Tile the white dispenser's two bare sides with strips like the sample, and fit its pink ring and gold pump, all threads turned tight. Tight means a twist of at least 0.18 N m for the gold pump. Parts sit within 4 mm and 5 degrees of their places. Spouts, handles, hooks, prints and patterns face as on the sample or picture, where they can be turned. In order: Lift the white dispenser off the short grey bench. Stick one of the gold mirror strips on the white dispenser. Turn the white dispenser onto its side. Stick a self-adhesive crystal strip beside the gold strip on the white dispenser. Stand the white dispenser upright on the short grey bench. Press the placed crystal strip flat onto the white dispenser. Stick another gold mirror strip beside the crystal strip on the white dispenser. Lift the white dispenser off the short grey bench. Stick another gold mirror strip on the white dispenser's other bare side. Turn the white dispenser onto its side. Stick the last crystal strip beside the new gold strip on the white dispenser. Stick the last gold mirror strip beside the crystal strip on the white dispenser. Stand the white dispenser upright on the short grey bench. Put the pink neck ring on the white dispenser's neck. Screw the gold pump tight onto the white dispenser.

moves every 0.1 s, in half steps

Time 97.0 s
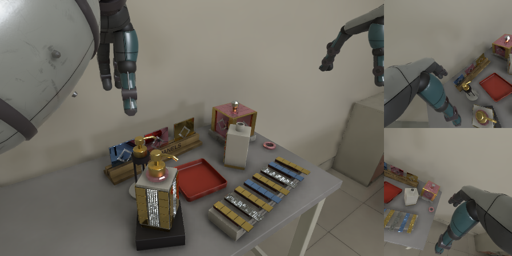C528 R601538402500600500456500590119t521486652i530630654m506630655e720469336 L469539358500600500544500410119t522514652i530370654m506370654e446546244

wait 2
R503498501
R505498502
R509496501
R512494502501500502500
R514492503
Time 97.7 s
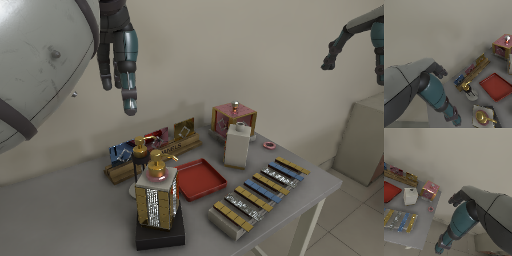C528 R603537403499600501456499590119t521486652i530630654m506630655e722470335 L469539358500600500544500410119t522514652i530370654m506370654e446546244

R519490505501502502500e514502488
R524490505501502502500e517502484
R526488505e522506485
R528488504501500502500e526510485
R530486505502502504500e527510482
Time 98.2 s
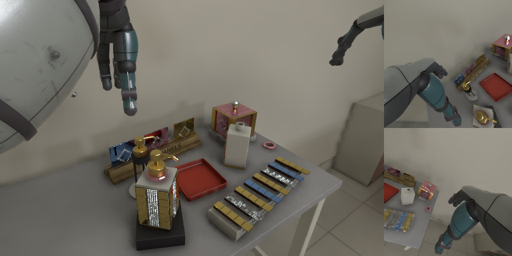C528 R609534404497600501457498590119t521486652i530630654m506630655e727472332 L469539358500600500544500410119t522514652i530370654m506370654e446546244

R535486505502502504500e531512481
R536486505500500504500e533516480
R538484504500500504500e535518479
R541484505502500504500e535520479
R540484503502500504500e537522479
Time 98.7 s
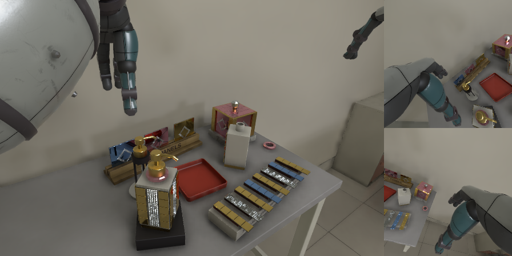C528 R617531405494600502458496591119t521486652i530630654m506630655e736476327 L469539358500600500544500410119t522514652i530370654m506370654e446546244

R542486502500500506500e539528480
R544486502500500506500e541530479
R544488502500498506500e541532479
R543490500500498506500e538534478
R543490500501498508500e539540480
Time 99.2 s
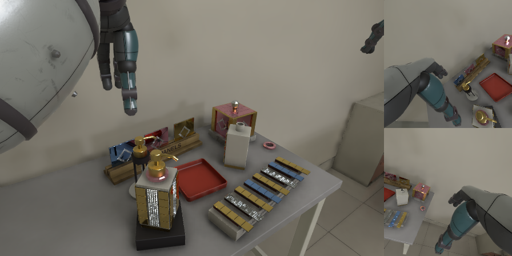C528 R629527406487599503458492590119t521486652i530630654m506630655e747484321 L469539358500600500544500410119t522514652i530370654m506370654e446546244

R540492499501498508500e540542482
R540494497501496508500e538544482
R537496496501494508500e535548486
R535496496501494508500e534552488
R533498495499492509500e532554489
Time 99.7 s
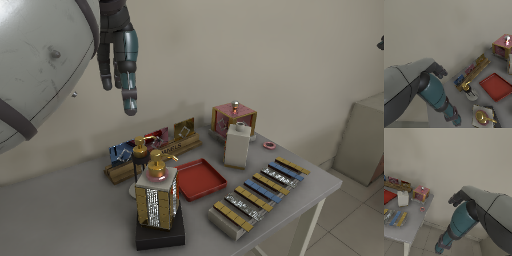C528 R639525405479598503455487588119t521486652i530630654m506630655e757497317 L469539358500600500544500410119t522514652i530370654m506370654e446546244

R528500495500492511500e531556492
R523500493502490510500e528560495
R519500492502490510500e525560498
R514504492502488510500e521564504
R508504493502486510500e518564508
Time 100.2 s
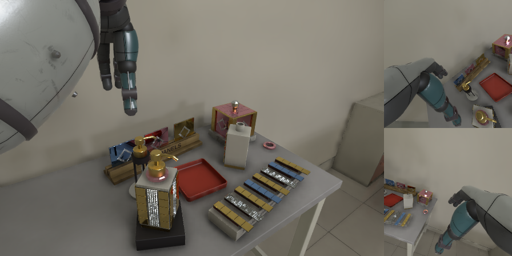C528 R644525403469595503449481584119t521486652i530630654m506630655e764513316 L469539358500600500544500410119t522514652i530370654m506370654e446546244

R503506492503484512500e513566512
R498504490503484512500
R491502489505482511500
R485502489505482511500
R480502489506480510500
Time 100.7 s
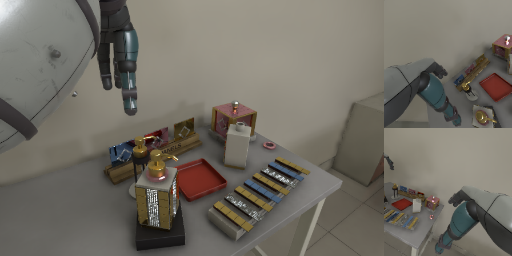C528 R643526400459591501439472574119t521486652i530630654m506630655e766531321 L469539358500600500544500410119t522514652i530370654m506370654e446546244

R475498486506478510500e494556528
R469496482506478510500e486558540
R463496483508478510500
R458494481508476510500e477556548
R452490478510474509500e472552553
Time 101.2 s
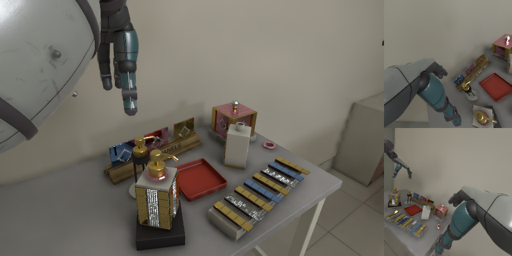C528 R634525396452588498429462559119t521486652i530630654m506630655e763545330 L469539358500600500544500410119t522514652i530370654m506370654e446546244

R450486477512474508500e469540551
R444484475512474508500e464534554
R442482470512472508500e460532555
R439480467514472507500e454524558
R438478465516472507500e454516556
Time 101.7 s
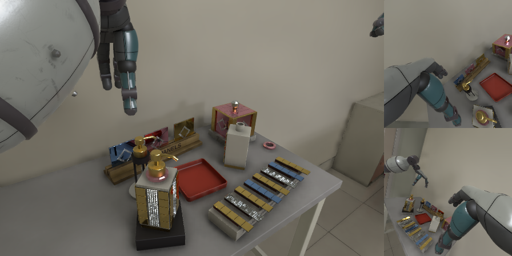C528 R619520389447584496420451535119t521486652i530630654m506630655e753554345 L469539358500600500544500410119t522514652i530370654m506370654e446546244

R437476461516472507500e453508554
R436474459516472507500e447506556
R431476463517474504500e442498558
R425480481519478503500e429500565
R422486506520484501500e421500567
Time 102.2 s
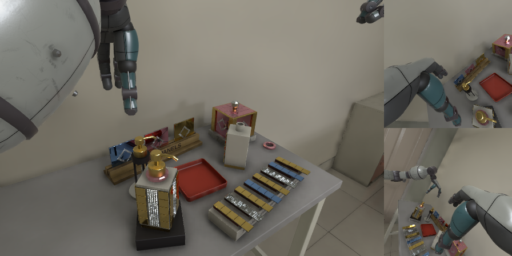C528 R602514380445583496417445508119t521486652i530630654m506630655e738555360 L469538358500600500544500410119t522514652i530370654m506370654e446546244

R421498528516492498500e420502563
R420500541514500498500e419500557
R419504546514502497500
R419506544516504496500
R417504540516504496500
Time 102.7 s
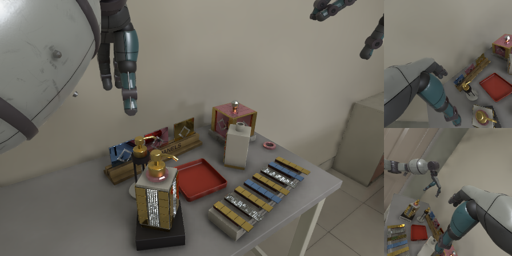C528 R581514390448585506415448498119t521486652i530630654m506630655e716555375 L469539358500600500544500410119t522514652i530370654m506370654e446546244

R417504536516506496500e421500539
R418502531516506496500e417496536
R417504525515504494500e416492532
R417506514512500493500
R419514498509496490500
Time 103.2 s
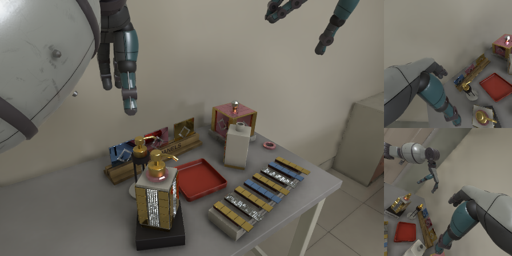C528 R559516398453587517412453494119t521486652i530630654m506630655e694552384 L469539358500600500544500410119t522514652i530370654m506370654e446546244

R423524482507492486500
R428528467504486483500
R432534450501482480500
R439538441498478479500e431482511
R447538433497476477500e432480508
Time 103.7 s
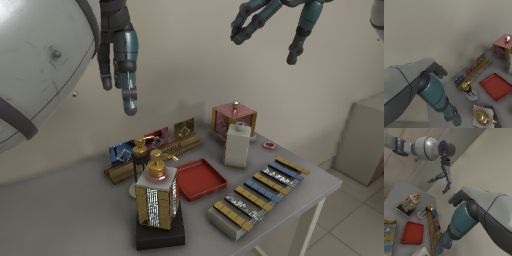C528 R543523389463592514408466483119t521486652i530630654m506630655e674549389 L469539358500600500544500410119t522514652i530370654m506370654e446546244

R454536435497476477500e433478506
R460534434498476479500e439480503
R465532436498476479500e442484502
R469530439498478479500e442484500
R473526444499480481500e445482499
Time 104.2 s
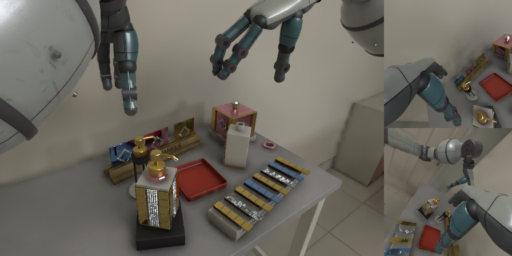C528 R532532372480598506409483463119t521486652i530630654m506630655e658544389 L469539358500600500544500410119t522514652i530370654m506370654e446546244

R476524447500482483500e454484497
R480522452498482486500e455486497
R484518455498482486500e457486496
R487518462498484486500e462490496
R488516466499486487500e468488496
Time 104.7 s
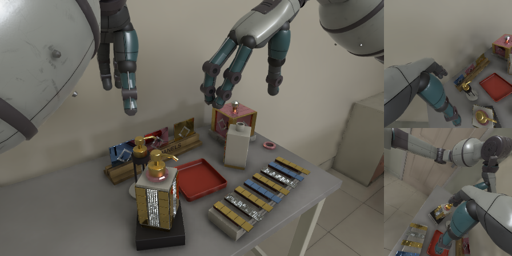C528 R527538358494600503415497447119t521486652i530630654m506630655e646540389 L469539358500600500544500410119t522514652i530370654m506370654e446546244

R490514470500488489500
R493508473501490491500
R495510476501492493500
R494508481500494494500
R497506486500494494500
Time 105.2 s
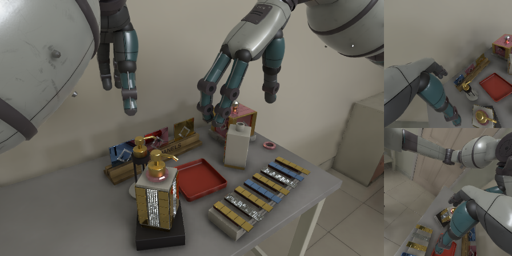C528 R525541351502600504420504440119t521486652i530630654m506630655e640538387 L469539358500600500544500410119t522514652i530370654m506370654e446546244

R498504490
hold
R499500498500498500500
R500500500
hold
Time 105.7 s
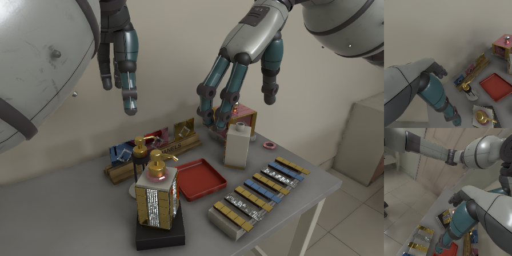C528 R525542350504600504422505438119t521486652i530630654m506630655e638538387 L469539358500600500544500410119t522514652i530370654m506370654e446546244

hold
hold
Le499488492
Le498474484
Re504492500 Le498462473
Le498464475
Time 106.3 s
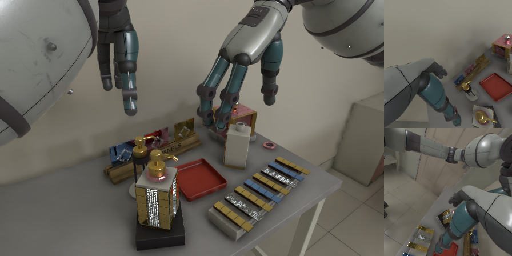C528 R525542350504600504422505438119t521486652i530630654m506630655e638538387 L469539358500600500544500410119t522514652i530370654m506370654e446542241

Re502492499 Le499462477
Le500464478
Re500502500 Le502464478
Le502466480
Le502468480
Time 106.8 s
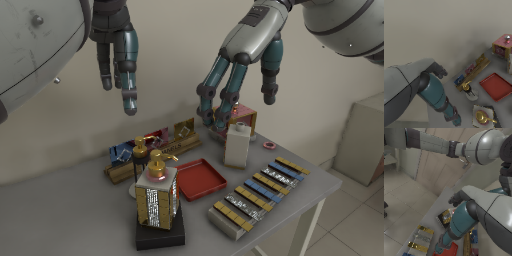C528 R525542350504600504422505438119t521486652i530630654m506630655e638537387 L469539358500600500544500410119t522514652i530370654m506370654e446532236

Le503468481
hold
hold
hold
hold
hold
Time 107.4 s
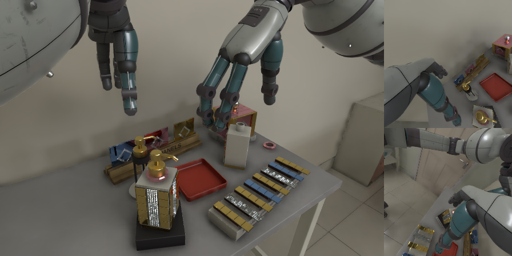C528 R525542350504600504422505438119t521486652i530630654m506630655e638537387 L469539358500600500544500410119t522514652i530370654m506370654e447528233

hold
Le502486495
Le503476486
Le504470483
Le505470487
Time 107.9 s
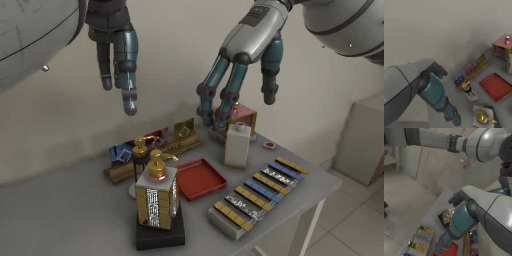C528 R525542350504600504422505438119t521486652i530630654m506630655e638537387 L469539358500600500544500410119t522514652i530370654m506370654e447524232

Le506468483
Le507468484
Le507468486
Le508468488
L499498498e509466485
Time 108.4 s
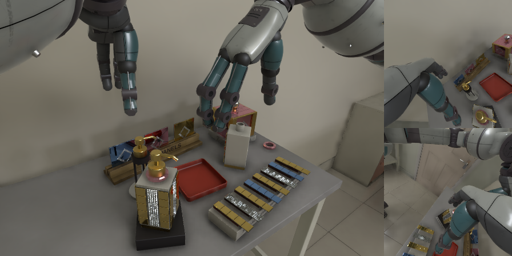C528 R525542350504600504422505438119t521486652i530630654m506630655e638537387 L469539358500600500544500410119t522514652i530370654m506370654e449516228

Le510466487
Le508474488
hold
hold
hold
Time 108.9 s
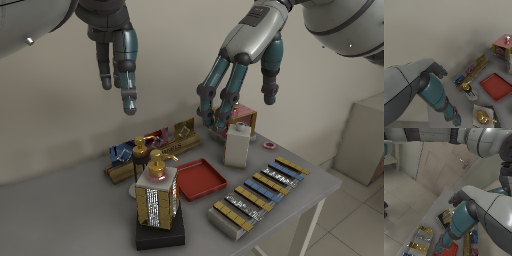C528 R525542350504600504422505438119t521486652i530630654m506630655e638537387 L469539358500600500544500410119t522514652i530370654m506370654e450511226

L502486504t500497501i500503501m500503500e499502509
L508470510500502500500t500494501i500507501m500507500e498508520
L531460524501514502500t500490501i500510501m500510500e497518545
L554462538499528503500t500489501i500510500m500511500e497524562
L569476547499540503500i500506500m500504500e499528572
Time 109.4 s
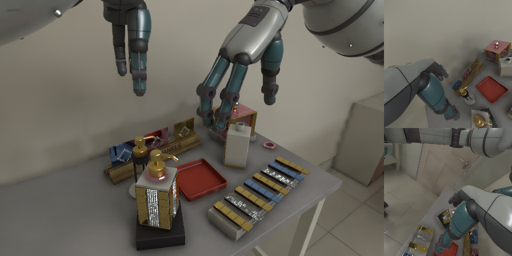C528 R525542350504600504422505438119t521486652i530630654m506630655e638537387 L475531362499600500535501406103t522504653i530381655m506380654e450514234

L572492550499548503500t500490501i500505501m500503500e501526566
L569508547500554504500t500501500i500500499
L564512545500554504500t500499499i500503499m500505500
L560516542502554504500t500500499i500502499
L557520539501556502500t500486500i500508501m500505500e508512546
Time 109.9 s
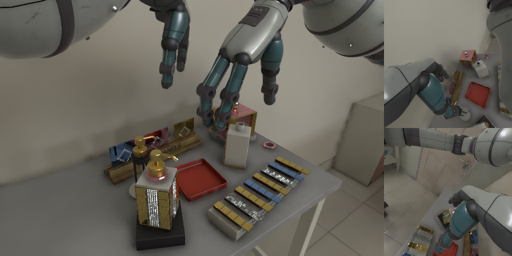C528 R525542350504600504422505438119t521486652i530630654m506630655e638537387 L493533376495600501485500401091t522498653i530387654m506386654e451518250

L554522536501556502500t499499500i500500501m500501500
L551524535502556504500i500499500
L551526535503556503500
L550526533503556501500e514522555
L550528533501556502500e518520560
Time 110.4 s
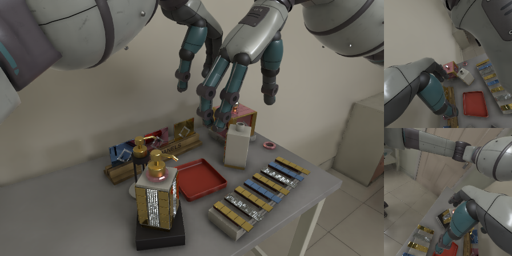C528 R525542350504600504422505438119t521486652i530630654m506630655e638537387 L506538384493600505442500418090t521497653i530387655m506387654e454523263

L548528532503556503500e520520561
L548532532503556503500
L546534533503554503500
L547532535503554503500
L548538532503556501500
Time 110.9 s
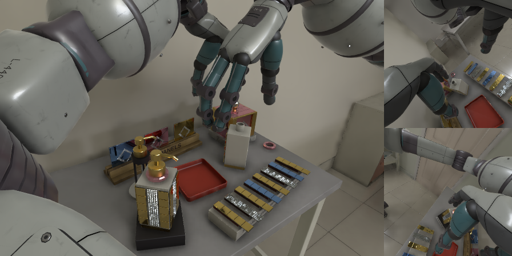C528 R525542350504600504422505438119t521486652i530630654m506630655e638538387 L519547394495599512408500461090t521497653i530387654m506387654e460530280

L548542532503556501500e539524570
L547544535504554500500
L549548536504552500500
L549560534503552501500
L547566537503550501500e553532567
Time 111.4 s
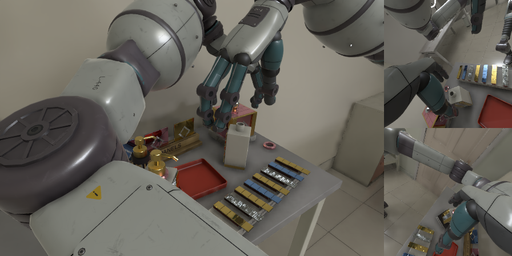C528 R525542350504600504422505438119t521486652i530630654m506630655e639537387 L532560403502599516400501508090t521497653i530387654m506387654e472538299

L545572536504544500500e548528560
L537572528503530501500
L525566520501514502500
L513548510
L506534504
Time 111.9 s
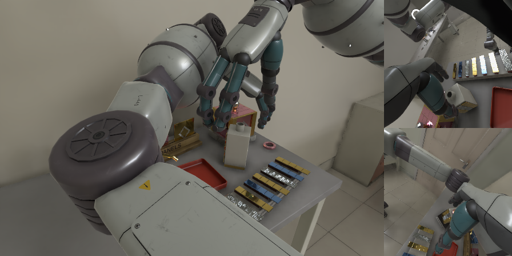C528 R525542350504600504422505438119t521486652i530630654m506630655e638537387 L539575408505599516404500527090t521497653i530387654m506387654e480546309

L500514500
hold
hold
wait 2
Le499486498
Le495462493
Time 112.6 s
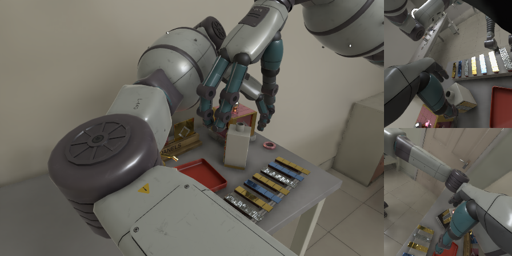C528 R525542350504600504422505438119t521486652i530630654m506630655e638537387 L539577408504599517404500526090t521497653i530387654m506387654e480546308

Le494446491
L500500500e496444491
Le499444492
Le501444493
Le505444491
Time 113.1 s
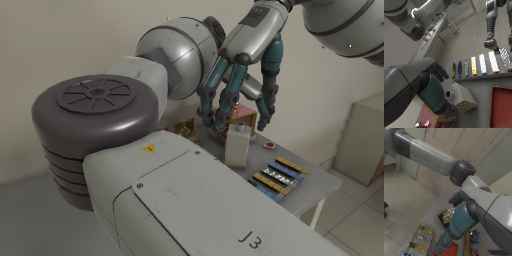C528 R525542350504600504422505438119t521486652i530630654m506630655e638538387 L539578408504599516404500526090t521497653i530387654m506387654e479533306

Le506440493
L500498500e507456495
L499506498
hold
hold
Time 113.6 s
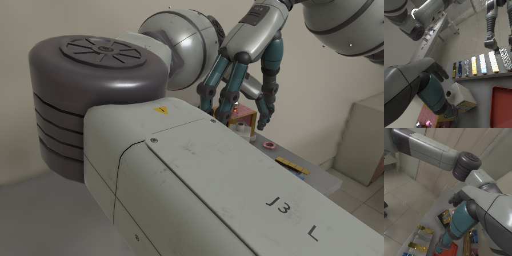C528 R525542350504600504422505438119t521486652i530630654m506630655e639537387 L539577408504599516404500526090t521497653i530387654m506387654e480524305

hold
hold
Rm500499500
Ri497500500m500482500
Ri494500500m500450485
Ri493500499m502433457
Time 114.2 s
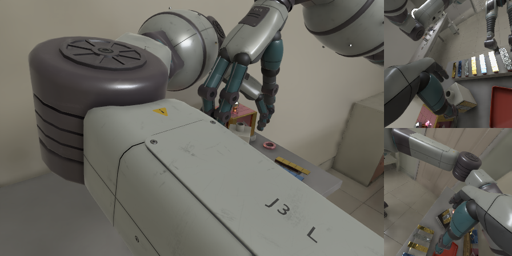C528 R525542350504600504422505438112t521486652i527629653m506608653e639537387 L539577408504599517404500526090t521497653i530387654m506387654e480524305

Ri494500499m503446442
Rm503474455
Ri499500500m501493479
Rm500499494
Rm500500498
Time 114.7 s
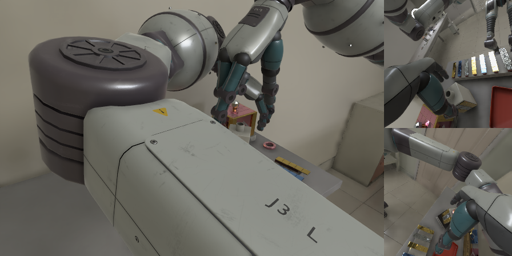C528 R525542350504600504422505438085t521486652i522629653m508555594e639537387 L539577408504599517404500526090t521497653i530387654m506387654e480524305

hold
hold
L502530504t500499500i500502500m500502500
L500558506t501497500i500503500m500501500e499530507
L501572508t501489501i500507501m500504500e500530506
L499562509502500499500t500498500i500502500m500501500e500524504
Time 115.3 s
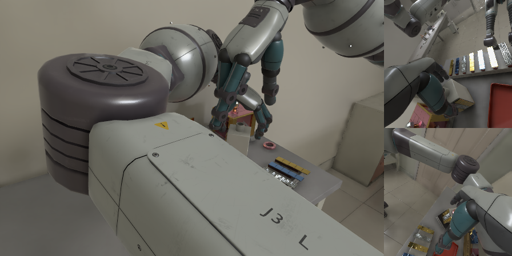C528 R525542350504600504422505438085t521486652i522629653m509554593e638537387 L539587409504599516404500526084t521494653i530390655m506388654e480529307

L500550506t500502500i500498500
L501548502
L502534504i500498500
L502526504
L500514500
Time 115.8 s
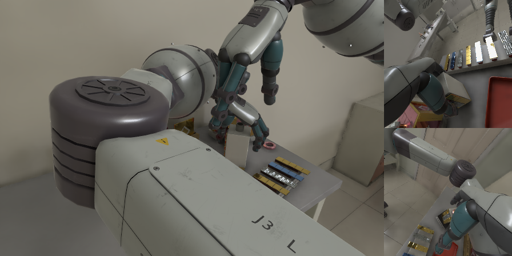C528 R525542350504600504422505438085t521486652i522629653m509554593e639537387 L539597411505598517404500526086t521495654i530389655m506389654e480534308

hold
hold
Lt500499500i500501500m500502500
Lt500496500i500504500m500505500
hold
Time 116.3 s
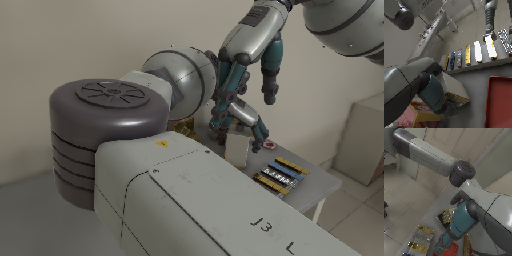C528 R525542350504600504422505438085t521486652i522629653m509554593e639537387 L539598411505598517404500526084t521494653i530390655m506391654e480535308

Lt500496500i500504500m500505500
Lt500496500i500505500m500505500
Lm500505500
Lt500496500i500505500m500505500
Li500505500m500505500
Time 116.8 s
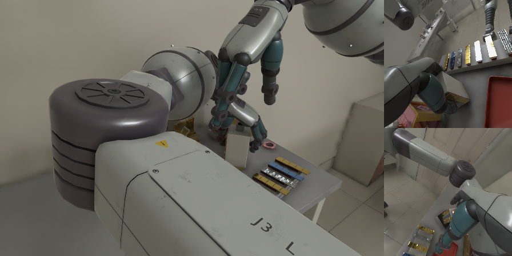C528 R525542350504600504422505438085t521486652i522629653m509554593e639537387 L539598411505598517404500526070t522489653i530398655m506399654e480535308

Lt500501500i500505500m500505500
Li500505500m499500500
Li500505500m500499500
Li500505500
Lt501486499i500508499m500506499
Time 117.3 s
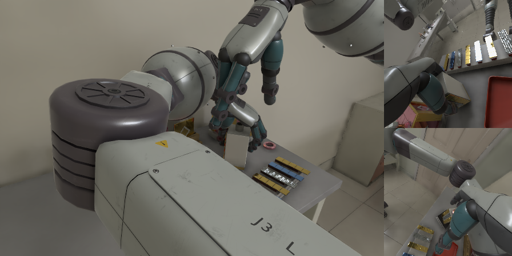C528 R525542350504600504422505438085t521486652i522629653m509554593e639537387 L539598411505598517404500526068t521491653i530404655m506400655e480535308

Lt502470497i500516497m500511498
Lt503458493i500523495m500514497
Li500524495
Lt503459492i499527494m500515497
hold
hold
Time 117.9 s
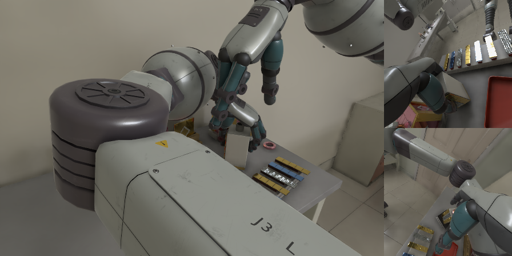C528 R525542350504600504422505438085t521486652i522629653m509554593e639537387 L539598411505598517404500526063t522487653i529404655m505404654e480535308

hold
hold
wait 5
R500492500t500502501i500492502 L501482502t502459491
R500490500t500505501i500488502 L499464503498498501500e504476500
R499522498t500508501i500487501 L496440502492488501500e506462498
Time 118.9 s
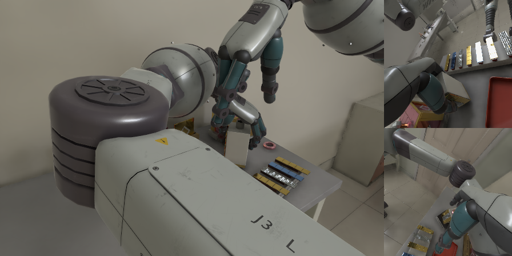C528 R525541350504600504422505438082t522487652i522625654m509554593e638536387 L539596411505598517404500526063t522487653i529404655m505404654e481533308

R501568497t500510501i500489500 L493426499484474502500e510452503
R502596499t500512501i500490500 L487424501476462504500e512448502
R501602502i500489499 L484436502469456504500e513460501
R501606502i500489494 L480452499466452501500e505488502
R498604501t500502498i501489488 L477456501466452497500
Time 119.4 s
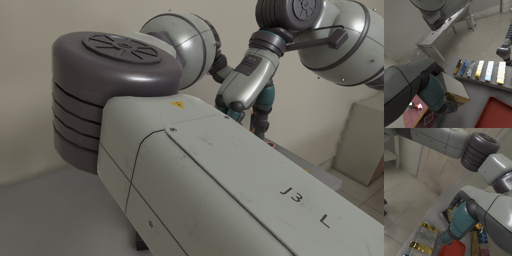C528 R525563350504600504422505438056t522502654i522603653m509554593e642550388 L536578410500600495400500493063t522487653i529404655m505404654e483523308

R499604498t499505499i502491484e522556500 L471462499467452494500t501459491m501515496e494506496
R500602500t500508500i503491487e514528498 L471464499468452491500e488512492
R503600501500502500500t500508498i502491492e518552497 L470468495469450489500e481514486
R502598499t501510492i502490497e515568494 L468472496471450486500e475522480
R499590498t502512484i501491499e510560494 L464476495471450482500
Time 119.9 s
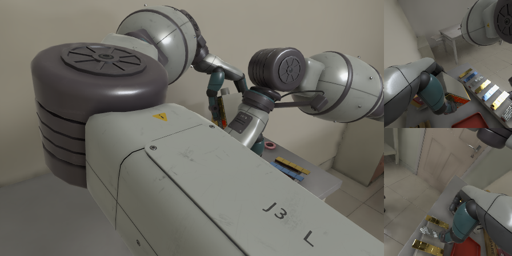C528 R525587350504600504421506438040t522511653i525589635m509554593e647564388 L530570408514595472411500455063t521487653i529404655m505403654e480526305

R498572501t502512482i501495500 L463478494472452479500e465528467
R500550500t501510487i500495500 L461478490474452478500e458536461
R502530499t500509494 L463480489478452477500e453542452
Rt500509498i500498500 L461484488479450474500e447542439
R500502500 L459482489482450471500
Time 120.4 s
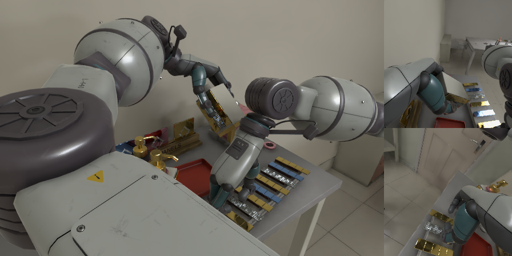C528 R525602350504600504421505439016t524530633i526579635m509554593e649570387 L521563406549579465442500419063t520487653i529404655m505403654e469535294

R499500498 L459486484483450470500e445538423
Rt500502500 L461488484487452469500e446548421
Rt500502500 L458488482489452468500
Rt500502500 L456488481493450466500
Rt501500500i500498500 L457488479495450465500
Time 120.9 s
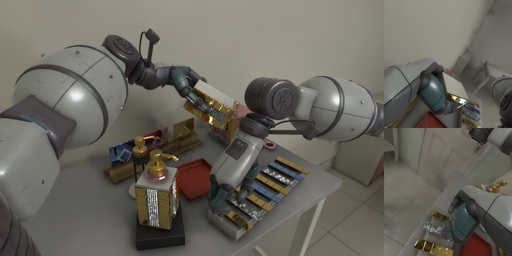C528 R525602350504600504421505439011t524535633i526579635m509554593e649571387 L511559403580558485482500402063t520487653i529404655m505403654e455545273

Rt501505498i501494498m500500497 L456492477498450464500e460546396
R500500500t500502500i500500501m499500500 L454492478501450465500e466546395
Ri500502501m500500501 L452494477503452466500e472534399
L450492473506452467500e477524401
L446494474509454468500
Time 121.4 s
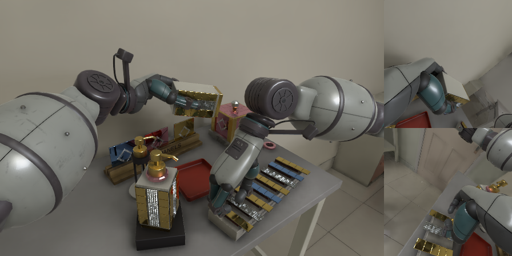C528 R525602350504600504421505439009t524538633i526579636m508554593e649571387 L500556399592531525526500403063t520487653i529404655m505403654e447554247

L444494473510464477500
L445498477507476484500t504459492
L457500485
L471504492
L486502497
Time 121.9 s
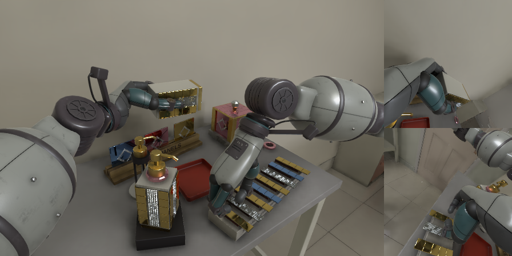C528 R525602350504600504421505439009t524538633i526579636m509554593e649570387 L487555395588518543544500410063t520487653i529404655m505403654e445558234

hold
L500498500502500499500
hold
hold
hold
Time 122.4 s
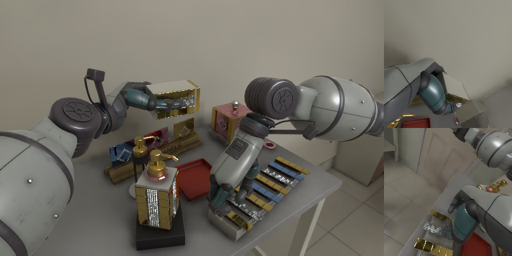C528 R525602350504600504421505439009t524538633i526579636m509554593e649570387 L487555395588517543544500410063t520487653i529404655m505403654e445558234

R501508497
R501516497
R503522497
R501522497
R501520497
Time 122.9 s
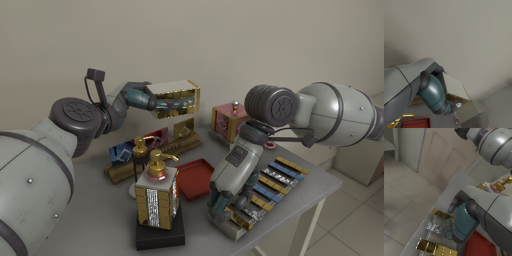C528 R526606349504600504421506439009t524538633i526579636m509554593e649573386 L487555395588518543544500410063t520487653i529404655m505404654e445558234

R499518498
R499514498
R499512498
Lt505459492i500526494
Rt500499501
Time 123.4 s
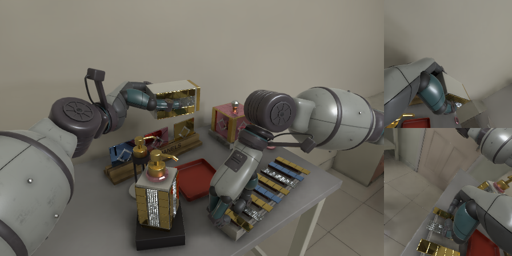C528 R525608349504600504421506439008t524538632i526579636m509554593e650574386 L487555394588518543544500410063t521487653i529404654m505404654e445558234

L500500500
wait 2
Rt500502501i500496500
Rt500504501i500495500
Ri500494500
Rt500503500i500500499
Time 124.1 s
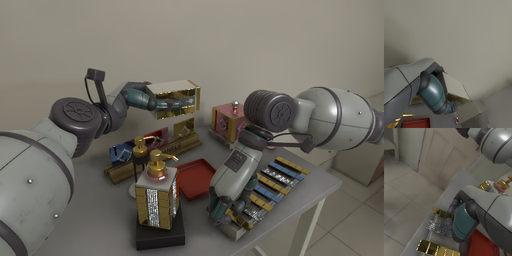C528 R525609349504600504421506439004t524541633i526576636m509554593e649574386 L487555394588518543544500410063t521487653i529404654m505404654e445558234

Rt500499500i500498499
Rt501501499i501496498m500500498
Rm500499496
Rt501502499i501495498
R503502501m500500496
R503500501m500500497
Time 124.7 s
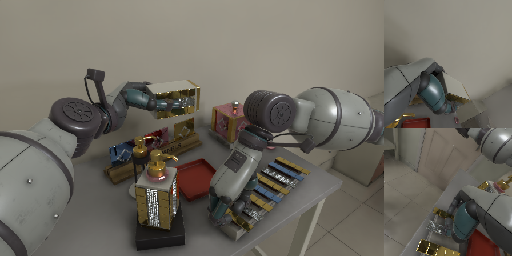C528 R525609349504600504421506439003t524541632i527575635m509554589e649575386 L487555394588518543544500410063t521487653i529404654m505404654e445558234

R503498501m500500497
R501494502m500500498
R501492502
R503490501t500503499m500501499
R503490501i500496499m500501498
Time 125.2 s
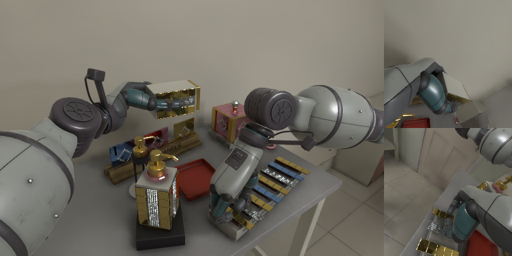C528 R526607349504600504421506439003t524541633i527574635m509554586e650574386 L487555395589518543544500410063t521487653i529404654m505404654e445558234

R500490500t500505499m500501498
R499488498t501505498i501495498m500500497
R499486498t501507498i501494498m500500497
R500488500
Rt501508497i501493498m500501497
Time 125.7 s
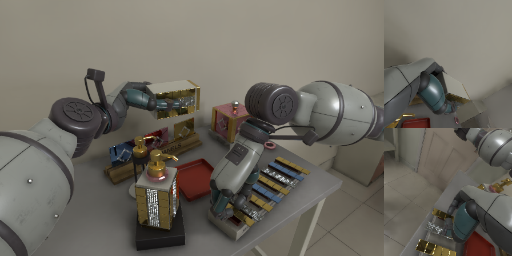C528 R525604349504600504421505439003t524541634i527573635m509555582e649573387 L487555394588518543544500410063t521487653i529404654m505404654e445558234

hold
hold
R500484500
R500464500500502500500
R498438505498514501500e499460507
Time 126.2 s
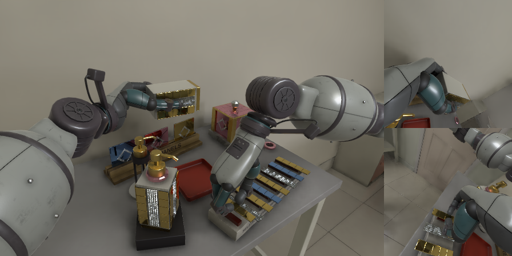C528 R525600349504600503420505440003t524541634i527573636m509556580e649571387 L487555395589518543544500410063t521487653i529404654m505404654e445558234

R493420509498528501500
R489412515498540501500
R486418519499548503500
R482426525499552503500
R480432525499554503500e500442504
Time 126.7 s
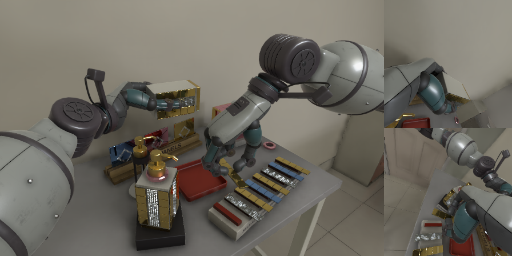C528 R522580353504600501405504470003t524541634i527573636m509556580e649558389 L487555394589518543544500410063t521487653i529404654m505404654e445559234

R480438525499554503500
R478442526501554502500
R479446528501556502500
R477448529501556502500
R476450531501556502500e476444495
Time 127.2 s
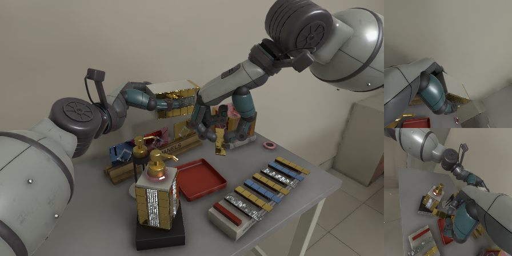C528 R516564361502600498403503524003t524541634i527573636m509556580e646544389 L487555394589518543544500410063t521487653i529404654m505404654e445559234

R475450534502556504500e471444492
R473450535502554504500e466446490
R473454535501554502500e461448488
R470454538503554501500e453446485
R467454541503556501500e449446482
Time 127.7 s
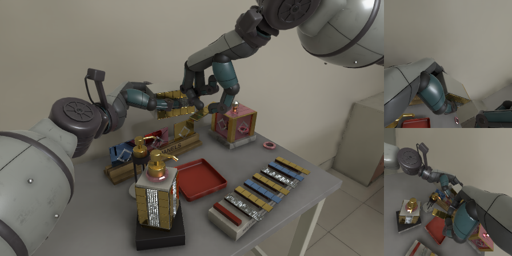C528 R509552371499600497426501567003t524541634i527573636m509556580e638530386 L487555395589518543544500410063t521487653i529404654m505404654e445559234

R464454545503554501500
R461452548503554501500
R457454554504550500500
R452458558504546500500
R453472560504532500500t501509495i501494497m500500499e443468471
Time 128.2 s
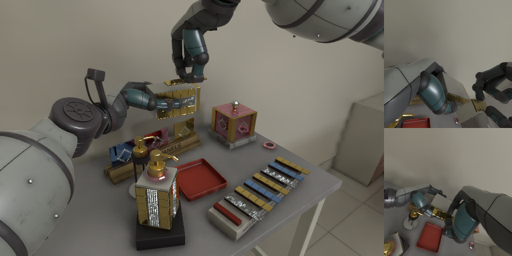C528 R498540384497600499462500592003t524541634i527573636m509556580e621519379 L487555394589518543544500410063t521487653i529404654m505404654e445559234

R457488554503516501500e457480479
R472506537e475500491
R488516518e487510499
R498516505502500499500e501508502
hold
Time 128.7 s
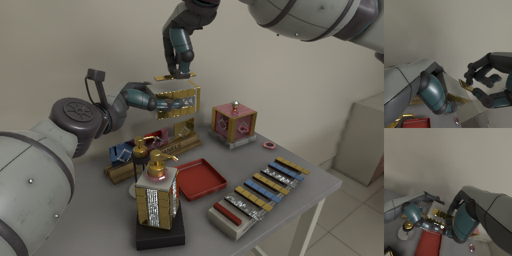C528 R493541391497600500466499594003t524541633i527573636m509556579e615518377 L487555395589518543544500410063t521487653i529404654m505404654e445559234

hold
hold
hold
hold
R499512503498500501500
R497522503497498503500
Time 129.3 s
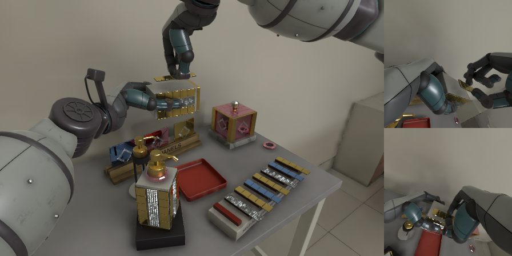C528 R493542391497600500466499594003t524541633i527573636m509556579e615518377 L487555394588518543544500410063t521487653i529404654m505404654e445559234

R498526505
R498520505497500503500
R499514503
R499512503498500501500
R500512500
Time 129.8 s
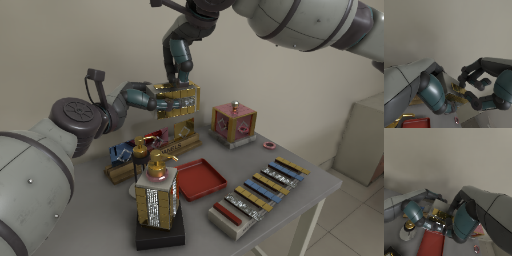C528 R492547392495600498465500594003t524541633i527573636m509556579e616522378 L487555395588518543544500410063t521487653i529404654m505404654e445559234

R500512500
R500510500
R500508500
hold
Rt501506497i501495498
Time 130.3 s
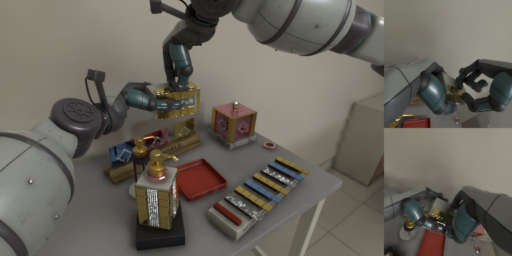C528 R492549392495600498465500594003t524541633i527573636m509556579e616523379 L487555395588518543544500410063t521487653i529404654m505404654e445559234

Rt500502499i500498500
Rt500499500i500501500
hold
Rt500499500i500502500
Rt500499500
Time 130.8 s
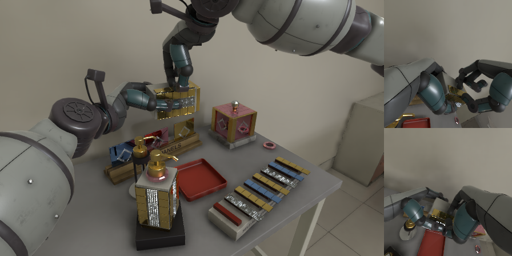C528 R492549392495600498465500594004t524540633i527573635m509556579e617523379 L487555395588518543544500410063t521487653i529404654m505404654e445559234

Rt500497500i499505501
Rt500493500i498510501m500499504
Rt500492500i498514500m500500507
Rt500495500i498513500m500500507
Rm500500508
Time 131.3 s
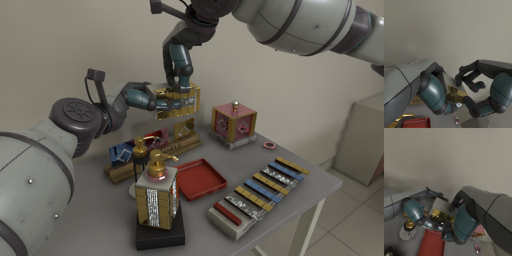C528 R492549392495600498465500594017t524532633i525585634m509555585e616523379 L487555395588518543544500410063t521487653i529404654m505404654e445559234

Ri499505501m500499506
Ri499502501m500499506
hold
Ri500500502
Ri500499502
Ri500498502
hold
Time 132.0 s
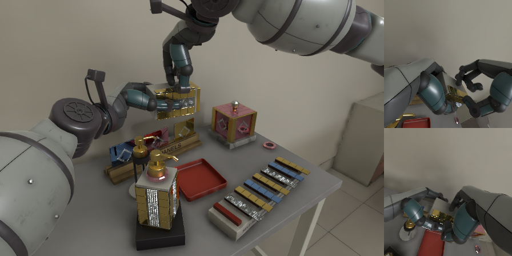C528 R492549392495600498465500594018t524532633i525587635m509554593e617523379 L487555394589518543544500410063t520487653i529405654m505404654e445559234

Ri500498501
hold
Ri500498500
R499498498
R499494498
R499490498i500499500
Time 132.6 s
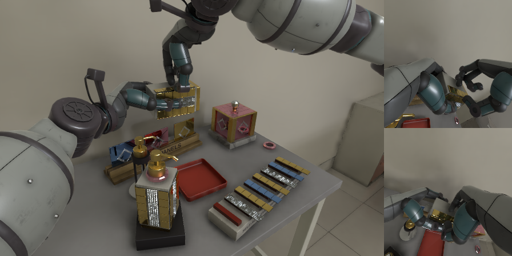C528 R492549392495600498465500594016t524532633i525584636m509554593e616523379 L487555395588517543544501410063t521487653i529404654m505404654e445559234

R500488500
R500490500
R502494499
hold
hold
hold
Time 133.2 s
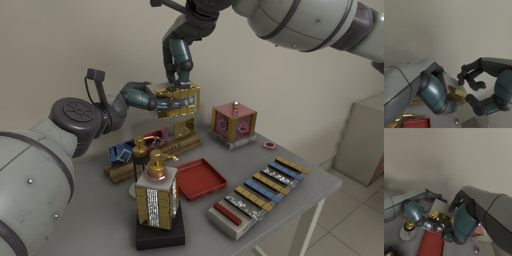C528 R492547392495600498465500594016t524532633i525583636m509554593e616522378 L487555395588518543544500410063t521487653i529404654m505404654e445559234

R504498494496500495500
R509496485492500490500
R512494482489498489500
R512496482489498489500e493488494
R508504488
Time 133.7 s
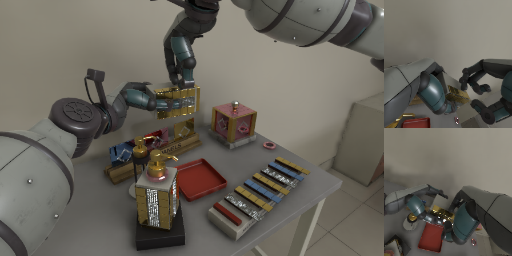C528 R495546388503600490465510593016t524532633i525583636m509554593e615521377 L487555395589518543544500410063t521487653i529404654m505404654e445558234

R502510495
R500518500
R499514503
R500510500i500501500
hold
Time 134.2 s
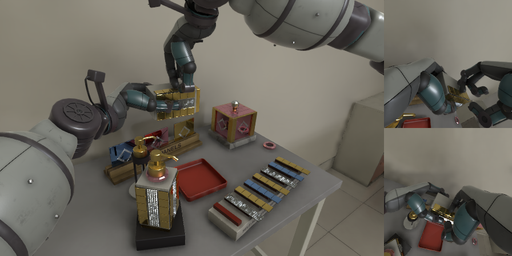C528 R495549388503600490465510593016t524532633i526582634m509554593e615522378 L487556395588518543544500410063t519487653i529405654m505403654e445559234

hold
hold
R500504500499500498500i499502501
Ri499503502
R500502500t501502500i500500501
R499488498t500505500i500497501
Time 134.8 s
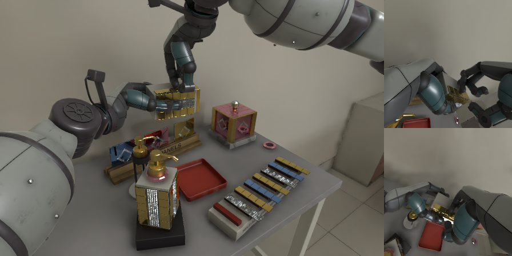C528 R495549388503599490465510593015t524533633i526583634m509554593e615522378 L487555395588518543544501410063t519487653i529404654m505403654e445559234

R504474494t500502499i500499500
R525470477499488503500t500504499i500497499m500500497
R550478458498476505500t501506498i501495498m500499496e559502523
R564502450499462507500t500499501i500500501m500500501e581520534
R562524451497454508500e588542535
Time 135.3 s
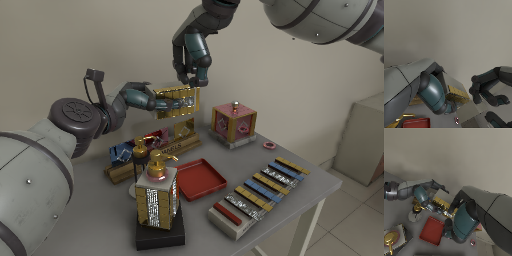C528 R503544381502600491451509587006t524539632i526578634m509554590e624522381 L487555394588517543544500410063t521487653i529404654m505404654e445558234

R555540456492448507500t500499500i500499500m500501502
R547546461492446507500t500500501i500499500m500500501
R542548466490446508500t500501500
R540546466490446508500i500501501
R539546469490444506500e557568513
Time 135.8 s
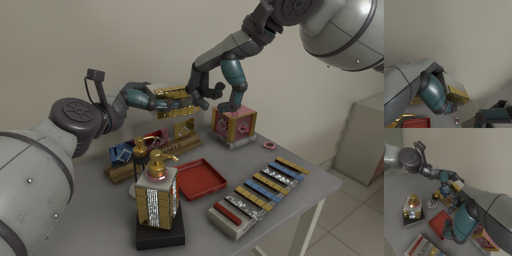C528 R515555371500599486417508555009t524537633i526579635m509554593e643539388 L487555395588518543544500410063t521487653i529404654m505404654e445558234

R535548470490444506500e547566509
R531550475489446505500e536568505
R529550475487446505500e529568501
R527554476486444503500
R528556478487444501500
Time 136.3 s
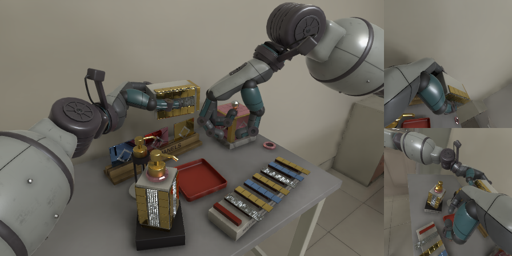C528 R523568363504598479401506508009t524537633i526579635m509554593e652555389 L487555394588518543544500410063t521487653i529404654m505404654e445559234

R524558479487444501500
R524560479487446501500
R522566480488446498500
R520572481488446498500e478550489
R516580481490448497500
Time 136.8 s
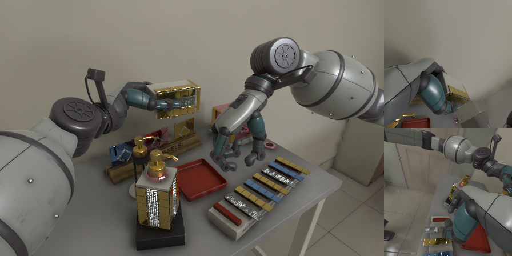C528 R529582358514596474406505465009t524537633i526579635m509554593e649571387 L487555395588518543544500410063t521487653i529404654m505404654e445558234

R515584483492454497500
R512582487494468496500
R508572493497482497500
R505552496
R504532498
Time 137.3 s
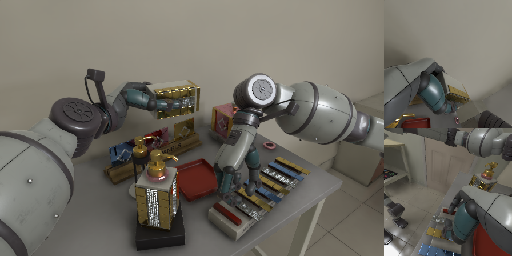C528 R533603355524594475421503439009t524537633i526579635m509554593e646582384 L487555395588518543544500410063t521487653i529404654m505404654e445558234

R502514499500500500500
R500506500
hold
hold
hold
R499506503e501496502
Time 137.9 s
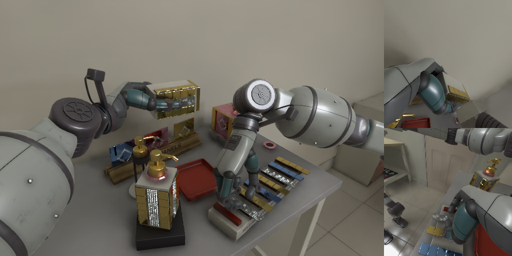C528 R533605355524594475421503439009t524537633i526579635m509554593e646583384 L487555395588518543544500410063t521487653i529404654m505404654e445558234

R499512503
R499516503
R500516500
R500514500
R500512500
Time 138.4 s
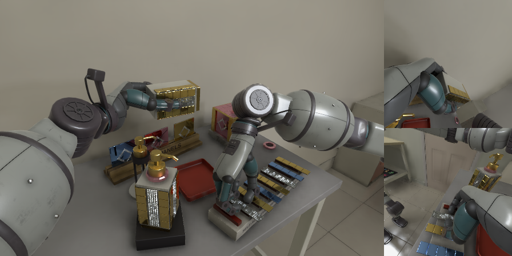C528 R533608355524594474421503439009t524537633i526579635m509554593e647584383 L487555395588518543544500410063t521487653i529404654m505404654e445559234

hold
R500506500500498500500
hold
hold
Rt499501501i500498500
Rt499504501i500495500
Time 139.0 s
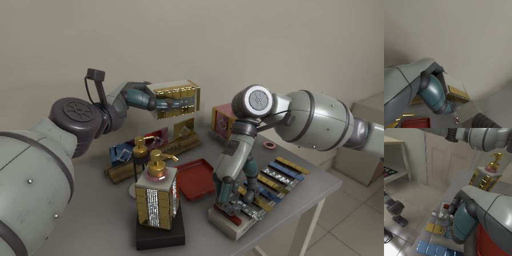C528 R533609355524594475421504438008t525538632i526579635m509554593e646584383 L487555394588518543544500410063t521487653i529404654m505404654e445559234

hold
Rt499503501i501495500
Rt499499500i500499499
R502506499t499501499i500497498m500500498
Rt500502498i501496498m500499496
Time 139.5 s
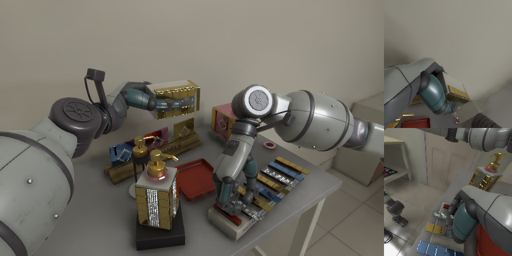C528 R533609355524594475421504438004t525540633i527575635m509554592e646584383 L487555394588518543544500410063t521487653i529404654m505404654e445559234

hold
Rt500503499m500500496
R502502499m500500496
R502500499m500500496
R502498499m500500496
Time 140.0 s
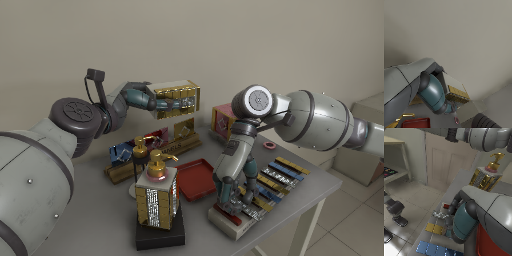C528 R533609355524594475421504438004t525540633i527575635m509553585e646584383 L487555395588518543544500410063t521487653i529404654m505404654e445559234

R502494499
R502492499m500500496
R500490500i500496498
R500488500m500501497
R500488500t500502499i500498499m500502499
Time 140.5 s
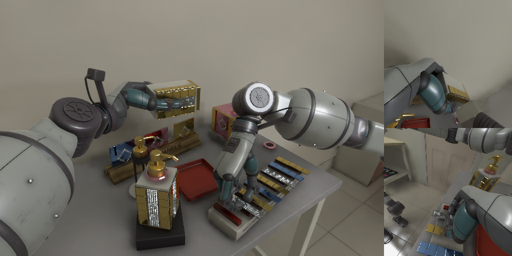C528 R533606355524594475421503438004t524540633i527575635m509554581e646584383 L487555394588518543544500410063t521487653i529404654m505404654e445558234

R500486500m500501502
R500486500m500500503
Rm500500503
hold
R500500500
Rm500500502
R500496500
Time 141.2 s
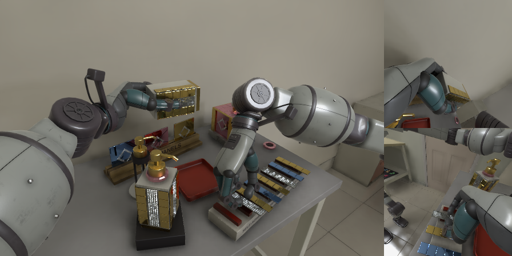C528 R533604355524594475421503438005t524540633i527575635m509555584e646582384 L487555395588518543544500410063t521487653i529404654m505404654e445559234

R500484500
R500464500500502500500
R499436503500512500500e506464510
R496414506502526499500e517450515
R494404511502540499500e523446514
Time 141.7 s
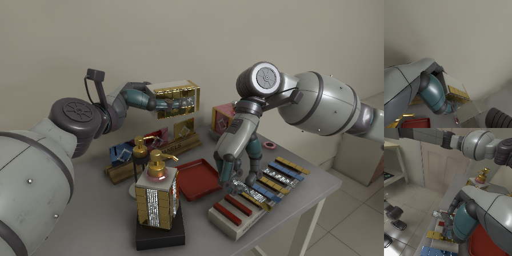C528 R532592356522594473416504445005t524540633i527575635m509555585e647576386 L487555395589517543544500410063t521487653i529404654m505404654e445559234

R490408513503548501500e527448513
R485414517503552501500e529448512
R482422520502554499500t501503499m500500499e526448511
R479428524500554500500i500497499m500500498e521446509
R478434526502554499500t501504499m500500497
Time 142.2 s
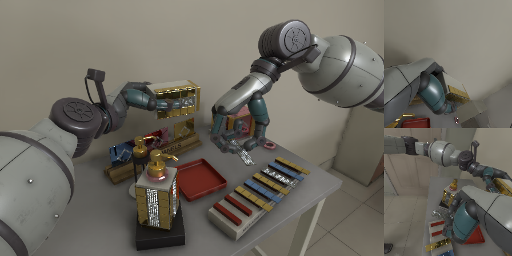C528 R528571361509594468401505488005t524540633i527575635m509555585e653562389 L487555395589518543544500410063t521487653i529404654m505404654e445559234

R475438530502556499500m500500496
R471442529502558499500t501504498
R468446533502558499500t501505498i500496498m500501497
R466448533502556499500
R463452537502556499500e480436498
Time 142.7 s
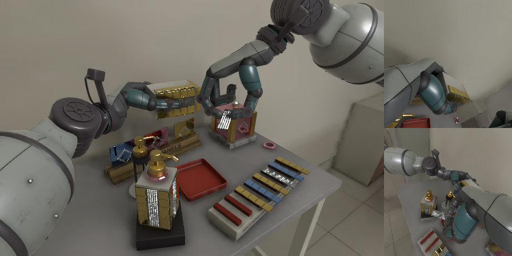C528 R520557368495594467406507533005t525540633i527575636m509556580e652548389 L487555395589518543544500410063t521487653i529404654m505404654e445559234

R460456540503556497500
R457458543503556497500
R452462546501556497500
R448466552502556499500
R443472556501554497500
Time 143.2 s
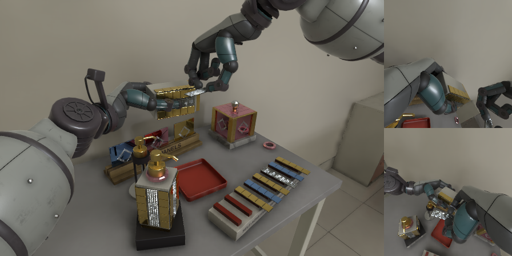C528 R507545381481595474437509577005t525540633i527575635m509556579e642533387 L487555395589518543544500410063t521487653i529404654m505404654e445558234

R436480561501550497500e429452479
R431488563503544497500
R435504559504530498500
R447518550502516499500
R469526534
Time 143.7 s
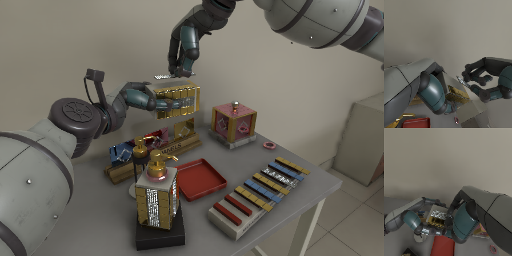C528 R491543396476595480465510593005t525540633i527575635m509556579e625526382 L487555394588517543544500410063t521487653i529404654m505404654e445558234

R487526516
R499518503
Rt501503498i500497499
Rt500502499m500499502
Rm500499504
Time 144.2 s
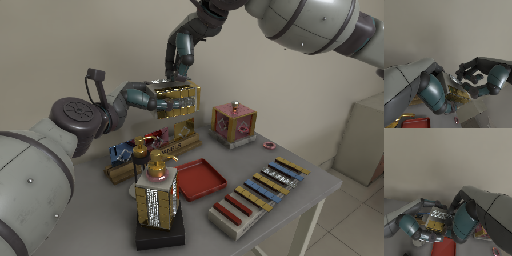C528 R490546398475595481465510593005t525540633i527575636m509556579e623528382 L487555394588518543544500410063t521487653i529404654m505404654e445558234

Ri500498499m500499504
Rt501503499m500500503
hold
hold
R498500496500498500500
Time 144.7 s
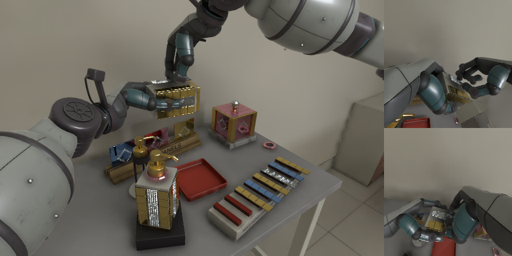C528 R490546398475595481465510593005t525540633i527575635m509555584e623528382 L487555395588518543544500410063t521487653i529404654m505404654e445558234

R496502495503496501500
R496502495
R498502496501498502500 Lm501516495
R500504496501498502500
R501510497
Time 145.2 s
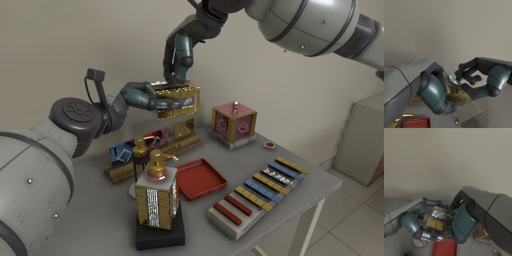C528 R489547397475595482463508592005t525540633i527575635m509555584e624529382 L487555394588518543544500410063t521487653i529405654m506404654e445558234

R500510500e503500501
R499508503e504496500
Re500498500
Rt500502499m500500501
Rt500501500i500499500
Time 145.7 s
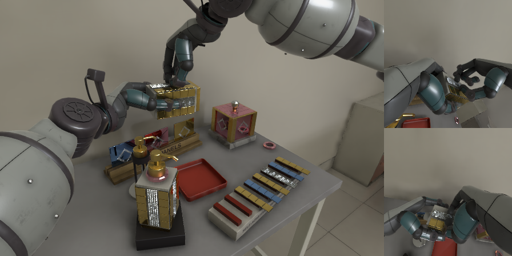C528 R489549397475595482463508592005t525540633i527575635m509555584e624529383 L487555394588518543544500410063t521487653i529405654m506404654e445559234

Rt500499500i500501500m500500499
Rm500500499
Rt500498500i500502500
Rt500498500
Rt500496500i499504500
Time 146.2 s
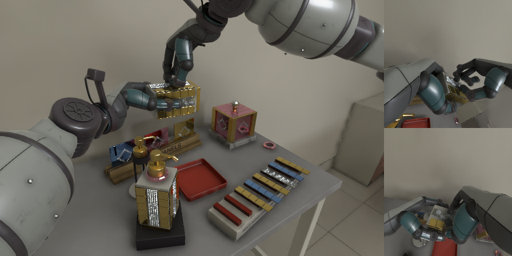C528 R489549397475595482463508592006t525539633i527576636m509555584e624529383 L487555394588518543544500410063t521487653i529405654m506404654e445559234

Rt500492501i499508500m500500503
Rt500491502i499509500m500499506
Rt499492501i499508499m500500507
Rt499495500m500500505
R501498497i500499500m500500503
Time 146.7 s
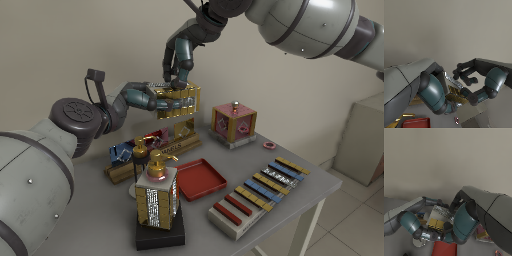C528 R489549397475595482463508592021t524529634i525587635m509555591e624529383 L487555394588518543544500410063t521487653i529405654m506404654e445559234

R501492497
R500488500t500501500i500497501m500500501
R500486500t500504500i500498500
R500490500t500505500
hold
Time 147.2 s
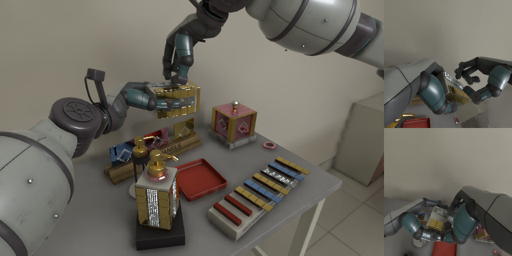C528 R489546397475595482463508592018t524531634i525584635m509554592e624528382 L487555394588518543544500410063t521487653i529405654m506404654e445559234

hold
hold
R494500500499512503500
R486500502497522503500
R483500500497524503500
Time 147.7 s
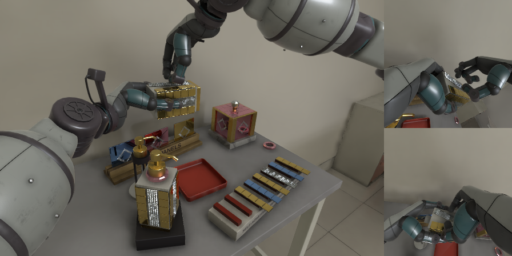C528 R488546397472594483470508595016t524533633i525584635m509554592e622528382 L487555395588518543544500410063t521487653i529405654m506404654e445559234

R485500500497522503500
R489500500499518503500
R492502501499512503500
R496504502
R498508501e504498500
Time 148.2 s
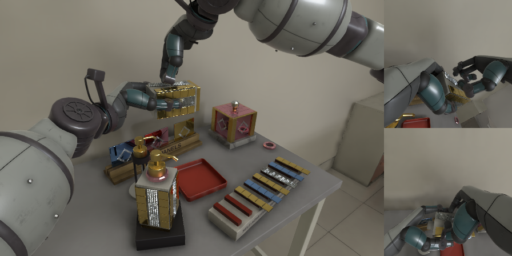C528 R485547397468594485482510598016t524533633i525584635m509554592e618528380 L487555394588518543544500410063t521487653i529405654m506404654e445559234

R500508500
hold
R502504499
hold
R500502500
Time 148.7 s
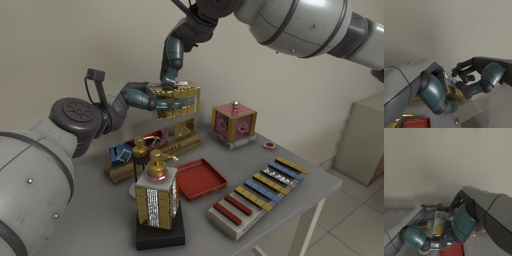C528 R485548397468594485482509598016t524533633i525584635m509554592e619527380 L487555394588518543544500410063t521487653i529405654m506404654e445558234

hold
hold
R500502500500502500500
hold
R501502497
hold
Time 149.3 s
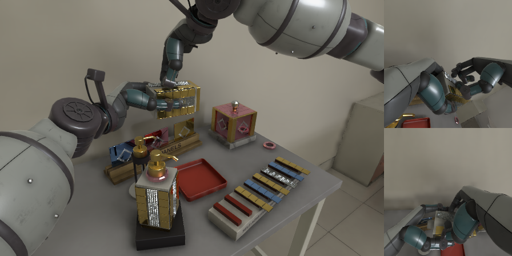C528 R485548397468594485483509598016t524533633i525584635m509554592e619527380 L487555395588518543544500410063t521487653i529405654m506404654e445558234

hold
hold
R500500500503500501500
hold
R500502500
hold
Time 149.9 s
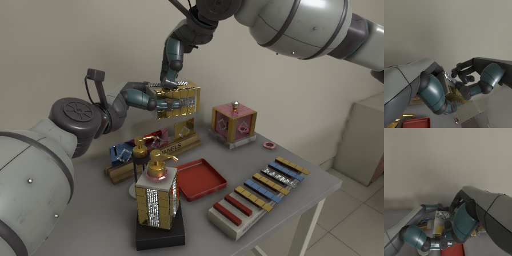C528 R485549397467594486483508598016t524533633i526584635m509554592e619528381 L487555394588518543544500410063t521487653i529405654m506404654e445558234

hold
hold
R499498498499498498500
R501498497497498499500
R500498496
R502500495
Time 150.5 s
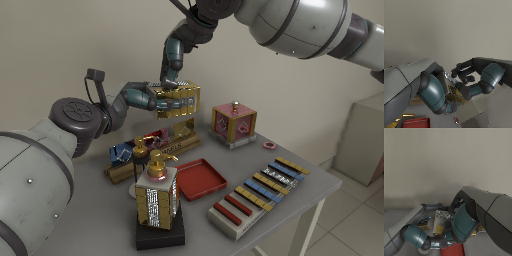C528 R485548397468594485482509598016t524533633i526584635m509554592e619528381 L487555395588518543544500410063t521487653i529405654m506404654e445558234

R502500495500496500500
R503500497500492500500
R503500497500490500500
R502500495500490500500
R502500495500492500500
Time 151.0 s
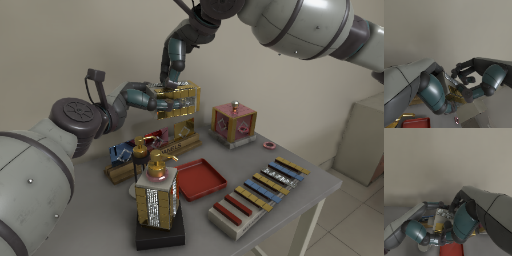C528 R486548396469594483475509596017t524533633i525585636m509554592e620529381 L487555394588518543544500410063t521487653i529405654m506404654e445558234

R500500496500492500500
hold
R501500497500496500500
Ri500497499
hold
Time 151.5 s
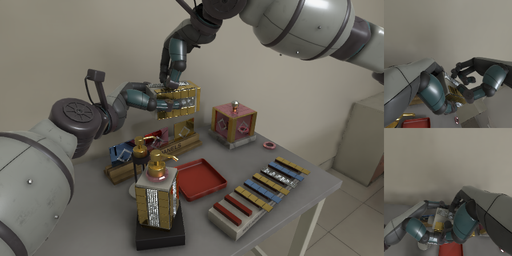C528 R486548395470594482472509596017t524533633i525585636m509554592e621529382 L487555394588518543544500410063t521487653i529405654m506404654e445559234

hold
hold
R498500501500506500500i501496499
R495498504500510500500
R490498502501512502500i501496499
R485498500501514502500
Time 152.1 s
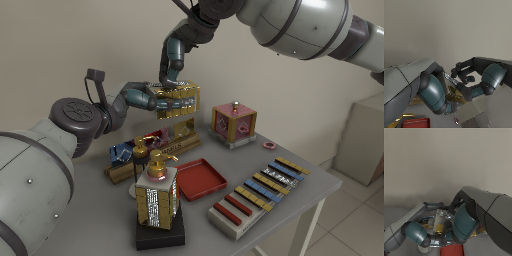C528 R485548396468594484477509597015t524533633i526583635m509554592e620529381 L487555394588517543544501410063t521487653i529405654m506404654e445558234

R479498496500516500500
R474498493500514500500e465482484
R470500491500510500500i499500500
R475500491500508500500
R486502493
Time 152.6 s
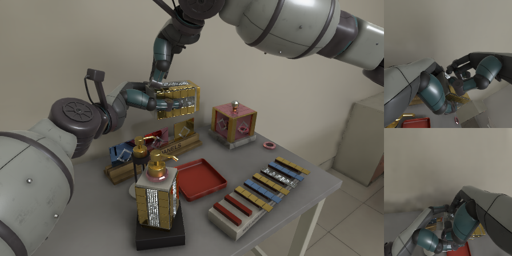C528 R478548394467593487488509599015t524533633i526582635m509554592e612526377 L487555394588517543544500410063t521487653i529405654m506404654e445558234

R498500494i500501500
R504500494
R503500492
R501500493
R501500493
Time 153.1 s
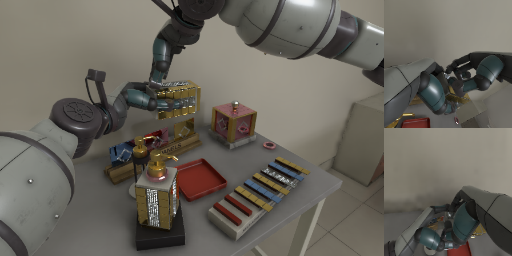C528 R478548393467593487488509599016t524533633i525585636m509554592e611526377 L487555394588517543544501410063t521488653i529405654m506404654e445558234

Ri500497499
hold
Ri500496499 Lt503458491i500524495m500514496
hold
Ri500495499
R501502497
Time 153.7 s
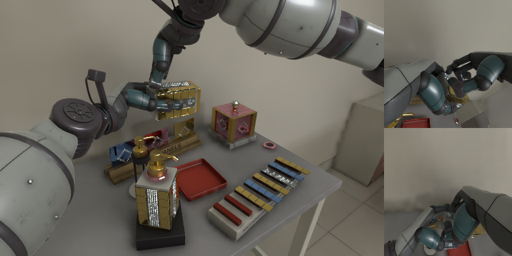C528 R478548393467593487488509599017t524533633i525585636m509554592e612526377 L487555394588517543544501410063t520488653i529406654m505405654e445558234

R503502497
R503502497500498500500i500495498
Lt506457492
hold
hold
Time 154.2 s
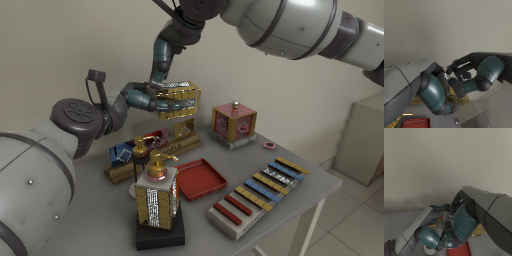C528 R479548393467593487487509599016t524533633i525585635m509554592e612526378 L487555394588517544544501410063t519489653i529407654m505405653e445558234

R502500495499502498500
R503500490i500495499 Lt507457492m501513497
hold
Ri501493498
hold
Lt508456492m500513497
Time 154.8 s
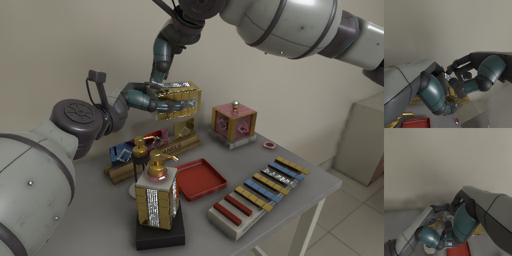C528 R479548392467594487488509599016t524533633i525585636m509554592e612526377 L487555394588517544544501410063t519489653i530407654m506405653e445558233

Ri501492497
R501502493
R503500490
hold
Ri501491497 Lt509456491i500521495
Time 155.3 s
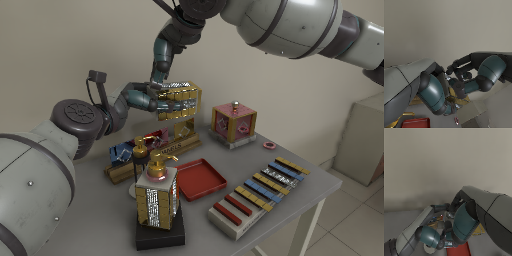C528 R479548392467594488488509599017t524533633i525585636m509554592e612526377 L487555394588517544544501410063t519490653i530408654m506406653e445558233

hold
hold
R501500491499500503500i501490497
R502500488i501490496
R502500488
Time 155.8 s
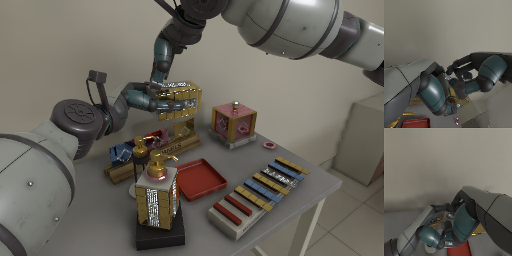C528 R479548391466593487488509599017t524533633i525586636m509554592e612526378 L487555394588518544544502410063t520491653i530409654m506407653e445558233

hold
Ri501489496 Lt509454492i499519496m500510498
Ri501489495
Ri502488495
R502500488
R501498487499498498500
R501498487i502487495
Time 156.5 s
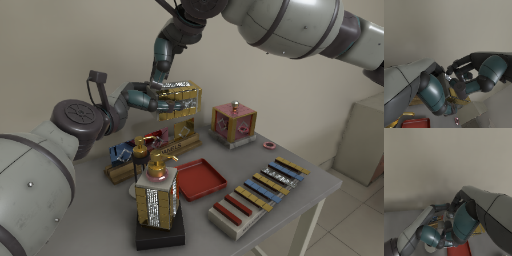C528 R479547391467593487487509599017t524533633i525586636m509554592e612526378 L487555394588518544545502411063t520492653i530409654m506407653e445558233

hold
Ri502486494
Lt504454492i499521495m500510498
hold
R501498487502502499500i502485493
R502496484
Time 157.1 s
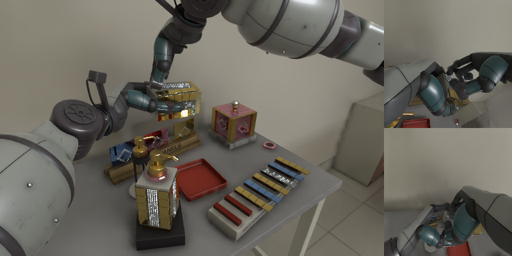C528 R479547391467594487488509599017t524533633i525586636m509554592e612526377 L487555394588517545545502411063t516492653i530410654m506407653e445558233

Ri502485493 Lt510454492m500511498
Lt508454492
Ri499505503
Ri498511506 L500500500497502499500t503457492i500524494
R500500500i498511505
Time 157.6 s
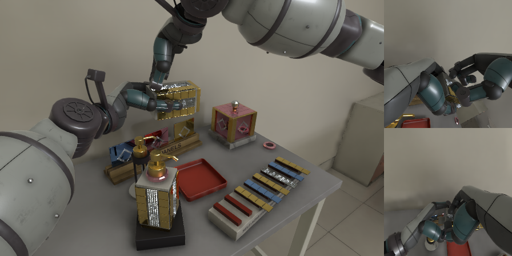C528 R479547389467594488488509599011t524533634i527575632m509555592e612525377 L487555395588517543544501410063t519489653i529407654m505406654e445558234

hold
hold
hold
R502498499502494499500 Lt503457492m501513496
R504496498504486498500
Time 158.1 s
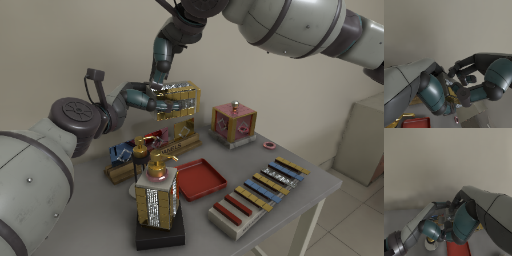C528 R480547389468594488485508599015t524533633i526583635m509555592e612526377 L487555394589517543544500410063t517489653i530407654m506405654e445558234

R507496497507474497500
R511496495511460495500e531500513
R513498495514448492500e534502514
R514498497516440491500e534504514
R514498497518432491500
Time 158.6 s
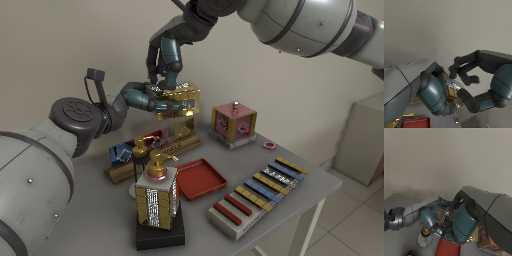C528 R483546388479597488446499584015t524533633i526583635m509555592e619526380 L487555394589517543544500410063t516489653i530407654m506405654e445559234

R514500498518430491500
R513502499517430489500
R509500501517430489500
R507500501518430491500e503512503
R505500502518430491500
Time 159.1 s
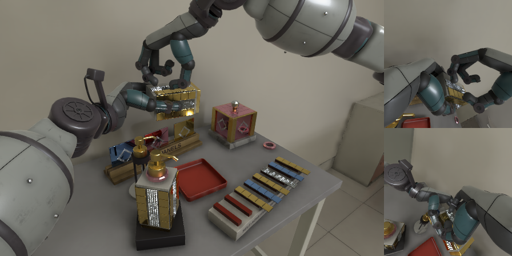C528 R486547388494600497407496536015t524533633i526583635m509555592e622530382 L487555394589517543544500410063t516489653i530407654m506405654e445558234

R505500502518432491500
R503502501517434489500
R501502502517436489500
R500502500516440491500e469498489
R500502500512452493500
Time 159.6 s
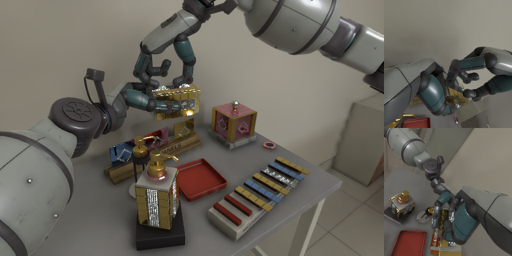C528 R487547389501600509401502485015t524533633i526583635m509555592e616532380 L487555394589517543544500410063t516489653i530407654m506405654e445558234

R499502498510464494500
R500504500507476495500
R498506501503486497500
hold
R500504500
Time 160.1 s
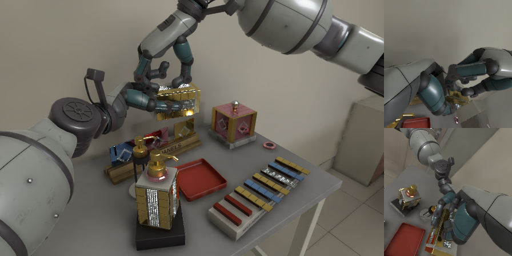C528 R486548389502599515406507465015t524533633i526583635m509555592e612532379 L487555394589517543544500410063t516489653i530407654m506405654e445558234

hold
hold
hold
R500500500502500499500
hold
hold
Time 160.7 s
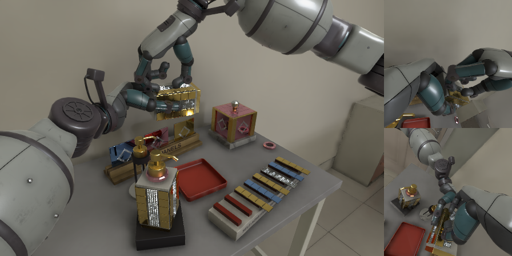C528 R487549389502599515406507465015t524533633i526583635m509555592e612532379 L487555394589517543544500410063t516489653i530407654m506405654e445558234

hold
R500502500501498502500
hold
R500502500500500500500
hold
hold
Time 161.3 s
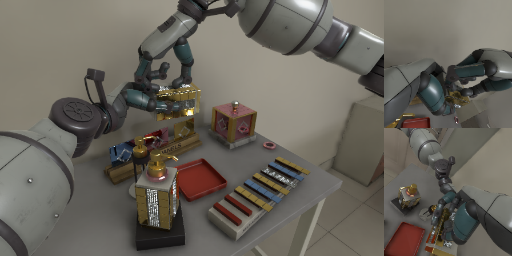C528 R487549389501599516407507465015t524533633i526583635m509555592e612532379 L487555394589517543544500410063t516489653i530407654m506405654e445558234

R499496498503500501500i500501501
R495494498505500502500
R488494498
R484498498
R482500499
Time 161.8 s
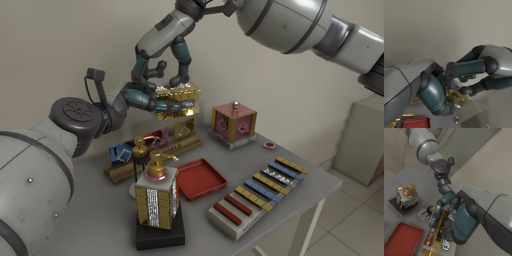C528 R485548389501598518407507465016t524533633i526584636m509555592e611532378 L487555394589517543544500410063t516489653i530407654m506405654e445558234

R482502499
R488502498
R493504499
R498504501
R501504502
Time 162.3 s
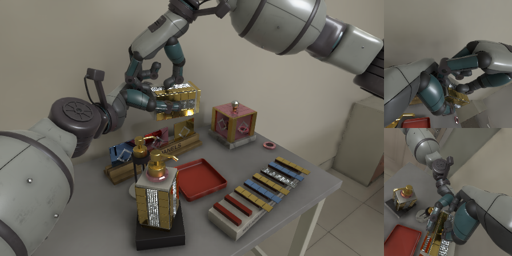C528 R482549389501598518407507465016t524533633i526584636m509555592e608532377 L487555394589517543544500410063t516489653i530407654m506405654e445558234

R503502503
R505500502
R504500500
R504500500
R505500502
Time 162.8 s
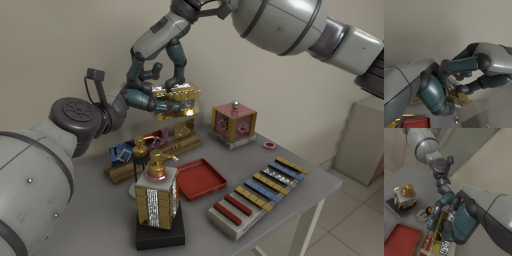C528 R483549389501598518407507465016t524533633i526584636m509555592e609532377 L487555394589517543544500410063t516489653i530407654m506405654e445558234

R505500502i500499499
hold
R503500501
Ri500498499
hold
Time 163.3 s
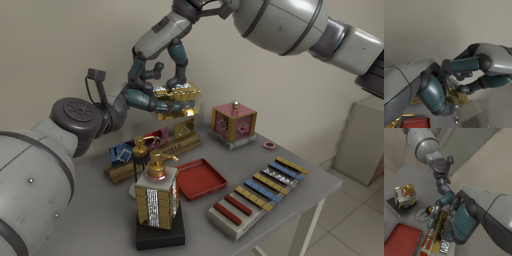C528 R483549390501598518406507465016t524533633i525585635m509555592e610532378 L487555395589518543544500410063t516489653i530407654m506405654e445558234

hold
R504500500i500498500
R505502502502498499500i500497500
R505502502
R503502503
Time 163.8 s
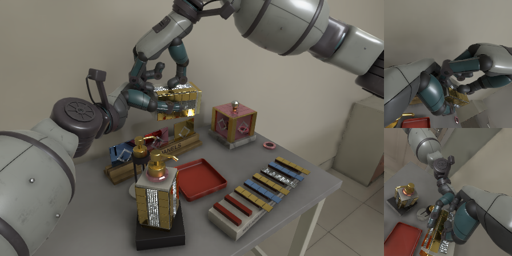C528 R484549390501598519407507464017t524533633i525585636m509555592e610532378 L487555395589518543544500410063t515489653i530407654m506404654e445558234

hold
Ri500496499
Ri501495499
R503502503
R506500504498502501500
hold
R506502504i500494498
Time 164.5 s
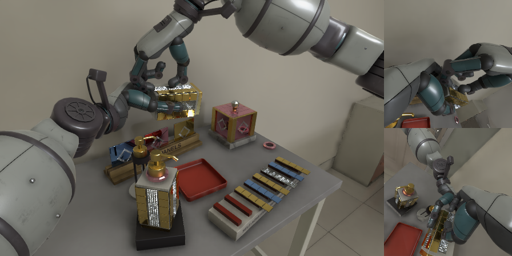C528 R484549390500598518407506465017t524533633i526585636m509555592e611532378 L488555395589518543543500410063t515489653i530407654m506404654e445558234

hold
hold
R504502505502500499500
R507502506i501494498
R507502506
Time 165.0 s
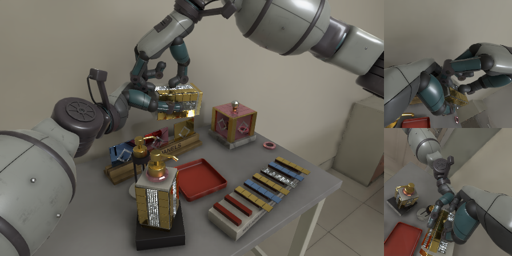C528 R484549390500598518407507465016t524533633i525585635m509555592e611532378 L488555395589518543543500410063t515489653i530407654m506404654e445558234

Ri501493498e510492503
hold
hold
R504504505
R502506506i501493498
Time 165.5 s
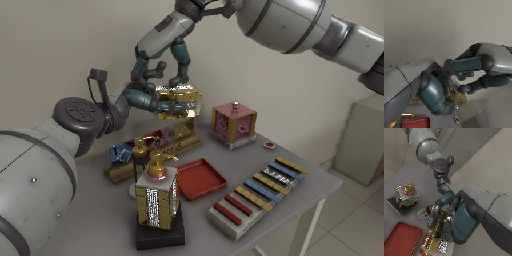C528 R485549390500598518407507465016t524533633i525585635m509555592e611531378 L488555395589518543543500410063t515489653i530407654m506404654e445558234

R502508506i501492498
R502508506
R504508505
hold
hold
R505506507 Lt508458493m500515497
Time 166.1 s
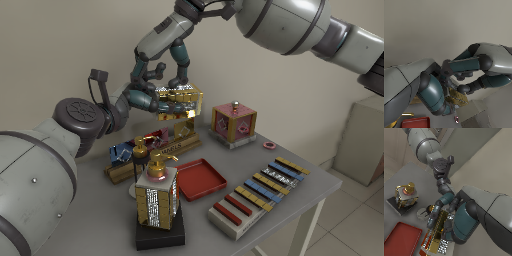C528 R484549390500598518407507465016t524533633i526584635m509555592e611532378 L488556395589518543543500410063t515489653i530407654m506404654e445558235

hold
hold
R507510508
R507512508
R507512508
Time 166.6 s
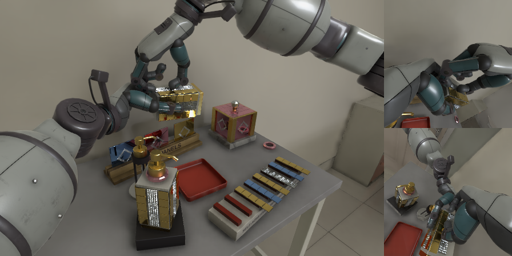C528 R484550390500598518407507464016t524533633i526584635m509555592e611532378 L488556395589518543543500410063t515488653i530407654m506404654e445558235

hold
R507508508501502497500
hold
hold
R510510509i500493499
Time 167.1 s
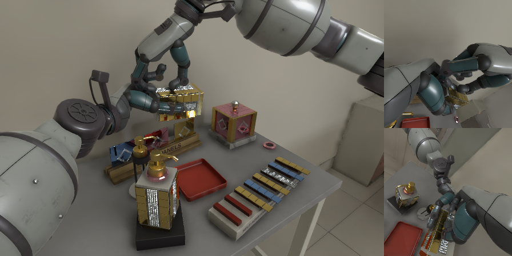C528 R485550390501598518407507465016t524533633i526584635m509555592e611532378 L488556395589518543543500410063t515488653i530407654m506404654e445559235

R512512513
Lt509457492i500523494m500514497
Ri501491499
hold
hold
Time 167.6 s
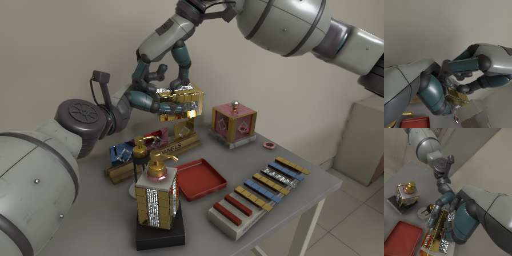C528 R485550391500598518407507465017t524533633i525586636m509555592e612532379 L489556395589518542543500410063t515488653i530406654m505403655e445559235

R511512511i501490498
R513514512499504498500
Ri501489498
Ri501489497
Ri501488497
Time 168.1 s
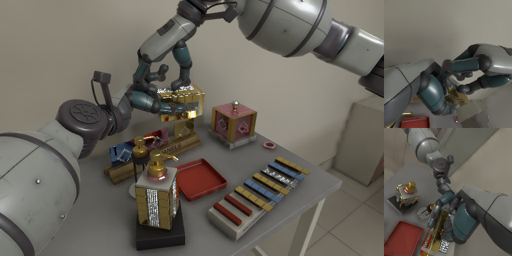C528 R486550391500598518406506465017t524533633i525586636m509555592e613533379 L489557395589518542543500410063t515488653i530406655m505403655e445559235

hold
hold
R512514513502500499500i501488497
R513516512504500498500i502487497
R513516512
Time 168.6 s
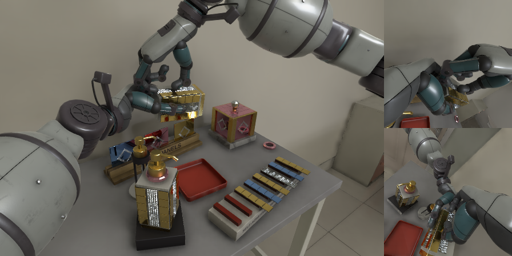C528 R486551391500598519407506465017t524533633i525586635m509555592e613533379 L489557395589518542543500410063t514488653i530406655m505403655e445559235

hold
Ri502486497
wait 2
R512516514500502496500i502485496
R516518517
hold
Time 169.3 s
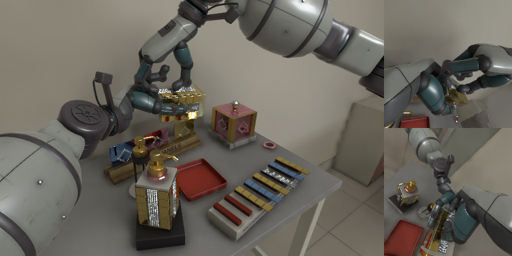C528 R486551391500598518407507465017t524533633i525585635m509555592e613533379 L490557395589518542543500410063t514487653i530406655m505403655e445559235

hold
Ri502484496
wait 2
R507516512
R505514511498502496500
R501512508i502484496
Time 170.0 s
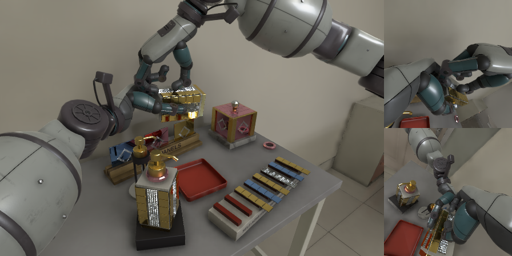C528 R486551391501598518407507465016t524533633i525584635m509555592e612533379 L490557395589518542543500410063t514487653i530406655m505403655e445559235

R498508505501502497500
R495506504
R497502503
R500498504i501490498
R505492507i501492498
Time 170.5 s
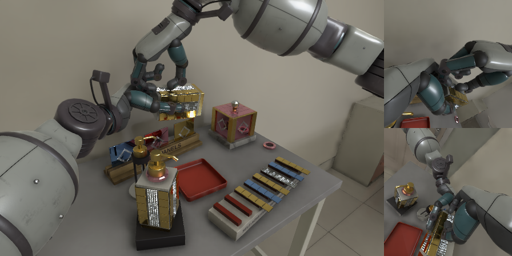C528 R483550390501598518407508465013t524533633i526578634m509554592e609532377 L489556395589518543543500410063t516488653i530406655m505403654e445558235

R514492514
R526494522i500494498
R539500532i500495498
R548504539i500494498
R550510542i501492498e544508519
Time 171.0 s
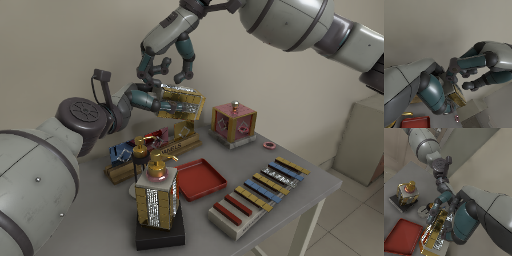C528 R488547394501598518407507465016t524533633i525585635m509555592e613531379 L489557395589519542543499410063t518487653i530404655m505403654e445558235

R546514539e544508517
R535514529i500496499
R516504508i499504501
R505500502i499506501
Ri499506501
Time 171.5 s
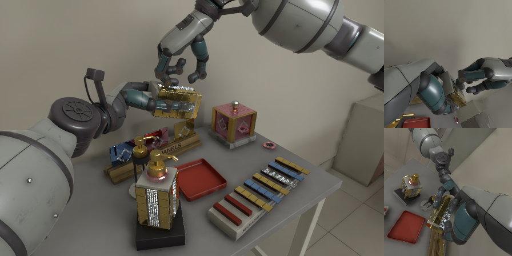C528 R496549400502598518406508466013t524533633i526579634m509555592e620533382 L487555394589518543544500410063t517487653i530405654m505403655e445558234

Ri499505501
Ri499504501
Ri499503501
Ri499503501
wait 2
R503500501
R505498502501498502500
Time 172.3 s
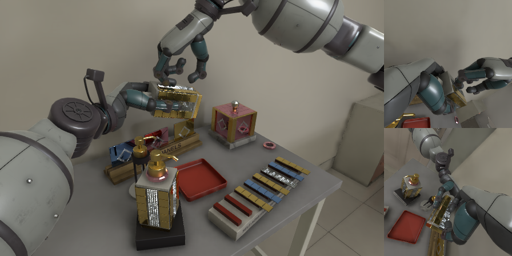C528 R496548399502598518406508465016t524533633i525584635m509555592e620533382 L487555394589517543544500410063t517487653i530405654m505403655e445559234

R504502500
R500506500
R498510501
R497512499
R498512501i499500501
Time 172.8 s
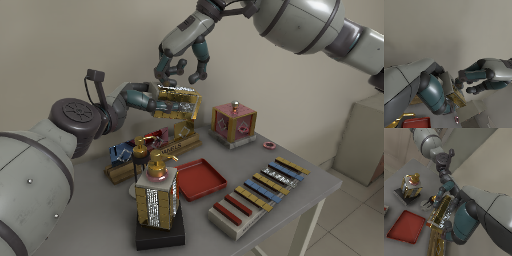C528 R496549400500598518407507465016t524533633i525584635m509555592e621534382 L487556394589518543544500410063t516487653i530405654m505403655e445559234

hold
hold
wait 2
R503506501
R503502501
R495498504
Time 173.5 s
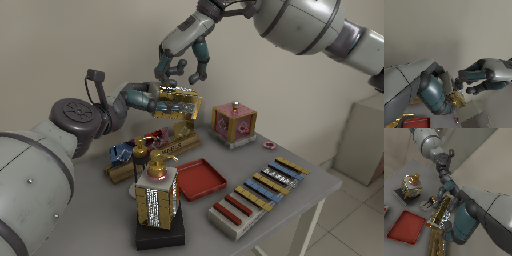C528 R496549400500598518407506464016t524533633i525584635m509555592e621534382 L487555395589517543544500410063t515487653i530405654m505402655e445559234

R485492506
R471490509
R463492509
R460494508i499502501
R465496504
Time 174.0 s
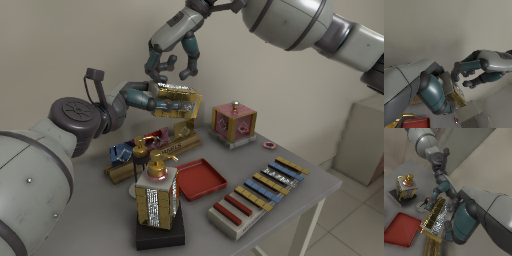C528 R489547401501598518407507465016t524533633i525584636m509555592e613531379 L487555394589517543544500410063t517487653i530405654m505403655e445558234

R477500501i500500499
R487506501
R494512500
R496514500
R496514500 Li499525495m501516496
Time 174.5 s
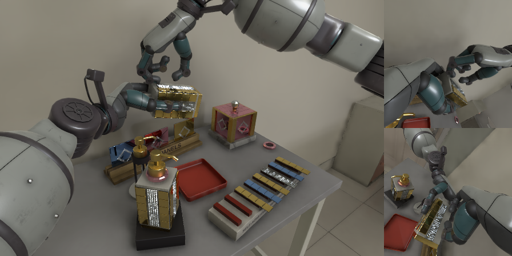C528 R485548402501598518407507465015t524533633i526583634m509555592e609531377 L487556394589517543543500410063t517487653i530405654m505403655e445559234

R496512500i499502502
R496512500e500498500
R495512498i499503503
R496512500
R496512500i499505504
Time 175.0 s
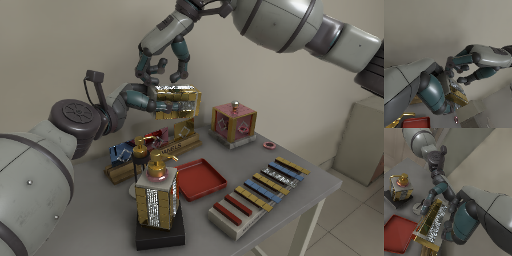C528 R484549401500598518407506465014t524533633i526581634m509555592e608531377 L487556394589517543544499410063t517487653i529405654m505403655e445559234

R497514499
R497514499i499506504
Ri499507504
R497512499
Ri498508504
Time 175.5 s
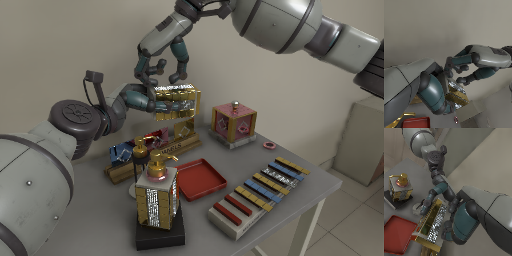C528 R484550401500598518407506465014t524533633i526581635m509555592e608532377 L486556394589516543544499410063t517487653i529405654m505403656e445559234

hold
hold
R500508500i498508504
R502502499i498509504 Lt506459492i501525495m501517494
R504496498i498509503
R506494498
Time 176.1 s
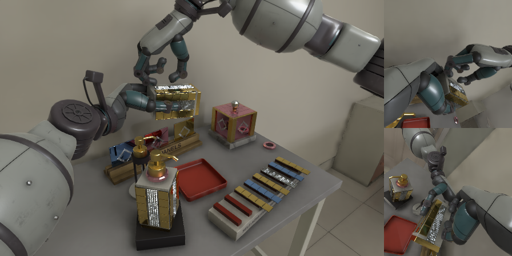C528 R484549401500598518407506465016t524533633i525584636m509555592e608531377 L486555394589516543544499410063t517487653i530405654m505403655e445559234

R516496498
R528498495
R545502493i499502501
R555506491i500499500
R557510492i500497500
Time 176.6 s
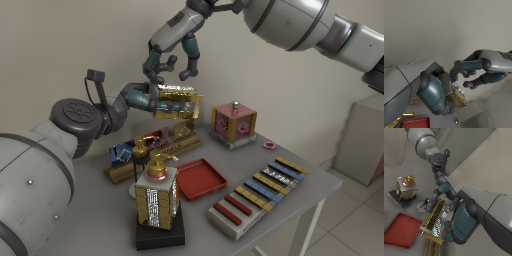C528 R492547400500598519406507465020t524533633i524592638m509555592e616532380 L487555394589517543543500410063t514489653i530407654m505404654e445559234

R553510491i501495499e551510520 Li499521496m501515496
R542510492i501492498e543504515
R531508492i502490497 Lt516454493i499516497m500512497
R519508494i502487496 Lt515454493i499519495m500511498
Ri503484495
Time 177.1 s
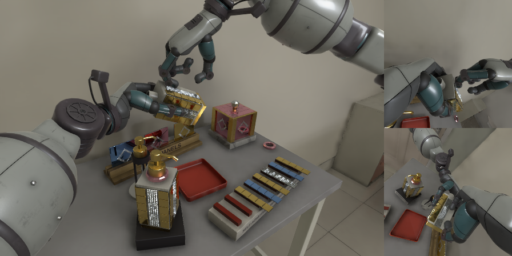C528 R500548400500598519406506467021t524533633i524595639m509555592e626534384 L489555394589518542542501409062t507492652i530412655m507407653e445559234

R509506494i503482494
Ri503480493
Ri504479492
Ri502490496
Ri499505502 Lt507457493i499524494m500514497
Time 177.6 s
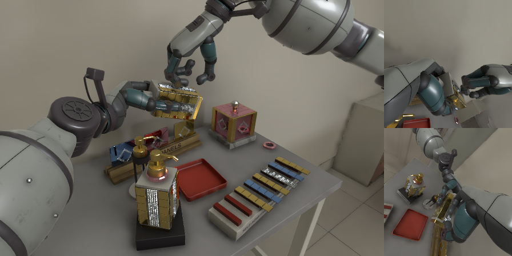C528 R501549399500598518407507465011t524533634i527574632m509555592e626534384 L487555394589518543543501410063t515490653i530408655m506405654e445559234

Ri498509504 Lt505458492i499524493
R500498500
R502492499 Lt504458492m500514496
R504486498t501499500i500502500
R503480497497500503500t500495500i499505500
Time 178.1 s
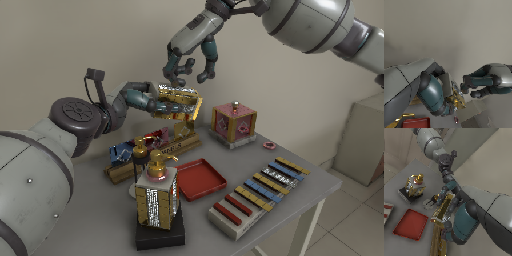C528 R501548399501598518407507465016t524533633i525584635m509555592e626534384 L487555394589517543544500410063t511489652i530408654m506404654e445559234

R500478494495498509500t500492500i499508499
R497480493494498511500t499490504i498510504 Lt506459493
R493484492492498512500t497489510i498508508
R490486491491496515500t496489514i497510514
R487490488492496516500t498491514i498506514
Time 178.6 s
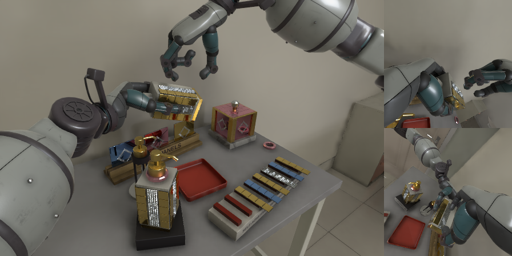C528 R500543397491599512407496463037t521518643i523597644m509555592e627536385 L487555394589517543544500410062t509489652i530409654m506404654e445559234

R487492488492496516500t501491510i499510510 Lt506459493i500523494
R487494488491496515500t502489506i500511505
R488496492492498512500t502488502i500513501
R491496493493498509500t502489500i500512500
R494498496494498507500t502488500i500511500
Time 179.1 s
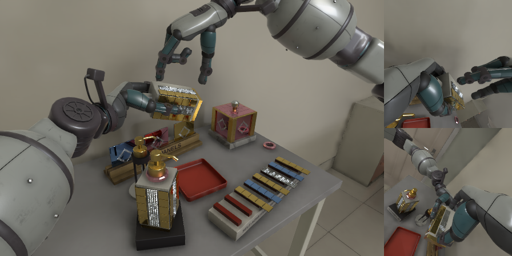C528 R496541394479598505409483461063t523502653i521615654m509555592e628542385 L487555394589517543544500410062t507488652i531409654m507403654e445559234

R497500497t498488500 Lt507460494m500516496
R497500499499500503500t497488499i500510499
hold
hold
Rt500499500
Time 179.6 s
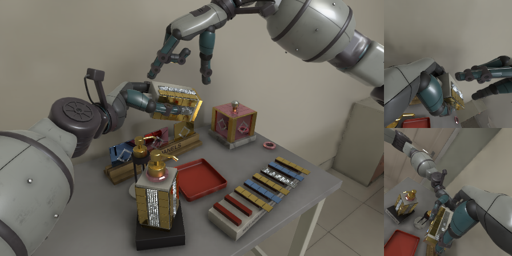C528 R495541394477597504410480461084t521487652i521629653m509555592e628543385 L487555394589517543544500410062t507488651i531409654m507403654e445559234

hold
R500502500
hold
hold
hold
R500502500
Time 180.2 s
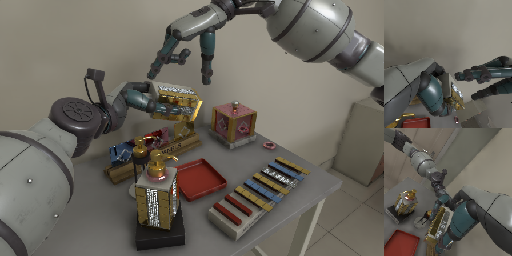C528 R495542394477597504410480461085t521486652i521629653m509555592e628543385 L487555394589517543544500410062t507489651i531409654m507403654e445559234

hold
hold
R499500498
R499502498
hold
hold
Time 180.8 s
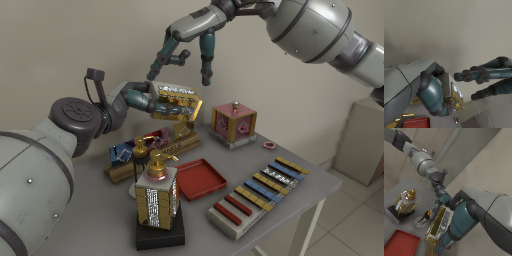C528 R495542394477597504410480461085t521486652i521629653m509555592e628544385 L487555394589517543544500410062t507489651i531409654m507403654e445559234

R500500500 Li499522495m500517495
R500502500
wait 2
R500500500
hold
R500502500
hold
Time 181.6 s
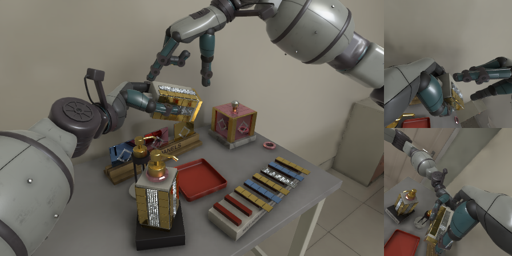C528 R495543394477597504410480461085t521486652i521629653m509555592e628544385 L487555394589517543544500410062t506489651i531410654m507404654e445559234

hold
hold
hold
hold
hold
hold
hold
hold
hold
hold
hold
hold
hold
hold
hold
hold
Lt509459494
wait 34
Lt509459494i498521495m500517495
hold
hold
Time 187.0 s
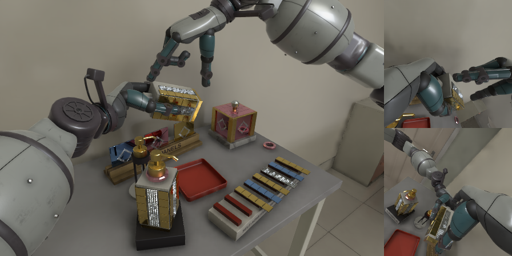C528 R495543394477597504410480461085t521486652i521629653m509555592e628544385 L487555394589517543544500410062t507489651i530409654m507404654e445559234

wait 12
R499486498e497486499 L490490496
R503472497e497476499 L474480489499500503500
R523466482e515476505 L450468477497506510500
R547476466501498497500t500506501i500492502 L431464468492512518500
R566504456500494494500t500509501i500488502 L419462466490518528500
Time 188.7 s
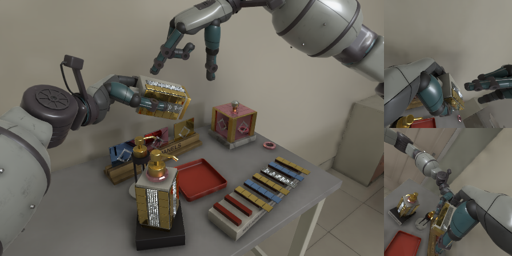C528 R499538390478597504410481461083t521488652i521628653m509555592e631541386 L478550390589524539540500408062t507489651i530409654m507404654e445555232

R574534453499490492500t500512501i500486501 L418466469488522535500
R574556453499488487500t500511500i500488500 L421478470488524539500
R571562452498488486500t500511500i500490500e556528510 L423484471489524541500
R567566451498488486500t500511500i500490499 L427492469491526542500e505460539
R565568454500486485500t500510499i500489493 L431498470492526544500
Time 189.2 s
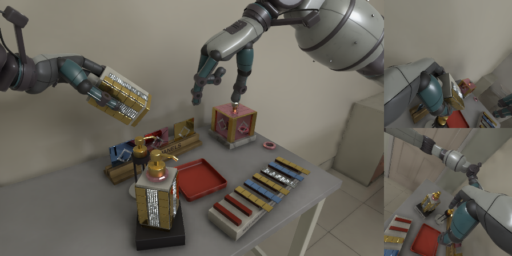C528 R516548379485599503412488453057t521504653i521609654m509555592e646548389 L459546382583553520523502403062t507489652i530409654m507404654e445547239

R562574455500486485500t501510494i502489487 L437508472495526545500
R559580459500486483500t502511487i503490484 L438520476495526545500t508459494m500518494
R555582460500486485500t503511482i503492487 L443532476497528546500
R552584464500488485500i502491493e534532499 L448542478502528547500
R545590467501490487500t500506492i501491498e532534498 L457552479504526546500
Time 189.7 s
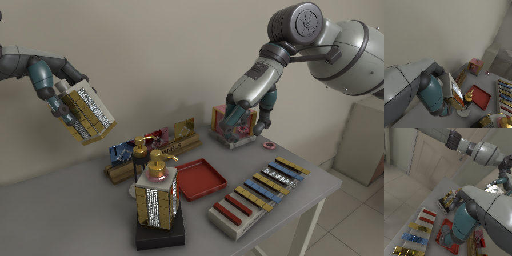C528 R533570367498600503418501443029t525523636i525590635m509555592e656557389 L440554374555584501496503400062t507489652i530409654m507404654e447542247

R538590472500492489500t499508497i501490500e529534497 L461562479505524543500
R528584480500494494500t499510499i500495500 L469572482507524543500e496504484
R519570488498496496500t500508500i500496500 L475580486508524540500
R509550494499498498500t500507500i500498500 L485586489509522537500
R503530497t500497500 L489592489508518531500
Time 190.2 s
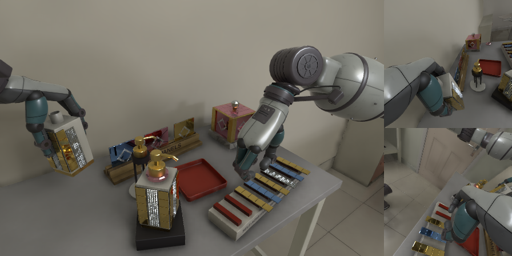C528 R540589363504600504421505439013t524534633i526580635m509555592e662566388 L432574369521598498474504404062t507489652i530409654m507404654e446545243

R499514498t501498499i501496499m500500498 L493586492506512521500e496526474
Rt500499500i500499500m500500501 L496572495504506509500e498520484
Rt500503500m500500501 L497550499
R503498501t500504500 L500530500
Rt500501500i500499500 L502512499
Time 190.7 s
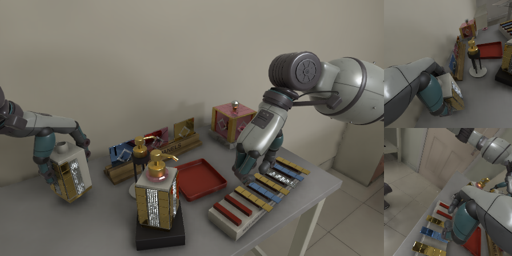C528 R540591362504600504421505439012t524535633i526579635m509554593e663567388 L430591369512599501468504405062t507489652i530409654m507404654e445550239

Rt500502499i500497499m500500497 Lt507458493
Rt500502500i500501500m499500500
Rm500500501
hold
hold
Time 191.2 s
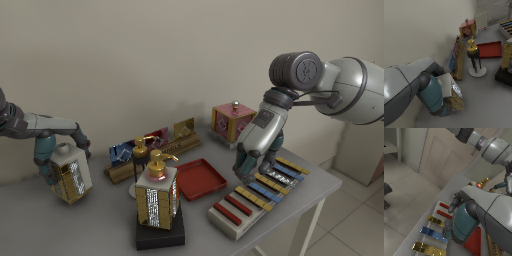C528 R540591362504600504421505439009t524537633i526579635m509554593e663567388 L430591368512599501468504405062t507489651i530409654m507404654e445550238

L499504503
L499512503502500499500
L498518501
L499522498
L500520500
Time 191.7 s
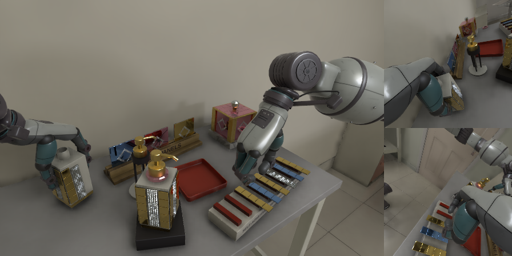C528 R540591362504600504421505439010t524537633i526579635m509554593e663567388 L430594369512599501468505405062t507489651i530409654m507404654e445552238

L502516499
R500500500 L500512500
L500510500
L500506500
L500506500
L500508500
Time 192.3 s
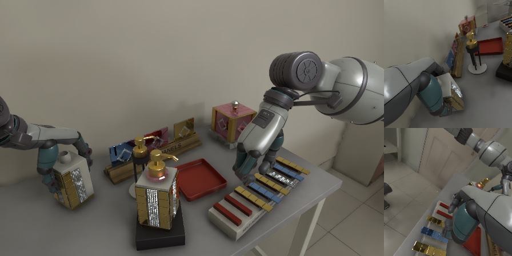C528 R540591362504600504421505439010t524537633i526579635m509554593e663567388 L430597369512599501468505405062t506489651i530409654m507404654e445553238

hold
hold
L498500501
hold
hold
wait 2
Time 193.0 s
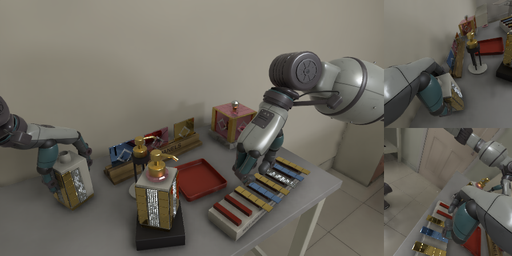C528 R540591362504600504421505439010t524537633i526579635m509554593e663567388 L430597369512599501468505405062t506489651i530409654m507404654e445553239

L500498500
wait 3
L500500500t506467496i499517496m500515495
Lt502487500i500506499m500506499
Lt500501500i500499500m500500501
Lm500499500
Li500499500
Lt501500500i500499500m500499499
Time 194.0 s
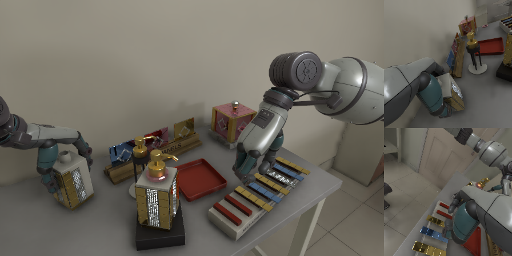C528 R540591362504600504421505439010t524537633i526579635m509554593e663567388 L430597369512599501468505405067t506491651i531407655m507402654e445553239

Lt500502500i500498500m500498500
Lt504504500i500492500m500493500
Lt510505502i499485500m499490501
Lt512505502i499484500m499489501
Lt510506501i499487500m499489500
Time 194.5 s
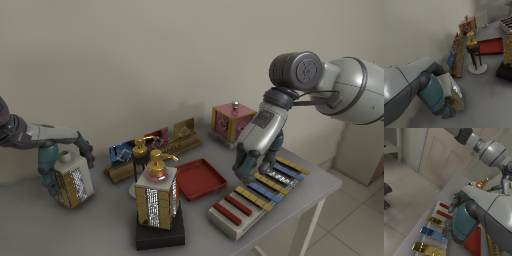C528 R540591362504600504421505439010t524537633i526579635m509554593e663567388 L429597369512599501468505405086t516497653i530391655m507390655e445553239

Li500492500m499492500
Lt503502500m499496500
Lt502500500
hold
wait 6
L501496497501506508500
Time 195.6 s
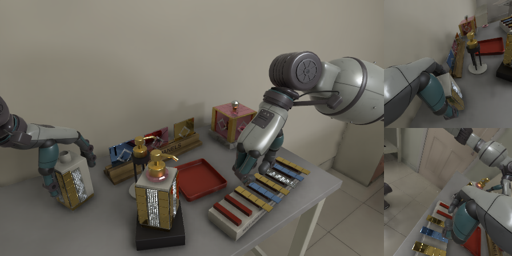C528 R540591362504600504421505439010t524537633i526579635m509554593e663567388 L429597369512599501468505405094t521500653i530385655m505385655e445553239

L503492497505514517500
L505486496506516521500
L505484496506516521500
L503484497506514519500
L501486497505514517500
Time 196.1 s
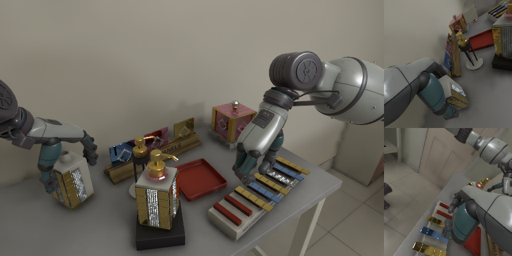C528 R540591362504600504421505439010t524537633i526579635m509554593e663567388 L430594368494600506455503411094t521500653i530385655m505385655e445552236

L499488498503512514500
L501490497503510512500
L501492497502506510500
L501494497501504508500
L500496500
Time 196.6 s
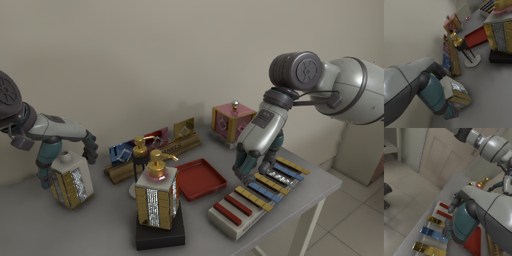C528 R540591362504600504421505439010t524537633i526579635m509554593e663567388 L429591368485598509449500414094t521500653i530385655m505385655e445551234

hold
hold
hold
hold
L499512503t500496500i500502500m500503500
L495522504500502500500t500494501m500501500
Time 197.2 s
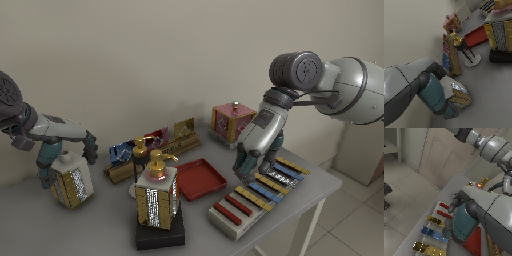C528 R540591362504600504421505439010t524537633i526579635m509554593e663567388 L429593368485598509449500414092t521498653i530386655m505386655e445551235

L496526506t501482501i500510501m500506500
L496520506t500499500i500501500m500502500
L495516504t500494500i500504500m500503500
L496512502t500507499i500497499m500499500
L498506501
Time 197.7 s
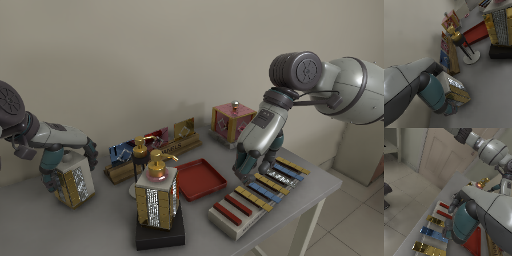C528 R540591362504600504421505439010t524537633i526579635m509554593e663567388 L428597369485598509448500415082t521492653i530390655m506389655e445553236

hold
Lt500498500i500502500m500502500
Lt500493500i500505500m500505500
L500500500i500505500
Lt500495500i500505500m500505500
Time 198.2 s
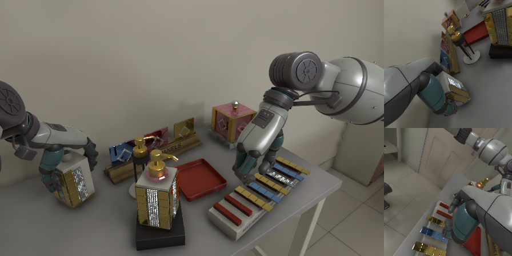C528 R540591362504600504421505439010t524537633i526579635m509554593e663567388 L428597369485598509448500415075t522489653i530394654m506393655e445553236

Lt500495500i500505500m500505500
Lt500495500i500505500m500505500
Lt500501500i500505500m500505500
Li500505500m500505500
Lt499500500i500501500m500501500
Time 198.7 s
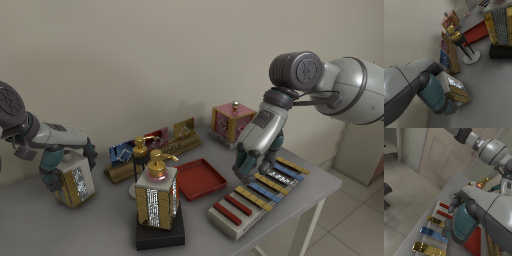C528 R540591362504600504421505439010t524537633i526579635m509554593e663567388 L428597369485598509448500415068t522488653i530400655m506399655e445553236

Lt501483499i500507499m500503499
Lt502467495i500515498m500507498
Lt503459491i500523496m500513497
Lt503462492i500524496
Lt503461491i499527495m501516496
Lm501516497
hold
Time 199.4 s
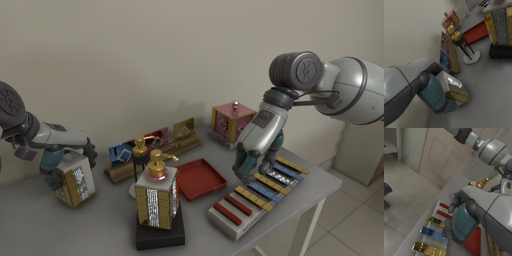C528 R540591362504600504421505439010t524537633i526579635m509554593e663567388 L428597369485598509448500415063t522483653i529400654m506400654e445553236

hold
Rt500496500i499504500 L500484500e500488496
Rt500493500i499507500 L500464500e499478503
Rt500489502i499510500 L501432502497494493500
Rt500489502i499511501 L504410505491488484500
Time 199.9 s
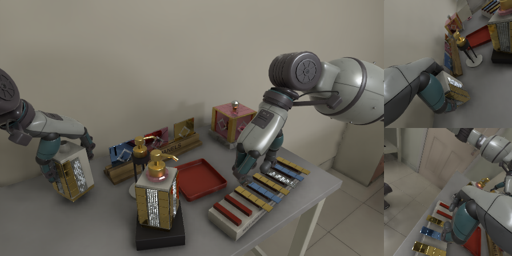C528 R540591362504600504421505439022t524529634i525588635m509554593e663567388 L428588369488599507450501413063t522483653i529400654m506400654e445550237

Rt498489507i498511507 L508400510488482475500
R500498500t497489512i497511513 L513406512483476468500
R500486500t497491514i497510516 L516416513482472460500e510464550
R498466501t499491512i498509512 L521426515483472457500
R493436503500502500500t502489507i500506505 L524436516486472456500
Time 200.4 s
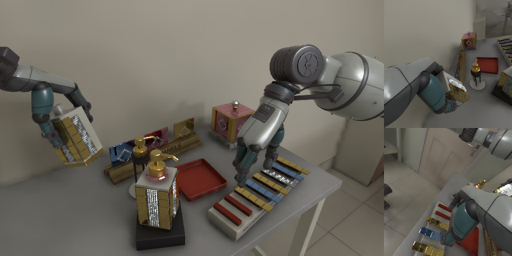C528 R540586363504600504421505439047t521512651i521606654m509554593e662566388 L434566372521598494471500404063t522483653i529400654m506400654e447542248

R486414508500504500500t501488504i500510502 L531442518488470455500
R476400514502506499500t502489501i500511500e464438506 L534452519490470454500
R467398520501508497500t501489500i500513500e454430504 L538458519494470453500
R456402524501508497500t499488499i500509500e446432500 L542466519496470454500
R449408529501510497500t498488499i500510499e438436497 L546472518498470453500
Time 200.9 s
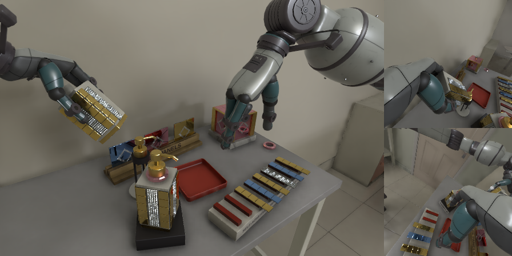C528 R531561367505600503418506444074t523494653i521623654m509554593e652551389 L445554377559580498497500400063t522483653i529400654m506400654e448542251

R443414534502510499500t498490499i500508499e437438493 L551480518502470452500
R436416539502510499500e431436489 L553484519504470451500
R430424541502510499500e427438485 L558490522506470452500
R425432544502510499500e418442479 L561498523509470453500
R420438548503510501500e414444475 L566502525512470454500
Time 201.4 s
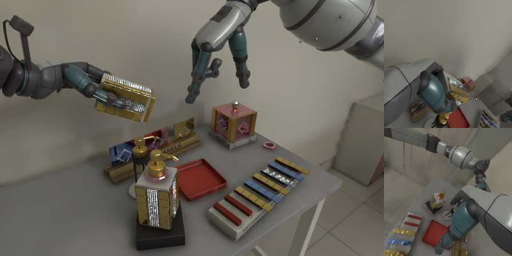C528 R516543377507600503413508451085t521486652i521628653m509554593e633535386 L460550383583553518521500402063t522483653i529400654m506400654e446550240

R417446551503508501500e412446469 L573508524514470455500
R412458553504508500500e406448461 L580514526516472459500e497536456
R412470553504506498500e404454455 L583520529515474464500e500534468
R422492547503504501500e415468457 L579520530511482474500e502526488
R440514538503502501500 L569524526507490484500e502520506
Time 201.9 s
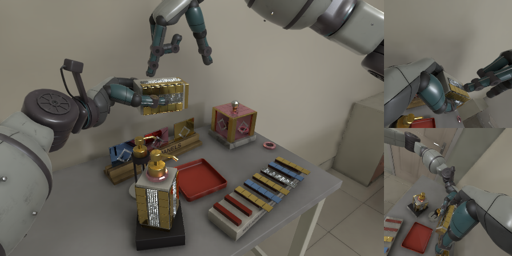C528 R495533389508600503411509456085t521486652i521628653m509554593e609523376 L479552391589520541542500409063t522483653i529400654m506400654e445559232

R467526524 L550518521
R487526512 L531516513
L515506505
R500506500
hold
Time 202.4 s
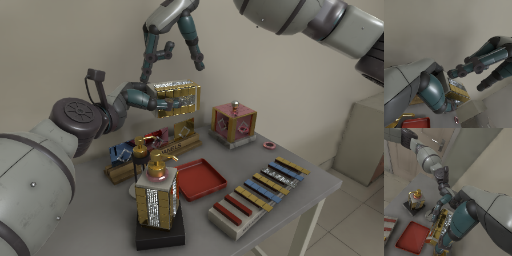C528 R490538393508600504411509456085t521486652i521628653m509554593e605524374 L487555395589517543544500410063t522483653i529400654m506400654e445560234

hold
hold
hold
hold
hold
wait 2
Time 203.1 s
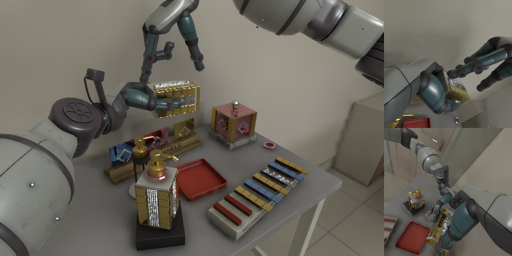C528 R490538393508600504411509456085t521486652i521628653m509554593e605524374 L487555394589517543544500410063t522483653i529400654m506400654e445560234

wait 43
Lt503460491i501526496m500515497
hold
hold
hold
hold
hold
hold
hold
hold
hold
hold
hold
hold
hold
hold
hold
R499502503499500503500
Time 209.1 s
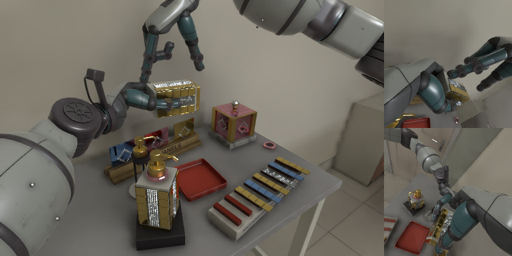C528 R490538393508600504411509456085t521486652i521628653m509554593e605524374 L487555394589517543544500410063t521483653i531401655m506400654e445560234

R497504508496502506500
R496510510
R494518511
R495522509
R496522506 Lt505460490i499526495
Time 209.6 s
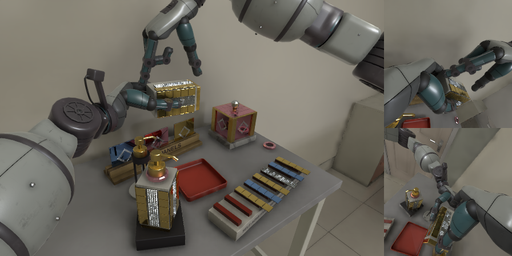C528 R489542395505600502410506457085t521486652i521628653m509554593e605527374 L487555394589517543544500410063t521483653i531401655m506400654e445560234

R499518503
R500514500
R500510500
R500506500
hold
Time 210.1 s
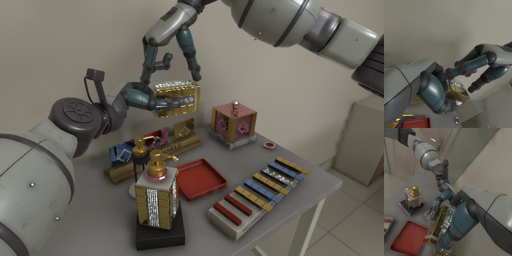C528 R489545395505600502410506457085t521486652i521628653m509554593e605529375 L487555394589517543544500410063t522483653i530400654m505400654e445560234

hold
hold
hold
hold
hold
hold
hold
hold
hold
hold
hold
hold
hold
hold
hold
hold
hold
hold
hold
hold
hold
hold
hold
hold
hold
hold
hold
Lt503460490m500514497
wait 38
R500502500499498503500
R502504499497498503500
R503504501497498503500
hold
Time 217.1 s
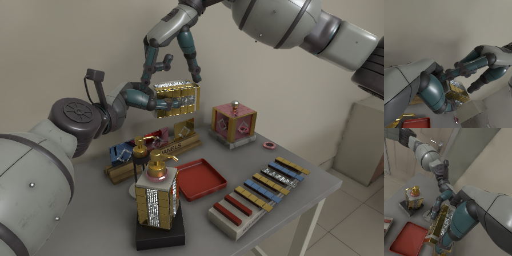C528 R489546395504600501410504456085t521486652i521628653m509554593e606531376 L487555394589517543544500410063t522483653i530400654m505400654e445560234

hold
hold
hold
hold
R499500498
R499500498500502500500
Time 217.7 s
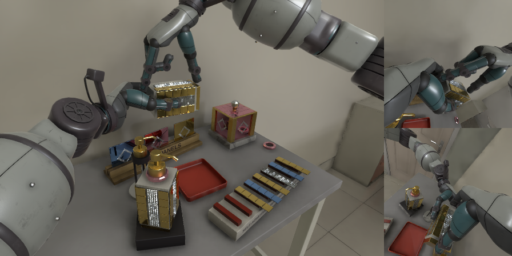C528 R489546395503600501410503456085t521486652i521628653m509554593e606531376 L487555394589517543544500410063t522483653i530400654m505400654e445560234

hold
hold
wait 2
R500502500
hold
R502502499
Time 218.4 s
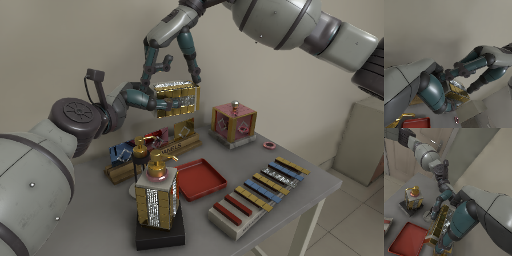C528 R489546395503600501410503456085t521486652i521628653m509554593e606531376 L487555394589517543544500410063t522483653i530400654m505400654e445560234

hold
R500500500498500501500
hold
hold
hold
R502500499502498499500t500506502i500498501
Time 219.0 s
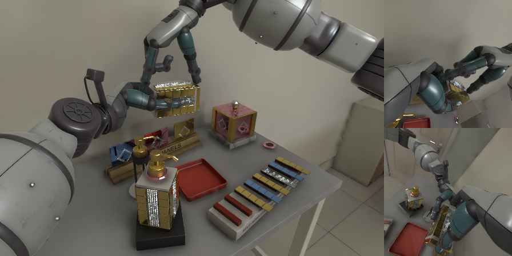C528 R489546395503600500410503456085t521486652i521628653m509554593e606531376 L487555394589517543544500410063t521483653i530400654m505400654e445560234

Rt500508501i500495501
Rt500507501
Rt500505501i500498501m500500499
Ri500499500
R500500500
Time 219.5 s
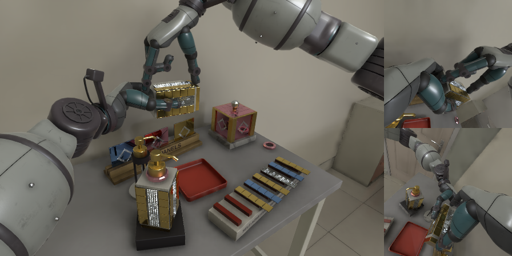C528 R489546395504600501411504456077t521491653i521623655m509555593e606531376 L487555394589517543544500410063t521483653i530400654m505400654e445560234

Rt500504501
Rt500505501
hold
Rt500505501
Rt500503500i500499500
R500502500t500508502i500493502m500500499
R500502500499502503500m500500498
R500502500i500493501m500500497
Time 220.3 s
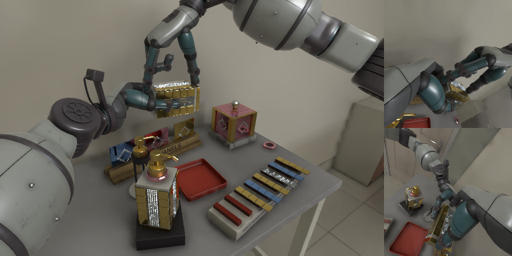C528 R489546395503600501410503456074t522492653i521620655m509555592e607531376 L487555394589517543544500410063t521483653i530400654m505400654e445560234

R500504500t500508501m500500497
Ri500496500
R500506500
hold
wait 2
R501504502m500500499
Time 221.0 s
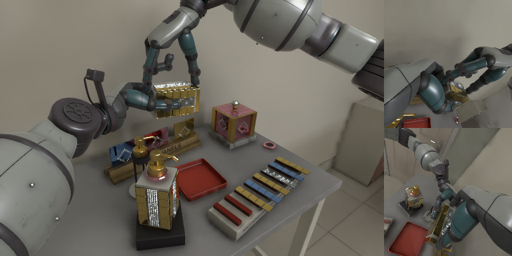C528 R489546395503600500410503456074t522493653i521619655m509555589e607532376 L487555394589518543544500410063t520483653i530400654m505400654e445560234

R501506502
R501508502
Ri500495501
hold
Lt507460491m501515498
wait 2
R500508500500498500500m500500501
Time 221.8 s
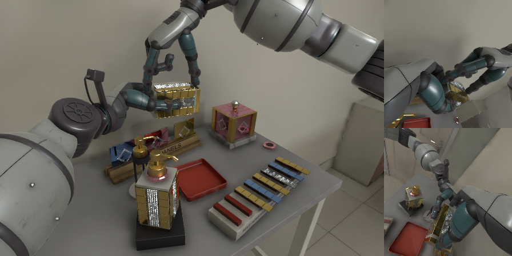C528 R489547396503600500410503456074t522493653i521619655m509555588e607532376 L487555394589518543544500410063t519483653i529400655m505399655e445560234

R500510500
hold
R501508502500500500500 Lt508460490i499526495
hold
hold
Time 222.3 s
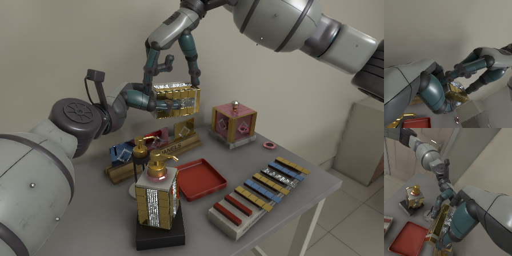C528 R489547396503600501410503456074t522493653i521619655m509555589e607532376 L487556394588518543544500410063t519483653i528400654m505400655e445560234

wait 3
R500506500t500504501i500498501 Lt509460490
R500504500499502498500t501500500i500499500
Rt500499500i500501500
hold
Rt501500500i500502500
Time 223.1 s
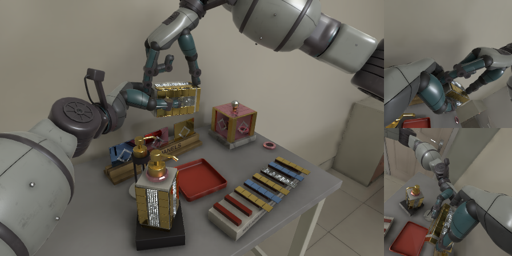C528 R489547396504600501410504456077t521490652i521620655m509555589e607532376 L487555394589518543544500410063t522483653i528400654m505400655e445560234

Rt500504501i500497500m500500504
Rt500510502i500494501m500500503
Rt501510502m500500501 Lt505460490
Ri500495501m500500498
hold
R498504501
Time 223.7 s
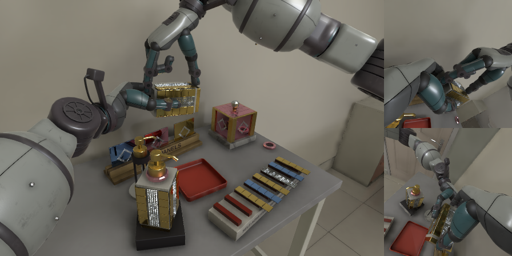C528 R489547396504600501410504456074t521492653i521619655m509554590e607532376 L487555394588518543544500410063t522483653i528400654m505400655e445560234

Rm500500499
R500506500
R500506500 Lt504460491
R500506500
hold
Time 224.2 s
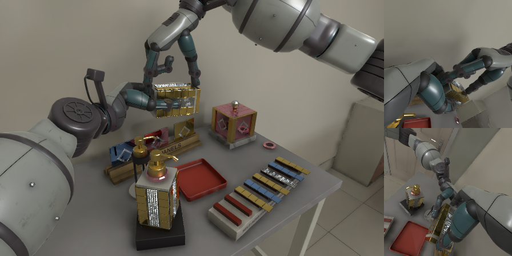C528 R489548396505600501410504456075t521492653i521619655m509554589e606532376 L487555394589518543544500410063t521483653i528400654m505400655e445560234

hold
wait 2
R500502500500500504500
R501498502
R501496502
R501498502499500503500
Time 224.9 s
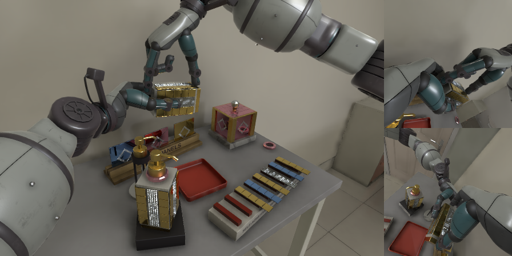C528 R489547396503600501410503456074t521492653i521619655m509554589e607532376 L487555394589518543544500410063t521483653i528400654m505400655e445560234

hold
hold
hold
R500496500t499506501i500496501
Rt500502500i500499500
R500496500t500499500i500501500
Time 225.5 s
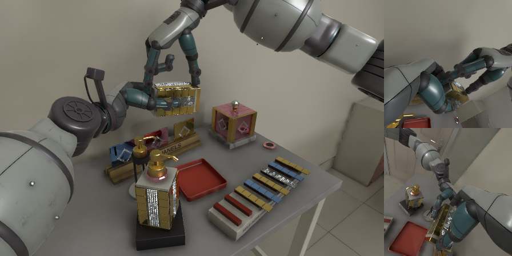C528 R489547396503600501410503456075t521492653i521619655m509554589e607532376 L487555394589518543544500410063t522483653i528400654m505400655e445560234

Rt500509502i500496501m500500503
R500498500t501521503i501483502m500500501
Rt500517503i500486502m500500498 L500498500501498497500t503460490i501526495
Rt500515502
Rt500512502i500491502m500500497
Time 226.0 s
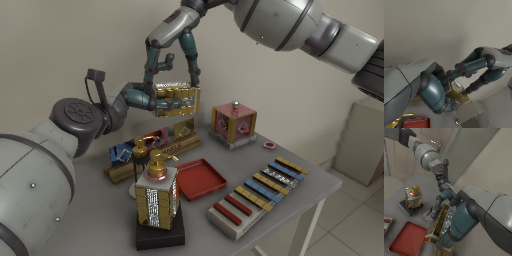C528 R489546396503600501410503456072t521494653i521618655m509555589e607532376 L487555394588517544544500410063t522483653i529400654m505400655e445560234

Rt500507501i500496501
hold
Rm500500501
hold
R500500500500500500500t500505501i500496501
Rt500501500i500499500m500500499
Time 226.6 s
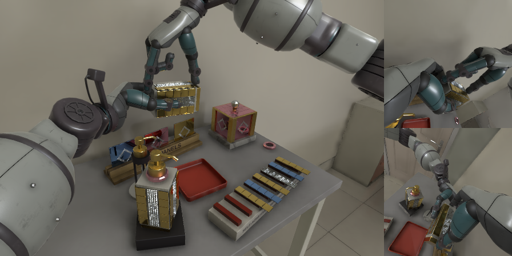C528 R489546396503600501410503456073t521493653i521620655m509554588e607532376 L487555394588517544544500410063t521483653i529400654m505400655e445560234

Rt500499500i500501500
hold
Rt500499500i500501500 L500500500
hold
R500498500
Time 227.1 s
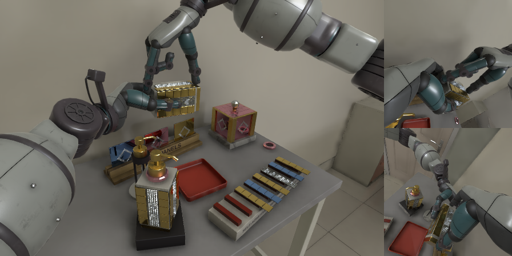C528 R489546396503600501410503456076t521491653i521622655m509554587e607532376 L487555395588517544544500410063t521483653i529400654m505400655e445560234

R502494499
R502488499
R503484501498502505500
R503482501495504509500
R504484500496506510500i500501500m500500502
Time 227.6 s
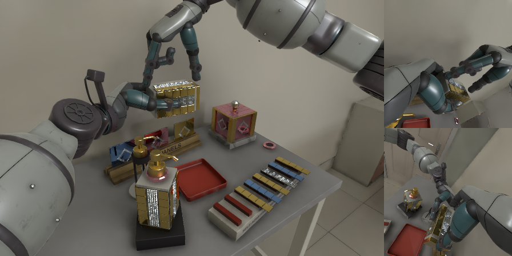C528 R490543396499600499409499458076t521491653i521622655m509554587e608532377 L487555394588517544544500410063t521483653i529400654m505400655e445560234

R505488502496506510500t500504501i500499500m500500506
R505494502495508513500t500508501i500495500
R507502501494506511500t500511500i500492499
R510502504496504506500t500511500i500491500
R510500504t500509500i500491500
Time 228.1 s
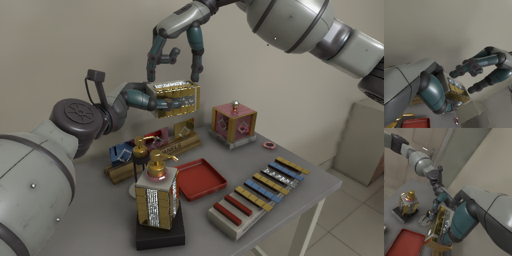C528 R491542397491600496408490463059t521504653i521613655m509554593e615536380 L487555395588517544544500410063t521483653i529400654m505400655e445560234

R510500504t500501500i500498500
R512502504t501511500i501488500m500500498
R513502505t500500499i500501500m499500500
R513502505t500503500i500498500
R510502504m500500501
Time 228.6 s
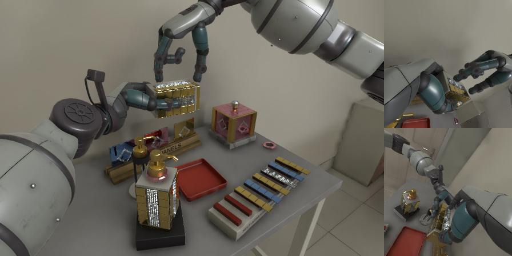C528 R494542398491600495408490463052t521509653i522607655m508554592e617537381 L487555395588517544544500410063t521483653i529400654m505400655e445560234

R505502502t500501500
R503502501
R500502500
R500502500
R500502500
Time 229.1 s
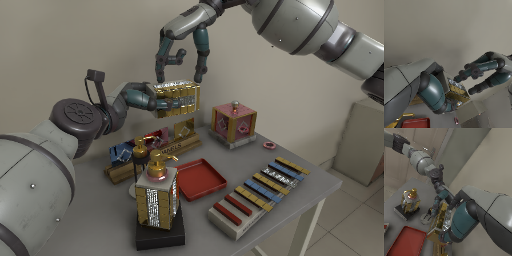C528 R495543398491600495408490463050t521510653i522606655m509554593e618538382 L487555395588517544544500410063t521483653i529400654m505400655e445560234

hold
R500502500
hold
hold
hold
R499502498501500497500
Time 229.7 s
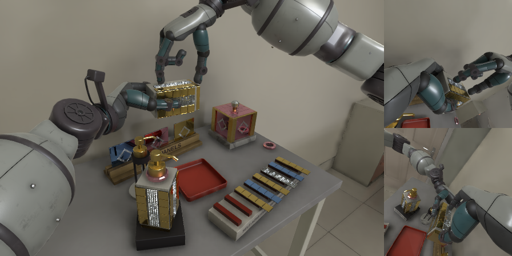C528 R495543398491600495408490463050t521510653i522606655m509554593e618538382 L487555395588517544544500410063t521483653i529400654m505400655e445560234

R497506497
R494506496501500497500
R494506496
R494504496
R494504496
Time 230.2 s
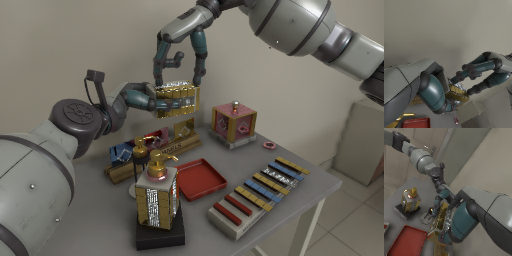C528 R493545398493600496408492463052t521508653i521606655m509554593e616538381 L487555394588517544544500410063t521483653i529400654m505400655e445560234

R494504496t500502500 L502496499500500500500
R492506497
Rt500506501i500497500
Rt500509501i500495500m500500497
Rt500509500m500500496 L503496501
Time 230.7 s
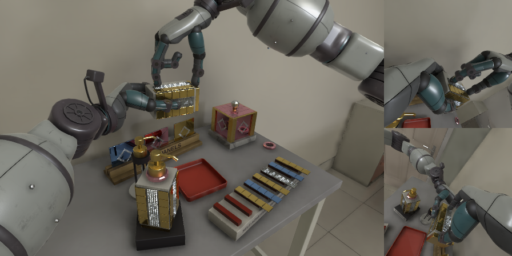C528 R492545397493600496408492463052t521507653i521605655m509555592e615538381 L486556394588517544544500410063t519483653i529400654m505400655e445560234

hold
R499506498500500500500m500500497 Lt507460491m501515497
R497508497m500500497e503496501
R494512496m500500496
R494510496500500500500m500500496
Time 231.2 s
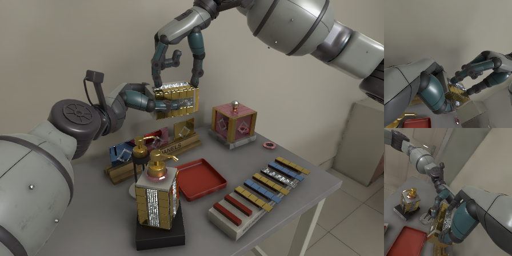C528 R492545397494600496407493463050t521508653i521602655m509555585e616537381 L486556394588517544544500410063t519483653i529401654m505399655e445560234

Rt500505500i500501500
Rt500505500i500502500m500500499
Rt500504501i500503500m500500501 Lt509460491
R497510499m500500503
R492512497t500504500i500503500m500500504
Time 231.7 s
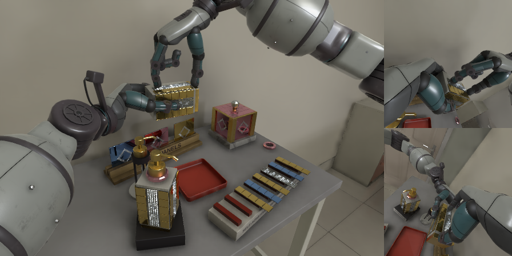C528 R492545397494600496407493463052t521506653i521603655m509555586e615537381 L486556394588517544544500410063t519483653i529401654m505399655e445560234

R490512496t500504500i500503500m500500504
R491512495500498500500t500508500i501500500m500500502
Ri500499500m500500499
Rt500511500i500498500m500500496 Lt510460491
R497510499
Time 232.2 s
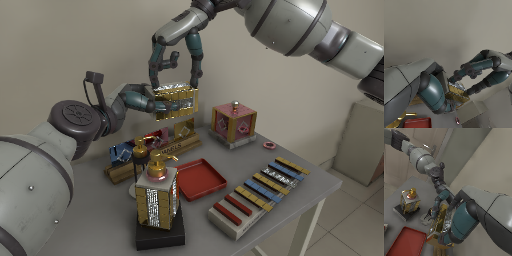C528 R491546396494600497408493462054t521504653i521604655m509555586e614537380 L486556394588518544545500411063t519483653i529401654m505400655e445560233

Rm500500496
R492512497t501509501i501499500m500500498
R491512495499500503500t501508501i501500500m500500501
R491512495t500508501i500501500
Rt500510500i500501500m500500503
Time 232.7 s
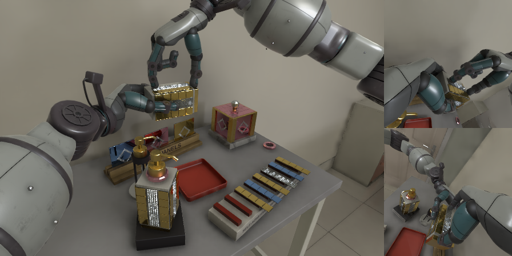C528 R490546396494600496408493463057t521502653i521604654m509555585e614537380 L486556394588518544545500411063t520483653i529401654m505400655e445560233

Rt500513500i500498500m500500501 Lt511460491
Rt500514501
hold
R493510494
R490510491
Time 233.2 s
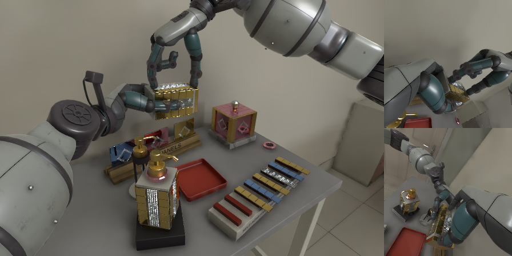C528 R490546396494600497408493463058t521501653i521604654m509555586e614537380 L486556394588518544545500410063t521483653i529401654m505400655e445560233

hold
Rm500500501
Ri501499501
Rt502516501
Ri501499500m500500501
R491512493
R488512492
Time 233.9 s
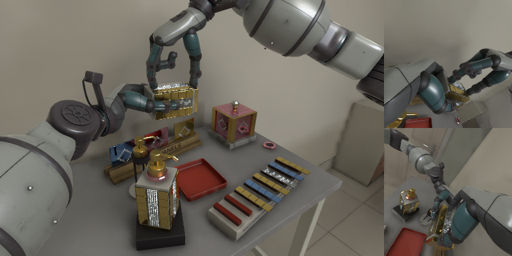C528 R489546396494600497407493463058t521500653i521603655m509554587e613537380 L485556394588518544545500411063t521483653i529401654m505400655e445560233

Rm500500501 Lt504460491m501514497
Rt500516501i500499501
R493510494
Ri500499500
R494508496498498505500
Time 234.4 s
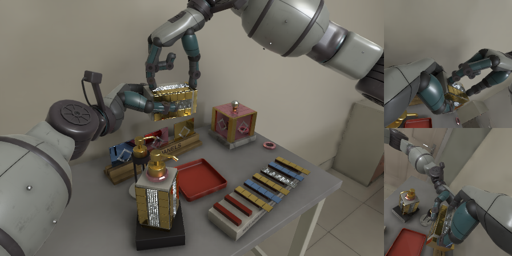C528 R489546395494600497407494463058t522499653i521601655m509554588e613537379 L485556394588518544545500411063t516483653i529401654m505399655e445560233

R497506497495498509500
R499504498494498511500t500518501i501499500
R500502500493498514500i501498500m500500499 Lt511461491
R500500500493498516500t500520500i501496500
Rt500519500i500498500
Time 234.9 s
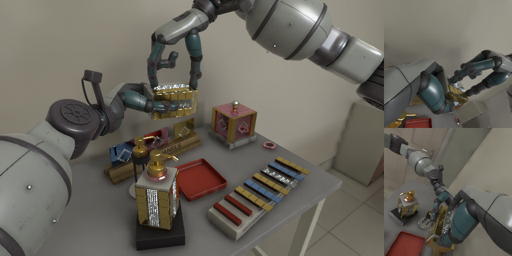C528 R489545395489599494408487463058t522499653i522600655m509554588e616540381 L485556394588518544545500411063t517483653i529401654m505399655e445560233

R497506497t500516501i500502500
hold
Rm500500501
hold
R500500500500500500500 L500500500500500500500
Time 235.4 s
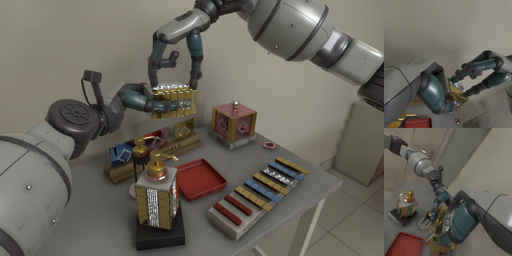C528 R490545396487599493408485463057t522500653i522601655m509554588e616541381 L485556394588518544545500411063t517483653i529401654m505399654e445560233

hold
hold
hold
hold
R503500501t500503500i499506500m500500505
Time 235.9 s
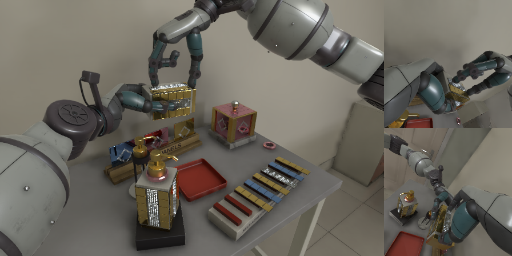C528 R490545396488599494408486463052t521506653i522601655m509554588e616540381 L484556394588518544545500411063t520483653i529401654m506400654e445560233

R508500503498500505500t500502500i499507500 L507496501
R509500507
R508500510t501502500
R502500506i500501500
R498502501t500502500
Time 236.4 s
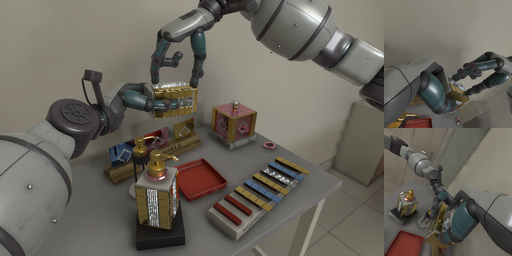C528 R492544398486599493408484463054t523507653i521608655m509554593e618541382 L485556394588518544545500411063t522483653i529401654m506400654e445560233

R492502497
R490502496t499502500
R489504494t498502500
R488506492
hold
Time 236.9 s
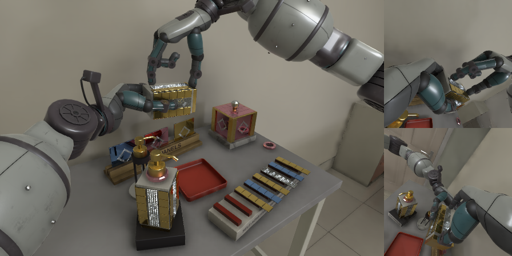C528 R490545397486599493408484463058t522503653i521608655m509554593e616541381 L484556394588518544545500411063t521483653i529401654m506400654e445560233

R495504498t498507501
Rt499509501
Rt499510501
Rt499511501
Rt499512501
R496504500t498512500
R493506499t498513500 Lt505460491
R490506497t498513500
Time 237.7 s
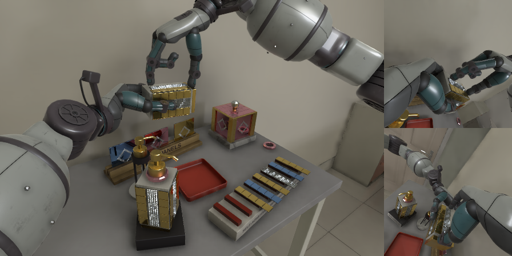C528 R489545397486599493408485463058t522503653i521608655m509554593e615541381 L484556394588518545545500411063t521483653i529401654m505400654e445560233

R490506496t498514500
R490504496t498515500
Rt498516500
Rt498518500
R494506496t499519500
Rt499519500
Rt499520500
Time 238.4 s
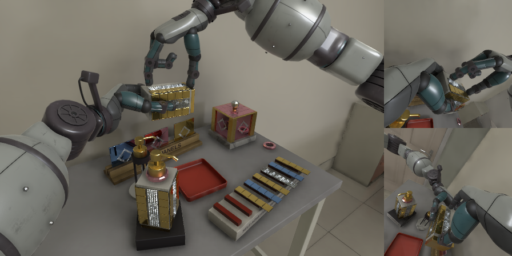C528 R488545396487599493408485463058t521503653i521608655m509554593e615540381 L483556394588518545546500411063t519483653i529401654m505400654e445560232

R491508495t499521500
R488508492500498504500t499522500
R485508491
Rt499524500 Lt505460491
R488506492
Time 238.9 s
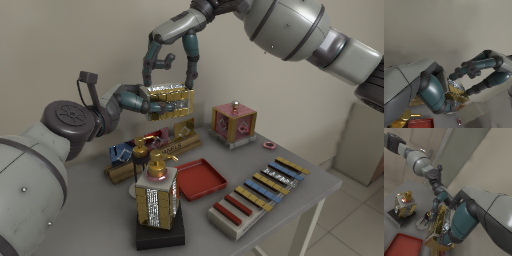C528 R487545396487599494408486463059t521502653i521608655m509554593e614540380 L483556394587518545546500411063t518483653i529401654m505399654e445560232

Rt499526499
Rt499527499
Rt499528499
R491508493t499529499
R488510492498496505500t499529499
R485512491t499530499
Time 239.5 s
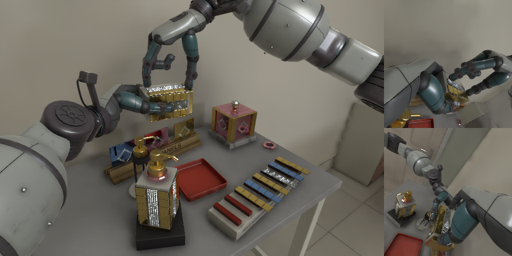C528 R487546396487599494408486463058t522502653i521608655m509554593e614540380 L483556394587518545546499411063t516482653i529401654m505398654e445560232

R483510490t499531498
R483508490t499532498
Rt499533498
R486508493497498508500t499534498
Rt499535498
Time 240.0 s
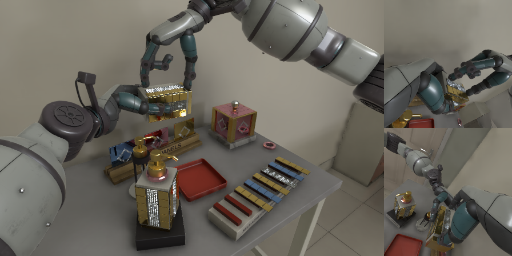C528 R486546395487599494408486463059t522502653i521608655m509554593e613540380 L482557393587518545546499411063t515482652i529400654m505398654e445560232

Rt499536497
R487510490t499537497
R486512486497496508500t499538497
R484514481t499539496
R484514481t499540496
R483512485497496508500
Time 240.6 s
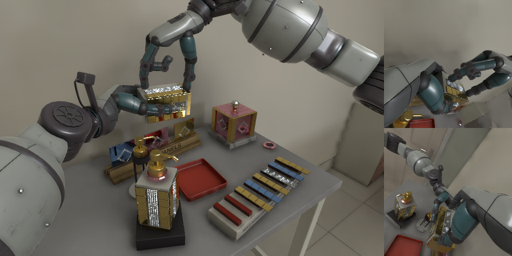C528 R486546394487599494408486463059t520502653i521608655m509554593e613541380 L482557393587518545546500411062t512482652i529401654m505397654e445560232

R482510488
hold
R485510489
hold
Rt501541496
R483514485496496510500
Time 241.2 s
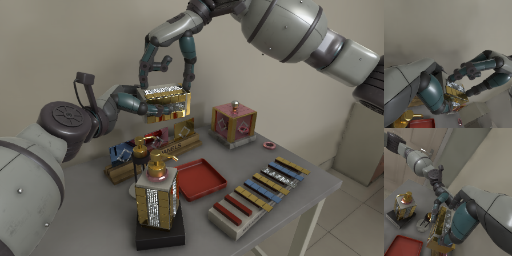C528 R486546394487599494408486463059t520501653i521608655m509554593e613541380 L481557393587518545546500411062t511482652i529401654m505397654e445560232

R482518482494496511500
R480516482
R479512485
R479512485
hold
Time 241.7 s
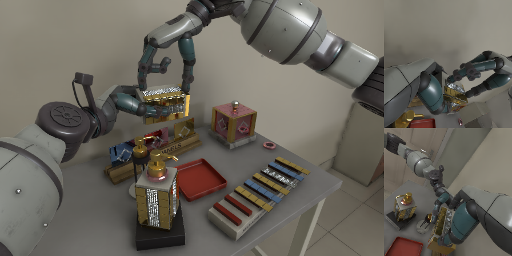C528 R485547393487599493408485463060t520501653i521608655m509554593e612542380 L481557393587519545546500411062t508481651i529401654m505396655e445560232

hold
hold
R485510491
R488508492t501541497
R493508494e506518504
R497508497t501541497e510518504
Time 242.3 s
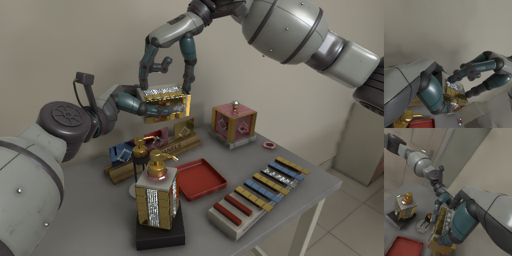C528 R486547393487599493408485463060t520501653i521608655m509554593e613542380 L482557393587518545546500411062t508481651i529401654m505396655e445560232

R497506499496496510500e510520504
R498504501
R500504500
R501502502t501537496
R503502501
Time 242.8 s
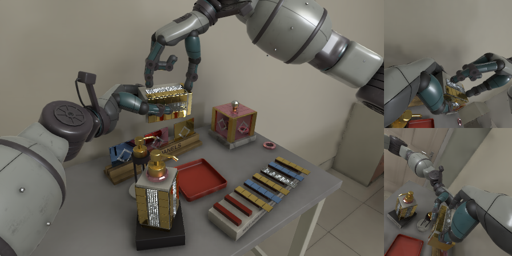C528 R489546395485599492409483463053t521508654i521608655m509554593e616542381 L482556393587518545546500411062t511481652i529401654m506397655e445560232

R503502501t500533496
R500502500t500530497
R497502499t500528497
R497498499t500525497
R497494497t499514499i500499500
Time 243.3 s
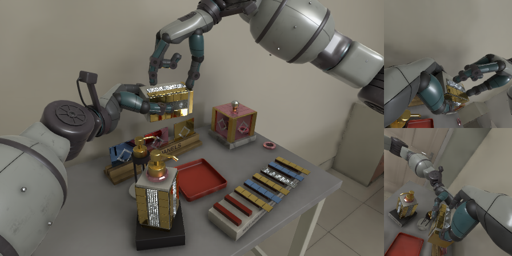C528 R491545397484598492409482463046t522515654i521608655m509554593e618543382 L483556394587518545546500411063t514482652i529401654m506398655e445560232

R497490497t499501500i500495499
R496490495t499498500i500492493
R499494498t499499500i501490488
R503496501t500500499i503491484
R505498502t500500499i503491487 Lt505461491
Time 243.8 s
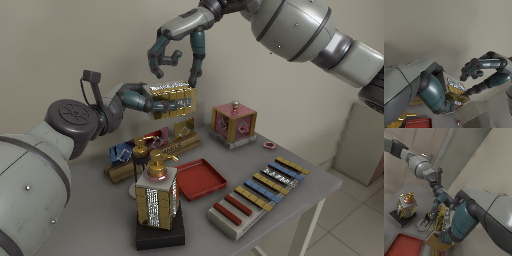C528 R491543397483598491410481462046t522508653i524594640m509554593e618542382 L485556394588518544545500411063t518483653i530401654m506399655e445560233

R505498502i502491493
R508500503t500503500i501495499
R508500503t500512500i500498499m500500499 Lt503461491
R508500503t501515494i501498498m500500497
R508500503t500504495i500497499m500500501
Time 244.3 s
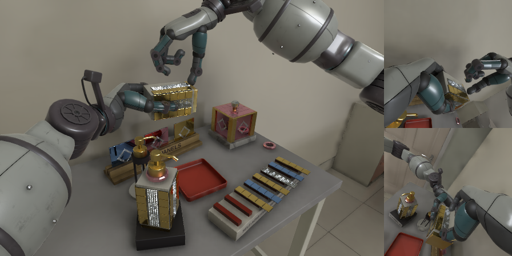C528 R493543397482598491410480462030t523520650i525587635m509555591e619543382 L485556394588518544545500411063t516483653i530401654m506399655e445560233

R509500505t500500492i500496500m500500501
R509500505t501501489
R506500504t502506486
R505500502t502509489
R507500501t501510494
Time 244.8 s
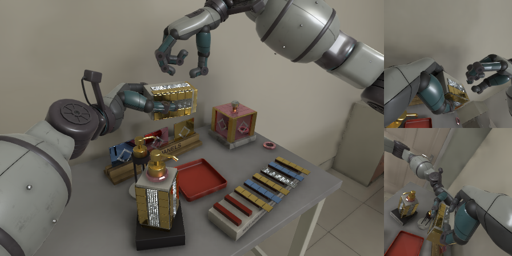C528 R495543399482598491410480462023t524526634i526584635m509554593e621544383 L485556394588518544545500411063t516483653i530401654m506399655e445560233

R508500503t500503502i501495499m500500499
R508500503t500509500i502487495m500500496
R508500503t500501499i500501500m500500501e508494503 Lt503461491
R508500503i499504501m500500501
R508500503t500500499i499508503
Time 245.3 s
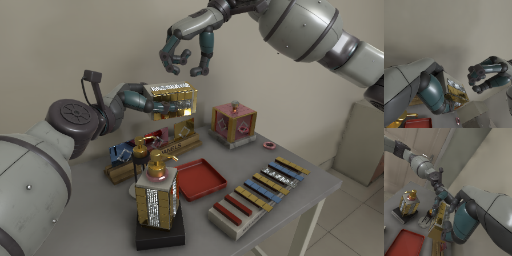C528 R497543399482598491410480462016t524531633i526581634m509554592e623543384 L485556394588518544545500411063t515483652i530401654m506398655e445560233

Rm500500501
R501500502
hold
R500500500
R502500499500502500500
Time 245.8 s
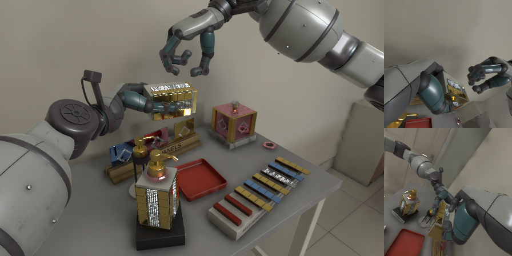C528 R497543400482598491410480462015t524533633i526583635m509554593e623543384 L485556394588518544545500411063t514483652i530401654m506398655e445560233

R502506499503512501500
R503514501504524500500
R503516501506530500500
R501514502506528500500
R500512500505526502500
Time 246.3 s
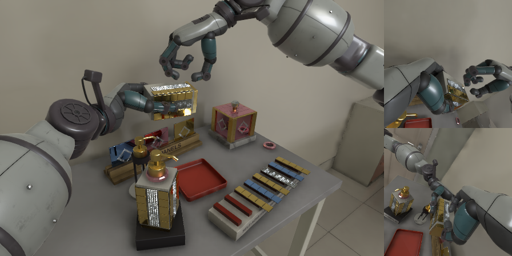C528 R497547401482598499404482481015t524533633i526583635m509554593e630545386 L485556394588518544545500411063t514483652i530401654m506398655e445560233

R501512502505524502500
R501512502504520500500e524492505
R500508500503516501500
R500506500503514501500
R502506499502510499500
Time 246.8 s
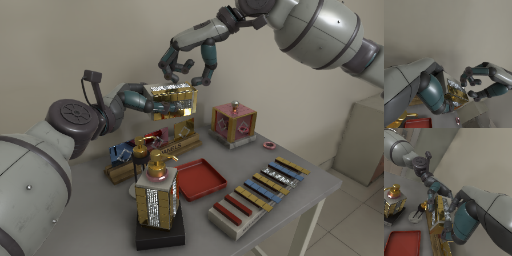C528 R497549401481598505402481495015t524533633i526583635m509554593e635544387 L485556394588518544545500411063t514483652i530401654m506398655e445560233

R501504502
R500504500
hold
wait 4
R500502500
R500504500
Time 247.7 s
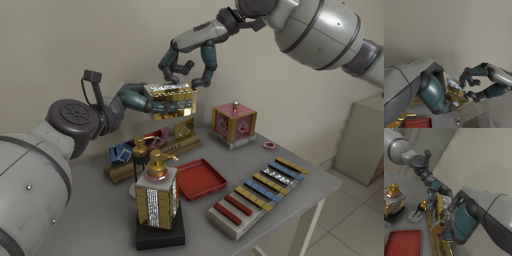C528 R497550401482598505402482497015t524533633i526583635m509554593e636544387 L485556394588518544545500411063t514483652i530401654m506398655e445560233

hold
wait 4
R499502498
hold
hold
hold
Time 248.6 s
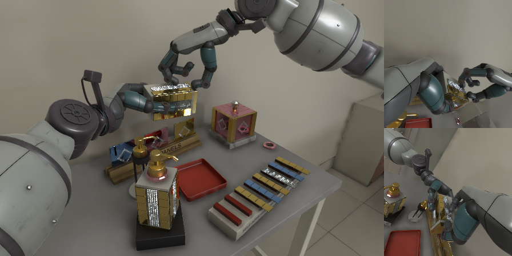C528 R497551401482598505402482497015t524533633i526583635m509554593e636544387 L485556394588518544545500411063t514483652i530401654m506398655e445560233

hold
R501500502
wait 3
R500502500
R502504499
hold
R500502500
Ri499500500
hold
R499500498501500502500i499501500
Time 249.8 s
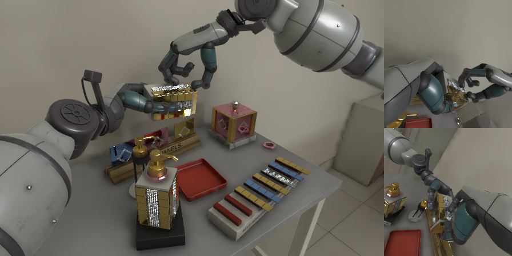C528 R497551401482598505402482497015t524533633i526583635m509554593e636545387 L485556394588518544545500411063t513482652i530401654m506398655e445560233

R501498497500500504500
R501498497499500509500
R499498498
R497500499
R494498496
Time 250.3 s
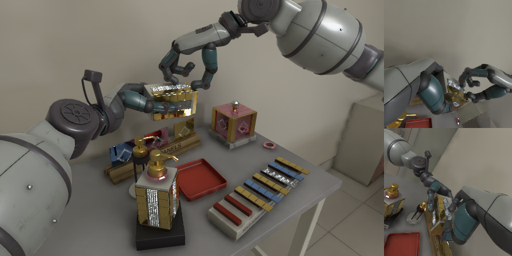C528 R497551401478597505403478497016t524533633i525584635m509554593e637547387 L485556394588518544545500411063t513483652i530401654m506398655e445560233

R492500497
R492500497
R492500497
R494500496
hold
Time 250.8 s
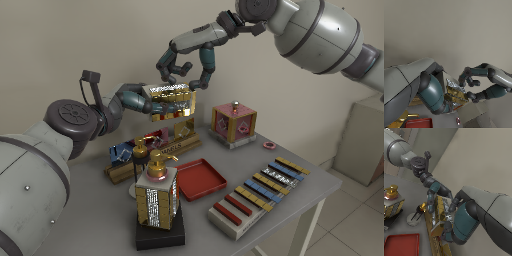C528 R495550400478597505403478497017t524532634i525584635m509554593e636546387 L484556394588518544545500411063t512482652i530401654m506398655e445560233

Rt501501500 Lt508461492i500525496
hold
hold
R495500498
R494500496498500501500t501503499
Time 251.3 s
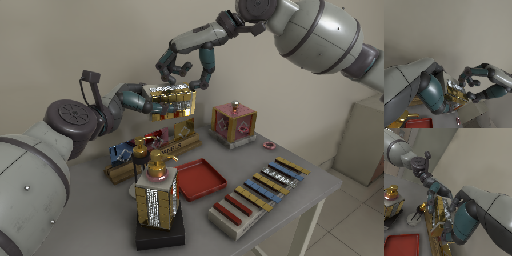C528 R495550400478597505403478497018t524531634i525584635m509554593e636546387 L484556394588518544545500411063t513482652i530401654m506398655e445560233

R491498495
R491498495
Rt502504498
Rt502505498 Lt509461492
hold
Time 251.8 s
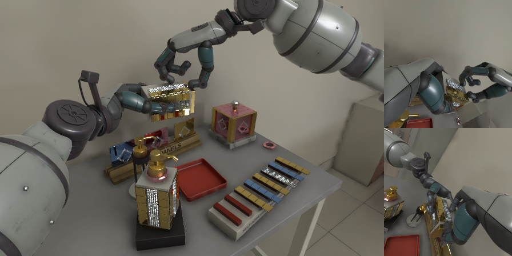C528 R495550400478597505403478497018t523530634i525584635m509554593e635546387 L484556394588518544545500411063t513483652i530401654m506398655e445560233

Rt502506498
hold
R493498492
R490498491500498500500t503507498
R489496489
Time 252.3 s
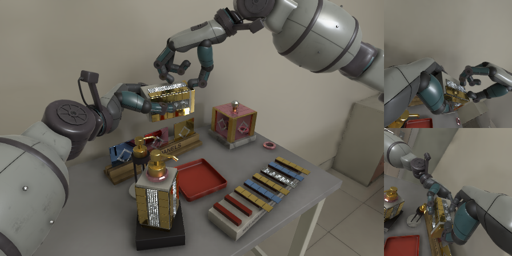C528 R494549399478597505402478496018t523531634i525584635m509554593e635546387 L484556394588518544545500411063t513483652i530401654m506398655e445561233

R490498491
R491498493501500502500t503508497 Lt510461491
hold
Rt504509497
hold
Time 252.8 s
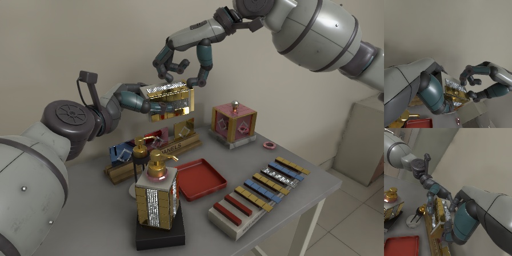C528 R494548399478597505403478496018t523531633i525584635m509554593e634545387 L483556394588517544545500411063t514482652i530401654m506398655e445561233

R493502492t504509497
R490502491
R489502489t504510497
R487502488
R487502488
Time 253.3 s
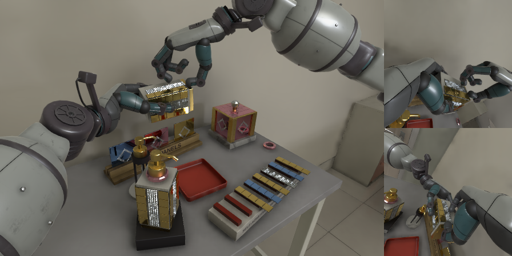C528 R493548399478597505403478496018t523531633i525584635m509554593e633545387 L483556394588517544545500411063t513482652i530401654m506398655e445561232

hold
hold
Rt505510498
hold
hold
R488504492498502501500
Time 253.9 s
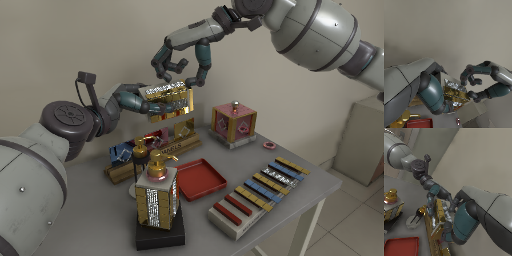C528 R493548398478597505403478496018t524531634i525584635m509554593e633545387 L483556393588517544545500411063t513482652i530401654m506398655e445561232

R485504491
R485504489
R485506489
hold
hold
hold
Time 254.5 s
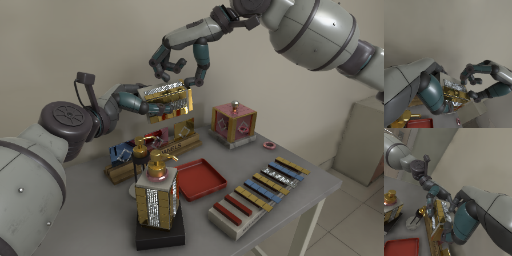C528 R492548398478597505402478497019t523530634i525584635m509554593e632545386 L483556393588517544545500411062t512482652i530401654m506397655e445561232

R487506488499500503500
R484508487
R484508487
R484508487501500502500t506512497
R485508489
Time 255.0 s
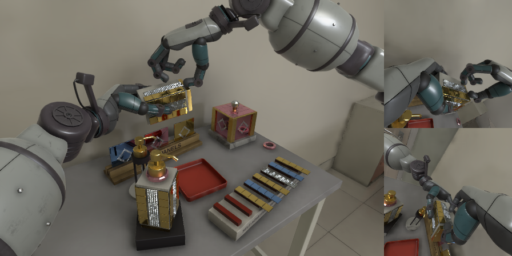C528 R491548397478597505402478497020t523529635i525584635m509554593e632545386 L482556393588517544545500411062t510482652i530401654m506397656e445561232

Rt506513497
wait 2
R485510489
R482512488499498503500
R479512487
R479512487
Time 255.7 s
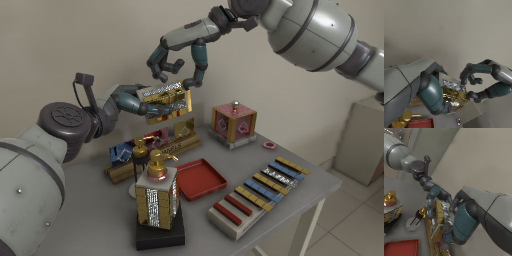C528 R490548397478597505403478496021t523528635i525584635m509554593e631545386 L482556393588517545545500411062t509482651i530401654m506397656e445561232

R482512488t507514496
Re497500499
hold
hold
R482514488497500503500
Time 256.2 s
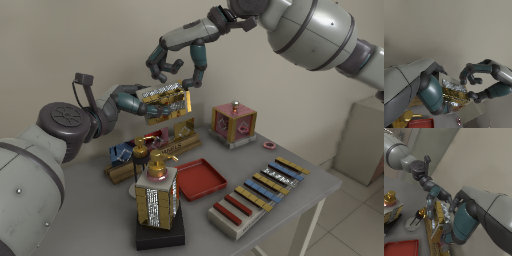C528 R490548397478597505403478496022t524527635i525584635m509554593e631544386 L482556393588517545545500411062t508482651i530402654m506397656e445561232

R479516487
R479516485t506515496
R479516485
hold
hold
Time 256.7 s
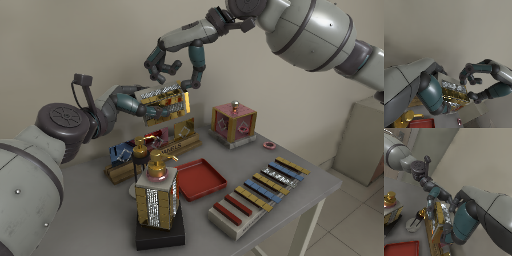C528 R489549396478597505403478497022t524527635i525584635m509554593e630544386 L481557393588517545545500411062t506481651i530402654m506396656e445562232

hold
R480518489
R478520488t506516496
R475520486
R475520486
hold
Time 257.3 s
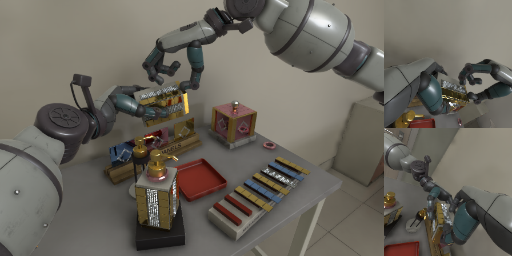C528 R488549396478597505402478497023t524526635i525584635m509554593e630544386 L481557393588517545546500411062t505480650i529402654m506396656e445561232

hold
hold
R479520487500500504500
R477522486
R476522484
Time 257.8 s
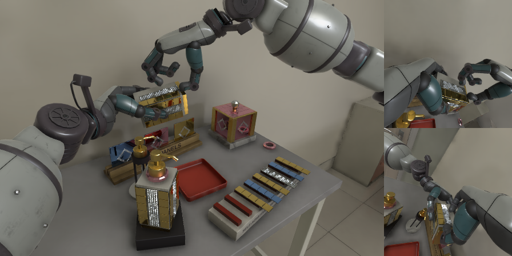C528 R488549395478597505402478497024t524525635i525584635m509554593e629544386 L480557393588518545546500411061t502480650i529402654m506395656e445561232

R475520486498500505500
R478520488t506518495
hold
hold
hold
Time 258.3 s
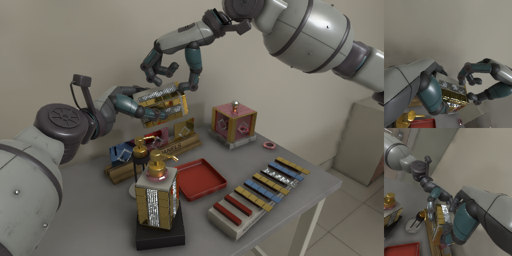C528 R487549395478597505402478497024t524525634i525584635m509554593e629544385 L480557393588518545546500411061t501479649i529402654m506395656e445562232

Rt505518495
hold
hold
Rt505518495
hold
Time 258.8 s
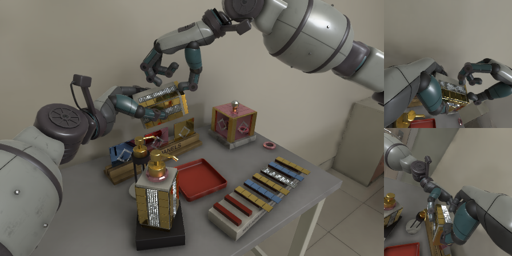C528 R487549395478597505402478497022t524526633i525584635m509554593e629544385 L480557393588518545546500411061t501479649i529402654m506394656e445562232

Rt505518496
hold
R482522492500500504500
Rt504516497
hold
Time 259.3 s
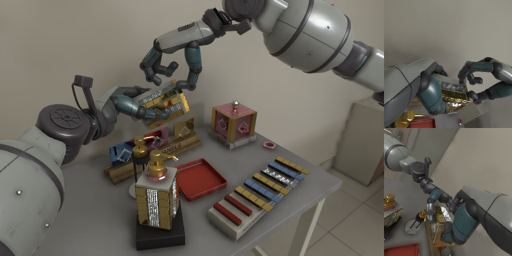C528 R487549395477597505403477497019t525530631i525584635m509554593e629544386 L481558393588518545545500411061t501479649i529401654m506394656e445562232

hold
R486524497
R489524500t502512500
R493522505499498503500
R498518505
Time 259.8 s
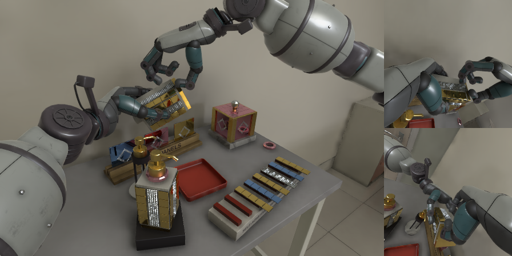C528 R487549395477597505403477497014t526535628i525584635m509554593e629544386 L482558394588517545545499411061t502479650i529401654m506394656e445562232

R501518508t501509501
R503518507
R503520507t500507502
R503520507t500506503
R504520509t499505503
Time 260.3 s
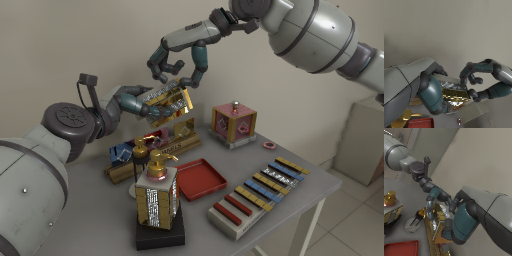C528 R491549397476597504403476497012t526536629i525584635m509554593e632546386 L483557394588518545546499411062t507480651i529400654m505395656e445561233

R506520509t499504504
R507518508t499504504
R507516506t500503504
R506512504t500503503
R503508503t500502502
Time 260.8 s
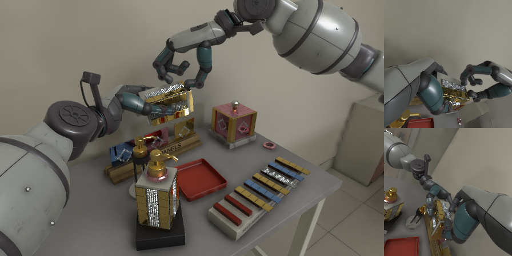C528 R494549399476597504403476497012t525536633i525584635m509554593e635547387 L484557394587519545546499411062t510481651i530400655m505396655e445560233

R502504504t500501502
R499502503
Rt499499501
R498506501
Rt499498501
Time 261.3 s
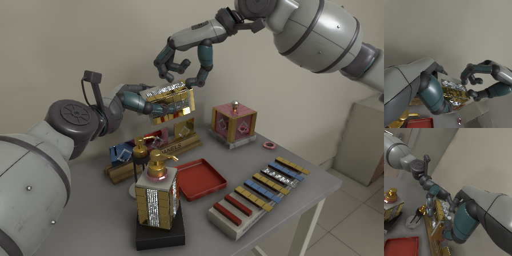C528 R494548399476597504403476497013t525536634i525584635m509554593e635546387 L484557394587519545546500411063t512481652i530400655m505397655e445560233

R498506501501500502500
Rt499498500
hold
R498508501t499498500 Lt510462492
Rt499498501
R498506501
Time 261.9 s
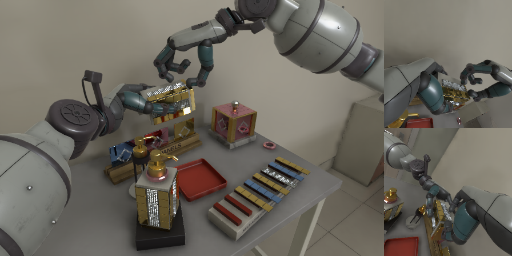C528 R494548399476597505403476497015t524533633i525584635m509554593e635546387 L485557394588519544545500411063t512481652i530400655m505397655e445560233

R499500503
R499494503t499498501
R499490503501496497500
R498490501502490495500 Lt508462492
R497494499503484492500
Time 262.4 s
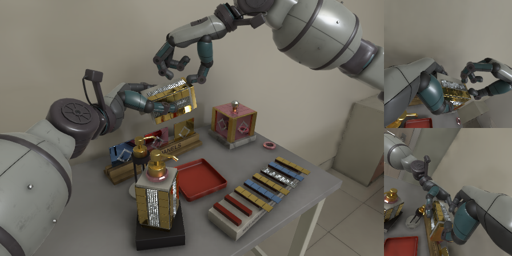C528 R494546399478597505403478493016t524532633i525584635m509554593e633545387 L485556394588519544545500411063t513482652i530401655m506397655e445560233

R497498499504482490500
R495500498505478487500e466476490
R496500495507476486500
R497502497507476486500
R498504496505480487500t500501500
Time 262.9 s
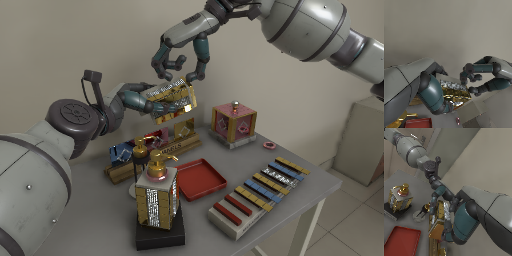C528 R493546399487599506404489474017t523531634i525584635m509554593e625540384 L485556394588518544545500411063t512482652i530401655m506397655e445560233

R499502498504486490500t501501500
R499500498502490495500
R500500500501496497500 Lt507461492
hold
hold
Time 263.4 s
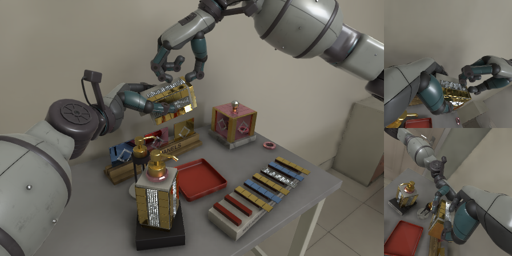C528 R493547399492599507406495466016t524532634i525584635m509554593e621538383 L485556394588518544545500411063t512482652i530401655m506397655e445560233

Rt500501499
hold
hold
R499500498504500494500
R498500496506502489500t500499500
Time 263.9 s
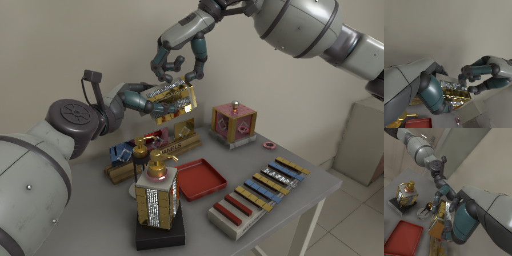C528 R494547399493599508406496466015t524533633i525584635m509554593e621537382 L485556394588518544545500411063t511482652i531401655m506397655e445560233

R497500493508504488500
R497504493508504488500
R497504497507502491500
R497504499
R497506497
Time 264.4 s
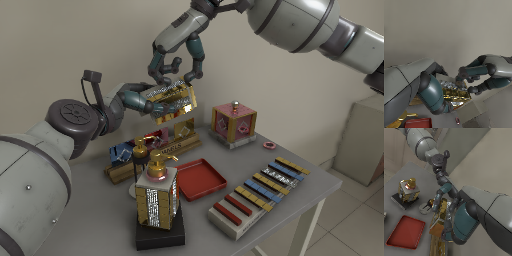C528 R493548398502599514405506469016t524533633i525584635m509554593e617533381 L485556394588518544545500411063t511482652i531401655m506397655e445560233

R497504497
R497504497
hold
Rt500501500
hold
hold
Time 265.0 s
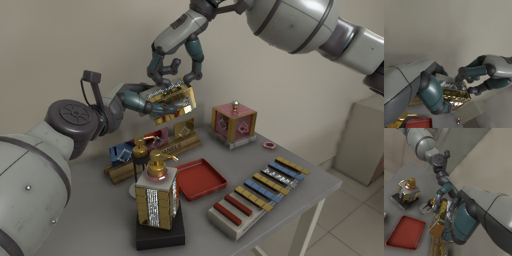C528 R493548397502599514405506469017t524532633i525584635m509554593e617534381 L485556394588518544545500411062t510482652i530402655m506397655e445560233

R500502496
R501502493499500503500t500502500
hold
hold
R497504497
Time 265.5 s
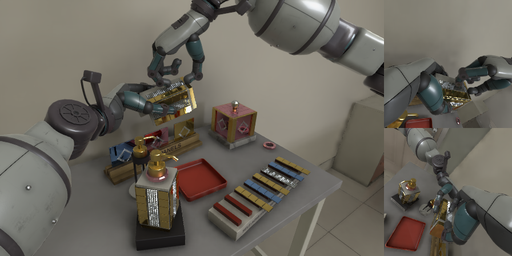C528 R493548397501599514405505469017t523532633i525584635m509554593e618534381 L485556394588518544545500411062t509482652i531402655m506397655e445560233

R491506495
R491506493t501503500
R491506493
R489508494 Lt513461492
R489508494t502505499e495496498
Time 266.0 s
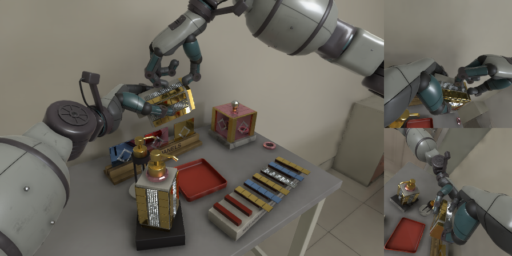C528 R491549396501599514405505469019t523530634i525584635m509554593e616534381 L484557394588518544545500411062t507482651i530402654m506397655e445560233

hold
R494508496t502506498 Lt515462493i499523496
Rt502507498
Rt502508498
Lt516461493
R492512490t502509497
R490516487
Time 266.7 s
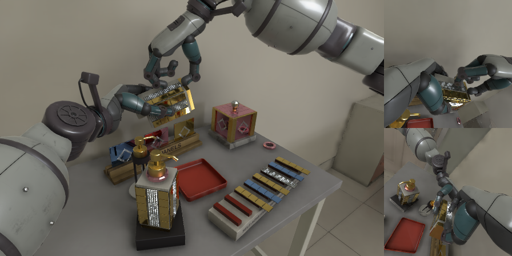C528 R491549396501599514405506469019t523530634i525584635m509554593e616533380 L484557394588518544545500411062t506482651i530402654m506397655e445561233

R491516484t502510497 Li500524496
R493514483498498501500t503510497
R495514483
R495514483t504511497
hold
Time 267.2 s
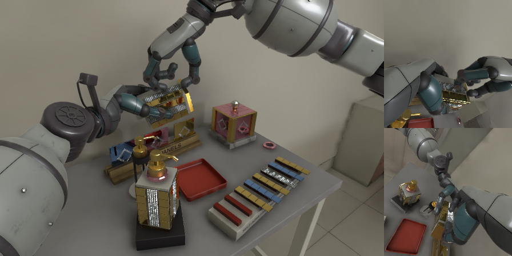C528 R491550393502599514405506468019t522530633i525584635m509554593e617534381 L483557393588518544545500410061t502482650i531404654m506397655e445561232

Rt505511497
hold
Rt506511498
hold
R490510496
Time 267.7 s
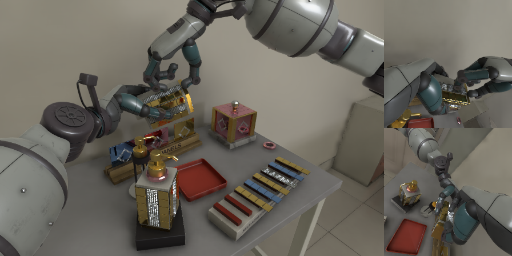C528 R491550393502599514405506468019t523530634i525584635m509554593e617534381 L483557393588518544544501410061t501482650i531405654m507397655e445561233

R489510500
R489508505
R491504506
R493502505
R493502505
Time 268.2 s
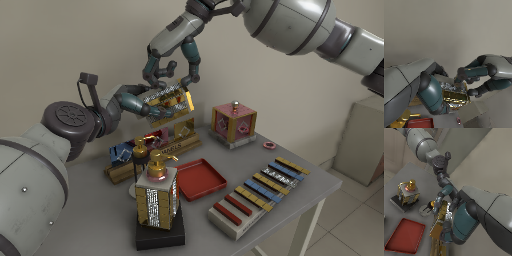C528 R490549395502599513405506468019t526530634i525584635m509554593e615534380 L483557394588518544545500411061t504482651i530404654m506397655e445561233

R494504500t501512497
hold
Rt500512497
Rt500512497
Rt500512497
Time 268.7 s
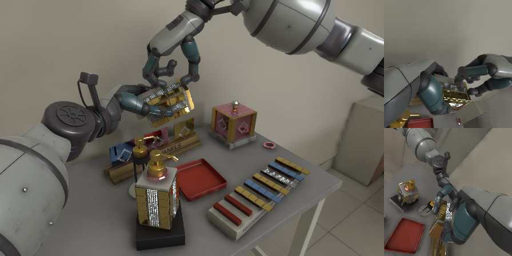C528 R490549395502599514405506468019t526530634i525584635m509554593e615533380 L483557394588518544545500411062t506483651i530403654m506398655e445561233

R497502499t500512497
R499498503501502502500t500512497
R498494501
R497492499t500510498
R496490495t500509498
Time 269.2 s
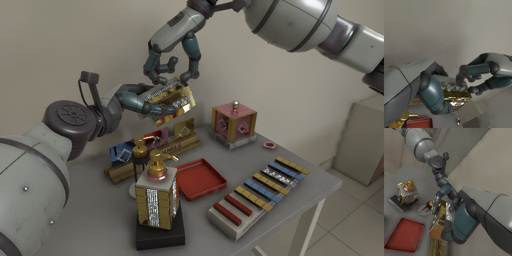C528 R491547396501599514405506469016t524533634i525584635m509554593e615532380 L484556394588517544545500411062t510483652i530403654m506399656e445561233

R495492493
R495494493 Lt510460492
Rt500507497
R497500497
Rt500506498
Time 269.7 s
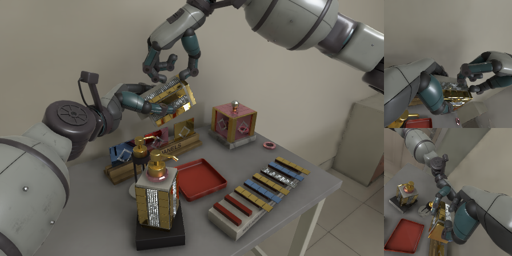C528 R491545396501599514405505469015t524534633i525584635m509554593e615532380 L484556394588517544545500411062t510484652i531403654m506399656e445561233

hold
R500500500t501505498 Lt509460492
R503498501t501505498
R505496502
R507494501
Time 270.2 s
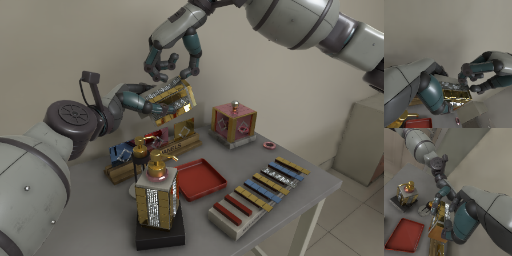C528 R491545396501599514405505469014t524535632i525584635m509554593e616532380 L484556394588517544545500411062t510483652i531403654m506399656e445561233

R507488501t500503499 Lt508460492
R504484500t500502500 L504498500
R502486499t500500501
Rt500497501
Rt500496501
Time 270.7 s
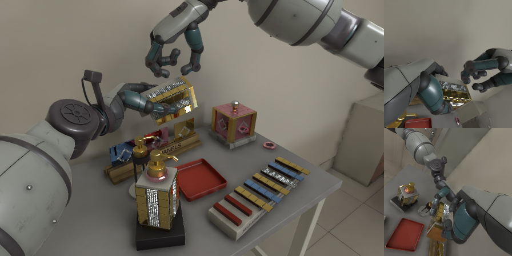C528 R492542396501599514405505469012t525537633i525584635m509554593e616530380 L485556394588518544545500411062t509483652i531403655m506399656e445560233

Lt507460492
R500500500500502500500
R503502501498512501500t500499500 L499498498493500505500
R503504503496526502500e520494507 L498496496487500512500
R508506503497544503500 L498492496486500514500
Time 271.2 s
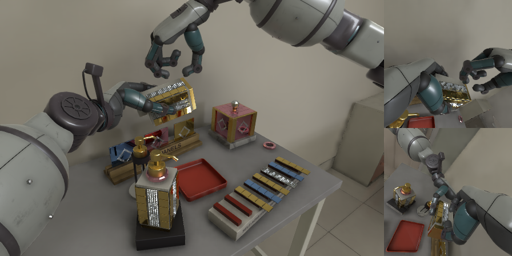C528 R492543397502599512402505481015t524533633i525584635m509554593e618530381 L485556394587524543545497411062t508483652i531403655m506398655e445556233

R510506504496560506500 L498494496486500512500
R511510506494574507500 L497496497486500512500
R512512508494580507500e535478507 L497496499487500512500
R512512508494582507500e525472503 L499498498487500512500
R512510508494582507500e511470500 L499496498489500511500e501470502
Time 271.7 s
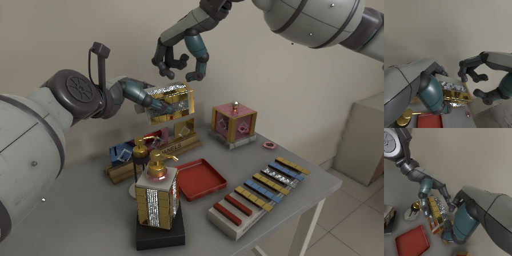C528 R496546398503600505412500547015t524533633i525584635m509554593e627526383 L484556393584538539546491411062t508483652i531403655m506398655e445547234

R512510508493578505500e496478495 L498498496490500508500
R509506507495572504500e487474490 L497494499492500507500
R509510505497560503500 L499500498490500508500
R506506504497548503500 L499496498492500507500
R505504502499534503500
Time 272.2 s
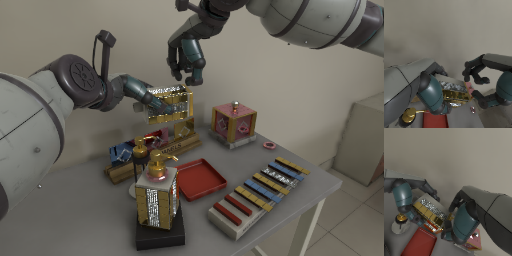C528 R498548400499600499449500586015t524533633i525584635m509554593e625521381 L484556392581546536546488412062t508483652i531403655m506398655e445542235

R504502500500524500500 L500498500497500503500t508461492m501516496
R502502499500512500500
hold
hold
hold
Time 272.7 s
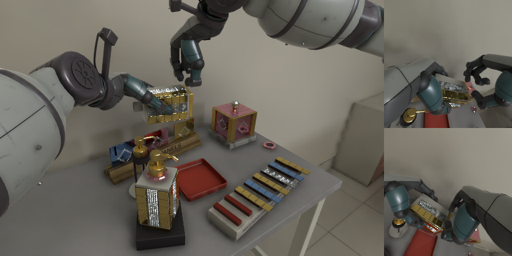C528 R498548400499600499456500590015t524533633i525584635m509554593e623521381 L484556393581547536546487412062t506483651i531404655m507398655e445541236

R502508499508506503500
R504514498516510507500
R504518498
R502516499505502502500e505502502 L500498500
R500516500e507500501
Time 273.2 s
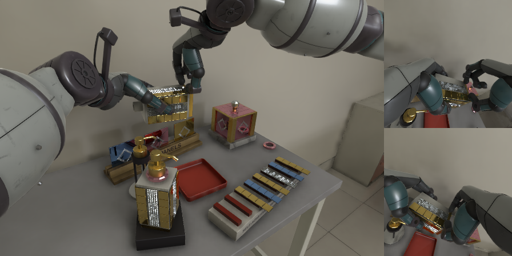C528 R499552400496600507460492591015t524533633i525584635m509554593e625522381 L484556393581547536546487412062t506483651i531404655m507398655e445541236

R500512500e503502501
R500508500t500499500
R500508500i500500501
hold
Ri500500501
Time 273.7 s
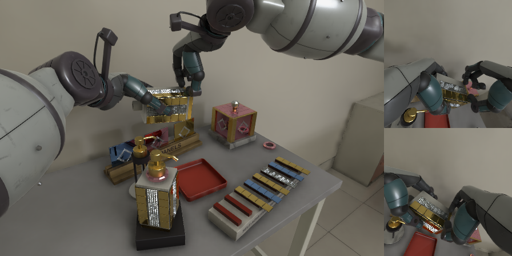C528 R499553400496600507460492591016t524532633i526583635m509554593e625522382 L484556393580547536547487412062t505483651i531404655m507398655e445541236

R499504498
Lt512461493
Ri500501501
R502506499
R504506498i500501502
R504506498
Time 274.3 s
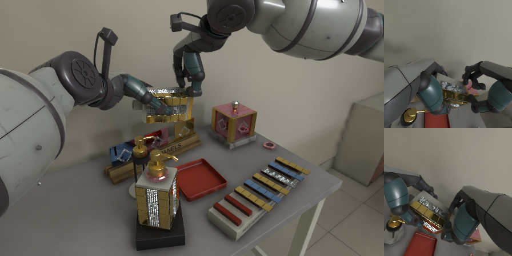C528 R499553400496600507460492591016t524532633i526584635m509554593e626522382 L484556392580548536546487412062t505483651i531404655m507398655e445541236

R502506499498500501500t500500501
hold
Rt500503500i500496500
Rt500505500i500495500
Ri501495500 Lt513461493m499516497
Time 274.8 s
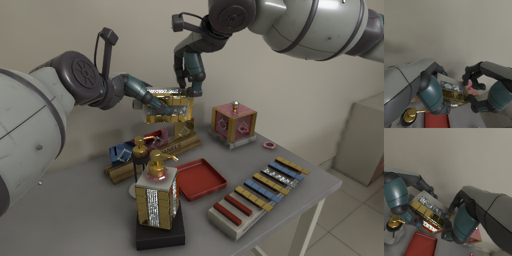C528 R499553400495600507460492591013t524535634i526581635m509554593e626523382 L484556393580548536546487412062t505483651i531404655m507398655e445541236

Ri501495500
Ri500495501
Rt500501500i500496501
Rt500502500i500496501
Rt500503500i500495501
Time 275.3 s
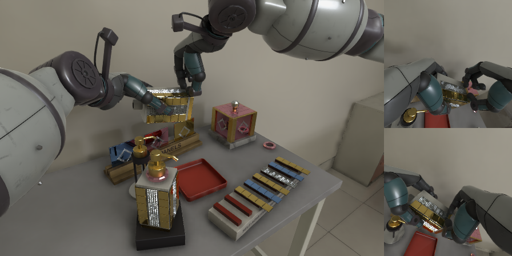C528 R499553400495600507460492591006t524538634i527575635m509554593e626523382 L484556393580548536546488412062t506483651i531404655m506398655e445541236

Rt500504499i500501500
Rt500505500i500501500
Rt501504498i501495498m500500498
Rt501508496i502489496m500499496
Rt502512493i503484493
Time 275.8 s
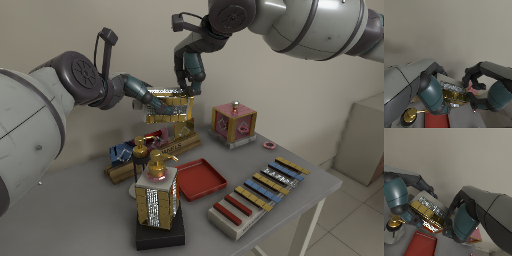C528 R499553400495600507460492591004t524540634i527575635m509554591e626523382 L484556392580548536546488412062t506483651i531404655m506398655e445541236

Rm500500496
Rt502514493m500500496
Rm500500496
Rm500500496
Lt514461493i499523495
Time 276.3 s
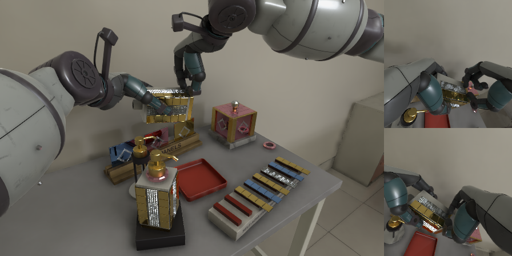C528 R499553400495600507460492591004t524540634i527574635m509554585e626523382 L484556392580548536546488412062t506483651i531404655m506398655e445541236

Rm500500496
hold
Rm500500496
hold
Rm500501498
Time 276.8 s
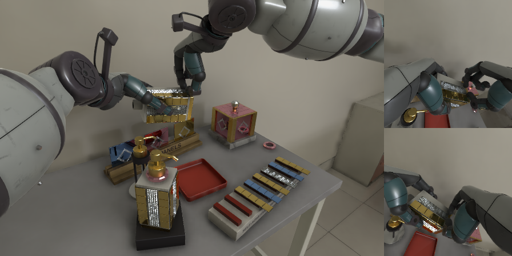C528 R499553400495600507460492591004t524540634i527574635m509554579e626523382 L484556392580548535546488412062t506483651i531404655m506398655e445542236

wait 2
R498502496499498498500
R498498496501498497500
R498494496
R497492497
R497492497
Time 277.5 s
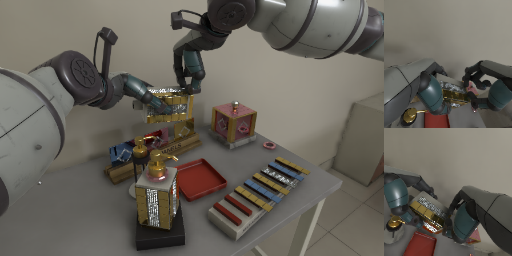C528 R499552400496600507460492591004t524540634i527574636m509555579e625522382 L484556392580548535546488412062t506483651i531404655m506398655e445542236

R497492497
hold
hold
hold
R497492499
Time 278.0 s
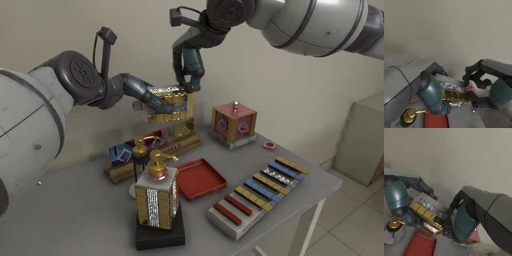C528 R498551400496600507460492591004t524540634i527574636m509555579e625521381 L484555392581547536546488412062t507483651i531404655m506398655e445542236

R496486502499500503500
R494484502
R496486502
R496488502
R496490502 Lt509460492
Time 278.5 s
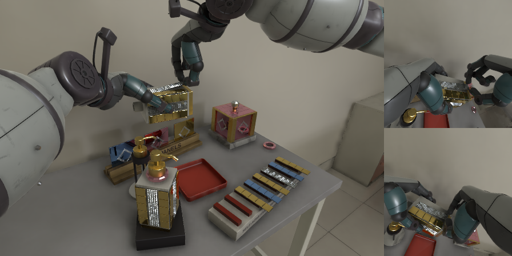C528 R497547401495600507460492591004t523540634i527574636m509555579e624521381 L484556393581547536546488412062t510483652i531403655m506398655e445542236

R497492499
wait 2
R500500500
hold
R501498502 Lt508460492
R501494502
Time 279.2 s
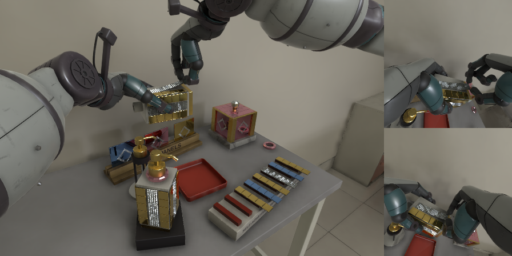C528 R497547401495600507460492591004t524540634i527574636m509555579e624520381 L484556393581547536547487412062t509483652i531403655m506398655e445542236

R501490502502502499500
R502488499
R500490500 Lt507460492
R500492500
hold
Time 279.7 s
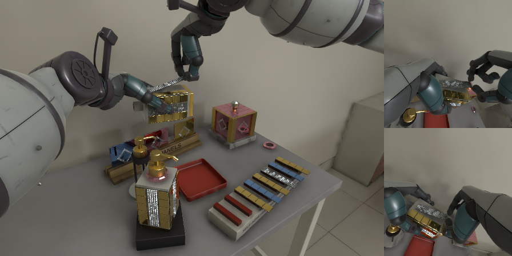C528 R497544401496600508460491591004t524540634i527573636m509555579e623519380 L484556393581547536546488412062t507483651i531403655m506398655e445542236

hold
hold
R502502499496500506500e512498504
R502504499494502511500e521512509
R504508498493502516500
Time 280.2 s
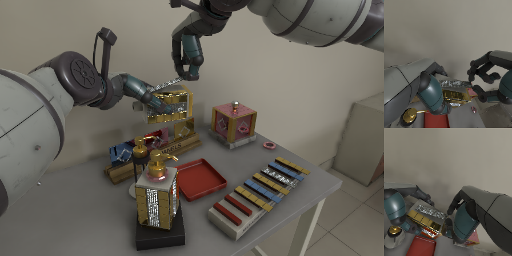C528 R497544401492600506461492592004t524540634i527573636m509555579e625519381 L484556393581547536546488412062t507483651i531403655m506398655e445541236

R501516497492502518500 L500500500
R502514499492502518500
R501514497493502514500
R501508497496502510500
R499508498
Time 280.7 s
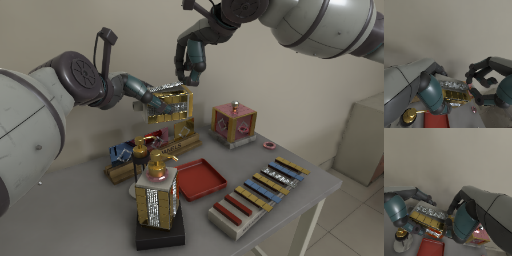C528 R497547400479598500464492593004t524540634i527573636m509555579e631526384 L484556393581547536546488412062t507483651i531403655m506398655e445542236

R500506500499500503500
Lt508461492
hold
hold
R498502496500504504500
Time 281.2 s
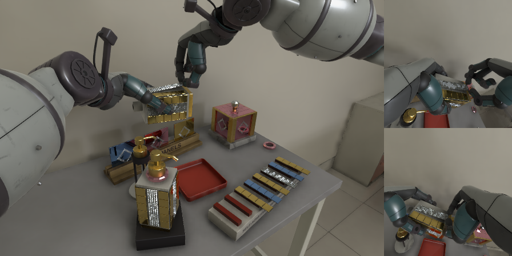C528 R497548400478597500464492593004t524540634i527573636m509555579e631527384 L484556393581547536546488412062t506483651i531403655m506398655e445542236

R498506494500506506500
R500510496499504507500e508508503
R502510499499500507500e512504504
R503508501e512506504
R500506500
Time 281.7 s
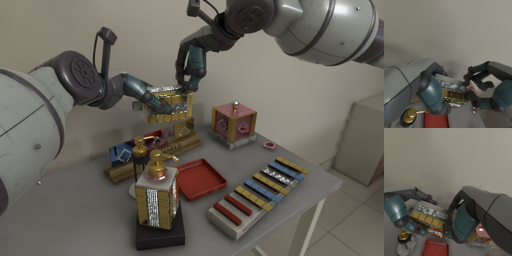C528 R497550399472596500467490594004t524540634i527573636m509555579e633529385 L484555393581547536546488412062t506483651i531403655m506398655e445541236

hold
hold
hold
hold
R502500499t503513494i502487493m500501500
R502502499t502511495i501489494
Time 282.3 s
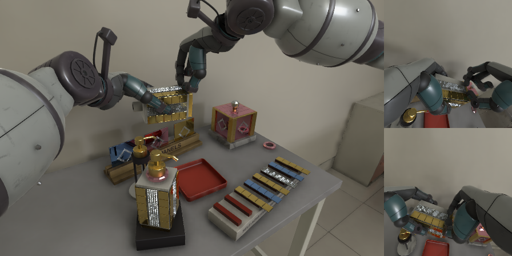C528 R497551399472596500467491594004t524540634i527573636m509555579e633529385 L484556393581547536546488412062t506483651i531404655m506398655e445541236

Rt502509495i501490495
Rt501507497i501493497
Rt500502499i500498499
R500500500t499500500i500501500
Rt500499500
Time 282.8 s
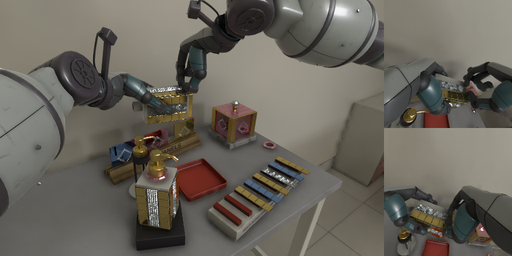C528 R497551399472596500467491594005t524540634i527574636m509556579e633529385 L484556393581547536546488412062t506483651i531404655m506398655e445541236

Ri500501500
Rt500498500i500502500
Rt500496500i500504500
Rt500493500i499508500m500499504
Rt500493500i499508500m500500507
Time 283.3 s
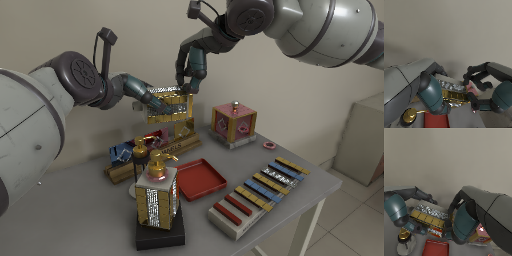C528 R497551399472596500467491594013t524534634i526580636m509555581e633529385 L484556393581547536546488412062t506483651i531404655m506398655e445541236

Rm500500507
Ri500502499m500500508
Rm500499506
Rm500499506
Rt500499500
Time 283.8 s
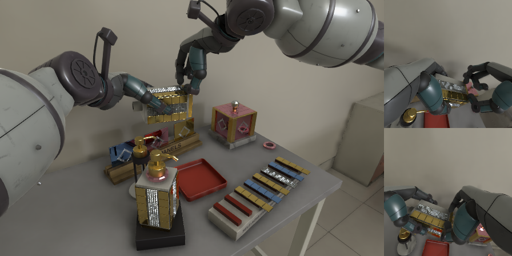C528 R497551399472596500467491594017t524531634i526583635m509554592e633529385 L484556393581547536546488412062t506483651i531404655m506398655e445541236

Rt500499499
R500496500
R500494500
R500490500t500501500
R502490499t500502501
R502488499
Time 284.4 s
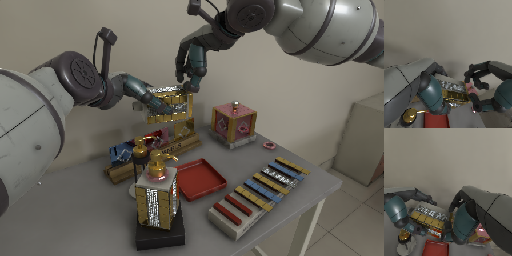C528 R497549399472596500467491594017t524531633i526583635m509554593e633529385 L484556393581547536546488412062t506483651i531404655m506398655e445541236

R502492499
hold
hold
R492496490493498488500
R484494481486494476500
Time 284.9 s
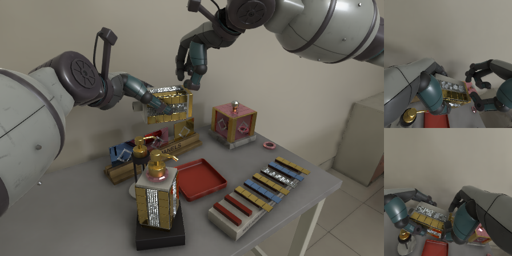C528 R497548399475597498466493594016t524532634i526583635m509554593e632528384 L484556393581547536546488412062t506483651i531404655m506398655e445541236

R473492472483492470500
R471496471486492471500 Lt511461493
R478500477492496481500
R488506487
R499510498e497498497
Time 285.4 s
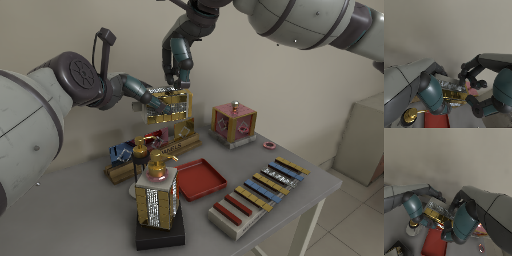C528 R492548392494599487462509592016t524532634i526583635m509554593e618523379 L483556392581547536546488412062t507483651i531403655m506398655e445541236

R500514500500500500500e503500501
R500516500
R497516499
hold
R500506500i499501501
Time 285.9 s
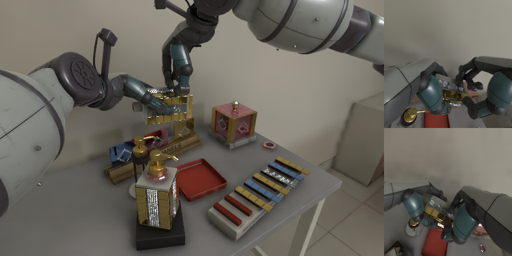C528 R492551392494599488462509592016t524532634i526583634m509554593e618523379 L483556392581547536546487412062t507483651i530403655m506398655e445541236

hold
hold
Ri499502502
hold
hold
R499500498i499503502
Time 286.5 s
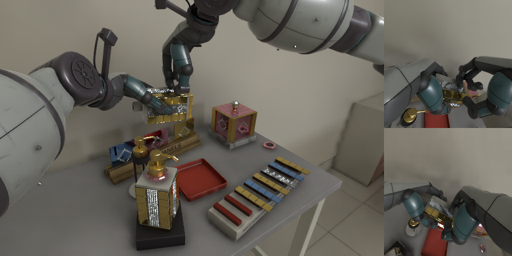C528 R492551392494599488462509592015t524533634i526583635m509554593e618523379 L484556393580547536546487412062t506483651i530403655m506398655e445541236

R502494499497498499500
R506488504
R512488513497500499500 Lt509461492
R519490527490500496500
R526494537480498493500i500499499
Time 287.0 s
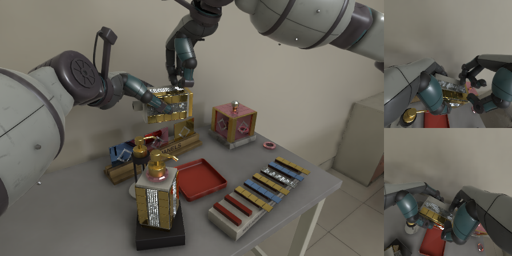C528 R495548396496598482461515591017t524533634i525585637m509554593e619523380 L484555392581547536546488412062t507483651i531403655m506398655e445541236

R524502533484498493500
R515510522i500498499
R507514506
R503514501500500500500
R502514499
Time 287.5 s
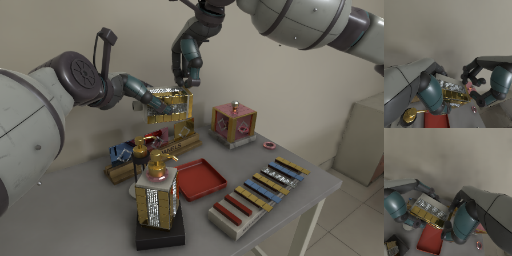C528 R498551399498597477461520590016t524533634i526583635m509554593e620525381 L484556392581547536546487412062t506483651i531403655m506398655e445541236

R503516501
R503516501i500501500 L500498500502500495500
R503514501e505502502 L500496500503500492500
Re503500501 L497498499505500487500
Ri499503502 L497496499508502482500e498526496
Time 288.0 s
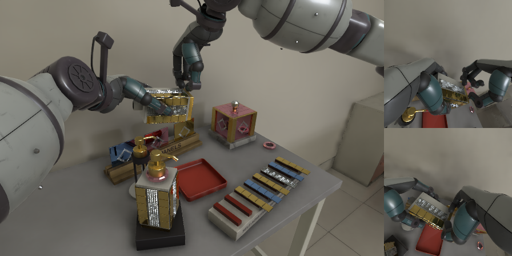C528 R498553400498597478461520590015t524533634i526582634m509554593e622526381 L484557392583542536545486412062t505483651i530403655m506398655e445543235

L495498498509502479500
Ri499504503 L496496500511500480500
L497500499511500480500
Ri499505503 L497498499511500478500
L495496498508500482500
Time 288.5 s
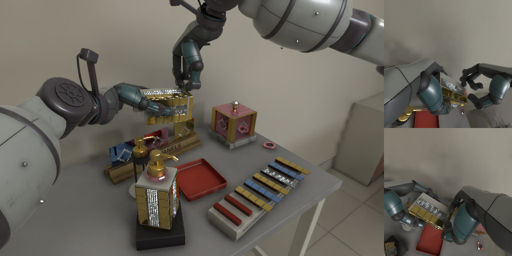C528 R498552400497598478461519590015t524533634i526582634m509554593e622526381 L483557392589526538542485411062t505482651i530403655m505398654e445551234

Ri499505504 L497496497507500486500
R502504499i498506504
R502496499
R502488499i498506503
R502484499
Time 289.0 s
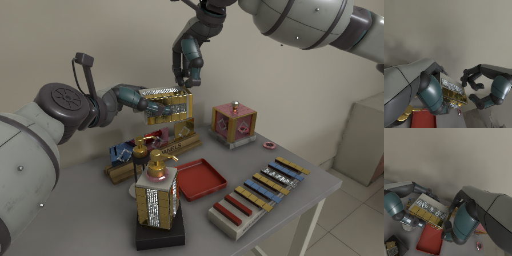C528 R498550399498597478461519590016t524533634i525584636m509554593e621525381 L483556392590523538542485410062t505482651i530403655m506398654e445553234

R502480499i499505502
R501478497 L500500500
R499484498
Ri499500500
Ri501496498
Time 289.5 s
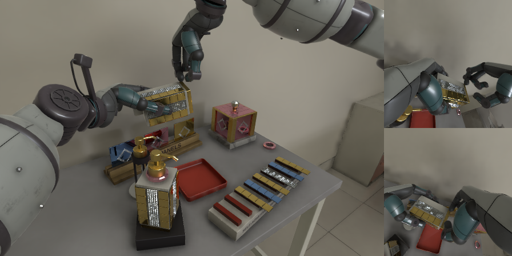C528 R498546399498597477461520590018t524532634i525588638m509554593e620523380 L483556392590521538542485410062t505483651i531403655m506398655e445554234

hold
hold
Lt512461493
R502492499t500502500i500496500
R506478498t500503500i501495500
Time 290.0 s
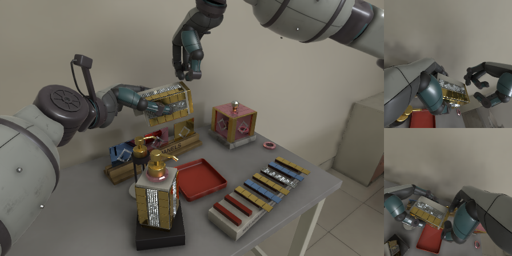C528 R498546399498597477461520590015t524533634i526583636m509554593e620522380 L483556392590521538542485410062t506483651i531403655m506398655e445554234

R521472483500494500500
R546476460502482499500t500503500e551492514
R564492444504470500500t500499499i500498499e572504523
R569506442504458500500t500501498i500496498m500500498e576518527
R564524444502452499500t500500499i499500500m499500500e574532524
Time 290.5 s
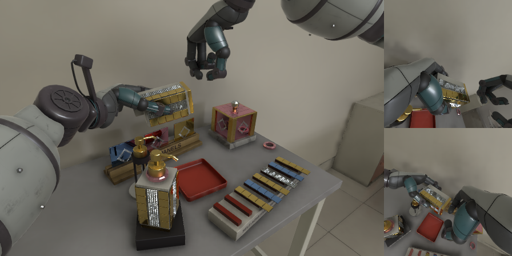C528 R512543388503598481441517579010t524536632i526577634m509554592e633523384 L483556392590521538542485410062t507483651i531403655m506398655e445554234

R557532449502448499500t500499500i500499500e567536520
R550538454504446498500t500502500i500499500m500500499
R547542457504444500500t500501501i500501500m500500501
R542544461503444501500
R540548464503444501500
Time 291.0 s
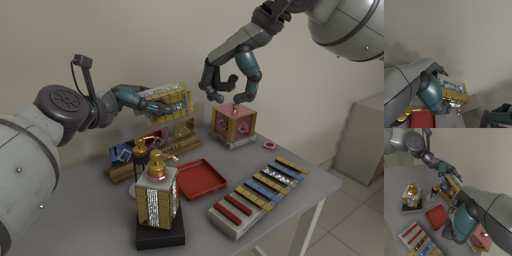C528 R524553377510599489411513543009t524537633i526579635m508554593e648534388 L483556392590521538542485410062t507483651i531403655m506398655e445554234

R537552468503444501500
R533556469501444502500e539552506
R530558473502444504500
R528560473502446504500
R527564476502446504500
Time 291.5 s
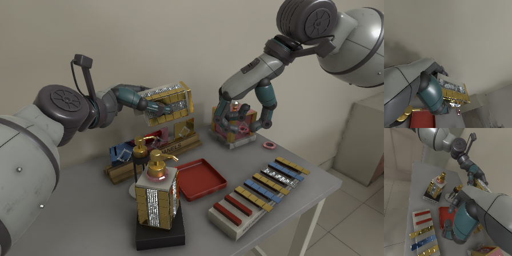C528 R532567370510599498401510496009t524537633i526579635m508554593e657547389 L483556392590521538542485410062t507483651i531403655m506398655e445553234

R522566480502446504500
R520572481500446504500
R519578484500446504500
R516584487500448504500e509558494
R513588490500452504500e506554493
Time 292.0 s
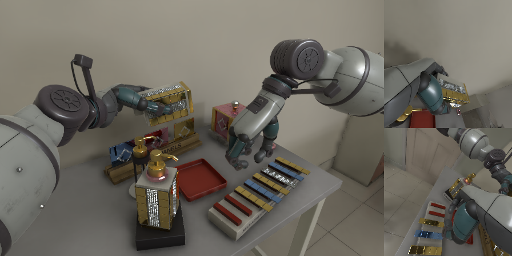C528 R537585366506600503411506455009t524537633i526579635m508554593e661564388 L483556392590521538542485410062t507483651i531403655m506398655e445554234

R510586492499464503500
R506580493500478500500
R503564497500490500500
R502542499
R502522499
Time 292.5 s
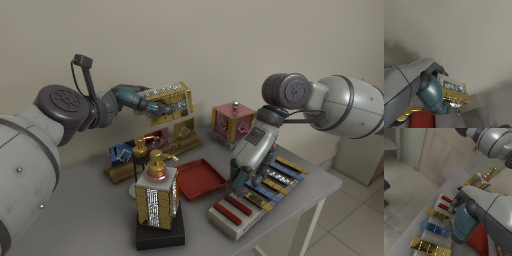C528 R538604365504600503421505439009t524537633i526579635m508554593e663575387 L483556392590521538542485410062t507483651i531403655m506398655e445554234

R500508500
hold
hold
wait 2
R501506497
R501514497500498500500
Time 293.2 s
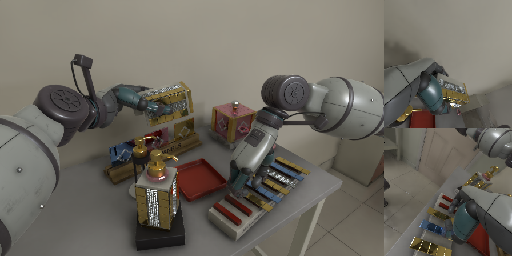C528 R538605365504600503421505439009t524537633i526579635m508554593e663575386 L483556392590521538542485410062t507483651i531403655m506398655e445554234

R500518500
R498518501
R500514500
R500510500
R500506500
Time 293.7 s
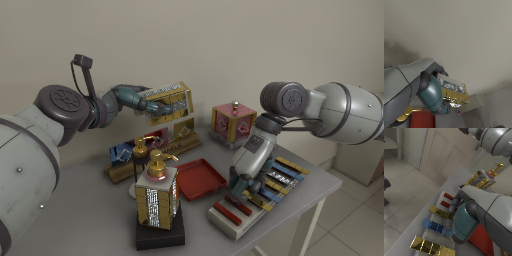C528 R538608365504600504421505438009t524537633i526579635m508554593e663578386 L483556392590521538542485410062t507483651i531403655m506398655e445554234

hold
Rt500501500i500499500
Rt500504500i500495500
hold
hold
Rt500498500i501495500
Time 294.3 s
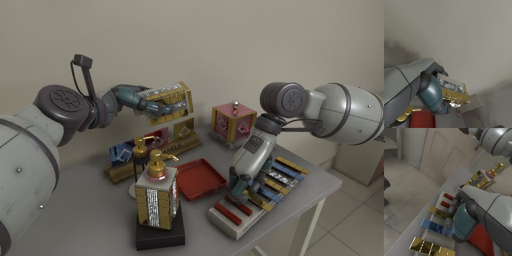C528 R538609365504600503421505438004t524540633i526576635m508554593e663578386 L483556392590521538542485410062t507483651i531403655m506398655e445554234

Ri500499500
Rt500501499i500498499m500500498
Rt500503499i500498498m501500496
Rt500504499i500497499 Lt510461492m501515498
Rm500500496
Rm500500496
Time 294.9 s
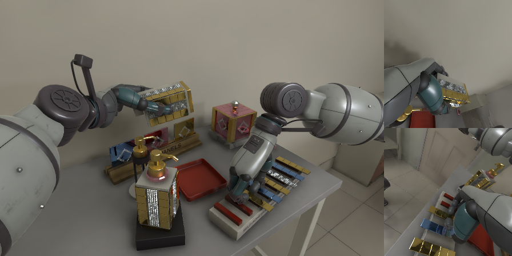C528 R538609365503600503421505438004t524540632i527574635m509554589e663578386 L483556392590521538542485410062t506483651i531403655m507398656e445554234

hold
hold
R500502500
R500500500
R500496500
R500494500e503488503
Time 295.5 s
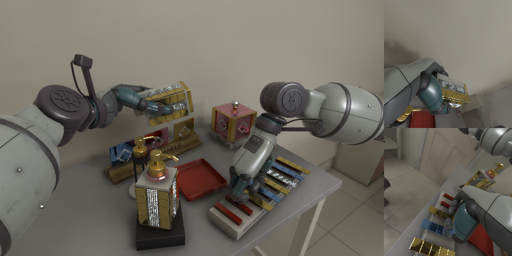C528 R538608365504600503421505438003t524540633i527574635m509554586e663578386 L483556392590521538542485410062t506483651i531403655m507398656e445554234

R500492500e503488503
R500490500t501504499i501496499m500501498
R502488499t501505498i501495498
R500488500t501506498m500501497
R500486500t501507498i501494498m500500497
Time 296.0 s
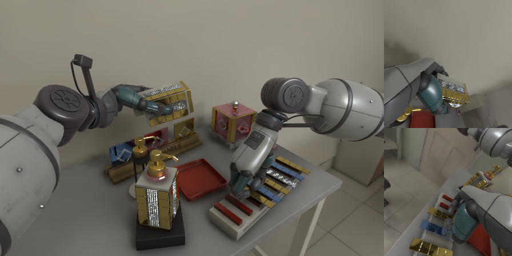C528 R538606365504600504421505438004t524540633i527573635m509555583e663575386 L483556392590521538542485410062t506483651i531403655m507398656e445554234

R500486500t501508497m500500497
Ri501493497m500500497
hold
hold
R500484500 L499498498495500504500
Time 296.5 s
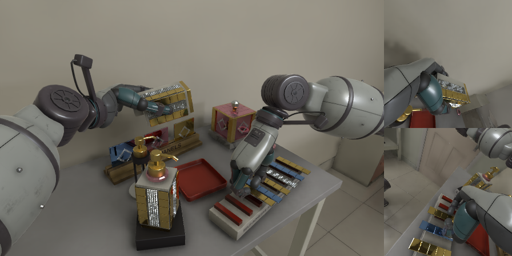C528 R538604365504600503421505438003t524540634i527572635m509555580e663575387 L483556392590521538542485410062t506483651i531403655m507398656e445554234

R500464500500502500500 L499496498493500509500
R498436501500512500500t501509496m500501499 L499492498492500512500
R496416502500524500500 L499498498489500511500
R491404506500536500500e502442510 L498496496491500510500t512461493m499516497e501470502
R488406507500544500500e504436509 L498498496492500507500
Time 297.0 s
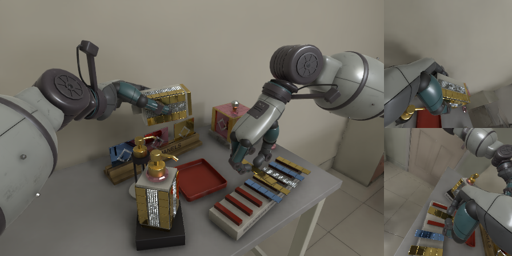C528 R537587366504600503413505451004t524540634i527573635m509556579e662566388 L483556392588532536543482411062t506483651i531403655m507398656e445548234

R485412511499548503500e505440507 L497496499496500506500
R481420512499550503500 L498498501496500506500
R478426515499552503500 L500500500
R474430517501554502500
R472434520501554502500
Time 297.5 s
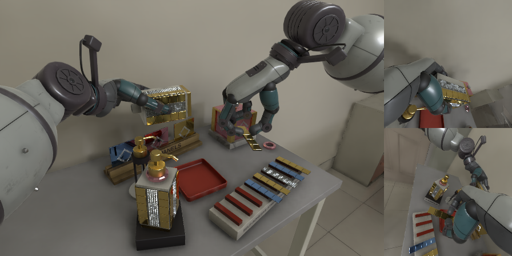C528 R531565370504600499400504499004t524540634i527573635m509556579e660551389 L482556392586536535544481412062t508483652i531403655m506398656e445545235

R468436522501554502500
R466442523501554502500e469438498
R462446524501554502500e464436495
R457450528501554502500
R455454532501554502500
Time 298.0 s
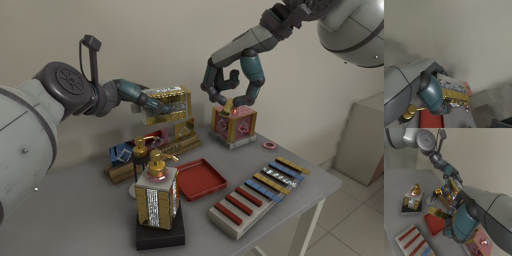C528 R521550376502600497411503546004t524540634i527573635m509556579e651536389 L482556392586536535544481412062t508483652i531403655m506398656e445545235

R449460534503556501500
R445464535503554501500 Lt509461492m500515497
R440470539503554501500e424450479
R438474543503554501500i501494498e421454476
R432482545503552501500e414458470
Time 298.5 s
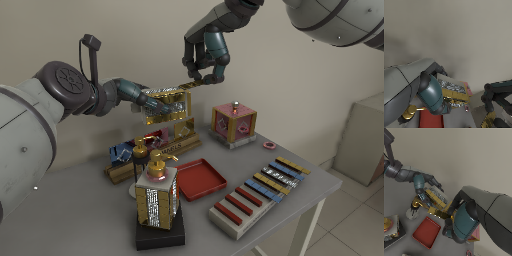C528 R507542386499600496443503582004t524540634i527573635m509556579e633524384 L482556392586536535544481412062t507483651i531403655m506398656e445545235

R426492547503550501500
R422504551503546501500
R420510552504540500500
R430526546504526500500
R445534535503512501500e445508477
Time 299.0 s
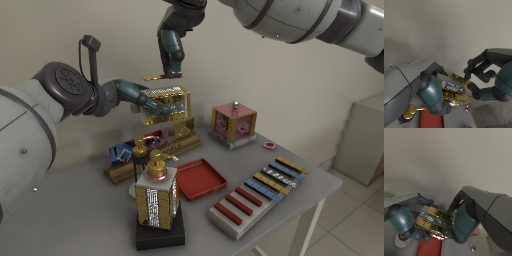C528 R488544398498600498473502596004t524540634i527573636m509556579e609519375 L482556391586536535544481412062t507483651i531403655m506398656e445545235

R469536524
R487528512
R499520503
hold
hold
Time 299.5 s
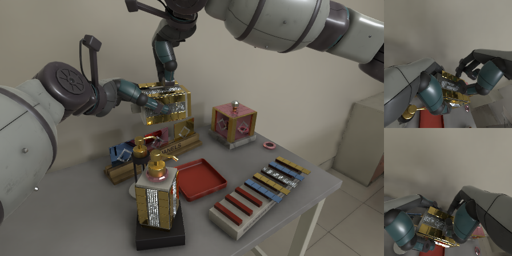C528 R485549401498600498474501596004t524540634i527573636m509556579e606522374 L482556392586536535544481412062t507483651i531403655m506398656e445545235

hold
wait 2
R500500500499500498500
R498502501
R497502499498502496500
R500504500t502509495i501494498
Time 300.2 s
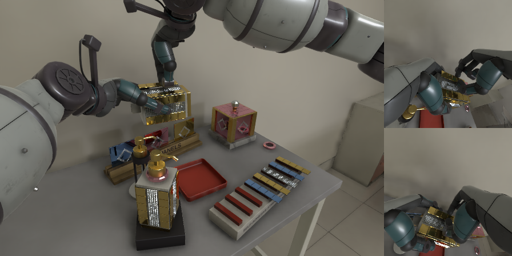C528 R485550401499600497474502597004t524540634i527573636m509556579e605522373 L482556392586536535544481412062t507483651i531403655m506398656e445545235

R500506500499500498500
R500510500
R502510499
R502508499
hold
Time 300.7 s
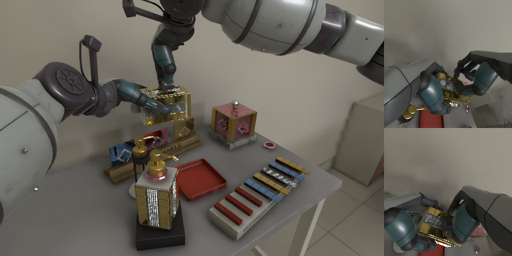C528 R485551401500600497474503597003t524541633i527573636m509556579e605523373 L482556392586536535544481412062t507483651i531403655m506398656e445545235

R500504500t501506497i501495497
Rt500502499i500498499
Rt500499500i500501500
hold
Rt500499500i500501500
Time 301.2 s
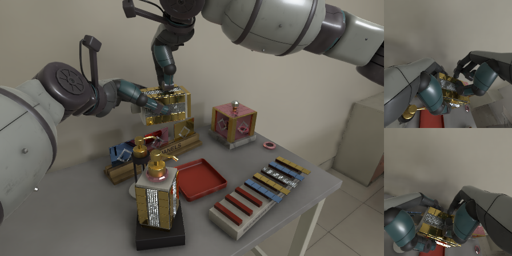C528 R485552401500600497474503597004t524541632i527574636m509556579e605523373 L482556392586536535544481412062t506483651i531403655m506398656e445545235

Rt500498501i500501500
Rt500496501i499504500
Rt501491502i499509499m500499504
Rt501487502i499509499m500500507
Rt500488502m500500507
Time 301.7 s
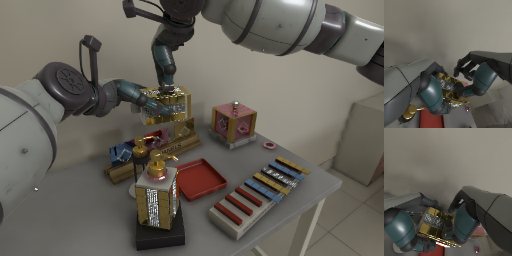C528 R485552401500600497474503597014t524534633i526582635m509555583e605523373 L482556392586536535544481412062t506483651i531404655m506398656e445545235

Rt500490501i500502500m500500507
Rm500499506
Rt500496500m500499505
Rt500498501m500499504
Rt500500501
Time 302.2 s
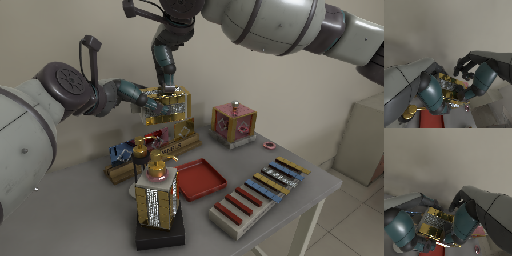C528 R485552401500600497474503597022t524527633i526584635m509554592e605523373 L482556392586536535544481412062t506483651i531404655m506398656e445545235

Rt500501501
Rt500501501
Rt500502501
Rt500502500
Rt500502500
hold
Rt500501501
R500502500 Lt512461493
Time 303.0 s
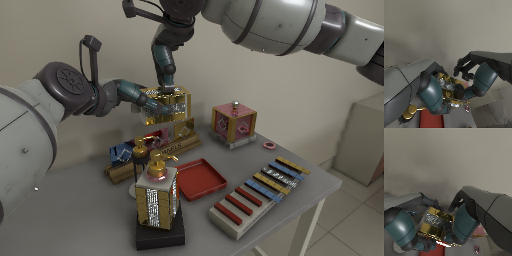C528 R485552400500600497474503597018t524531633i526584635m509554593e605523373 L482556392586536535544481412062t506483651i531403655m506398656e445545235

R500498500t500501501
R500494500
R500490500
R500488500
R500490500
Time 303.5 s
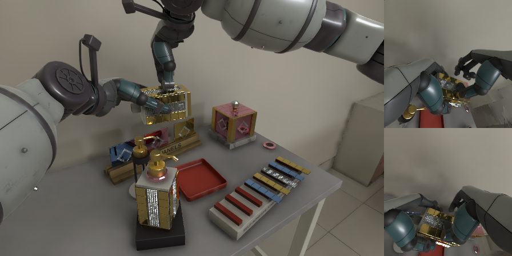C528 R485550401500600497474503597017t524531634i526584635m509554593e604522373 L482556392586536535544481412062t507483652i531403655m506398656e445545235

R499494498t500501500
R500496500
R500498500
hold
hold
R505498491494500496500
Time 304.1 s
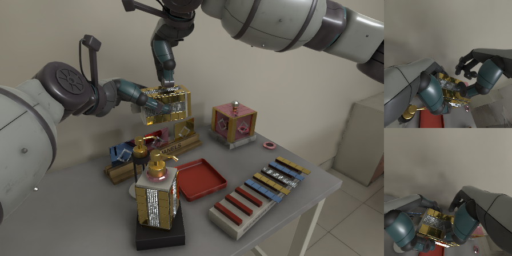C528 R485549401500600497474503597017t524532634i526584635m509554593e604522373 L482556392586536535544481412062t507483652i531403655m506398656e445545235

R510498483491500493500
R512498478488500492500
R513500479488500492500
R508504488491500495500
R502512495e500500500
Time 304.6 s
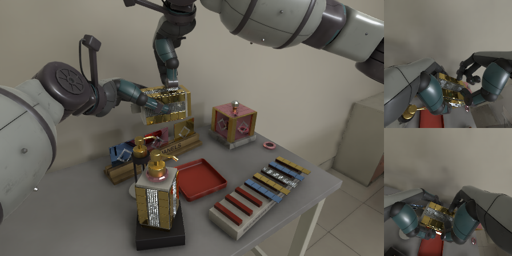C528 R488549396506599489475512596017t524532634i526584635m509554593e603522372 L482556392586536535544481412062t507483652i531403655m506398656e445545235

R500516500 Lt509461492
R500514500
hold
R501506497
hold
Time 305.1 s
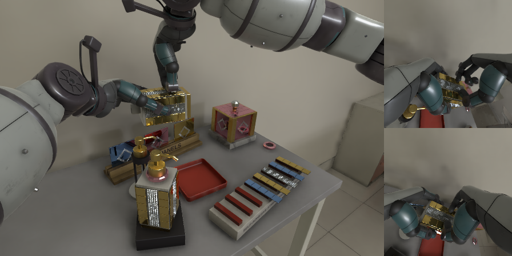C528 R488551396506599488475513596016t524532634i526583634m509554593e604522373 L482556392586536535544480412062t506483651i530403655m506398656e445545235

hold
hold
R504492498t500503500i500498501 L495482498
R513480495497498499500t500505500i500496501 L484468493501502502500
R543474484498490501500 L461456484498508512500
R574482476499480503500t500500499i500500501 L439456473496516523500
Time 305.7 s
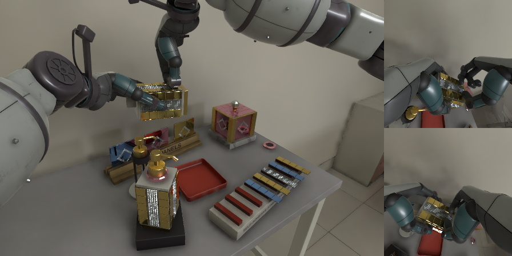C528 R491547394506599489472513595010t524536634i526579634m509554593e607521374 L479552390586539533542481411062t506483651i530403655m506398656e445543235

R594494477499468503500t500502498i500499500m500500497e613514553 L427462469494522533500e502476516
R596504476498458505500t501505497i501496498m500499496e617524549 L428476471492526538500e505470524
R589510475496452506500t501506498i501494498e619538542 L430492472493528542500e505470528
R583516475494448507500t500499501i500501501m500500502e612548536 L436504474495530545500e508472529
R577522477494446507500t499497502 L440514475495530547500
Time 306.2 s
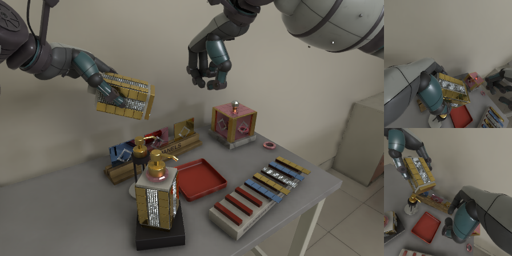C528 R513548388504599490439510579003t525540631i527575634m509553590e636528386 L460547382573567513527489404062t506483651i531403655m506398656e446537240

R573524479492446507500 L444516475495528547500
R570528480492446507500 L449522475498528548500
R566532482491446506500 L452526477501528549500
R562536483491446506500e574560507 L456534477503528549500
R558538483491446506500e568558503 L459538478504526548500e498494484
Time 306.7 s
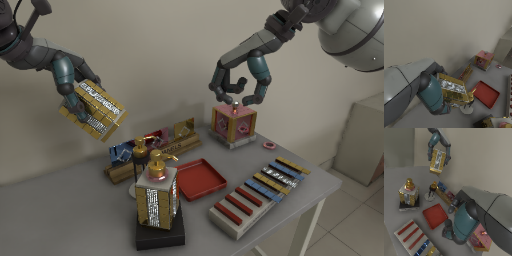C528 R530556383504599488409508541009t524537633i526579635m509554592e658543389 L446554375540592499506496400062t507483651i531403655m506398656e447534243

R556542484491444506500e554558500 L463542478508524546500e495500472
R554544484491444504500e544560497 L468544479511524547500e494506464
R550552486488446503500e537558496 L469556478513524547500e493516457
R547556487488446503500e526558494 L473562481514524546500
R543562489490446502500e517558493 L477570481516522543500
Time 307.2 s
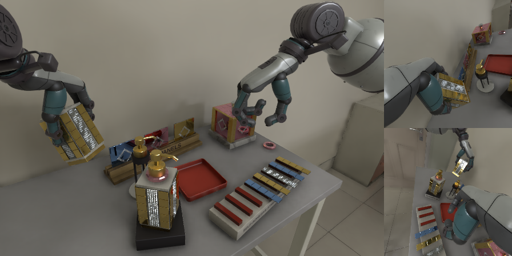C528 R544568379507598483400506494009t524537633i526579635m509554592e669558389 L436568370499600504485504401062t507483651i531403655m506398656e445536233

R539566489489446500500 L482578483517520543500
R535574490489448500500 L485586485518518538500
R531580492491448499500 L488590487516516534500
R526588494492452497500 L493586492511510521500
R521592494492458497500e485546491 L498574496506504509500e500518483
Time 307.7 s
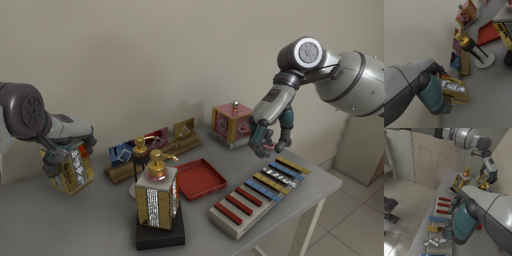C528 R553587376514597481413503450009t524537633i526579635m509554592e669573387 L431589367469593520468510406062t507483651i531403655m506398656e444545221

R516588496495472498500e494540491 L499554498501502502500
R510576498497486499500e503534492 L499532498
R506554498e504524494 L500516500500500500500
R502532499 L500510500
R500514500 L502510499
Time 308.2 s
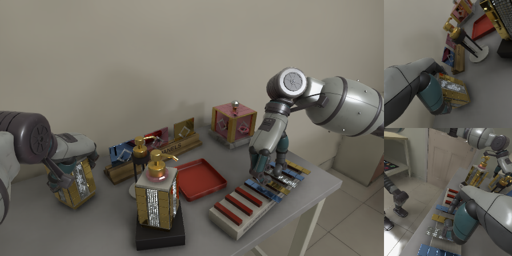C528 R555604375518596480421502439009t524537633i526579635m509554592e669580385 L430598368469593521468510406062t507483651i531403655m506398656e444547220

L501510497
hold
L500506500
R500500500
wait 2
L498506501
L500500500500500500500
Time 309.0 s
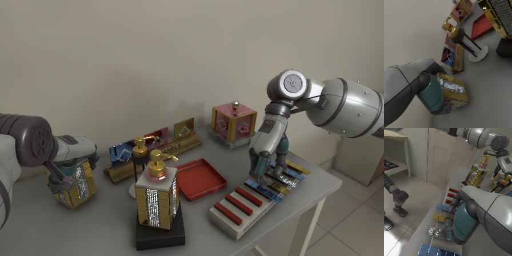C528 R555605375518596480421502439009t524537633i526579635m509554592e669581385 L431599367468593521468510406062t507483651i531403655m506398656e444547220

hold
hold
hold
L500498500
hold
hold
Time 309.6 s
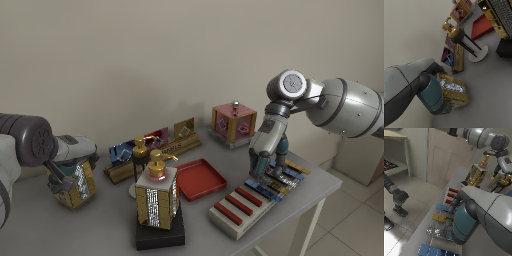C528 R555605375518596480421502439009t524537633i526579635m509554592e669581385 L431599367468592521468510406062t507483651i531403655m506398656e444547220

hold
Lt509463493i499522495
L500500500t504482499i499511499m500507499
Lt500501500i500500501m500500501
Li500499500m500499500
hold
Lt500499500i500499500m500499500
Lt500501500i500499500m500498500
Lt502505500i500495500m500495500
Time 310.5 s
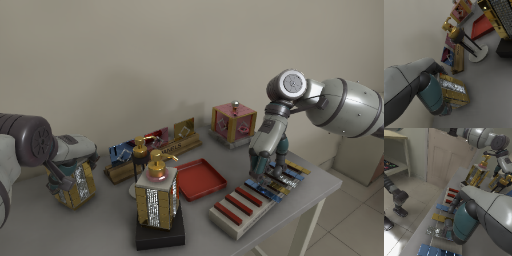C528 R555605375518596480421502439009t524537633i526579635m509554592e669581385 L431599367468593521468510406068t507486651i531401655m507395656e444547220

Lt509508501i499492500m500493499
Lt511509502i499490500m499491499
Lt510509502i499490500m499491499
Lt506505500m499495499
Lt504502500m500499499
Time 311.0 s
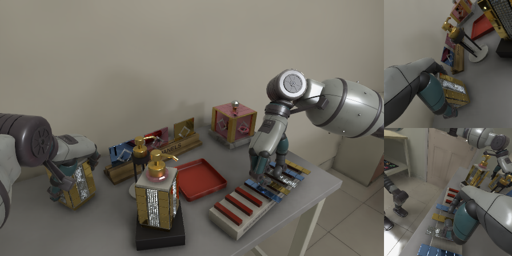C528 R555605375518596480421502439009t524537633i526579635m509554592e669581385 L431599367468593521468510406092t519498653i530387655m506384655e444547220

L500494500
L502482499m500502500
L505454496
L509424494499498498500
L507420497497484497500
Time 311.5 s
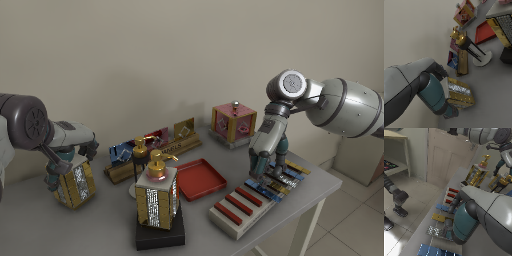C528 R555605375518596480421502439009t524537633i526579635m509554592e669581385 L431588366469593520469510405091t521498653i530387655m506386654e444546219

L507444501494464496500
L504470505493448494500e501472523
L500478506495442493500
L499478507497442493500
L499482507497442493500
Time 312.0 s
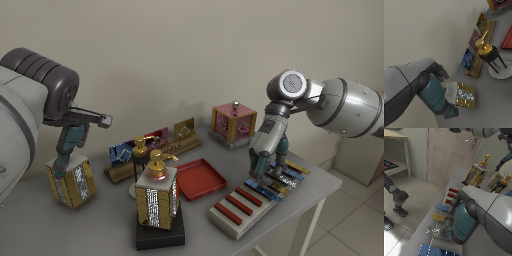C528 R555605375518596480421502439009t524537633i526579635m509554592e669580384 L432580367470595502515506401091t521498653i530387655m506386654e445540225

L497482508497442493500
Re501500502 L497484508497442493500e505480550
L495486509500442494500e507476553
L496486510500442494500
L493488514501442493500
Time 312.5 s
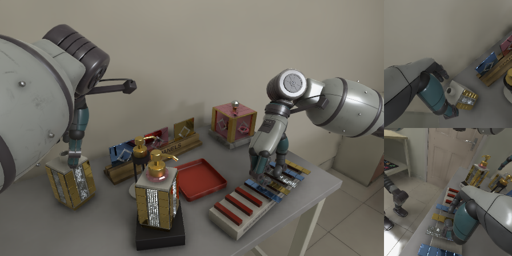C528 R555605375518596480421502439009t524537633i526579635m509554592e669580385 L431576368479597489558503419091t521498653i530387655m506386654e446535238

L489494515501444493500
L487502516501448493500
L489508515500456496500
L492512512501468497500e509494537
L493514509499482498500
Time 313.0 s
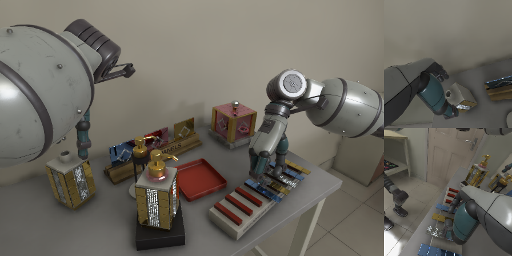C528 R555605375518596480421502439009t524537633i526579635m509554592e669580385 L429577372492598485587500451091t521498653i530387655m506386654e448534251

L495510504500492500500
hold
hold
hold
hold
L498530496t500498500m500502500
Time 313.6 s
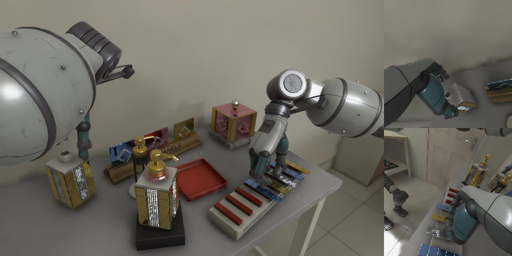C528 R555605375518596480421502439009t524537633i526579635m509554592e669581385 L429578372492598484588500453091t521498653i530387655m506386654e449534253

L496558491t501496500m500501500
L495572487t501486501i500507500m500504500
L495562489t500499500i500501500m500501500e495518489
L496552491i500501500
L497542493
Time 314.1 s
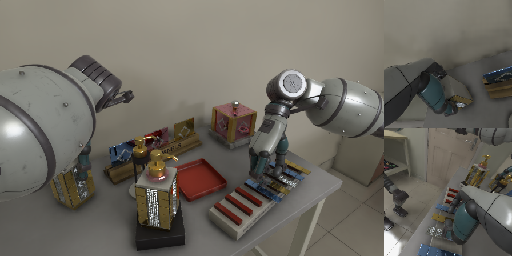C528 R555605375518596480421502439009t524537633i526579635m509554592e669581385 L428592370492598484588500453083t521493653i530389655m506389654e448540250

L498536494
L498526496500498500500
L499512498
hold
hold
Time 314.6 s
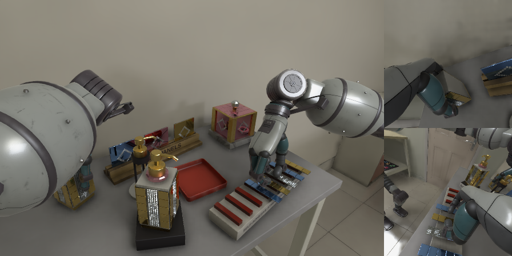C528 R555605375518596480421502439009t524537633i526579635m509554592e669581385 L427598369492598484589500454086t521495653i530389655m506389654e447542249

Lt500496500i500502500m500504500
Lt500495500i500503500m500505500
Lt500495500m500505500
Lt500495500i500503500m500505500
Lt500495500i500503500m500505500
Li500503500m500505500
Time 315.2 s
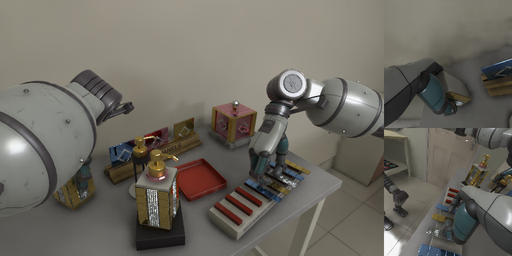C528 R555605375518596480421502439009t524537633i526579635m509554592e669581385 L427598369492598484589500454075t521489653i530393655m506395654e447542249

Lt500501500i500504500m500505500
Lt500501500i500504500m501500500
Li500504500m500499500
Li500504500m500499500
Li500504500
Lt500495500i500502500m500502500
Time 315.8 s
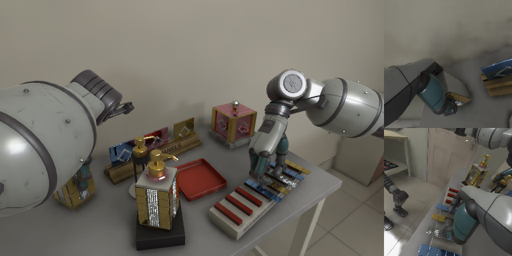C528 R555605375518596480421502439009t524537633i526579635m509554592e669581385 L427598369492598484589500454071t521489653i530399655m506397655e447542249

Lt501482499i500509499m500506499
Lt502468496i500517497m500510498
Lt503460492i500524495m500513497
Li499524496
L500500500t503460491i499527495m500515497
Lt503460492
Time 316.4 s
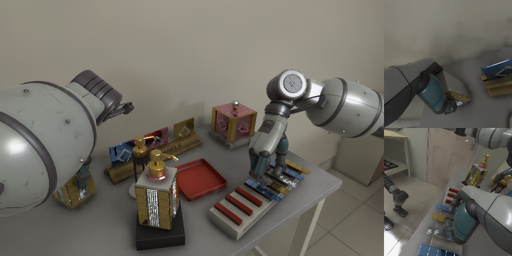C528 R555605375518596480421502439009t524537633i526579635m509554592e669581385 L427598369492598484589500454066t521485653i530400654m506399654e447542249

hold
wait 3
R500496500 L500486500
R500492500 L500466500502500499500
R499492503500498500500 L503434501507504495500e498478486
R499496503501498502500 L504410500514506492500e496472476
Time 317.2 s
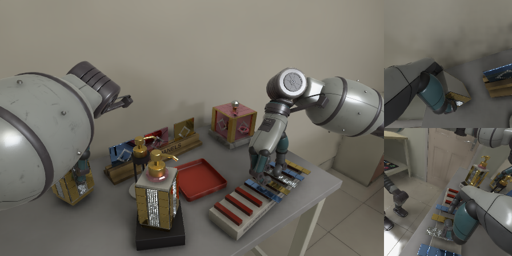C528 R555604375518596480421502439009t524537633i526579635m509554592e669580385 L427592369493599486588500453066t522485653i530400654m505399654e447540248

R499502503 L509400501524510486500e493478457
R500506500 L513406499531514481500e491492441
R500504500502500499500 L516414502538518476500e491500435
R500502500 L521424504539518473500e493504434
L526432507540518471500
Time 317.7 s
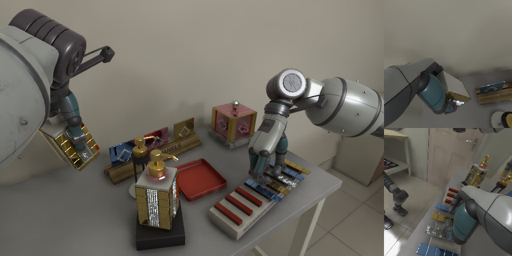C528 R555604376518597481421502438009t524537633i526579635m509554592e669580385 L432569371509599513581500442066t522485653i530400654m505399654e445538234

L534436510539518469500
L539448512538520467500
L542454518538520465500
L544464519537520463500
L550470521534518462500
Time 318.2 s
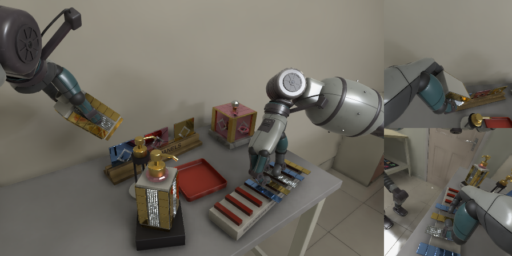C528 R555604376518597481421502438009t524537633i526579635m509554592e669580385 L444555375540583538570500428066t521485653i529400654m505399654e444542224

L552478522534518462500e499524481
L556484525534518460500e499526487
L559492528531520459500e500530500
L562496531530520457500
L567502533528518458500t502460491
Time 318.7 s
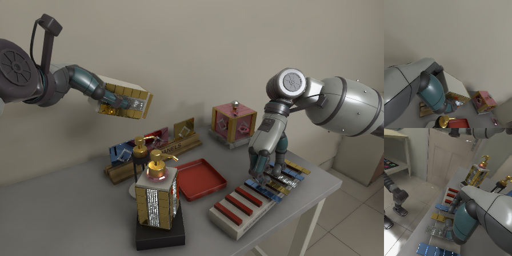C528 R555604376518597481421502438009t524537633i526579635m509554592e669580385 L460550382571552548556500417066t521485653i529400654m505399654e444549223

L573512535525518460500
L578516537523516460500
R500500500 L580520538520514464500
L575522534514510475500e507548534
L565520527507506486500
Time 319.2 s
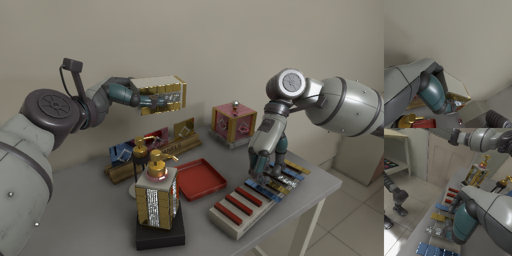C528 R555604376518597481421503438009t524537633i526579635m509554592e669580385 L478552391587521544545500411066t520485653i529400654m505399654e446564232

L546514518
L528512510
L510506504
hold
hold
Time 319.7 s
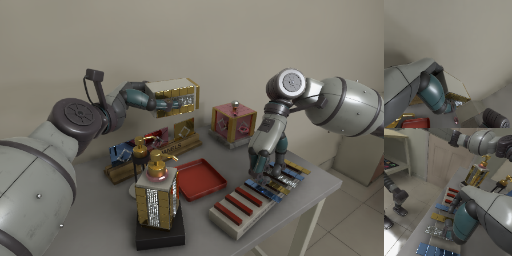C528 R555604376518597481421502438009t524537633i526579635m509554592e669580385 L487555394589517543544501410066t520485653i529400654m505399654e446566234

hold
R503506501
R503514501
R503518501
R500516500
R500514500
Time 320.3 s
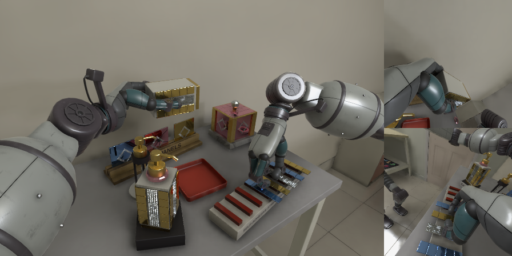C528 R555608376518597481421502438009t524537633i526579635m509554592e670582384 L487555394589517543544500410066t520485653i529400654m505399654e446566234

R500512500
Lt505460491
R500508500500500500500i499501501
hold
hold
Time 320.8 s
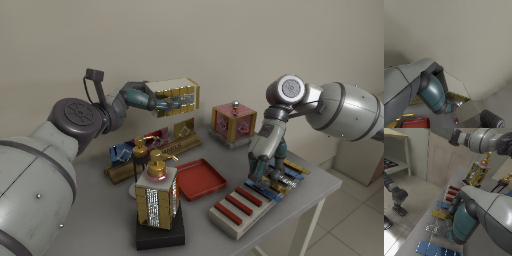C528 R555608376517597481421502438008t524537633i526578634m509554592e670583384 L487555394589517543544501410066t521485653i529400654m505399654e446566234

R501506502
Ri499502502
Rt500502500i499500501
Rt500505500i500496501
hold
Rt500504500i500496500
R502506499t500499500i500501500 L500500500
Rt500501499i500498499m500500499
Rt501504498i501495498m500500496
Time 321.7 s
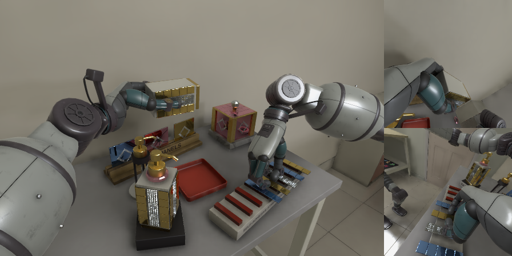C528 R555608376517597481421501439004t524540633i527575635m509554592e670583384 L487555394589517543544501410066t521485653i529400654m505399654e446566234

Rt501506498i501494498
Rm500500496
Rt501507497i501493497m500500496
Rm500500496
R502504499m500500496
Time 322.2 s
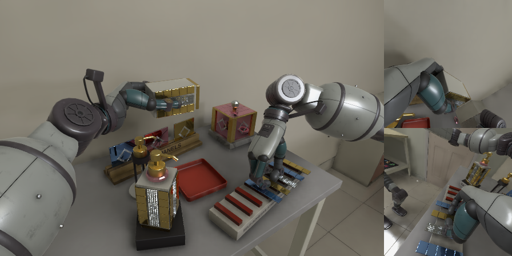C528 R555608376517597481421501439003t524541633i527575635m509554585e670583384 L487555394589517543544501410066t521485653i529400654m505399654e446566234

R502502499m500500496
R502498499
R502496499m500500496
R502492499
R500490500t501505498i501495498m500501497
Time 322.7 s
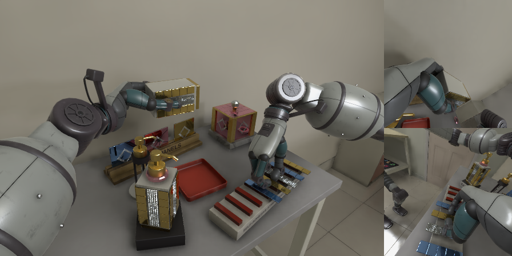C528 R555607376517597481421502438004t524541633i527575635m509554580e670582384 L487555394589517543544500410066t521485653i529400654m505399654e446566234

R500488500t500503499i500497499
R500488500m500501501
R500486500
R500486500m500500502
hold
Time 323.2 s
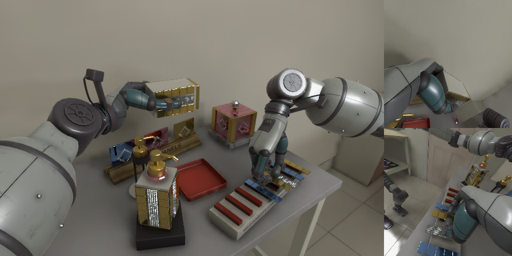C528 R555604376517597481421502438004t524540633i527575635m509555580e669581385 L487555394589517543544500410066t521485653i529400654m505399654e446566234

hold
hold
R500484500 L500500500497500499500
R498464501500502500500
R494434500500512500500 L501498497497500499500
R488416503500524500500e505456511 L501498497497500499500
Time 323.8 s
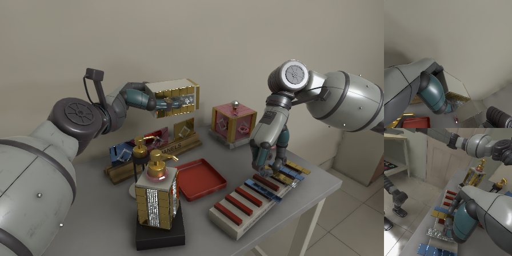C528 R555597376517597480419502441004t524540633i527575635m509555581e668578385 L487555394589517543544499410066t521485653i529400654m505399654e446566234

R481406506500538500500
R475410508500548500500
R469420508500552500500m500500501 L500498500
R463426511501552502500t501504498i501496498m499500500
R459434510501554502500t501505498i501495498m500500499e500452506
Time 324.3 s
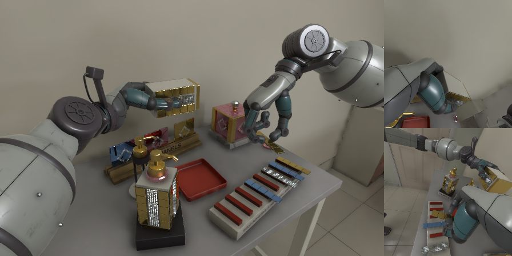C528 R547575379508597475403503478004t524540633i527575635m509555581e670566388 L487555394589517543544498410066t521485653i529400654m505399654e446565234

R457438511502556499500e500448506
R457442511502556499500t501506497i501494497m500501498e491450506
R453446513501556502500t501507497i501493497e489452505
R451452511501556502500
R449454512503556501500
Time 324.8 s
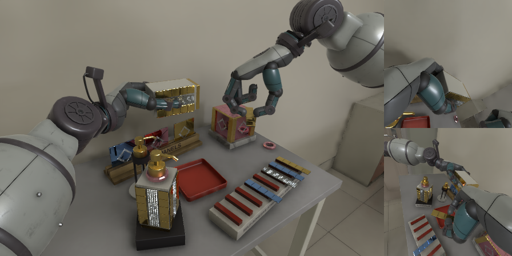C528 R536561381497597474403503522005t524540634i527575635m508556579e667553389 L487555394589517543544498410066t521485653i529400654m505399654e446565234

R444456512503556501500
R441458513502556499500
R437460515502556499500
R435462516504556498500
R429464516504556500500e423440490
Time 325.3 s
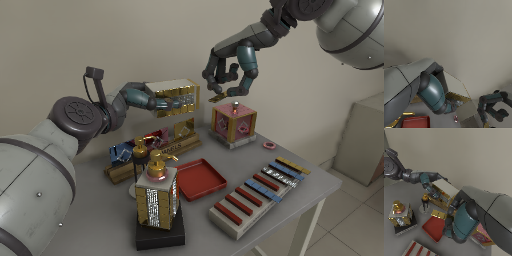C528 R519549386485597479428504570005t524540634i527574635m508556579e653540389 L487555394589517543544498410066t521485653i529400654m505399654e446565234

R423466518502554499500e410442485
R413470520502550499500e398446479
R410478522502544499500e396450473
R413492520504528498500e407466473
R427504517504514498500
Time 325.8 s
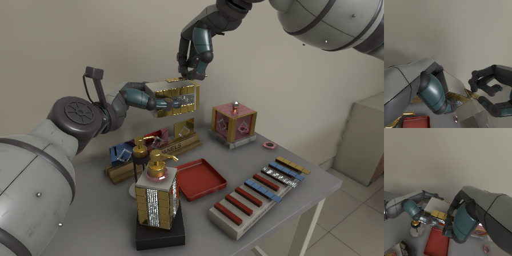C528 R498542391479597486461505592005t524540634i527574635m508556579e629527384 L487555394589517543544498410066t521485653i529400654m505399654e446565234

R455520512
R481522506
R496516502501500502500
R500506500t500505498i501495498
Rt500503499i501497499
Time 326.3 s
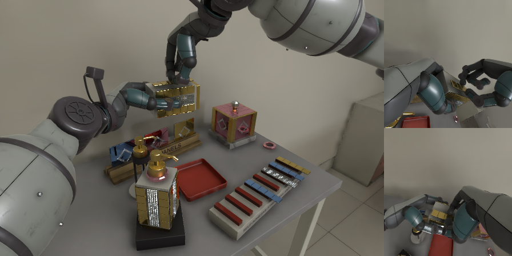C528 R492545393479597488463504593005t524540634i527574635m508556579e623528382 L487555394589517543544498410066t521485653i529400654m505399654e446565234

Rm500499501
Rm500499502
Rt500504498
hold
hold
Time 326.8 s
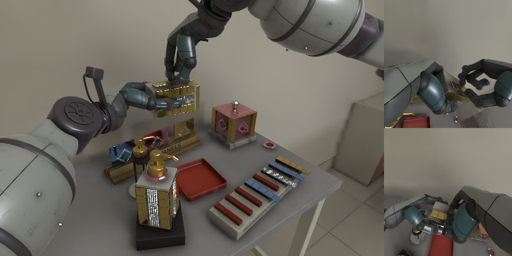C528 R491546393479597488463504593004t524540634i527574635m508555581e623528382 L487555394589517543544498410066t521485653i529400654m505399654e446565234

R501500497499500503500
R503502497497502503500
R504502498497502503500
R501500497497502503500
R501504497
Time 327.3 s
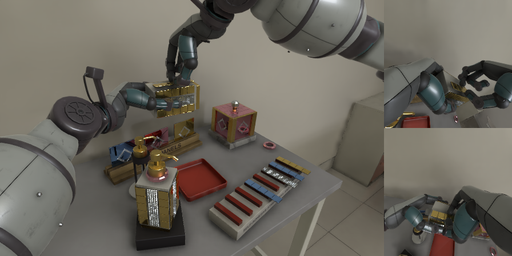C528 R492546392476596486464504593004t524540633i527574636m508555581e624530383 L487555394589517543544498410066t521485653i529400654m505399654e446565234

R501510497
R502512499
R500508500
R500504500
Rt500502499m500500501
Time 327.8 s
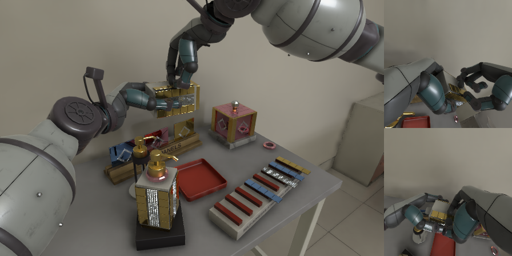C528 R492548392476596486464505593004t524541633i527575636m508555581e625531383 L487555394589517543544498410066t521485653i529400654m505399654e446565234

Rt500501500i500499500m500500501
Rt500499500i500501500m500500499
Rm500500499
Rt500498500
Ri500502500
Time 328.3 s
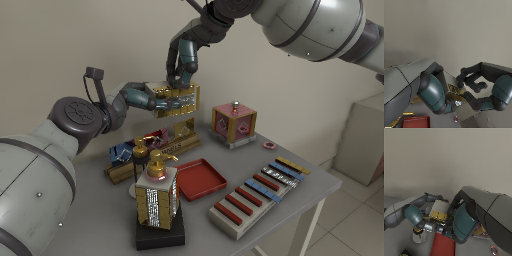C528 R492548392476596486464505593005t524540633i527576636m508555581e625531383 L487555394589517543544498410066t520485653i529400654m505399654e446565234

Rt500495501i500504500
Rt500491502i499507500m500499504
Rt500490501i499507500m500500507
Rt500491500m500500507
Rt500498500i499503500m500500507
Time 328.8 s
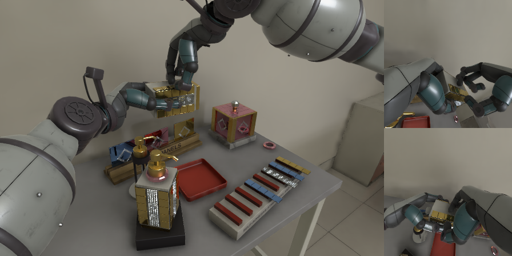C528 R492548392476596486464505593018t524530634i526583635m508555587e625531383 L487555394589517543544498410066t520485653i529400654m505399654e446565234

Rt500502500m500500505
R500500500t500504500m500500504
R500496500i499501500
R500492500
R500488500m500500501
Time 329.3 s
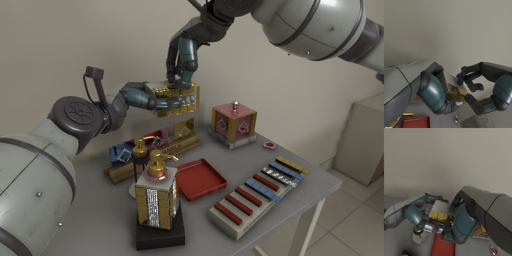C528 R492547392476596486464505593016t524533634i525584635m508555592e625531383 L487555394589517543544498410066t521485653i529400654m505399654e446565234

R500486500
R500490500i500499500
R500494500
hold
hold
hold
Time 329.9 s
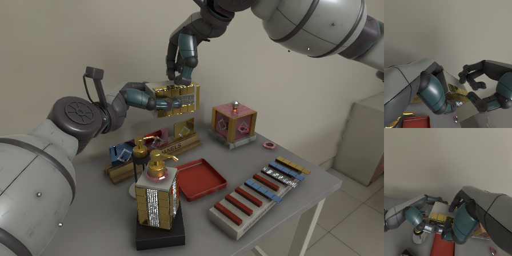C528 R492545392476596486464505593016t524533634i526583635m508555593e624530383 L487555394589517543544498410066t521485653i529400654m505399654e446565234

R503498490500498485500
R505498481502498469500
R503496475506498461500e446444468 Le500500500
R504498479506498461500e448448467
R504502488503498475500
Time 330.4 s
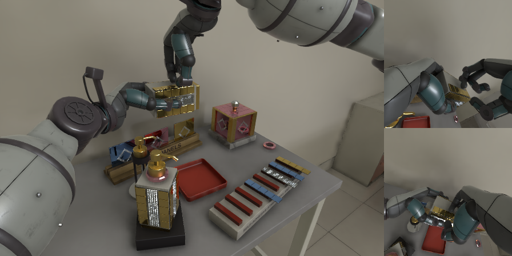C528 R494545388500599488464511593016t524533634i526583635m508555593e615521377 L487555394589517543544498410066t521485653i529400654m505399654e446565234

R503510497
R503516501499500498500
R503516501
hold
Ri500501501
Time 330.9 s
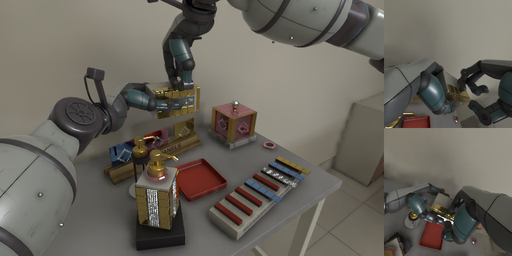C528 R495548388504599488465513593015t524533634i526582634m508555593e613521377 L487555394589517543544498410066t519485653i529400654m505399654e446565234

hold
Ri499502502
hold
Ri499503502
R500504500t500502500i500500501
R500490500t500501500
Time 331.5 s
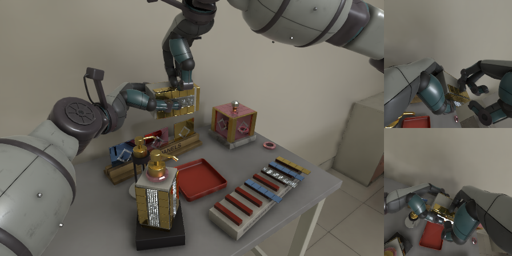C528 R494547388504599488464512593015t524533634i526582635m508555593e613521377 L487555394589517543544498410066t518485653i529400654m505399654e446565234

R506476500500498500500t500503499i500498500m500500499
R535464495500490500500t501505498i501496498m500499496 Lt507460492i500526496
R567462494499482503500t501507497i501493497e571494525
R588480494498470505500t500499501i500500501m500500501e599512537
R595504496497462508500t499497501e617534543
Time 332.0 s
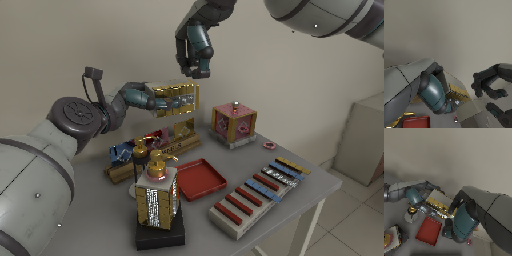C528 R505541387504599489453511588006t525539632i527577633m508554590e625520381 L487555394589517543544498410066t522486653i529400655m505399654e446565234

R591522495495454509500t500499501i500500501m500501502e617550539
R585530496493452509500t500499500i500500501m500500501
R576534495492450507500t500501500i500498500
R571536495492448507500i500501500m500500501
R568540496492448507500
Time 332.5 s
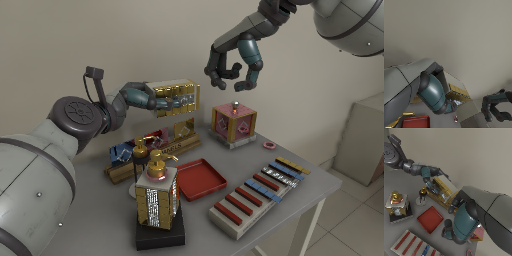C528 R526548385501599487420509560009t524537633i526579635m508554593e653535389 L487555394589517543544498410066t522486653i529400655m505399654e446565234

R566542497490448506500
R561544497489448505500e564562502
R558546498489446505500e556558499
R553550498489446505500e546560496
R551552499489448505500e533560495
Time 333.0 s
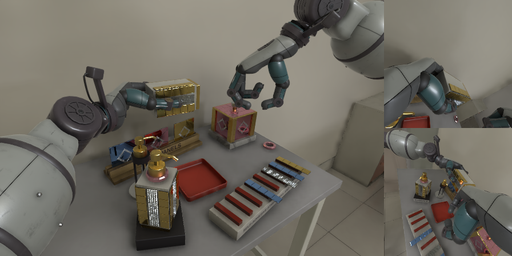C528 R542559384504598481402508517009t524537633i526580635m508554593e669551389 L487555394589517543544498410066t522486653i529400655m505399654e446565234

R549556497488448503500e524560495
R547560498487448501500e519554494
R545564499487448501500 Lt503460491
R542568498489448500500
R538574498488450498500
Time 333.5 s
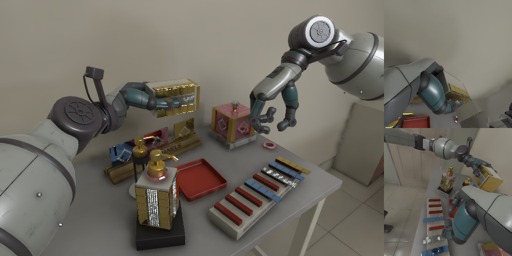C528 R554575384512596476404505471009t524537633i526580635m508554593e673565388 L487555394589517543544498410066t521486653i529400655m505399654e446565234

R534580499490452496500
R530588499490456496500
R525594498492460497500e486542493
R516588498495474498500e494536491
R511574500497488499500e501530493
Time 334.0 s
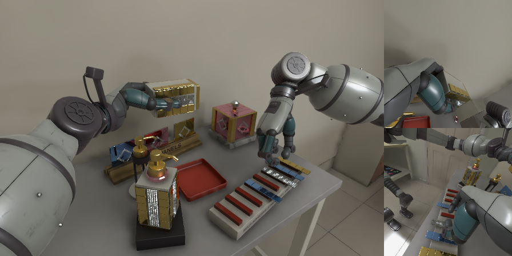C528 R562597383523594475420503440009t524537633i526580635m508554593e670577386 L487555394589517543544498410066t521485653i529400655m505399654e446565234

R506552500499496498500
R502534499
R499514498
hold
hold
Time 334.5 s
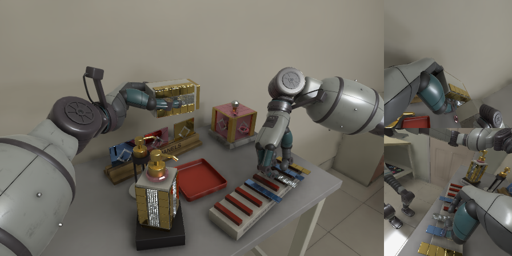C528 R563605383524594475421503438009t524537633i526580635m508554593e671580385 L487555394589517543544498410066t521485653i529400655m505399654e446565234

hold
hold
R501502502501500502500
R501508502
R501514502
R500516500
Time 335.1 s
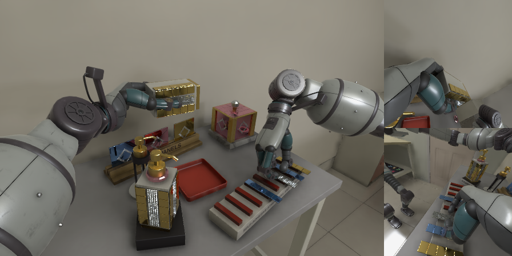C528 R563607383523594475421503438009t524537633i526580635m508554593e672581384 L487555394589517543544498410066t521485653i529400655m505399654e446565234

R500514500
R500510500
R500506500
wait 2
R500504500
R500506500t499501501i500499500
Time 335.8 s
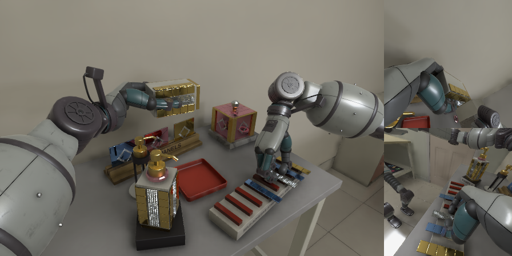C528 R563609383523594475421503438009t525538632i526580635m508554593e672582384 L487555394589517543544498410066t521485653i529400655m505399654e446565234

Rt499504501i500495500
hold
Ri500495500
Rt499498500i500499500
Rt500500499i501498499m500500499
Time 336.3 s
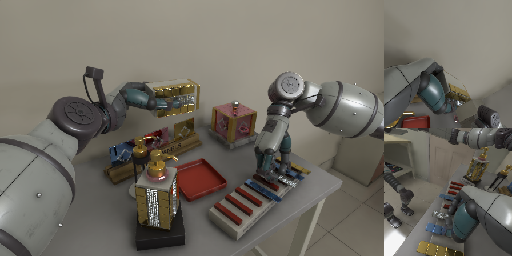C528 R563609383523594475421503438005t525540633i526576636m508554593e671582384 L487555394589517543544498410066t521485653i529400655m505399654e446565234

Rt500502498i501496498m500499496
hold
Rt499503500m500500496
Rm500500496
Rm500500496
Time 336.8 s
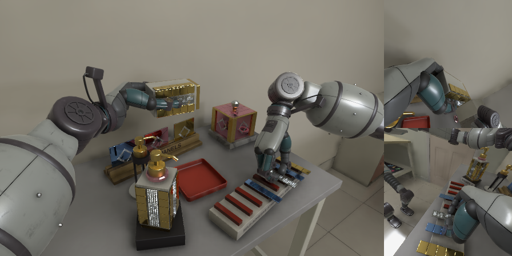C528 R563609383523594475421503438004t525540633i527575635m508554587e672582384 L487555394589517543544498410066t521485653i529400655m505399654e446565234

R500502500t500503499m500500496
R500500500
R502496499m500500496
R503494501m500500496
R500490500t500502499i500497499m500501497
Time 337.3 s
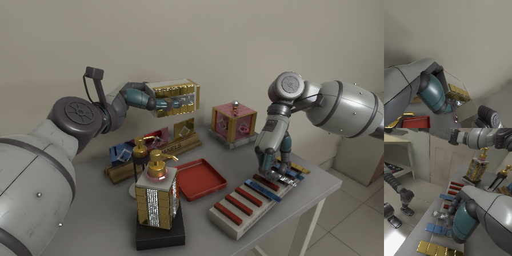C528 R563608383523594475421503438004t524540633i527575635m509554581e672582384 L487555394589517543544498410066t521485653i529400655m505399654e446565234

R500490500m500501499 Lt502460491
R500490500t500501499i500498499m500501502
R500488500m500500503
R500486500m500500503
R500486500i500499500m500500503
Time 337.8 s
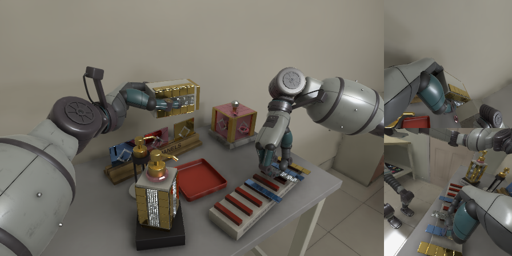C528 R563605383523594475421503438005t524540633i527575635m508555583e671581384 L487555394589517543544498410066t520485653i529400655m505399654e446565234

hold
hold
hold
R499484498
R499464498500502500500e500478504
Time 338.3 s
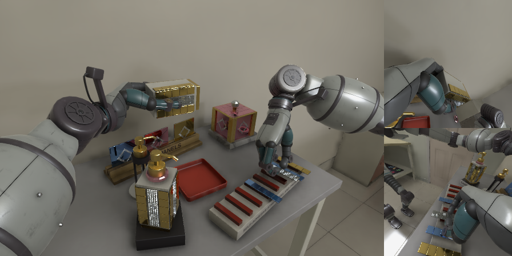C528 R562602383523594475421503438005t524540633i527575635m508555585e671580385 L487555394589517543544498410066t520485653i530400655m505399654e446565234

R496436500500510500500e503464507
R493416503502520499500
R486404503502532499500 Lt505460491
R478404505502540499500
R473412507502546499500e512452508
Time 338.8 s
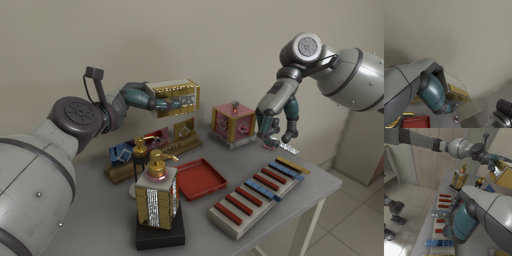C528 R558580384517594471409504460005t524540633i527575635m508555585e672570387 L487555394589517543544498410066t520485653i530400655m505399654e446565234

R467418509502548499500e514448507
R463426509502550499500t501503499i500498499m500500499e507454506
R458432508502552499500m500500498e498456505
R454438508502554499500i501497499m500500497e493456505
R450442510504554498500t501504499m500500497e489454505
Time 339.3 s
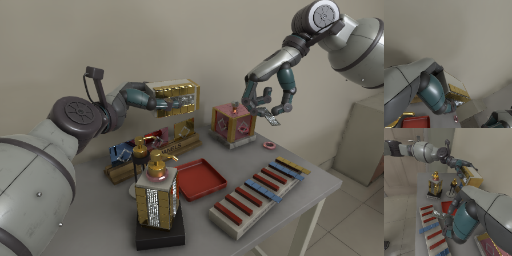C528 R549563386506594467400507500005t525540633i527575635m509555583e672557388 L487555394589517543544498410066t520485653i530400655m505399654e446565234

R445448509504552498500m500500497e484452504
R444452510504552498500i500496499m500501497
R442456511502554499500t500505498i500496498
R438458512502554499500
R434462514502554499500
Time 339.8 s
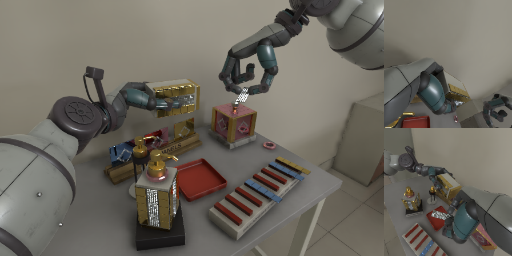C528 R532550390492595469413509549005t524540633i527575635m509556579e665545389 L487555394589517543544498410066t520485653i530400655m505399654e446565234

R432464513503552497500
R427470512503552497500e433442495
R423472512501552497500e427440491
R416476517501550497500
R412480517501548497500
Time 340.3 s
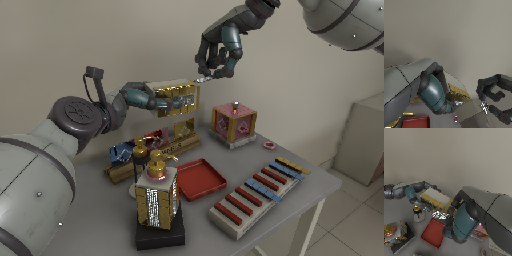C528 R512542394482595474444512582005t524540633i527575635m509556579e647531388 L487555394589517543544498410066t520485653i530400655m505399654e446565234

R405490517501544497500
R404496518501538497500
R412510517502524499500e410480474
R427520512e433494480
R456524509
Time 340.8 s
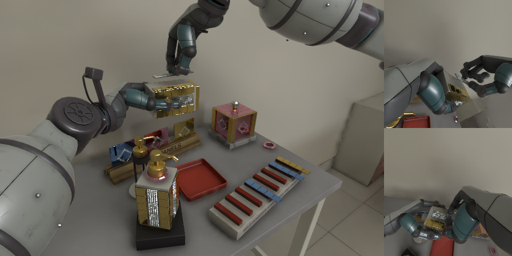C528 R490543397478595478464513592005t524540633i527575635m509556579e624524382 L487555394589517543544498410066t520485653i530400655m505399654e446565234

R483524505
R499516503t501504499i500496499
R500506500t501503499i500498499m500499501
R499500498m500499503
Rm500499504
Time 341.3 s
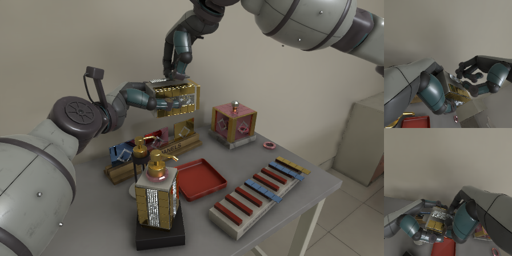C528 R489545398478595479464512592005t525540633i527575635m509555580e622526381 L487555394589517543544498410066t520485653i530400655m505399654e446565234

Rm500500504
hold
hold
R503500497504500500500
R503502492506498500500
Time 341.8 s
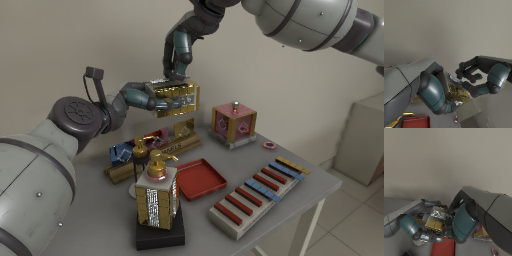C528 R489546398477596481464510593005t525540633i527575635m509555584e622526381 L487555394589517543544498410066t520485653i530400655m505399654e446565234

R501504493506498498500
R501506497505500496500
R500506500502500495500
R500506500 Lt506460491
R500506500
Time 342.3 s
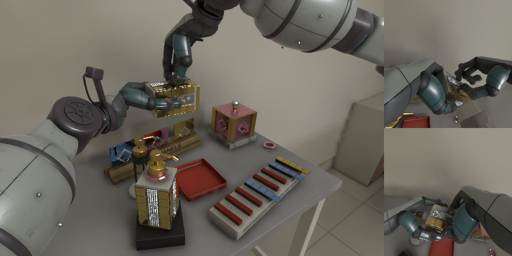C528 R489547397480597483463509593005t525540633i527575635m509555584e622526381 L487555394589517543544498410066t521485653i530400655m505399654e446565234

R502508499
hold
hold
R500502500502500499500
Ri500497499
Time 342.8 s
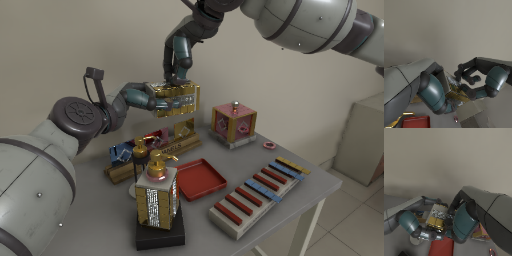C528 R490548397481597483463509593005t525540633i526575635m509555584e622526381 L487555394589517543544498410066t522485653i529400655m505399654e446565234

Rm500500499
hold
Rt500501500i500499500
R499500498t500499500i500501500m500500501
Rm500500501 Lt503460491m501514498
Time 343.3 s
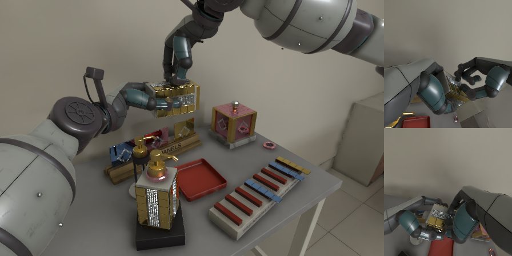C528 R490548397481597483463509593005t525540633i526575636m509555583e622526381 L487555394589517543544498410066t522485653i529400655m505399654e446565234

Rt500498500i500502500
R500502500
Rt500496501i500503500
hold
Rt500496501i499503500
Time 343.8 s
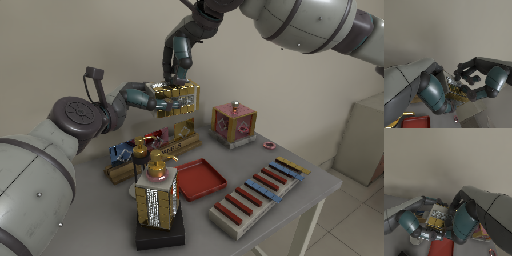C528 R490548397481597483463508593009t525537633i526579635m509555584e622526381 L487555394589517543544498410066t520485653i530400655m506398655e446565234

Rt500497500
Rt500497500i499500500
hold
Rt500500501i500499500
Rt500502500
hold
Rt500502500 Lt506460491i499527495m501516497
hold
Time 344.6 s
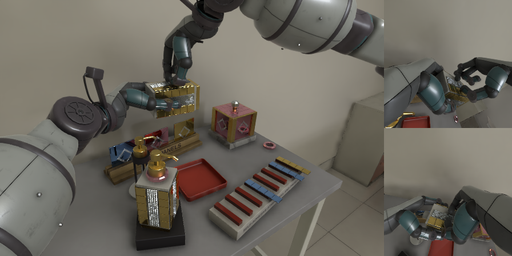C528 R490548397481597483463508593010t525536633i526579635m509555584e622526381 L487555394589517543544498410066t520485653i530400655m506398655e446565234

Rt500499500i500503500
R502500499t499496500i499505500m500499504
R502498499t499495500m500499506
R502494499t499495501m500500507
R500490500i500501500
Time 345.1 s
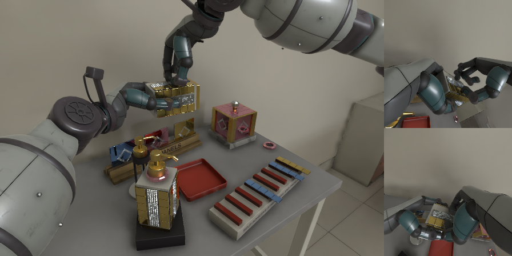C528 R490547397481597483463509593016t524532633i525584635m509554590e622526381 L487555394589517543544498410066t522485653i529400655m506399655e446565234

R500488500t500500501m500500503
R500488500t500501500
R500490500
R500492500
hold
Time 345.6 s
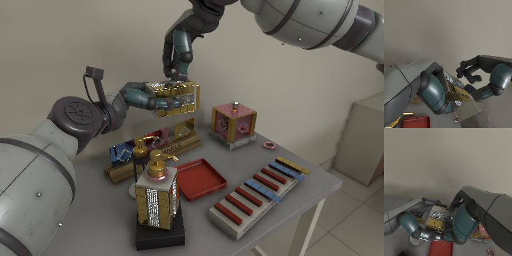C528 R490545397481597483463508593016t524532633i526584635m509554593e621525381 L487555394589517543544498410066t522485653i529400655m506399655e446565234

hold
hold
R503500490501500487500
R505500481504498472500e462458476
R504498472507496465500e453454469
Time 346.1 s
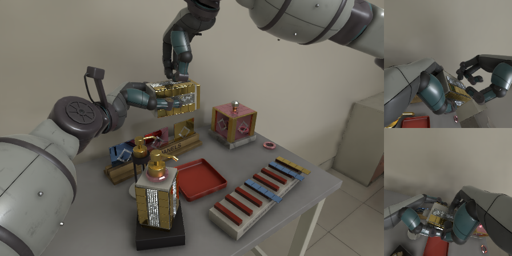C528 R491545395493599485464512592016t524532633i526584635m509554593e618521379 L487555394589517543544498410066t522485653i529400655m506399655e446565234

R505498474508498467500e453462469
R504506483506498478500e473478481
R502512495e489496494
R503514503e501504502
R503516501e502508504
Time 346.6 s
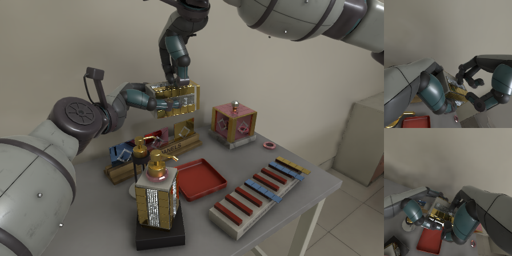C528 R492547392505599488464513592016t524532633i526583635m509554593e612517375 L487555394589517542544498410066t521485653i529400655m506399655e446565234

Re503506503
hold
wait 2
Ri499501502
hold
Rt500502500i500500502
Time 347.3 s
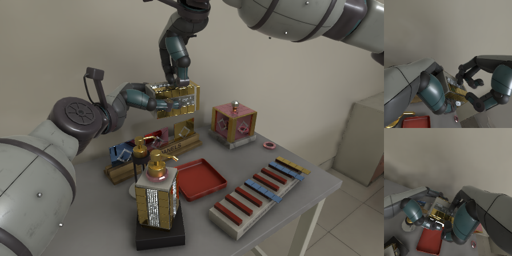C528 R492547392505599489464512592016t524532633i526583635m509554593e612517375 L487555394589517543544498410066t521485653i529400655m506399655e446565234

R502492499t500505500i500497501
R508476499t500502499i500499499m500500499
R539464501500492500500t500503498i500496498m500500496
R574462502500484500500t501503498i501496498
R600480507501472502500t500503499m500500496e611502539 Lt503460491m500515497
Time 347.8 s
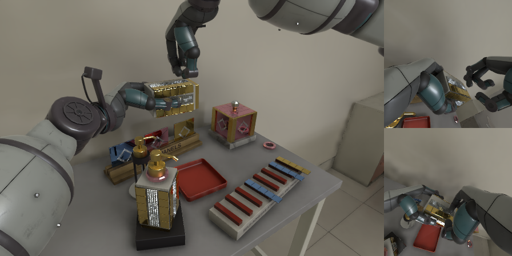C528 R499541392506599489459512590009t524537632i526579634m509554590e619515378 L486555394589517543544498410066t522485653i529400655m506399655e446565234

R606500504501462502500t500500501i500500501m500500503
R604516505501454502500t500498501
R595524505502450504500t500501500i500498500m500500501
R590530502502448504500t500499501i500500501m500500502
R587534501502448504500t500500501i500501501e609554518
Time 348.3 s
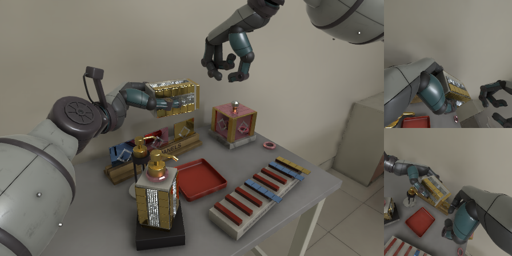C528 R522544394506600494430508571008t524538632i526578634m509554591e650525387 L487555394589517543544498410066t521485653i529400655m505399655e446565234

R583536503500446504500e604554512
R581538504500446504500e602558506
R577542503500446504500e591562502
R574544502500446504500e581558497
R572550503497446503500
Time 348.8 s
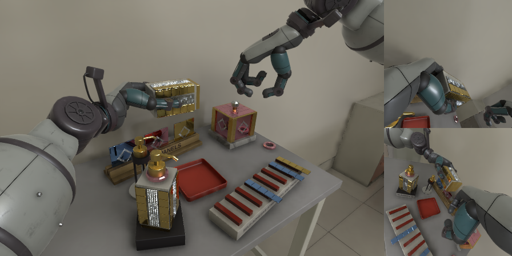C528 R545555395503600500404503527009t524537633i526579636m509554593e675539388 L487555394589517543544498410066t521485653i529400655m505399655e446565234

R571552504498446505500
R569556504498446505500
R566558503498446505500
R564564504495446504500
R562572503495448504500e540550486 Lt502460491i501527495
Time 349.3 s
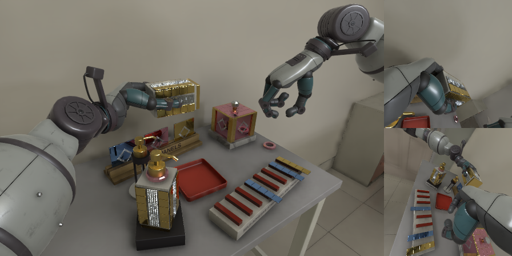C528 R560567395499600500401499484009t524537633i526579636m509554593e690555385 L487555394589517543544498410066t521485653i529400655m505399655e446565234

R558580504497450503500
R554586504497452503500
R546594503496456502500
R538598504496462502500e513546488
R527592502498476501500e513538488
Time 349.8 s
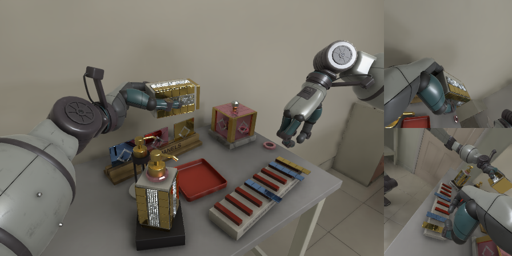C528 R575592396496600497418495443009t524537633i526579636m509554593e697568382 L487555394589517543544498410066t520485653i530400655m506399655e446565234

R517578500497490499500e513528490
R508556499e508522493
R502536499
R500514500
hold
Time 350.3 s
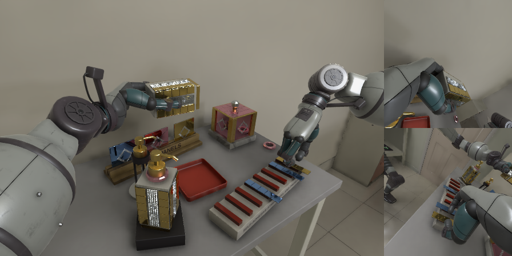C528 R577605396497600495421495439009t524537633i526579636m509554593e699573380 L487555394589517543544498410066t520485653i530400655m506399655e446565234

R500500500
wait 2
R501502502 Lt505460492
R502502504503500501500
R500504506
R500504506
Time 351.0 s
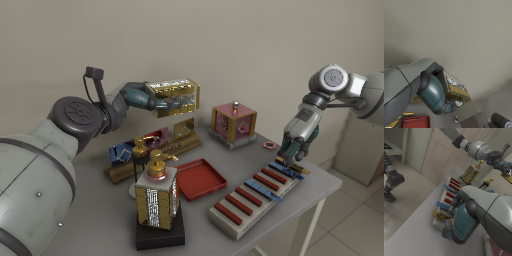C528 R577605397496600496421495439009t524537633i526579636m509554593e700574380 L487555394589517543544498410066t521486653i530400655m506399655e446565234

R500510504
R501514502
R500516500
R500512500
hold
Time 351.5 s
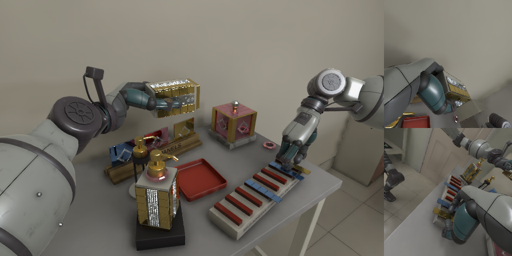C528 R577608397496600496421495439009t524537633i526579635m509554593e700575379 L487555394589517543544498410066t521486653i530400655m506399655e446565234

hold
Rt500502500i500498500
Rt500505500i500495500
hold
Rt500504500i500500499
Rt500503500i500501500
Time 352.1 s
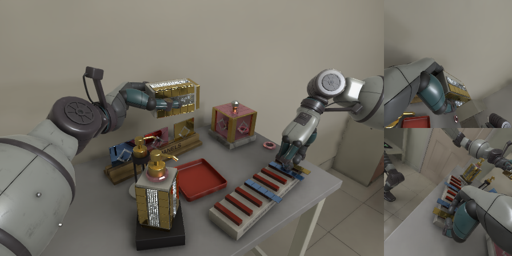C528 R577608397496600496421495439003t524541633i526576636m509554593e699575379 L487555394589517543544498410066t521486653i530400655m506399655e446565234

Rt500499499i500498499
R502500499501500502500t500500499i501495499m500500497
Ri501494498m500500496
Rt500501499
Rm500500496
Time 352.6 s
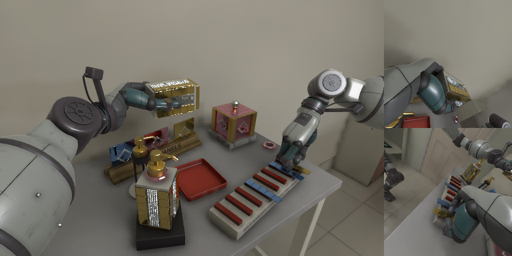C528 R577609397496600497421495439003t524541633i527576635m509554590e700575379 L487555394589517543544498410066t521486653i530400655m506399655e446565234

hold
R503498501m500500497
R503496501
R501492502
R500492500t501504499m500501499
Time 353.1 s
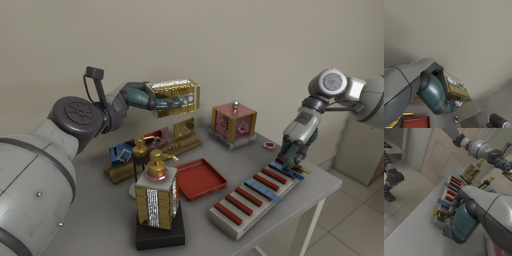C528 R578608397496600497421495439003t524540633i527574635m509554586e700575379 L487555394589517543544498410066t521486653i530400655m506399655e446565234

R499492498i501496499m500501498
R500492500t501505498m500501497 Lt505460492i499526496
R500490500t501506498i501495499m500500497
R500488500t501507497m500500497
R500486500t501508497i501494498m500500497
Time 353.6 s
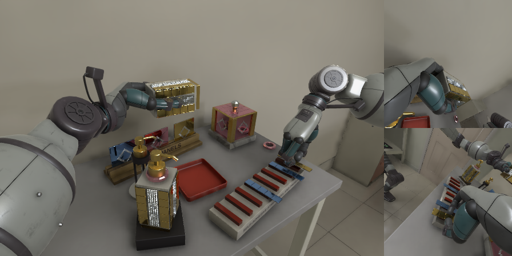C528 R577605397496600497421495439003t524541633i527574635m509555582e700574379 L487555394589517543544498410066t521486653i529400655m505399655e446565234

R500486500
hold
Ri501493497m500501498
hold
hold
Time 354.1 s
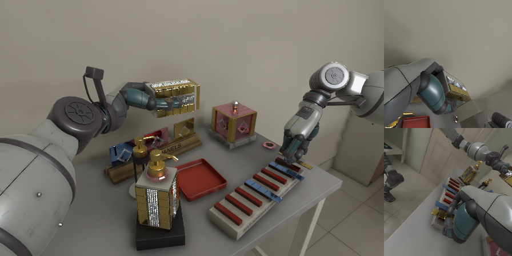C528 R577604397496600497421495439004t524541634i527574636m509556579e700574380 L487555394589517543544498410066t521486653i529400655m505399655e446565234

R500484500
R497464499e496480506
R491434499500506500500e493466509
R483412500501516497500e488456513
R472402501501526497500e482456514
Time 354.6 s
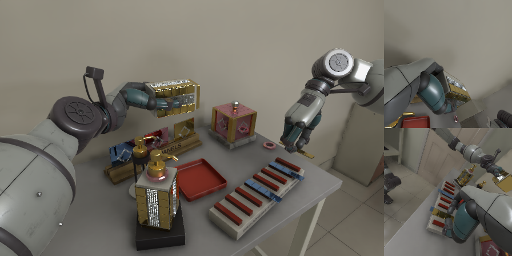C528 R576592398496600497418495443004t524541634i527574636m509556579e698568381 L487555394589517543544498410066t521486653i529400655m505399655e446565234

R461404501501534497500e477456514
R453408502500540500500e479450513
R447414502500544500500
R442422502502546499500
R439428503502548499500
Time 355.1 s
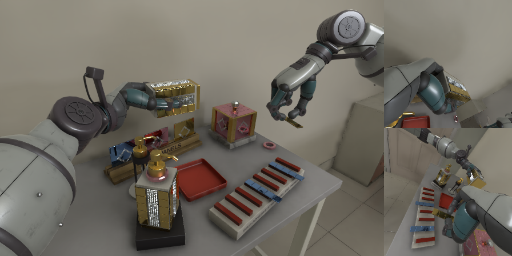C528 R563569398497600498403497476004t524541634i527574636m509556579e691555385 L487555394589517543544498410066t521486653i529400655m505399655e446565234

R436434502502550499500
R434436503500550500500
R432440504502550499500e450440510
R431446505502550499500
R428448503502552499500
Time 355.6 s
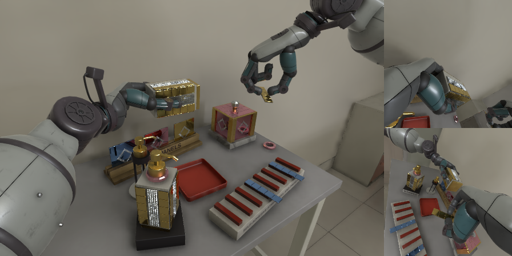C528 R546552399499600499402499520004t524541634i527574636m509556579e678541388 L487555394589517543544498410066t521486653i529400655m505399655e446565234

R426450504500552500500
R424454505501550497500
R422456506501550497500e413436494
R418458505502550499500e408436486
R416460506502550499500e401442484 Lt503460491m501515497
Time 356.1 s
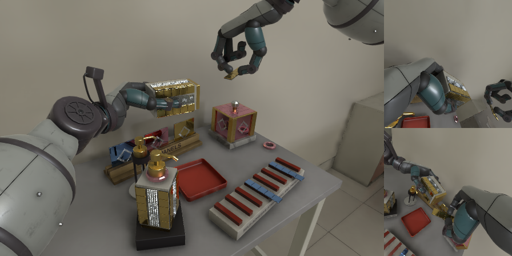C528 R527540401500600498421501561004t524541634i527574636m509556579e656525387 L487555394589517543544498410066t521486653i529400655m505399655e446565234

R412468506501548497500t501509496e388450479
R405470506502548499500e387448471
R401478506500546500500e382454464
R399486507500542500500e375464458
R397504507502536499500e380476454
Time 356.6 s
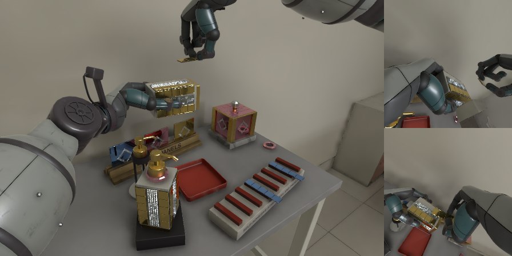C528 R503533402500600496452503587004t524541634i527574636m509556579e626513379 L487555394589517543544498410066t521486653i529400655m506399655e446565234

R403528505502528499500
R426550504502516499500
R456560503
R483552505503502501500
R497534503
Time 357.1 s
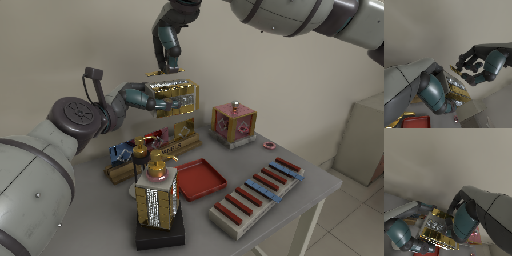C528 R486543403500600497464503593004t524541634i527574636m509556579e608516373 L487555394589517543544498410066t521486653i529400655m506399655e446565234

R502516499
hold
hold
hold
hold
R502500499i500494498
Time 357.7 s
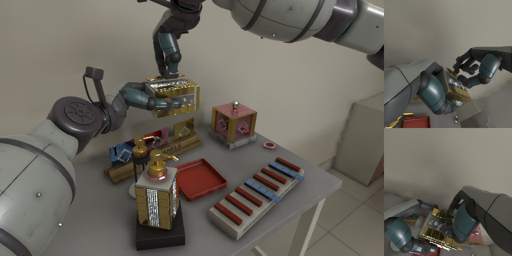C528 R486546403500600497464502593004t524541634i527574636m509556579e609518374 L487555394589517543544498410066t521486653i529400655m506399655e446565234

R503502497499500503500
R505504496498500505500
R505504496
R503506497499502503500
R500510496
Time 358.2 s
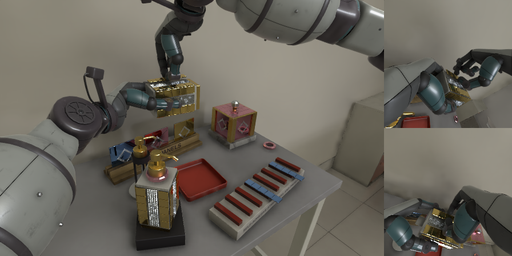C528 R487547402497600496465502593003t524541634i527574636m509556579e611519375 L487555394589517543544498410066t521486653i529400655m506399655e446565234

R499510498
R500508500e500496500
hold
Rt502506497i501495498
Rt500502499i500498499
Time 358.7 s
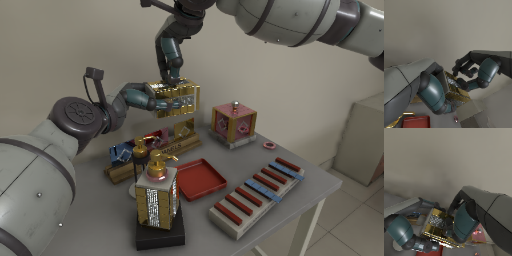C528 R487548402497600496465502594003t524541633i526574636m509556579e612519376 L487555394589517543544498410066t520485653i529400655m506399655e446565234

Rt500499500i500501500
hold
Rt500499500i500501500
Rt500498501i500502500
Rt500496501i499504500
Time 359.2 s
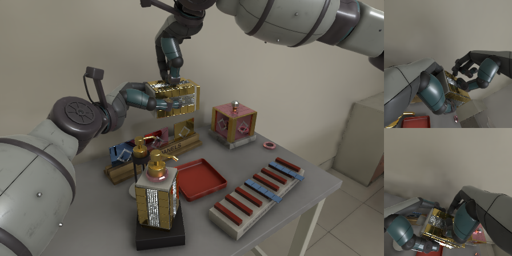C528 R487548402497600496465502594005t524541633i526576636m509556579e612519376 L487555394589517543544498410066t520486653i529400655m506399655e446565234

Rt500491502i499507500m500499504
Rt501488501i499507499m500498508
Rt501488501m500498509
Rt501491500m500499509
Rm500500506
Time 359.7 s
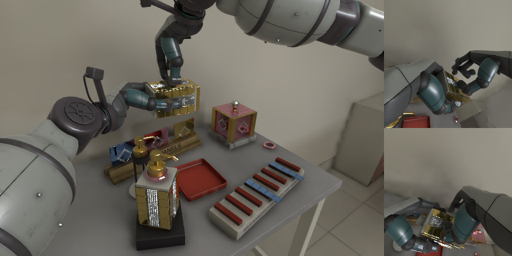C528 R487548402497600496465502594018t524530633i525583635m509554587e612519376 L487555394589517543544498410066t520486653i529400655m506399655e446565234

R500502500t500497501m500501504
R500498500t500499501
R500492500t500500501m500500501
R500488500t500501501m500500501
R500488500t500503500
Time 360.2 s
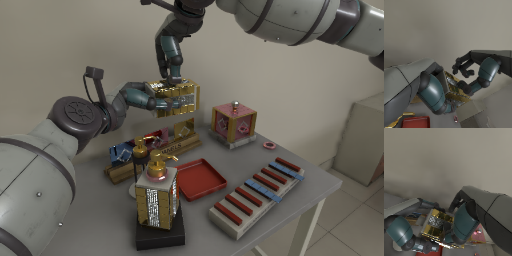C528 R487547402497600496465502594021t524528634i525584635m509554592e611518375 L487555394589517543544498410066t520486653i529400655m506399655e446565234

R500490500t500505500
Lt506460491
hold
hold
R505498491496500495500
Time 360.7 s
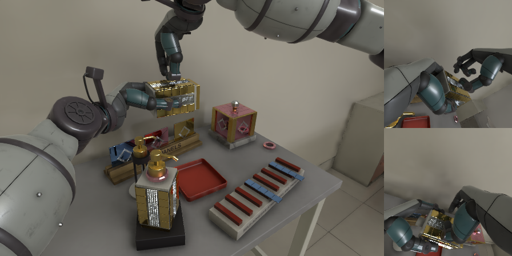C528 R487546402497600496465502594016t524532634i525584635m509554593e611518375 L487555394589517543544498410066t522486653i529400655m506399655e446565234

R508498484492498490500
R509496479489498489500
R510500481489500489500
R506504489
R503512497
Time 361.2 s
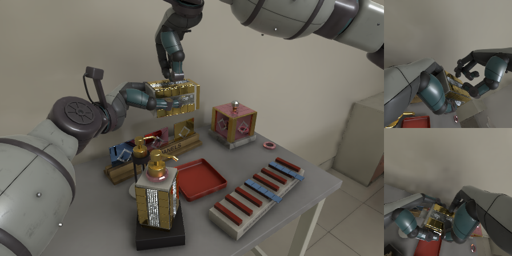C528 R489546398504599489465512593016t524532634i525584635m509554593e609517374 L487555394589517543544498410066t522485653i529400655m506399655e446565234

R501514502499500498500
R500514500
R499510498 Lt503460491
hold
R502506499
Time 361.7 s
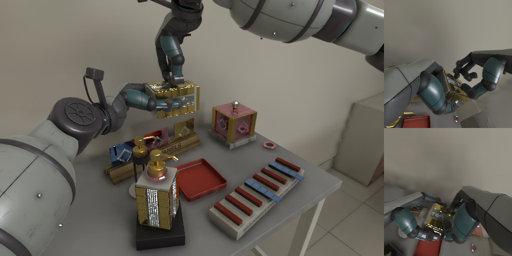C528 R489548398505599489465512593016t524532634i526583634m509554593e609518374 L487555394589517542544497410066t521485653i529400655m505399655e446565234

hold
hold
Ri500501502
R499504498 L502496499
R502490499i500502502 L514494503
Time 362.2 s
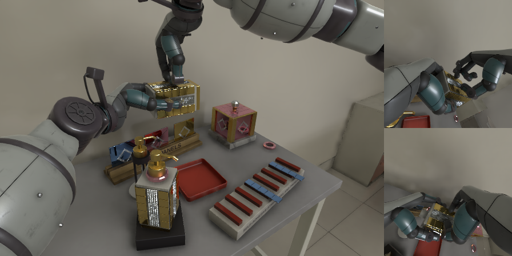C528 R489547398505599489465512593015t524533634i526583635m509554593e609518374 L487555394589517543544497410066t521485653i529400655m505399655e446565234

R509476501i499502502 L531492507499502503500
R541466509e534480510 L555498514493510516500
R576466521i499500500e573482524 L574504522489516531500
R601478530501500502500i500499499e597494536 L582506525486522540500
R611496533501500502500e606508539 L579508524484524545500
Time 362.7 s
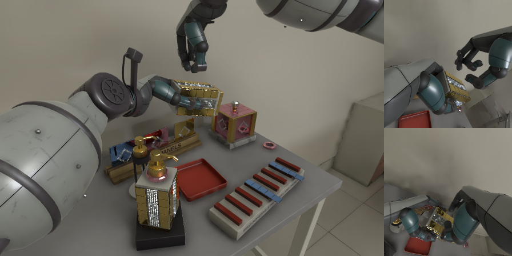C528 R502541402505599489465512593016t524533634i525584636m509554593e621515378 L501556397588535532535498406066t521485653i529400655m506399655e446558244

R610508531503500501500e608516536 L567510520485524547500
R607516530e610522531 L560510519487524548500
R606522528503500501500e608522525 L559512517490526549500
R607524530e610522520 L561512516493526551500e524450574
R609528529503500501500e607526515 L561518516494526550500e527450571
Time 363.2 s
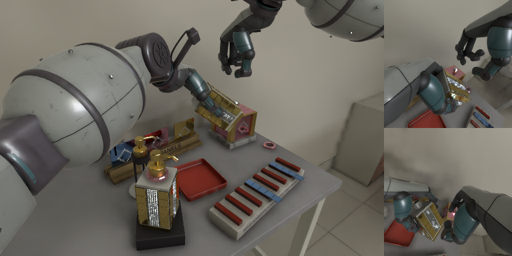C528 R530545410503600492465508593016t524533634i525584636m509554593e649520386 L516562401569572508514498401066t521485653i529400655m506399655e451545262

R607530530e608528510 L558518515497526551500e529448566
R605534529503500501500e606530506 L557524513499526550500e531456565
R603536529503500501500e604532501 L555524514501524549500e535454564
R602542528503500501500e602536495 L555532512503524550500e535458559
R600544528503500501500e601532489 L556534510505526550500e535460555
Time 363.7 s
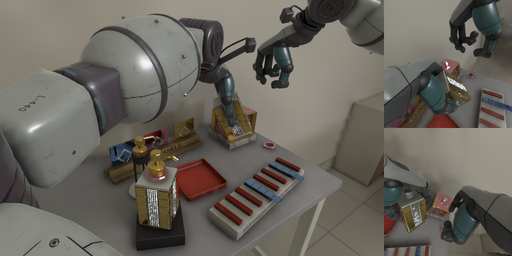C528 R560555418501600496464504593016t524533634i525584636m509554593e678529387 L531570405527596497490499401066t521485653i529400655m506399655e459533279

R599550526503500501500e604538484 L553546509507526549500
R597550527503500501500e599536479 L551550509509524548500
R595556526503500501500e593534475 L548560506512524545500
R590562526 L543570504512522540500
R584570522503500501500 L529574501509516529500
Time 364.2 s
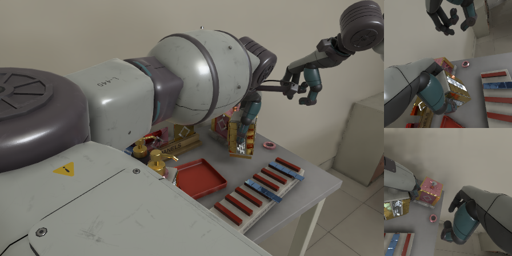C528 R584570425500600498464502593016t524533634i525584636m509554593e703538381 L541586407487599504469500405066t522485653i529400655m506399655e467528290

R575576519 L518568501505508517500
R556574516 L507552501t502460491
R537566511e538524482 L502534499
R519550505e521512489 L497518499e500504500
R506532500 L499512498
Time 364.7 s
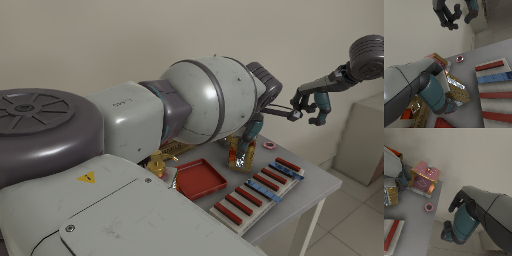C528 R595586428500600499464501593016t524533634i525584636m509554593e717546375 L542597407482598505468499405066t522486653i529400655m506399655e468533293

R502512499 L500504500
R502506499 L501510497
L500506500
L500504500
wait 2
L500500500
hold
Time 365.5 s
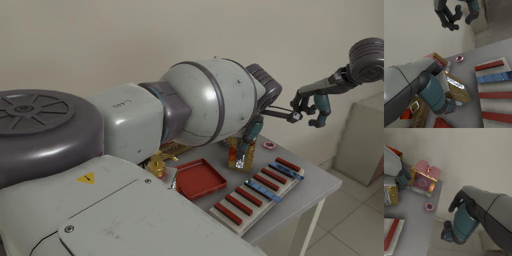C528 R596588428500600499464501593016t524533634i525584636m509554593e717547375 L542598407482598506468500405066t521486653i529400655m506399655e468533293

hold
hold
L500498500
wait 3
L500500500t501471496i500519498m500511498
Lt500492500i500506500m500503500
Lt500501500i500499500m500499500
hold
Lt500499500i500499500m500499500
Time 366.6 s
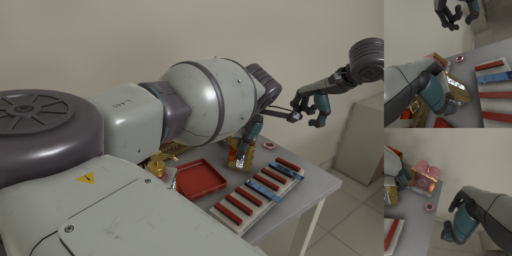C528 R596587428500600499464501593016t524533634i525584636m509554593e717547375 L542598407482598506468500405070t521488653i530398655m506398655e468533293

Lt500499500i500499500m500499500
Lt500502500i500497500m500496500
Lt500506500i500492500m500493500
Lt500509500i500491500m500491500
Lt500509500i500490500m500490500
Lt500504500m500494500
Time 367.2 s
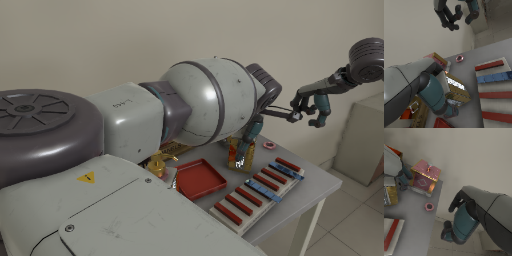C528 R596587428500600499464501593016t524533634i525584636m509554593e717547375 L542598407482598506468499405091t521498653i530387655m506387655e468533293

Li500498499m500498499
L500498500
L504488498m500501500
L506472500
L510452498
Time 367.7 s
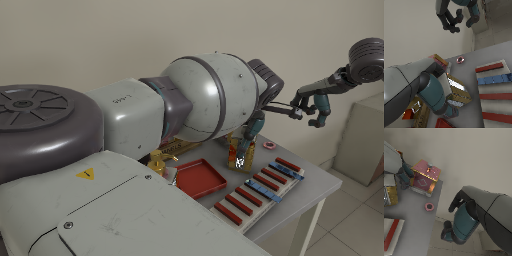C528 R596588428500600499464501593016t524533634i525584636m509554593e717547375 L543594407482598505468499405091t521498653i530386654m506386655e468532293

L512434497e506464500
L516422496e506456498
L513422495e507458497
L507438495e505468496
L493446499
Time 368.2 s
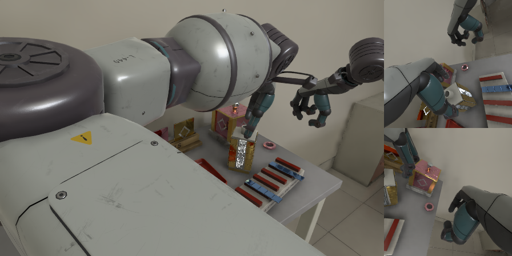C528 R596587428500600499464501593016t524533634i525584636m509554593e717547375 L546576406482598506468500405091t521498653i530386654m506386655e470523293

L469440493499500498500
L443430487498500496500
L417430478498500494500e465486441
L403444473496500491500e460496434
L394458472496500491500e459506432
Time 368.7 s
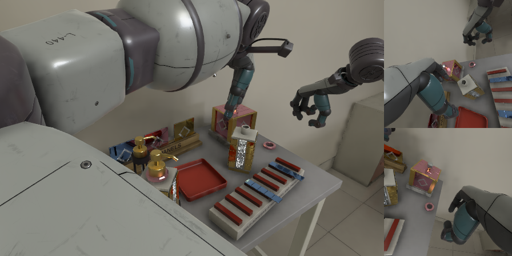C528 R596588428500600499464501593016t524533634i525584636m509554593e717547375 L530562402486599504467500405091t521498653i530386654m506387655e464519282

L389468472496500491500e463512435
L388480470496500491500e464522437
L387480471496500491500e468518437
L386486469496500491500e471518440
L385496467496500491500e474526446
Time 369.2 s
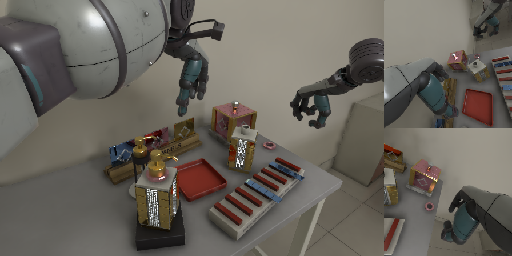C528 R596588428500600499464501593016t524533634i525584636m509554593e717547375 L502556394495600502467500406091t521498653i530386654m506387655e455524265

L387496471497500493500e478524451
L390504469497498493500e482518456
L405504474
L423506480
L449508486498500501500
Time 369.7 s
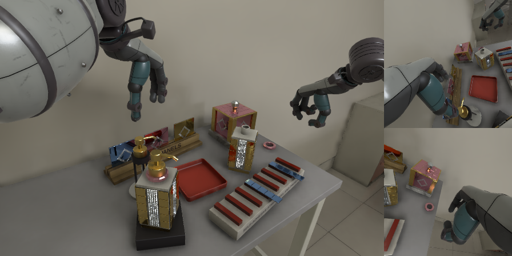C528 R596587428500600499464501593016t524533634i525584636m509554593e717547375 L474556386500600500467500405091t521498653i530386654m506387655e450529254

L471508492
L488506496
hold
hold
hold
R487498505500504500500t500498500i500502500
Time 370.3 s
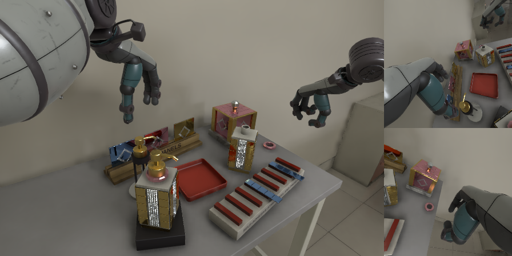C528 R596587428500600499465501594016t524532634i525584636m509554593e717547375 L472557385500600500467500405091t521498653i530386654m506387655e450530253

R475500512500510500500t500495500i500505500
R459510521502526499500t500491501i499509499
R450524525502542499500t500493500
R448532526502552499500i499504500e407504538
R453534523502556499500e406504534
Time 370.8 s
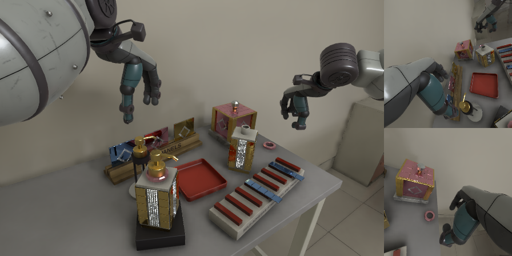C528 R585592434500600499495501600029t524524634i524593635m509554593e702548382 L472557386500600500468500405091t521498653i530386654m506387655e450530253

R459534521502558499500e404508530
R462540518502560499500e403516527
R464546517502560499500e403520522
R468550517502556499500e410524517
R476554514501548497500e425528511
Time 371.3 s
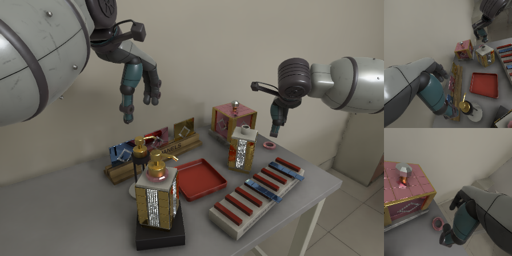C528 R576603438499600500545501589029t524524634i524593635m509554593e678552388 L472557385500600500468500405091t521498653i530386654m506387655e450530253

R482554509501538497500e442526506
R489544505502522499500
R496532502
R500516500
R500504500
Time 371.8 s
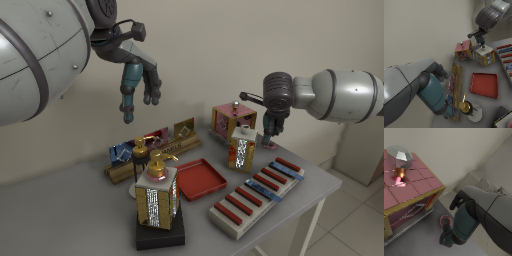C528 R574612439500600500556500583029t524524634i524593635m509554593e670557389 L472557385500600500467500405091t521498653i530386654m506387655e450530253

L500500500
hold
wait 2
R501506497
R503512492
R504516488
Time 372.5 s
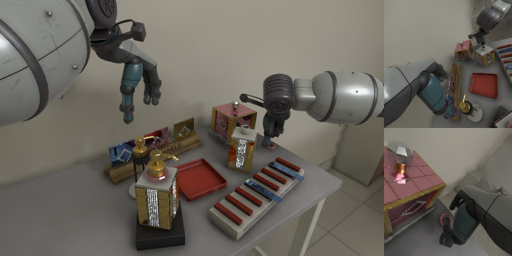C528 R574613438500600500556500583029t524524634i524593635m509554593e671557389 L472557385500600500467500405091t521498653i530386654m506387655e450530253

R503516490498498501500
R501518493
R501518497
R500518500
R498514501
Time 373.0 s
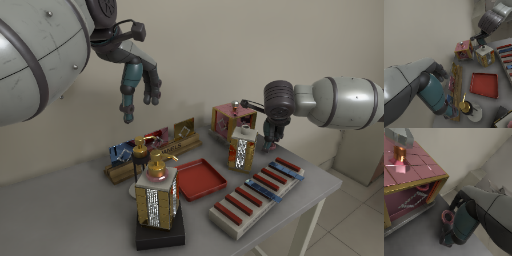C528 R574618437500600500556501583029t524524634i524593635m509554593e672560388 L472557385500600500468500405091t521498653i530386654m506387655e450530253

hold
hold
Rt500501500i500498500
Rt500504500i501495500
hold
Rt500505500i501495500
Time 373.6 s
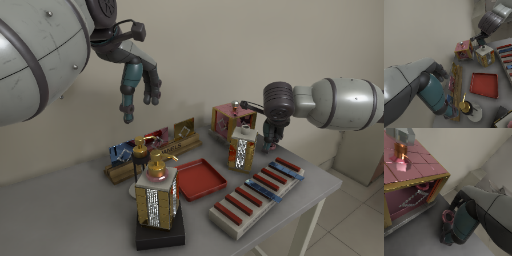C528 R574618437500600500556500583024t524527634i525589635m509554593e671560388 L472557385500600500468500405091t521498653i530386654m506387655e450530253

Rt500500499i500499500
Rt500502499i500498499m500500499
Ri500497499m500499496
Rt500503499
Rt500504499i500496499m500500496
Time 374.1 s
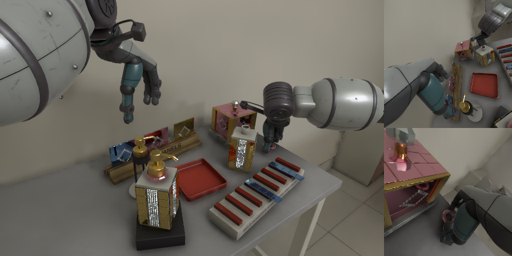C528 R574618437500600500556501583023t524527633i525588635m509554590e671560388 L472557385500600500468500405091t521498653i530386654m506387655e450530253

Rm500500496
Rm500500496
R500498500i501495499m500500496
R500494500t501504499m500500496
R500490500
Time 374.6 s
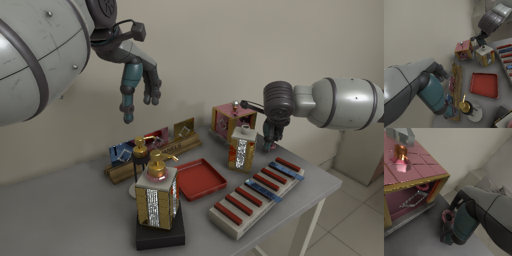C528 R574618437500600500556501583023t524528633i525587635m509554583e671560388 L472557386500600500467500405091t521498653i530386654m506387655e450530253

R500488500m500500496
R500486500
R500484500
R500480500t500504499m500502498
R500480500e496486502
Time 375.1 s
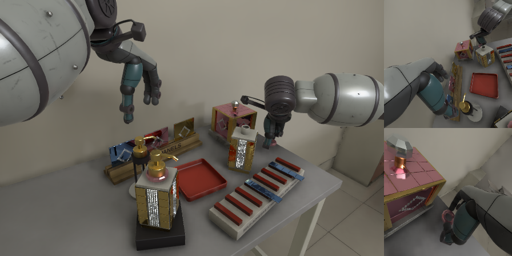C528 R574614437500600500556501583023t525528634i525587635m509554580e672559388 L472557385500600500468500405091t521498653i530386654m506387655e450530253

R500486500e498486501
hold
hold
hold
hold
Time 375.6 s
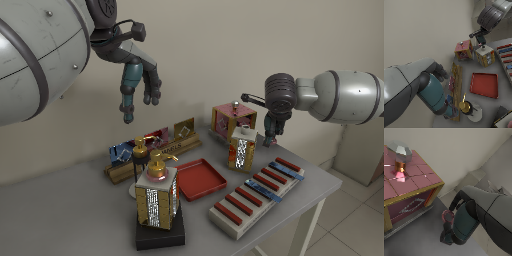C528 R574612437500600500556501583024t524528634i525587635m509556578e672557388 L472557386500600500467500405091t521498653i530386654m506387655e450530253

R500486500
R499468498e494482502
R492440490e491440504
R482422483e486402503
R472410473501500497500e476380499
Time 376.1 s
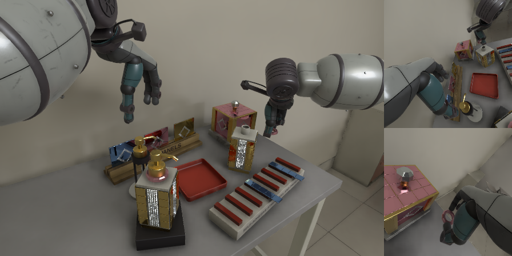C528 R572602435499600500556500583024t524528634i525587635m509556578e670546389 L472557386500600500467500405091t521498653i530386654m506387655e450530253

R466414464e465376493
R457418457
R450426451e449382480
R446438447e446396479
R440434442e440404475
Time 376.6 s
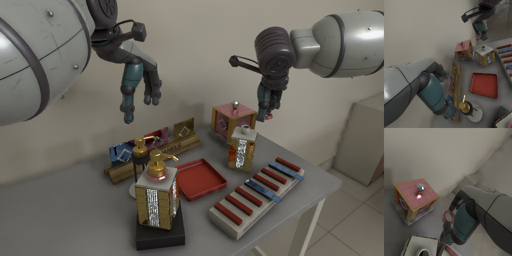C528 R559580422500600501556499583024t524528634i525587635m509556578e659517386 L472557386500600500467499405091t521498653i530386654m506387655e450530254

R438450437e437436478
R436456438e436454481
R442470444e445474486
R451482453e450482488
R467496468e465498495
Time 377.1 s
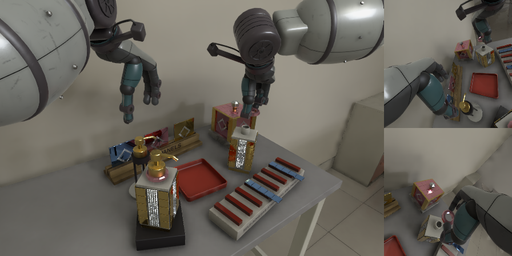C528 R545572408501600500555499583024t524528634i525587635m509556578e644506381 L472557385500600500467500405091t521498653i530386654m506387655e450530253

R480504482e478504498
R493506494
R497502499
hold
hold
hold
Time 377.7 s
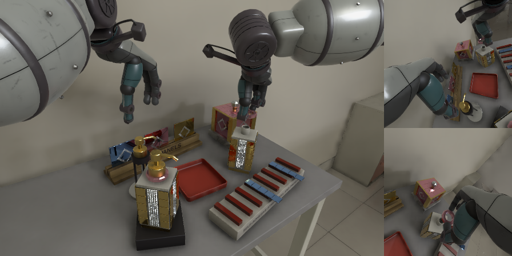C528 R543572407500600500555500583024t524528634i525587635m509556578e642507381 L472557385500600500467500405091t521498653i530386654m506387655e450530253

R501514502
R499526503
R499530503
R497524503
R499518503
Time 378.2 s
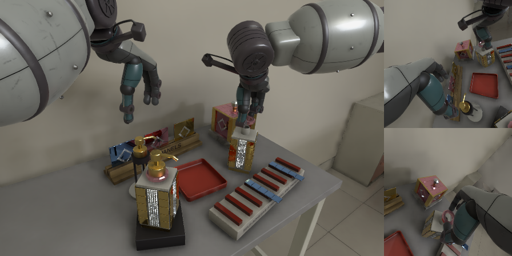C528 R543578407500600500555500583024t524528634i525587635m509556578e641510382 L472557386500600500468500405091t521498653i530386654m506387655e450530253

R499512503
R501512502
R500516500
R500516500
R500514500
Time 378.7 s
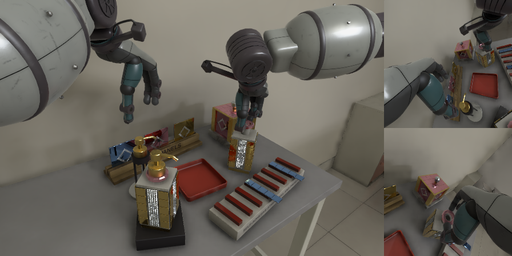C528 R543582408500600500555500583024t524528634i525587635m509556578e641512382 L472557386500600500468500405091t521498653i530386654m506387655e450530253

R500512500e497498499
R500512500
R499510498
R499512498
R500514500
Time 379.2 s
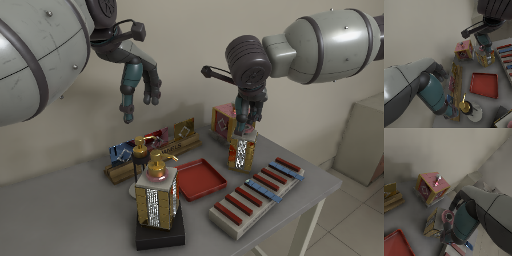C528 R542585407500600500555500583024t524528634i525587635m509556578e640513383 L472557385500600500468500405091t521498653i530386654m506387655e450530253

R500516500
R500512500
R500510500
R500506500
hold
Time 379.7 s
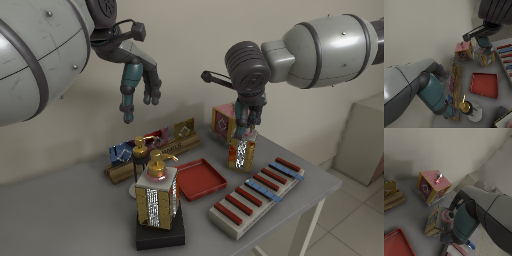C528 R543587407500600500555500583023t524528634i525587635m509556578e640514383 L472557385500600500468500405091t521498653i530386654m506387655e450530253

R501502502
hold
hold
R500502500
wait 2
Rt500502499i500498499
Rt500500501i500499500
Rt500499500i500501500
hold
Rt500498500i500501500
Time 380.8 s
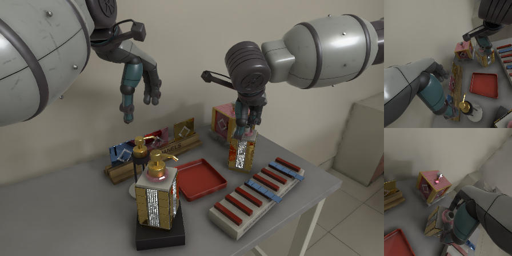C528 R543587407500600500555500583025t524527634i525589635m509556578e640514383 L472557385500600500468500405091t521498653i530386654m506387655e450530253

Rt500498500i500501500
R500502500t498494503i499506502m500500501
Rt497494504i499507504m500499506
Rt499496503i498508504m500500507
Rt498498502i498506503m500500507
R500504500t499499502i498506503m500500507
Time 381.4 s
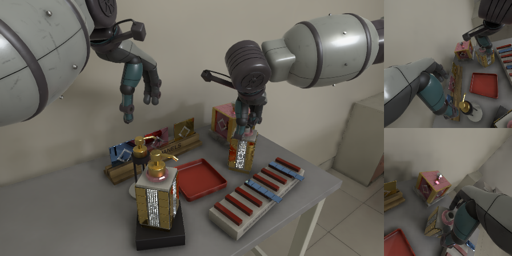C528 R542587407500600500555499583033t522521637i524594638m509556585e640514383 L472557385500600500468500405091t521498653i530386654m506387655e450530253

R501500502m500499506
R501490502t500499501m500499505
R501476502t501499500
R500460500t502500499i500498499m500500502
R499450498t502501499i501496498e501472491
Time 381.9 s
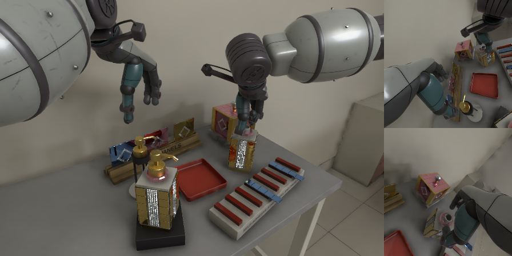C528 R543582408500600500555500583035t523521638i523598640m509554592e641512383 L472557386500600500467500405091t521498653i530386654m506387655e450530254

R499450498t501501499e501472491
R500456500e501474491
R501468502
hold
R500496500
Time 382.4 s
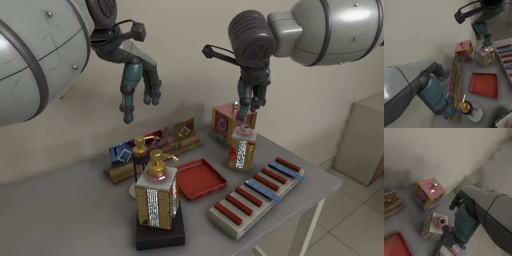C528 R543573407500600500555500583033t523522637i524595638m509555593e641507381 L472557385500600500468500405091t521498653i530386654m506387655e450530253

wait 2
Rt500499501i500501502m500500501
Rt501494508i500508510m499501514
Rt503482515i502522516m498512538
Rt499472514i504529512m497546555
Rt498473507i506523504m498571545
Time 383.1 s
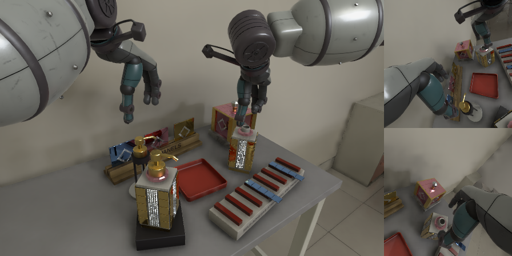C528 R543573407500600500555500583067t525504651i525618654m507567632e641507381 L472557385500600500468500405091t521498653i530386654m506387655e450530253

Rt499483501i505511500m499563522
Rt498494499i503504499m500530503
Rt498497499m500512500
Ri500501500m500504500
hold
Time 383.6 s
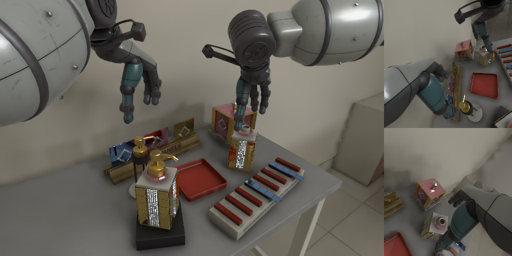C528 R543573407500600500555500583119t522487652i530630653m505629655e641507381 L472557385500600500468500405091t521498653i530386654m506387655e450530253

hold
hold
R511498495503500503500t500508501i500494501m500497500
R525496492506498510500t500512501i500491501m500493500
R540502488514492524500t500514501i500489501m500490500
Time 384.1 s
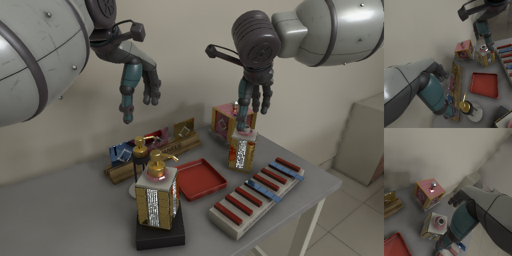C528 R544572407497600502555499584111t521493653i530624655m506627654e645507381 L472558385500600500468500405091t521498653i530386654m506387655e450530253

R550512486521488537500t500507500i500490500m500489500
R552524485526486543500t500505500i500496500m500495500
R544532486526486548500i500496500m500495500e626538507
R534540488525486550500t500503500i500499500m500499500e621554505
R529544491523484551500t500506501i500497500m500498500e615566501
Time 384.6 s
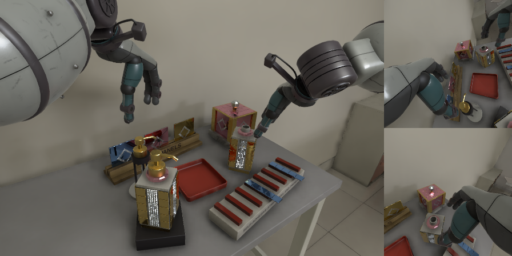C528 R554578404460589521545499589092t522503653i530614655m506616654e676515384 L472557385500600500467500405091t521498653i530386654m506387655e450530253

R523550493521484552500t500500501i500499500m500497500e601580498
R516552496519486551500t500499500e592592497 Le500496500
R506552500516488545500e575604498
R501550502513490538500e557610496
R495540504508494525500t500499500e533588497
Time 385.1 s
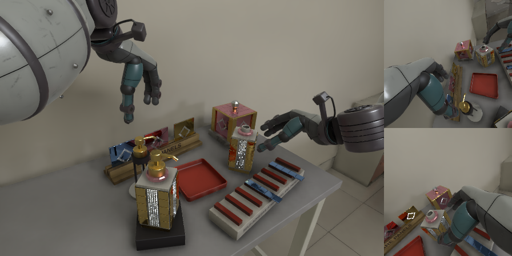C528 R556589403426561527534500594090t521503653i530613655m506614654e697538383 L472557386500600500467500405091t521498653i530386654m506387655e450530253

R495532504e513560499
R493516505
hold
hold
hold
hold
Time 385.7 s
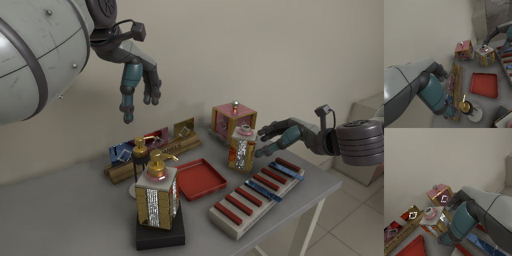C528 R555593404423558527533500594090t521503653i530613655m506613654e698546383 L472557385500600500468500405091t521498653i530386654m506387655e450530253

R483514507e487526505
R465526514t500508500i500496500m500497500e471552509
R457534517t500501500i500499500m500499500e465562510
R462530518t500505500i500497500m500498500e470560506
R467526514t500498500i500501500e473562502
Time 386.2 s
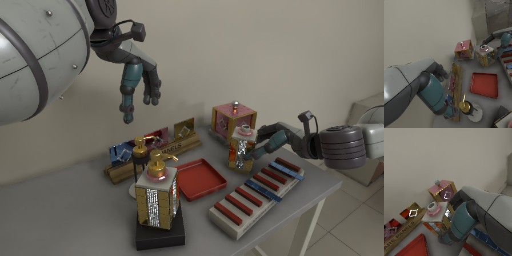C528 R549598407423558527533500594085t521506653i530611655m506612654e692557385 L472557386500600500468500405091t521498653i530386654m506387655e450530253

R475522512503502501500i500500499e478558500
R480518508i500501500e478538500
R485512506
R493506503
R498502501i500499500
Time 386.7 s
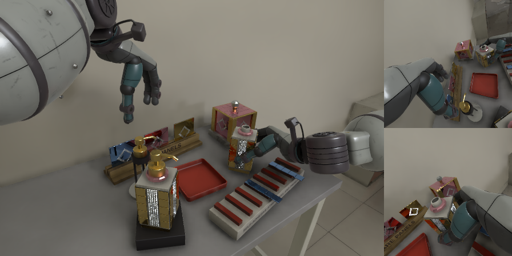C528 R543603409423558528534499594086t521505653i530612655m506611654e687565385 L472557386500600500467500405091t521498653i530386654m506387655e450530253

hold
Rt500501500m500498500
Rt500504500i500496500m500495500
Ri500495500m500495500
Rt500504500i500495500m500495500
Rt500504500i500495500m500495500
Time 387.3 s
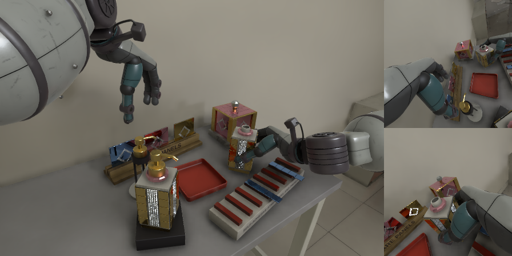C528 R543603409423557528534499594079t521508653i530607655m506607654e687565385 L472557385500600500468500405091t521498653i530386654m506387655e450530253

Rt500499500i500495500m500495500
Ri500495500m500495500
Ri500495500m500495500
Ri500495500m500495500
Ri500495500m500499500
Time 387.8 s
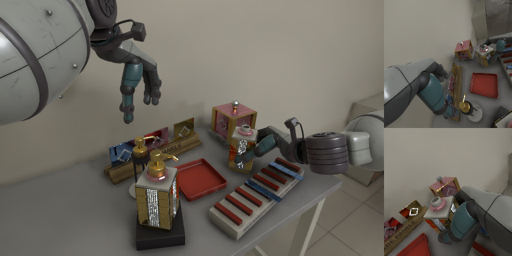C528 R543603409423557528534499594072t521507653i530600655m506599655e687565385 L472557386500600500467500405091t521498653i530386654m506387655e450530253

Ri500495500m500501500
Rt500501500i500499500m500499500
Rt501511500i500495499m500496499
Rt501525498i500487498m500491498
Rt502538495i500478496m500488497
Rt502540494i500476495m500487497
Rt503541493i500473494m501484497
hold
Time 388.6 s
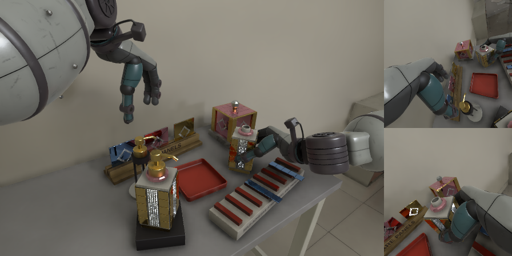C528 R543603409423557528534499594065t521510653i530596654m506597654e687565385 L472557385500600500467500405091t521498653i530386654m506387655e450530253

hold
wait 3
L500500494500496500500t500496500i500505500m500503500
L497502488500488500500t500493500i500508500m500507500
L498506484500474500500t500490500i500511500m500510500
L497512482500460500500t500489500i500511500m500511500
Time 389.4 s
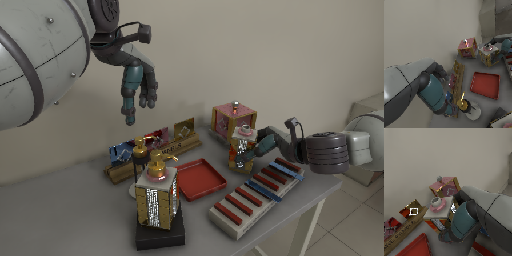C528 R543603409423557528534499594065t521510653i530596654m506596654e687565385 L472558383500600499480499402075t521490653i530396654m506395655e449529250

L498514484502454499500t500489500i500506500m500511500
L498516486500450500500t500496500i500505500m500505500e497486471
L499516487500450500500t500497500i500504500m500504500
L500514489500450500500t500497500
L498516490501450502500t500501500i500500501m500501500
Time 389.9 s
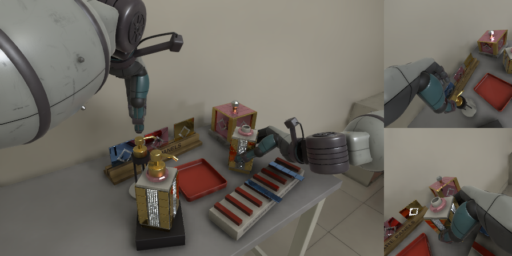C528 R543603409423557528534499594065t521510653i530596654m506596654e687565385 L471562380501600500520500402059t521482653i530403654m506403655e448527244

L497518493501452502500t500492499i500505500m500504499
L500520494500458500500t500499500i500501500m500501500e503490507
L500520496500466500500t500495500i500504500m500502500
L500518496498478501500t500502500i500498500m500499500
L501518497498488501500t500501500
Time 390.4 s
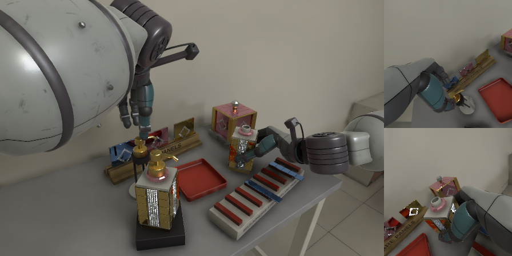C528 R543603409423557528534499594065t521510653i530596654m506596655e687565385 L471567378500600500552500415053t521479653i529406655m506405654e449526246

hold
hold
hold
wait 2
L501520497500506500500
L504540494500510500500t500498500i500502500m500501500
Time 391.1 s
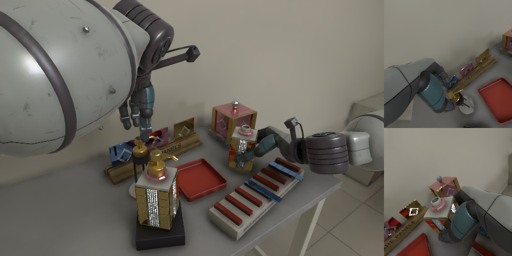C528 R543603409423557528534499594065t521510653i530596654m506596655e687565385 L471569378500600500552500415055t521479653i530404655m506404654e448527246

L501552493500508500500t500497500
L498548496t501487498i500508499m500504499e496512491
Rt504541493i499473494 L500542500t500499500i500501500m501500500e498508494
L502530499t500492499i500506499m500504499
L502522499t499506501i500497501m500500501
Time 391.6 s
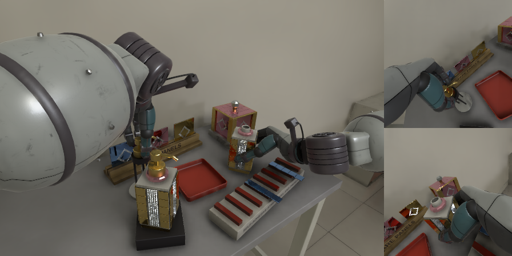C528 R543603409423557528534499594065t522510653i530596654m506596655e687566385 L471580377500600500549500413045t522473652i529409654m506407654e448531244

L498512501
hold
hold
L502500499t500498500i500503500m500502500
Lt500495500i500507500m500505500
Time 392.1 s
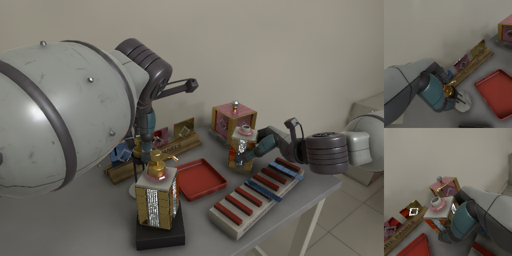C528 R543603409423557528534499594065t522510653i530596654m506596655e687566385 L471582377500600500549500413048t521476653i529408655m506408655e447531244

Lm500505500
Lt500496500i500507500m500505500
Lt500496500i500507500m500505500
Li500507500m500505500
Lt500496500i500507500m500506500
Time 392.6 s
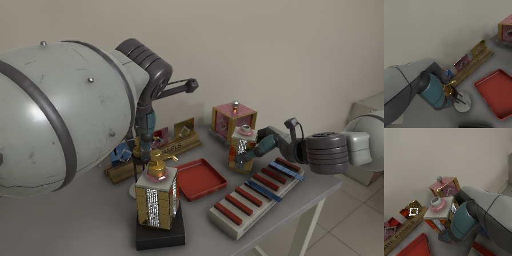C528 R543603409423557528534499594065t522510653i530596654m506596655e687566385 L471582377500600500549500413032t521470653i529419655m506416655e447531244

Lt500496500i500507500m500506500
Lt500501500i500502499m500506500
Lm500506500
Lm500506500
Lt502484497i500511497m500503498
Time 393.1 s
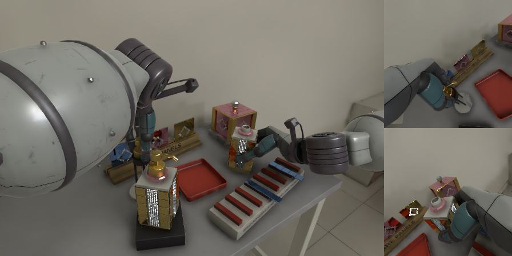C528 R543603409423557528534499594065t522510653i530596654m506596655e687566385 L471582377500600500549500413029t521472653i529422654m506424655e447531244

Lt503471493i500518495m500506497
Lt502473493
Lt503472492i499519494m501508496
Lt504472491i499519493
Lt504471491i499520493
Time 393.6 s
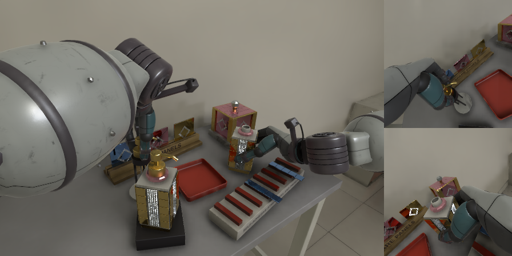C528 R543603409423557528534499594065t522510653i530596654m506596655e687566385 L471582377500600500549500413024t520468653i530424655m506423654e447531244

Lm500509496
Lt505470491i499521492
hold
Lt506469490i499522492m501510496
L500498500t506468489i500522491
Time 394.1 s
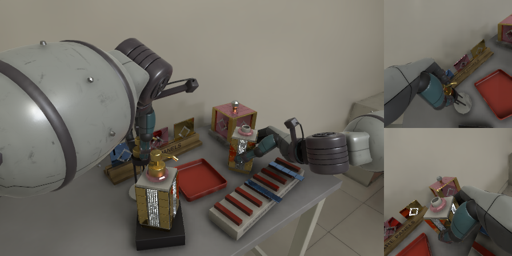C528 R543603409423557528534499594065t522510653i530596654m506596655e687566385 L471582377500600500549500413024t520468653i529424655m505423654e447531244

L500486500t506467489i500523491
L500466500
L500434500t506466488i498524490m500511495
L500408500e507466506
L500392500t506465488i498525490e509456507
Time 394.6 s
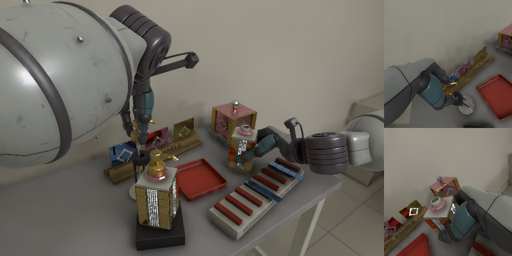C528 R543603409423557528534499594065t522510653i530596654m506596655e687565385 L471570377500600500549500413024t520467653i530424655m505423654e448528245

L503386503t507464487e512454513
L516394507500496500500t507463487e516452524
L535400516500488500500i499526489m501511495
L559422528498476501500
L582444538498466501500
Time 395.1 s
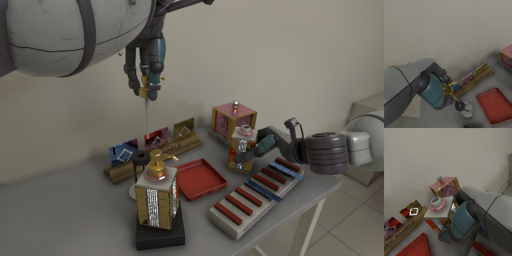C528 R543603409423557528534499594065t522510653i530596654m506596655e687565385 L477544380501600500556500417023t521467653i533425655m505423654e453515252

L594468544499458503500e549444593
L596480545501454502500e557444598
L595488543499452503500e566448603
L595492543498450501500e574456606
L595500543498450501500e581464608
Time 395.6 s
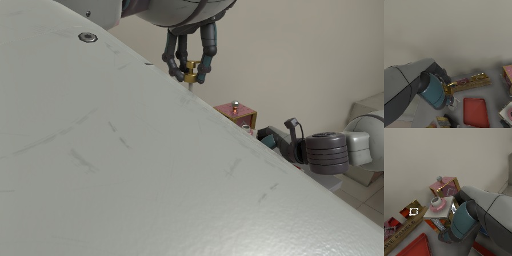C528 R543603409423557528534499594065t522510653i530596654m506596655e687565385 L504538392501600500587499451023t521467653i533425654m505423654e468502277

L596506545501450502500e586470605
L596508545501452502500e590480604
L597510542498454501500e595486600
L597516542498458501500e603478590
L595520543501464502500t507463487i496526489e605472576
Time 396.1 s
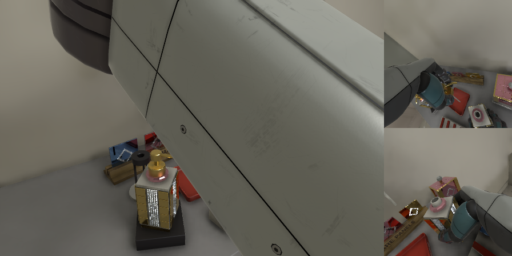C528 R543603409423557528534499594065t522510653i530596654m506596655e687565385 L529542404500600500599500490023t521467653i534425654m505423654e491496303

L585522539501476502500e588486561
L569522530500488500500e563502548
L542524518500496500500
L519520510t508463486i493525488m501511496
L506512504t508469489i493522490m501509497
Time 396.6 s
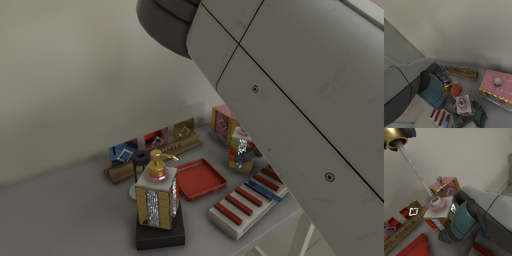C528 R543603409423557528534499594065t522510653i530596654m506596655e687565385 L542547409499600500600501498024t522468653i528424654m505424654e506496314

Lt507473492i496519493m501507498
Li503519493m501505498
Lt501471491i502520493
Lt500471491i501522492
hold
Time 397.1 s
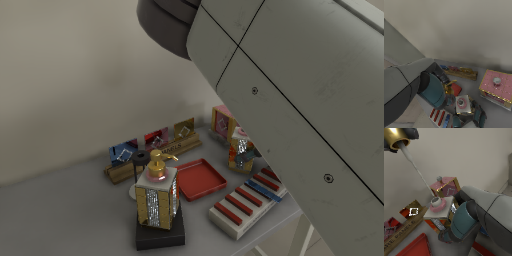C528 R543603409423557528534499594065t522510653i530596654m506596655e687565385 L542547410500600500600500498024t525467653i530423655m505424654e506496314

Lt500474492i500521492
Rt502542493m500485496
L501500497
L501502493
L500504489502504499500
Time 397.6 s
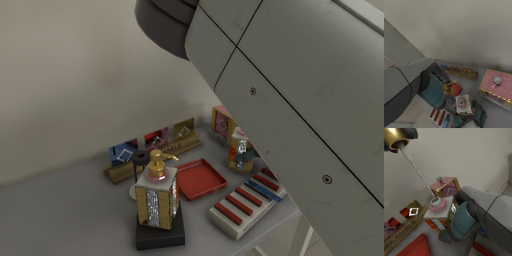C528 R543603409423557528534499594065t522510653i530596654m506596654e687565385 L542547409500600500600500498024t523467653i531423655m505423654e505496314

L502504488503504501500
L502504488503504501500
L501502493
L500504496502502499500
L501508497
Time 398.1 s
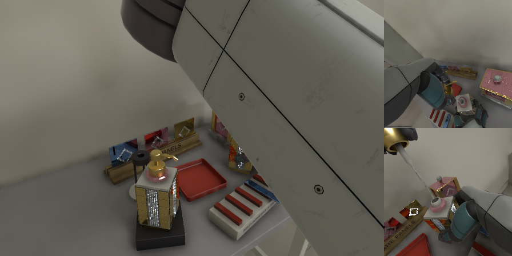C528 R543603409423557528534499594065t522510653i530596654m506596654e687565385 L542548407499600502600501495024t523467653i531423655m505423654e503496312

L499514498t501474493i498521492
L500520500
L500526500
L502534499e497510503
L500542500t504472491e498512505
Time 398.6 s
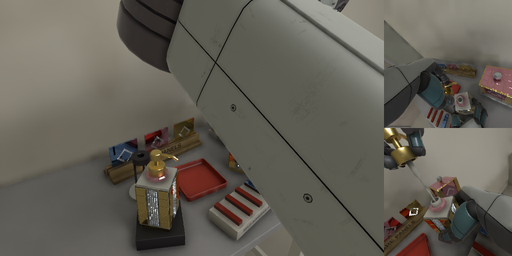C528 R543603409423557528534499594065t522510653i530596654m506596654e687565385 L542555407499600502600501495024t520468653i530424654m505423654e501499313

L500550500
L500554500t505471491i499522492m501508498
L500554500t505470490i499522491m501508497
L500552500i500523491m501509497
L502548499t506469490e495518504
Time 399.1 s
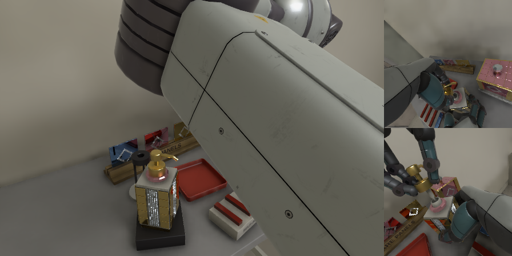C528 R543603409423557528534499594065t522510653i530596654m506596654e687565385 L542567407499600502600501495024t520467653i529424655m505422655e499505315

L500540500i500524490e497512503
L500530500t506468490i498525490m501510496e501504502
L500520500t506467489e504494500
L500514500e506488498
L500506500t506465488m501510496e507482497
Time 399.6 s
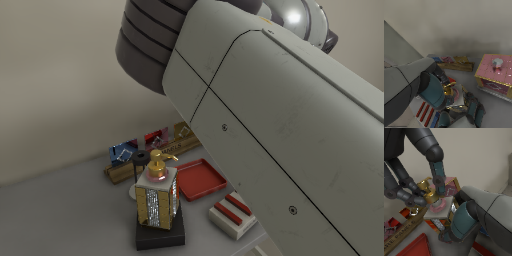C528 R543603409423557528534499594065t521510653i530596654m506596654e687565385 L542575407499600502600501495024t520467653i529424655m505423655e500506315

L499504498i500526489
Li500527489
Lt506463487m501511496
L500500500i502527489m501511495
hold
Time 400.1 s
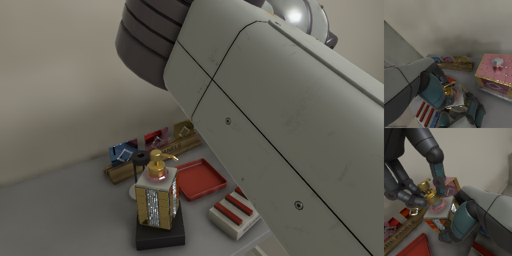C528 R543603409423557528534499594065t521510653i530596654m506596654e687565385 L542575407499600502600501495024t521468653i527424654m505423654e500504315

hold
L501500502501498502500
L500502504500492504500
L500502506501488508500
L499504509501488508500
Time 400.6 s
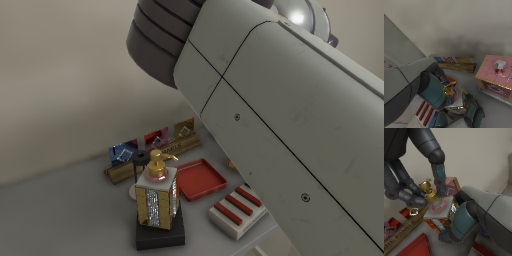C528 R543603409423557528534499594065t521510653i530595654m506596654e687565385 L542576408496600503600504501024t521468653i527424655m505423654e503504317

L500504506503490507500
L499506503
L498504501
L500504500
L500504500t504463486m501510496
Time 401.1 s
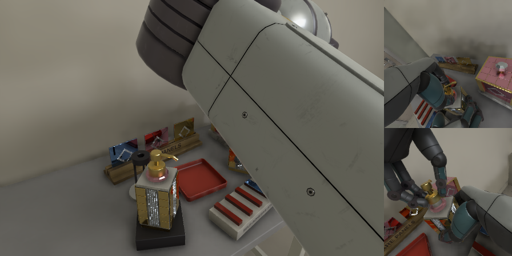C528 R543603409423557528534499594065t521510653i530596654m506596654e687565385 L542577408493600504600507504024t521468653i527424655m505423654e505505318

L500506500
L500506500
L500506500
L498506501
L498504501
L498504501
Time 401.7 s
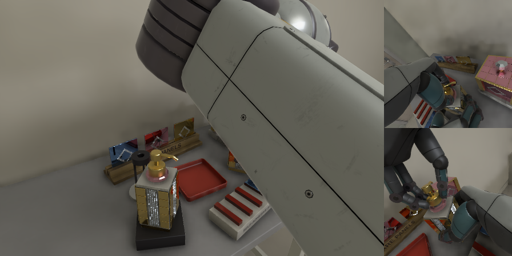C528 R543603409423557528534499594065t522510653i530596654m506596654e687565385 L542578408493600504600506504024t520467653i527424655m505422655e505506318

hold
R500500500 L500500500
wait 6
Le510482498
Lt504464487i502528488e523456493
Le533442491
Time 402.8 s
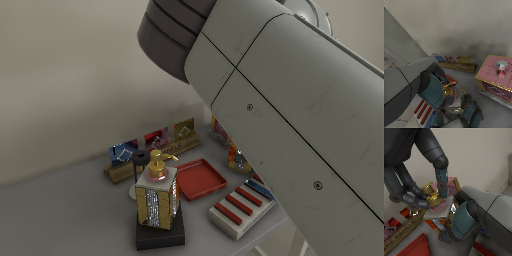C528 R543603409423557528534499594065t522510653i530596654m506596654e687565385 L542578408494600504600506504024t519467653i530424655m505422655e507502318

Le537442491
Lt507464488m501513495e542442492
Le544444491
L498498501t511464488e534458493
Le516480496
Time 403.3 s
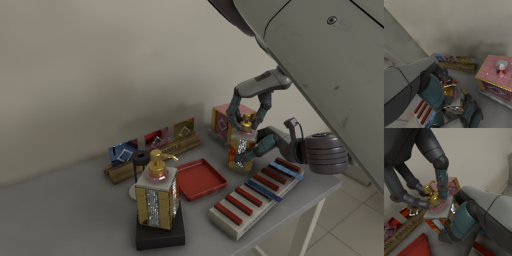C528 R543603409423557528534499594065t522510653i530596654m506596654e687565385 L542578408493600503600506504020t516466652i537431653m506421655e516489316

Lt512464487i492521489
hold
hold
Lt511464487i490522489m500514494
L499498503501506502500
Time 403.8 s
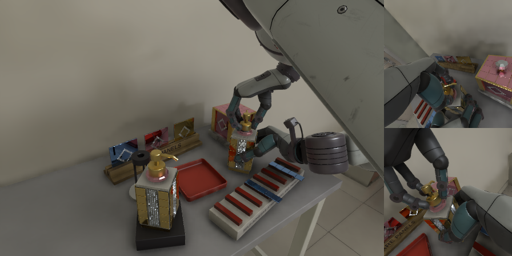C528 R543603409423557528534499594065t522510653i530596654m506596654e687565385 L542578408494600503600506504019t518466652i538432652m506421655e517488315

L501498502501518502500e470512491
L500498500502538499500t512463487e432534482
L499500498502560499500e397556471
L497500499502578499500e389550455
L500500500502590499500
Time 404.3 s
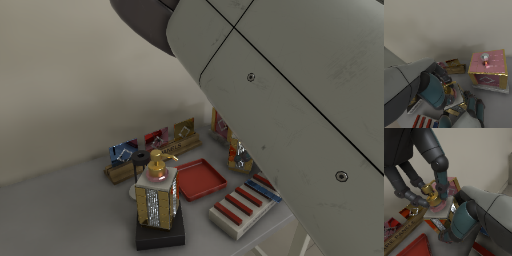C528 R543603409423557528534499594065t522510653i530596654m506596654e687565385 L542578408495600505593506465021t522467653i535430653m505423654e499496310

L504500498502596499500e394546435
L502500499503598501500
L499500498502598499500
L499500498502598499500e417546430
L499500498503592497500
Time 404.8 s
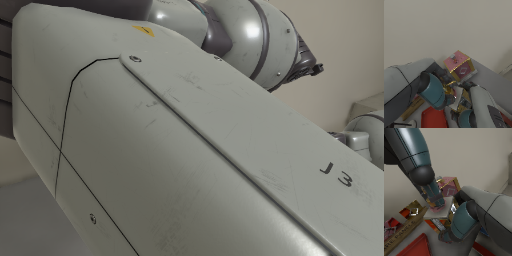C528 R543603409423557528534499594065t522510653i530596654m506596654e687565385 L543578408500600506535506406021t523467653i535429654m505424654e476507293

L499500498503584497500e445544451
L500500500501578497500
L498500501501574497500
L498500501503570497500e476550488
Re502502499 L498500501503568497500e481572501
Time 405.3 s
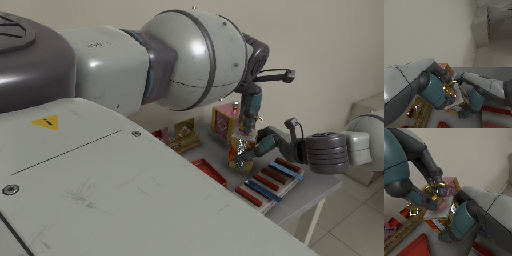C528 R543603409423557528534499594065t522510653i530596654m506596654e687565385 L543578407505600504468506406021t524467653i535429654m505424654e467518286

L500500500501568497500e485608517
L500500500499570498500e495632530
L498502501499574498500e514634546
L500502500499584498500e539618564
L498502501499592498500
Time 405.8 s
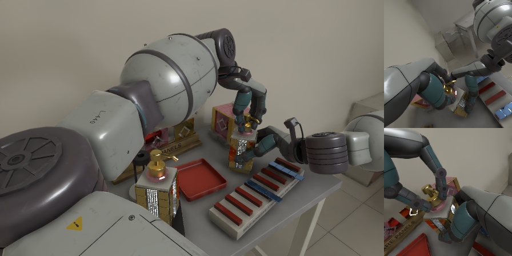C528 R543603409423558528534499594065t522510653i530596654m506596654e687566385 L543578407506600501417506444020t525467653i535429654m505424654e468546295

L500502500499592498500
L500502500500584500500e568508576
L501500502498566501500t505463486m502511495
L501500502498546501500
L500500500
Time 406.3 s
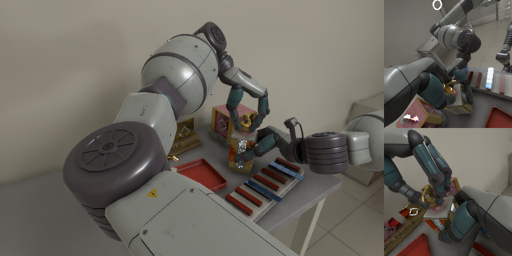C528 R543603409423557528534499594065t522510653i530596654m506596654e687565385 L542578406506600497400506505021t525467653i535429654m506424654e483551311

hold
L498500501500502500500
hold
hold
L501500497
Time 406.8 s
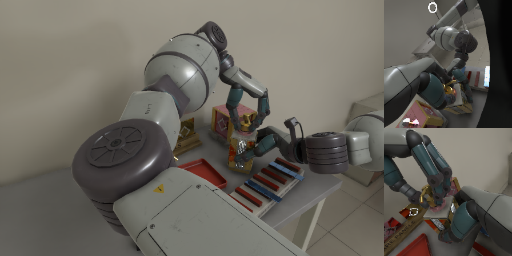C528 R543603409423557528534499594065t522510653i530596654m506596654e687565385 L542578406505600496401506509021t525467653i535429654m507423654e484550312

L500500496t503472491i494521490m501508496
L500500496t501490498i497507498m500503499
Lt501500500i501500500m499500500
Lt501501500i501500500m500500499
Lm501499500
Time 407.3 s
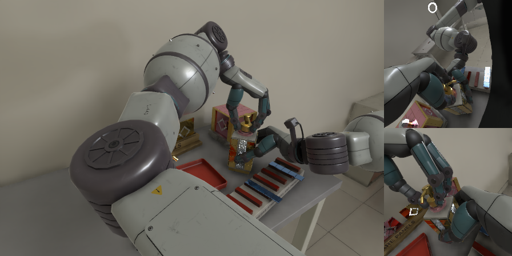C528 R543603409423557528534499594065t522510653i530595654m506596654e687565385 L542578406505600496401506509025t524469653i536427654m506422655e483551312

Lt501500500i500500499
Lt501502500i501498500m500497500
Lt500505500i500490500m500492500
Lt498508499i497483500m499488499
Lt497505500i497486500m499491500
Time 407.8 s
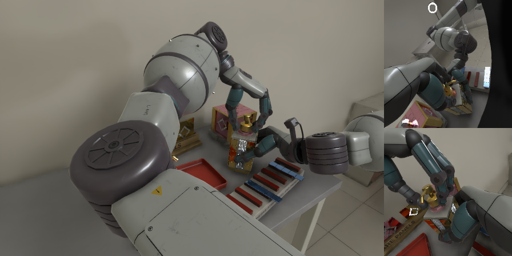C528 R543603409423557528534499594065t522510653i530595654m506596654e687565385 L542579406506600496401506509038t524474653i535417654m507414654e483551312

Lt497501500i496493500m499496500
Lt498498500i496499500
hold
L500498500t500498500
L500492500500498500500
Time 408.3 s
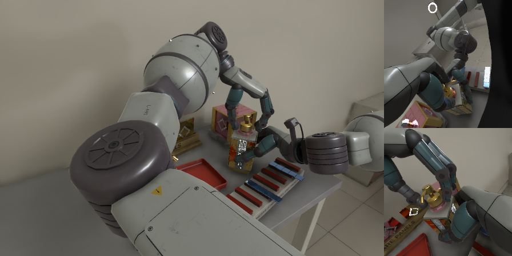C528 R543603409423557528534499594065t522510653i530595654m506596654e687565385 L542578406506600496401506509044t522474653i530411654m506410654e483551312

L500476500500494500500
L500462500500486500500e491478495
R500500500 L501450502502474506500e479460480
L502446504505460511500e471452471
L503454503505442511500
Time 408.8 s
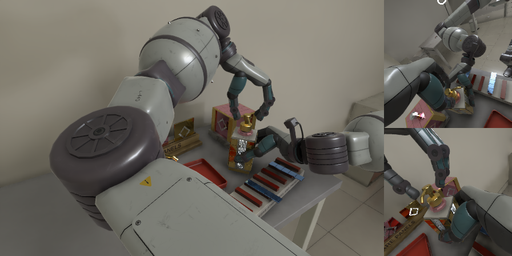C528 R543603409423557528534499594065t522510653i530595654m506596654e687566385 L542569406502600498400502491043t522474653i530411654m506410654e480544308

L501472502502426506500
L500490500501416502500
Rt501542493i499474495 L500496500502412499500e454464441
L503500501502414499500
L503498501504416498500
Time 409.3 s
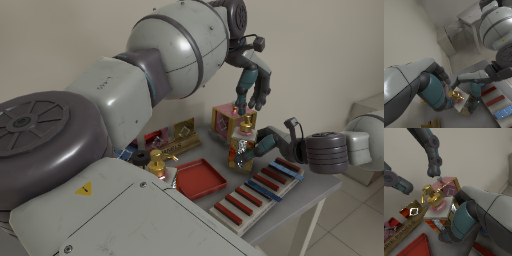C528 R543603409423557528534499594065t521510653i529596655m506596654e687565385 L543565407499600498431498427043t522474653i530411654m506410654e469534295

L503502501502418499500e485454469
L501502502502418499500
L502502504501418502500e510460503
L502502504501414502500
L502500504501408502500
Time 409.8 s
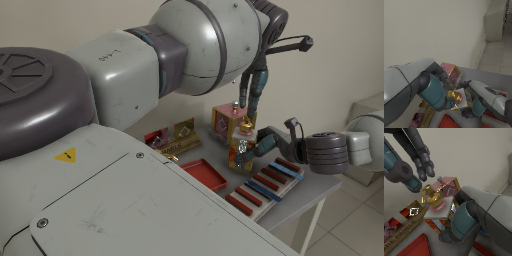C528 R543603409423557528534499594065t521510653i529595655m506596654e687565385 L543565407501600499499499400043t522474653i530411654m506410654e469524293

L500500504501404502500e548454543
L502500504500398504500
L499502503500394504500e574456565
L499500503500392504500
L499502503498396505500e588464568
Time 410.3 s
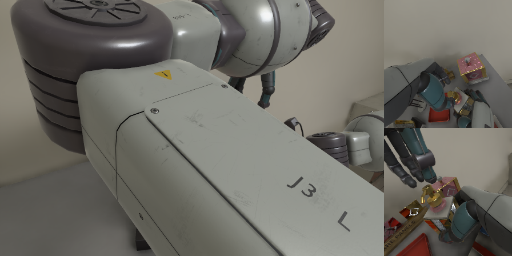C528 R543603409423557528534499594065t521510653i529595655m506596654e687565385 L542565408502600500578499437043t522474653i530411654m506410654e484514306

L499512503497404503500e596448560
L499520503497416503500e588438542
L497532499497434503500e570462534
L497542499497452503500t500498500i500501500m500502500e544498529
L498548501499468503500t500496500i500503500m500505500e526520526
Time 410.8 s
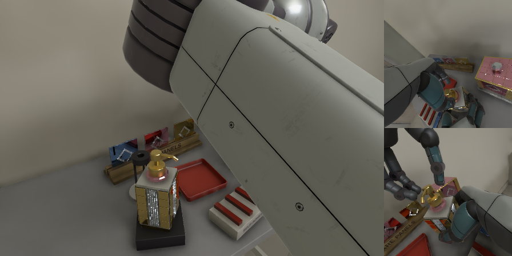C528 R543603409423557528534499594065t521510653i529596655m506596654e687566385 L542571408501600500600499500043t522473653i530411654m506410654e502506317

L498542501499482503500
L502530499498492501500t500496500i500503500m500505500
L502518499500498500500t500497500i500503500m500505500
L500508500t499497500i500503500m500505500
Lt499497500i500503500m500505500
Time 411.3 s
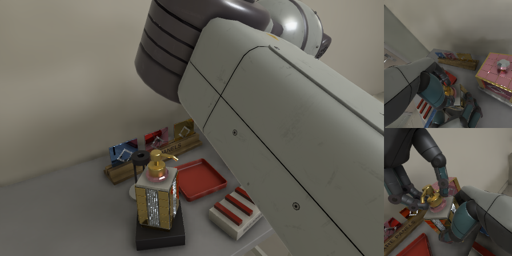C528 R543603409423557528534499594065t521510653i529595655m506596654e687566385 L542578408500600500600500508032t522468653i530415654m506417654e503509319

Lt500501500i500503500m500499500
L500502500500504500500i500503501m500499500
L500502500500516500500t500501500i500503501
L500502500500534500500i500504500
L502500499500556500500i500506500e461488468
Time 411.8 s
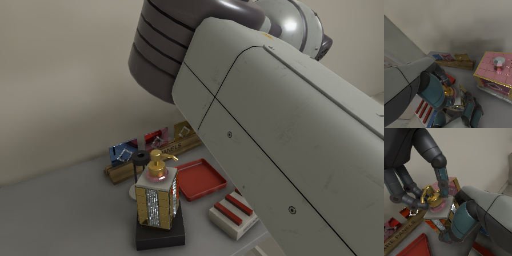C528 R543603409423557528534499594065t521510653i529595655m506596654e687566385 L542578408500600499600500497030t522469653i530420655m505418655e501509317

Rt503542492i500474494 L502500499500576500500i500506500
L501498497501588497500t500490498i500506498m500504499e431490442
L501500497501594497500t502475493i500514494m501508497
L503500497501598497500t504463487i499522490m501512495e418516432
L503500497501598497500t504464487i499523491m501511496e420524431
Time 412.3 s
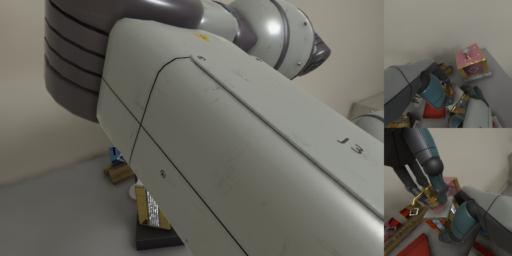C528 R543603409423557528534499594065t521510653i530595655m506596654e687566385 L543579408499600499570500428023t522465652i530424654m506420654e485509304

L500498496501598497500t503464487i499524491m500512496
L498498496500596496500t503465487e432540439
L498498496500590496500e447532448
L497500499500584496500e460528460
L499500498500580496500
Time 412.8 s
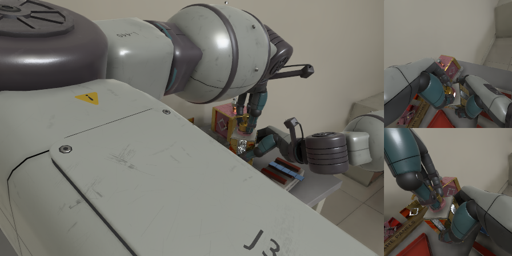C528 R543603409423557528534499594065t521510653i530595655m506596654e687565385 L543579407499600499495499400022t522465653i530424654m505420654e471516291

L497500499500578496500e474550485
L497500499500576496500
L498498501501576497500e492594518
L498500501499576498500e504624535
L498500501497584499500e523634551
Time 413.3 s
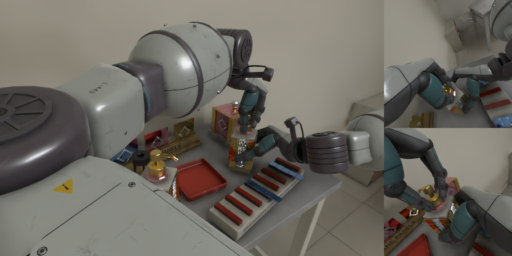C528 R543602409423557528534499594065t522510653i530596655m506596654e687565385 L543578406499600501433500426022t522465653i530424654m505420654e467536292

L497504499497592499500
L498500501497594499500
L498500501497590499500
L500500500497576499500
L500500500497556499500
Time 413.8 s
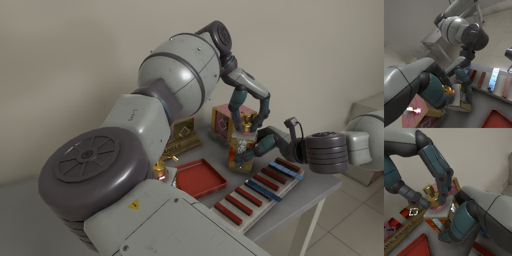C528 R543603409423557528534500594065t522510653i530596655m506596654e687565385 L542579406501600501400501494022t522465653i531424654m505420654e479551307

L500500500498532501500
L500500500498514501500
hold
hold
hold
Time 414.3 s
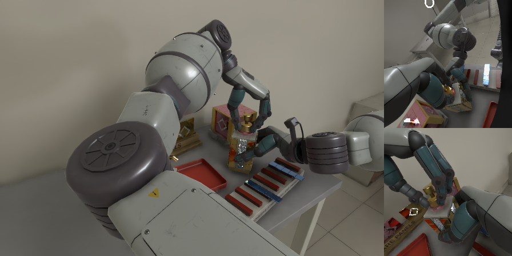C528 R543603409423557528534500594065t522510653i530596655m506596654e687566385 L542579406501600500400501509022t522465653i531424654m505420654e483551311

Rt500541493 L499500498t501473491i499517493m501509496
Lt500491498i500506498m500503499
L499498498t500501500i500499500m500499500
hold
Lm500499500
Lt500500499i500500499m500499500
Lt500502500i500498500m500497500
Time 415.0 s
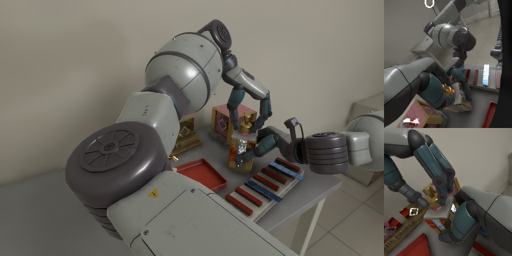C528 R543603409423557528534499594065t521510653i530596655m506596654e687566385 L542579405501600500400501509028t522468653i531421654m505418654e482551311

Lt500506500i500491500m500493500
Lt499509500i499487500m501492500
Lt499505500i499490500m501495500
Li499496500
Lt500499500
Li500501500
L500498500e497488499
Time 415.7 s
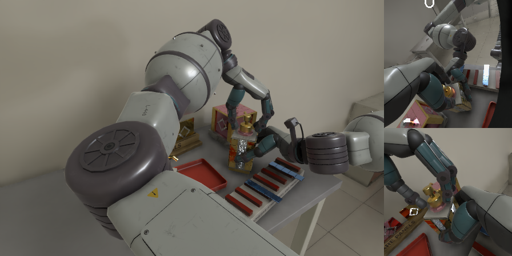C528 R543603409423557528534499594065t521510653i530596655m506596654e687566385 L542579405501600500400501509044t522474653i530410654m506411654e482551311

L500494500500498500500e497486499
L500476500500494500500e497486497
L503462501500488500500
L502450506501474502500
L503448507501460502500
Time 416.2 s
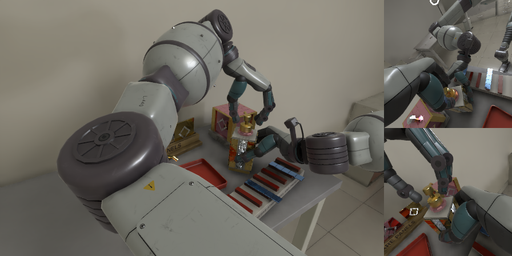C528 R543603409423557528534499594065t521510653i530595655m506596654e687566385 L542572406500600499400500499044t522474653i530410654m506411654e481546310

L502458506501442502500e466472464
L502474504500426500500e453472448
L501486502502416499500e446470438
Rt503542493 L502496499502412499500e451470438
L502500499502412499500
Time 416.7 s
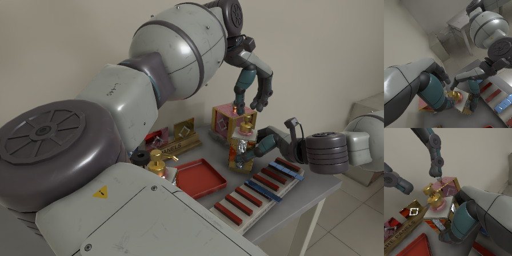C528 R543603409423557528534499594065t521510653i530596655m506596654e687566385 L543565407499600499416498445043t522474653i530410654m506411654e471538298

L503500501502414499500
L501502502503416501500e485450469
L501500502503418501500
Re500502500 L501500502503418501500e507466501
L501502502501414502500
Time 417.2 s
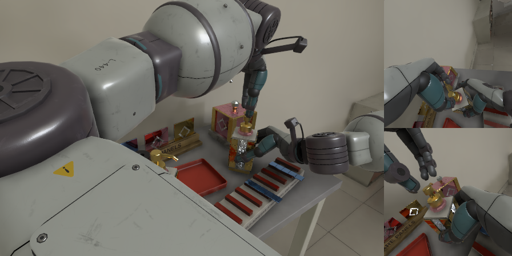C528 R543603409423557528534499594065t521510653i530596655m506596654e687566385 L543565407500600499477499403043t522474653i530410654m506411654e469527293

L500502504501408502500
L500500504502402504500e549454545
L502502504502398504500
L499502503500394504500e574456565
L499502503499392503500e584458569
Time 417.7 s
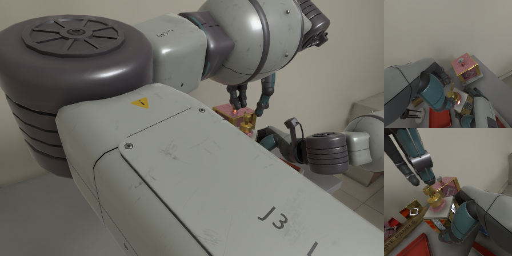C528 R543603409423557528534499594065t521510653i530595655m506596654e687566385 L543565408501600500566499424043t522474653i530410654m506411654e481518304

L499502503500394504500e594436561
L498512501498402505500e597432553
L496516500498416505500e588446546
L497534499497434503500e564486541
L497544499499452503500t500499500i500502500m500502500e545500531
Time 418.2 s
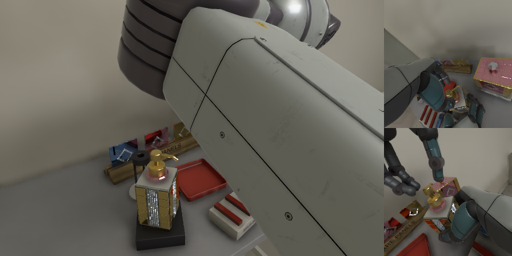C528 R543603409423557528534499594065t521510653i530595655m506596654e687566385 L543569408500600500600500494043t522474653i530410654m506411654e501507316

L497550499499468503500t500496500i500505500m500505500e526512522
L497538499499482503500
L500530500498492501500t500496500i500505500m500505500
L500518500t500497500i500505500m500505500
L500510500t500497500m500505500
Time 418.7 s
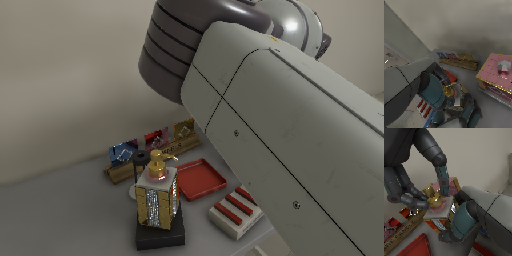C528 R543603409423557528534499594065t521510653i530595655m506596654e687566385 L542578408499600499599501510032t522470653i530417654m506417654e504510320

Lt500497500i500505500m499500500
Lt499497500i500505500m500499500
L500502500500504500500t499502500i500505500
L500502500500518500500t500492498i500505498m501505499
L502500499500536500500t502477494i500514495m500509497
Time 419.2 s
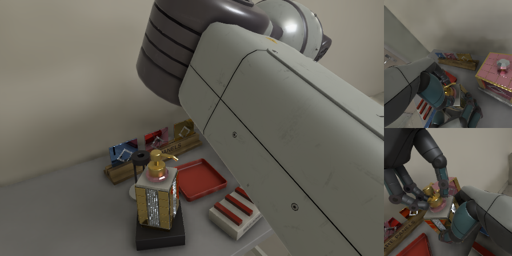C528 R543603409423557528534499594065t521510653i530595655m506596654e687566385 L542578408499600499600501508029t521469653i530421655m506417654e503510319

L502500499499560498500t504466489i499520492m500512496e457484464
L502500499501580497500t504467489
L501500497501594497500t504466487i499521492m501513495e425492438
L500500496501602497500
L500500496499604498500t502467487e414514427
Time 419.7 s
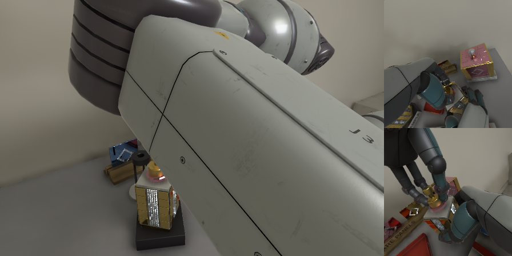C528 R543603409423557528534499594065t521510653i530595655m506596654e687566385 L543579408499600499579500439023t523464652i530423654m505419654e488508307

L500500496501604497500
L498500496501602497500e425534433
L498500496500598496500e436532438
L497500497500590496500e452526451
L497500499500582496500
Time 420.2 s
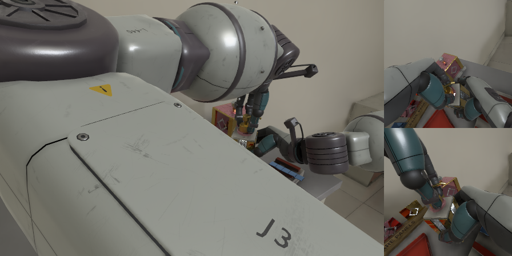C528 R543603409423557528534499594065t521510653i530595655m506596654e687566385 L543579407498600499504499400023t523464652i530423654m505419654e472515292

L497500499500576496500
L497502499500574496500e479550491
L496500500499574498500
L498500501499576498500
L498502501498576496500t500467488
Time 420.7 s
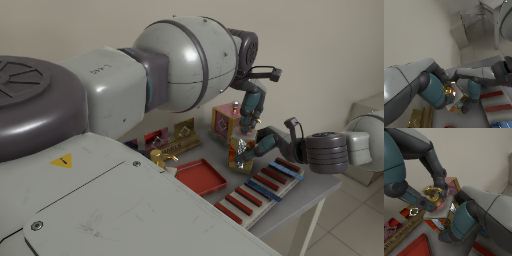C528 R543603409423557528534499594065t522510653i530596655m506596654e687566385 L543579406498600500441499420023t523464652i530423654m505419654e467528291

L498502501498578496500e518554538
L497502499497584499500
L498502501497588499500
L498502501497574499500
L498502501497554499500e538512545
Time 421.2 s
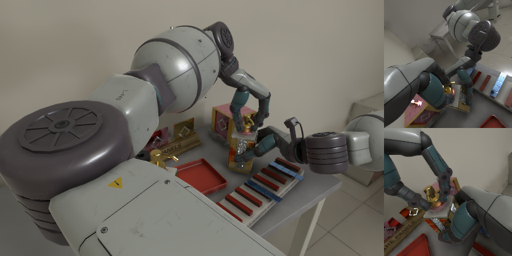C528 R543603409423557528534500594065t522510653i530596655m506596654e687566385 L543579406500600500403500478023t523464652i530423654m505419654e474540302

L500500500498530501500
hold
L501500502
hold
hold
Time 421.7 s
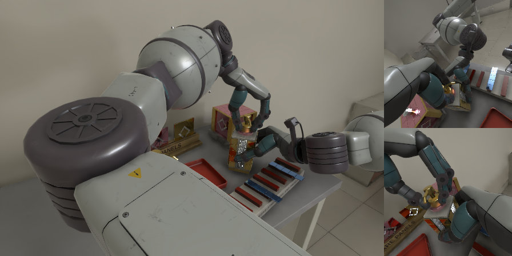C528 R543603409423557528534500594065t522510653i530596655m506596654e687566385 L542579406499600500400499491023t523464652i530423654m505419654e477540305

L501500502498508501500
L498500501500518500500
L498500501500524500500
L498500501498524501500
L501500502498524501500
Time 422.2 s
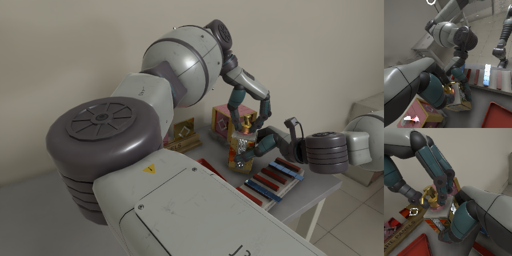C528 R543603409423557528534500594065t522510653i530596655m506596654e687566385 L542579406499600500400499507023t523464652i530423654m505419654e480541308

L501500502498524501500
L500500500500526500500t499467487
L500500500500526500500e524494522
L499500503498524501500
L501498502498524501500
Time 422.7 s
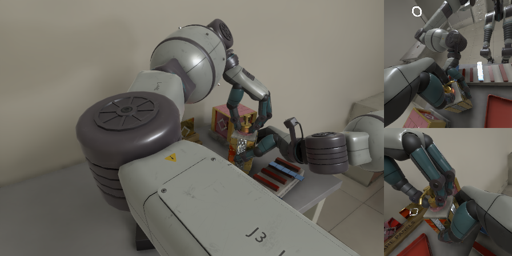C528 R543603409423557529534499594065t523510653i530596655m506596654e687565385 L542579406500600500404500528022t526464652i530423654m505420654e486541313

R500500500500500500500t500542492 L500500500500498500500
Lt495468488
hold
hold
hold
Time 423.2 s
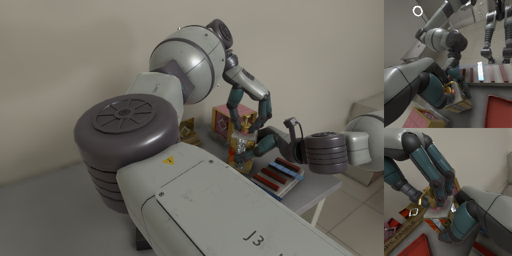C528 R543603409423557529535500594065t522510653i530596655m506596654e687566385 L542579406500600500403500525022t524464652i530423654m505420654e485542313

Lt497473491i500517494m501511496
Lt498488497i500507498m501505499
Lt500500499i500499500m500499500
Lt500500499
Lt499500500m500499500
L500500500t499500500i499500500m500499500
Lt499501500i500498500m500498500
Rt500541493 Lt498505500i500493500m500493500
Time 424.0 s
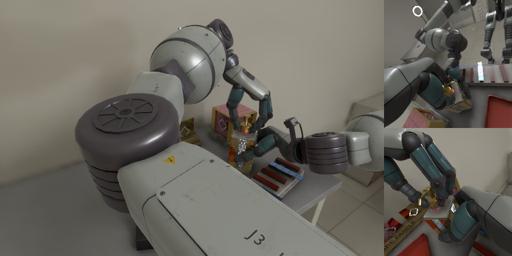C528 R543603409423557528535500594065t522510653i530596655m506596654e687566385 L542579406500600500403500525028t525467653i530420654m505417654e485542313

Lt497509500i500489500m500492500
Lt497508500m500495500
Lt498504500i500496500m501498500
Lt499500500
hold
L500498500
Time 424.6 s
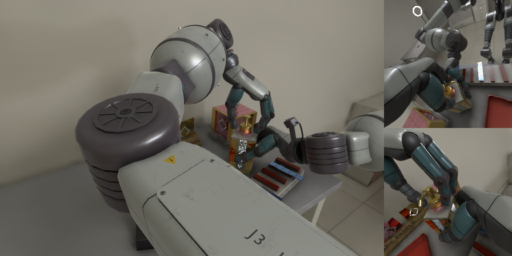C528 R543603409423557528534500594065t520510653i530595655m506596654e687566385 L542579406500600500403500525044t522474653i530410654m506410654e485542313

L500494500
L500480500500496500500
L500464500500490500500e494478491
L503452501500476500500e485470485
L504448505500464500500e481466480
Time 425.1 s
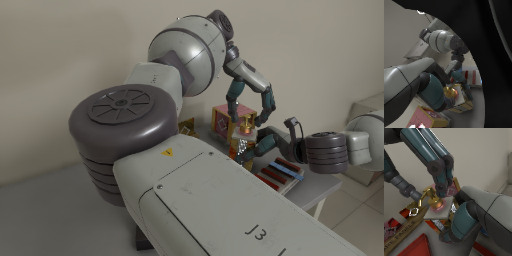C528 R543603409423557528534500594065t520510653i530595655m506596654e687565385 L542572406500600500402500517044t522474653i530410654m506410654e484538312

L504458505500446500500e466474464
Rt503541493m500484496 L502466504502428499500e450472447
L502488499502416499500e441476434
L502496499502410499500e442468426
L502500499502410499500
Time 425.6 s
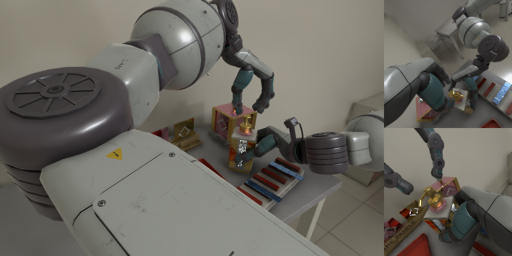C528 R543603409423557528534500594065t521510653i530595655m506596654e687566385 L543566407499600499411498455044t522474653i530410654m506410654e473530299

L503498501504416498500e468446444
L503500501504420498500
L502500499502422499500
L500500500502424499500e505432476
L501500502502424499500
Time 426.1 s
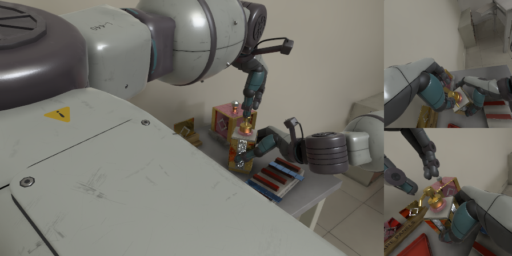C528 R543603409423557528534500594065t521510653i530595655m506596654e687566385 L543566407500600499463499407044t522474653i530410654m506410654e470515289

L501502502503422501500e516470507
L501502502501418502500e518506529
L500504504501412502500
L500502504501406502500
L502500504500402504500
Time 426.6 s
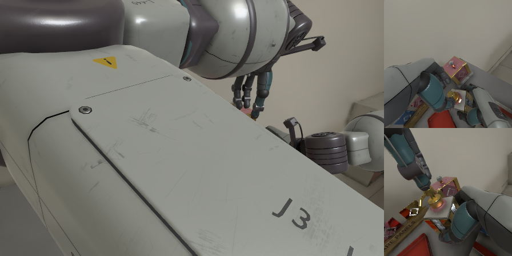C528 R543603409423557528534500594065t521510653i530595655m506596654e687565385 L543566408501600500537499407044t522474653i530410654m506410654e476509295

L499502503500400504500e578460563
L499510503500406504500
L498518501499416503500e574482560
L498534501497434503500e560490547
R500500500 L498544501497450503500m500502500e549500541
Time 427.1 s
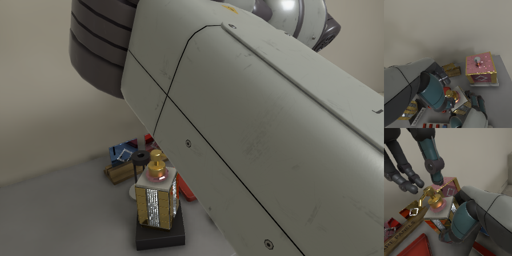C528 R543603409423557528534500594065t521510653i530595655m506596654e687565385 L543568408501600501589499454044t522474653i530410654m506410654e493503309

L500550500499468503500t500496500i500504500m500504500e530514531
L500542500499480503500m500504500
L497530499m500504500
L499520498t500498500i500504500m500504500
Lt500498500m500504500
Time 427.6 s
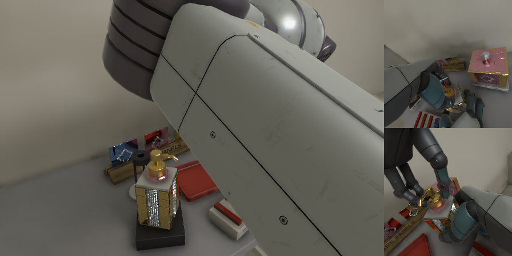C528 R543603409423557528534500594065t521510653i530595655m506596654e687565385 L542578408499600500597501475035t522470653i530415654m506416654e497507314

L500504500t500497500i500503500m500504500
Rt504542493 Li500503500m500504500
Lt500497500i500503500m500504500
Lt500502500i500503500m500499500
Li500504501
hold
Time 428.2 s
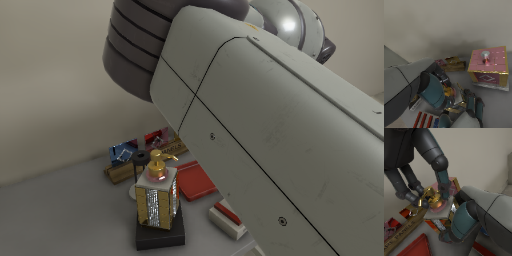C528 R543603409423557528534499594065t521510653i530595655m506596654e687565385 L542579408499600500597501474030t522470653i530420655m506418655e497507314

Lt500500501i500499500m500501500
Lt501485497i500508496m500506498
Lt502471492i500517493m500510496
Lt503468490i500519493m500511496
Lt502476493i499514495m500508497
L500500500500502500500t502475492i499515495m501510497
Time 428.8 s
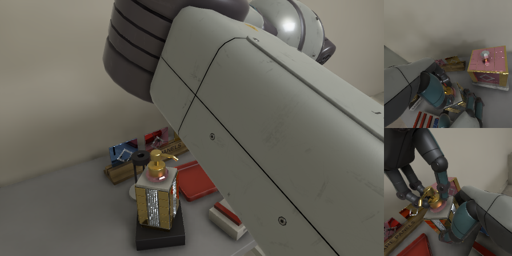C528 R543603409423557528534499594065t521510653i530595655m506596654e687565385 L543579408499600500597501474024t522466653i531423653m505420654e497507314

L500500500500510500500t502474492i499516495
L501500497500518500500
L499500498502524499500t502473491i499517494m500511496
L500500500502524499500t501469490i499520493m500512496
L500500500500524500500t501466487i499522491m501513495
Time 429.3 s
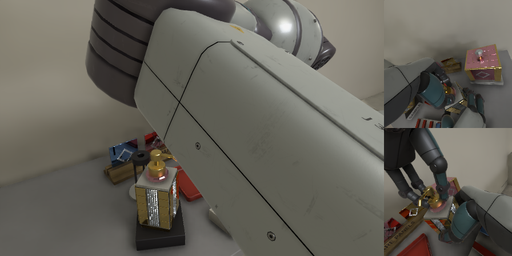C528 R543603409423557529535499594065t521510653i530595655m506596654e687565385 L543579408500600500592501462023t524465653i531423654m505421654e493507311

L502500499500524500500t500466487m501512495e485494485
L502500499500518500500t499466487
L500500500500512500500t497467487
L500500500500510500500
L500500500500510500500
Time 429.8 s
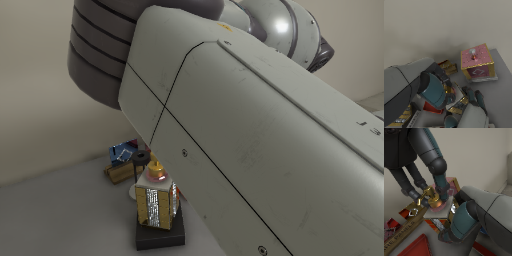C528 R543603409423557529535499594065t522510653i529596655m505596654e687566385 L543579408499600500585501448022t527464652i531423654m505421654e491507309

L502500499500510500500
R500500500500500500500 L500500500500498500500t495468487
hold
hold
Rt501542493
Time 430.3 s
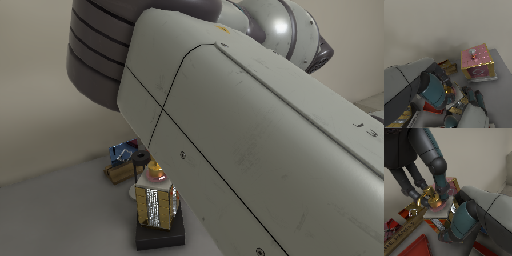C528 R543603409424557530536499593065t522510653i529595655m505596654e686566385 L543579408499600500585500448022t526464652i531423654m505421654e491507309

Lt494468488m502512495
L500500500500504500500
L500500500500508500500
L500500500500512500500
R500500500500500500500 L500500500500498500500
hold
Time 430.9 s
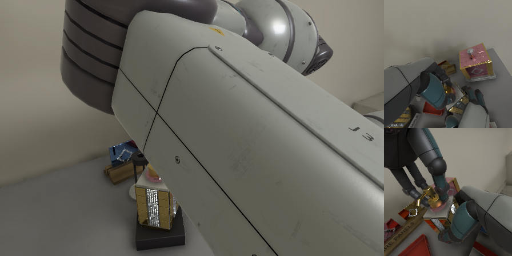C528 R543603409424557530536499593065t522510653i529595655m505596654e686566385 L543579408499600500584500446022t526464652i531423654m506421654e490507308

Lt493467488
Rt500542492m501485496
hold
Rt499524498i500485498m501492498 Lt496481494i498512496m501507497
Rt500502500i500499500m500499500 Lt500498500i500501500m500501500
Rt500499500i500501500m499500500 Lt500501500i500499500m500499500
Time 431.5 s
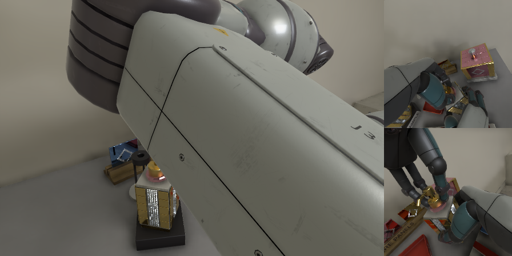C528 R543603410424557531537499593068t522508653i530596655m506596655e686566385 L543579408499600500585500448025t526466653i531422654m506420654e490507309

Rm500501500 Li501500500
Rt501500500i500501500m500501500 Li500500499m500499500
Rm500501500 Lt499500500i500500499m500499500
Rt500496500i500504500m500504500 Lt499504500i500496500m500496500
Rt499497500i500509500m500509500 Lt497506500i499492501m500493500
Rt499499500m500508500 Lt496506500m500493500
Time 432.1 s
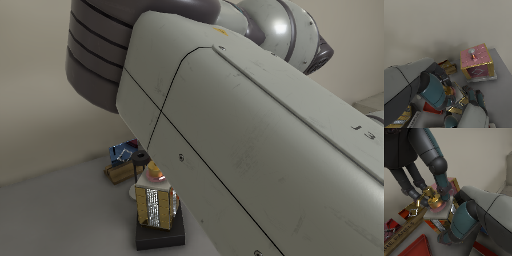C528 R543603409424557530536499593074t523505653i530600655m505600655e686566385 L543579408499600500585500447031t526469653i531419654m506417654e490507309

Rt499503500i500504500m500504500 Lt497502500m500497500
Rt499500500i500504500m500505500 L500498500t498501500i499497500m500498500
R502498499t500496500i500507500m500507500 L500492500t499504500i499495500m500496500
R506496498 L500484500t499507500i500492500m500492500
R511492495t500498500 L500472500t499510500i500490500m500490500
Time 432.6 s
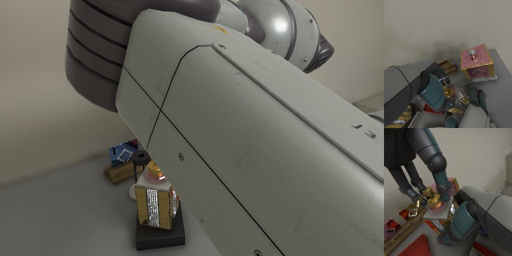C528 R543602409424557530536499593089t522502653i530612655m505612655e687566385 L543578408499600500585500447047t522476653i530408655m506408654e490507308

R517488493 L500456500t500511500i500489500m500489500e506476493
R524480490 L500442500t500509500i500492500e506468489
R533474486 L502432499e509466490
R543468483 L502430499e507472491
R546464481 L500430500e509470490
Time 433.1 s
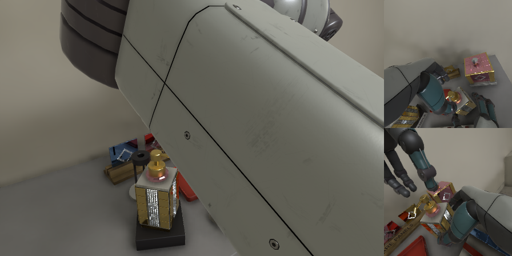C528 R549598407424557530536499593090t522502653i530613655m505613655e694563383 L543565408499600500585500447069t521487653i530397655m506397654e492500306

R548464480 L500436500e510472492
R544466482 L500444500e510474494
R541470483 L500456500
R534476488 L500472500
R525482492 L499484503
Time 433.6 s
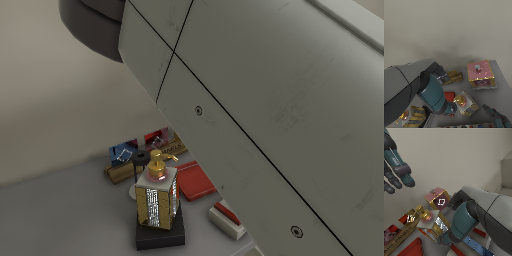C528 R562589402424557530536499593090t522502653i530613655m505613655e705558380 L543550408499600500585500447070t521487653i530397655m506397654e493494304

R513490495 L499492503
R506496498
hold
hold
hold
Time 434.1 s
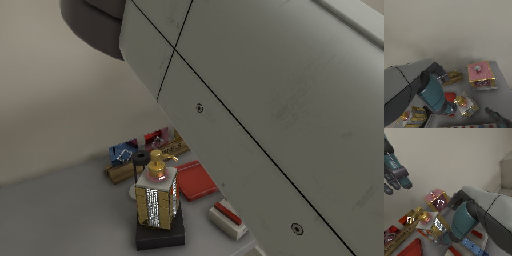C528 R563587401424557530536499593090t522502653i530613655m505613655e707558379 L543549408499600500585500447070t521487653i530397655m506397654e494494304

hold
hold
hold
hold
hold
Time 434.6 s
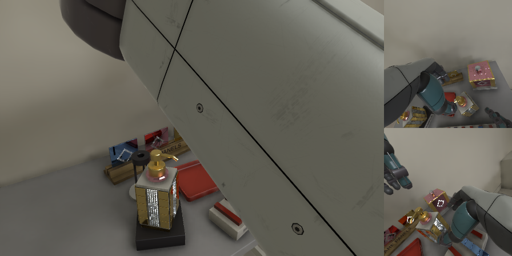C528 R563587401424557530536499593090t522502653i530613655m505613655e707558379 L543549408499600500585500447070t521487653i530397655m506397654e494494304

done
